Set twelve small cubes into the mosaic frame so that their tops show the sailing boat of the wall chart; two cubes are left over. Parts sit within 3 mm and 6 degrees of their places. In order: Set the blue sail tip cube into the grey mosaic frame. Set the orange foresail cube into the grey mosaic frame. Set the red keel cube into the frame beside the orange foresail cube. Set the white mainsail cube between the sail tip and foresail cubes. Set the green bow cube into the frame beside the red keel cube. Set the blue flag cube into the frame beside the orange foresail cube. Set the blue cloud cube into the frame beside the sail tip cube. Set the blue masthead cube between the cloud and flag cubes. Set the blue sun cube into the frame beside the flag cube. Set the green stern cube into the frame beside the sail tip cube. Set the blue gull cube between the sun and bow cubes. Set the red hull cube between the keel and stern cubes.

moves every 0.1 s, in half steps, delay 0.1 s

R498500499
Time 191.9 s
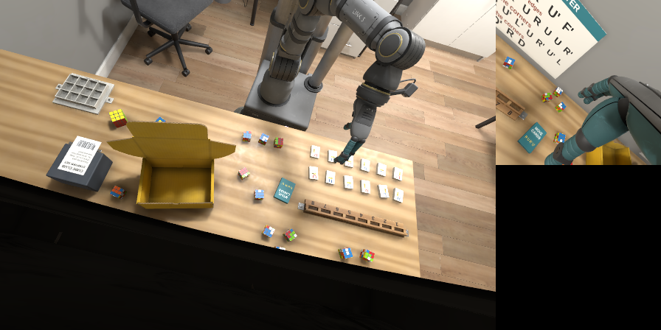C567 R578615313500600500469500405081t513490603i518589604m503590605e562592410

R498494499
R498482499e500482500
R498464499e500464500
R497446501e500450500
R497438501e499448497
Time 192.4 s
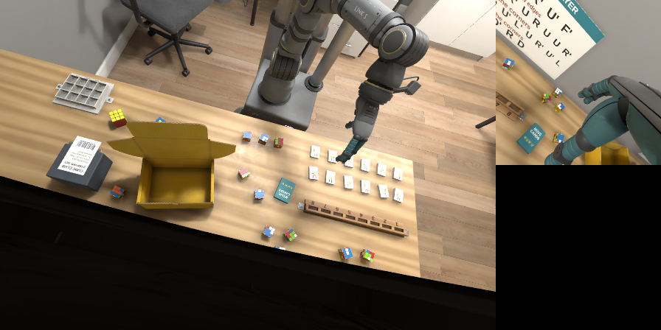C567 R578612313500600500469500405081t513490603i518589604m503590605e562590410

R498438499e500450496
R498446499e499450497
R498452499e500450500
R498456499e501450503
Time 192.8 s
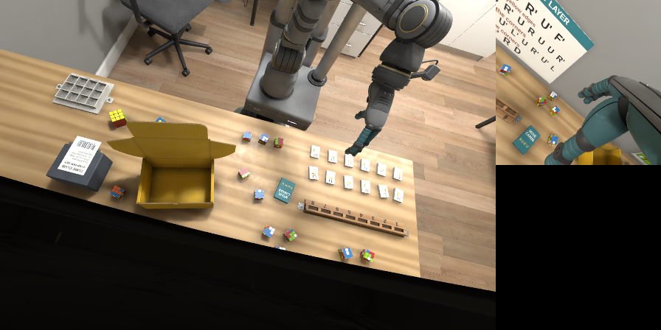C567 R578601313500600500468500405081t513490603i518589604m503590605e562581409

R498464499e502450505
R498478499e500466504
hold
hold
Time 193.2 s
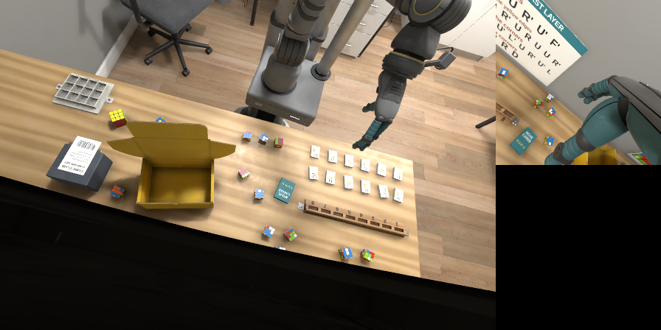C567 R578595313500600500469500405081t513490603i518589604m503590605e562572410

hold
hold
hold
R479502492500496500500t500505501i500495501m500494500
R456506480500490500500t500511501i500489501m500489500
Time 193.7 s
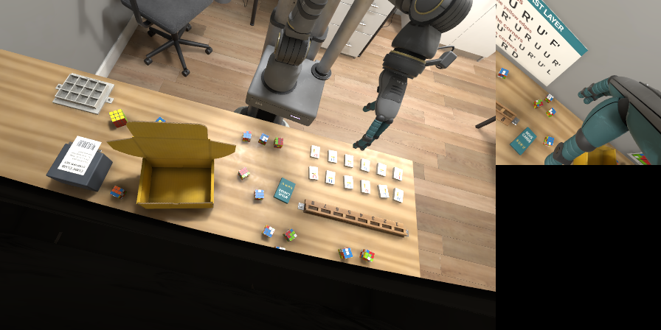C567 R578595313500600500469500405081t513490603i518589604m503590605e562572410

R425524467500484500500i500488501m500488500
R402546458501478498500t500509500i500492500m500493500
R393574456501476498500t500510501i500495501
R396594457500478500500t500502500i500499500m500498500
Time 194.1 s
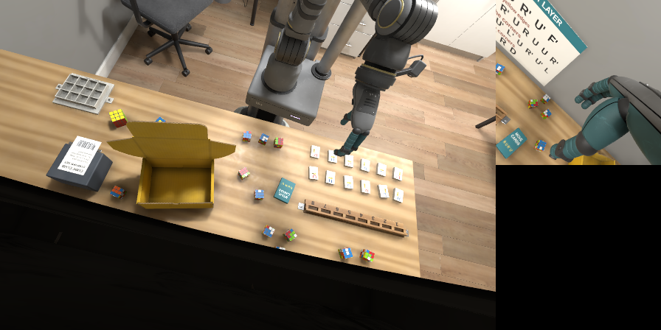C567 R565600307500600500479500402063t513502604i518576606m503578605e561572409

R408612461500480500500t500506500i500498500m500498500
R421624465500484500500t501518498i500489499m500493499
R434634472498486499500t500500499i500499500m500497500
R443638476497488501500t500496500
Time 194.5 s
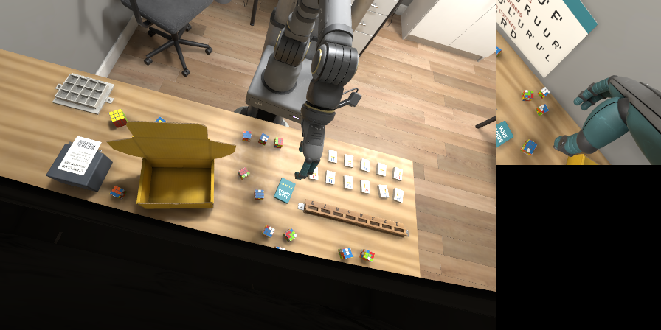C567 R549621300500600501491501400046t513513604i518570606m503574605e558572405

R453642481499490502500
R459644484500492500500
R469646487500492500500
R474644489
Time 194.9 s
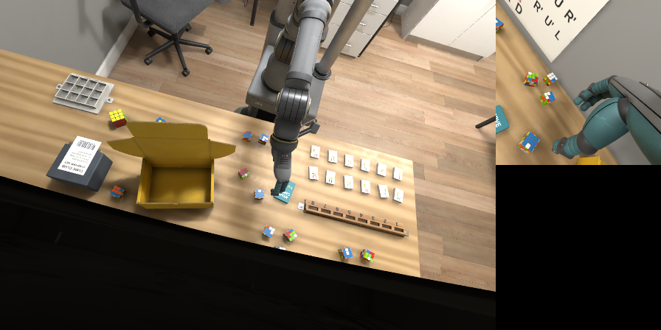C567 R541646297500600500497500400055t513506605i518574606m503574605e554574397

R483636494
R490622497500498500500
R494594499
R498564499
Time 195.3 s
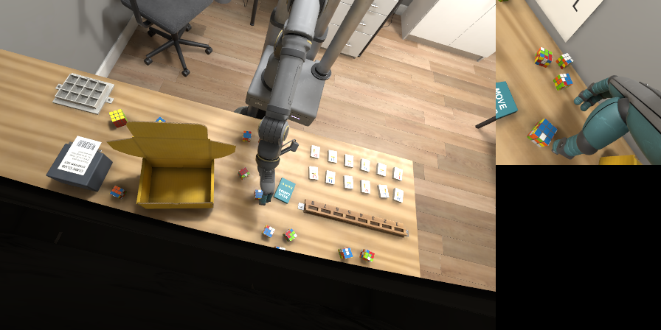C567 R538670296500600501499501400055t513506605i518574606m503574605e548579387

R498534499
hold
hold
hold
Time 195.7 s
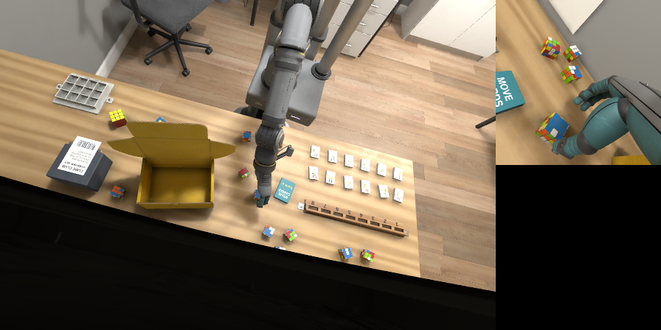C567 R538677295500600500500500400055t513506605i518574606m503574605e544582383

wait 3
R497498501
hold
hold
R500498500
hold
hold
R502518501t500505500i500497500m500494500
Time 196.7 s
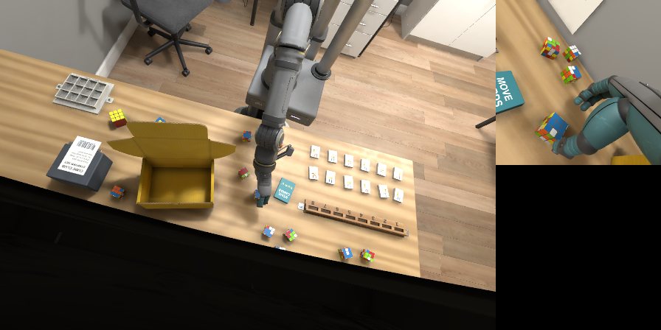C567 R538676295500600500500500400055t513506605i518574606m503574605e544582383

R503536499498500499500t500510500i500491500m500489500
R503546499t500511500i500491500m500488500
R500540500t500511500i500490500m500488500
R500526500t500510500i500489500m500495500
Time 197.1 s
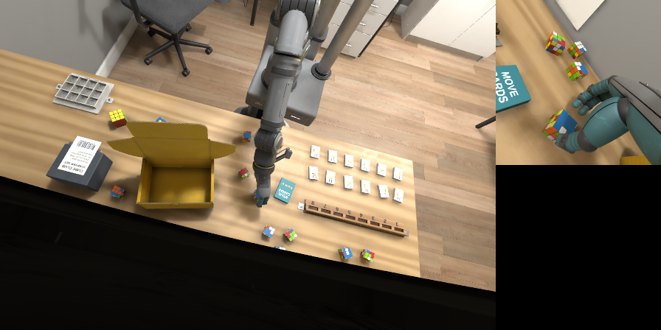C567 R538682295500600500500500400037t513514605i518566606m504563605e542583381

R500516500t500503500i500493500m500495500
Rt500499500i500498500m500499500
Rt500505498i500496498m500497499
Rt501513497i500493498m500496499
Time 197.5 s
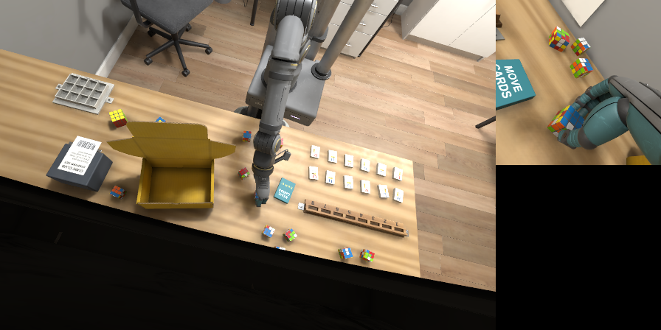C567 R538685295500600500500500400028t513518605i518559606m504558606e541585379

Rt501517496i500490497m500495498
Rt501515496
Rt501516496i499489497m500493498
hold
R499496502
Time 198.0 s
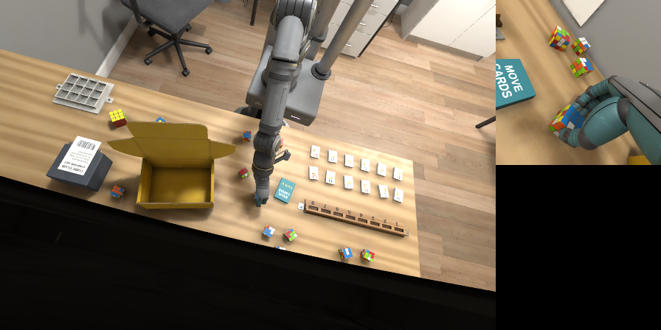C567 R538685295500600500500500400025t513520604i518558605m503558605e541585379

R498480504
R496460513
R488440541500498500500
R480430573500496500500
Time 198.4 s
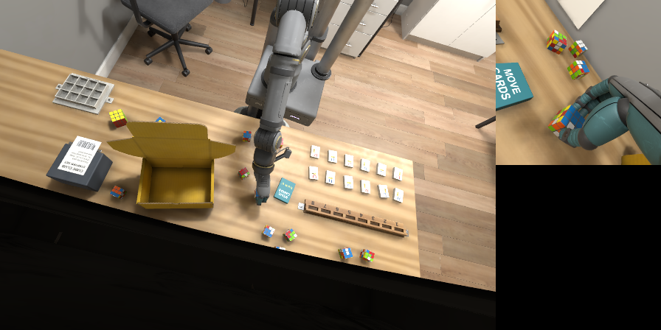C567 R538681297500600500500500400025t513520604i517558605m503557605e542583381

R470438597502490501500
R463454607502484501500
R456474612502478501500
R449486616500472500500e524480572
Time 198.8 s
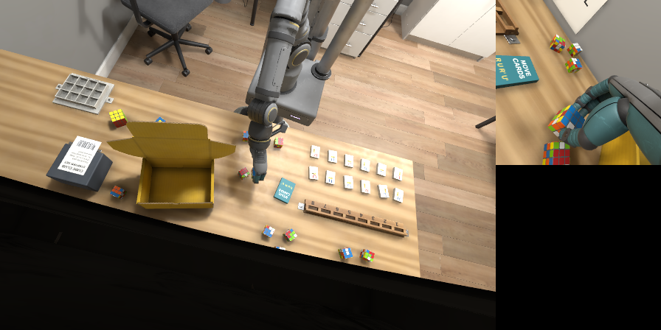C567 R533671313500600500506500400025t513520604i517558605m503557605e542576397

R440494620501464498500e531486549
R433498621501456498500
R424498621501448498500
R416498619500442500500
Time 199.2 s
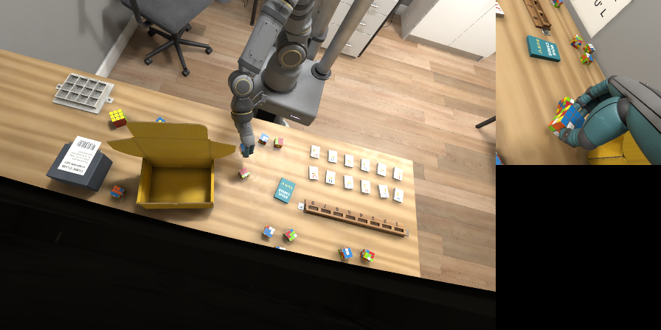C567 R522670335500600500528500404025t513520604i517558605m503557605e547573408

R408498617500436500500
R402500612500430500500
R397500608503424499500
R394502601503420499500
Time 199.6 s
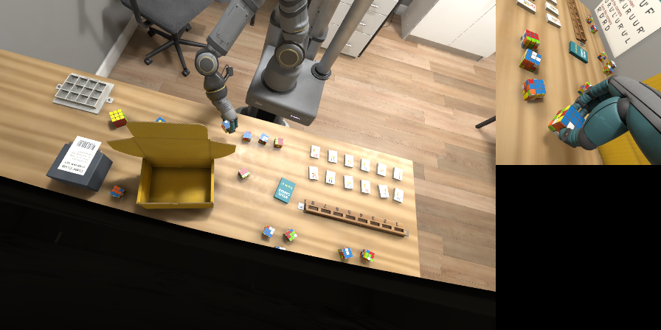C567 R506669355500600499563499423025t513520604i517558605m503557605e538575413

R397502590503422499500
R407504575502430501500
R429502554502444501500e437546509
R449502535502460501500
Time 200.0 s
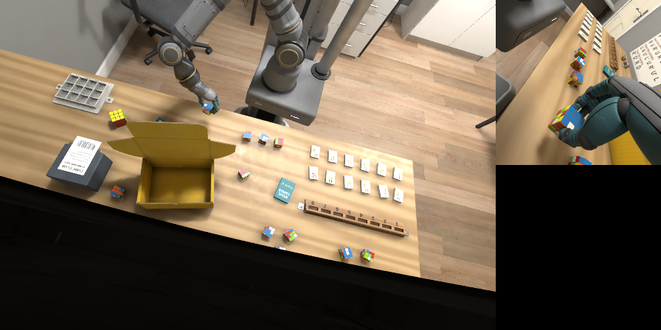C567 R489669370500600499591499458025t513520604i517557605m503557605e521584417

R471502519502478501500
R487500507502490501500
R497500501
hold
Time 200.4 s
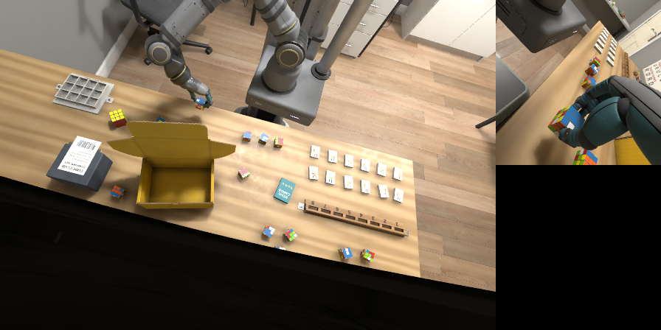C567 R484670374500600500596500471025t513520604i517557605m503557605e516589418

hold
hold
hold
R501500498
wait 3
B500498500
B501492501
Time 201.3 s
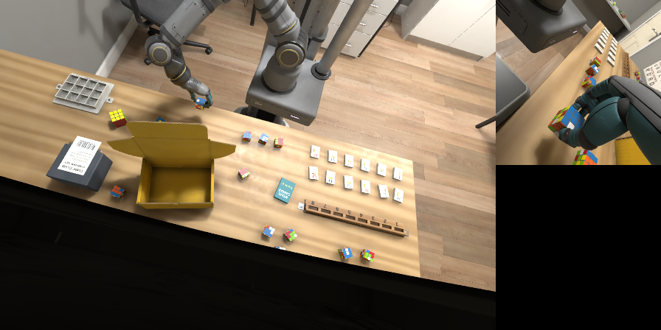C567 R484670374500600500596500471025t513520604i517557605m503557605e516589418

B502483503
B503472504
B503462505
B504454506
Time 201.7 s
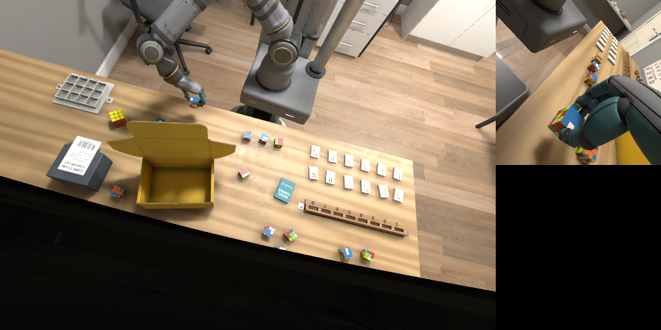C567 R477670375500600500596500472025t513520604i517557605m503557605e509589419

B505447508
B506440509
B507435509
B507432509
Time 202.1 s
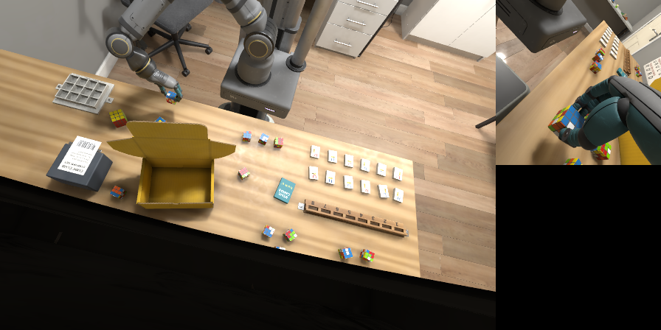C567 R455670378500600500597500474025t513520604i517557605m503557605e489589423

B507430510
B507429511
B507429510
B507432510
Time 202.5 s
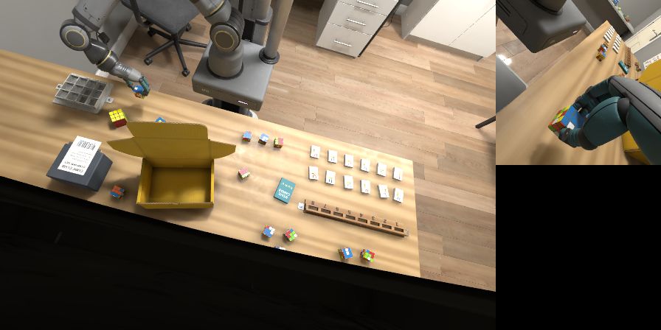C567 R428670381500600500597500477025t513520604i517557605m503557605e460589427

B507436509
B506441509
B505447507
Rt500516496i500490498 B504455506
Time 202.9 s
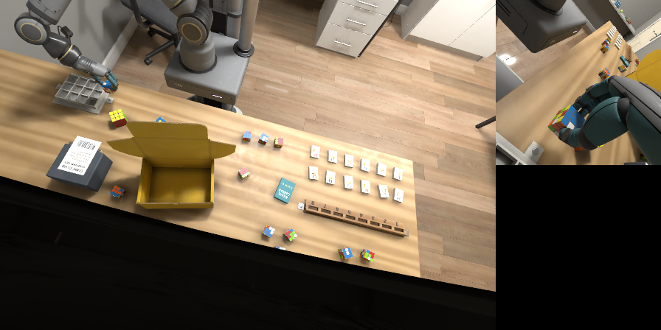C567 R403670383500600500598500480025t513520604i517557605m503557605e434589430

B504464505
B503473504
B502483503
B501492501
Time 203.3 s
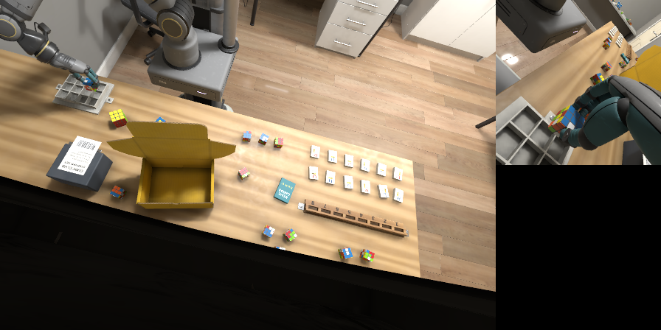C567 R390670384500600500598500481025t512520604i518557605m503557605e418589431

hold
hold
hold
hold
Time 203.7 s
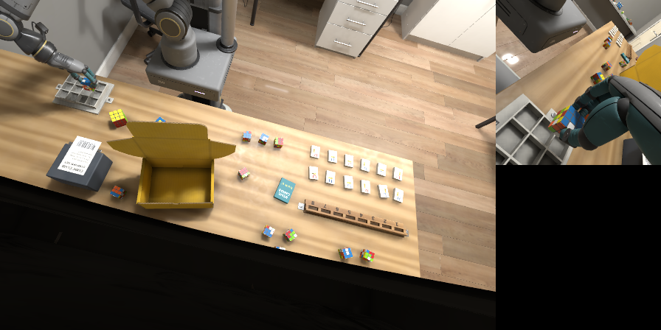C567 R389670384500600500598500481025t512520604i518557605m503557605e416589431

R499504502
R498510504
R498518504500502500500
R498522504
R499522502
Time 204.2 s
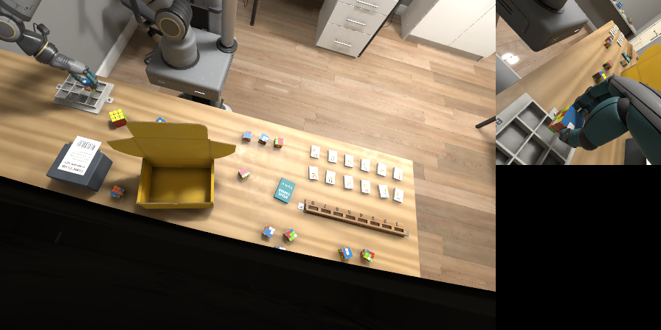C567 R389672385500600500598500481025t512520604i518557605m503557605e415589431

R500516500
hold
hold
R500500500
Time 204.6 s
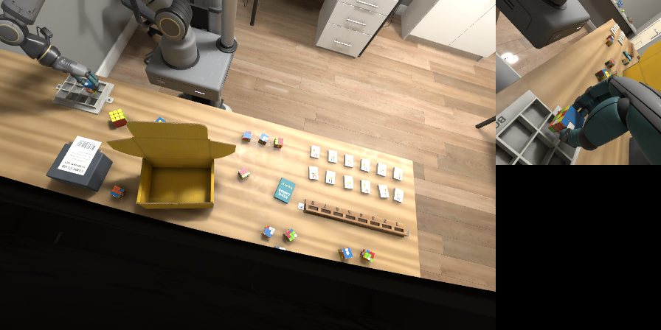C567 R389675385500600500598500480025t512520604i518557605m503557605e414590431

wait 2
R501502498
R501506498501500498500
R499512497502500496500
R498514499
R498514499
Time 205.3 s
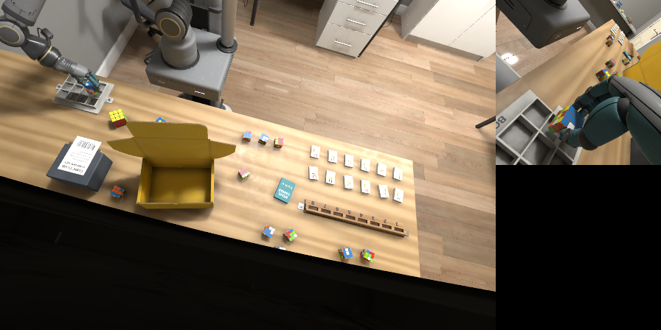C567 R389676385501600501598499480025t512520604i518557605m503557605e414591431

R500512500
R500512500t502516495m500493497
R501514498
R501514498
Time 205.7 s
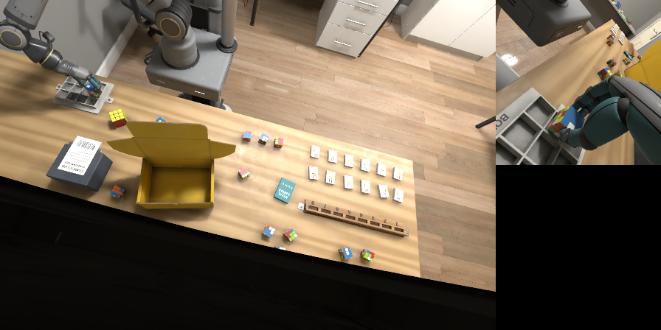C567 R389678385502600501598498480025t512520604i518557605m503557605e412592431

R501514498
R500512500
R500512500
R500512500
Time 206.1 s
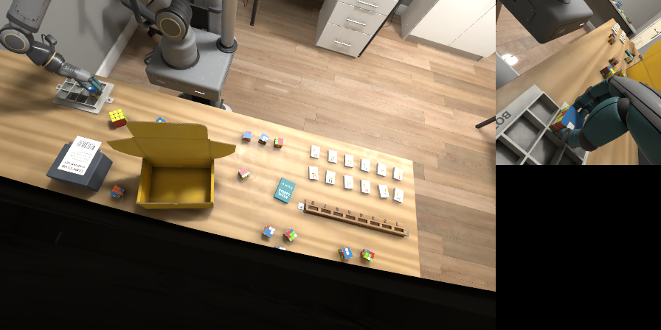C567 R389681385502600501598498480025t513520604i518557605m503557605e411593431

R501514498
R501512498
hold
hold
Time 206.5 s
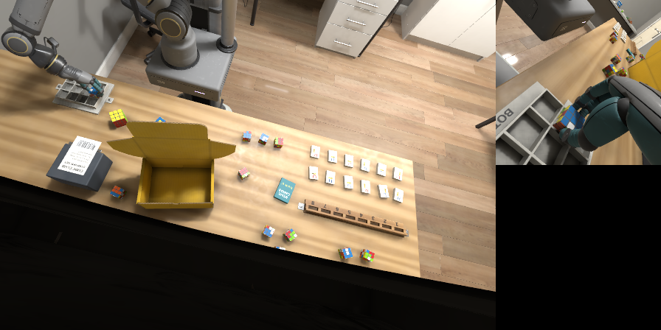C567 R389683385502600501598499480025t513520604i518557605m503557605e410594431

hold
R498502499t501509498i500495499m501496499
Rt500501500i500499500m500499500
Rt500499500i500501500m500501500
R500500500t500499500i500502500m500502500
R500498500t500498500i500502500m500502500
R500494500t500498500i500503500m500503500
R501478498501500503500t500492500i500509500m500508500
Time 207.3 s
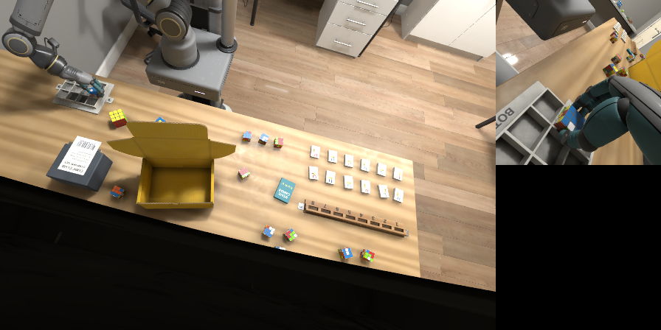C567 R389683385502600501598499480029t513518604i518560606m503559605e410594431

R498456495t500487500i500513500m500513500
R494424477498502504500t500490500m500512500
R486400453496504503500
R479394420495506502500t500498500
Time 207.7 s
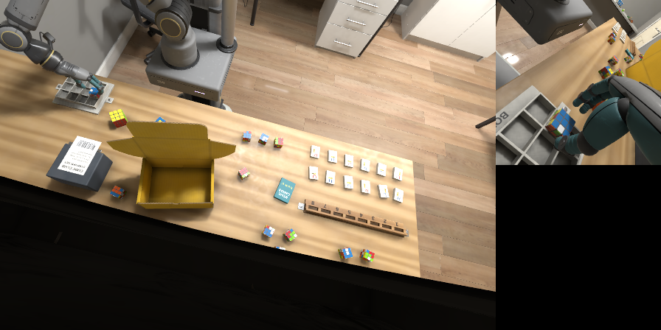C567 R389676384500600501598500480051t513507604i518571606m503570605e413591431

R477404393493506501500
R481424372490506502500
R487442360490508502500
R500462351489508504500
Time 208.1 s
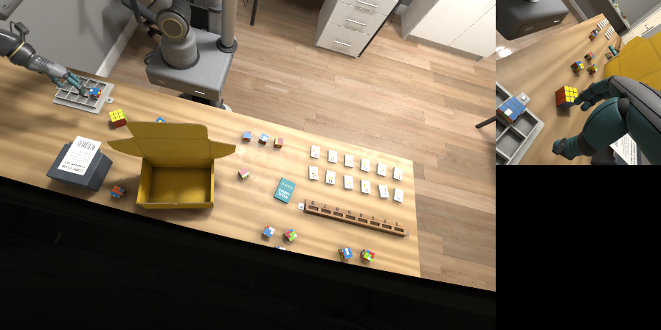C567 R385659367499600497597500477055t512505604i518573606m503573605e413592424

R513478348489510504500
R531492348487510503500
R546502353487510503500
R565512360487508503500
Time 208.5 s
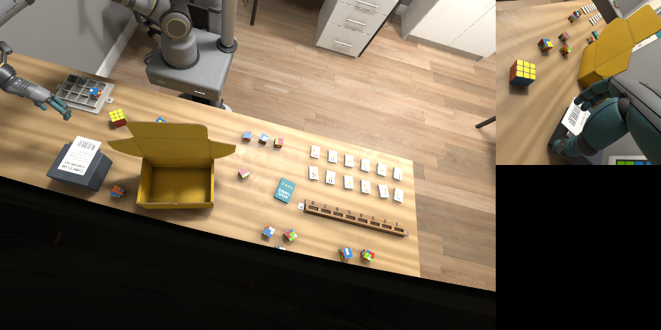C567 R386654340497600491596501471055t512505604i518573606m503574605e410600410

R581520368487508505500
R594528379487510505500
R604536389488510505500
R612546401489510504500
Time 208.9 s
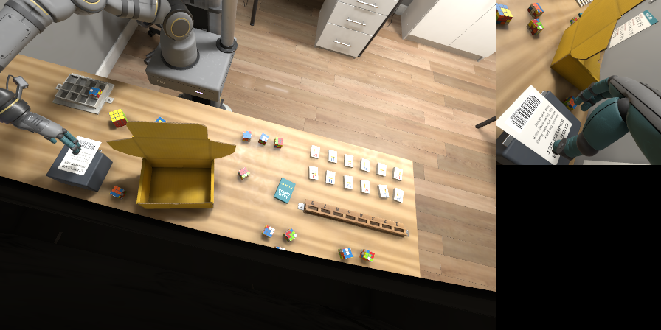C567 R401657314493598483594500466055t512505604i518573606m503574605e415605396

R613558416489508504500
R602570434489506504500
R585578451492506503500
R555572469495504502500
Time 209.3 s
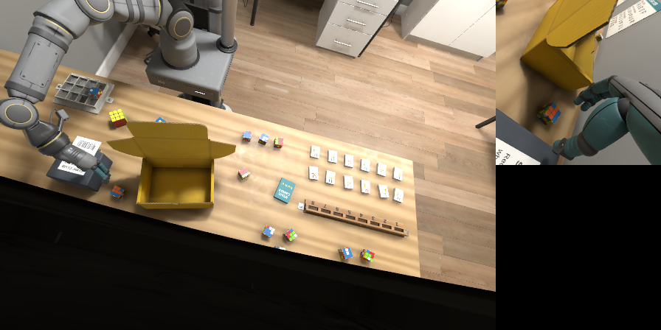C567 R418666300491597479592501462055t512505604i518573606m503574605e419605391

R530556484
R512532495
R503514499
hold
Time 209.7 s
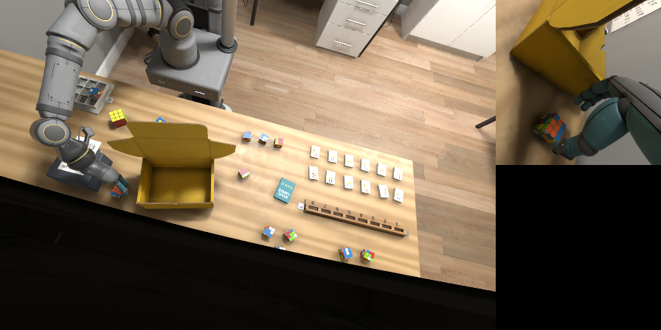C567 R426676296490597477592500460055t512505604i518573606m503574605e420608388

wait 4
R499498502
hold
hold
hold
R497518496t500504500i500499499m500497500
R493536492498502499500t500510500i500493499m500492500
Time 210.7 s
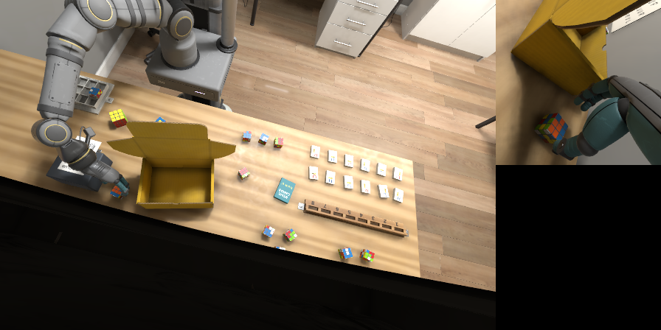C567 R426677296489597477592500460055t512505604i518573606m503573605e420608388

R492546489t500513500i500489500m500488500
R494540490t500512500i500487500m500488500
R497528492t500510500i500488500m500489500
R498516495t500503500i500498500m500499500
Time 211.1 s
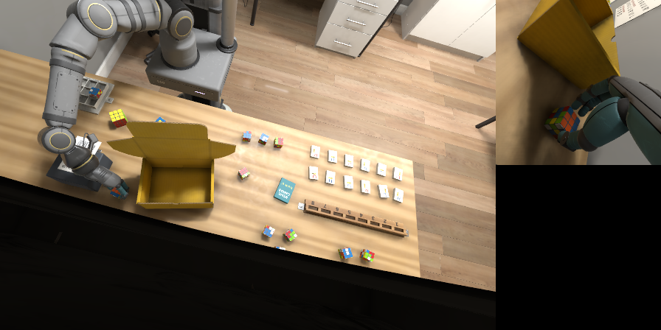C567 R425684295490597476591500459031t513518604i518561605m503561605e419612387

Rt501508498i500496499m501498499
R500504500t502514496i500493498m501497498
hold
Rt501514497i499490498m500494499
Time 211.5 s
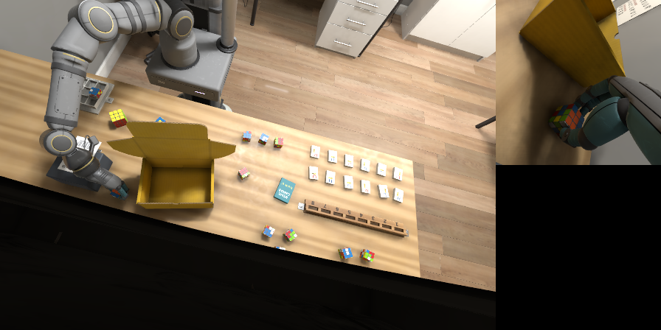C567 R424686294490597476591500459026t513521604i518559605m504560605e419614386

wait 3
R497480501
R495454502500502500500
R484416505500512500500
R471392514500524500500
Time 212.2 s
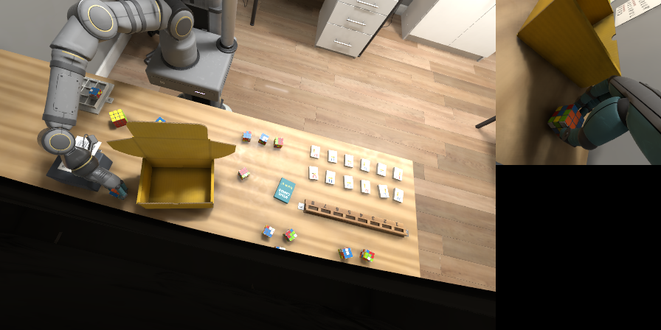C567 R424682294489597476591500459025t513521604i517559605m503559605e419612386

R447378525500542500500
R428380538500558500500
R412394548502572501500
R404410558500582500500
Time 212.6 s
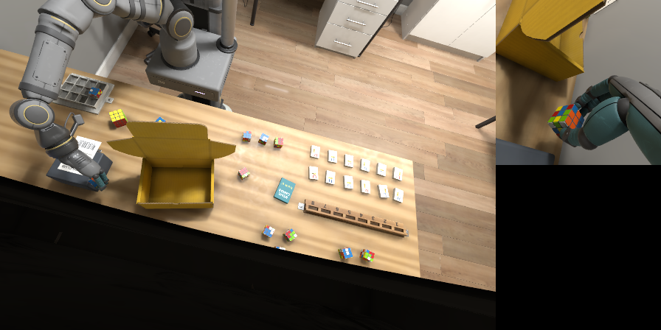C567 R416663298484596479580500440025t513521604i517559605m503559605e421599395

R401428565500586500500
R402444572500588500500
R408458577500588500500
R414470583500588500500
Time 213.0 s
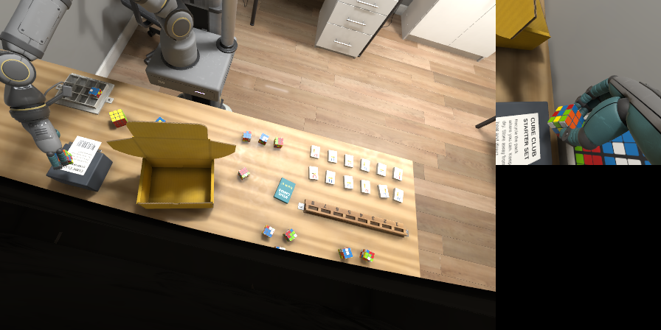C567 R398649310476597490539500408025t513521604i517559605m503559605e429585407

R421482588500590500500
R428492591502590501500
R435500595502588501500
R442506599502586501500
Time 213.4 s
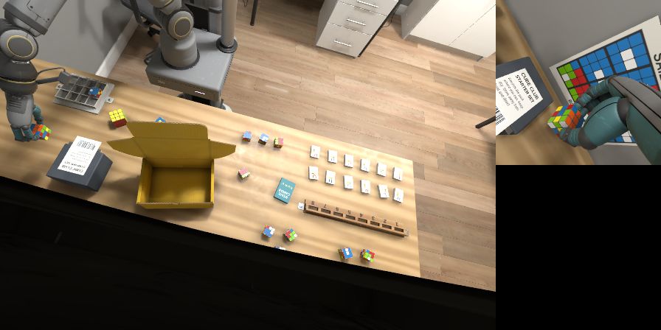C567 R384645326474597504485500401025t513521604i517559605m503559605e440578412

R451512603500586500500
R458516607502588501500
R465522610502588501500
R472530615502588501500
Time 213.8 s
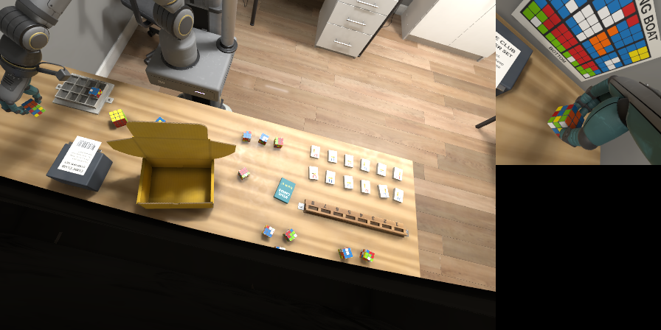C567 R375646345480597516436500423025t513521604i517559605m503559605e447575415

R479540619502590501500
R487550621503590499500
R494562620504588500500
R499576615504584500500
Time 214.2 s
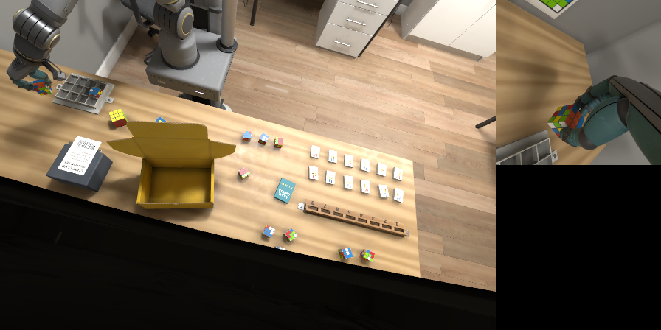C567 R371653366492597523405500468025t513521604i517559605m503559605e449574417

R502588599504572502500
R505592576502556501500e472516466
R504578546502534501500
R502558523
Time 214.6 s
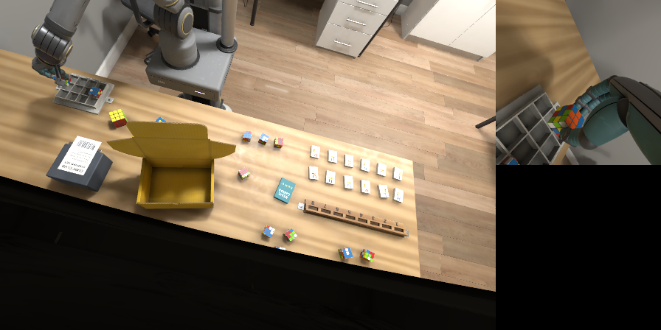C567 R372667384503597525401500513025t513521604i517559605m503559605e446576413

R501534507
hold
R500502500
hold
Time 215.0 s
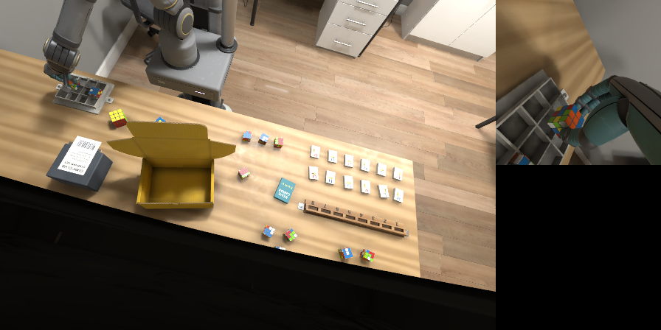C567 R372675387505597525402500520025t513521604i517559605m503559605e443578409

hold
R500502500
R499506502
R499510502501502498500
R499512502
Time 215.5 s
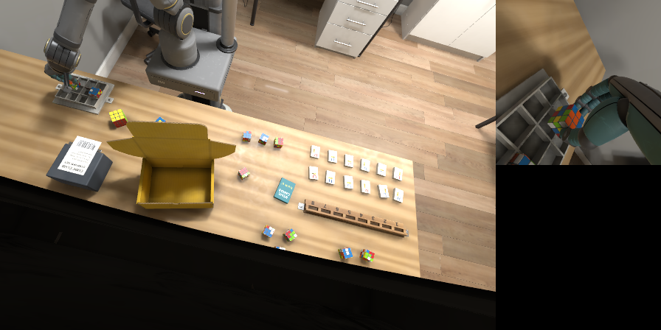C567 R372676388505597526402500520025t513521604i517559605m503559605e443578409

R500514500
R500514500
R500514500
R500512500
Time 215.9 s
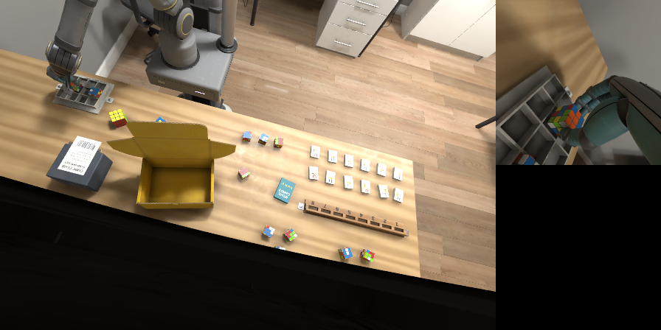C567 R372678388506596526402501521025t513521604i517559605m503559605e442579407

R500514500
R501514498
R501514498
R499512497
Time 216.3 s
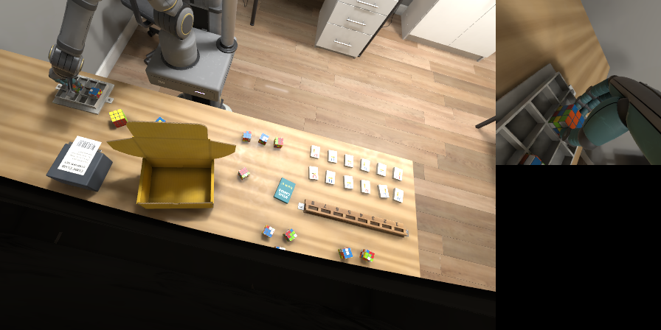C567 R372681388506596526402501521025t513521604i517559605m503559605e442580406

R500512500
R500510500
R500506500
hold
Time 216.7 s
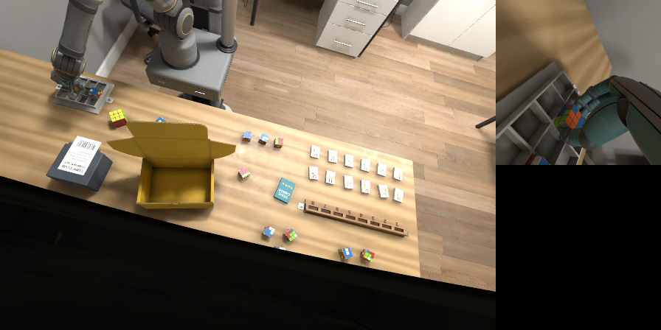C567 R372683388506596526402501521025t513521604i517559605m503559605e441581405

hold
R500502500t500511497i501493498m500496499
Rt500504499i500498499m500499499
Rt500499500i500501500m500501500
R498498499t500499500i499501500m500501500
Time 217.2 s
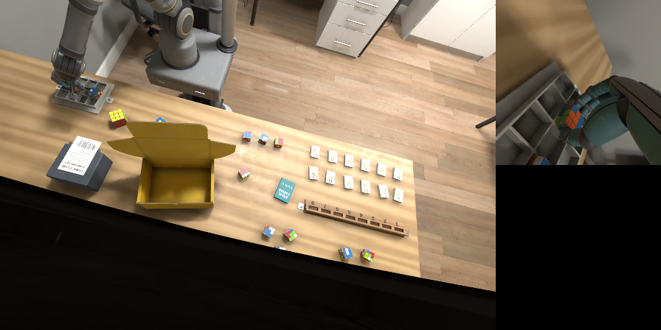C567 R372683388506596526402501521026t513520604i518559605m503559605e441581404

R498496499t500498500i500502500m500502500
R498492499t500498500i500502500m500503500
R501478498t500494500i500506500m500506500
R510460494499498502500t500489500i500511500m500510500
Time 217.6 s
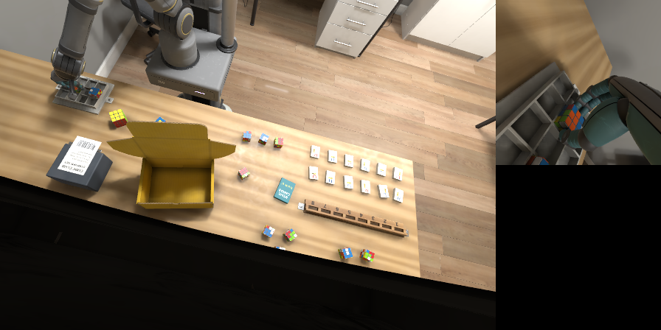C567 R372683388506596526402501521030t512518604i517561605m503561605e441581404

R540446478499496502500t500488500i500511500m500511500
R577442458497494501500
R613456444497490501500m500504500
R630474441497488501500
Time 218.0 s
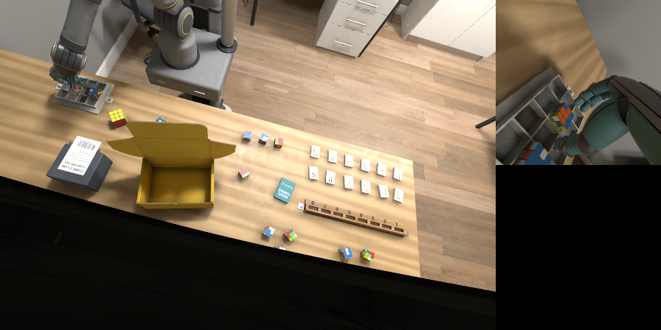C567 R378675384504597525402500519053t512507604i517572605m503572605e446577410

R639492444497486501500
R645498447496484500500
R647500450495484497500
R648500453495484497500
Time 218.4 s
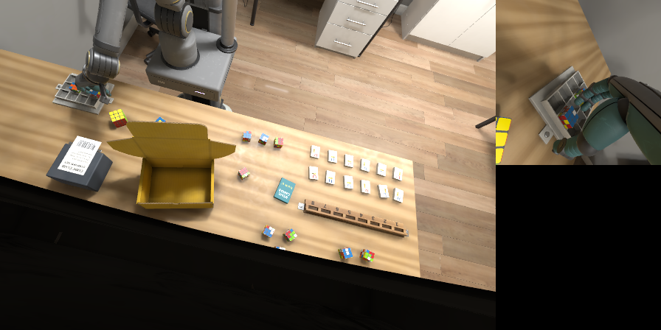C567 R402671374501597523401499510055t512505604i517573605m503574605e454574417

R649502456495484497500
R650502458494482499500
R651502461494482499500
R650500463495482497500
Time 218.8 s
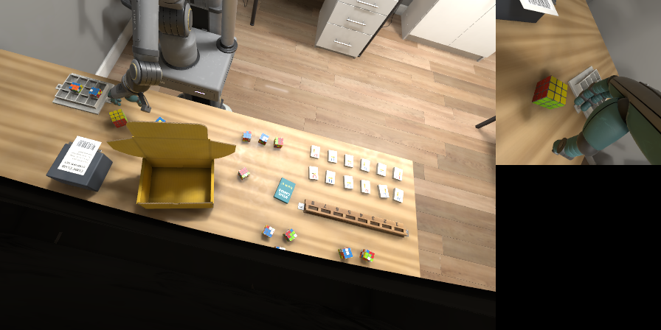C567 R428671366499598519400499500055t512505604i517573605m503574605e459573419

R650500463495482497500
R650500463495480497500
R650502463495480497500
R650502463495480497500
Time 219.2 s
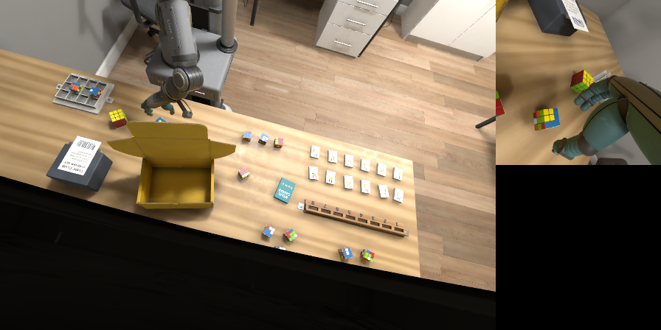C567 R455671359497599515401499488055t512505604i517573605m503574605e463574415

R650500463495482497500
R650500463495480497500
R648500462493480496500
R647500459493480496500
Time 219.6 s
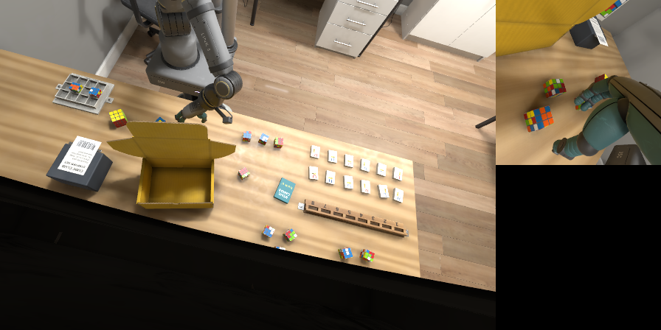C567 R482671353496599512403499476055t512505604i517573605m503574605e470578406

R645500456493480496500
R643500450493478496500e560556447
R639500444493478496500
R634500433494478495500
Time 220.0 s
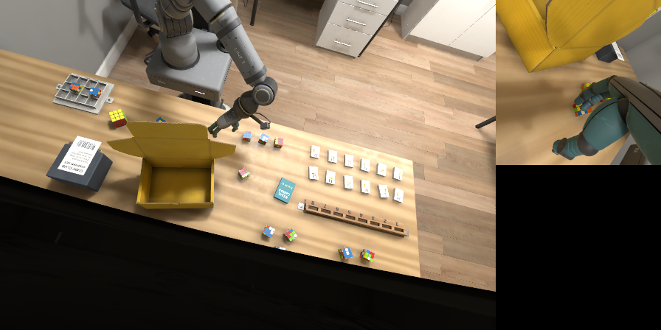C567 R509671345496600507407499464055t512505604i517573605m503574605e481586397

R612500413492478494500
R582502393492476494500
R527508388491478496500
R480514396493480496500
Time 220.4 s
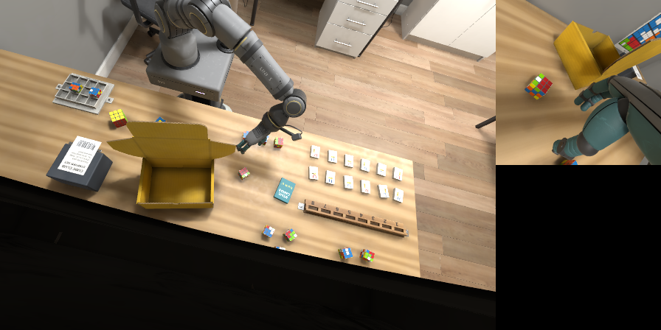C567 R531672331498600503412500452055t512505604i517573605m503574605e493601389

R456520422495486497500
R460522451496490498500
R476516477
hold
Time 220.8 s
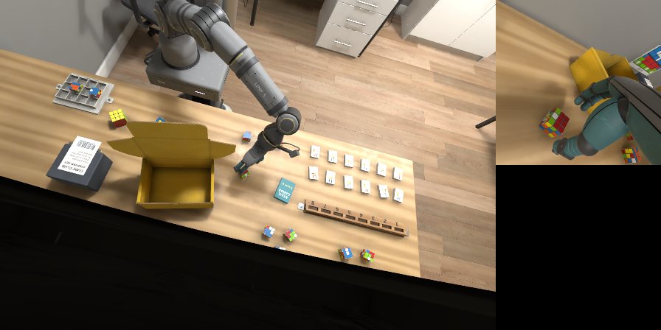C567 R527675316499600501417500444055t512505604i517573605m503574605e492606384

hold
hold
R496518500499500497500t500504500i500496500m500497500
R494536499t500510500i500491500m500492500
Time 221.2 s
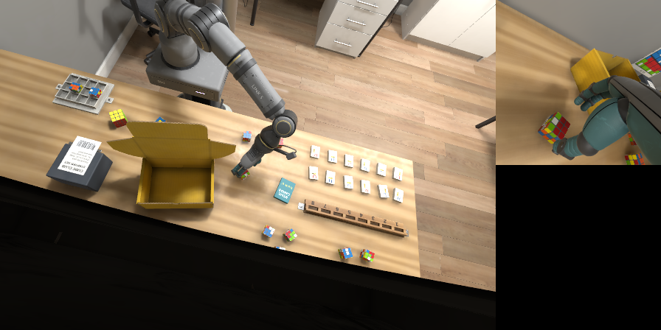C567 R526676315500600500418500443055t512505604i517573605m503574605e491606384

R494546499t500513500i500487500m500488500
R496540500t500512500i500488500m500488500
R497528501t500510500i500490500m500489500
R497516501t500503500i500498500m500499500
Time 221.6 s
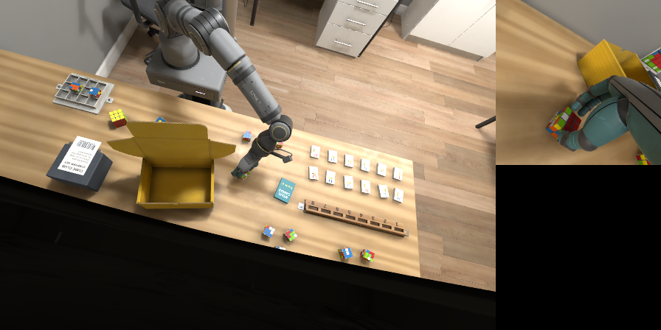C567 R525684315500600500418500443030t512518604i517560605m503561605e492608383

Rt501508498i500495499m500499499
Rt502514496i500492497m500498498
Rt501514496i500491497m500496498
Rt501515496i500489497m500494499
Rt501514497
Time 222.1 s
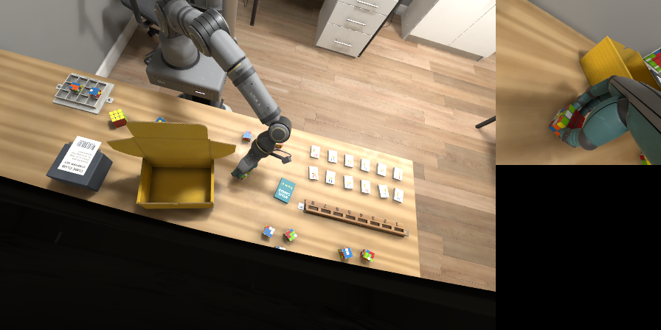C567 R525685315500600500418500443025t513521604i518558605m503559605e492608382

Rm500495499
hold
R498496499
R501480503500498500500
R504458511500494500500
R517432538500474500500e477440529
R530420571500454500500e464410549
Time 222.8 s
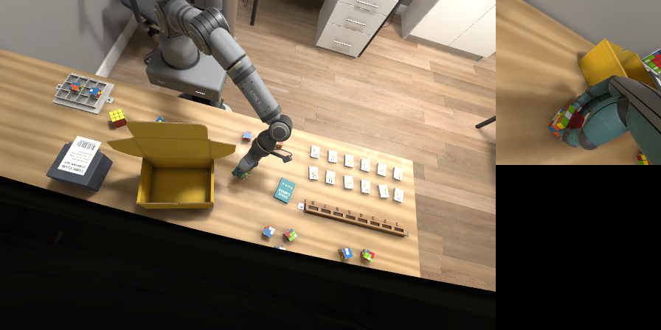C567 R525682315501600500419500442025t513520604i518558605m503559605e491606383

R532424601500432500500
R518440616500420500500
R473462605500412500500
R422480582502412501500
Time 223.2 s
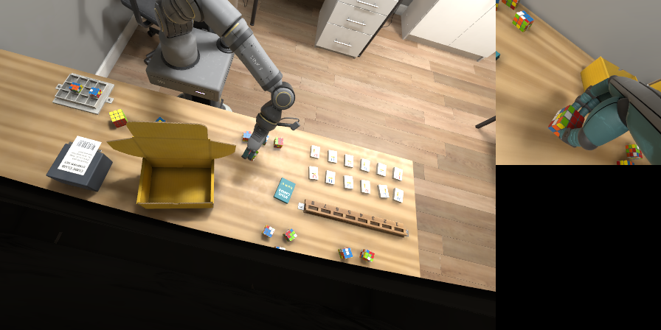C567 R531669330501600499445500417025t513520604i518558605m503559605e484589395

R378492549502414501500
R360500526502422501500
R371502512502434501500
R394502506503448499500
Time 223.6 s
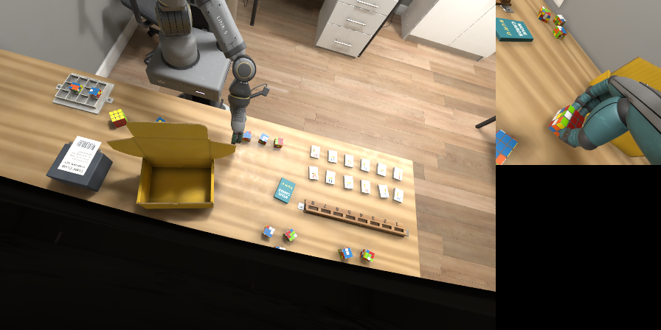C567 R513667341501600500495500400025t513520604i518558605m503559605e468574415

R422500499500464500500
R441498497500474500500
R456498498500480500500
R462498499502482501500
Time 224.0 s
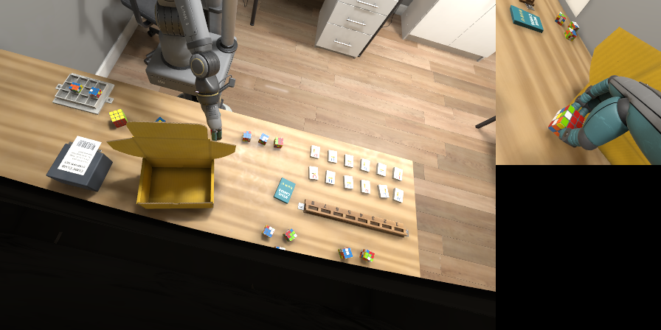C567 R497667342501600500521500402025t513520604i518558605m503559605e463572424

R464500500502484501500
R466500501500486500500
R463500502500484500500
R459498502500482500500
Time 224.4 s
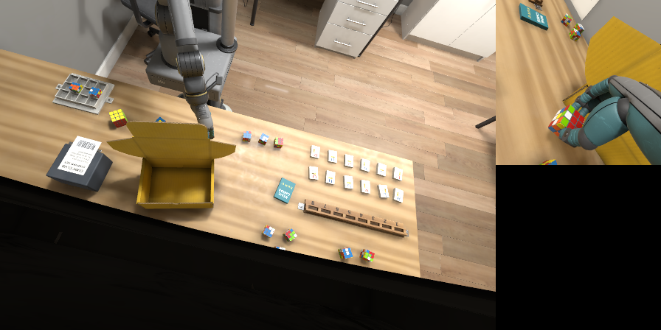C567 R491667342501600501530501405025t513520604i518558605m503559605e462572426

R448500501500478500500
R434500503500474500500
R407500507500464500500
R382498513500454500500
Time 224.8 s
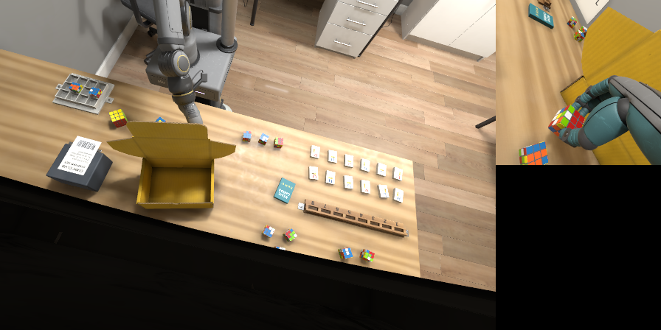C567 R482667343501600501542501409025t513520604i518558605m503559605e460572426

R361498520498450499500
R352500525498448499500
R349500534499450502500
R351500540501452503500
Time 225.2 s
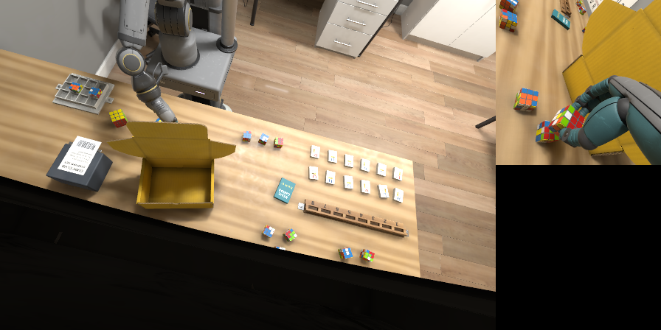C567 R459667346501600500566499425025t513520604i518558605m503559605e457572423

R353500550501456503500
R354502555502460501500
R358502561502462501500
R362502567502466501500
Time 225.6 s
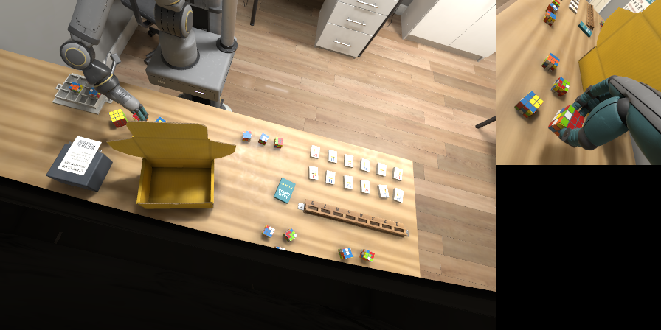C567 R433666354501600500584499445025t513520604i518558605m503559605e451575414

R365500574502468501500
R369500580502472501500
R371500585502476501500
R375502590502480501500
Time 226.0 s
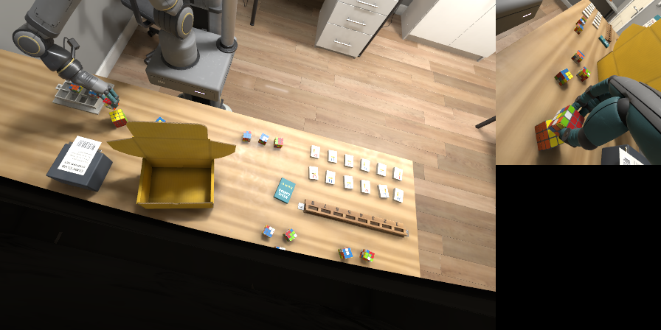C567 R409667367501600500593499463025t513520604i518558605m503559605e441580407

R380506594502482501500e434540485
R388512596501486503500e431544490
R398520592501490503500e433546496
R414530583500494500500e433544509
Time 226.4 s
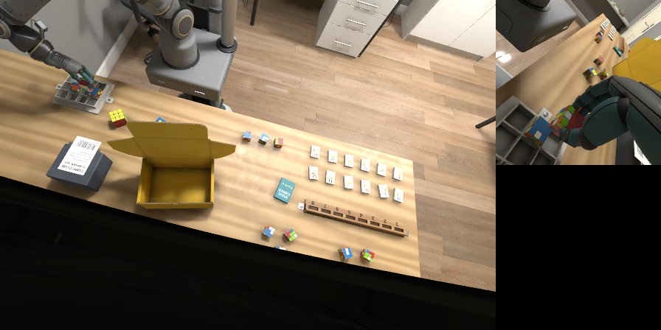C567 R387667384501600501597500474025t513520604i518558605m503559605e429587404

R441534560e445534515
R464534536e463524515
R484522514501500503500
hold
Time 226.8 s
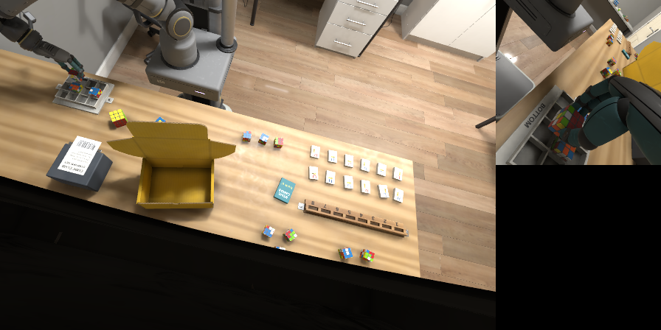C567 R375673396501600501597499477025t513520604i518558605m503559605e418594406

hold
hold
hold
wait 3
R501500498
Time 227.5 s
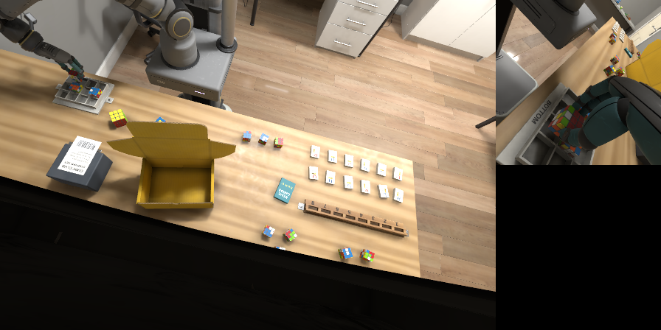C567 R374674397500600501597500477025t513520604i518558605m503559605e418594406

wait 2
R500502500
R502506501499500502500
R502510501498500504500
R502512501
R500512500
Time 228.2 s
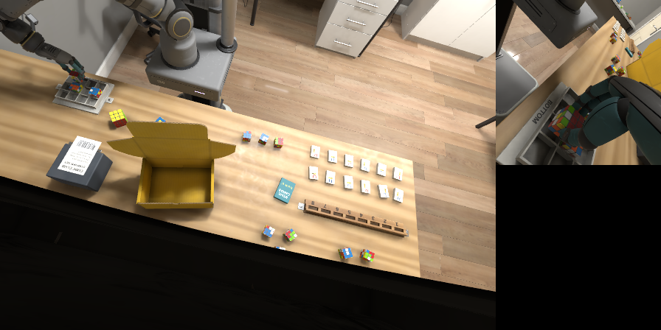C567 R374676397499600500597501477025t513520604i518558605m503559605e418594406

R500514500
R500514500
R501514498
R501512498
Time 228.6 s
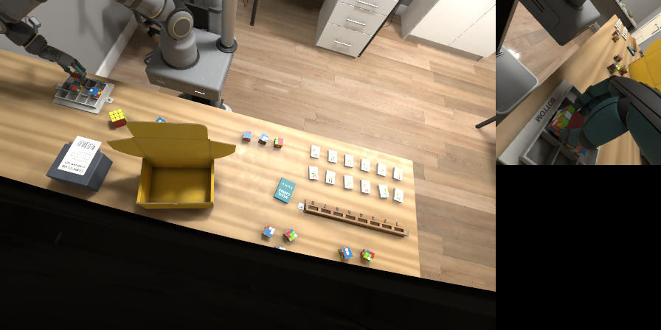C567 R374678397498600500597501477025t513520604i518558605m503559605e417594406

R500512500t502515496i499490498m501496499
R500512500
R500514500
R501514498
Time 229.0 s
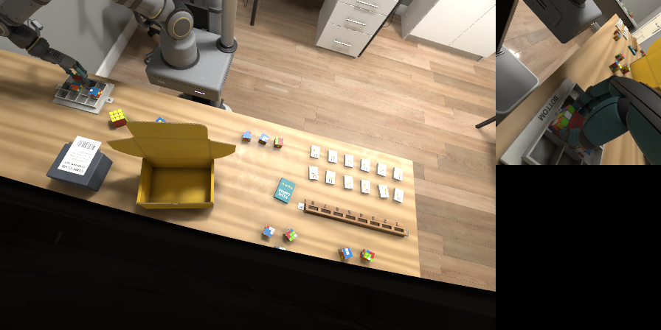C567 R374680397499600500597501477025t513520604i517558605m504559605e417595406

R500514500
R500510500
hold
hold
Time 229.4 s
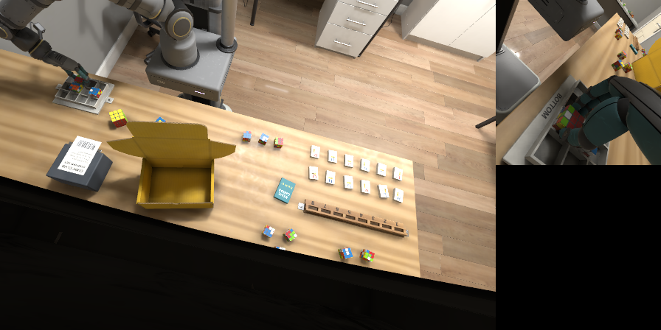C567 R374683397499600500597501477025t513520604i517558605m504559605e416596405

R501502498t501512497i500492498m500497499
Rt500504500i500497500m500499500
Rt500499500i500501500m500501500
Rt500499500m500502500
R498498499t500499500i500502500m500502500
R498494499t500498500i500503500m500503500
R500486500t500494500i500506500m500506500
R500478500501500498500t500489500i500511500m500511500
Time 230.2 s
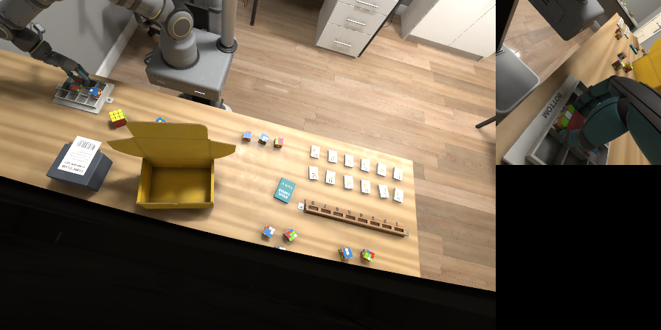C567 R374683397499600500597501477030t513518605i517560605m504561605e416597405

R500464500t500488500i500512500m500511500
R500452500
R501452498i500504500
R501464498
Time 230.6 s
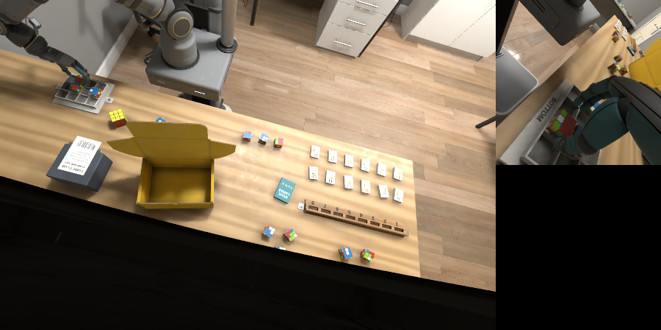C567 R374677397499600501597501477053t513507605i518572605m504572605e417594406

hold
hold
R500498500
hold
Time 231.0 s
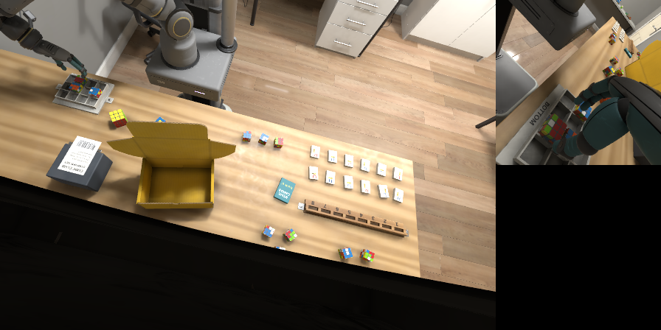C567 R374673397499600501597501477056t513505605i518574605m504573605e419593407

hold
B500502500
B500508500
B500517500
B500526500
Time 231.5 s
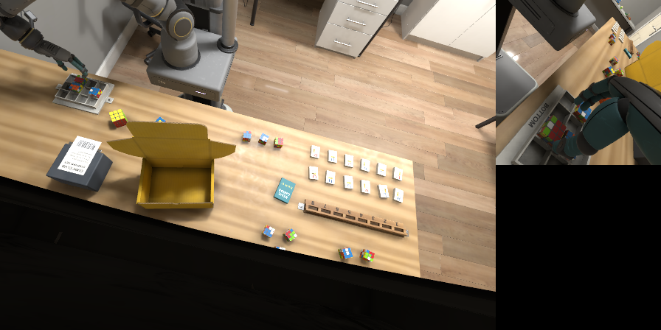C567 R376673397500600500597501477056t513505605i518574605m504573605e420593407

B500534500
B500542500
B500550500
B500557501
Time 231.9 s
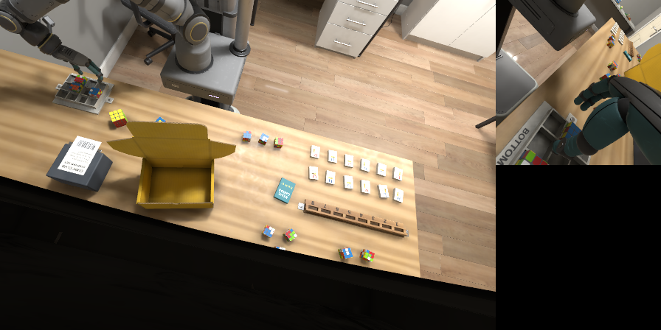C567 R391673393500600500597501477056t513505605i518574605m504573605e433593404

B500562501
B500566500
B500569500
B500572500
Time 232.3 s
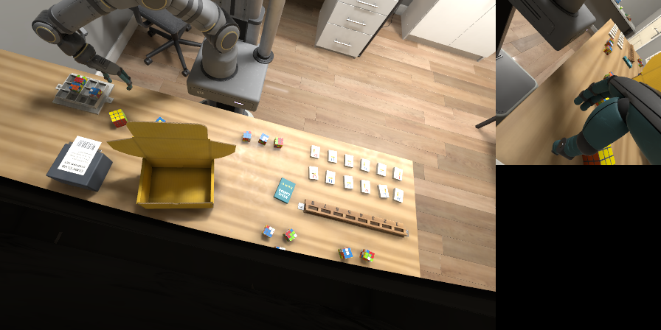C567 R416673387499600501597501477056t513505605i518574605m504573605e457593398

B500573500
B500573500
B500572501
B500570501
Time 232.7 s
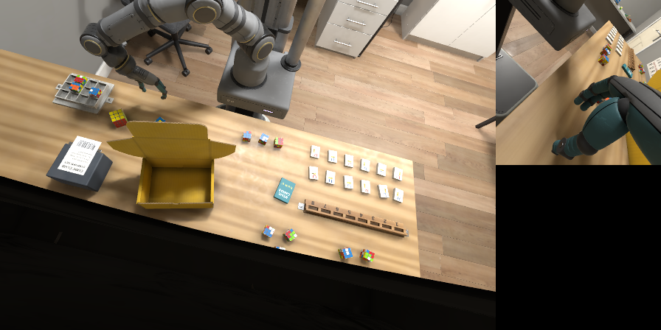C567 R446673381499600501597501477056t513505605i518574605m504573605e487593392

B500566500
B500561500
B500556500
B500550500
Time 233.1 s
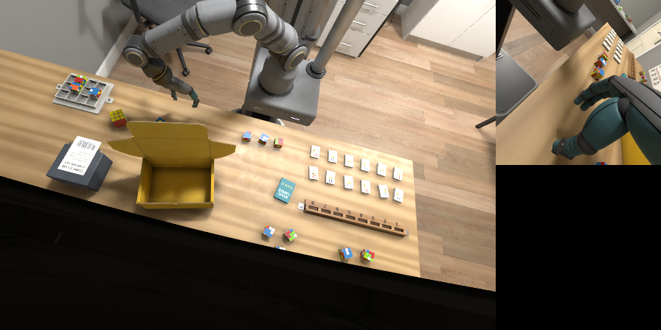C567 R473672375499600501597501477056t513505605i518574605m504573605e514593386

R498500499 B500543500
B500534500
B500526500
B500517500
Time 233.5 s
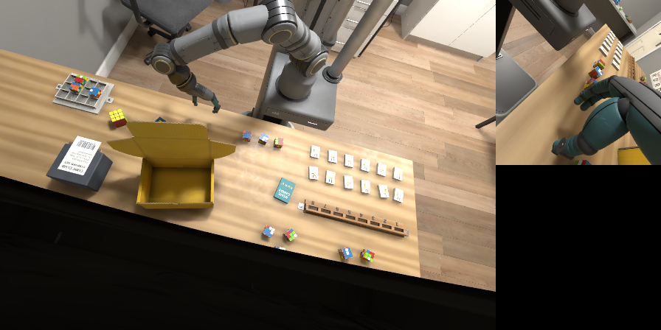C567 R489672371499600501597501477056t513505605i518574605m504573605e532593382

B500508500
hold
hold
R506482496501504498500
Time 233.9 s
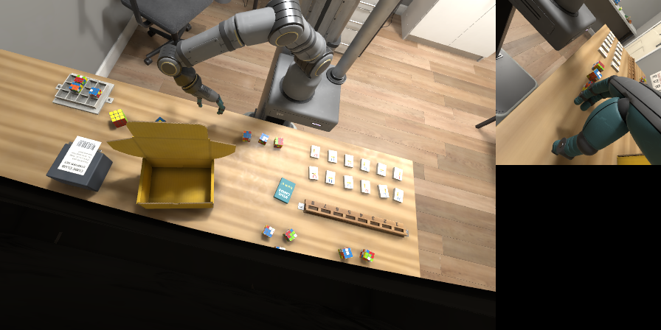C567 R492673370499600501597501477056t513505605i518574605m504573605e537593381

R520462492501512498500
R550442480504532497500
R581438467506552496500
R605450450510570494500
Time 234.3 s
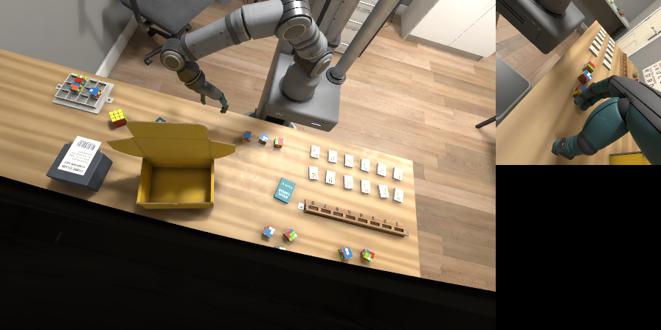C567 R497666368500600502594500466056t513505605i518574605m504573605e540589382

R614466436511580492500
R610484423510586489500
R603494413508588488500
R591498402507586486500
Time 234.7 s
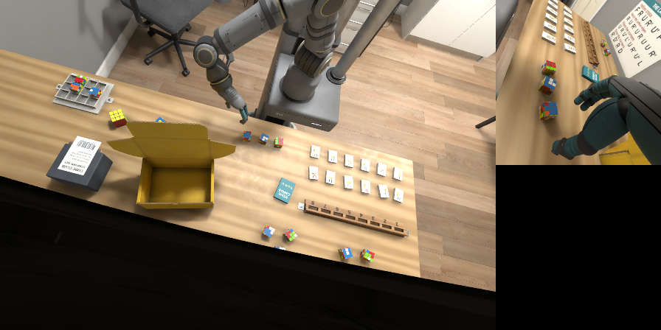C567 R517660357507600506567500426056t513505605i518574605m504574605e558577390

R581500395506586487500
R569500389504586487500
R560500383503588486500
R550500377498588486500
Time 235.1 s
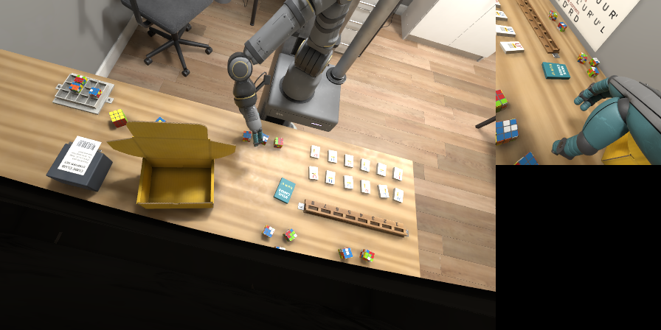C567 R531660338518598504520500402056t513505605i518574605m504574605e569573398

R542500376497588487500
R535500376496584489500
R530500381495580488500
R524500398494568490500
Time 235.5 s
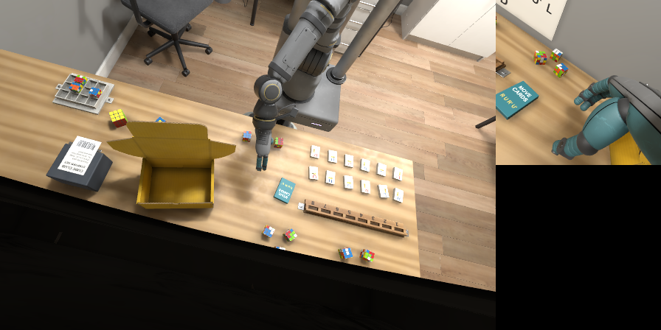C567 R539660317525597492468501405056t513505605i518574605m504574605e572572399

R518500415495556493500
R511498432496544496500
R511498441495536497500
R509500446495534497500
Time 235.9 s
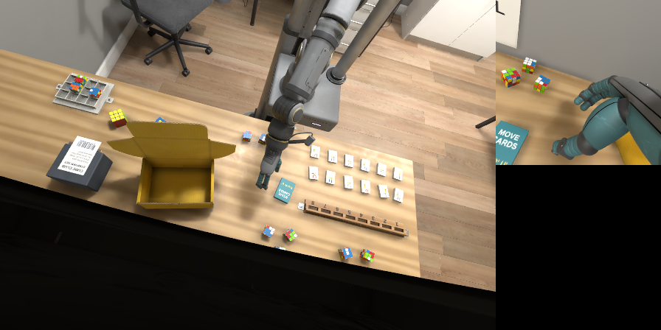C567 R542660302524595482438501421056t513505605i518574605m504574605e573573393

R511504447496536496500
R511508436494544495500
R515510420492554494500
R521512399491568496500
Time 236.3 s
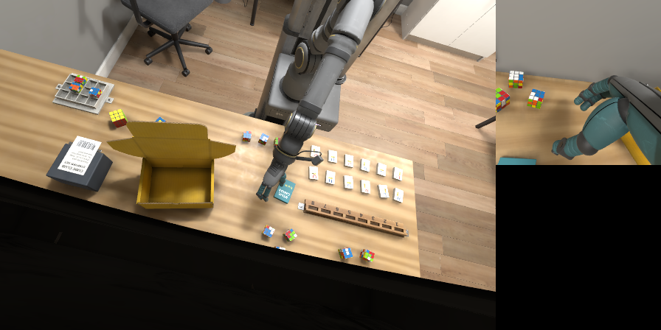C567 R544661291522594474421501438056t513505605i518574605m504574605e578575384

R529516383488578496500
R539524372485584499500
R547538374485584499500
R549554388487576500500
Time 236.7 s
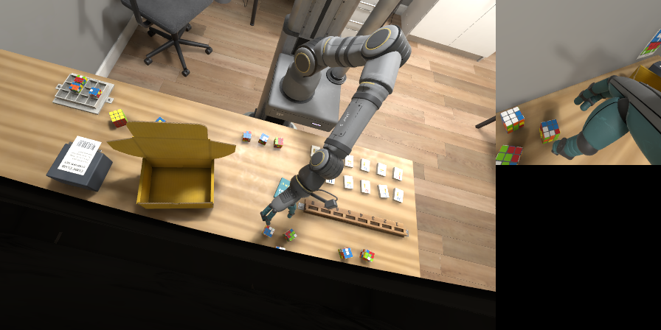C567 R549664270508591460402500481056t513505605i518574605m504574605e599591365

R544566410488564501500
R530564444491544500500
R517554470494524499500
R505532489
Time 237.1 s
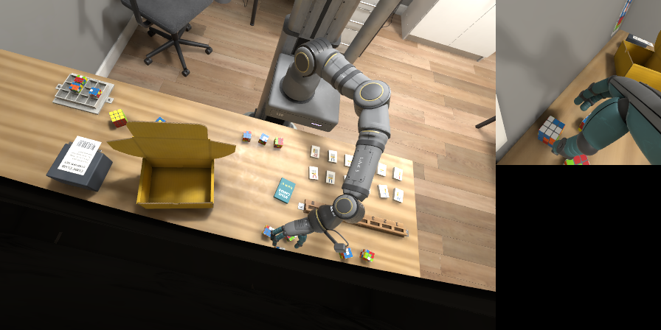C567 R556675255491589455401499517056t513505605i518574605m504574605e606618350

R502514496498502499500
hold
hold
R497498501
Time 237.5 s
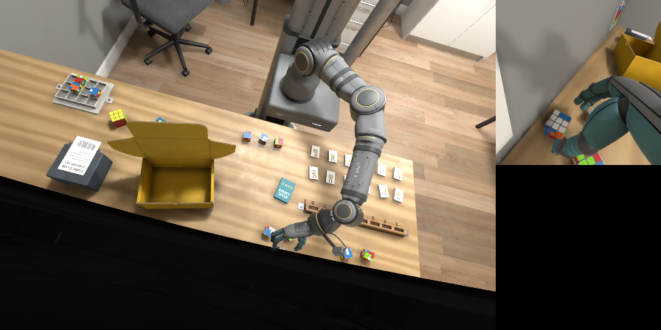C567 R556678254491588454402500519056t513505605i518574605m504574605e605622348

hold
hold
R497498501
hold
R497498501
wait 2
R493516492t500505500i500496500m499495500
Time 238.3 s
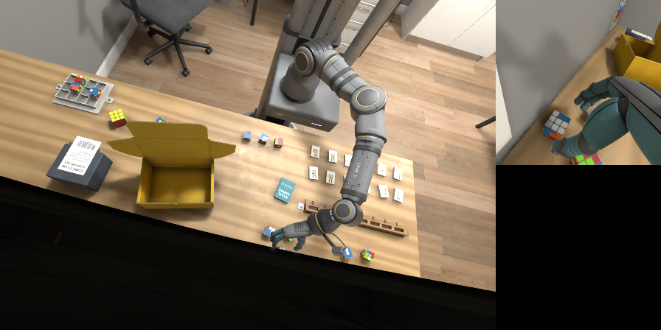C567 R556678254491588454402500519056t513505605i518574605m504574605e605622348

R487532485
R486542479t500505500i500496500m500495500
R489536481t500504500i500495500m500495500
R493524487t500504500
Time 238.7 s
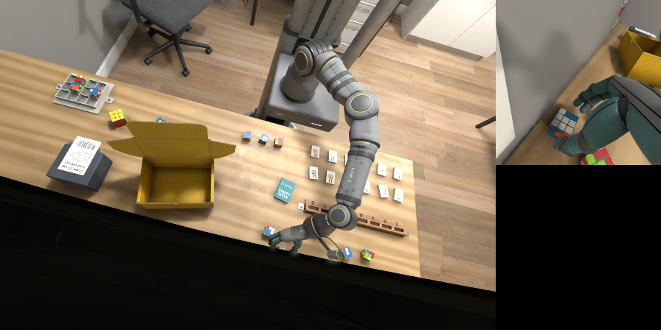C567 R554683252491588454402500519047t513509605i517570605m503569605e602626346

R496514494t500502500i500499500m500499500
Rt500508499i500496499m500498499
R500502500t500500499i500499500m500499500
Rt500506499i500495499m500497500
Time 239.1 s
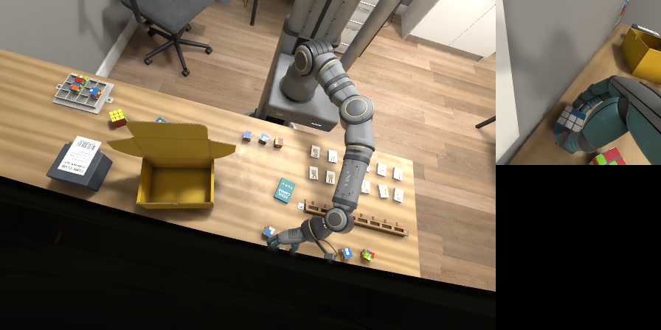C567 R554685250491588454402500519038t513515604i517565605m503566605e600629344

Rt500498500i500500501m500500501
hold
Ri500502500
hold
hold
R500500500
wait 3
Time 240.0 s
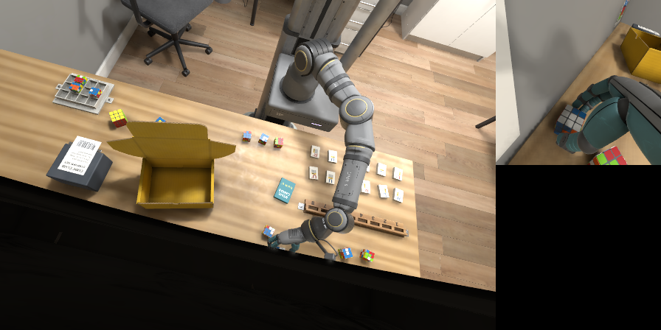C567 R554686250491588454402500519039t513514604i517565605m503565605e600629344

Rt500503500i500498500m500497499
Rt500505500i500492500m500495499
Ri500491500m500495500
Rt500504500i500496500m500496500
Rt500503500i500496500m500496500
Rt500499500i500499500m500501500
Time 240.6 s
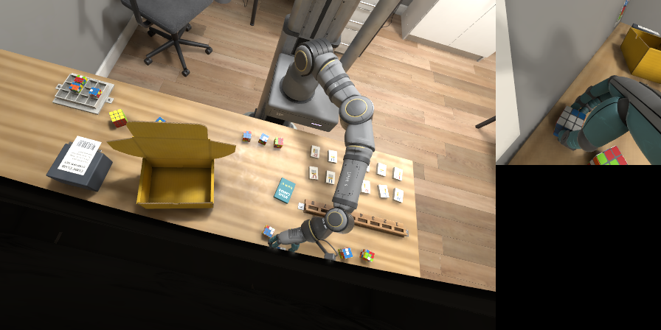C567 R554686250491588454402500519029t513518604i517558605m503560605e600629344

Rt500505499i500495499m500499500
Rt501512498i500492498m500497499
Rt501516496i500490497m500495498
Rm500496499
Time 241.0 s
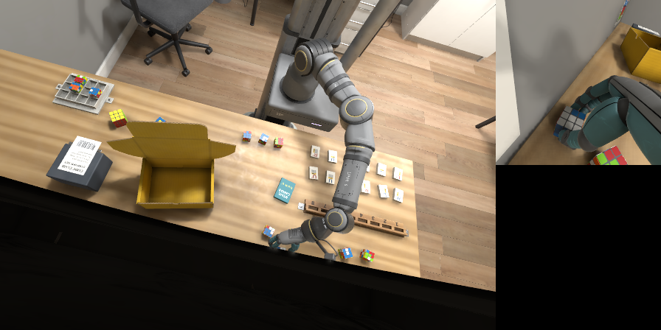C567 R554686250491588454402500519027t513519604i518557605m503559605e600629344

Rt501515496i499489497m500495499
hold
hold
R499482502i500489497
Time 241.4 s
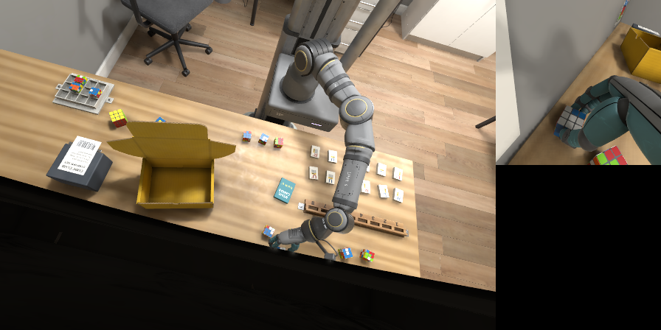C567 R554686250491588454402500519025t513520604i517557605m503558605e600629344

R498460504
R500428513
R504408524
R508404542e540434536
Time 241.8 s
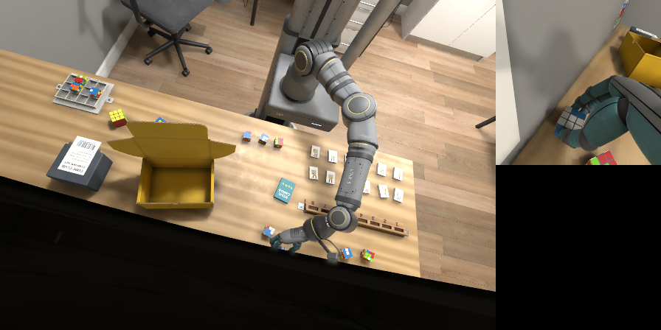C567 R554680251491588454402500519025t513520604i518557605m503558605e601625345

R511418555
R511446555
R507472544
R503490526
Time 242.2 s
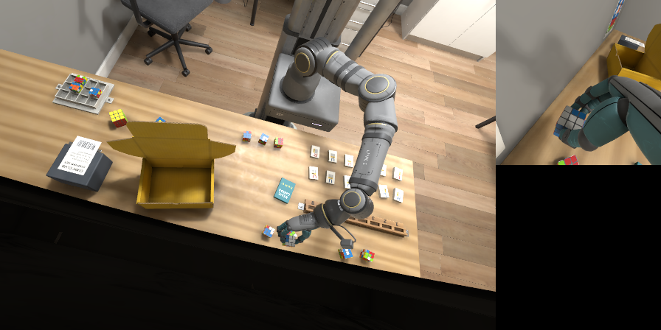C567 R556665259491588453402500519025t513520604i518557605m503558605e609613353

hold
hold
hold
hold
B500494500
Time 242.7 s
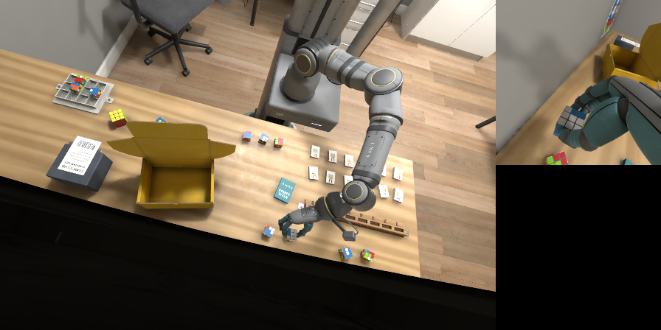C567 R557664262491588454402500519025t513520604i518557605m503558605e611611355

B500482500
R495500502 B500468500
B500455500
B500446500
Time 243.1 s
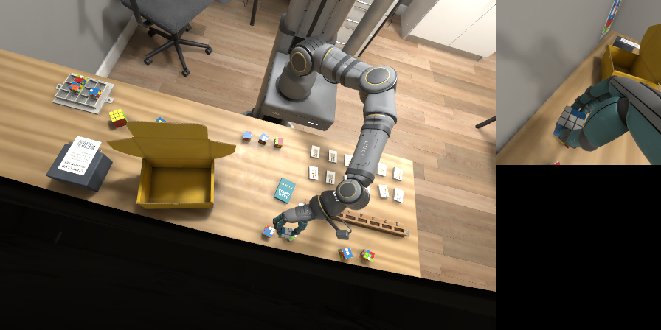C567 R551664264491588454402500519025t513520604i518557605m503558605e604611357

B500439500
B499435500
B499434500
B500436500
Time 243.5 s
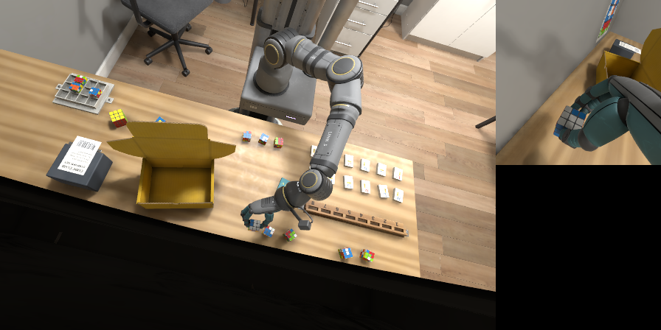C567 R526664269491588454402500519025t513520604i518557605m503558605e580611362

B500441500
B500450501
B500461501
B500473500
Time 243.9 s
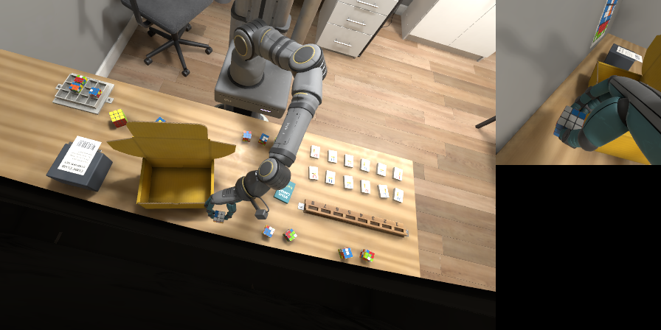C567 R502664275491588454402500519025t513520604i518557605m503558605e556611368

B500486500
hold
Rt502515496
hold
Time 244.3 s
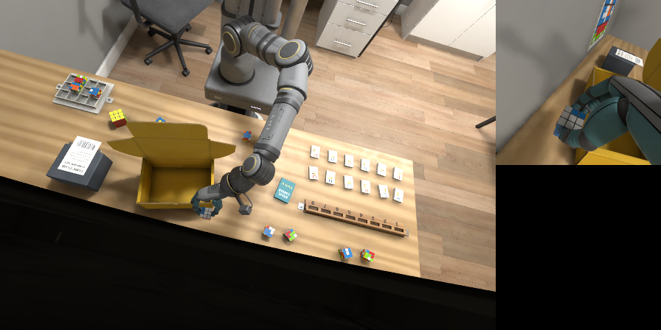C567 R495664276491588454402500519025t513520604i518557605m503558605e549611369

hold
R496478500
R490454497
R473420491
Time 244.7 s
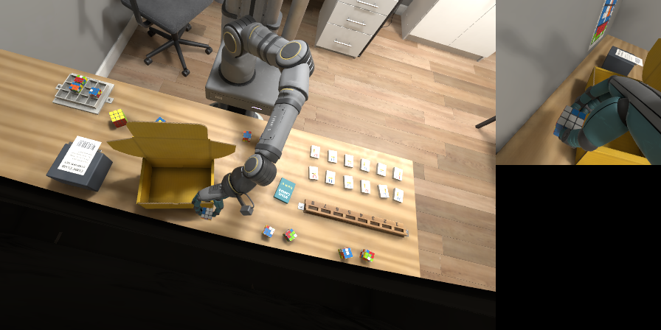C567 R496663276491588454402500519025t513520604i518557605m503558605e549611369

R450398484500502500500
R420388481500504500500
R398394481500506500500
R378410489500510500500
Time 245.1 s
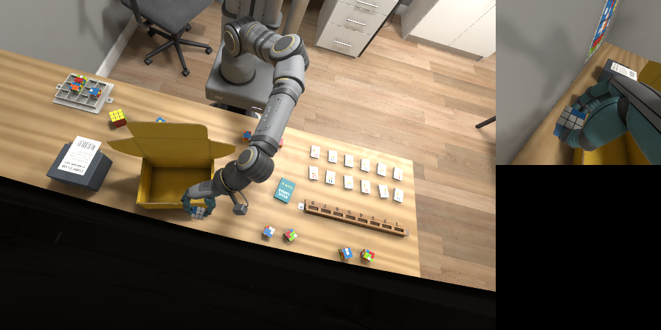C567 R488647274490588454402500520025t513520604i518557605m503558605e542606368

R367424499498514499500
R359442515498518499500
R357454532500520500500
R361470551500524500500
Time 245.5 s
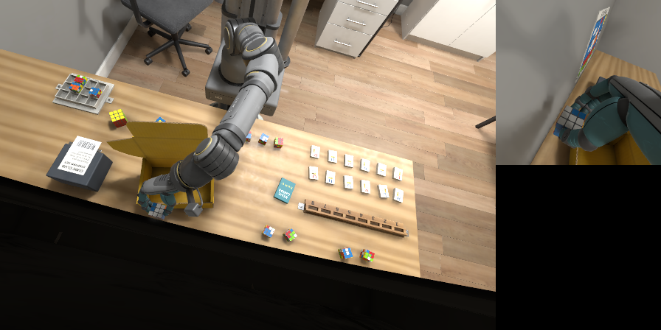C567 R466633273487588455404500528025t513520604i518557605m503558605e524606362

R365482565500528500500
R373492580500532500500
R379498592500534500500
R388504601500536500500
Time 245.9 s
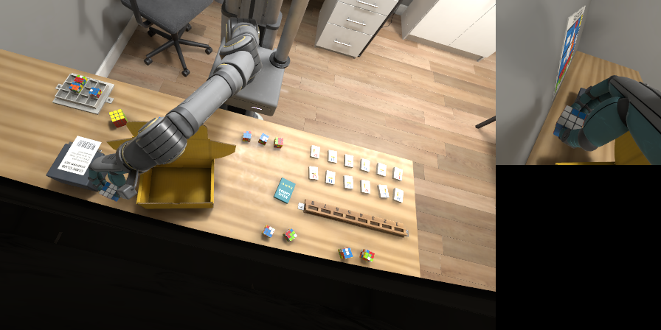C567 R441629284480589458410500543025t513520604i518557605m503558605e512606362

R395508609499538502500
R402512617500540500500e488494505
R409514620500542500500
R414518623502544501500
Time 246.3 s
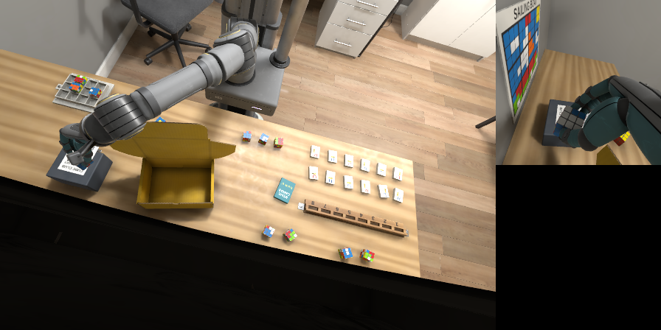C567 R421630303471588463422501563025t513520604i518557605m503558605e508604364

R420522625502546501500
R423528627502546501500
R429532630500548500500
R433536630500550500500
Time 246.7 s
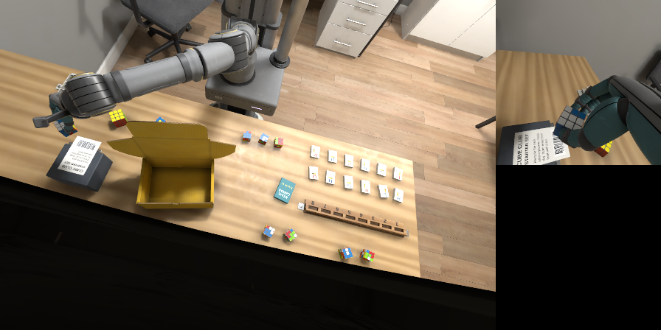C567 R406634326462588473442500582025t513520604i518557605m503558605e504604364

R435540631500552500500
R438546630501552498500
R443554628501554498500
R447562625500554500500
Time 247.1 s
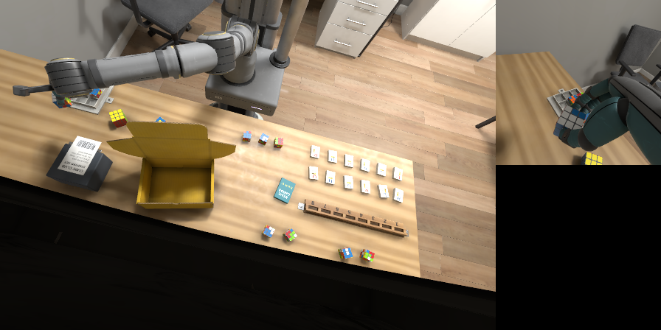C567 R394641350456589486470501596025t513520604i518557605m503558605e496607365

R450570623502554501500
R456582616502550501500
R461592606501546498500
R471600586500538500500
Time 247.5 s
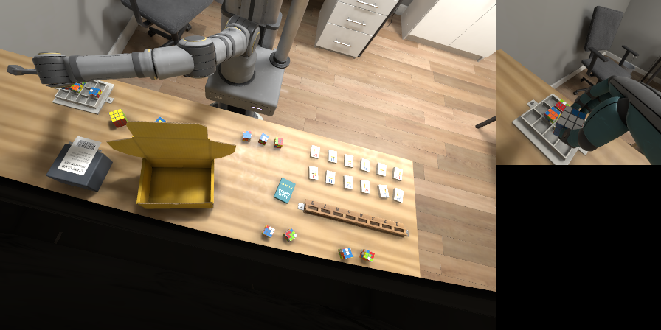C567 R385653372454589501503500600025t513520604i518557605m503558605e484615367

R477598564500530500500
R488582538500518500500
R495558520
R499532506
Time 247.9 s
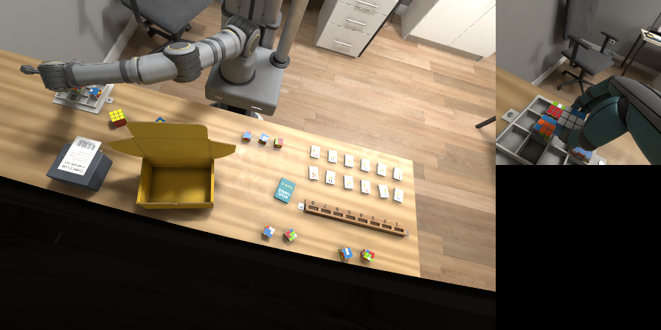C567 R380671386455589511523500597025t513520604i518557605m503558605e474624371

R500514500500500500500
hold
hold
hold
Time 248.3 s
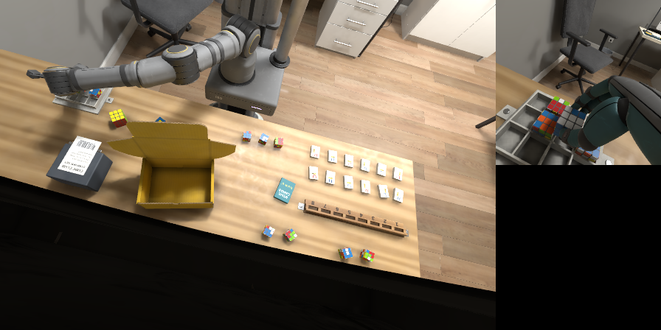C567 R380675387455589511524500597025t513520604i518557605m503558605e473626371

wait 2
R504500500
R507502499499500502500
R507506499
R503510499
R502512501
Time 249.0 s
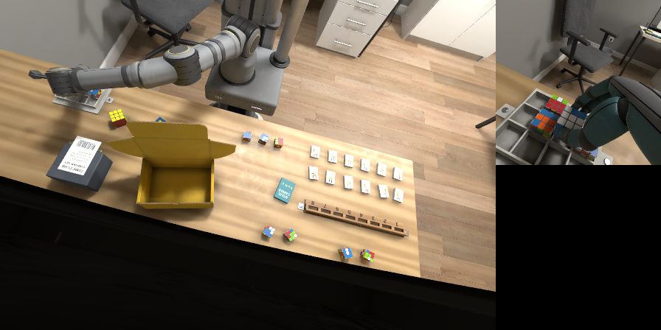C567 R381676387455589511524501597025t513520604i518557605m503558605e475626370

R500514500
R501512498m501494498
R501512498
R500512500
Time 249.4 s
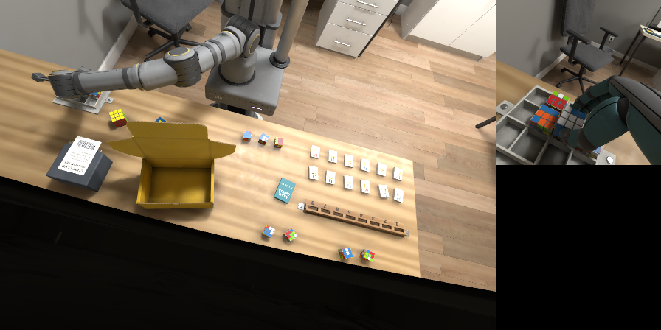C567 R381678386455589511524501597025t513520604i518557605m504558605e475627370

R500514500
R500514500
R500514500
R500512500
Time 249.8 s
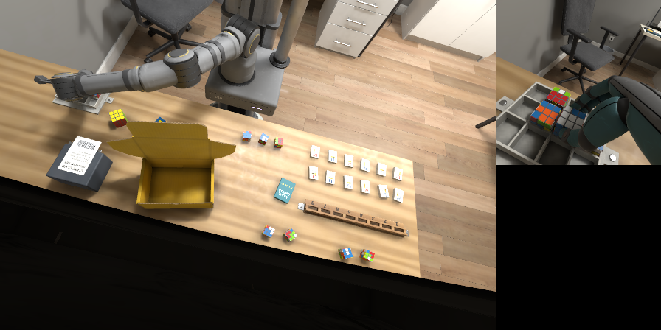C567 R381681386455589511524501597025t513520604i518557605m504558605e474628369

R500512500
hold
hold
hold
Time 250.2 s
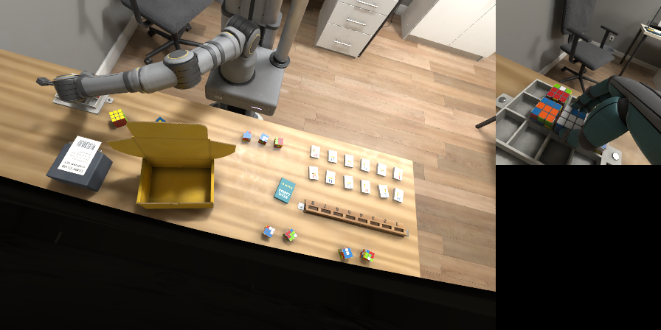C567 R381682387455589511524501597025t513520604i518557605m504558605e474629369

Rt501509498i499493498m500497499
R500502500t500502500i500499500m500499500
Rt500499500i500501500m500501500
R501500498t500499500i500502500m500502500
R501498498t500499500i500502500m500503500
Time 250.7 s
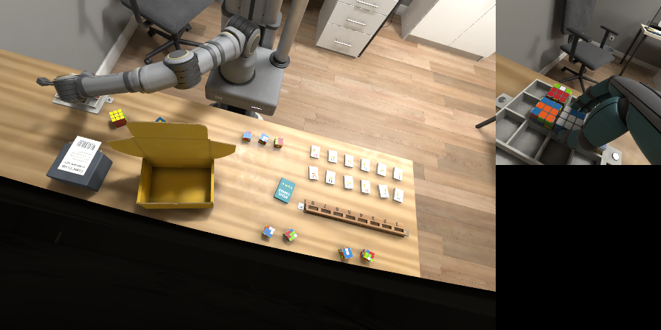C567 R381683387455589511524501597028t513517604i518558605m504558604e474629369

R500492500t500498500i500503500m500504501
R500478500t500493500i500508500m500509501
R501454498503498499500t500488500i500513500m500513500
R507420486503492499500i500512500m499511500
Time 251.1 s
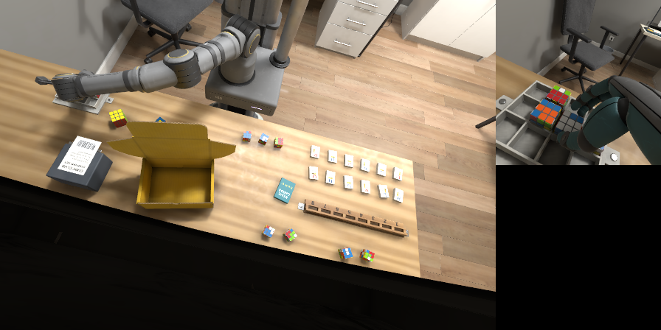C567 R381680386455589511524501597037t513514604i518563605m504564605e474628369

R513390473501486498500e529450490
R525374450499474497500
R536376433500462496500m500501500
R547388414501452494500
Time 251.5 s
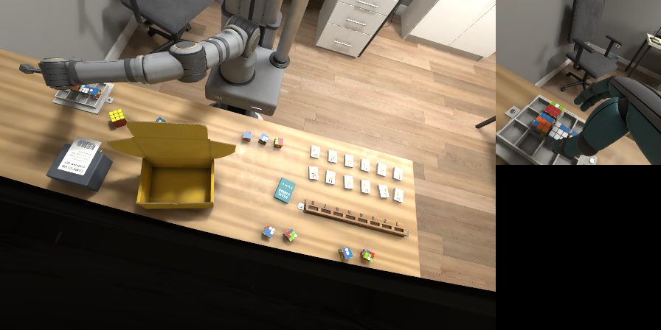C567 R384662380455589506513500599055t513505604i518573605m503573605e479620368

R552398403501446494500
R557412394502440492500
R560420389502436492500
R564432384502432492500
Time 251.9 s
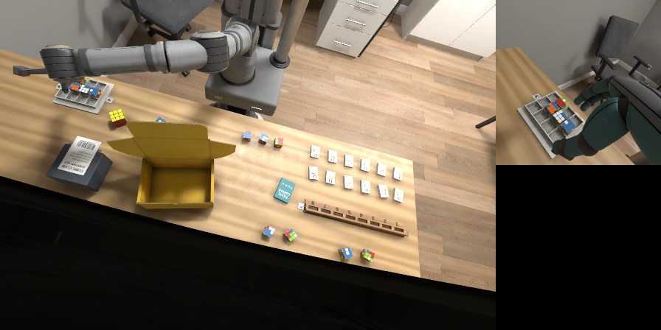C567 R393644363459591492479499598056t513505604i518573605m504573605e493607366

R569440380502430492500
R572450377504428493500
R575458376506426492500
R578464378507426495500
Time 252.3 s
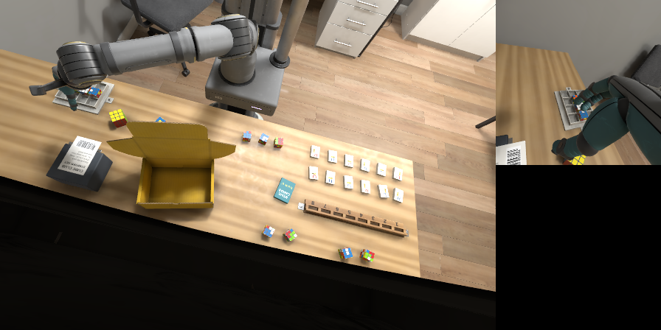C567 R406633341471593478439500580056t513505604i518573605m504573605e506598368

R581470377507424495500
R586478380507424495500
R592484383507422495500
R596490387507422495500
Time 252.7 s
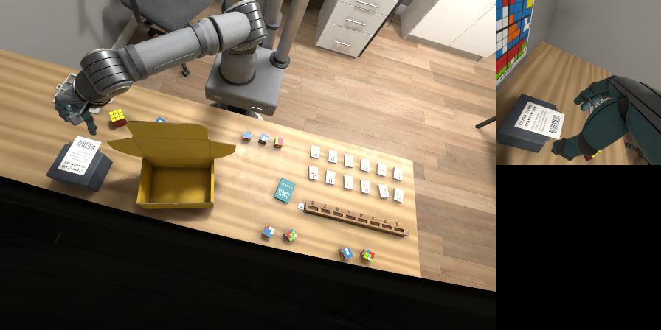C567 R422628318486595473410499543056t513505604i518573605m504573605e513592372

R603494391508422497500
R608500395510422498500
R614504400509422500500e516492508
R620506408509422500500
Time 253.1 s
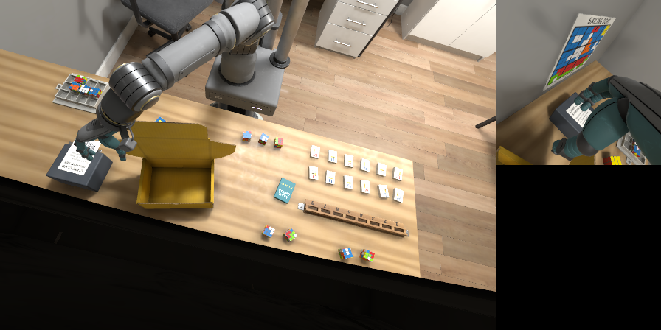C567 R441628299500597475400499496056t513505604i518573605m504573605e516589375

R623510414508422502500
R629512421508422502500
R632514427507424504500
R637516436507424504500
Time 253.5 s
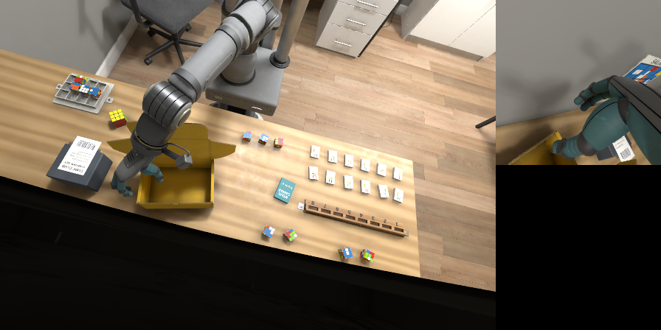C567 R464630284509598483414500450056t513505604i518573605m504573605e518588376

R640520442506426505500
R641524449504426504500
R643528455504428506500
R643532459504428506500
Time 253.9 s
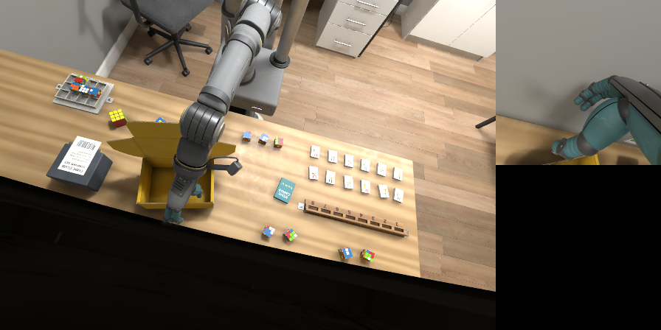C567 R489633274511599492445500416056t513505604i518573605m504573605e519588376

R645534465504430506500
R645538469501430507500
R644542475501432507500
R642548479499434506500
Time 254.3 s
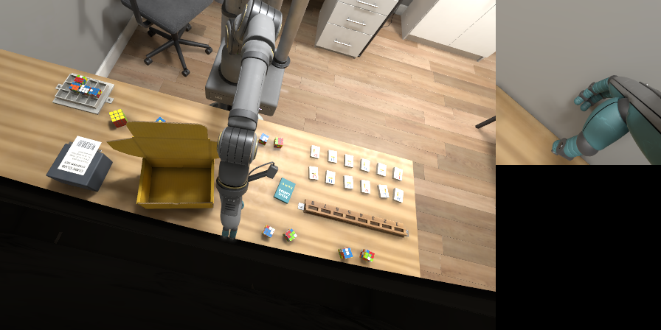C567 R516640267508600498486500401056t513505604i518573605m504573605e521591373

R641552481499434506500
R638560483499436506500
R634568486499440506500
R628580490497444505500
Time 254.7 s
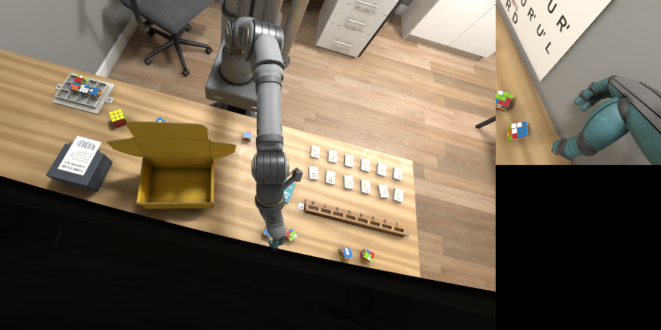C567 R541650264503600501527500404056t513505604i518573605m504573605e524598367

R619588494496450503500
R596596496496460503500
R571596497497470501500
R542580496499482502500
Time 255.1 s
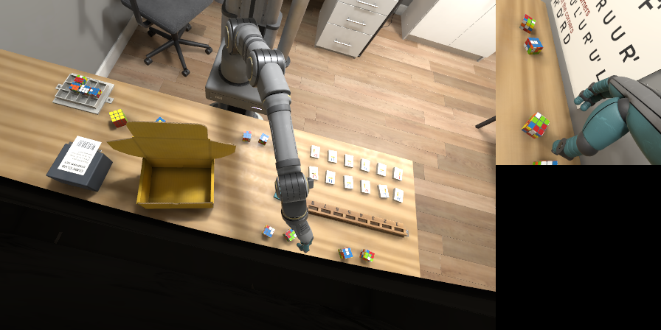C567 R561666263500600500553500416056t513505604i518573605m504573605e529611361

R521558499500490500500
R506530501
R500512500
hold
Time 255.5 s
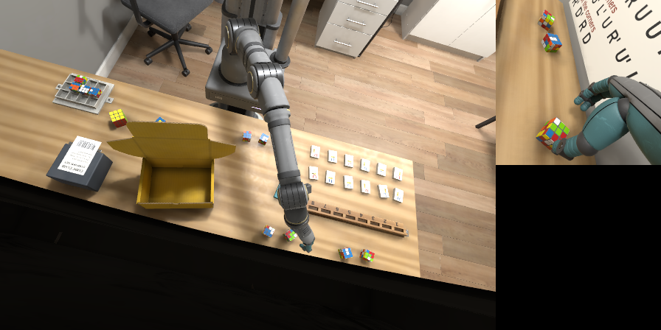C567 R565676263500600500559500419056t513505604i518573605m504573605e530619358

hold
R497498501
hold
hold
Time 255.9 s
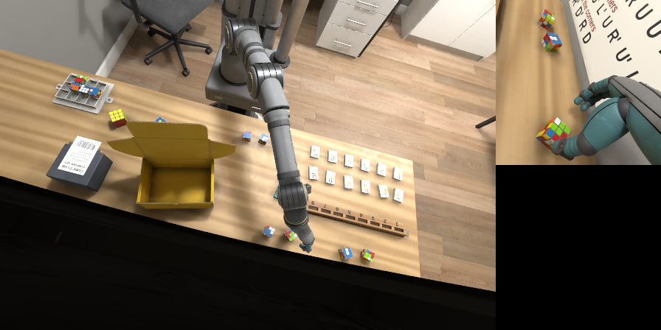C567 R565676262500600500559500419056t513505604i518573605m504573605e530619358

R493516501t500504500i500497500m500497500
R487534503500502500500t500510500i500491500m500492500
R486546502t500513500i500487500m500488500
R491540500t500512500i500488500m500488500
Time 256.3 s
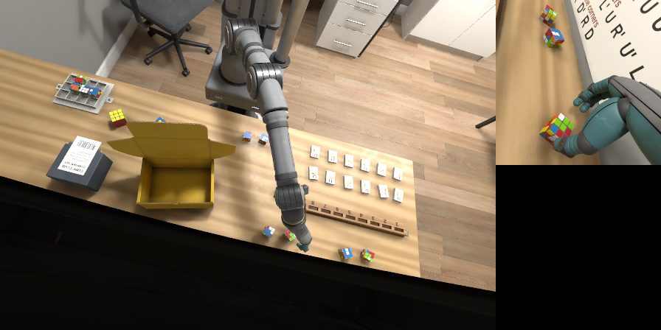C567 R564680263500600500558500419046t513510604i518568605m504569605e530619358

R496528500t500511500i500490500m500489500
R497514501t500502500i500498500m500499500
R497506501t500508498i500495499m500498499
Rt501513496i500491497m500497498
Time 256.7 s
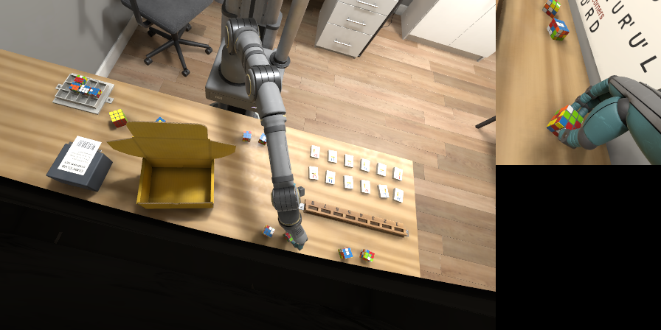C567 R564685263500600500558500419028t513519605i518559605m504560605e529621357

Rt501514496
Rt501514497i499490498m500495499
Ri499490498
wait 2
R499482506e508482506
R503464517
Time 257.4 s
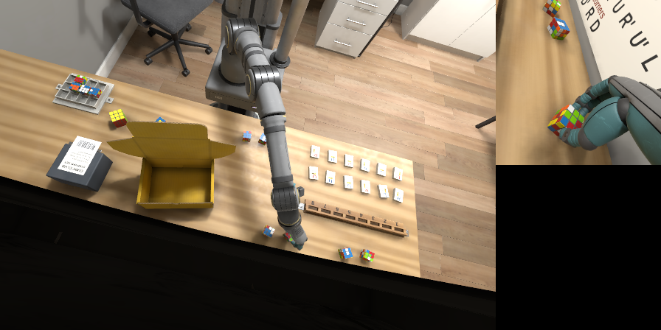C567 R564685263500600500558500419025t513520604i517558605m504559605e529621357

R510448547
R516446580
R523458612
R526472627
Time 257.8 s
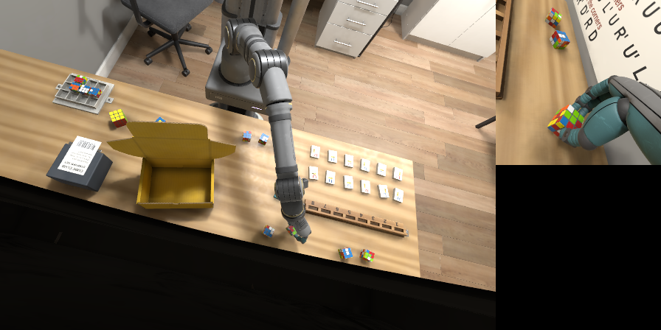C567 R565678269500600500558500419025t513520604i517558605m504559605e530608362

R526488627
R523494616
R518498589
R510500561
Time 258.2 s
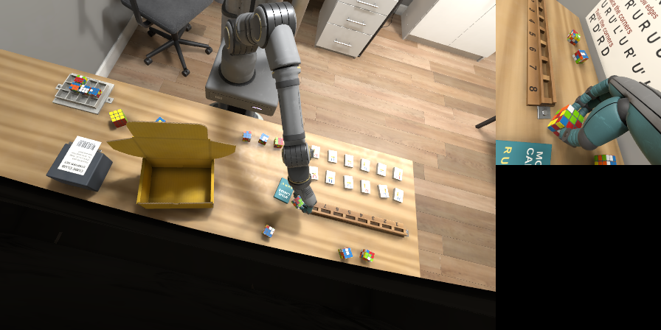C567 R570674291500600499558499419025t513520604i517558605m504559605e530590376

R505500531
hold
hold
hold
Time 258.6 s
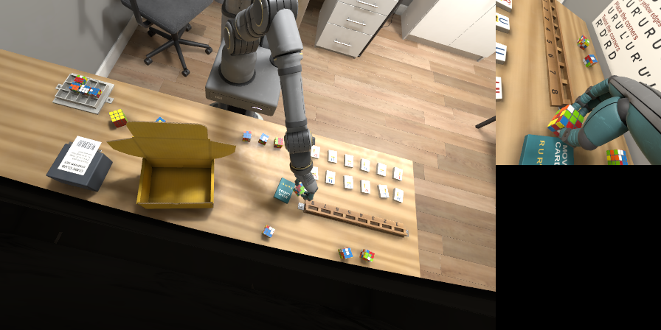C567 R572675299500600500558500419025t513520604i517558605m504559605e529586381

hold
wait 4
B499498500
B495490500
B488478500
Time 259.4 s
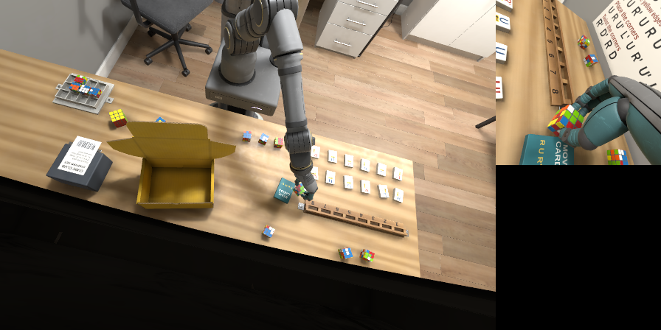C567 R571675299500600500558500419025t513520604i517558605m504559605e529586381

B482466500
B477457500
B474449500
B471444500
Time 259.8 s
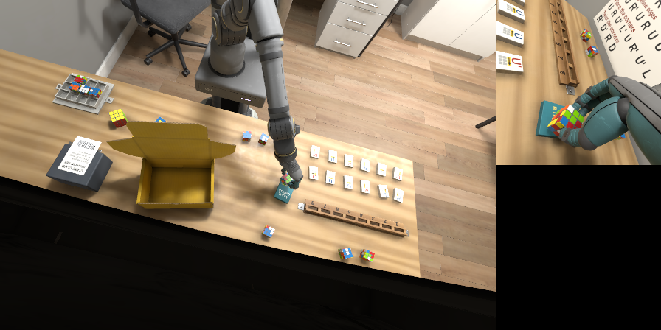C567 R558675310500600500558500419025t513520604i517558605m504559605e518586390

B470442500
B469442499
B471445499
B474450500
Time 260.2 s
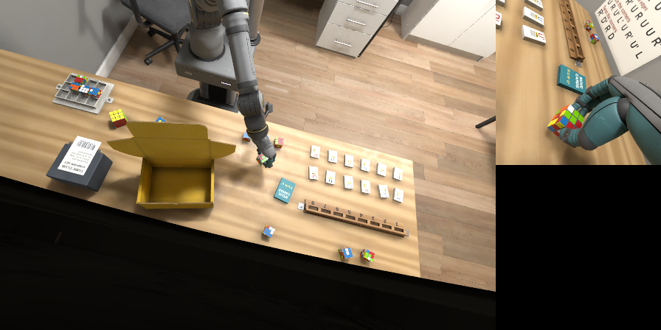C567 R537675328500600500558500419025t513520604i517558605m504559605e498586407

B478457500
B482466500
B488477500
B494489500
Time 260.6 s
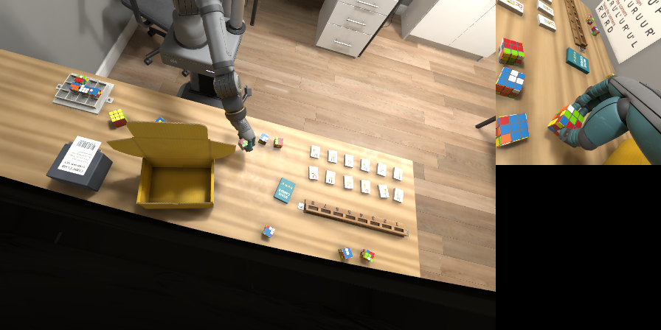C567 R522674340500600500558500419025t513520604i517558605m504559605e482586421

hold
hold
hold
hold
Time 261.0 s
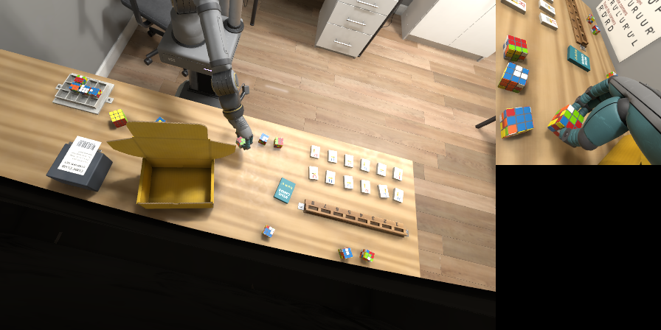C567 R522675341500600500558500419025t513520604i517558605m504559605e480586423

R487484505500508500500
R469470509500520500500
R435466519500544500500
R404476526500566500500
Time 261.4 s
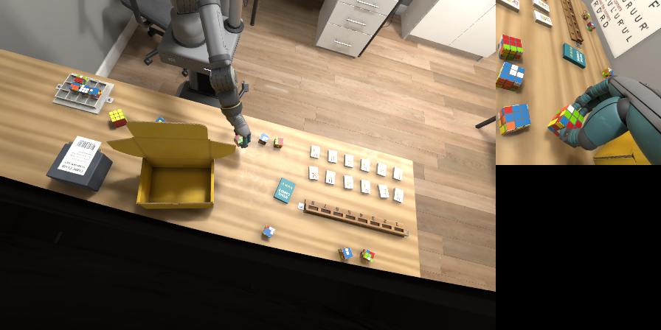C567 R518672342500600500552500415025t513520604i517558605m504559605e480584425

R382488531500580500500
R372494528500588500500
R365498525500590500500
R363498519500592500500
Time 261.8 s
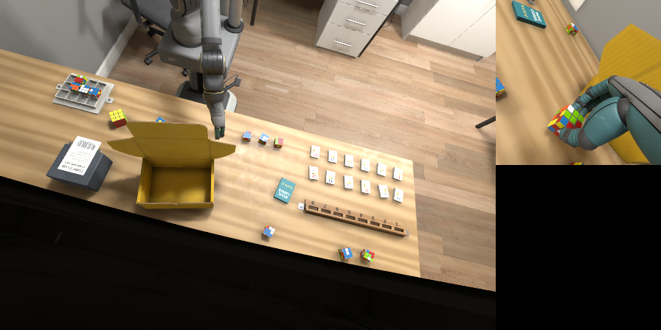C567 R498670347500600500506500400025t513520604i517558605m504559605e484579437

R361496516499592502500
R361496514499592502500
R362496512499592502500e573546487
R362498512499592502500
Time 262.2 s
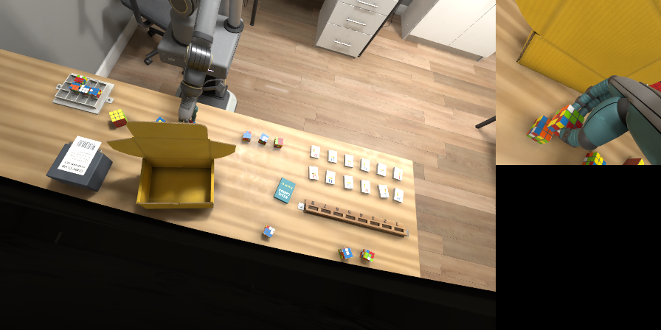C567 R474669350501600500452500412025t513520604i517558605m504559605e495582441

R363498510499592502500
R362500512501592503500
R361500514502592501500
R361500518500590500500
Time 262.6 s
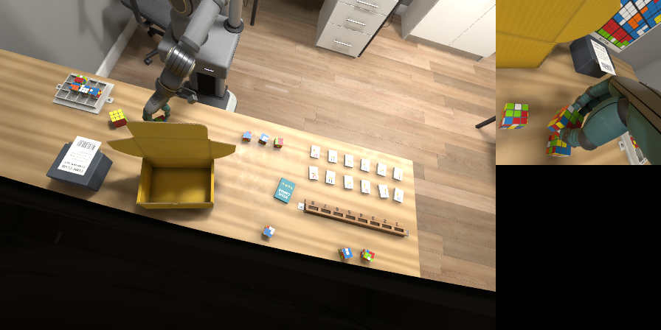C567 R450669353500600500412500452025t513520604i517558605m504559605e504591434

R364500522499590502500
R367500525499590502500
R369500531501590503500
R369500535500590500500
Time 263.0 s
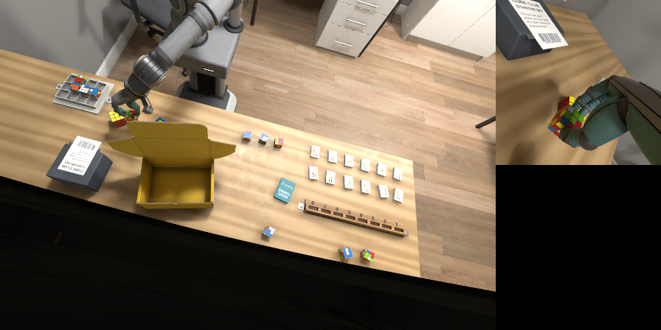C567 R426669356500600499400500507025t513520604i517558605m504559605e501602419

R370500542500590500500
R373500549500590500500
R378500558499588502500
R381500564499588502500
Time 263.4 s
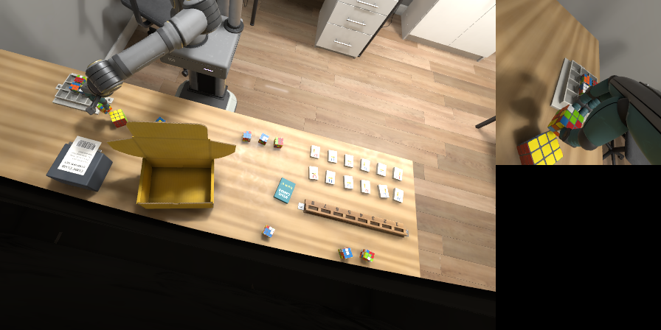C567 R403669364500600500419500559025t513520604i517558605m504559605e486611404

R386498573499588502500
R390498582500590500500
R397500592500590500500
R403502597500588500500
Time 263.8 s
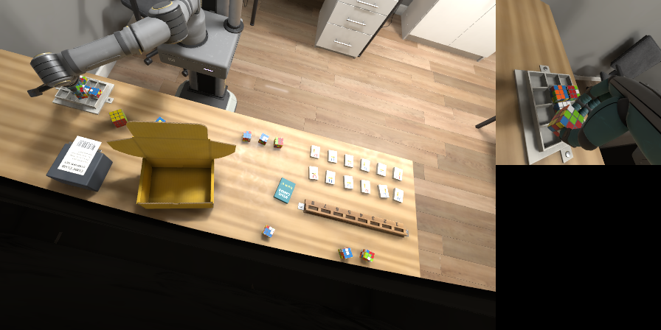C567 R383669377499600500463500593025t513520604i517558605m504559605e463617399

R416506597500582500500
R429512590500572500500
R450520569500554500500
R469524545500534500500
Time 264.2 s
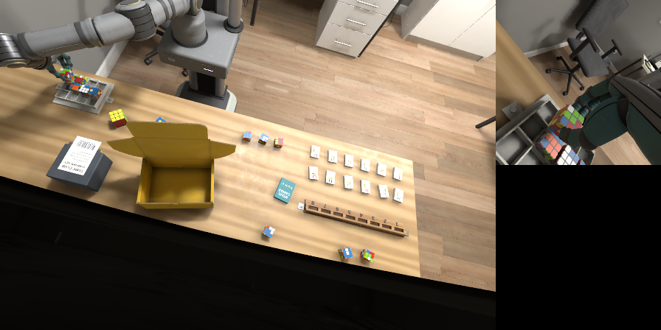C567 R368671394499600501512500599025t513520604i517558605m504559605e440622403

R487518522500516500500
hold
R499502502
hold
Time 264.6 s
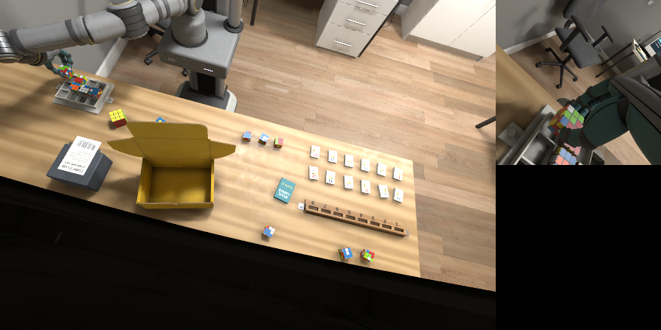C567 R365674398499600501522500597025t513520604i517558605m504559605e433625406

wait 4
R503500499
hold
hold
R500498500
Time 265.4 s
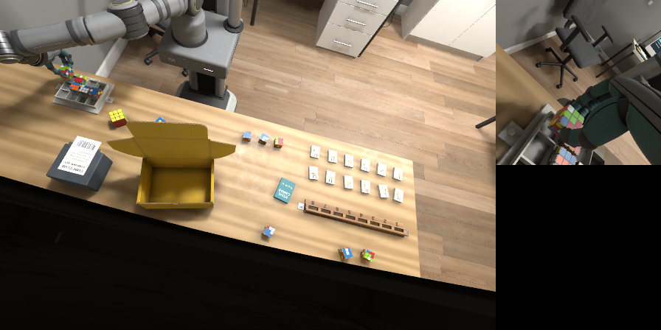C567 R365674398499600501522500597025t513520604i517558605m504559605e433625406

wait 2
R499504502498502499500
R501508503
R500512504
R501514503
R500514500e504510497
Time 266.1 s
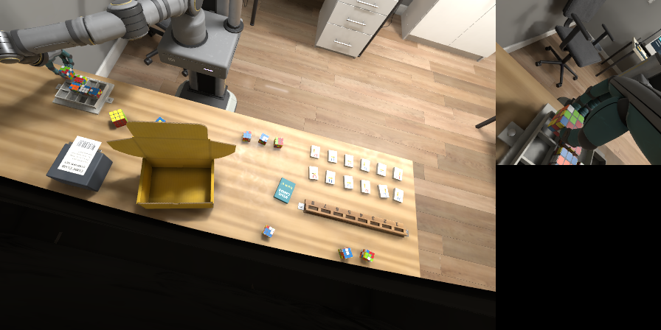C567 R365675399499600500523500597025t513520604i517558605m504559605e433625406

R500514500e506514496
R500512500
R500512500
R500512500
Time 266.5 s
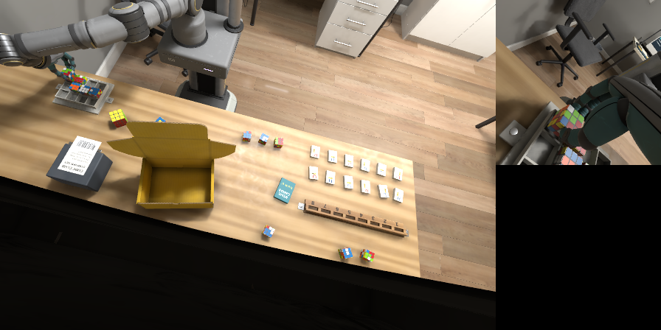C567 R365678399499600500523500597025t513520604i517558605m504559605e434627405

R500512500
R500512500
R500514500
R500514500
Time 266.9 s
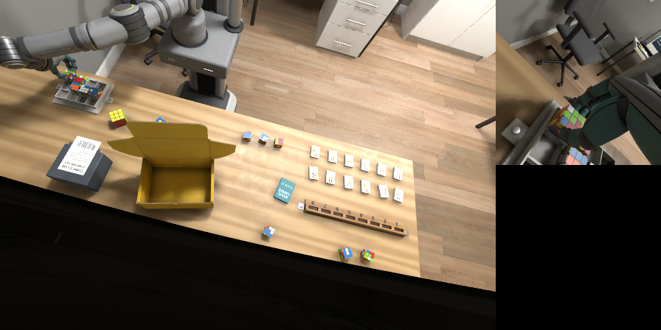C567 R365680399499600500523500597025t513520604i517558605m504559605e433628405

R500514500
R500510500
R500506500
hold
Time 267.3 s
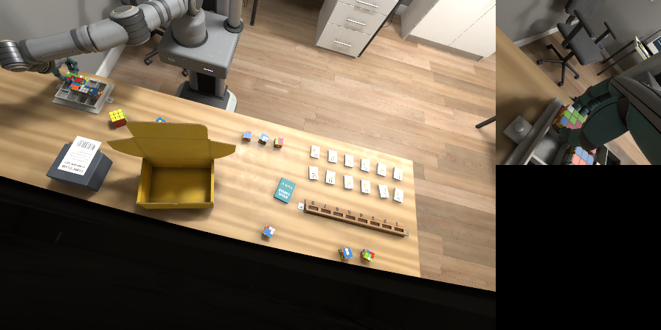C567 R365683399499600500523500597025t513520604i517558605m504559605e433629405

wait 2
R500500500t501509498i500494498m500498499
R500502500t500501500i500499500m500499500
R500500500t500499500i500501500m500501500
Rt500498500i500502500m500502500
R500498500t500498500i500502500m500503500
R500492500t500498500i500503500m500503500
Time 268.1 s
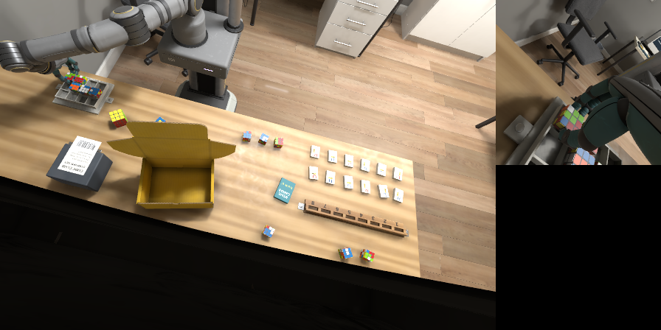C567 R365683399499600500523500597029t513518604i518560605m503560605e433629405

R502478501t500493500i500507500m500507500
R508460497500496500500t500488500i500512500m500512500
R539446488500476500500t500489500i500511500
R577440476500454500500
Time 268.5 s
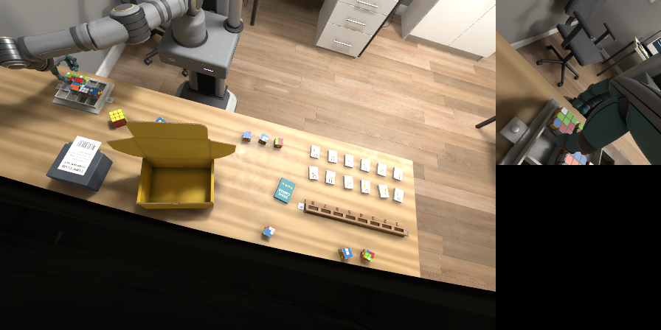C567 R366678398499600500522500598046t512510604i518569605m503569605e434627405

R615456466500434500500
R634474464502424501500e696446483
R643492464502418501500e699454509
R644498462502416501500
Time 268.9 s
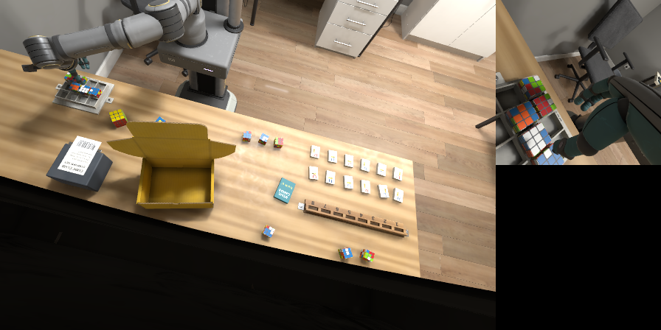C567 R386671392499600499482501598055t512505604i518573605m503574605e461617399

R642500461501416498500
R643500459503416499500
R643500459503418499500
R643500459500418500500
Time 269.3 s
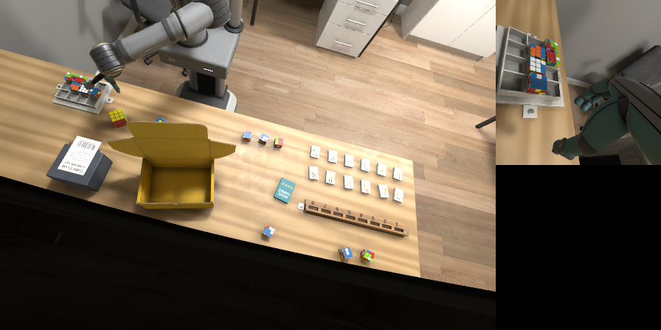C567 R412671385499600499435500576055t512505604i518573605m503574605e492609408

R643500459501418498500e598472609
R643500459501416498500e581476612
R643500459501416498500
R641500458500416500500
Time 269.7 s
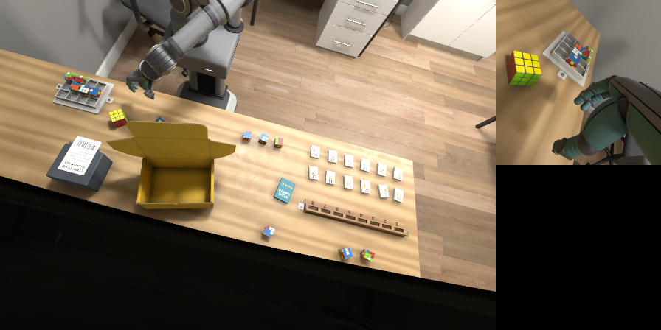C567 R438671378499600499406500533055t512505604i518573605m503574605e511603427

R640500460500416500500
R640500460501418498500
R641500458501418498500
R641500458501418498500
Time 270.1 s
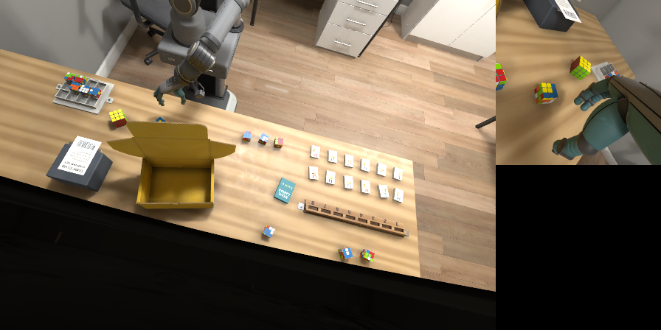C567 R463671371500600500402500482055t512505604i518573605m503574605e517599445

R641500458501416498500
R640498460501416498500
R640498460499416497500
R639498458499418497500
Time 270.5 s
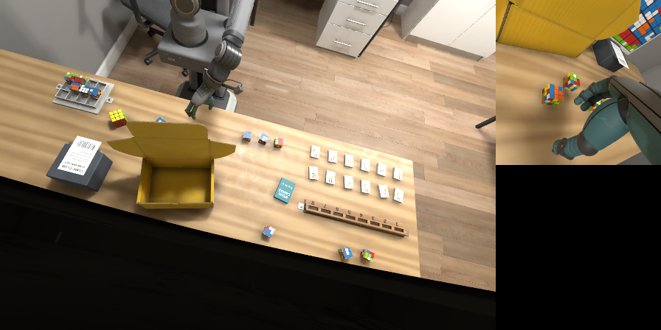C567 R489671364500600500424500435055t512505604i518573605m503574605e516595454

R639500458498418499500
R637500458498418499500
R626506462501424498500
R610512467501434498500
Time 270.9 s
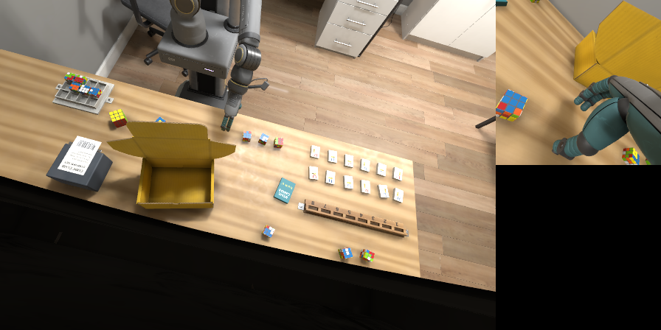C567 R514672357499600500465500406055t512505604i518573605m503574605e512591453

R578520474499452497500
R549524482499470497500
R521518490499486497500
R506508496501494498500
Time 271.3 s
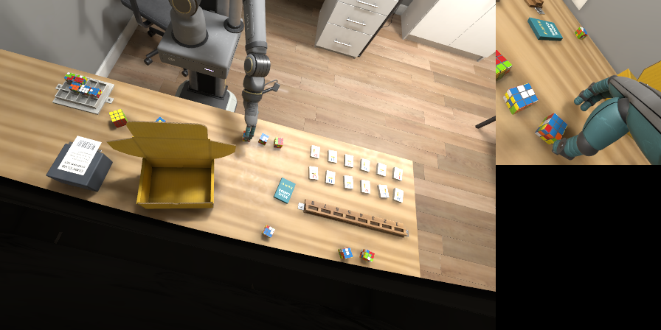C567 R528675352500600500493500400055t512505604i518573605m503574605e510591446

R498502499
hold
hold
hold
hold
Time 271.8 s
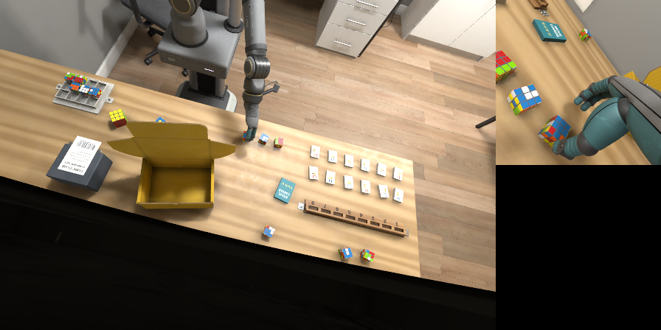C567 R529676352500600500495500400055t512505604i518573605m503574605e509591445

hold
R496498500
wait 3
R496520500t500504500i500497500m500497500
R492538498t500509500i500491500m500492500
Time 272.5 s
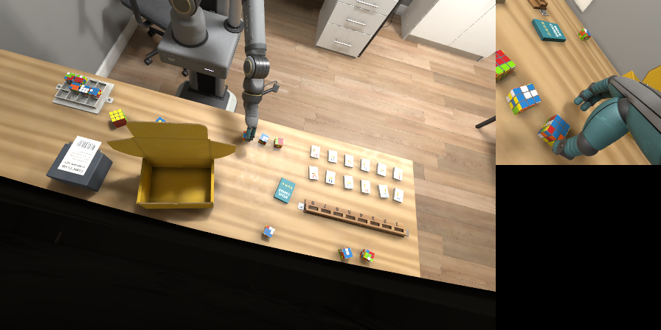C567 R528676352500600500495500400055t512505604i518573605m503574605e509591445

R492548498t500513500i500488500m500488500
R494542499t500512500i500488500m500488500
R496530500t500510500i500490500m500489500
R497518501t500501500i500498500m500499500
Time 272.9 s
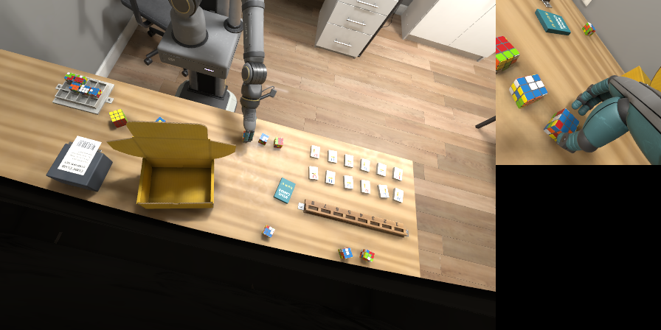C567 R528683352500600500495500400034t512516604i518562605m503563605e511593442

Rt501506499i500495499m500499500
Rt501513497i500492498m500498499
R498500499t501515496i500490497m500496498
Rt501515496i500489497m500494498
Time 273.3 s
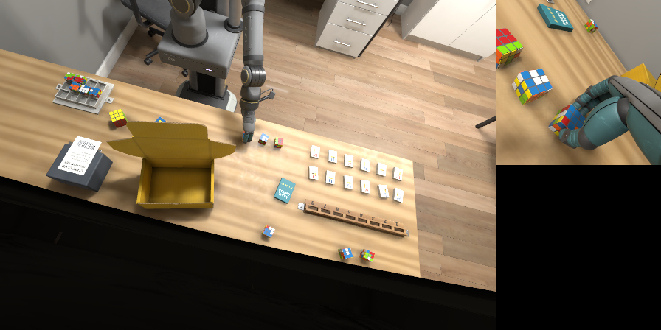C567 R528685352500600500495500400027t513520604i518559605m503560605e511594442

hold
hold
R494478499t502515496m500495499
R485456499497504501500
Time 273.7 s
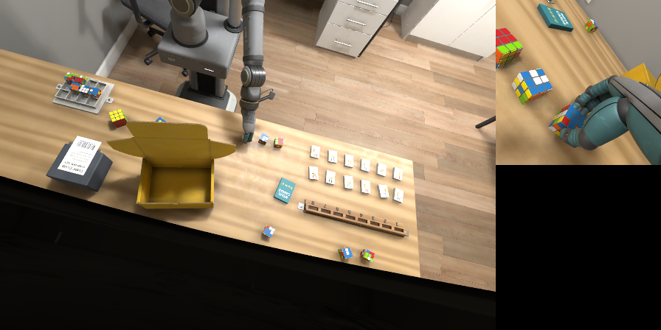C567 R528685352500600500495500400025t512521604i518558605m503559605e511594442

R454430497497514501500
R421422497500524500500
R386426495500536500500
R365442498500542500500
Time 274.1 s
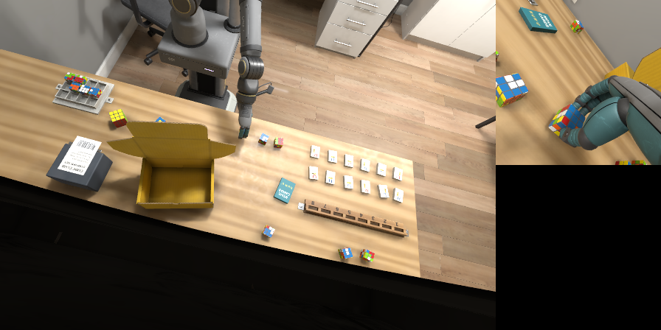C567 R521675352500600499488499401025t513521604i518558605m503559605e508589445

R352462500500546500500
R347476502502548501500e491494500
R343488505502550501500
R344496508502550501500
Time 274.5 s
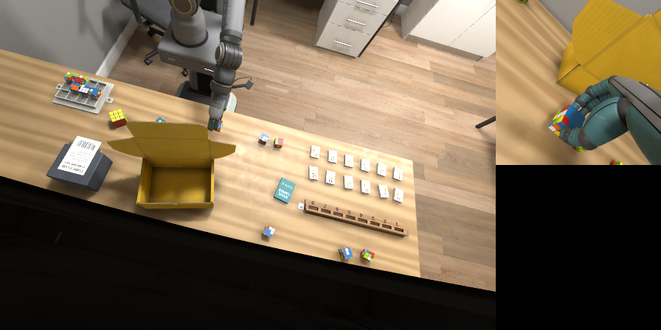C567 R496667352501600499461500408025t513521604i518558605m503559605e504585448

R343500511500548500500
R344500514499548502500
R344500517499548502500
R345498519499550502500
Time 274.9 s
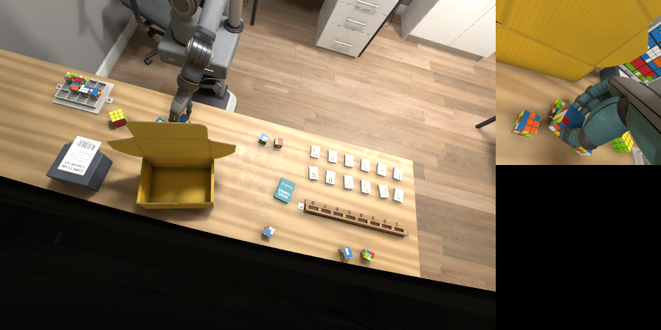C567 R468667354501600500436500423025t513521604i518558605m503559605e502585443

R345500524500550500500
R346500526500550500500
R348500532502548501500
R350500533502548501500
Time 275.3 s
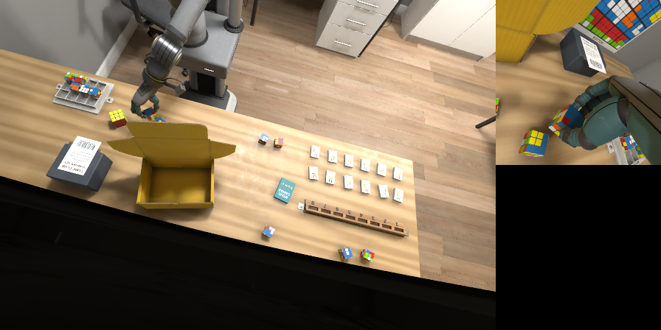C567 R441667358500600499415500447025t513521604i518558605m503559605e498587435

R350498537500548500500
R349500539499548502500
R350500542499548502500
R353500545499548502500
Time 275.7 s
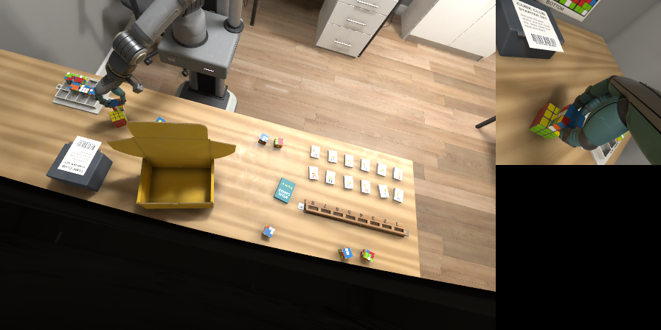C567 R414666364500600500403500474025t513521604i518558605m503559605e491589424

R353504548500548500500
R357510550500548500500
R369522549499544502500
R388532545499538502500
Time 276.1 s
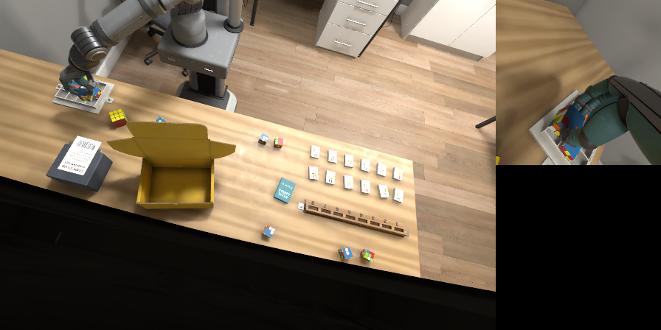C567 R388667372500600500400500504025t513521604i518558605m503559605e478595412

R421536532499526502500
R453534519500516500500
R479522507
hold
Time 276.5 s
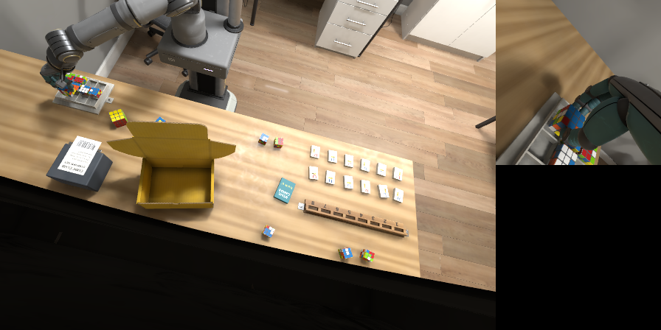C567 R372673379500600500403500523025t513521604i518558605m503559605e466602406

hold
hold
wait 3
R502500501
hold
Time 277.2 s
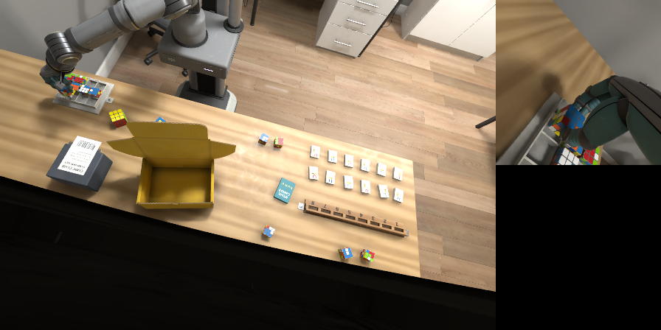C567 R371675379500600500403500524025t513521604i518558605m503559605e465603405

hold
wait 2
R496500503
R496502504
R496506504
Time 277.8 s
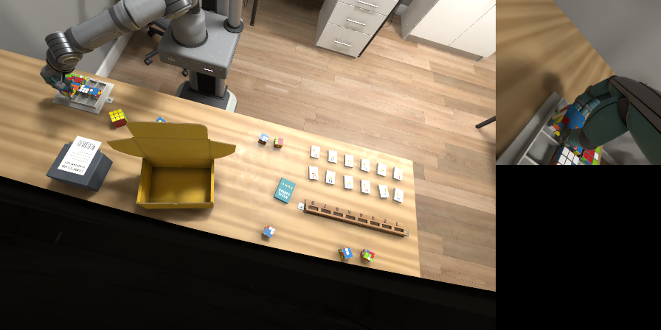C567 R371675379500600500403500524025t513521604i518558605m503559605e466603405

R498510504
R499514502
R500514500
R498514499
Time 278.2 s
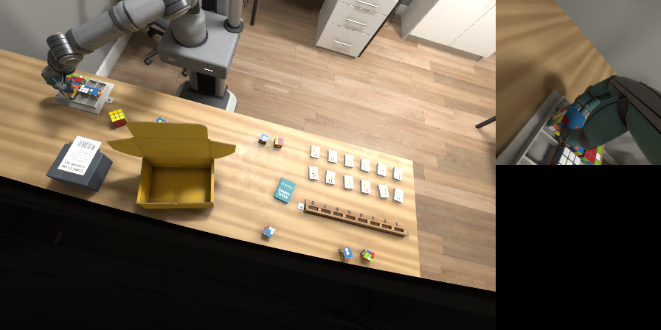C567 R370677380500600500403500524025t513521604i518558605m503559605e465604405

R498512499
R499512502
R500512500
R500514500
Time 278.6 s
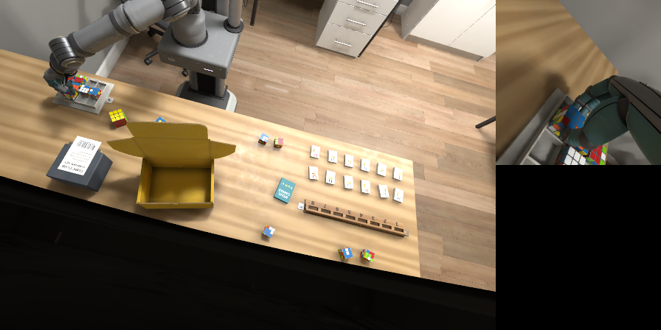C567 R370679380500600500403500524025t513521604i518558605m503559605e465605404

R500514500
R500514500
R499514502
R500514500
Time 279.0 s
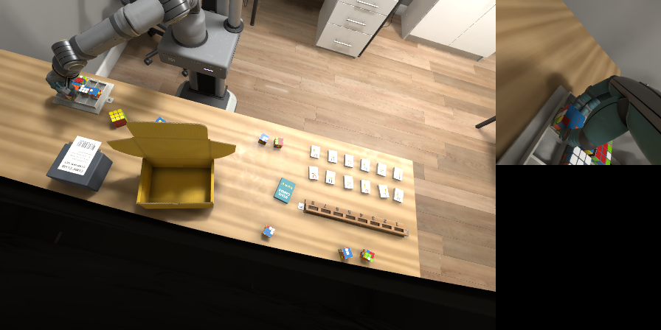C567 R370682380500600500403500524025t513521604i518558605m503559605e464606404

R500512500
hold
hold
hold
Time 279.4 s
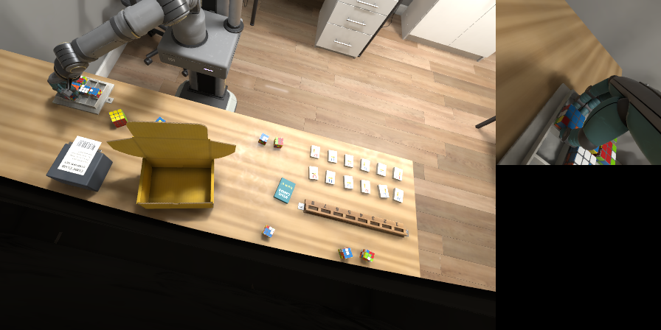C567 R370683380500600500403500524025t513521604i518558605m504559605e464607403

hold
Rt501513497i499491498m501495499
R500502500t501505499i499496499m500498499
Rt500499500i500501500m500501500
R498500499t500499500
R500498500t500498500i501502500m500502500
R500494500t500498500i500502500m500502500e505504498
R500478500t500495500i500505500m500505500
R499456502t500490500i500510500m500510500
R499420502t500488500i500511500m500511500
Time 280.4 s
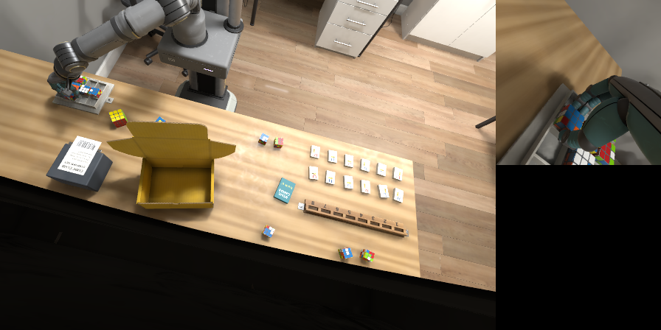C567 R370682380500600500403500524032t513517604i518562605m504562605e465607403

R500388504i500509500
R501366507
R502356514i499502500
R503354521
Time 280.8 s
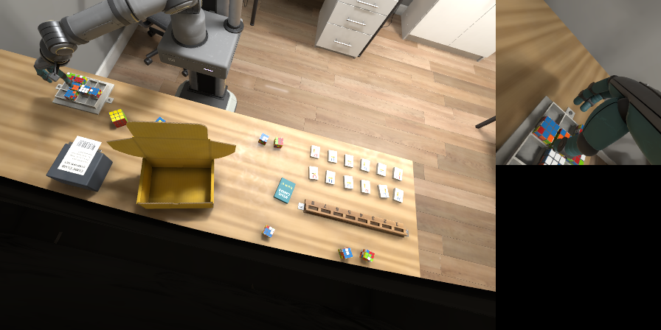C567 R370665380500600499403500524054t512506604i518573605m503573605e467600408

R505356527
R507370535
R508390542
R507424544e514474531
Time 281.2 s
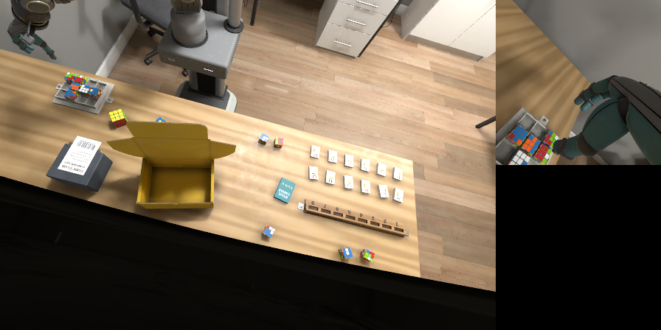C567 R371639385500600499403500524055t512505604i517573605m503573605e468590416

R508456538
R506482523
hold
R499498502
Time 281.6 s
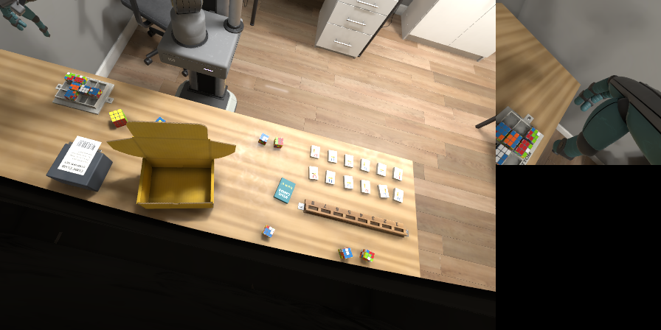C567 R373629392500600499403500524055t512505604i517573605m503573605e471586421

hold
R498500499
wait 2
B500502500
B501506500
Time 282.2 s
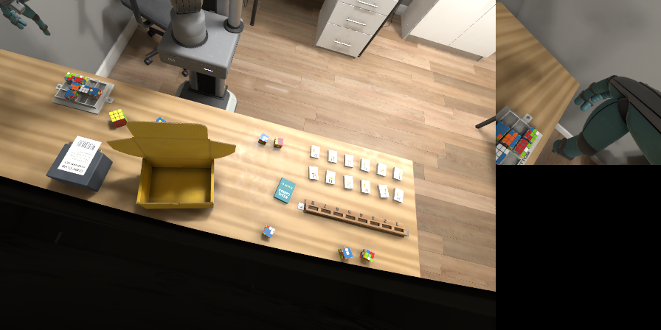C567 R373629392500600500403500524055t512505604i517573605m503573605e471586421

B502512500
B504519500
B505527500
B506533500
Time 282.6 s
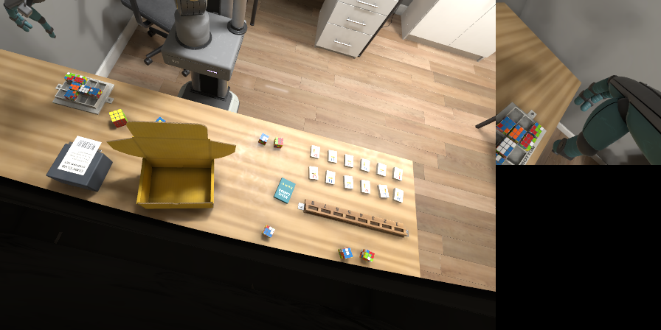C567 R378629390500600500403500524055t512505604i517573605m503573605e475586419

B507539500
B508545500
B509551499
B510555499
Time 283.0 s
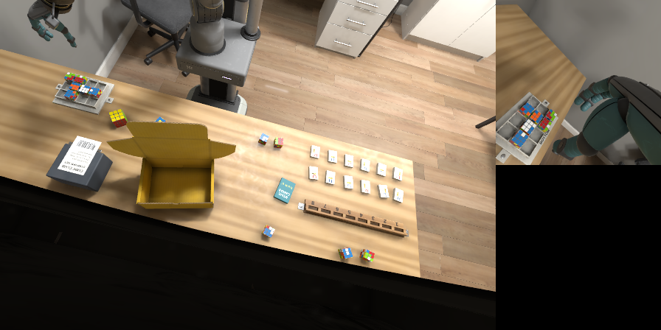C567 R394629383500600500403500524055t512505604i517573605m503573605e490586413

B511559500
B512563500
B512567500
B513570500
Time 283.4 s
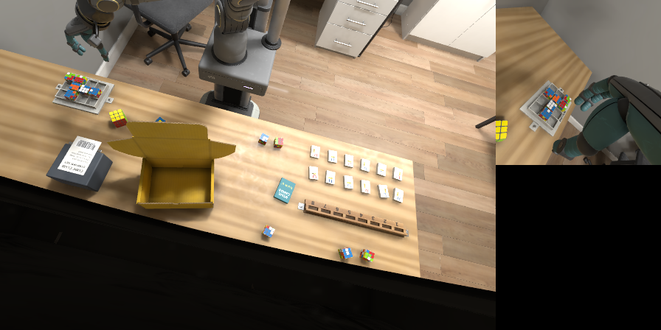C567 R418629373500600500403500524055t512505604i517573605m503573605e512586403

B513573500
B513574499
B513575499
B514575500
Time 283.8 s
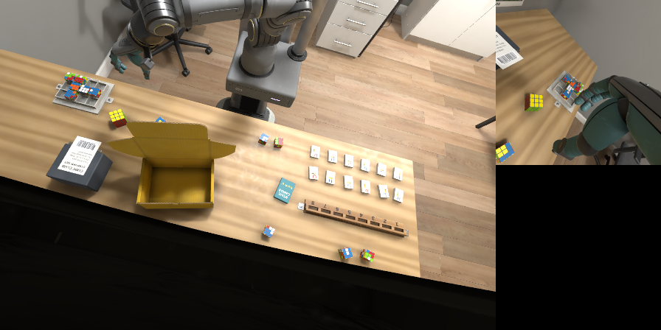C567 R446629362500600500403500524055t512505604i517573605m503573605e540586391

B514574500
B514573499
B513572499
B512570500
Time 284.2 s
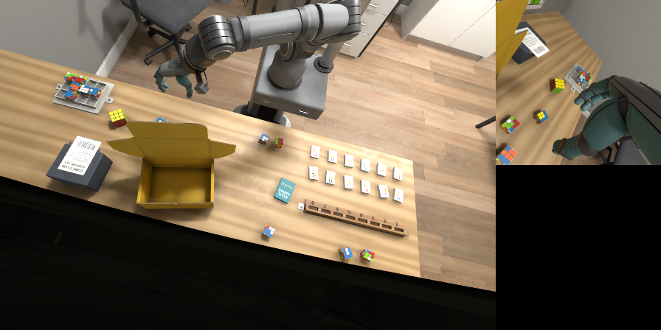C567 R475629349500600500403500524055t512505604i517573605m503573605e569586379

B512567500
B512563500
B511559500
B510555500
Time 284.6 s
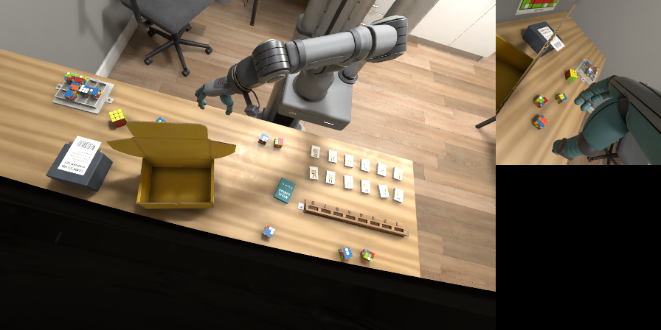C567 R501629338500600500403500524055t512505604i517573605m503573605e596586368

B509550499
B508544499
B507538500
B506532500
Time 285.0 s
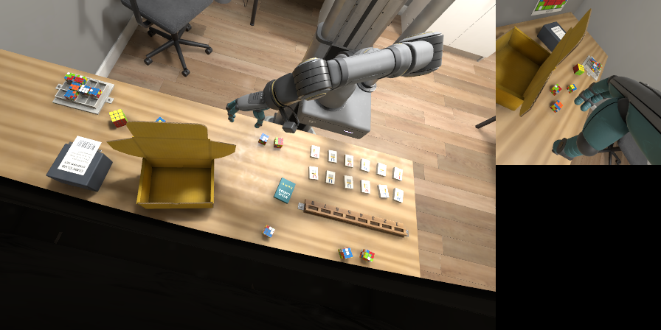C567 R520629331500600500403500524055t512505604i517573605m503573605e615586359

B504526500
B503519500
B502512500
hold
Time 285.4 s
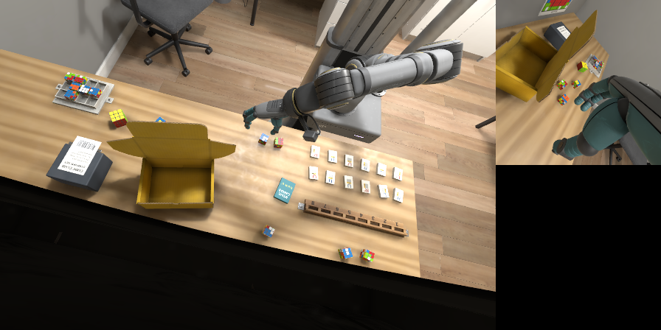C567 R529628327500600500403500524055t512505604i517573605m503573605e626586355

hold
hold
R513500487500490500500
R530500470500478500500
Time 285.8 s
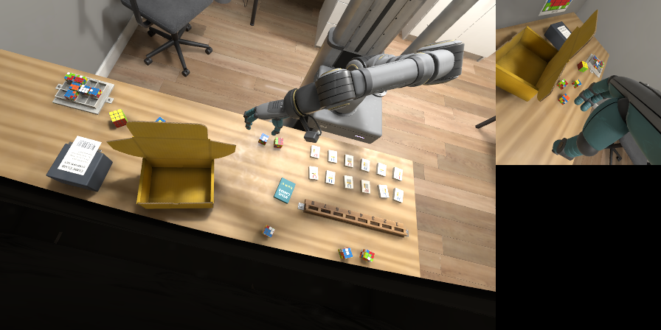C567 R529629327500600500403500524055t512505604i517573605m503573605e627586354

R558502446500460500500
R578504429500446500500
R595506413500436500500
R600510407501432498500
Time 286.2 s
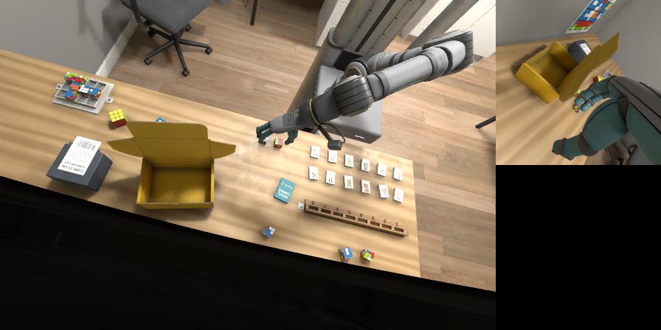C567 R540629317500600500400500499055t512505604i517573605m503573605e632583359

R601514405501430498500
R601518405501428498500
R601522405500428500500
R601526405498430499500
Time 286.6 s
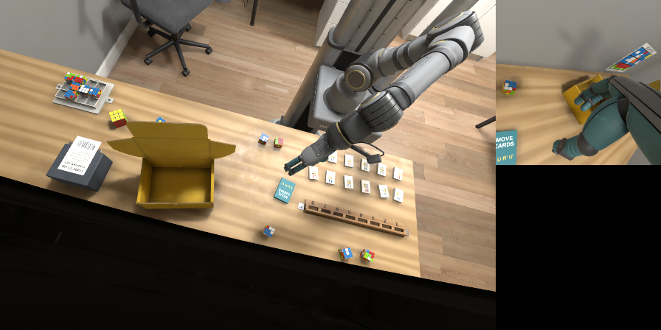C567 R558632300500600501410500456055t512505604i517573605m503573605e636579368

R600530407498430499500
R600532407498430499500
R597536408500432500500
R596542409501432498500
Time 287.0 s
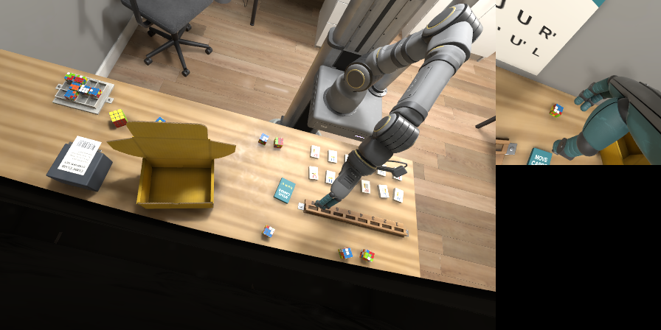C567 R577637283500600500437500422055t512505604i517573605m503573605e633578371

R594550410501434498500
R593558412499434497500
R589566415498436499500
R586574417498440499500e486542433
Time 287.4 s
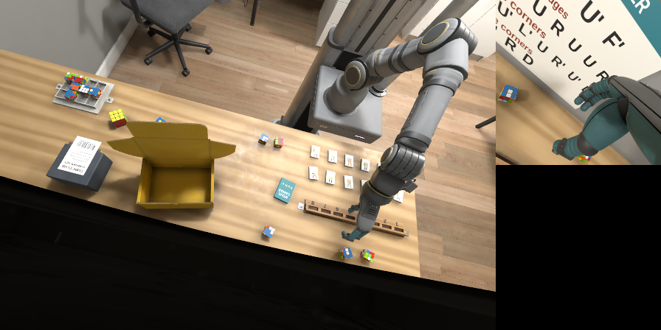C567 R594646267499600501474501404055t512505604i517573605m503573605e630581363

R578586425499444497500e485550430
R570596432499450497500
R554602446499460497500
R537600461498472499500
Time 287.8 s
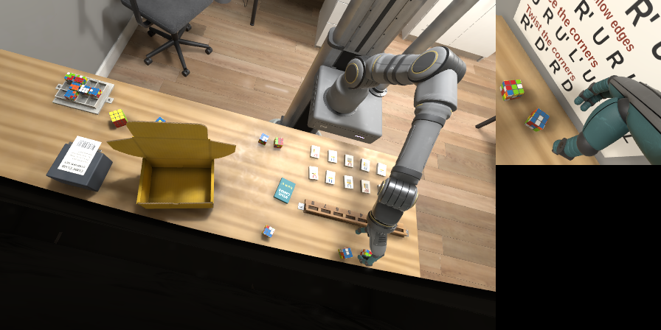C567 R608661254499600501508501400055t512505604i517573605m503573605e628589351

R520582478499484497500
R507560490
R502532496
hold
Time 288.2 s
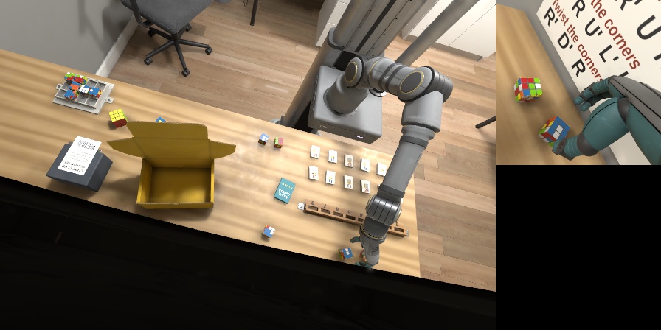C567 R612675249500600501517500402055t512505604i517573605m503573605e625596344

hold
hold
R491518500499498502500t500504500i500497500m500497500
R486534497t500510500i500491500m500492500
R486546497t500513500i500488500m500488500
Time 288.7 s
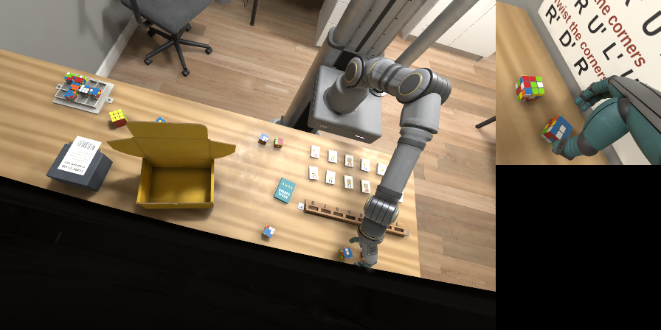C567 R612677249500600500518500402054t512506604i517573605m503573605e624597343

R490540497t500512500i500488500m500488500
R496528500t500510500i500489500m500489500
R497516501t500503500i500498500m500499500
Rt501508498i500495499m500499499
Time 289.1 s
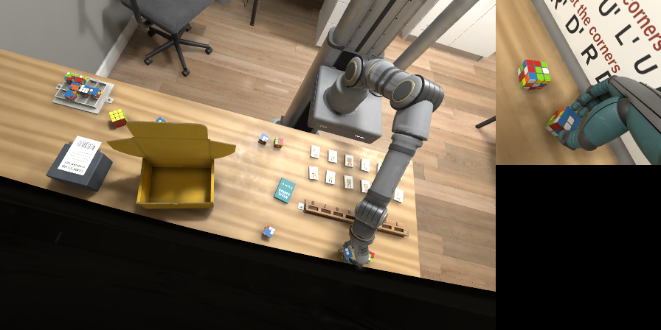C567 R610684249499600500518500402028t513519604i517560605m503560605e622601341

Rt501514496i500492497m500498498
Rm500496499
Rt501514497i500490498m500494499
hold
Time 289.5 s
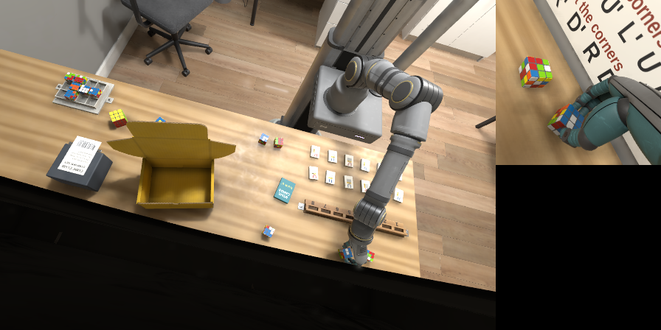C567 R610685249499600500518500402025t513521604i518558605m503559605e622601340

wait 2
R496482503
R492460512498496499500
R473436536498486499500
R451428567500474500500e471442550
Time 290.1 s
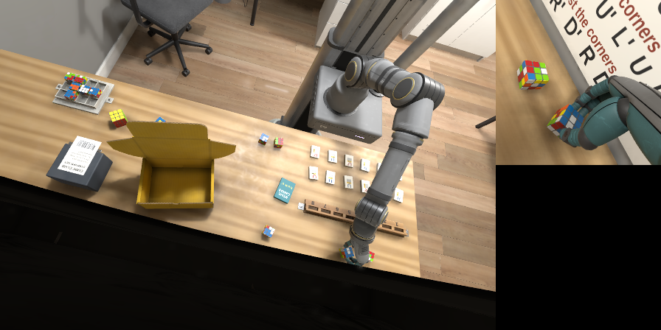C567 R610681250500600499520500402025t513521604i518558605m503559605e622599342

R431436595501464498500
R421454610501458498500
R415474621501454498500
R414486623500450500500
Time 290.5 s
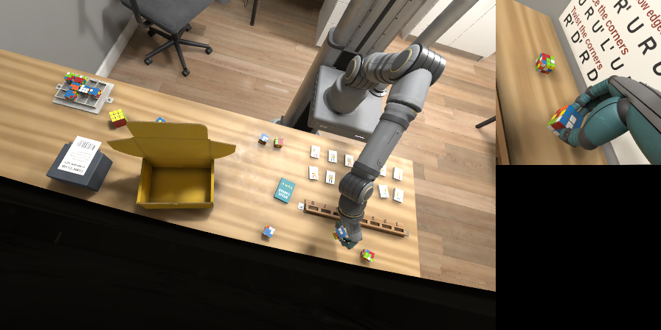C567 R598671266500600499540499408025t513521604i518558605m503559605e615589351

R413494626502450501500
R411498625502450501500
R411500625503452499500
R412500624501452498500
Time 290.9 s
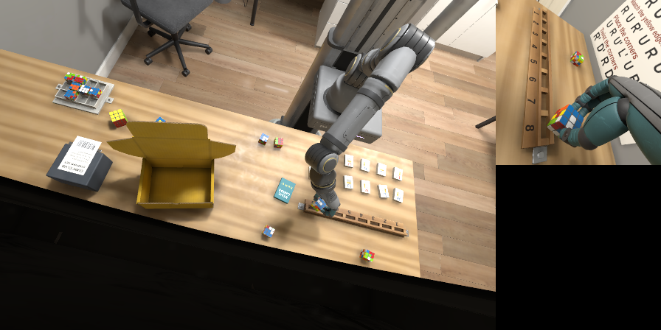C567 R583669289500600499566500425025t513521604i518558605m503559605e606585360

R414500625503452499500
R413500626503450499500
R411500625502450501500
R412502624502452501500e457520505
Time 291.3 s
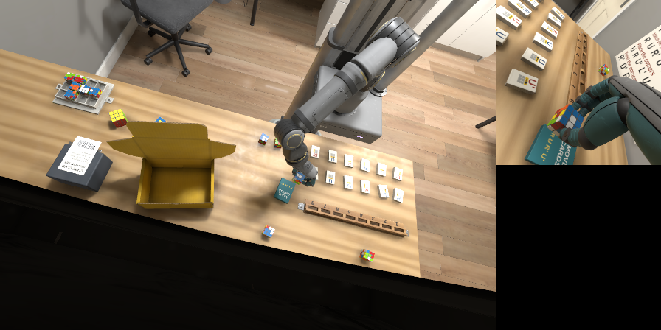C567 R567669311500600499585500447025t513521604i518558605m503559605e599585364

R419502614500456500500
R429502603503460499500
R443500579503468499500
R462500555503478499500
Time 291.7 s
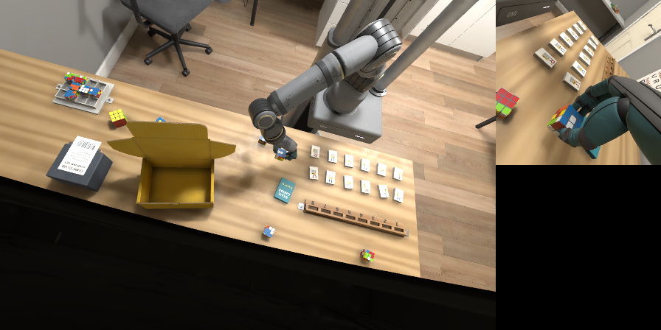C567 R553670331500600499596499471025t513521604i518558605m503559605e591588366

R480500528
hold
hold
R500500500
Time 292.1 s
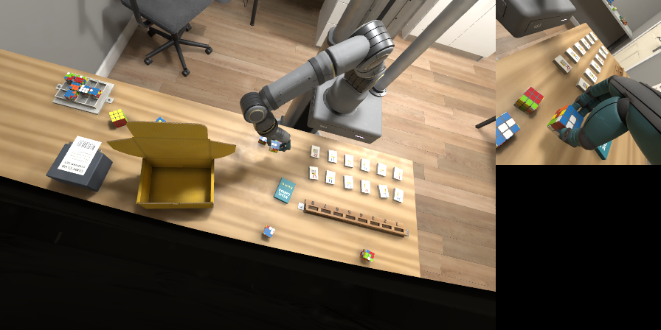C567 R550670336501600500598499478025t513521604i518558605m503559605e588590366

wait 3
B500499500
B500495500
B499488500
B498480500
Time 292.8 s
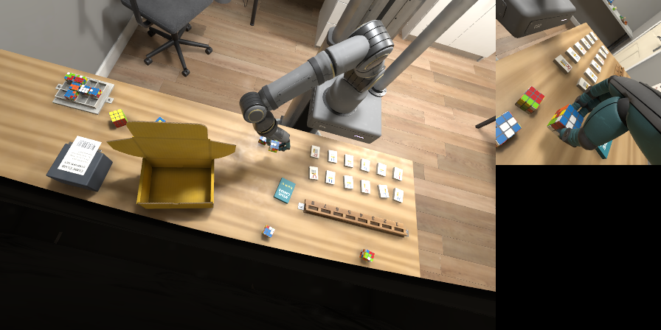C567 R549670336501600500598499478025t513521604i518558605m503559605e588590366

B497472500
B497466500
Rt502515496 B497460499
B496454499
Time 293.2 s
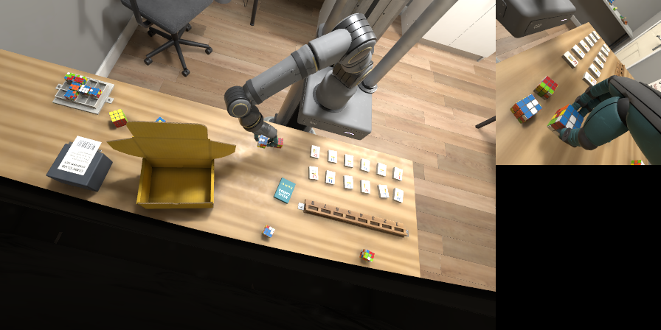C567 R537670340501600500598499478025t513521604i518558605m503559605e577590370

B495448499
B495443500
B495439500
B494435500
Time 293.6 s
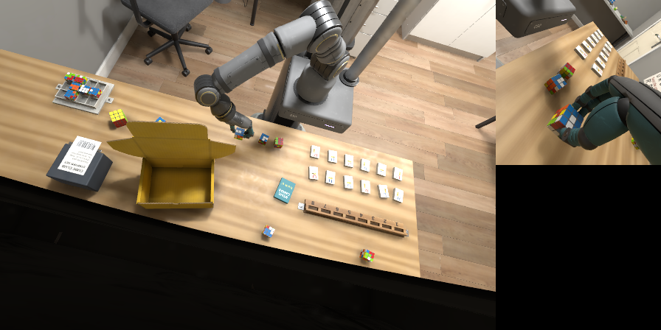C567 R516670347501600500598499478025t513521604i518558605m503559605e557590376

B494432499
B494429499
B494427499
B493425499
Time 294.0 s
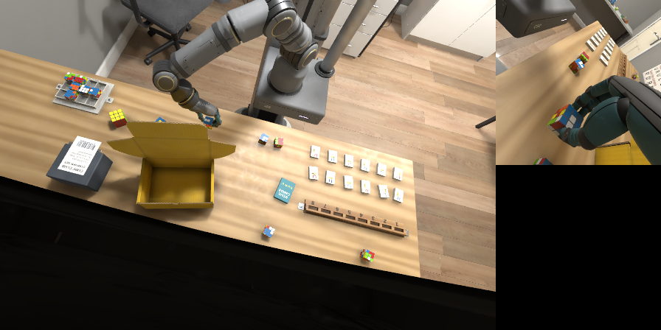C567 R488670356501600500597499478025t513521604i518558605m503559605e530590385

B493424499
B493424500
B493425500
B493426499
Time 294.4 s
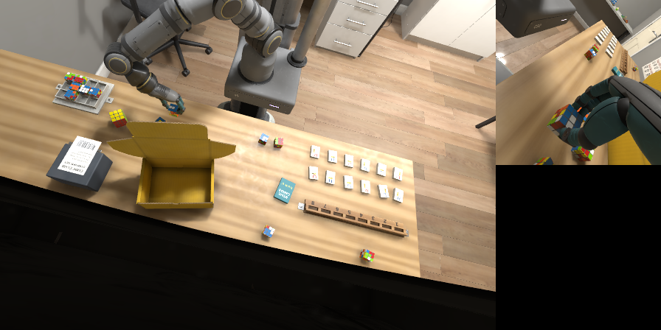C567 R458670366501600500597499478025t513521604i518558605m503559605e500590395

B494428499
B494431499
B494434500
B494437500
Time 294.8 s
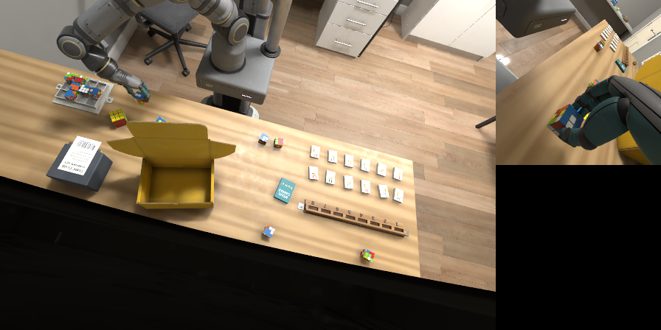C567 R429670375501600500597499477025t513521604i518558605m503559605e471590404

B495441500
B496447499
B496452499
B496458499
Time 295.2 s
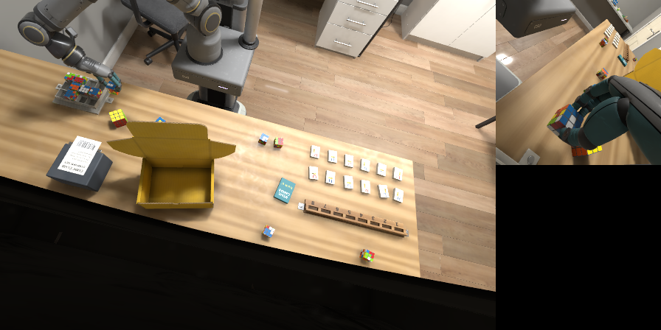C567 R406670383501600500597499477025t513521604i518558605m503559605e448590412

B496464500
B497470500
B498477500
B499484500
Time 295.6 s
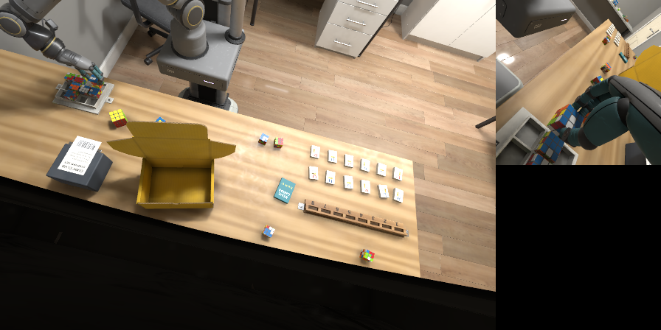C567 R393670388501600500597499477025t513521604i518558605m503559605e433590417

B500491500
hold
hold
hold
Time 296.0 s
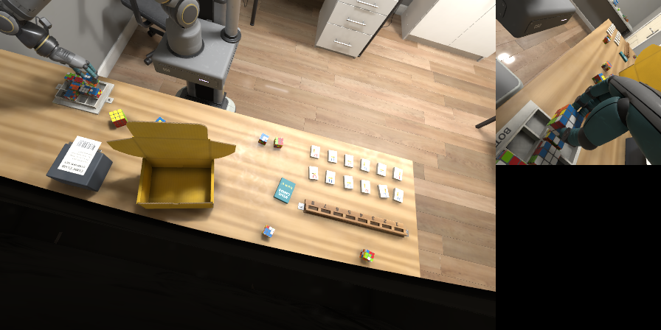C567 R389670389501600500597499477025t513521604i518558605m503559605e428590419

hold
hold
R496500485
R494502468499498502500
R489510445
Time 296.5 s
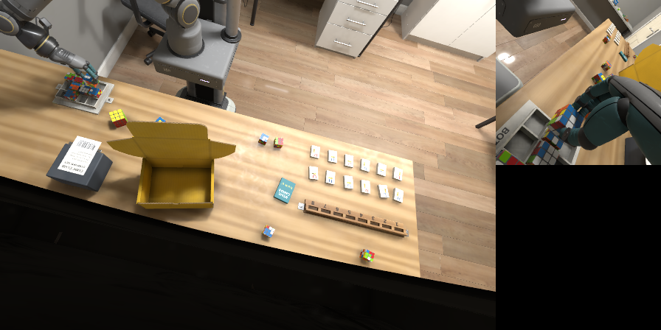C567 R389670387501600500597499477025t513521604i518558605m503559605e428590418

R485518435499496502500
R487524445
R491524464
R497516483
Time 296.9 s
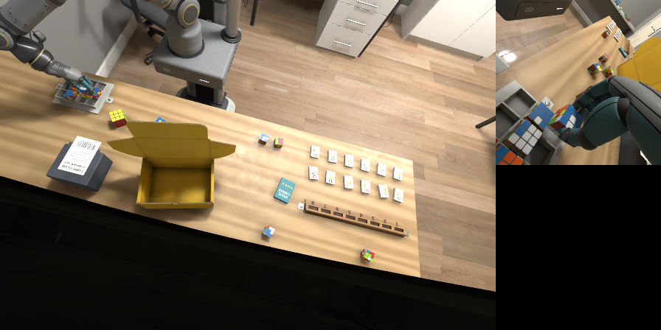C567 R387673377500600500598500479025t513521604i518558605m503559605e425596414

R499506493
hold
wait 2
R500502500
R500506500
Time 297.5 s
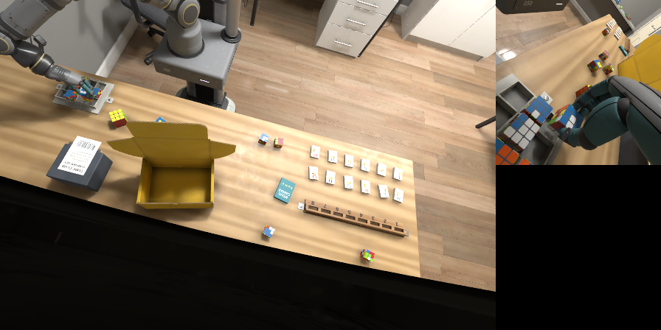C567 R387674376500600499598500479025t513521604i518558605m503559605e424598413

R500512500502498501500
R500514500
R500514500
R500512500t501514496i499490497m501495499
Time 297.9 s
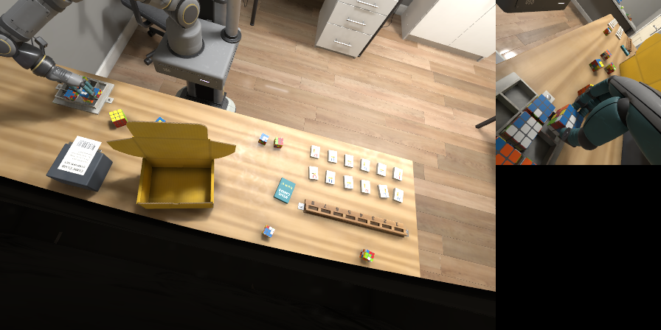C567 R387676376499600500598501480025t513521604i518558605m503559605e424599412

R500512500
R500512500
R500514500
R500514500
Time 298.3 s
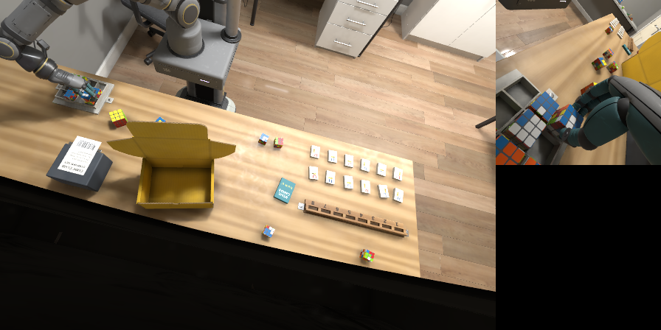C567 R387678376499600500598501480025t513520604i517558605m504558605e423599412

R500514500
R500514500
R500512500
R500512500
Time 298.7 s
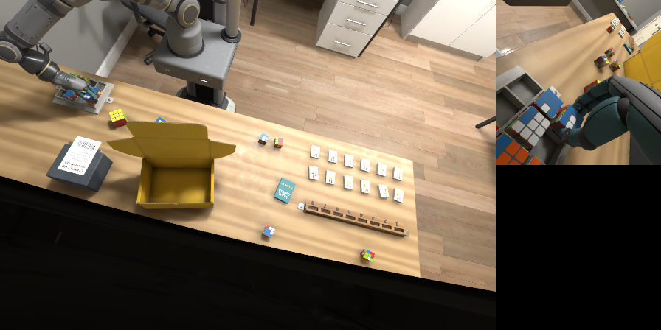C567 R387681376499600500598501480025t513520604i517558605m504558605e423601411

R500508500
hold
hold
R500502500t501513497i500492498m500496499
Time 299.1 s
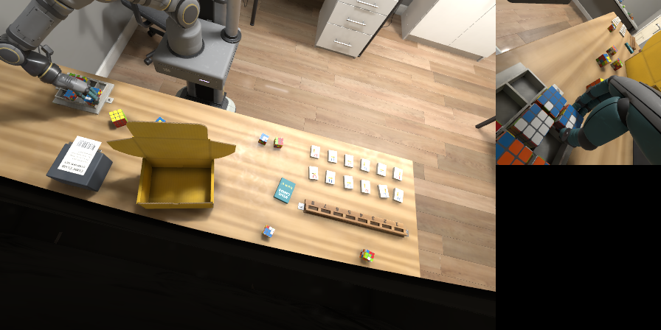C567 R387683376499600500598501480025t513520604i517558605m504558605e422601411

Rt500505499i500497499m500499499
Rt500499500i500501500m500501500
R500500500t500499500i500501500
R500498500t500498500i500502500m500502500
R500494500t500498500i500502500m500503500
R498486499t500496500i500504500m500505500
R498474499499500497500t500490500i500510500m500510500
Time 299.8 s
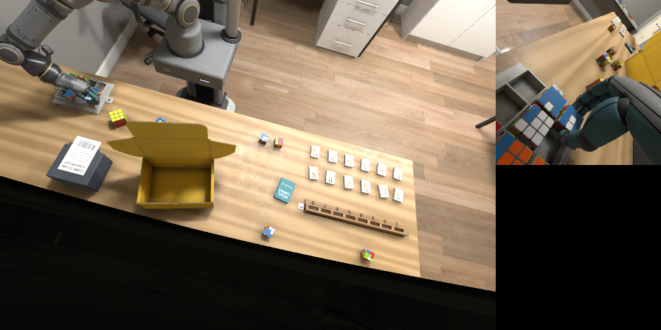C567 R387682376499600500598501480031t513517604i517561605m504561605e423601411

R500456500t500488500i500512500m500511500
R500444500
R500448500m499505500
R500462500
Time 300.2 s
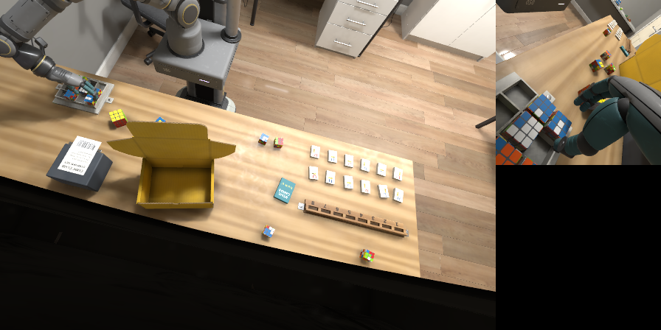C567 R387675376500600500598500480053t512506604i517572605m504572605e423599413

R500480500
hold
hold
hold
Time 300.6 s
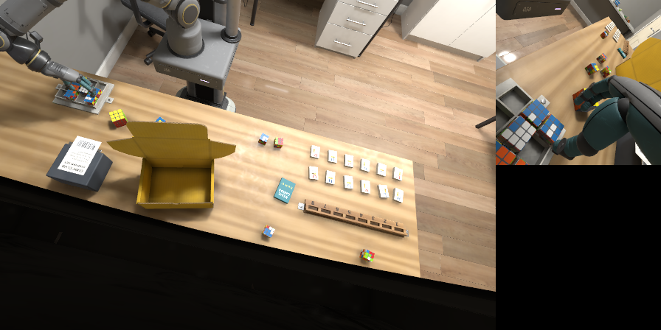C567 R387671376500600500598499480056t513505604i517573605m503574605e424597414

hold
B500505500
B500513500
R503498499 B500524500
B500534500
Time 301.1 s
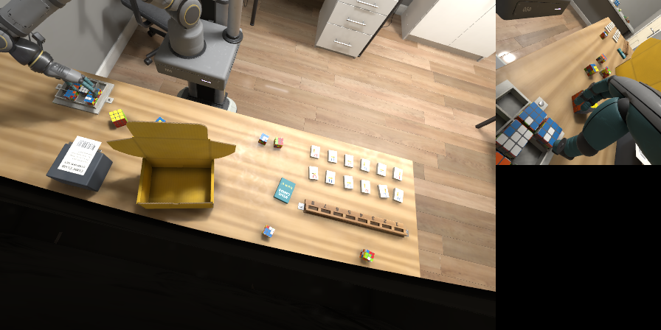C567 R390671375501600500598499480056t513505604i517573605m503574605e426597413

B499543499
B499550499
B499557499
B500563500
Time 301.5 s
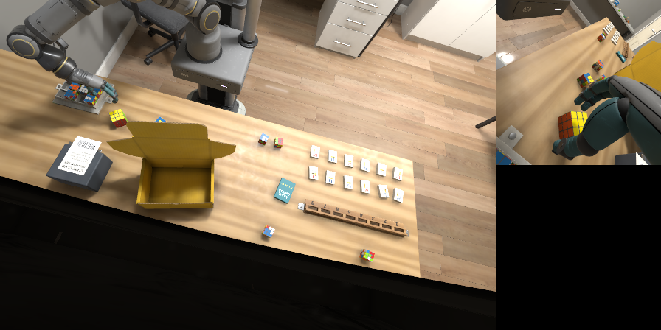C567 R408671372501600500598499480056t513505604i517573605m503574605e443597410

B500567499
B500570499
B499572499
B499572500
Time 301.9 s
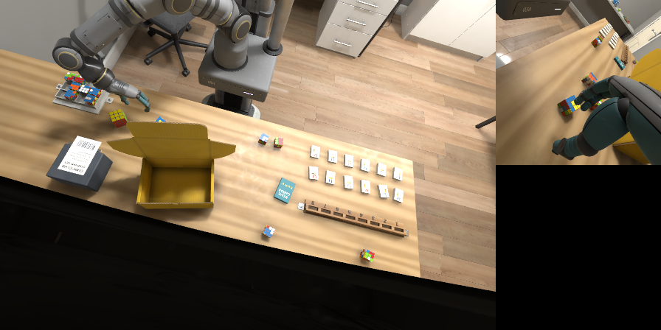C567 R435671365501600500598499479056t513505604i517573605m503574605e469597403

B499570499
B500568499
B500564499
B499558500
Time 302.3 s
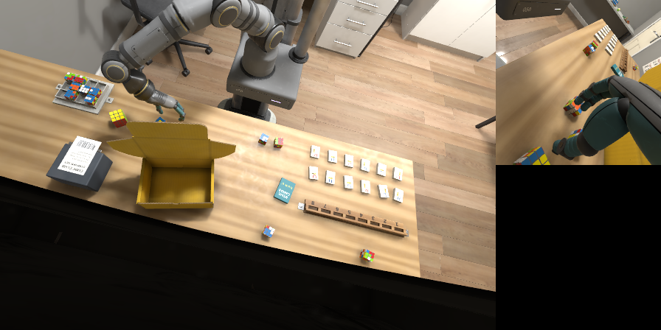C567 R463671359500600500598500479056t513505604i517573605m503574605e498597397

B499550500
B499543499
B500534499
B500525500
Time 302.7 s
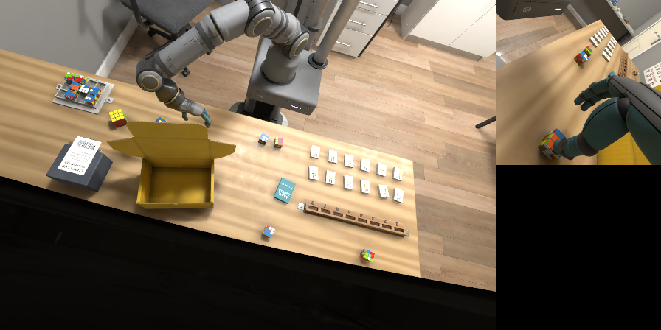C567 R483671354500600500598500479056t513505604i517573605m503574605e519597392

B500515500
hold
hold
hold
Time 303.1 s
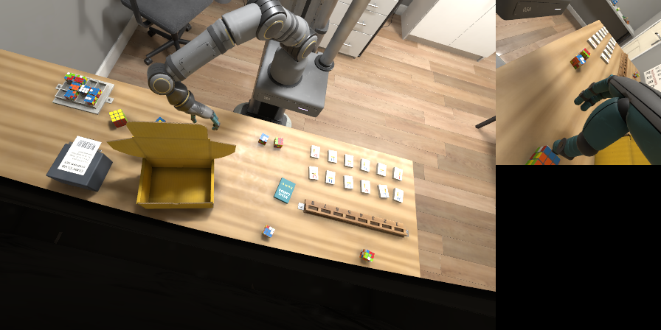C567 R488671353500600500598500479056t513505604i517573605m503574605e526597390

hold
hold
R519500494500508500500
R541500485500520500500
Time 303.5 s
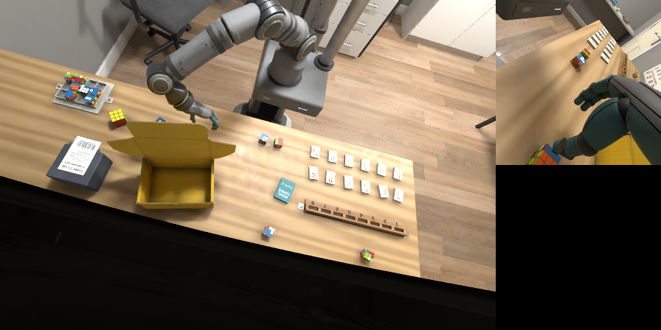C567 R488671353500600500598499479056t513505604i517573605m503574605e526597390

R576498468500536500500
R603498455502550501500
R619498441500560500500
R623498432500566500500
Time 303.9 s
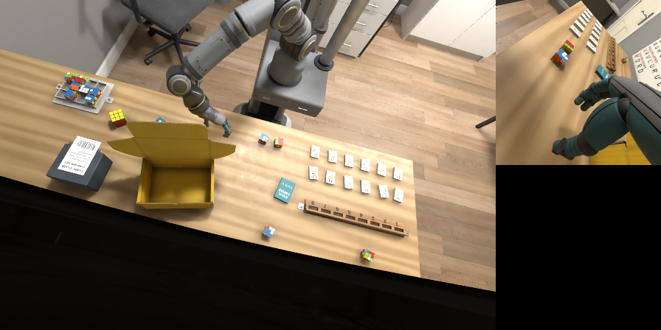C567 R502671347500600500590500457056t513505604i517573605m503574605e533590392

R621498422500568500500
R616500415500568500500
R606500403500568500500
R597500394498568499500
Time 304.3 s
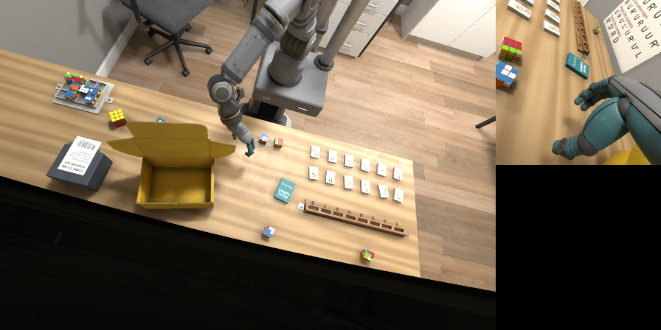C567 R523671333500600501565501424056t513505604i517573605m503574605e547580397

R585498383498568499500
R574498378498568499500
R560500374500566500500
R549500375499564502500
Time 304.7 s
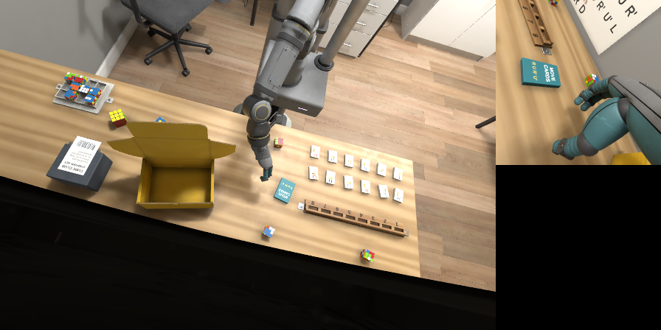C567 R539671313500600501528501404056t513505604i517573605m503574605e555579396

R536500377499560502500
R527498377497558501500e579554421
R516498374497556501500e589574415
R509500373496556503500
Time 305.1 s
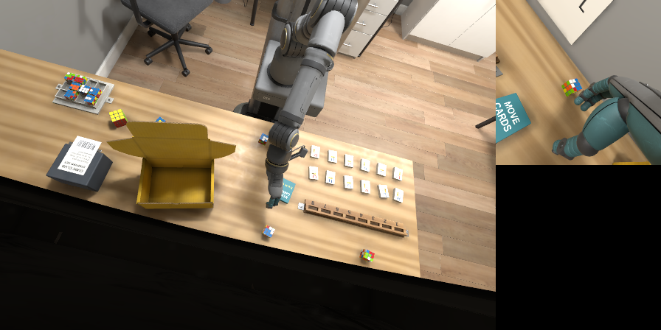C567 R546671288501600501486501401056t513505604i517573605m503574605e569589380

R503506377498554504500
R501514389498550504500
R498524419499536502500
R498528450499522502500
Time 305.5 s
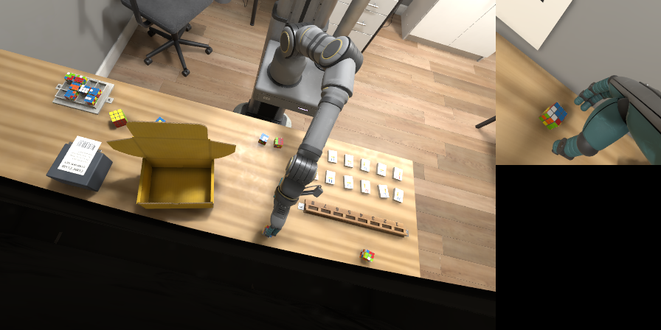C567 R546672270501600500459501409056t513505604i517573605m503574605e578604369

R496522476499510502500
hold
hold
hold
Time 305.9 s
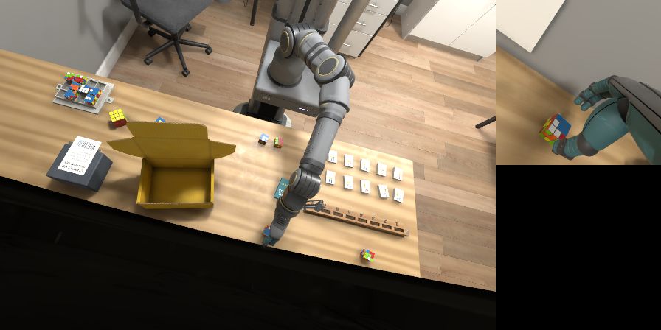C567 R546676265500600500453500412056t513505604i517573605m503574605e578614364

hold
hold
R497498501
R495498502
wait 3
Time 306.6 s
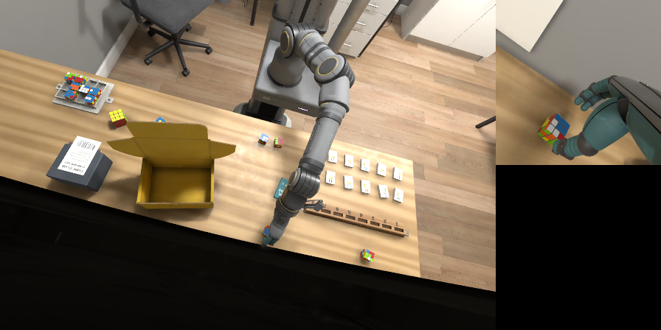C567 R546676265500600500453500412056t513505604i517573605m503574605e578614364

R497516501500502500500t500504500i500496500m500497500
R497534501t500510500i500491500m500492500
R497544501t500513500i500487500m500488500
R497540501t500512500i500488500m500488500
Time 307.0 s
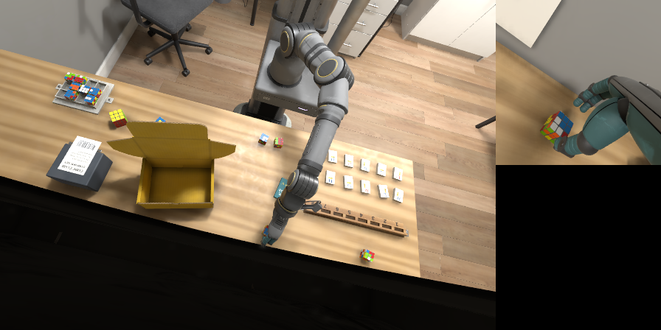C567 R546680265500600500452500412045t513511604i517568605m503569605e578615363

R497528501t500510500i500490500m500489500
R497516501t500503500i500498500m500499500
Rt501508498i500495499m500498499
R499504502t501514496i500491497m500497498
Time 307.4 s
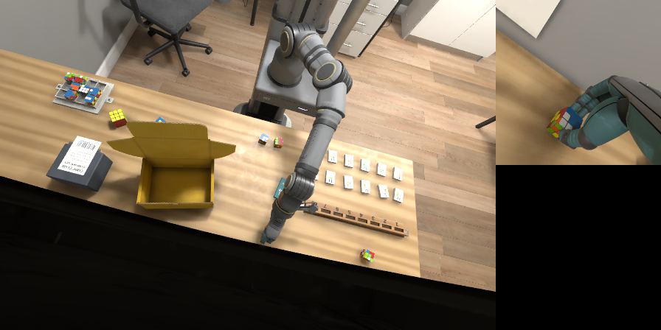C567 R545684265500600500452500412028t513519605i517559605m503560605e578617362

Rt501514496
Rt501515497i500489498m500495499
Rt501514497
hold
Ri499489497
R497498501
R498482504
R494460513503494499500
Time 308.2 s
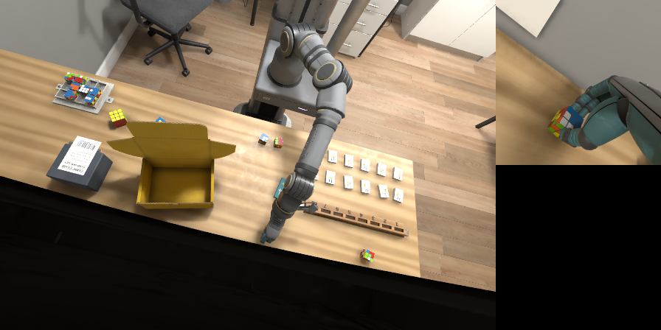C567 R545684266500600500452500412025t513521604i517558605m503559605e578617362

R486436538503478499500
R477426569501462498500
R478436598500446500500
R487454616500438500500
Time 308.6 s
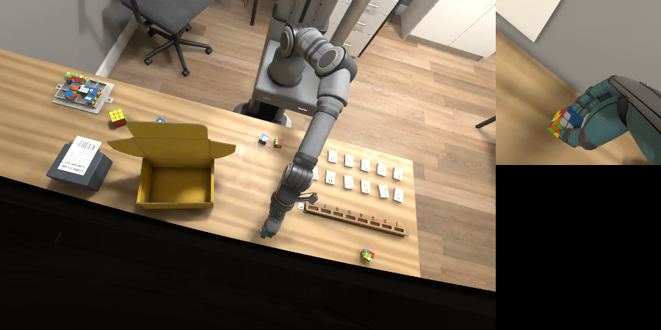C567 R543675271500600501462501408025t513520604i517558605m503559605e576606367

R496474625500434500500e427396593
R501486628501432498500
R503494633503428499500
R500496639502424501500
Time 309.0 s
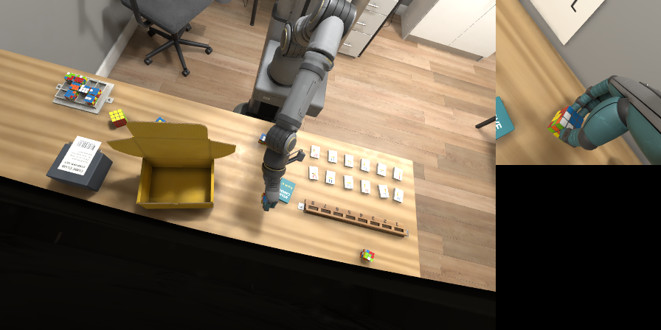C567 R542670293500600500500500400025t513520604i517558605m503559605e563586383

R491498643500422500500
R482498645501420498500
R459500641501420498500
R439500633503418499500
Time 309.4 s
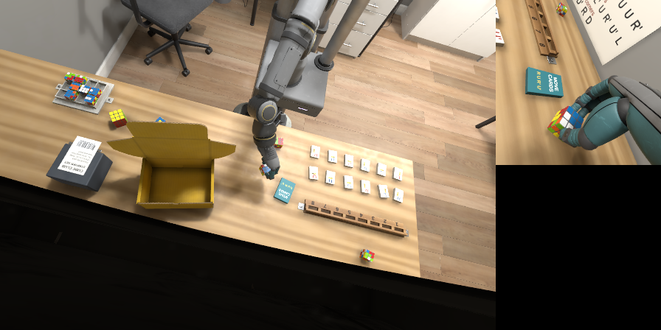C567 R541669318499600500545500411025t513520604i517558605m503559605e556578398

R410500614503420499500
R391500593504422497500
R381500568504428497500
R386502550503438499500
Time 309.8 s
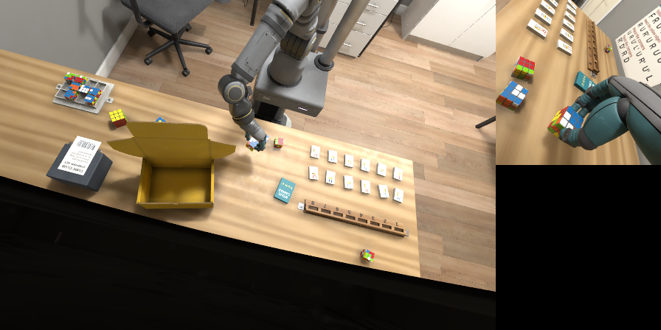C567 R528669339499600499582501443025t513520604i517558605m503559605e549579399

R408502532503452499500
R435500519502468501500
R465500507502482501500e483520480
hold
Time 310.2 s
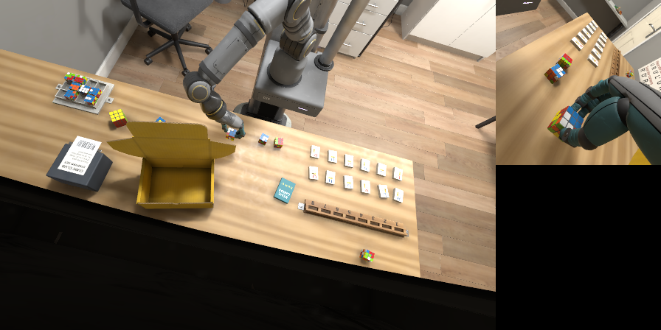C567 R511669346500600500596500472025t513520604i517558605m503559605e539586393

hold
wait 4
R501500498
hold
hold
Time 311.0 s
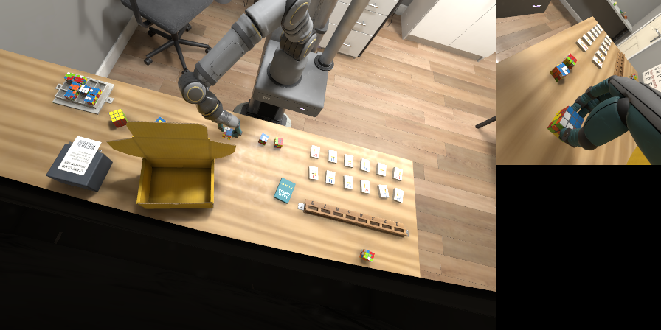C567 R509669346499600501597501475025t513520604i517558605m503559605e538587392

B500498500
B499493500
B498485500
B498476501
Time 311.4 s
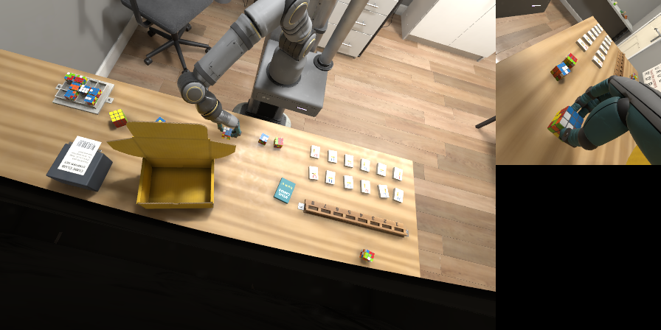C567 R508669346499600501597501475025t513520604i517558605m503559605e537587392

B497468501
B496461501
B495454501
B495448502
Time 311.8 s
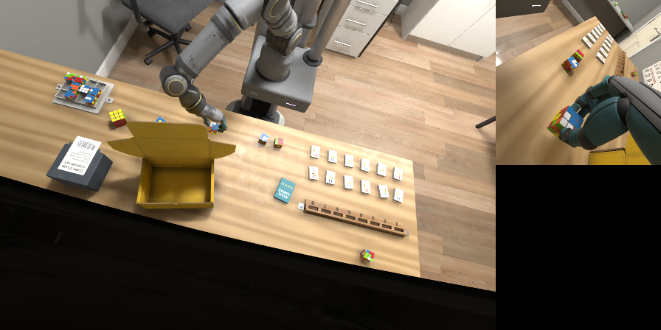C567 R495669351499600501597501476025t513520604i517558605m503559605e526587396

B494442502
B494437502
B493433502
B493430502
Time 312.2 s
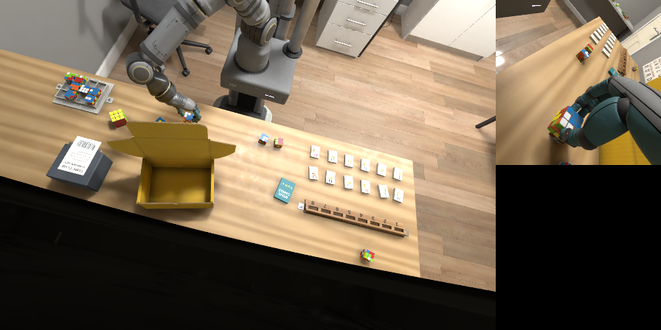C567 R472669359499600501597501476025t513520604i517558605m503559605e504587404

B492427502
B492426502
B492426502
B493427502
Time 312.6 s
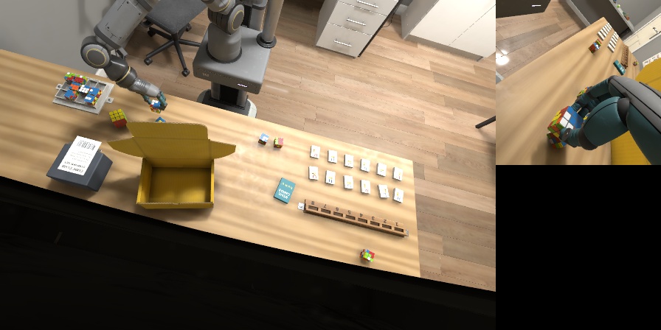C567 R443669369499600501597501477025t513520604i517558605m503559605e475587414

B493428502
B493430502
B493433502
B494438501
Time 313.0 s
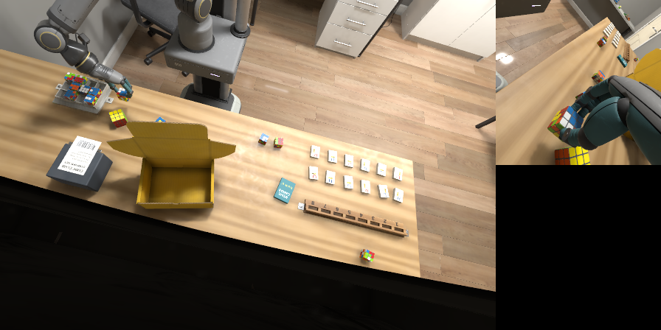C567 R415669378499600501597501477025t513520604i517558605m503559605e447587423

B494443501
B495449501
B495455502
B496463501
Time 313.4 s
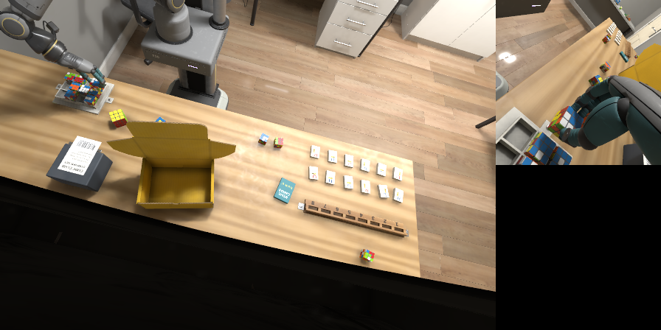C567 R393669385499600500597501478025t513520604i517558605m503559605e424587431

B497470501
B498478501
B499486501
hold
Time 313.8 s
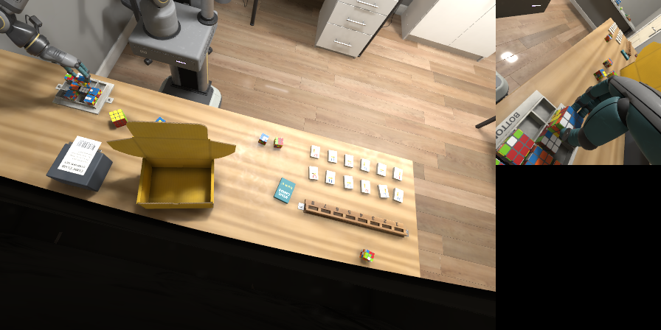C567 R383669389499600500598501478025t513520604i517558605m503559605e412587435

hold
hold
hold
hold
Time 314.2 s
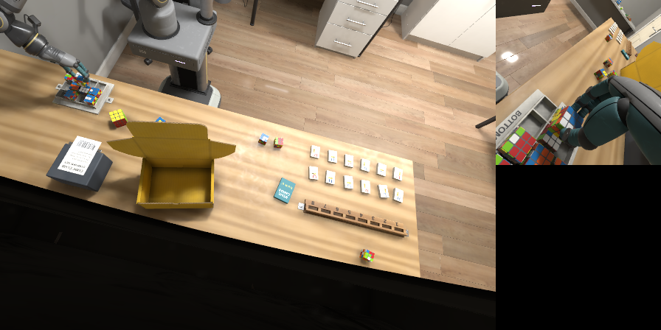C567 R382669389499600501598501478025t513520604i517558605m503559605e410587435

R495500487
R489502472501500498500
R482510455
R479518447504502497500
R484522456
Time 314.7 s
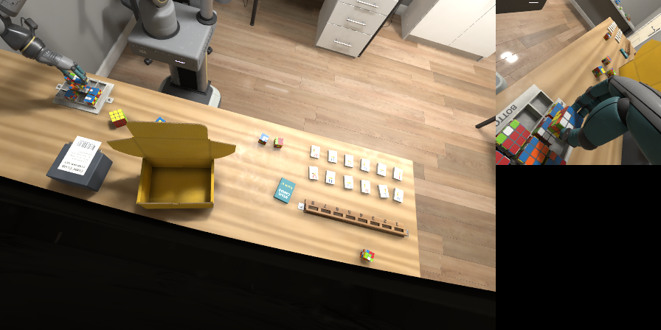C567 R381670385500600501598500478025t513520604i517558605m503559605e408590433

R490522471
R495516487
hold
hold
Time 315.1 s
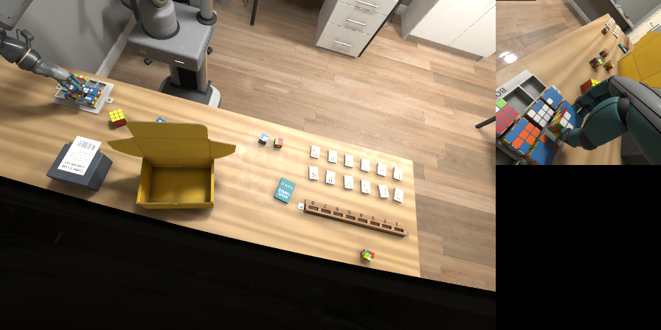C567 R379674379501600502597500477025t513520604i517558605m503559605e405596428

hold
hold
R500504500
R500508500
R500512500
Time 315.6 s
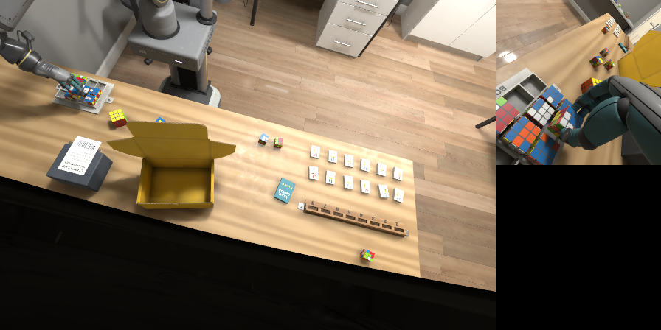C567 R379674378501600502597500477025t513520604i517558605m503559605e405596428

R500512500
R500514500
R500514500
R500514500
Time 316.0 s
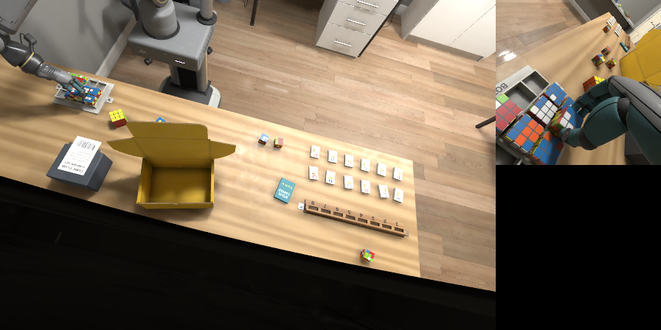C567 R379677378501600502597500477025t513520604i517558605m503559605e405597428

R500512500
R500512500
R500512500
hold
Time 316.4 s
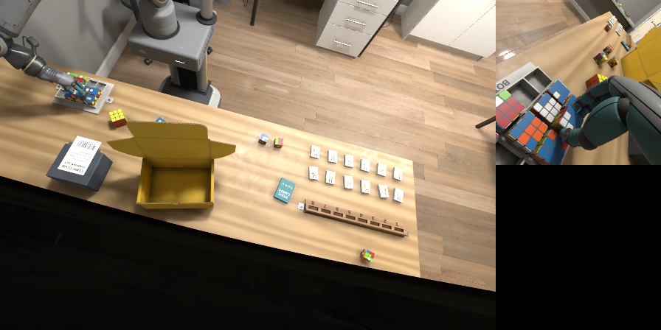C567 R379679378501600502597500477025t513520604i517558605m503559605e404598427

hold
hold
Rt500510498i500492498m500498500
R498498499t500503500i500498500m500499500
Rt500499500i500501500m500501500
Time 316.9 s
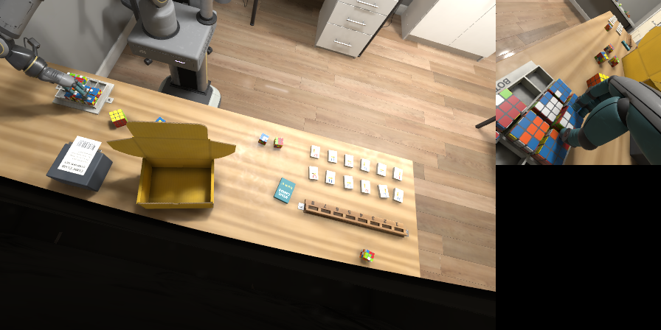C567 R379680378501600502597500477026t512520604i517558605m503559605e404598427

R500500500t500499500i500502500m500501500
R500500500t500498500i500502500m500502500
R500494500t500498500i500502500m500503500
R500480500t500494500i500506500m500506500
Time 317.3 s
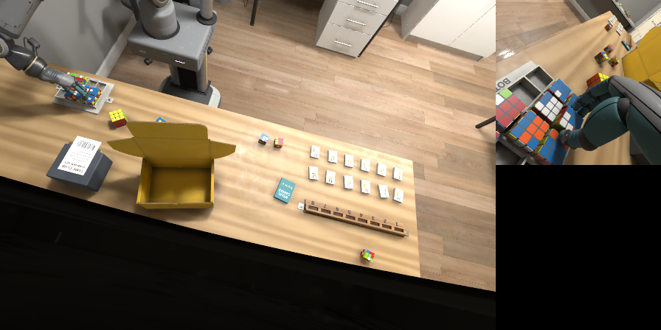C567 R379680378501600502597500477030t512518605i517560605m503561605e404598427

R508466497t501489500i500511500m500511500
R541458489500506500500t501489500i500512500m500511500
R580460479500510500500
R613472471498516499500t500496500
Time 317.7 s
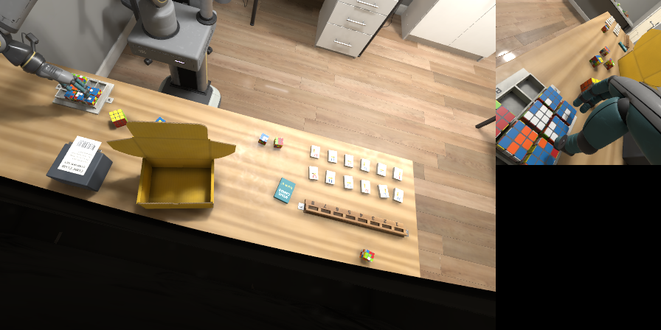C567 R382674377500600502597500475051t513508605i517571606m503571605e406595428

R628486467498518499500
R632496467498520499500
R633498466499520502500
R633498466499520502500
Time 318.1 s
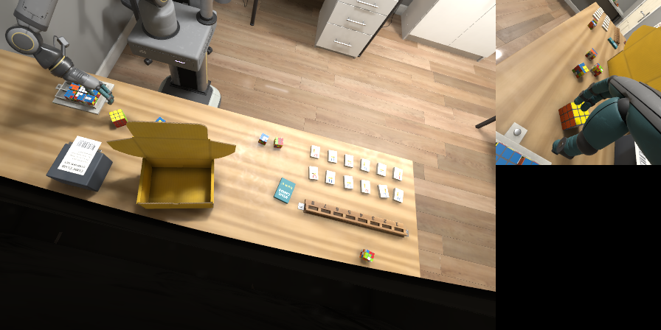C567 R405672371501600501594500465056t513505605i517573605m503573605e416586432

R633500466498520499500
R633500466498520499500e550482511
R630502467498520499500e548488506
R621508468498518499500
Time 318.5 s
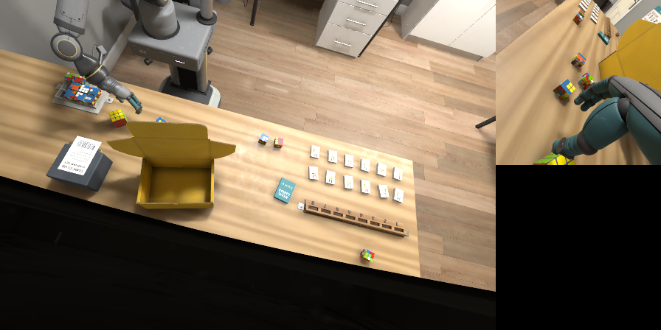C567 R429672365500600501588500453056t513505605i517573605m503574605e425582435

R605514474498516499500
R575520479500510500500
R546522487500506500500
R521516493
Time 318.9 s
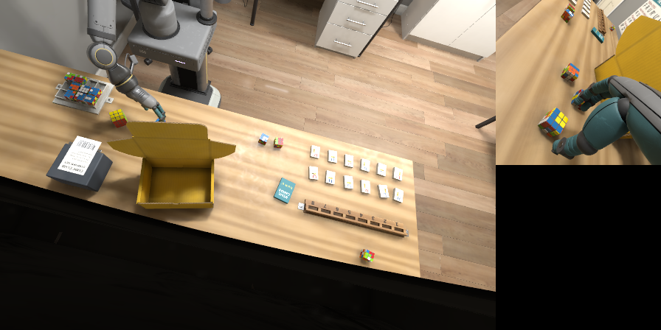C567 R447674361500600500584500446056t513505605i517573605m503574605e432581435

R508508497498502499500
hold
hold
hold
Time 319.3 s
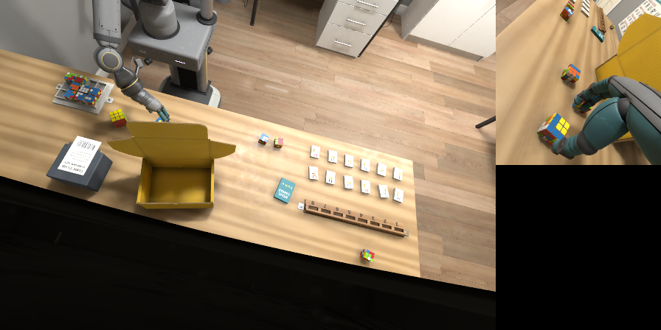C567 R449676360500600500583500445056t513505605i517573605m503574605e432582434

R496518498t500505500i500495500m501494500
R496536498500502500500t500511500i500490500m501489500
R496546498t500512500i500489500m500488500
R496540498t500511500i500489500m500488500
R498528499t500510500i500494500m500495500
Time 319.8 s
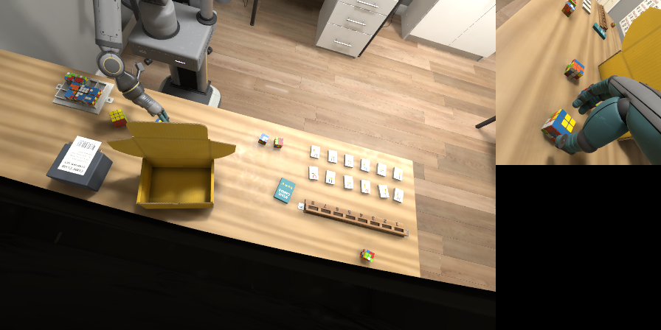C567 R448681360500600500583500444039t513513605i517565606m504565605e432584431

R498516499t500503500i500494500m500495500
Rt500500499i500498500m500499500
Rt500505498i500495499m500497499
Rt501513497i500492498m500496499
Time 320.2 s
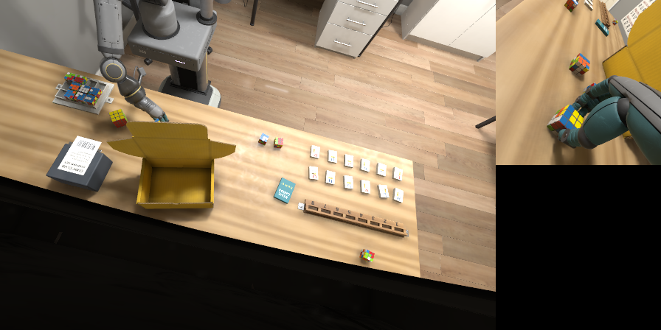C567 R448685360500600500583500444028t513518605i517559606m504559606e431585429

Rt501517496i500490497m500495498
Rm500495498
Rt501516496i500489497m500494498
hold
R500498500
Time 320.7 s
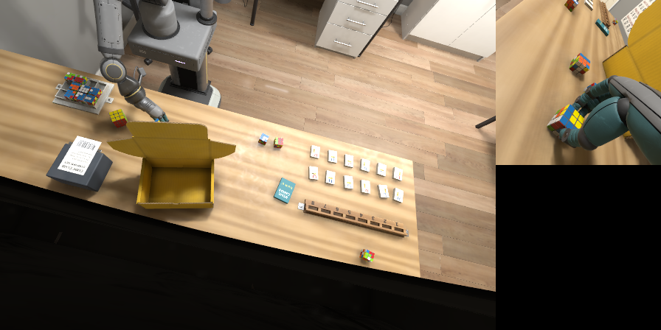C567 R448685360500600500583500444025t513520604i518558605m503558605e431585429

R496480500500502500500
R487458503502504501500
R459434511500516500500
R426422519500528500500
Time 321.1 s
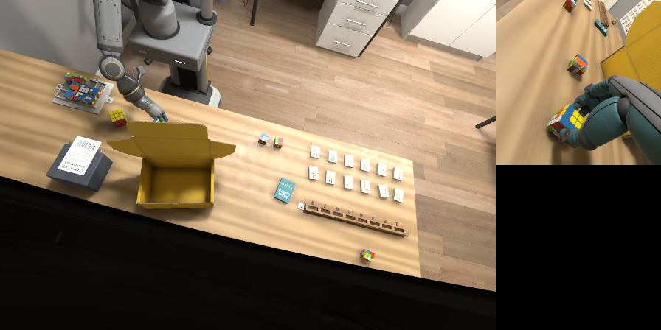C567 R447682360500600500582500443025t513520604i518557605m503558605e431584431

R393426527500540500500
R372442533500548500500
R360462535500554500500
R355478535500556500500
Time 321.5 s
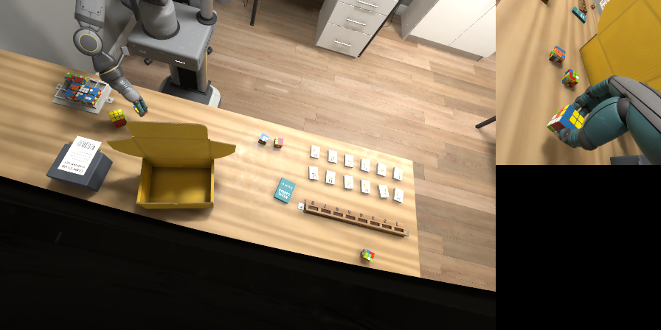C567 R431669364500600500568500427025t513520604i518557605m503558605e430578442

R353488536502556501500
R353496536502556501500
R353498536502556501500
R353502536500556500500
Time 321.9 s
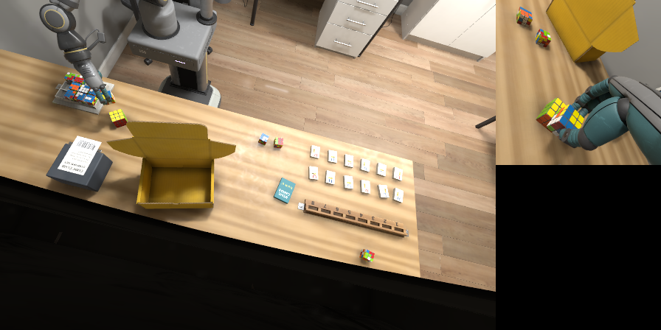C567 R405666370500600500539500408025t513520604i518557605m503558605e427576448

R354506537500556500500
R357512536500556500500
R368522533501550503500
R386530528501544503500
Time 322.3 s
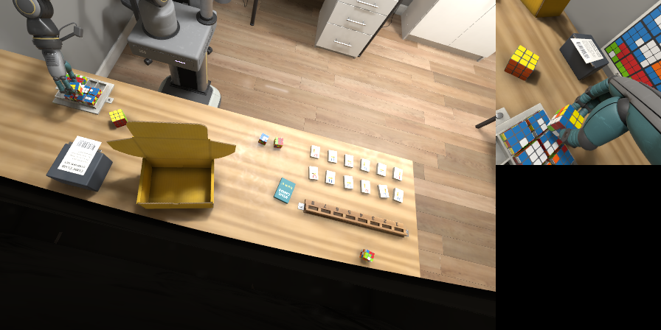C567 R379667377500600500505500400025t513520604i518557605m503558605e423577447

R419536520501530503500t503516496e474520471
R452534512500518500500
R479524505500508500500
hold
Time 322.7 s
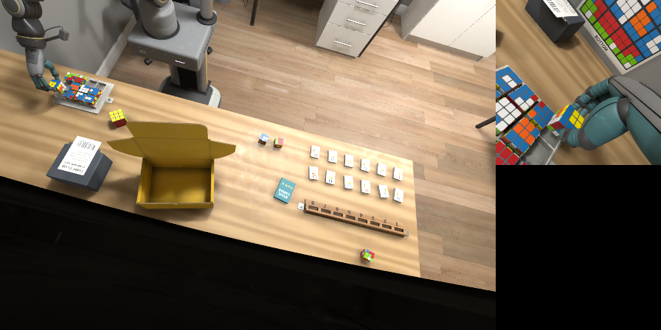C567 R363673381500600501484501401025t513520604i518557605m503557605e417581442

hold
hold
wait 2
R501502498
R498506499500498500500
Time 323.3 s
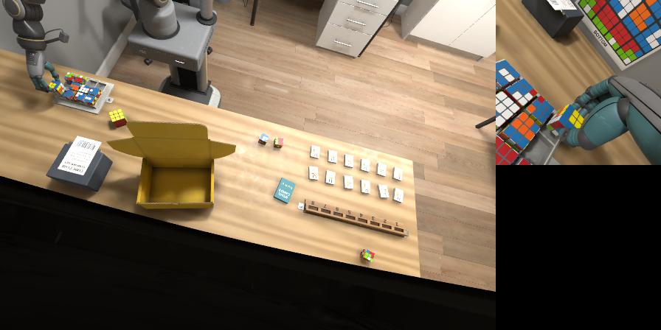C567 R362675382500600500482500402025t514520604i518557605m503557605e417581441

R498510499500496500500
R499512502t500517496
R500514500
R500514500
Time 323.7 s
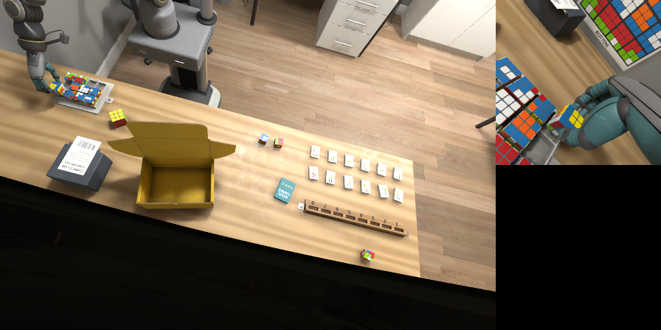C567 R361676382500600500484500401025t514520604i518557605m503557605e416582441

R500514500
R500514500
R500514500
R500514500
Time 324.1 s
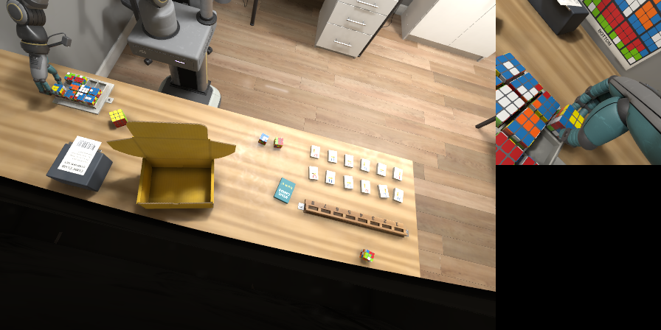C567 R362679382500600500484500401025t513520604i518557605m503557605e415583440

R500514500
R500514500
R498514499
R500512500
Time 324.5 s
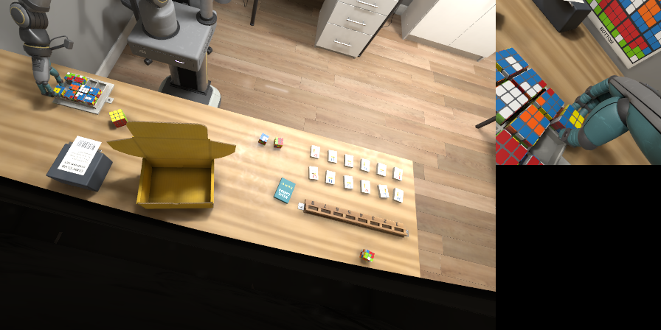C567 R362681382500600500484500401025t513520604i518557605m503557605e414584439

hold
R500502500
hold
hold
R500500500t501511497i499493498m500496499
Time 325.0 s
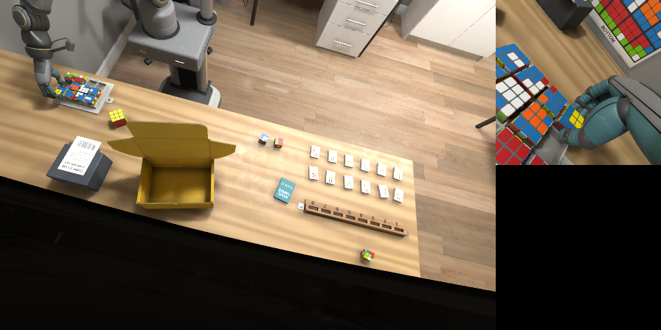C567 R362683382500600500484500401025t513520604i518557605m503557605e413584439

R500502500t500503500i500498500m500499500
Rt500499500i500501500m500501500
R500498500t500499500i500502500m500502500
Rt500498500i500502500m500502500
R500492500t500498500i500502500m500503500
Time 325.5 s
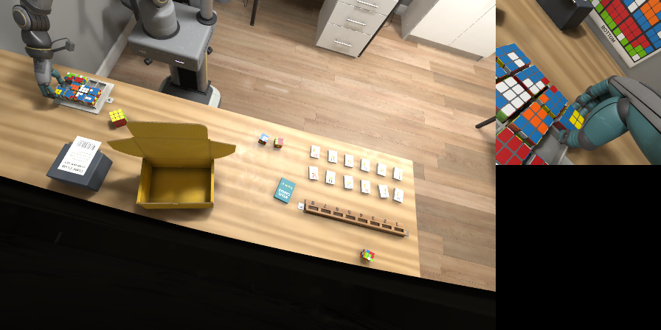C567 R362683382500600500484500401029t513518605i518559605m503559605e413584439

R501478498t500494500i500506500m500507500
R508460497500496500500t500489500i500512500m500512500
R543444495500480500500t500489500i500512500m500512500
R583440490500462500500
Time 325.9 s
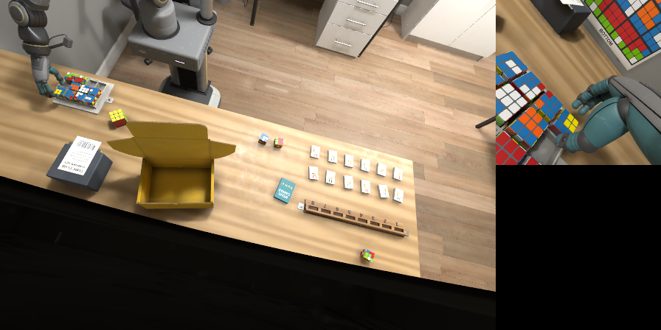C567 R362678382500600500485500401044t513511605i518568606m503568605e414583440

R622454484500446500500
R641474481501436498500
R650490481501430498500
R652498482501430498500
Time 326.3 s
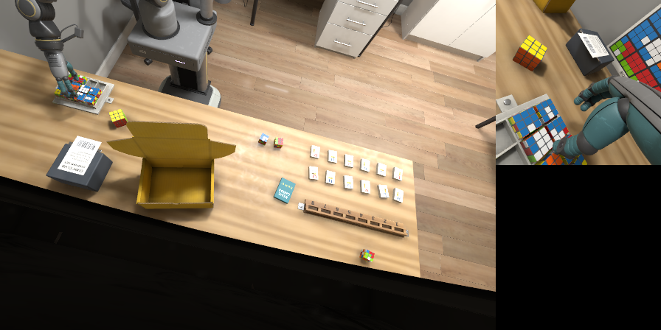C567 R384671379499600500518501402056t513505605i518573605m503574605e422578446

R654500483500430500500
R655500481500430500500
R652500482501430498500
R650500481501432498500
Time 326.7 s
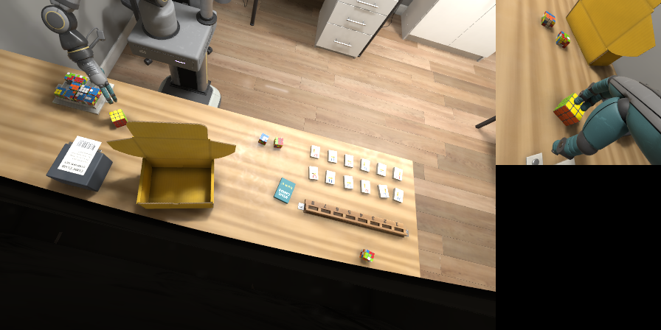C567 R411671376499600500558501419056t513505605i518573605m503574605e427576448

R640500483501436498500
R623500485501444498500
R593500488501458498500
R564500492501470498500
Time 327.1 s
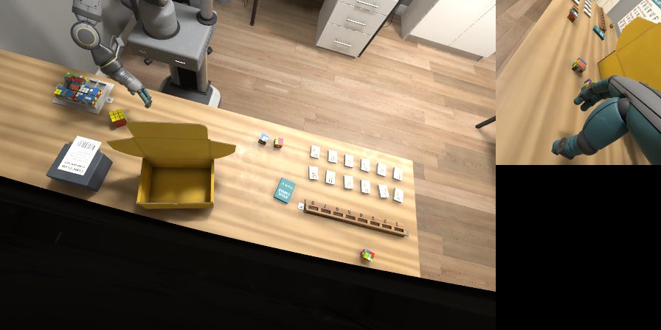C567 R436671373499600501584501446056t513505605i518573605m503574605e430577445

R534498495498484499500
hold
hold
hold
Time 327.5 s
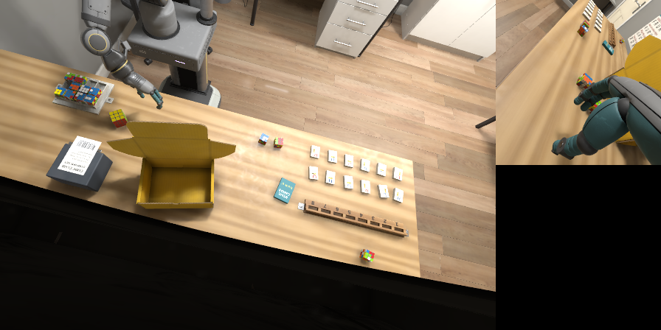C567 R442671372499600500589501455056t513505605i518573605m503574605e431578442

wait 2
B500501500
B501505500
R500500500 B502511500
B502517500
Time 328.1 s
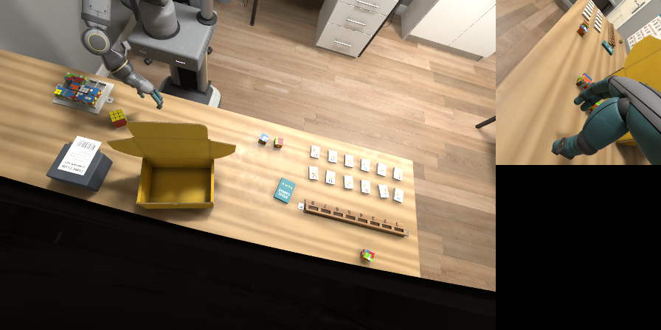C567 R442671372500600500589500455056t513505605i518573605m503574605e431578442

B503522500
B504527499
B505533499
B506538499
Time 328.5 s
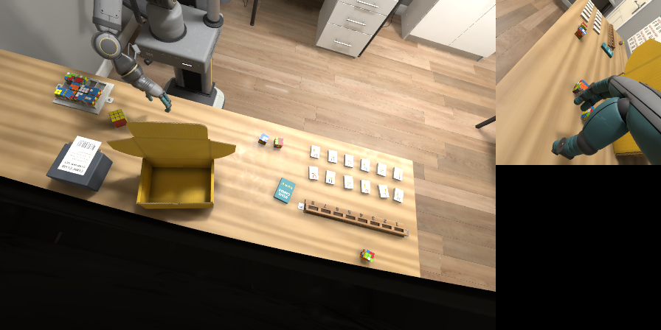C567 R451671369500600500589500455056t513505605i518573605m503574605e440578439

B507543500
B507547500
B507552499
B508556499
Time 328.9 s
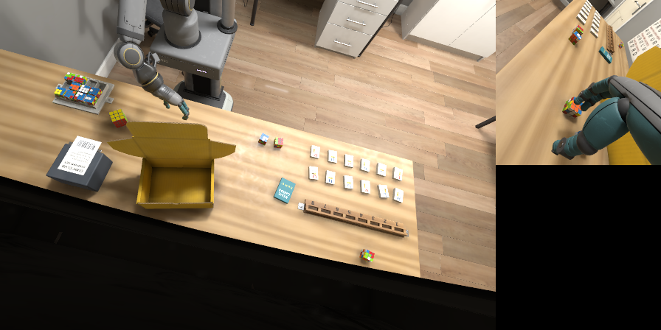C567 R467671362499600500589500455056t513505605i518573605m503574605e456578433

B509560499
B510563499
B510567499
B510569499
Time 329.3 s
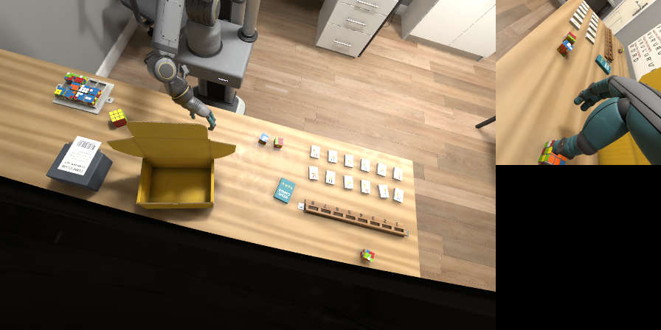C567 R490671353499600500589500454056t513505605i518573605m503574605e479578424

B511572499
B511573499
B511575499
B511576499
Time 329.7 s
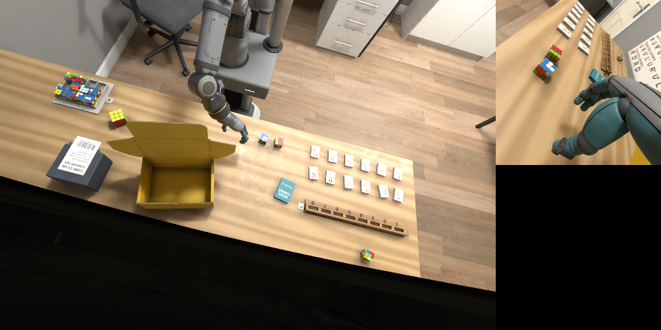C567 R517671343499600500589501454056t513505605i518573605m503574605e507578413

B512577499
B512577499
B512577499
B511576498
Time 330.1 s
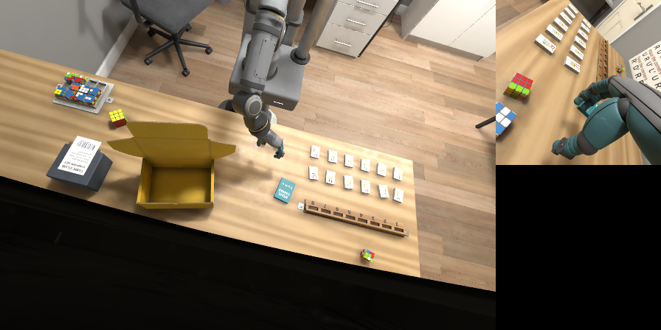C567 R547671331499600500589501454056t513505605i518573605m503574605e537578401

B511575498
B511573499
B511571499
B510569499
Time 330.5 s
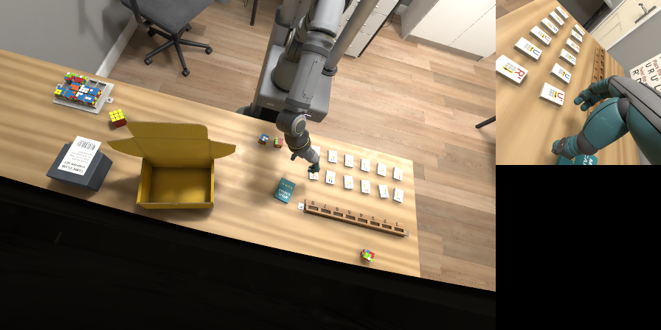C567 R576671319499600500588501453056t513505605i518573605m503574605e566578390

B510567499
B510564499
B509560499
B508556499
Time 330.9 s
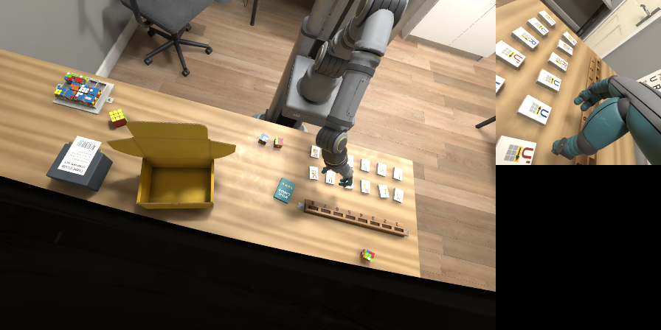C567 R602671309499600500588501453056t513505605i518573605m503574605e592578379

B508552500
B507547500
B506542499
B506538499
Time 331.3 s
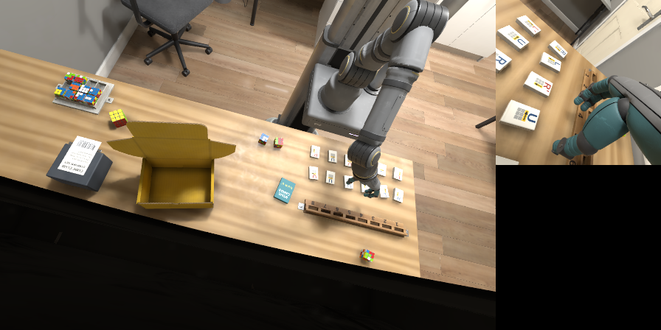C567 R623671300499600500588501453056t513505605i518573605m503574605e613578371

B505533499
B504528500
B503522500
B503516500
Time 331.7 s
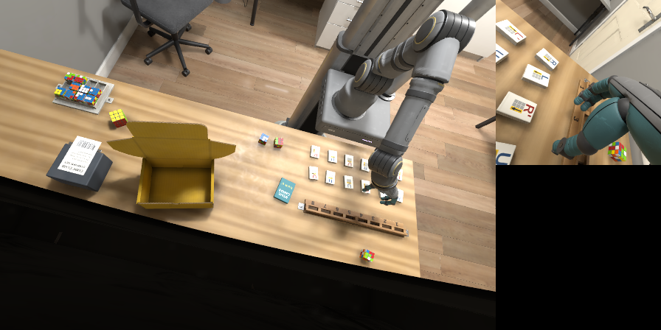C567 R636671295499600500588501453056t513505605i518573605m503574605e626578366

B502510500
B501505500
hold
hold
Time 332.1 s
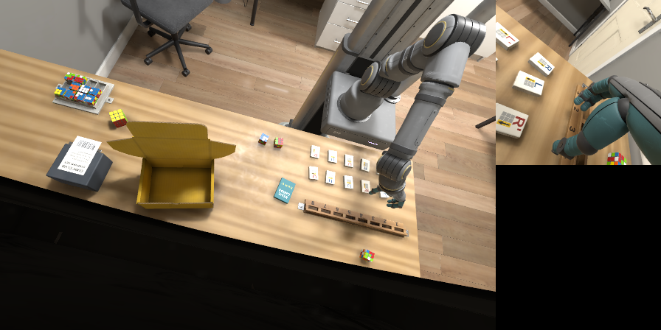C567 R641671293499600500588501453056t513505605i518573605m503574605e631578364

R495500484
R489500463
R483500431
R477500406
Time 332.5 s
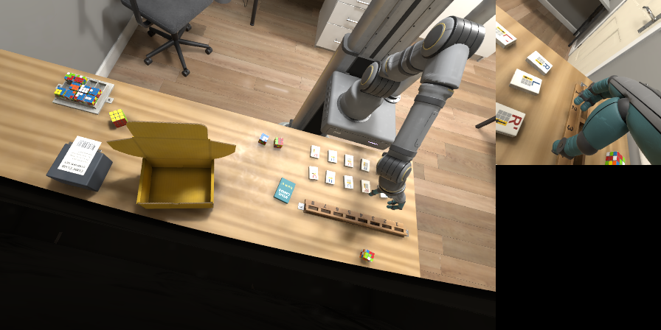C567 R640671290499600500588501453056t513505605i518573605m503574605e630578362

R476500387
R472500381498498499500
R471502378
R471504378
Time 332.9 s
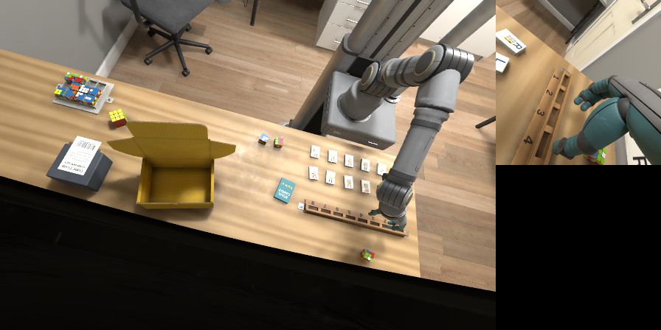C567 R636671272500600501588501453056t513505605i518573605m503574605e627587349

R475512389
R478518404498500499500
R484524434
R489522459
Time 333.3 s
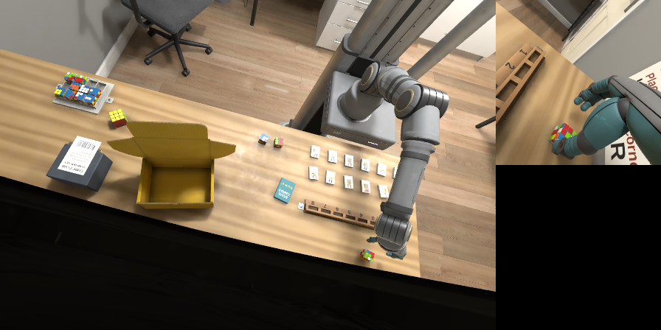C567 R631673252500600500589500454056t513505605i518573605m503574605e624604334

R494514481
hold
R498502499500500500500
hold
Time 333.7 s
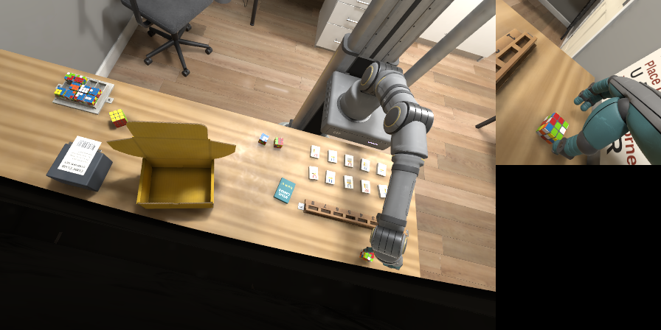C567 R630676247500600500589500454056t513505605i518573605m503574605e623612330

hold
R500518500t500502500i500497500m500497500
R500536500t500508500i500492500m500492500
R500546500t500511500i500488500m500488500
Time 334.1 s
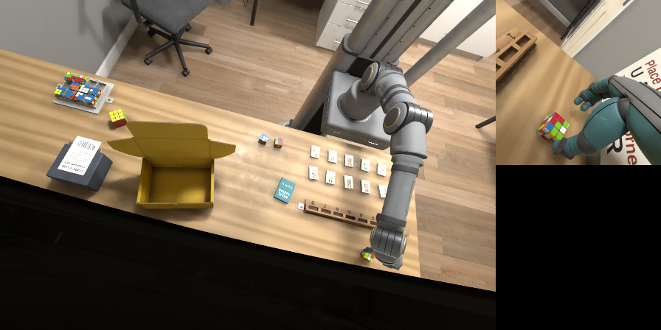C567 R630677247500600500589500454055t513505605i518573605m503573605e623612330

R500542500t500511500i500488500m500488500
R500528500t500511500i500489500m500489500
R500518500t500509500i500494500m500495500
Rt500504500i500496500m500496500
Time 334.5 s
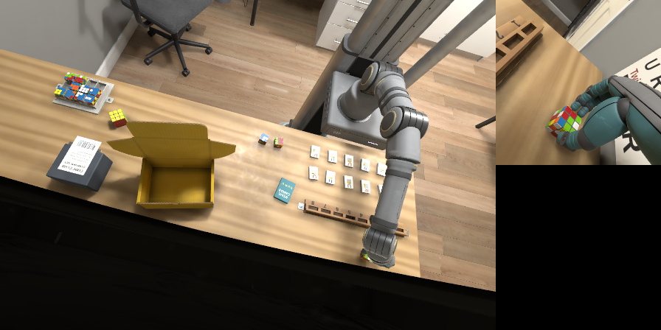C567 R630684247500600500589500454030t513517605i518559606m503560605e623616329

Rt500502499i500497499m500499499
Rt501509498i500493498m500497499
Rt501515496i499490497m500495498
Rt501516495
Rt502517495i499489497m500494498
Rt502516496
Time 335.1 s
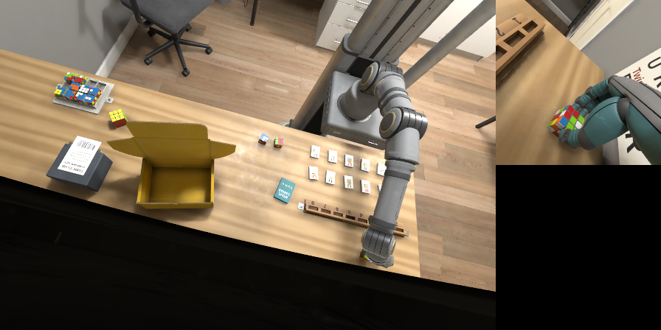C567 R630685247500600500589500454025t513519604i517557605m503557605e623616329

R497498501
R495482502499502502500
R485464508499510502500
R457446523500530500500
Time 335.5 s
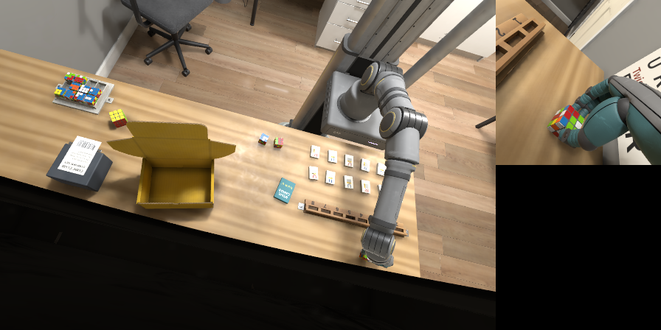C567 R630685247500600500589500454025t513519604i517557605m503557605e623615329

R425444543500552500500e497402555
R401458560500570500500
R389476570500580500500
R386492577500584500500
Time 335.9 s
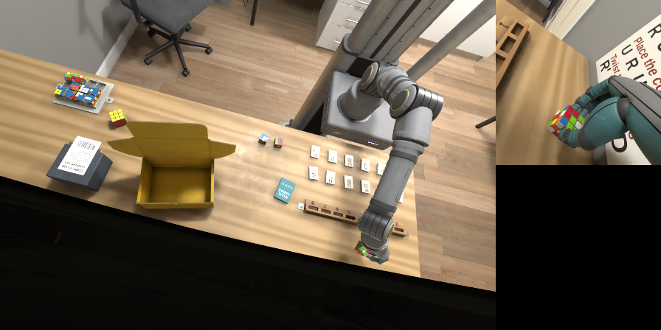C567 R619676253500600500573500432025t513519604i517557605m503557605e622600337

R385498579502584501500
R388500583502584501500
R391500584503584499500
R394500588500584500500t500516496
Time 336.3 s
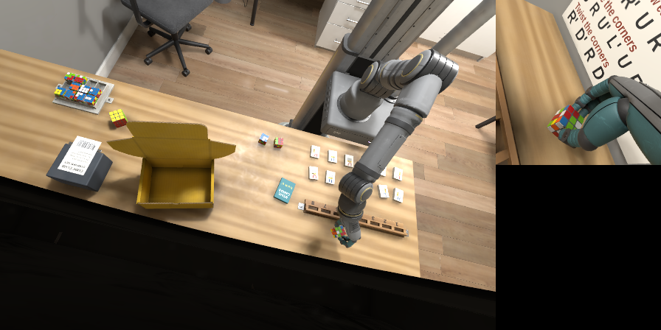C567 R599675267499600500529500404025t513519604i517557605m503557605e621588349

R396500589500584500500
R399500591502584501500
R401500592502584501500
R404500595502584501500
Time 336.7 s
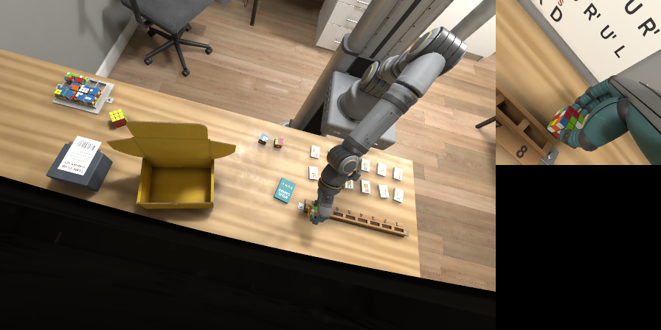C567 R580675283500600500477500403025t512519604i517557605m503557605e623582358

R405500598500584500500
R408502600500584500500
R409502602502584501500
R413500604502584501500e550526444
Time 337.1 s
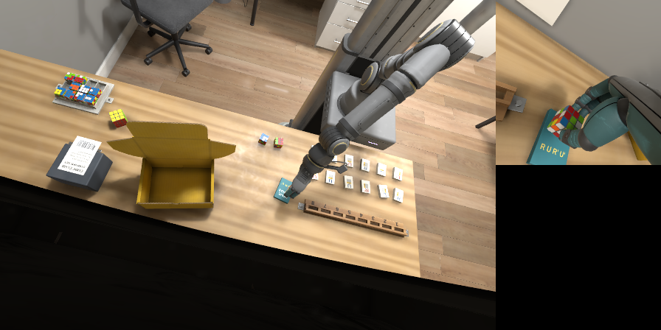C567 R563675300501600500431500427025t512519604i517557605m503557605e627580360

R414498607504584502500
R418496607502584501500
R421496606501582503500
R430496601501576503500
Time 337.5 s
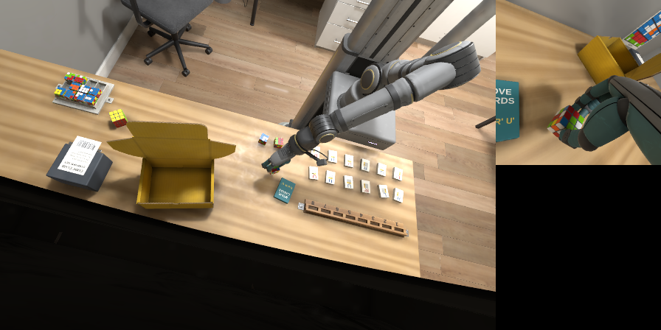C567 R547675320501600500404501472025t512519604i517557605m503557605e634586350

R439498592504568502500
R454500571504554502500
R469500549502538501500
R483500525
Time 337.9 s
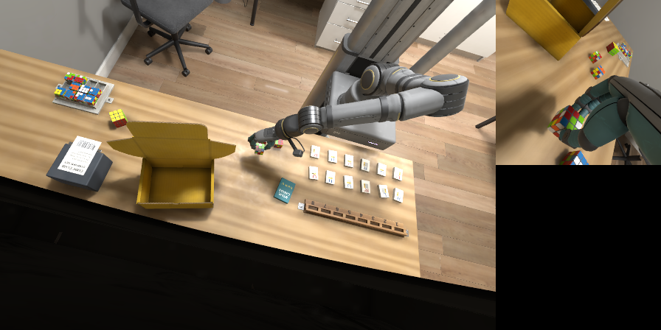C567 R536675337500600500401500515025t512519604i517557605m503557605e634597338

hold
hold
hold
hold
B499497500
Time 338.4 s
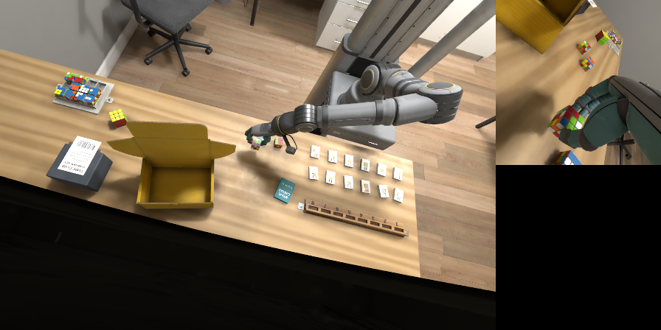C567 R534675340500600500403500523025t512519604i517557605m503557605e633599336

B498491500
B497483500
B495475500
B494468500
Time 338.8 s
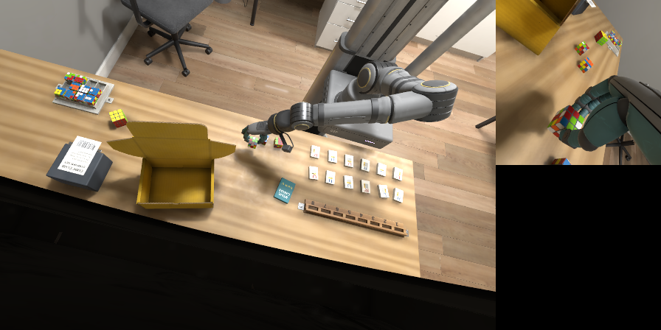C567 R530675342500600500403500523025t512519604i517557605m503557605e630599338

B492462501
B491457501
B490451500
B489445500
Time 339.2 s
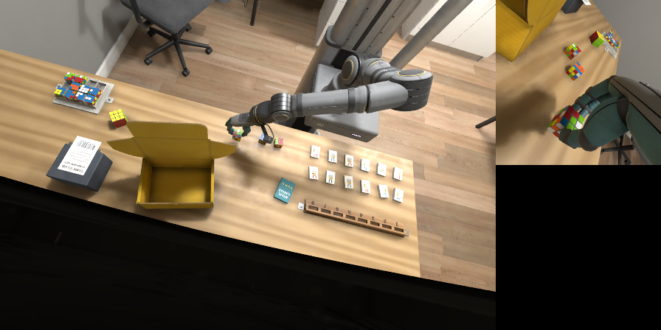C567 R515675349500600500403500523025t512519604i517557605m503557605e616599344

B488440501
B487436501
B487433501
B486430500
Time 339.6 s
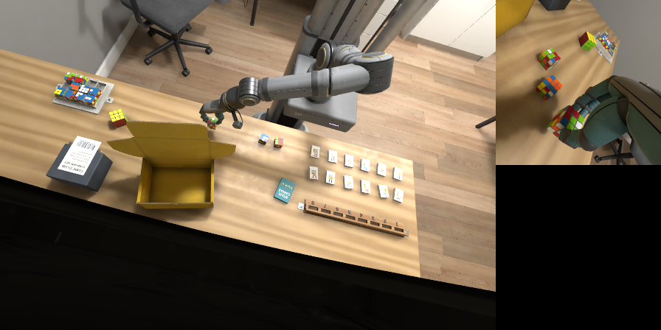C567 R491675359500600500403500522025t512519604i517557605m503557605e594599355

B485428500
B485427501
B485426501
B485426501
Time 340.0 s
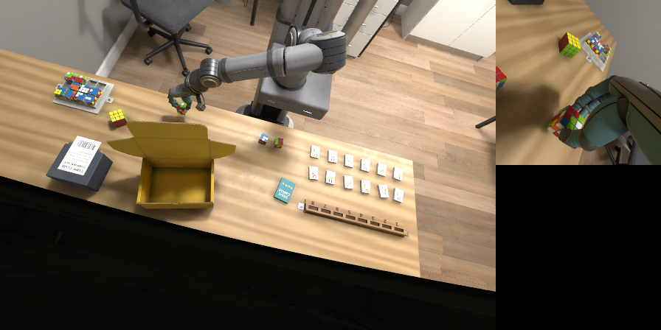C567 R464675372500600500403500522025t512519604i517557605m503557605e566599367

B485426501
R500500500500502500500 B486428501
B486430500
B486433500
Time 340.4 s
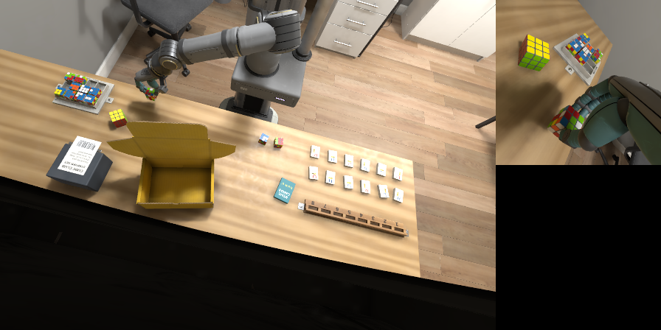C567 R435675385500600500403500523025t512519604i517557605m503557605e538599380

R500498500 B487436501
B488441501
B489446500
B490451500
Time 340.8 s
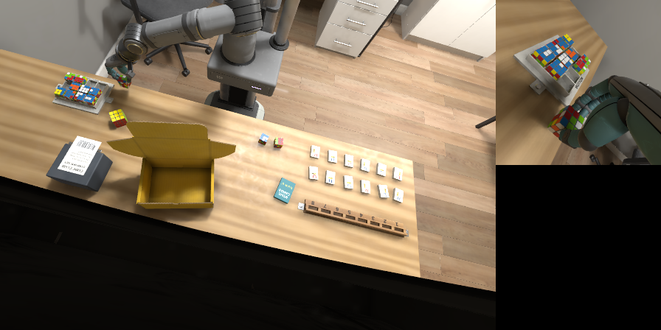C567 R411675396500600500403500523025t512519604i517557605m503557605e513599391

B491456501
B492462501
B494469500
B495476500
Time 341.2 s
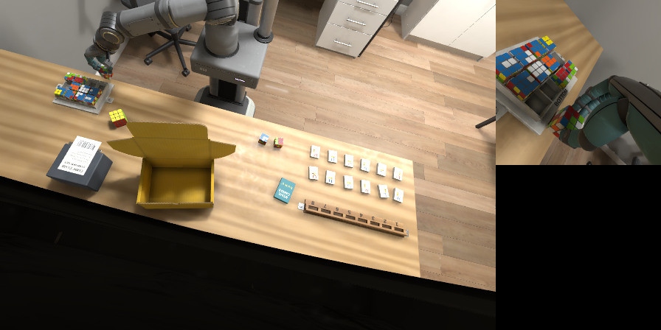C567 R395675403500600500403500523025t512519604i517557605m503557605e496599399

B497483500
B498490500
hold
hold
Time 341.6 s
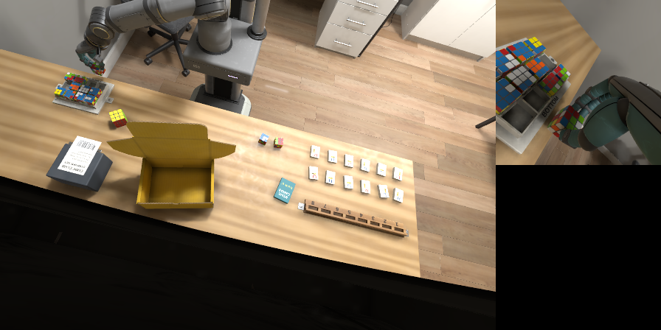C567 R389675406500600500403500523025t512519604i517557605m503557605e489599403

hold
hold
hold
R502494487
R502488474
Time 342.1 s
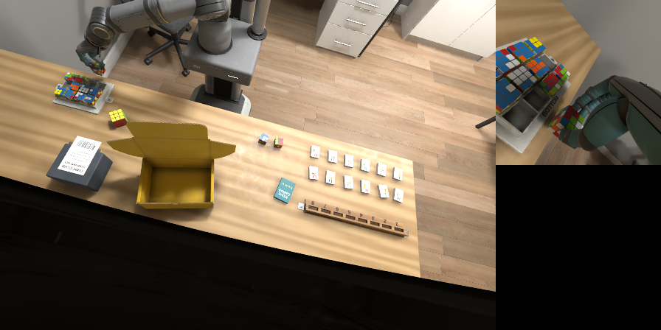C567 R389675406500600500403500523025t512519604i517557605m503557605e489599403

R504488451
R504496437498498499500
R504504442497498501500
R503510459
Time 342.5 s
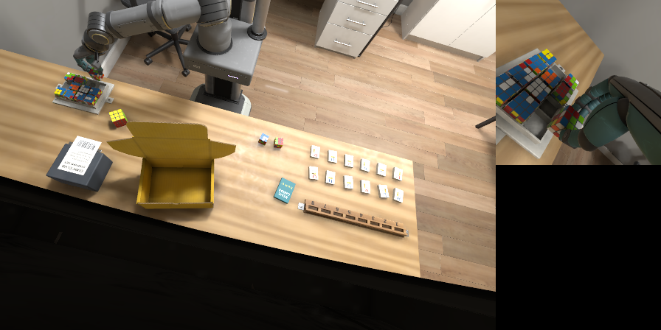C567 R390673397500600500402500522025t512519604i517557605m503557605e491602401

R502508479
hold
hold
hold
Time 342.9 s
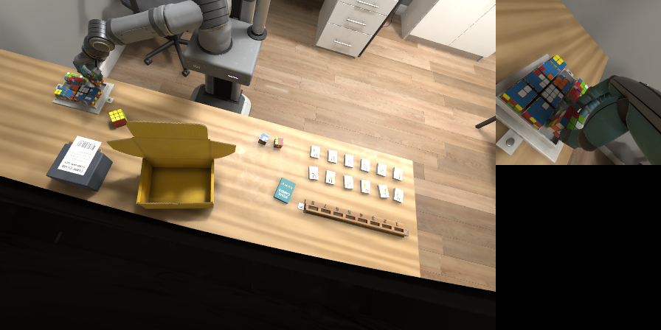C567 R390674393500600499402500522025t512519604i517557605m503557605e491605399

R499500502
R499504502
R499510502
R500512500502502501500
R500514500
R500514500
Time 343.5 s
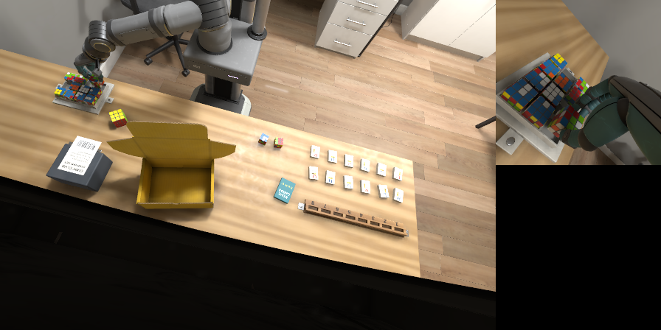C567 R390676393500600499403500522025t512519604i517557605m503557605e491605399

R500514500
R500514500
R500512500
R500512500
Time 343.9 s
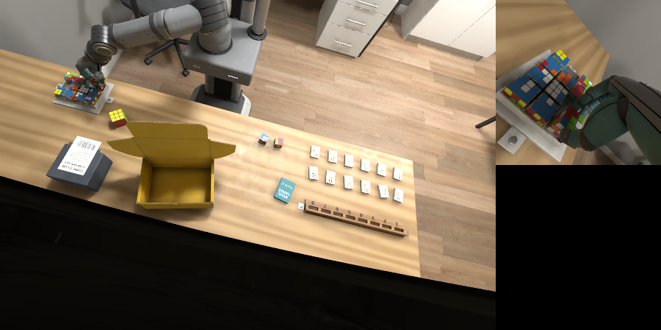C567 R390678393499600500403499523025t512519604i517557605m503557605e491606398

R500512500
R500514500
R500514500
R500514500
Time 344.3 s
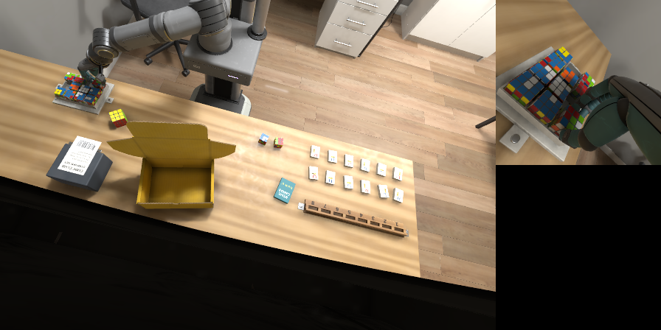C567 R391681393499600500403499523025t512519604i517557605m503557605e490607398

R500512500
hold
hold
hold
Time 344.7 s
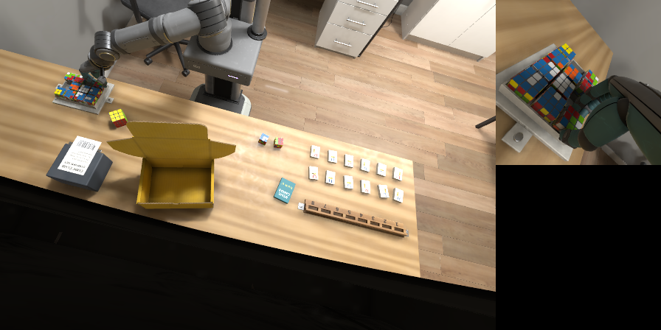C567 R391683393499600500403499523025t512519604i517557605m503557605e490608398

R498502499t502514497m500495499
Rt501507499i500495499m500498500
Rt500499500i500501500m500501500
R500500500
R500498500t500499500i500502500m500502500
R500494500t500498500i500502500m500502500
R500478500t500496500i500504500m500504500
R508460497498496499500t500491500i500510500m500510500
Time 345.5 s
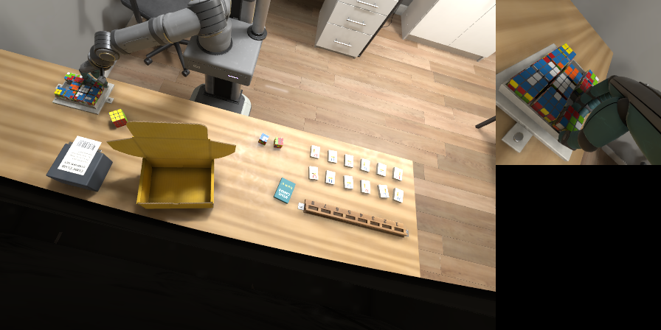C567 R391683393499600500403499523030t512517604i517559605m503559605e490608398

R542444487498488499500t501489500i500514500m500513500
R580442477500478500500m501511500e581454534
R616456468500470500500e607456546
R634476464500466500500e615460557
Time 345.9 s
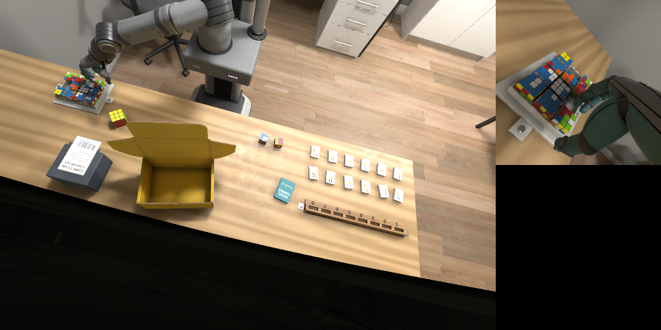C567 R397674391499600499401500517052t512507604i517572605m503571605e497602401

R645492460501464498500
R647498461503462499500
R647500459503462499500
R646500458501462498500
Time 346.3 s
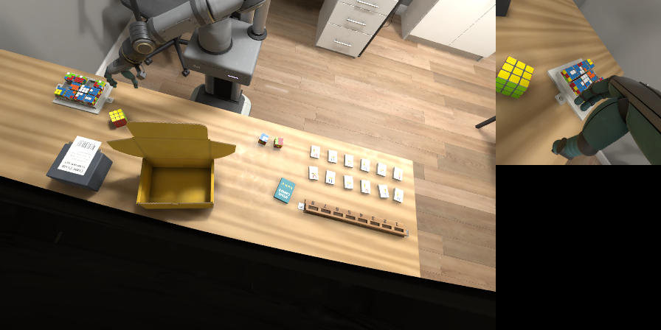C567 R422671385499600499400499495056t513505604i517574605m504574605e517596412

R646500458501462498500
R645500460501462498500
R645500460501462498500
R645500460501464498500e563522585
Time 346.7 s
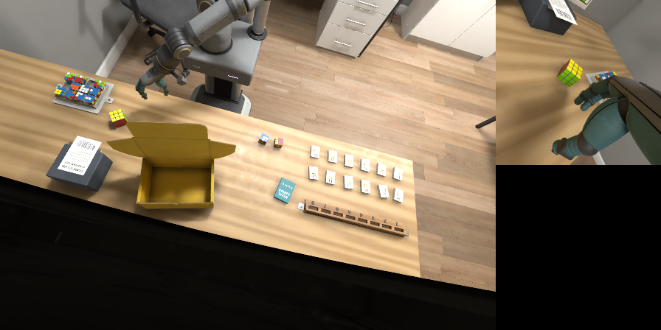C567 R448671377499600499404499471056t513505604i517574605m504574605e533595428

R645500460501464498500e554526580
R646500458500462500500
R646500458500462500500
R646500458499462497500
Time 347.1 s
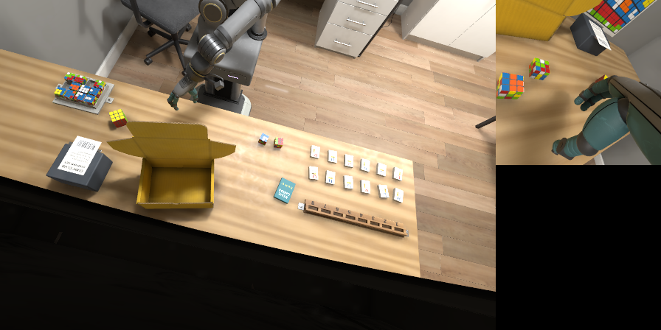C567 R474671370499600500413499450056t513505604i517574605m504574605e544599443

R643500459499462497500
R643500459501462498500
R643500459501462498500
R645500460501462498500
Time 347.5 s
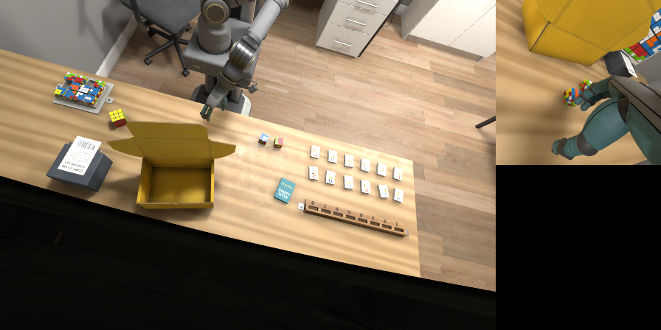C567 R501671363500600499427499431056t513505604i517574605m504574605e547602453

R643500459501462498500e511518510
R640500460500464500500
R630508462500466500500
R614514467499470497500
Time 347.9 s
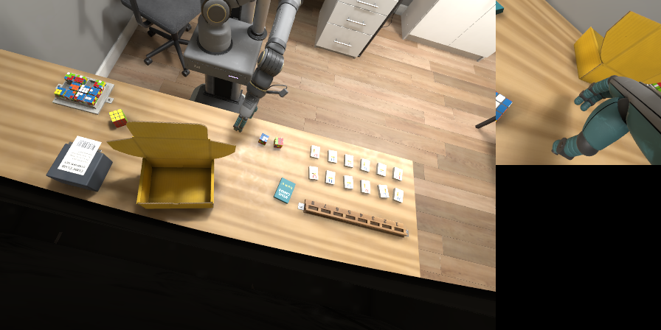C567 R527671356499600500445500416056t513505604i517574605m504574605e549606455

R581522476499478497500
R552524486499486497500
R524518492
hold
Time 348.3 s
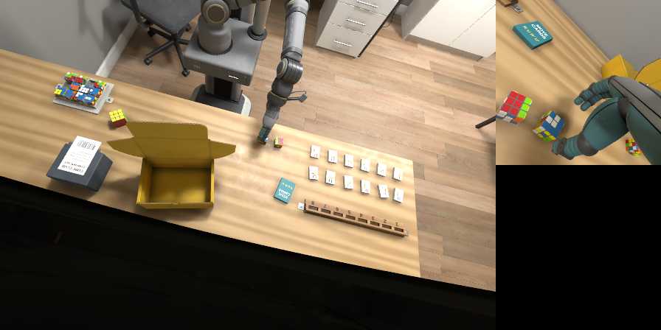C567 R544675351500600500458500409056t513505604i517574605m504574605e551609452

R499500497500498500500
hold
hold
R492518498t500504500i500497500m500497500
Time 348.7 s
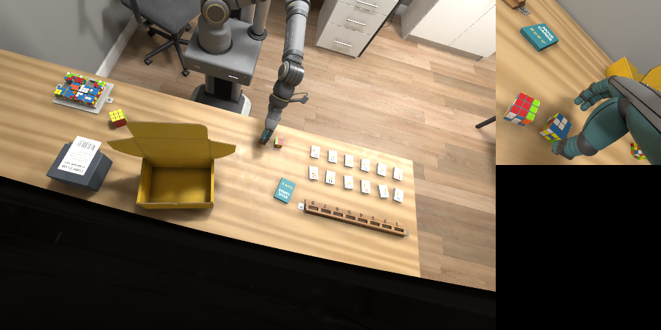C567 R545676351500600500460500409056t513505604i517574605m504574605e551609452

R487536498500502500500t500510500i500492500m500492500
R487546498t500513500i500488500m500488500
R492540498t500512500i500488500m500488500
R496528498t500510500i500489500m500489500
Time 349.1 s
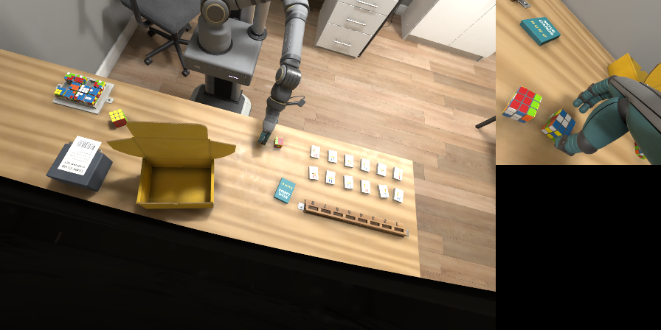C567 R544681351500600500459500409042t513513604i517567605m504567605e551610451

R496516498t500502500i500498500m500499500
R498508499501500498500t500498500i500499500m500499500
Rt500504499i500497499m500499499
R498500499t501511497i500491498m500495498
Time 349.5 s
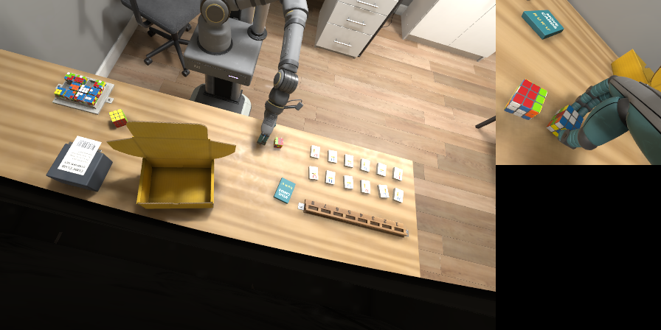C567 R544685350500600500459500409029t513518605i517560605m504560605e552611449

Rt501516496i500489497m500494498
hold
Ri500489497m500494499
hold
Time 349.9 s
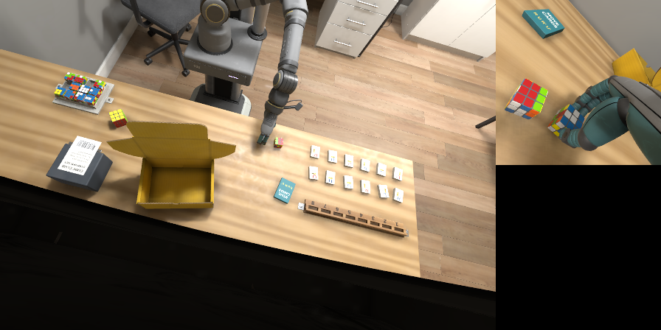C567 R544685350500600500459500409025t513520604i518558605m504558605e552611449

R498496499i500490498
R493480501t501515497
R485460504500504500500
R453440510500510500500e491478518
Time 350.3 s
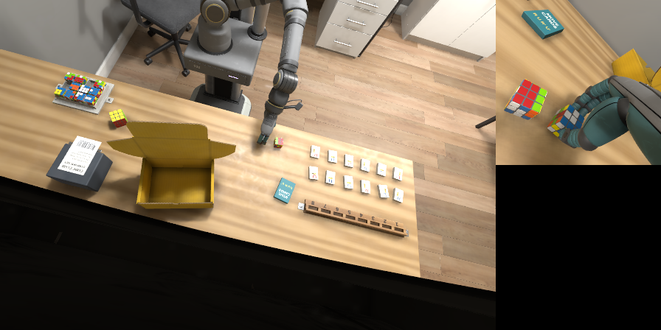C567 R543684350500600500459500409025t513520604i518557605m504558605e551611449

R419432515500518500500
R386440524500524500500
R368456528500528500500
R357474532500532500500
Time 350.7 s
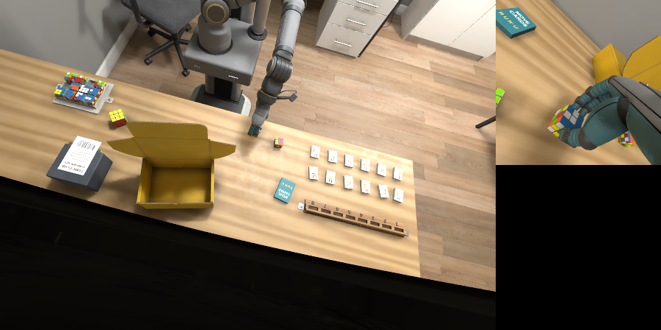C567 R531673353501600500451500413025t513520605i518557605m504558605e549605453

R354488533500532500500
R353496532500532500500
R353500532500532500500e486484469
R353500532502532501500e485486459
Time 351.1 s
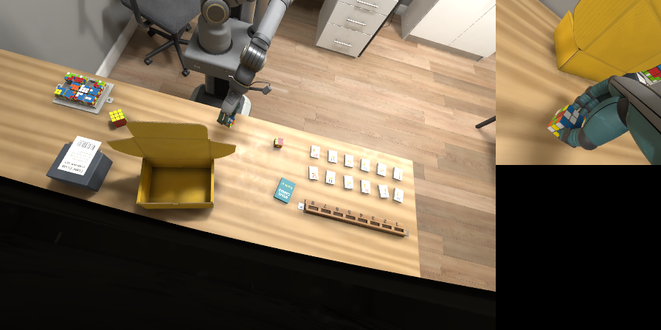C567 R506670359501600499435500424025t513520605i518557605m504558605e545599451

R353500532501532503500
R353500532499532502500
R353500532499532502500t502515495i499490497
R353500530500532500500
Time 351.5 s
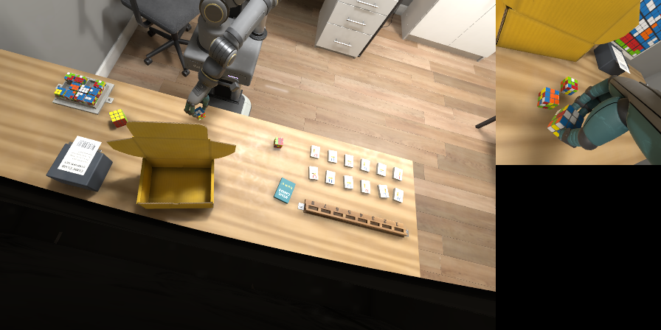C567 R480670365501600499421500438025t513520605i518557605m504558605e541596443

R353500530500532500500
R353500532500532500500
R354500533500532500500
R354498533499532502500
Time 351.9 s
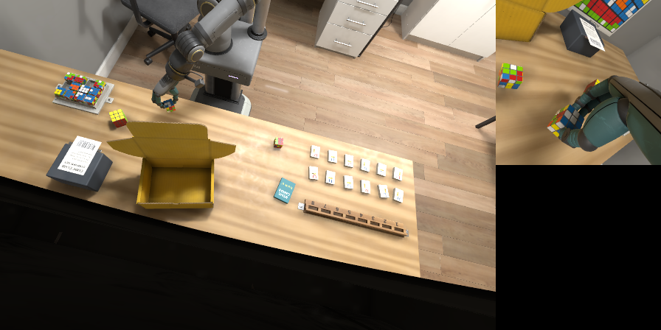C567 R454670370501600499411501455025t513520604i517557605m504558605e530591430

R354498533499532502500
R353498532499532502500
R353500532500532500500e410518429
R353500532500532500500e408528430
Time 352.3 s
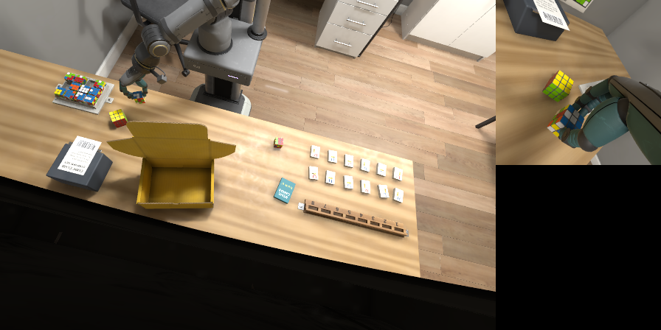C567 R428670376501600499404500474025t513520604i517557605m504558605e516590418

R354500533500532500500
R353500532499532502500
R353500532499532502500
R354500533499532502500
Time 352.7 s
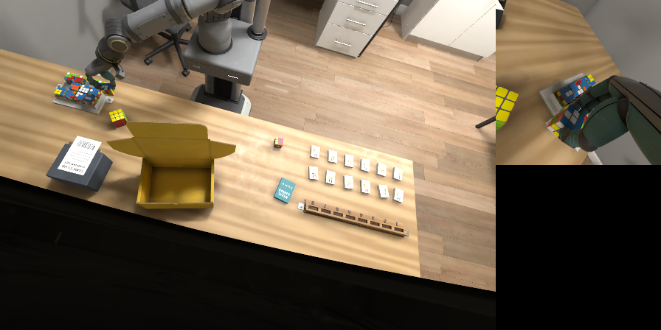C567 R401670382501600499400501493025t513520604i517557605m504558605e498596406

R357502532499532502500
R367508530499530502500
R383516524499526502500
R415522518499518502500e426558497
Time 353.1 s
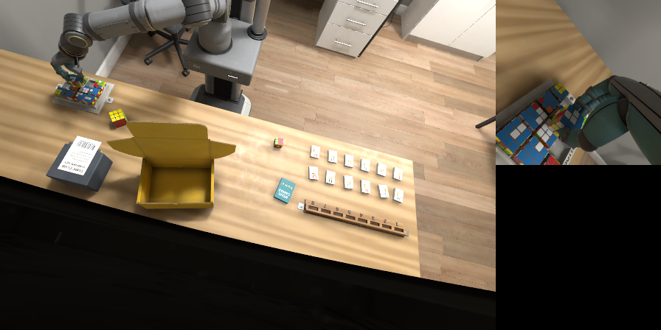C567 R376670388500600499401500513025t513520604i517557605m504558605e478606400

R447524512499512502500
R476516504
Rt501515497
hold
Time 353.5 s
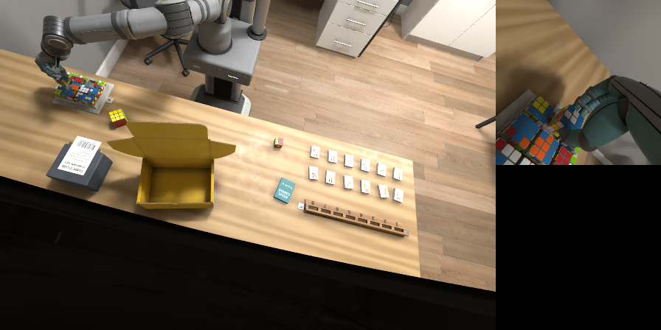C567 R364674390500600498402500522025t513520604i517557605m504558605e467614400

R500500500
hold
hold
R500504500500498500500
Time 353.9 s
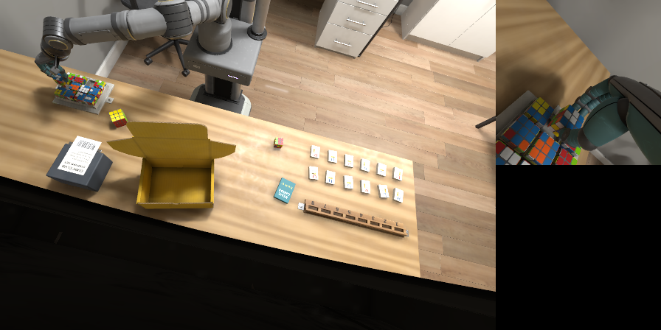C567 R364675390499600498402500522025t513519604i517557605m504557605e467615400

R500508500502496501500
R500512500
R500512500
R500514500
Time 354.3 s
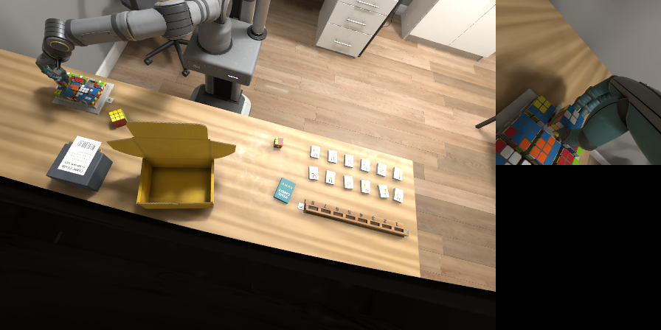C567 R364676390499600499402499520025t513519604i517557605m504557605e467615400

R500514500
R500514500
R500512500
R500512500
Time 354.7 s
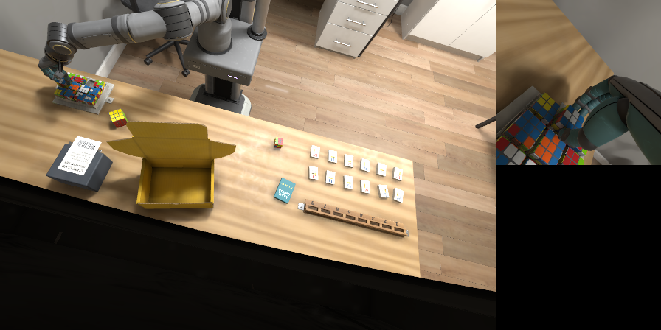C567 R364679390499600499402499520025t513519604i517557605m504557605e466616400

hold
hold
hold
R500500500t500511498i500493499m500497499
Rt500503500i500498500m500499500
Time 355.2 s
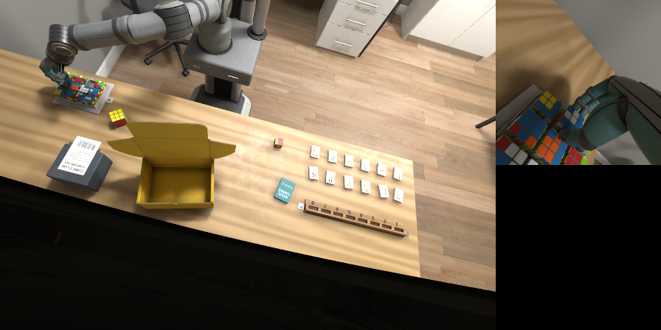C567 R364680390499600499402499520025t513520604i517557605m504557605e466616399

Rt500499500i500501500m500501500
Rt500498500i500501500m500501500
Rt500498500i500502500m500502500
R500494500t500498500i500502500m500503500
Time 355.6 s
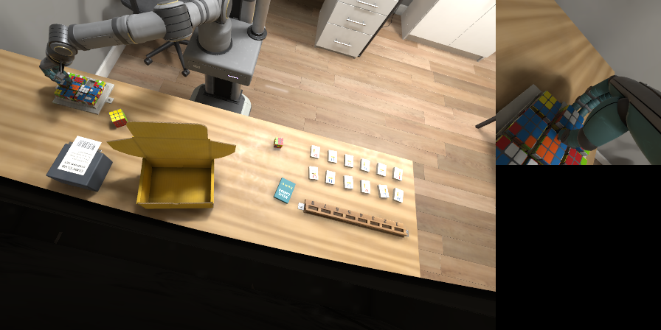C567 R364680390499600499402499520028t513518605i517559606m504559605e466616400

R503480499501498498500t500494500i500507500m500506500
R511462496499496497500t500488500i500512500m500511500
R546454489499488497500t500489500i500512500m500512500
R588458481500478500500
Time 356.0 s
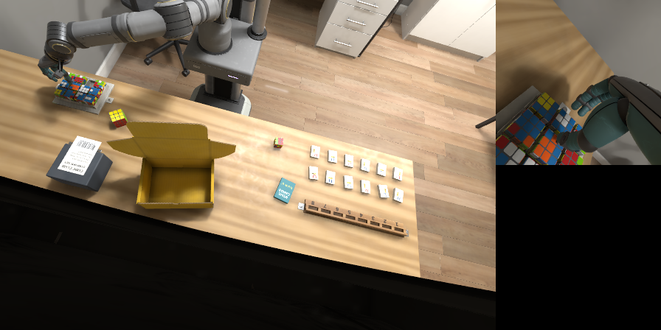C567 R364677390500600499402500519040t513513605i518565606m503565605e467615400

R625474473500470500500
R642488470500466500500e617426520
R647498470501464498500
R647500470503464499500
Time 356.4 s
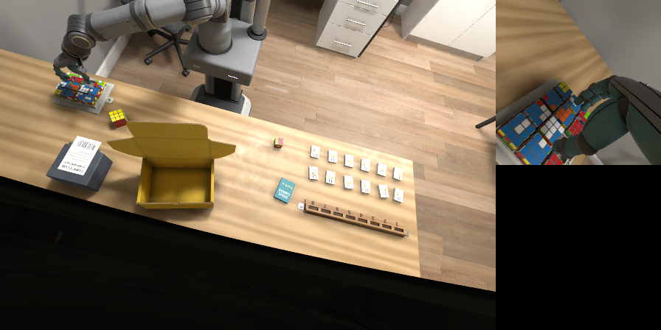C567 R383671386500600498400500503055t513505605i518573606m503573605e483602402

R647500470503464499500
R647500468501464498500
R647502468501464498500
R647502468501464498500
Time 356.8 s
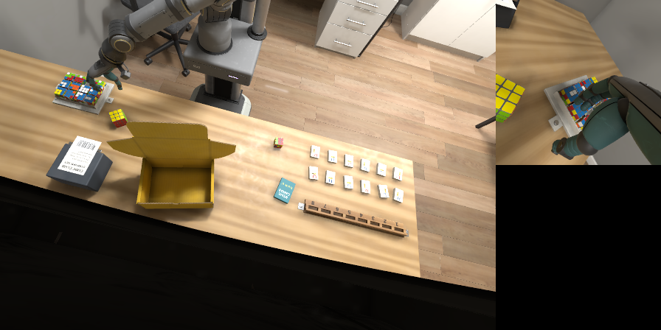C567 R409671380500600499402500481056t513505605i518573606m503573605e502591411

R647500468501464498500
R647500468501464498500e583488570
R646500467501464498500e579498570
R646500467500464500500e574504570
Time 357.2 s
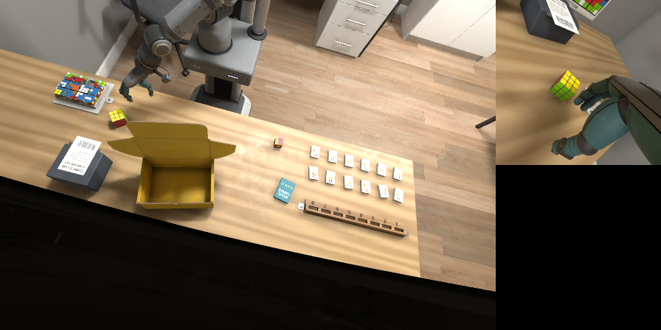C567 R436671375500600499409500460056t513505605i518573606m503573605e517586424

R646500467500464500500e566508573
R647500470501462498500e558512571
R645500469501462498500e551516568
R646498467501464498500e544516564
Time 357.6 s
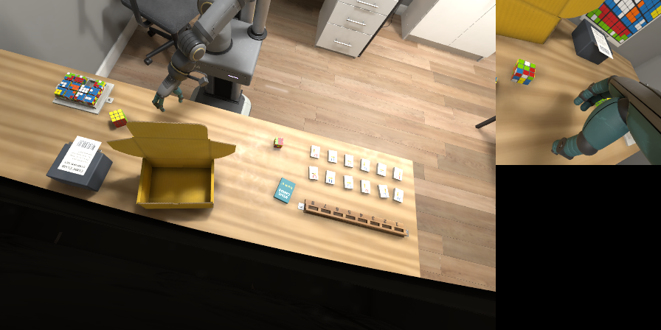C567 R462672369500600500420500440056t513505605i518573606m503573605e530588437

R646500467501464498500e539518557
R646500467501464498500e531518551
R645500469501464498500
R646500467500464500500
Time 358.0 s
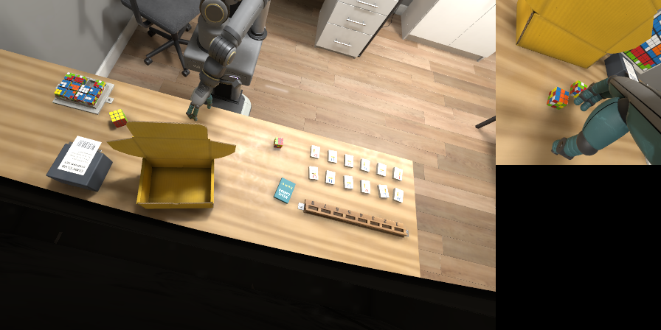C567 R489672364500600500435500424056t513505605i518573606m503574605e538591447

R646500467500464500500
R646500467500462500500
R643498468499462497500
R643498468499464497500
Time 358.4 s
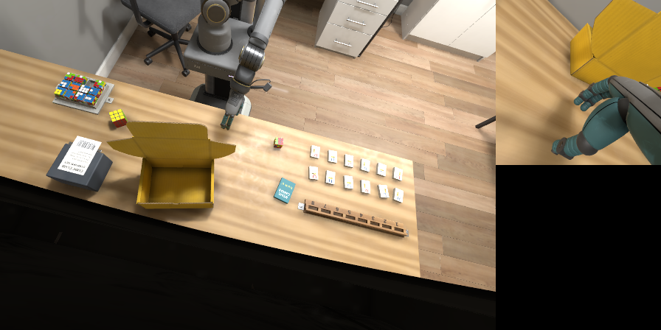C567 R515672358499600500454500411056t513505605i518573606m503574605e542595453

R643500468501464498500
R642502470501464498500e521526486
R631508471501466498500e519528480
R614514474498470499500e518528478
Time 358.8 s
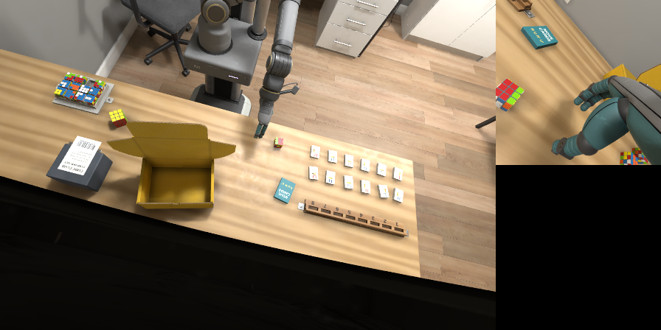C567 R541672352499600501475500403056t513505605i518573606m503574605e544599452

R583520481498478499500
R551522487499486497500
R523516494501494498500
hold
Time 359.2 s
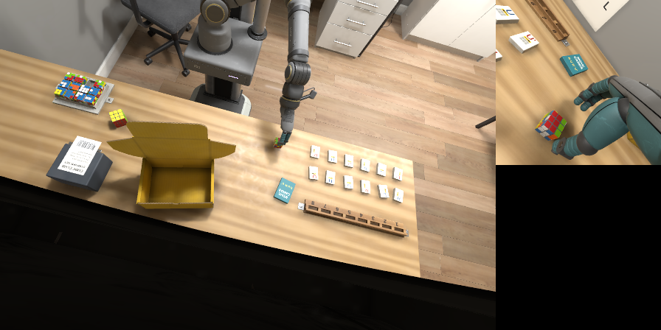C567 R559675349499600500490500400056t513505605i518573606m503574605e547603449

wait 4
R496500498
hold
R496498498
hold
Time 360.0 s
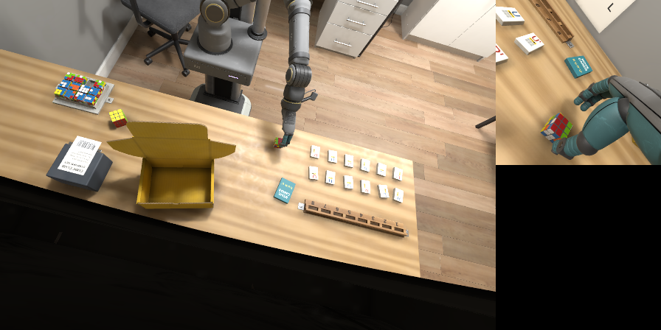C567 R560676348500600501491501400056t513505605i518573606m503574605e547603448

hold
hold
R493518496t500503500i500499500m500497500
R489536495498502499500t500509500i500493500m500492500
R489546495t500512500i500489500m500488500
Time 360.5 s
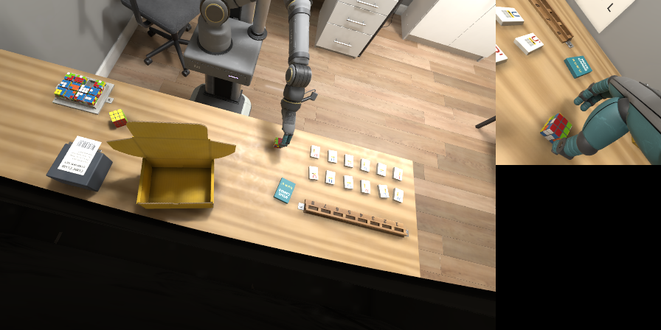C567 R559676348500600501491501400055t513505605i518573606m503573605e547603447

R493540496t500512500i500489500m500488500
R494528499t500510500i500488500m500489500
R496516500t500505500i500494500m500495500
Rt500503500i500495500m500496500
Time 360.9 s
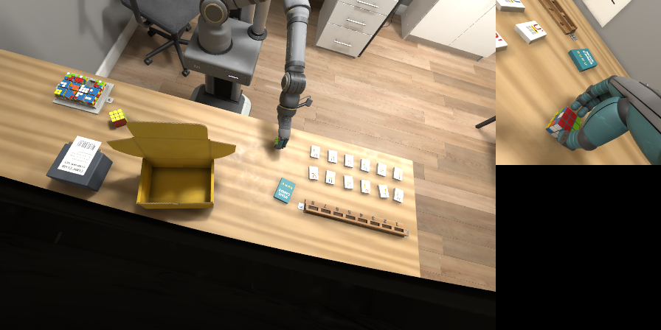C567 R558684348500600500490500400030t513518605i518561606m503560606e548606445

Rt500504499i500497499m500498499
R498502499t500511497i500493498m500497498
Rt501516496i500490497m500495498
hold
Rt501516496i500489497m500494499
hold
R498498499i499489497
R496482500
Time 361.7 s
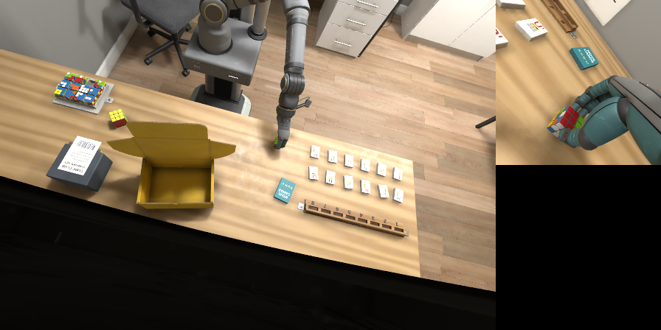C567 R558685348500600500490500400025t513520604i518557605m503557605e548606445

R485460499500502500500
R454438502500512500500
R419430507500522500500
R384438509500530500500e483470521
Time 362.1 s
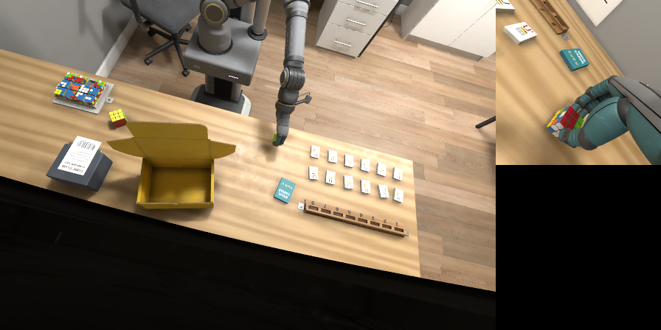C567 R554677348500600500486500401025t513519604i517557605m503557605e547603447

R365454511500534500500e484474514
R357474514500538500500e486482506
R353488517502538501500e487486498
R352496518502540501500e489488490
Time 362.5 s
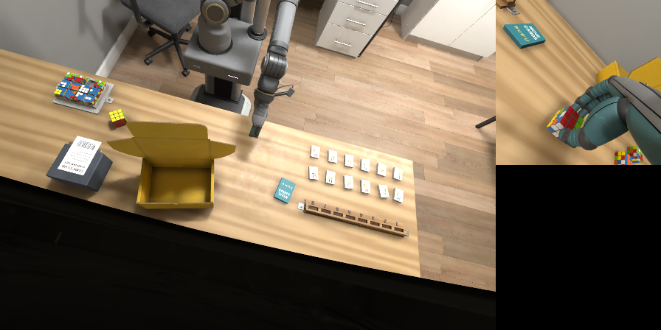C567 R530670350500600499466500406025t513520604i517557605m503557605e543598450

R351498522502540501500e491490482
R350498524500540500500e489490477
R352500525500538500500
R352500527500538500500
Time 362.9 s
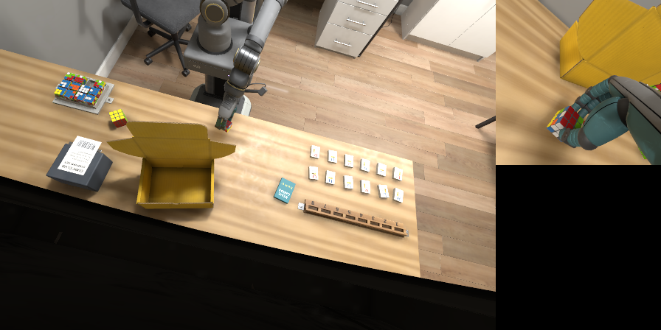C567 R504669354501600500444500417025t513520604i517557605m503557605e541595447

R353500530499540502500
R354500533499540502500
R355498535500540500500
R354500537502538501500
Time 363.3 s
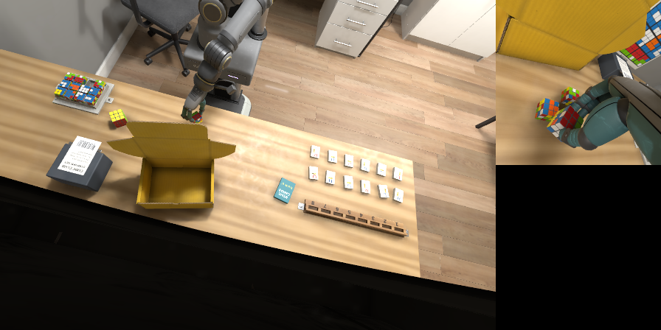C567 R478670360500600499426500433025t513520604i517557605m503557605e537593440

R355500540502538501500
R357500541502538501500e459502435
R358500543500540500500
R358500543499540502500
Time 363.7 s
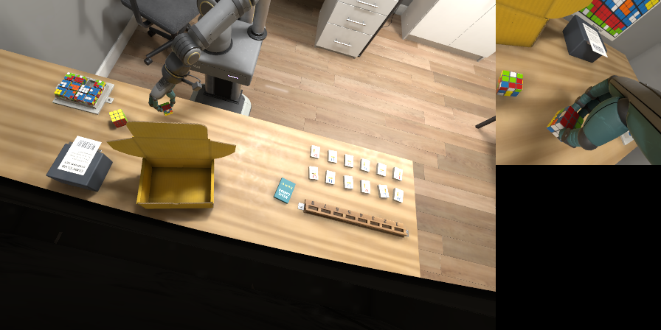C567 R452670367501600500412501453025t513520604i517557605m503557605e530591429

R359498546499540502500
R360498549499538502500
R360500553500538500500
R362500554500538500500
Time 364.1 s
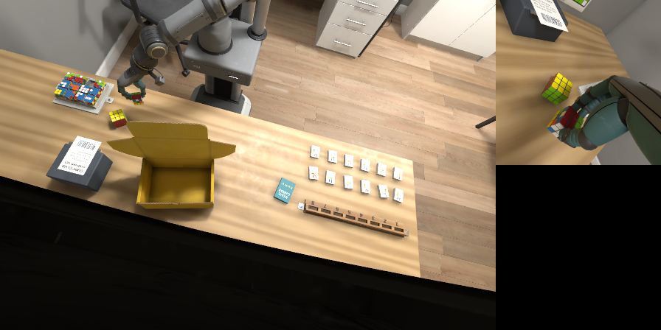C567 R427669375500600499403500476025t513520604i517557605m503557605e518592417

R361500556500540500500e415530438
R364500558501540503500
R366502559501538503500
R378508558499534502500
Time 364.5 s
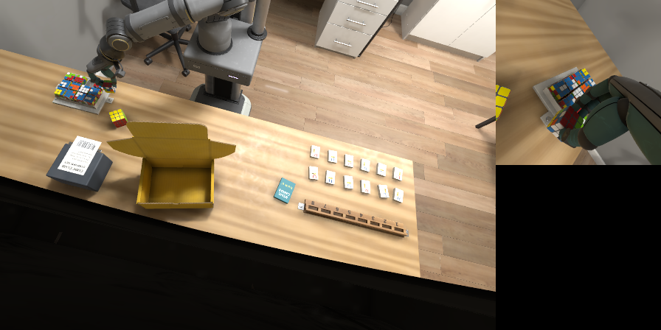C567 R402670385500600500400500500025t513519604i517557605m503557605e503597406

R392514551500530500500
R421520539499524502500
R450524524499516502500
R477518511
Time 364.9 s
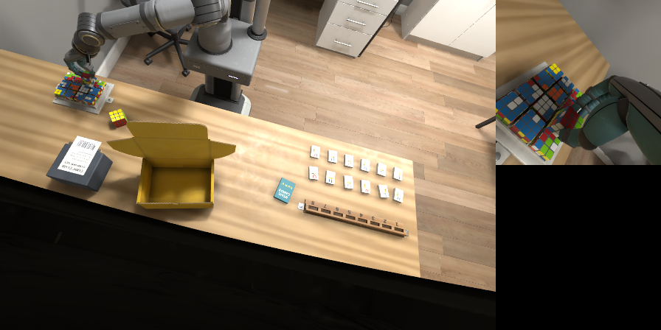C567 R384672394500600500402500518025t513520604i517557605m503557605e486603400

hold
hold
hold
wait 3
R502500501
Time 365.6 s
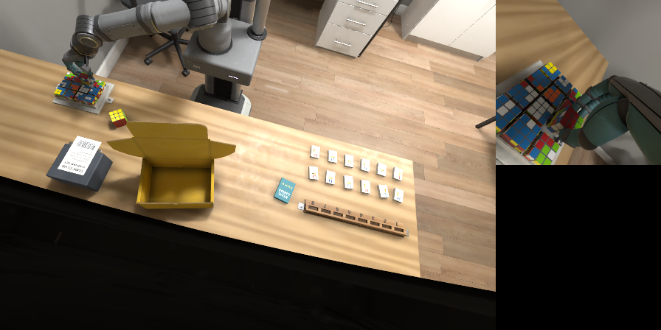C567 R382674395500600499402500519025t513519604i517557605m503557605e484605400

hold
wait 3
R497504501503500499500
R497508501505500498500
R496512500
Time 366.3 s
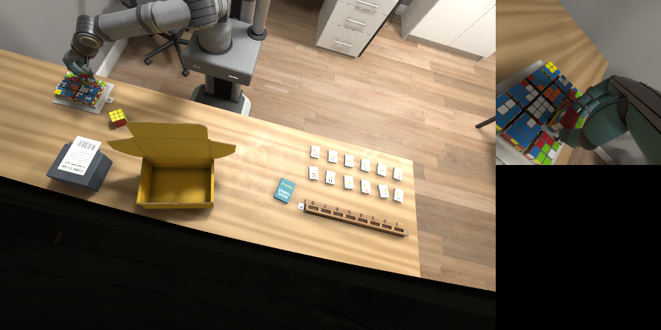C567 R383674395500600500402500519025t513519604i517557605m503557605e484605400

R498512499503498499500
R498512499
R500512500
R500512500
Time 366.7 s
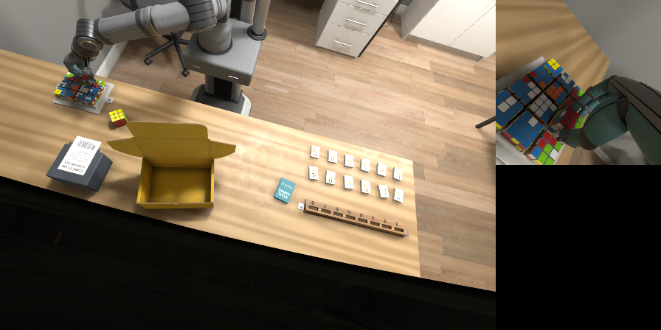C567 R382677395500600502402500519025t513519604i517557605m503557605e483607399

R500514500
R500514500
R498510499
R500506500
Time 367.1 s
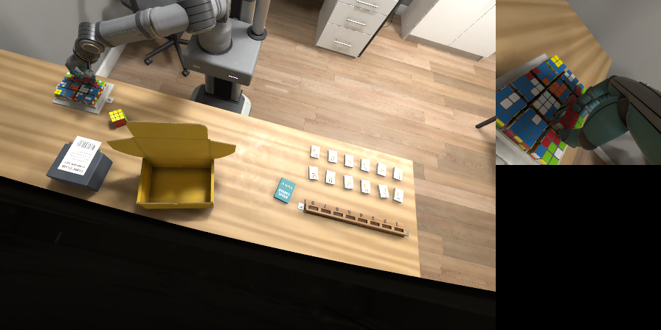C567 R382679395500600502402500519025t513520604i517557605m503557605e482607399

R500502500
hold
hold
Rt500512497i500493498m500495498
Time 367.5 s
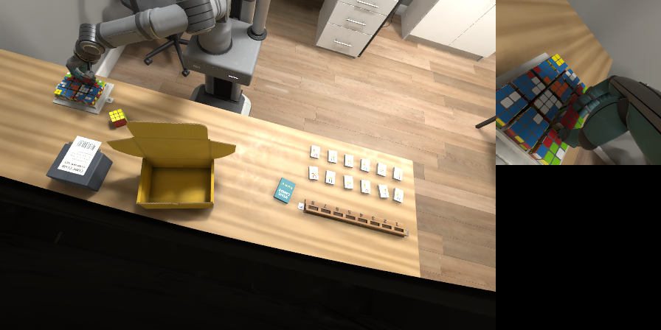C567 R382680395500600502402500519025t513520604i517557605m503557605e482608398

R500498500t500503500i500498500m500499500
Rt500499500i500501500m500501500
Rt500499500i500501500m500501500
Rt500498500i500502500m500502500
R500494500t500498500i500502500m500503500
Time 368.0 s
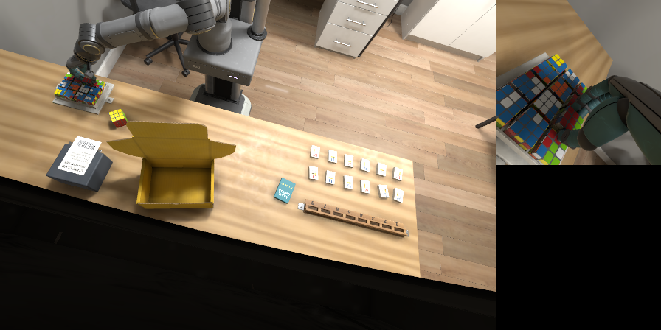C567 R382680395500600502402500519029t513518605i517559605m503559606e482608398

R500480500t500494500i500507500m500507500
R499458502t500489500i500511500m500512500e510492503
R497424510t500489500i500512500m500512500
R497394523
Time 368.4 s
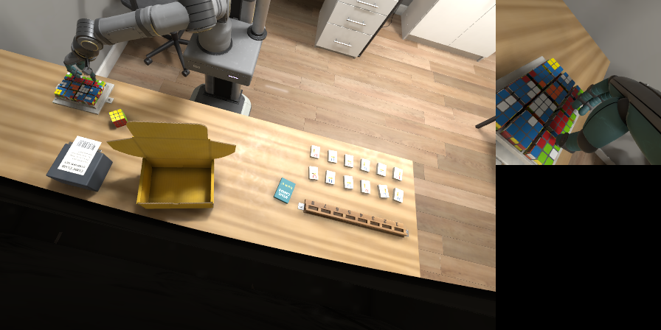C567 R382675395500600502402500519044t513511605i517567606m503568606e483607399

R497380547
R497384570498500499500
R494412589
R493444595497502501500
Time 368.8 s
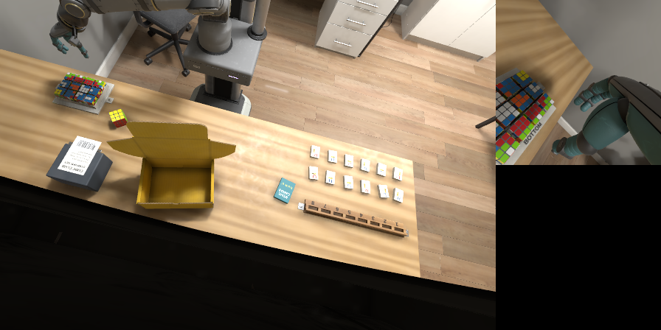C567 R382655404500600501402500518056t513505605i517573606m503573606e485598404

R494484580
R497508552e493486514
R497516523e494498504
Re496502498
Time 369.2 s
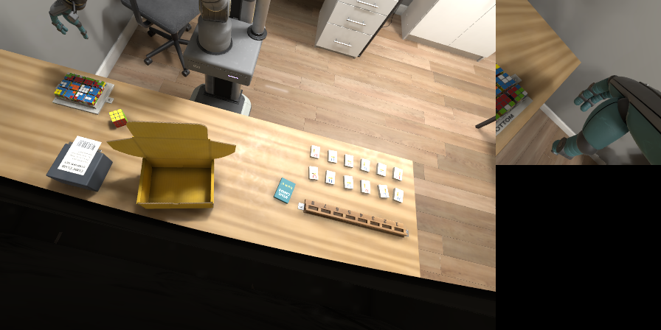C567 R381652417500600500402500519056t513505605i517573606m503573606e484591411

hold
R500500500
hold
hold
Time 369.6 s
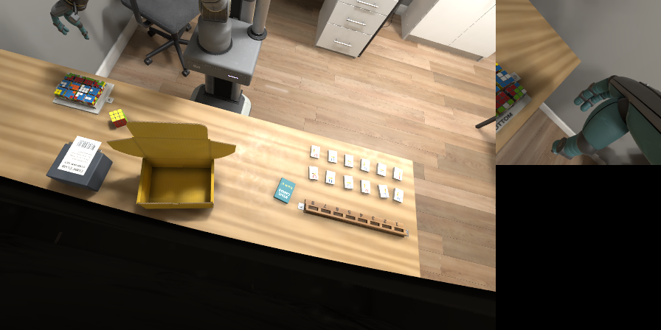C567 R381652417500600500402500519056t513505605i517573606m503573606e484591410

hold
hold
hold
hold
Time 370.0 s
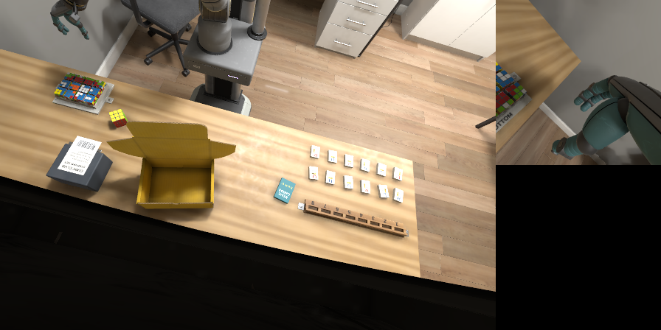C567 R381652417500600500402500519056t513505605i517573606m503573606e484591410

done
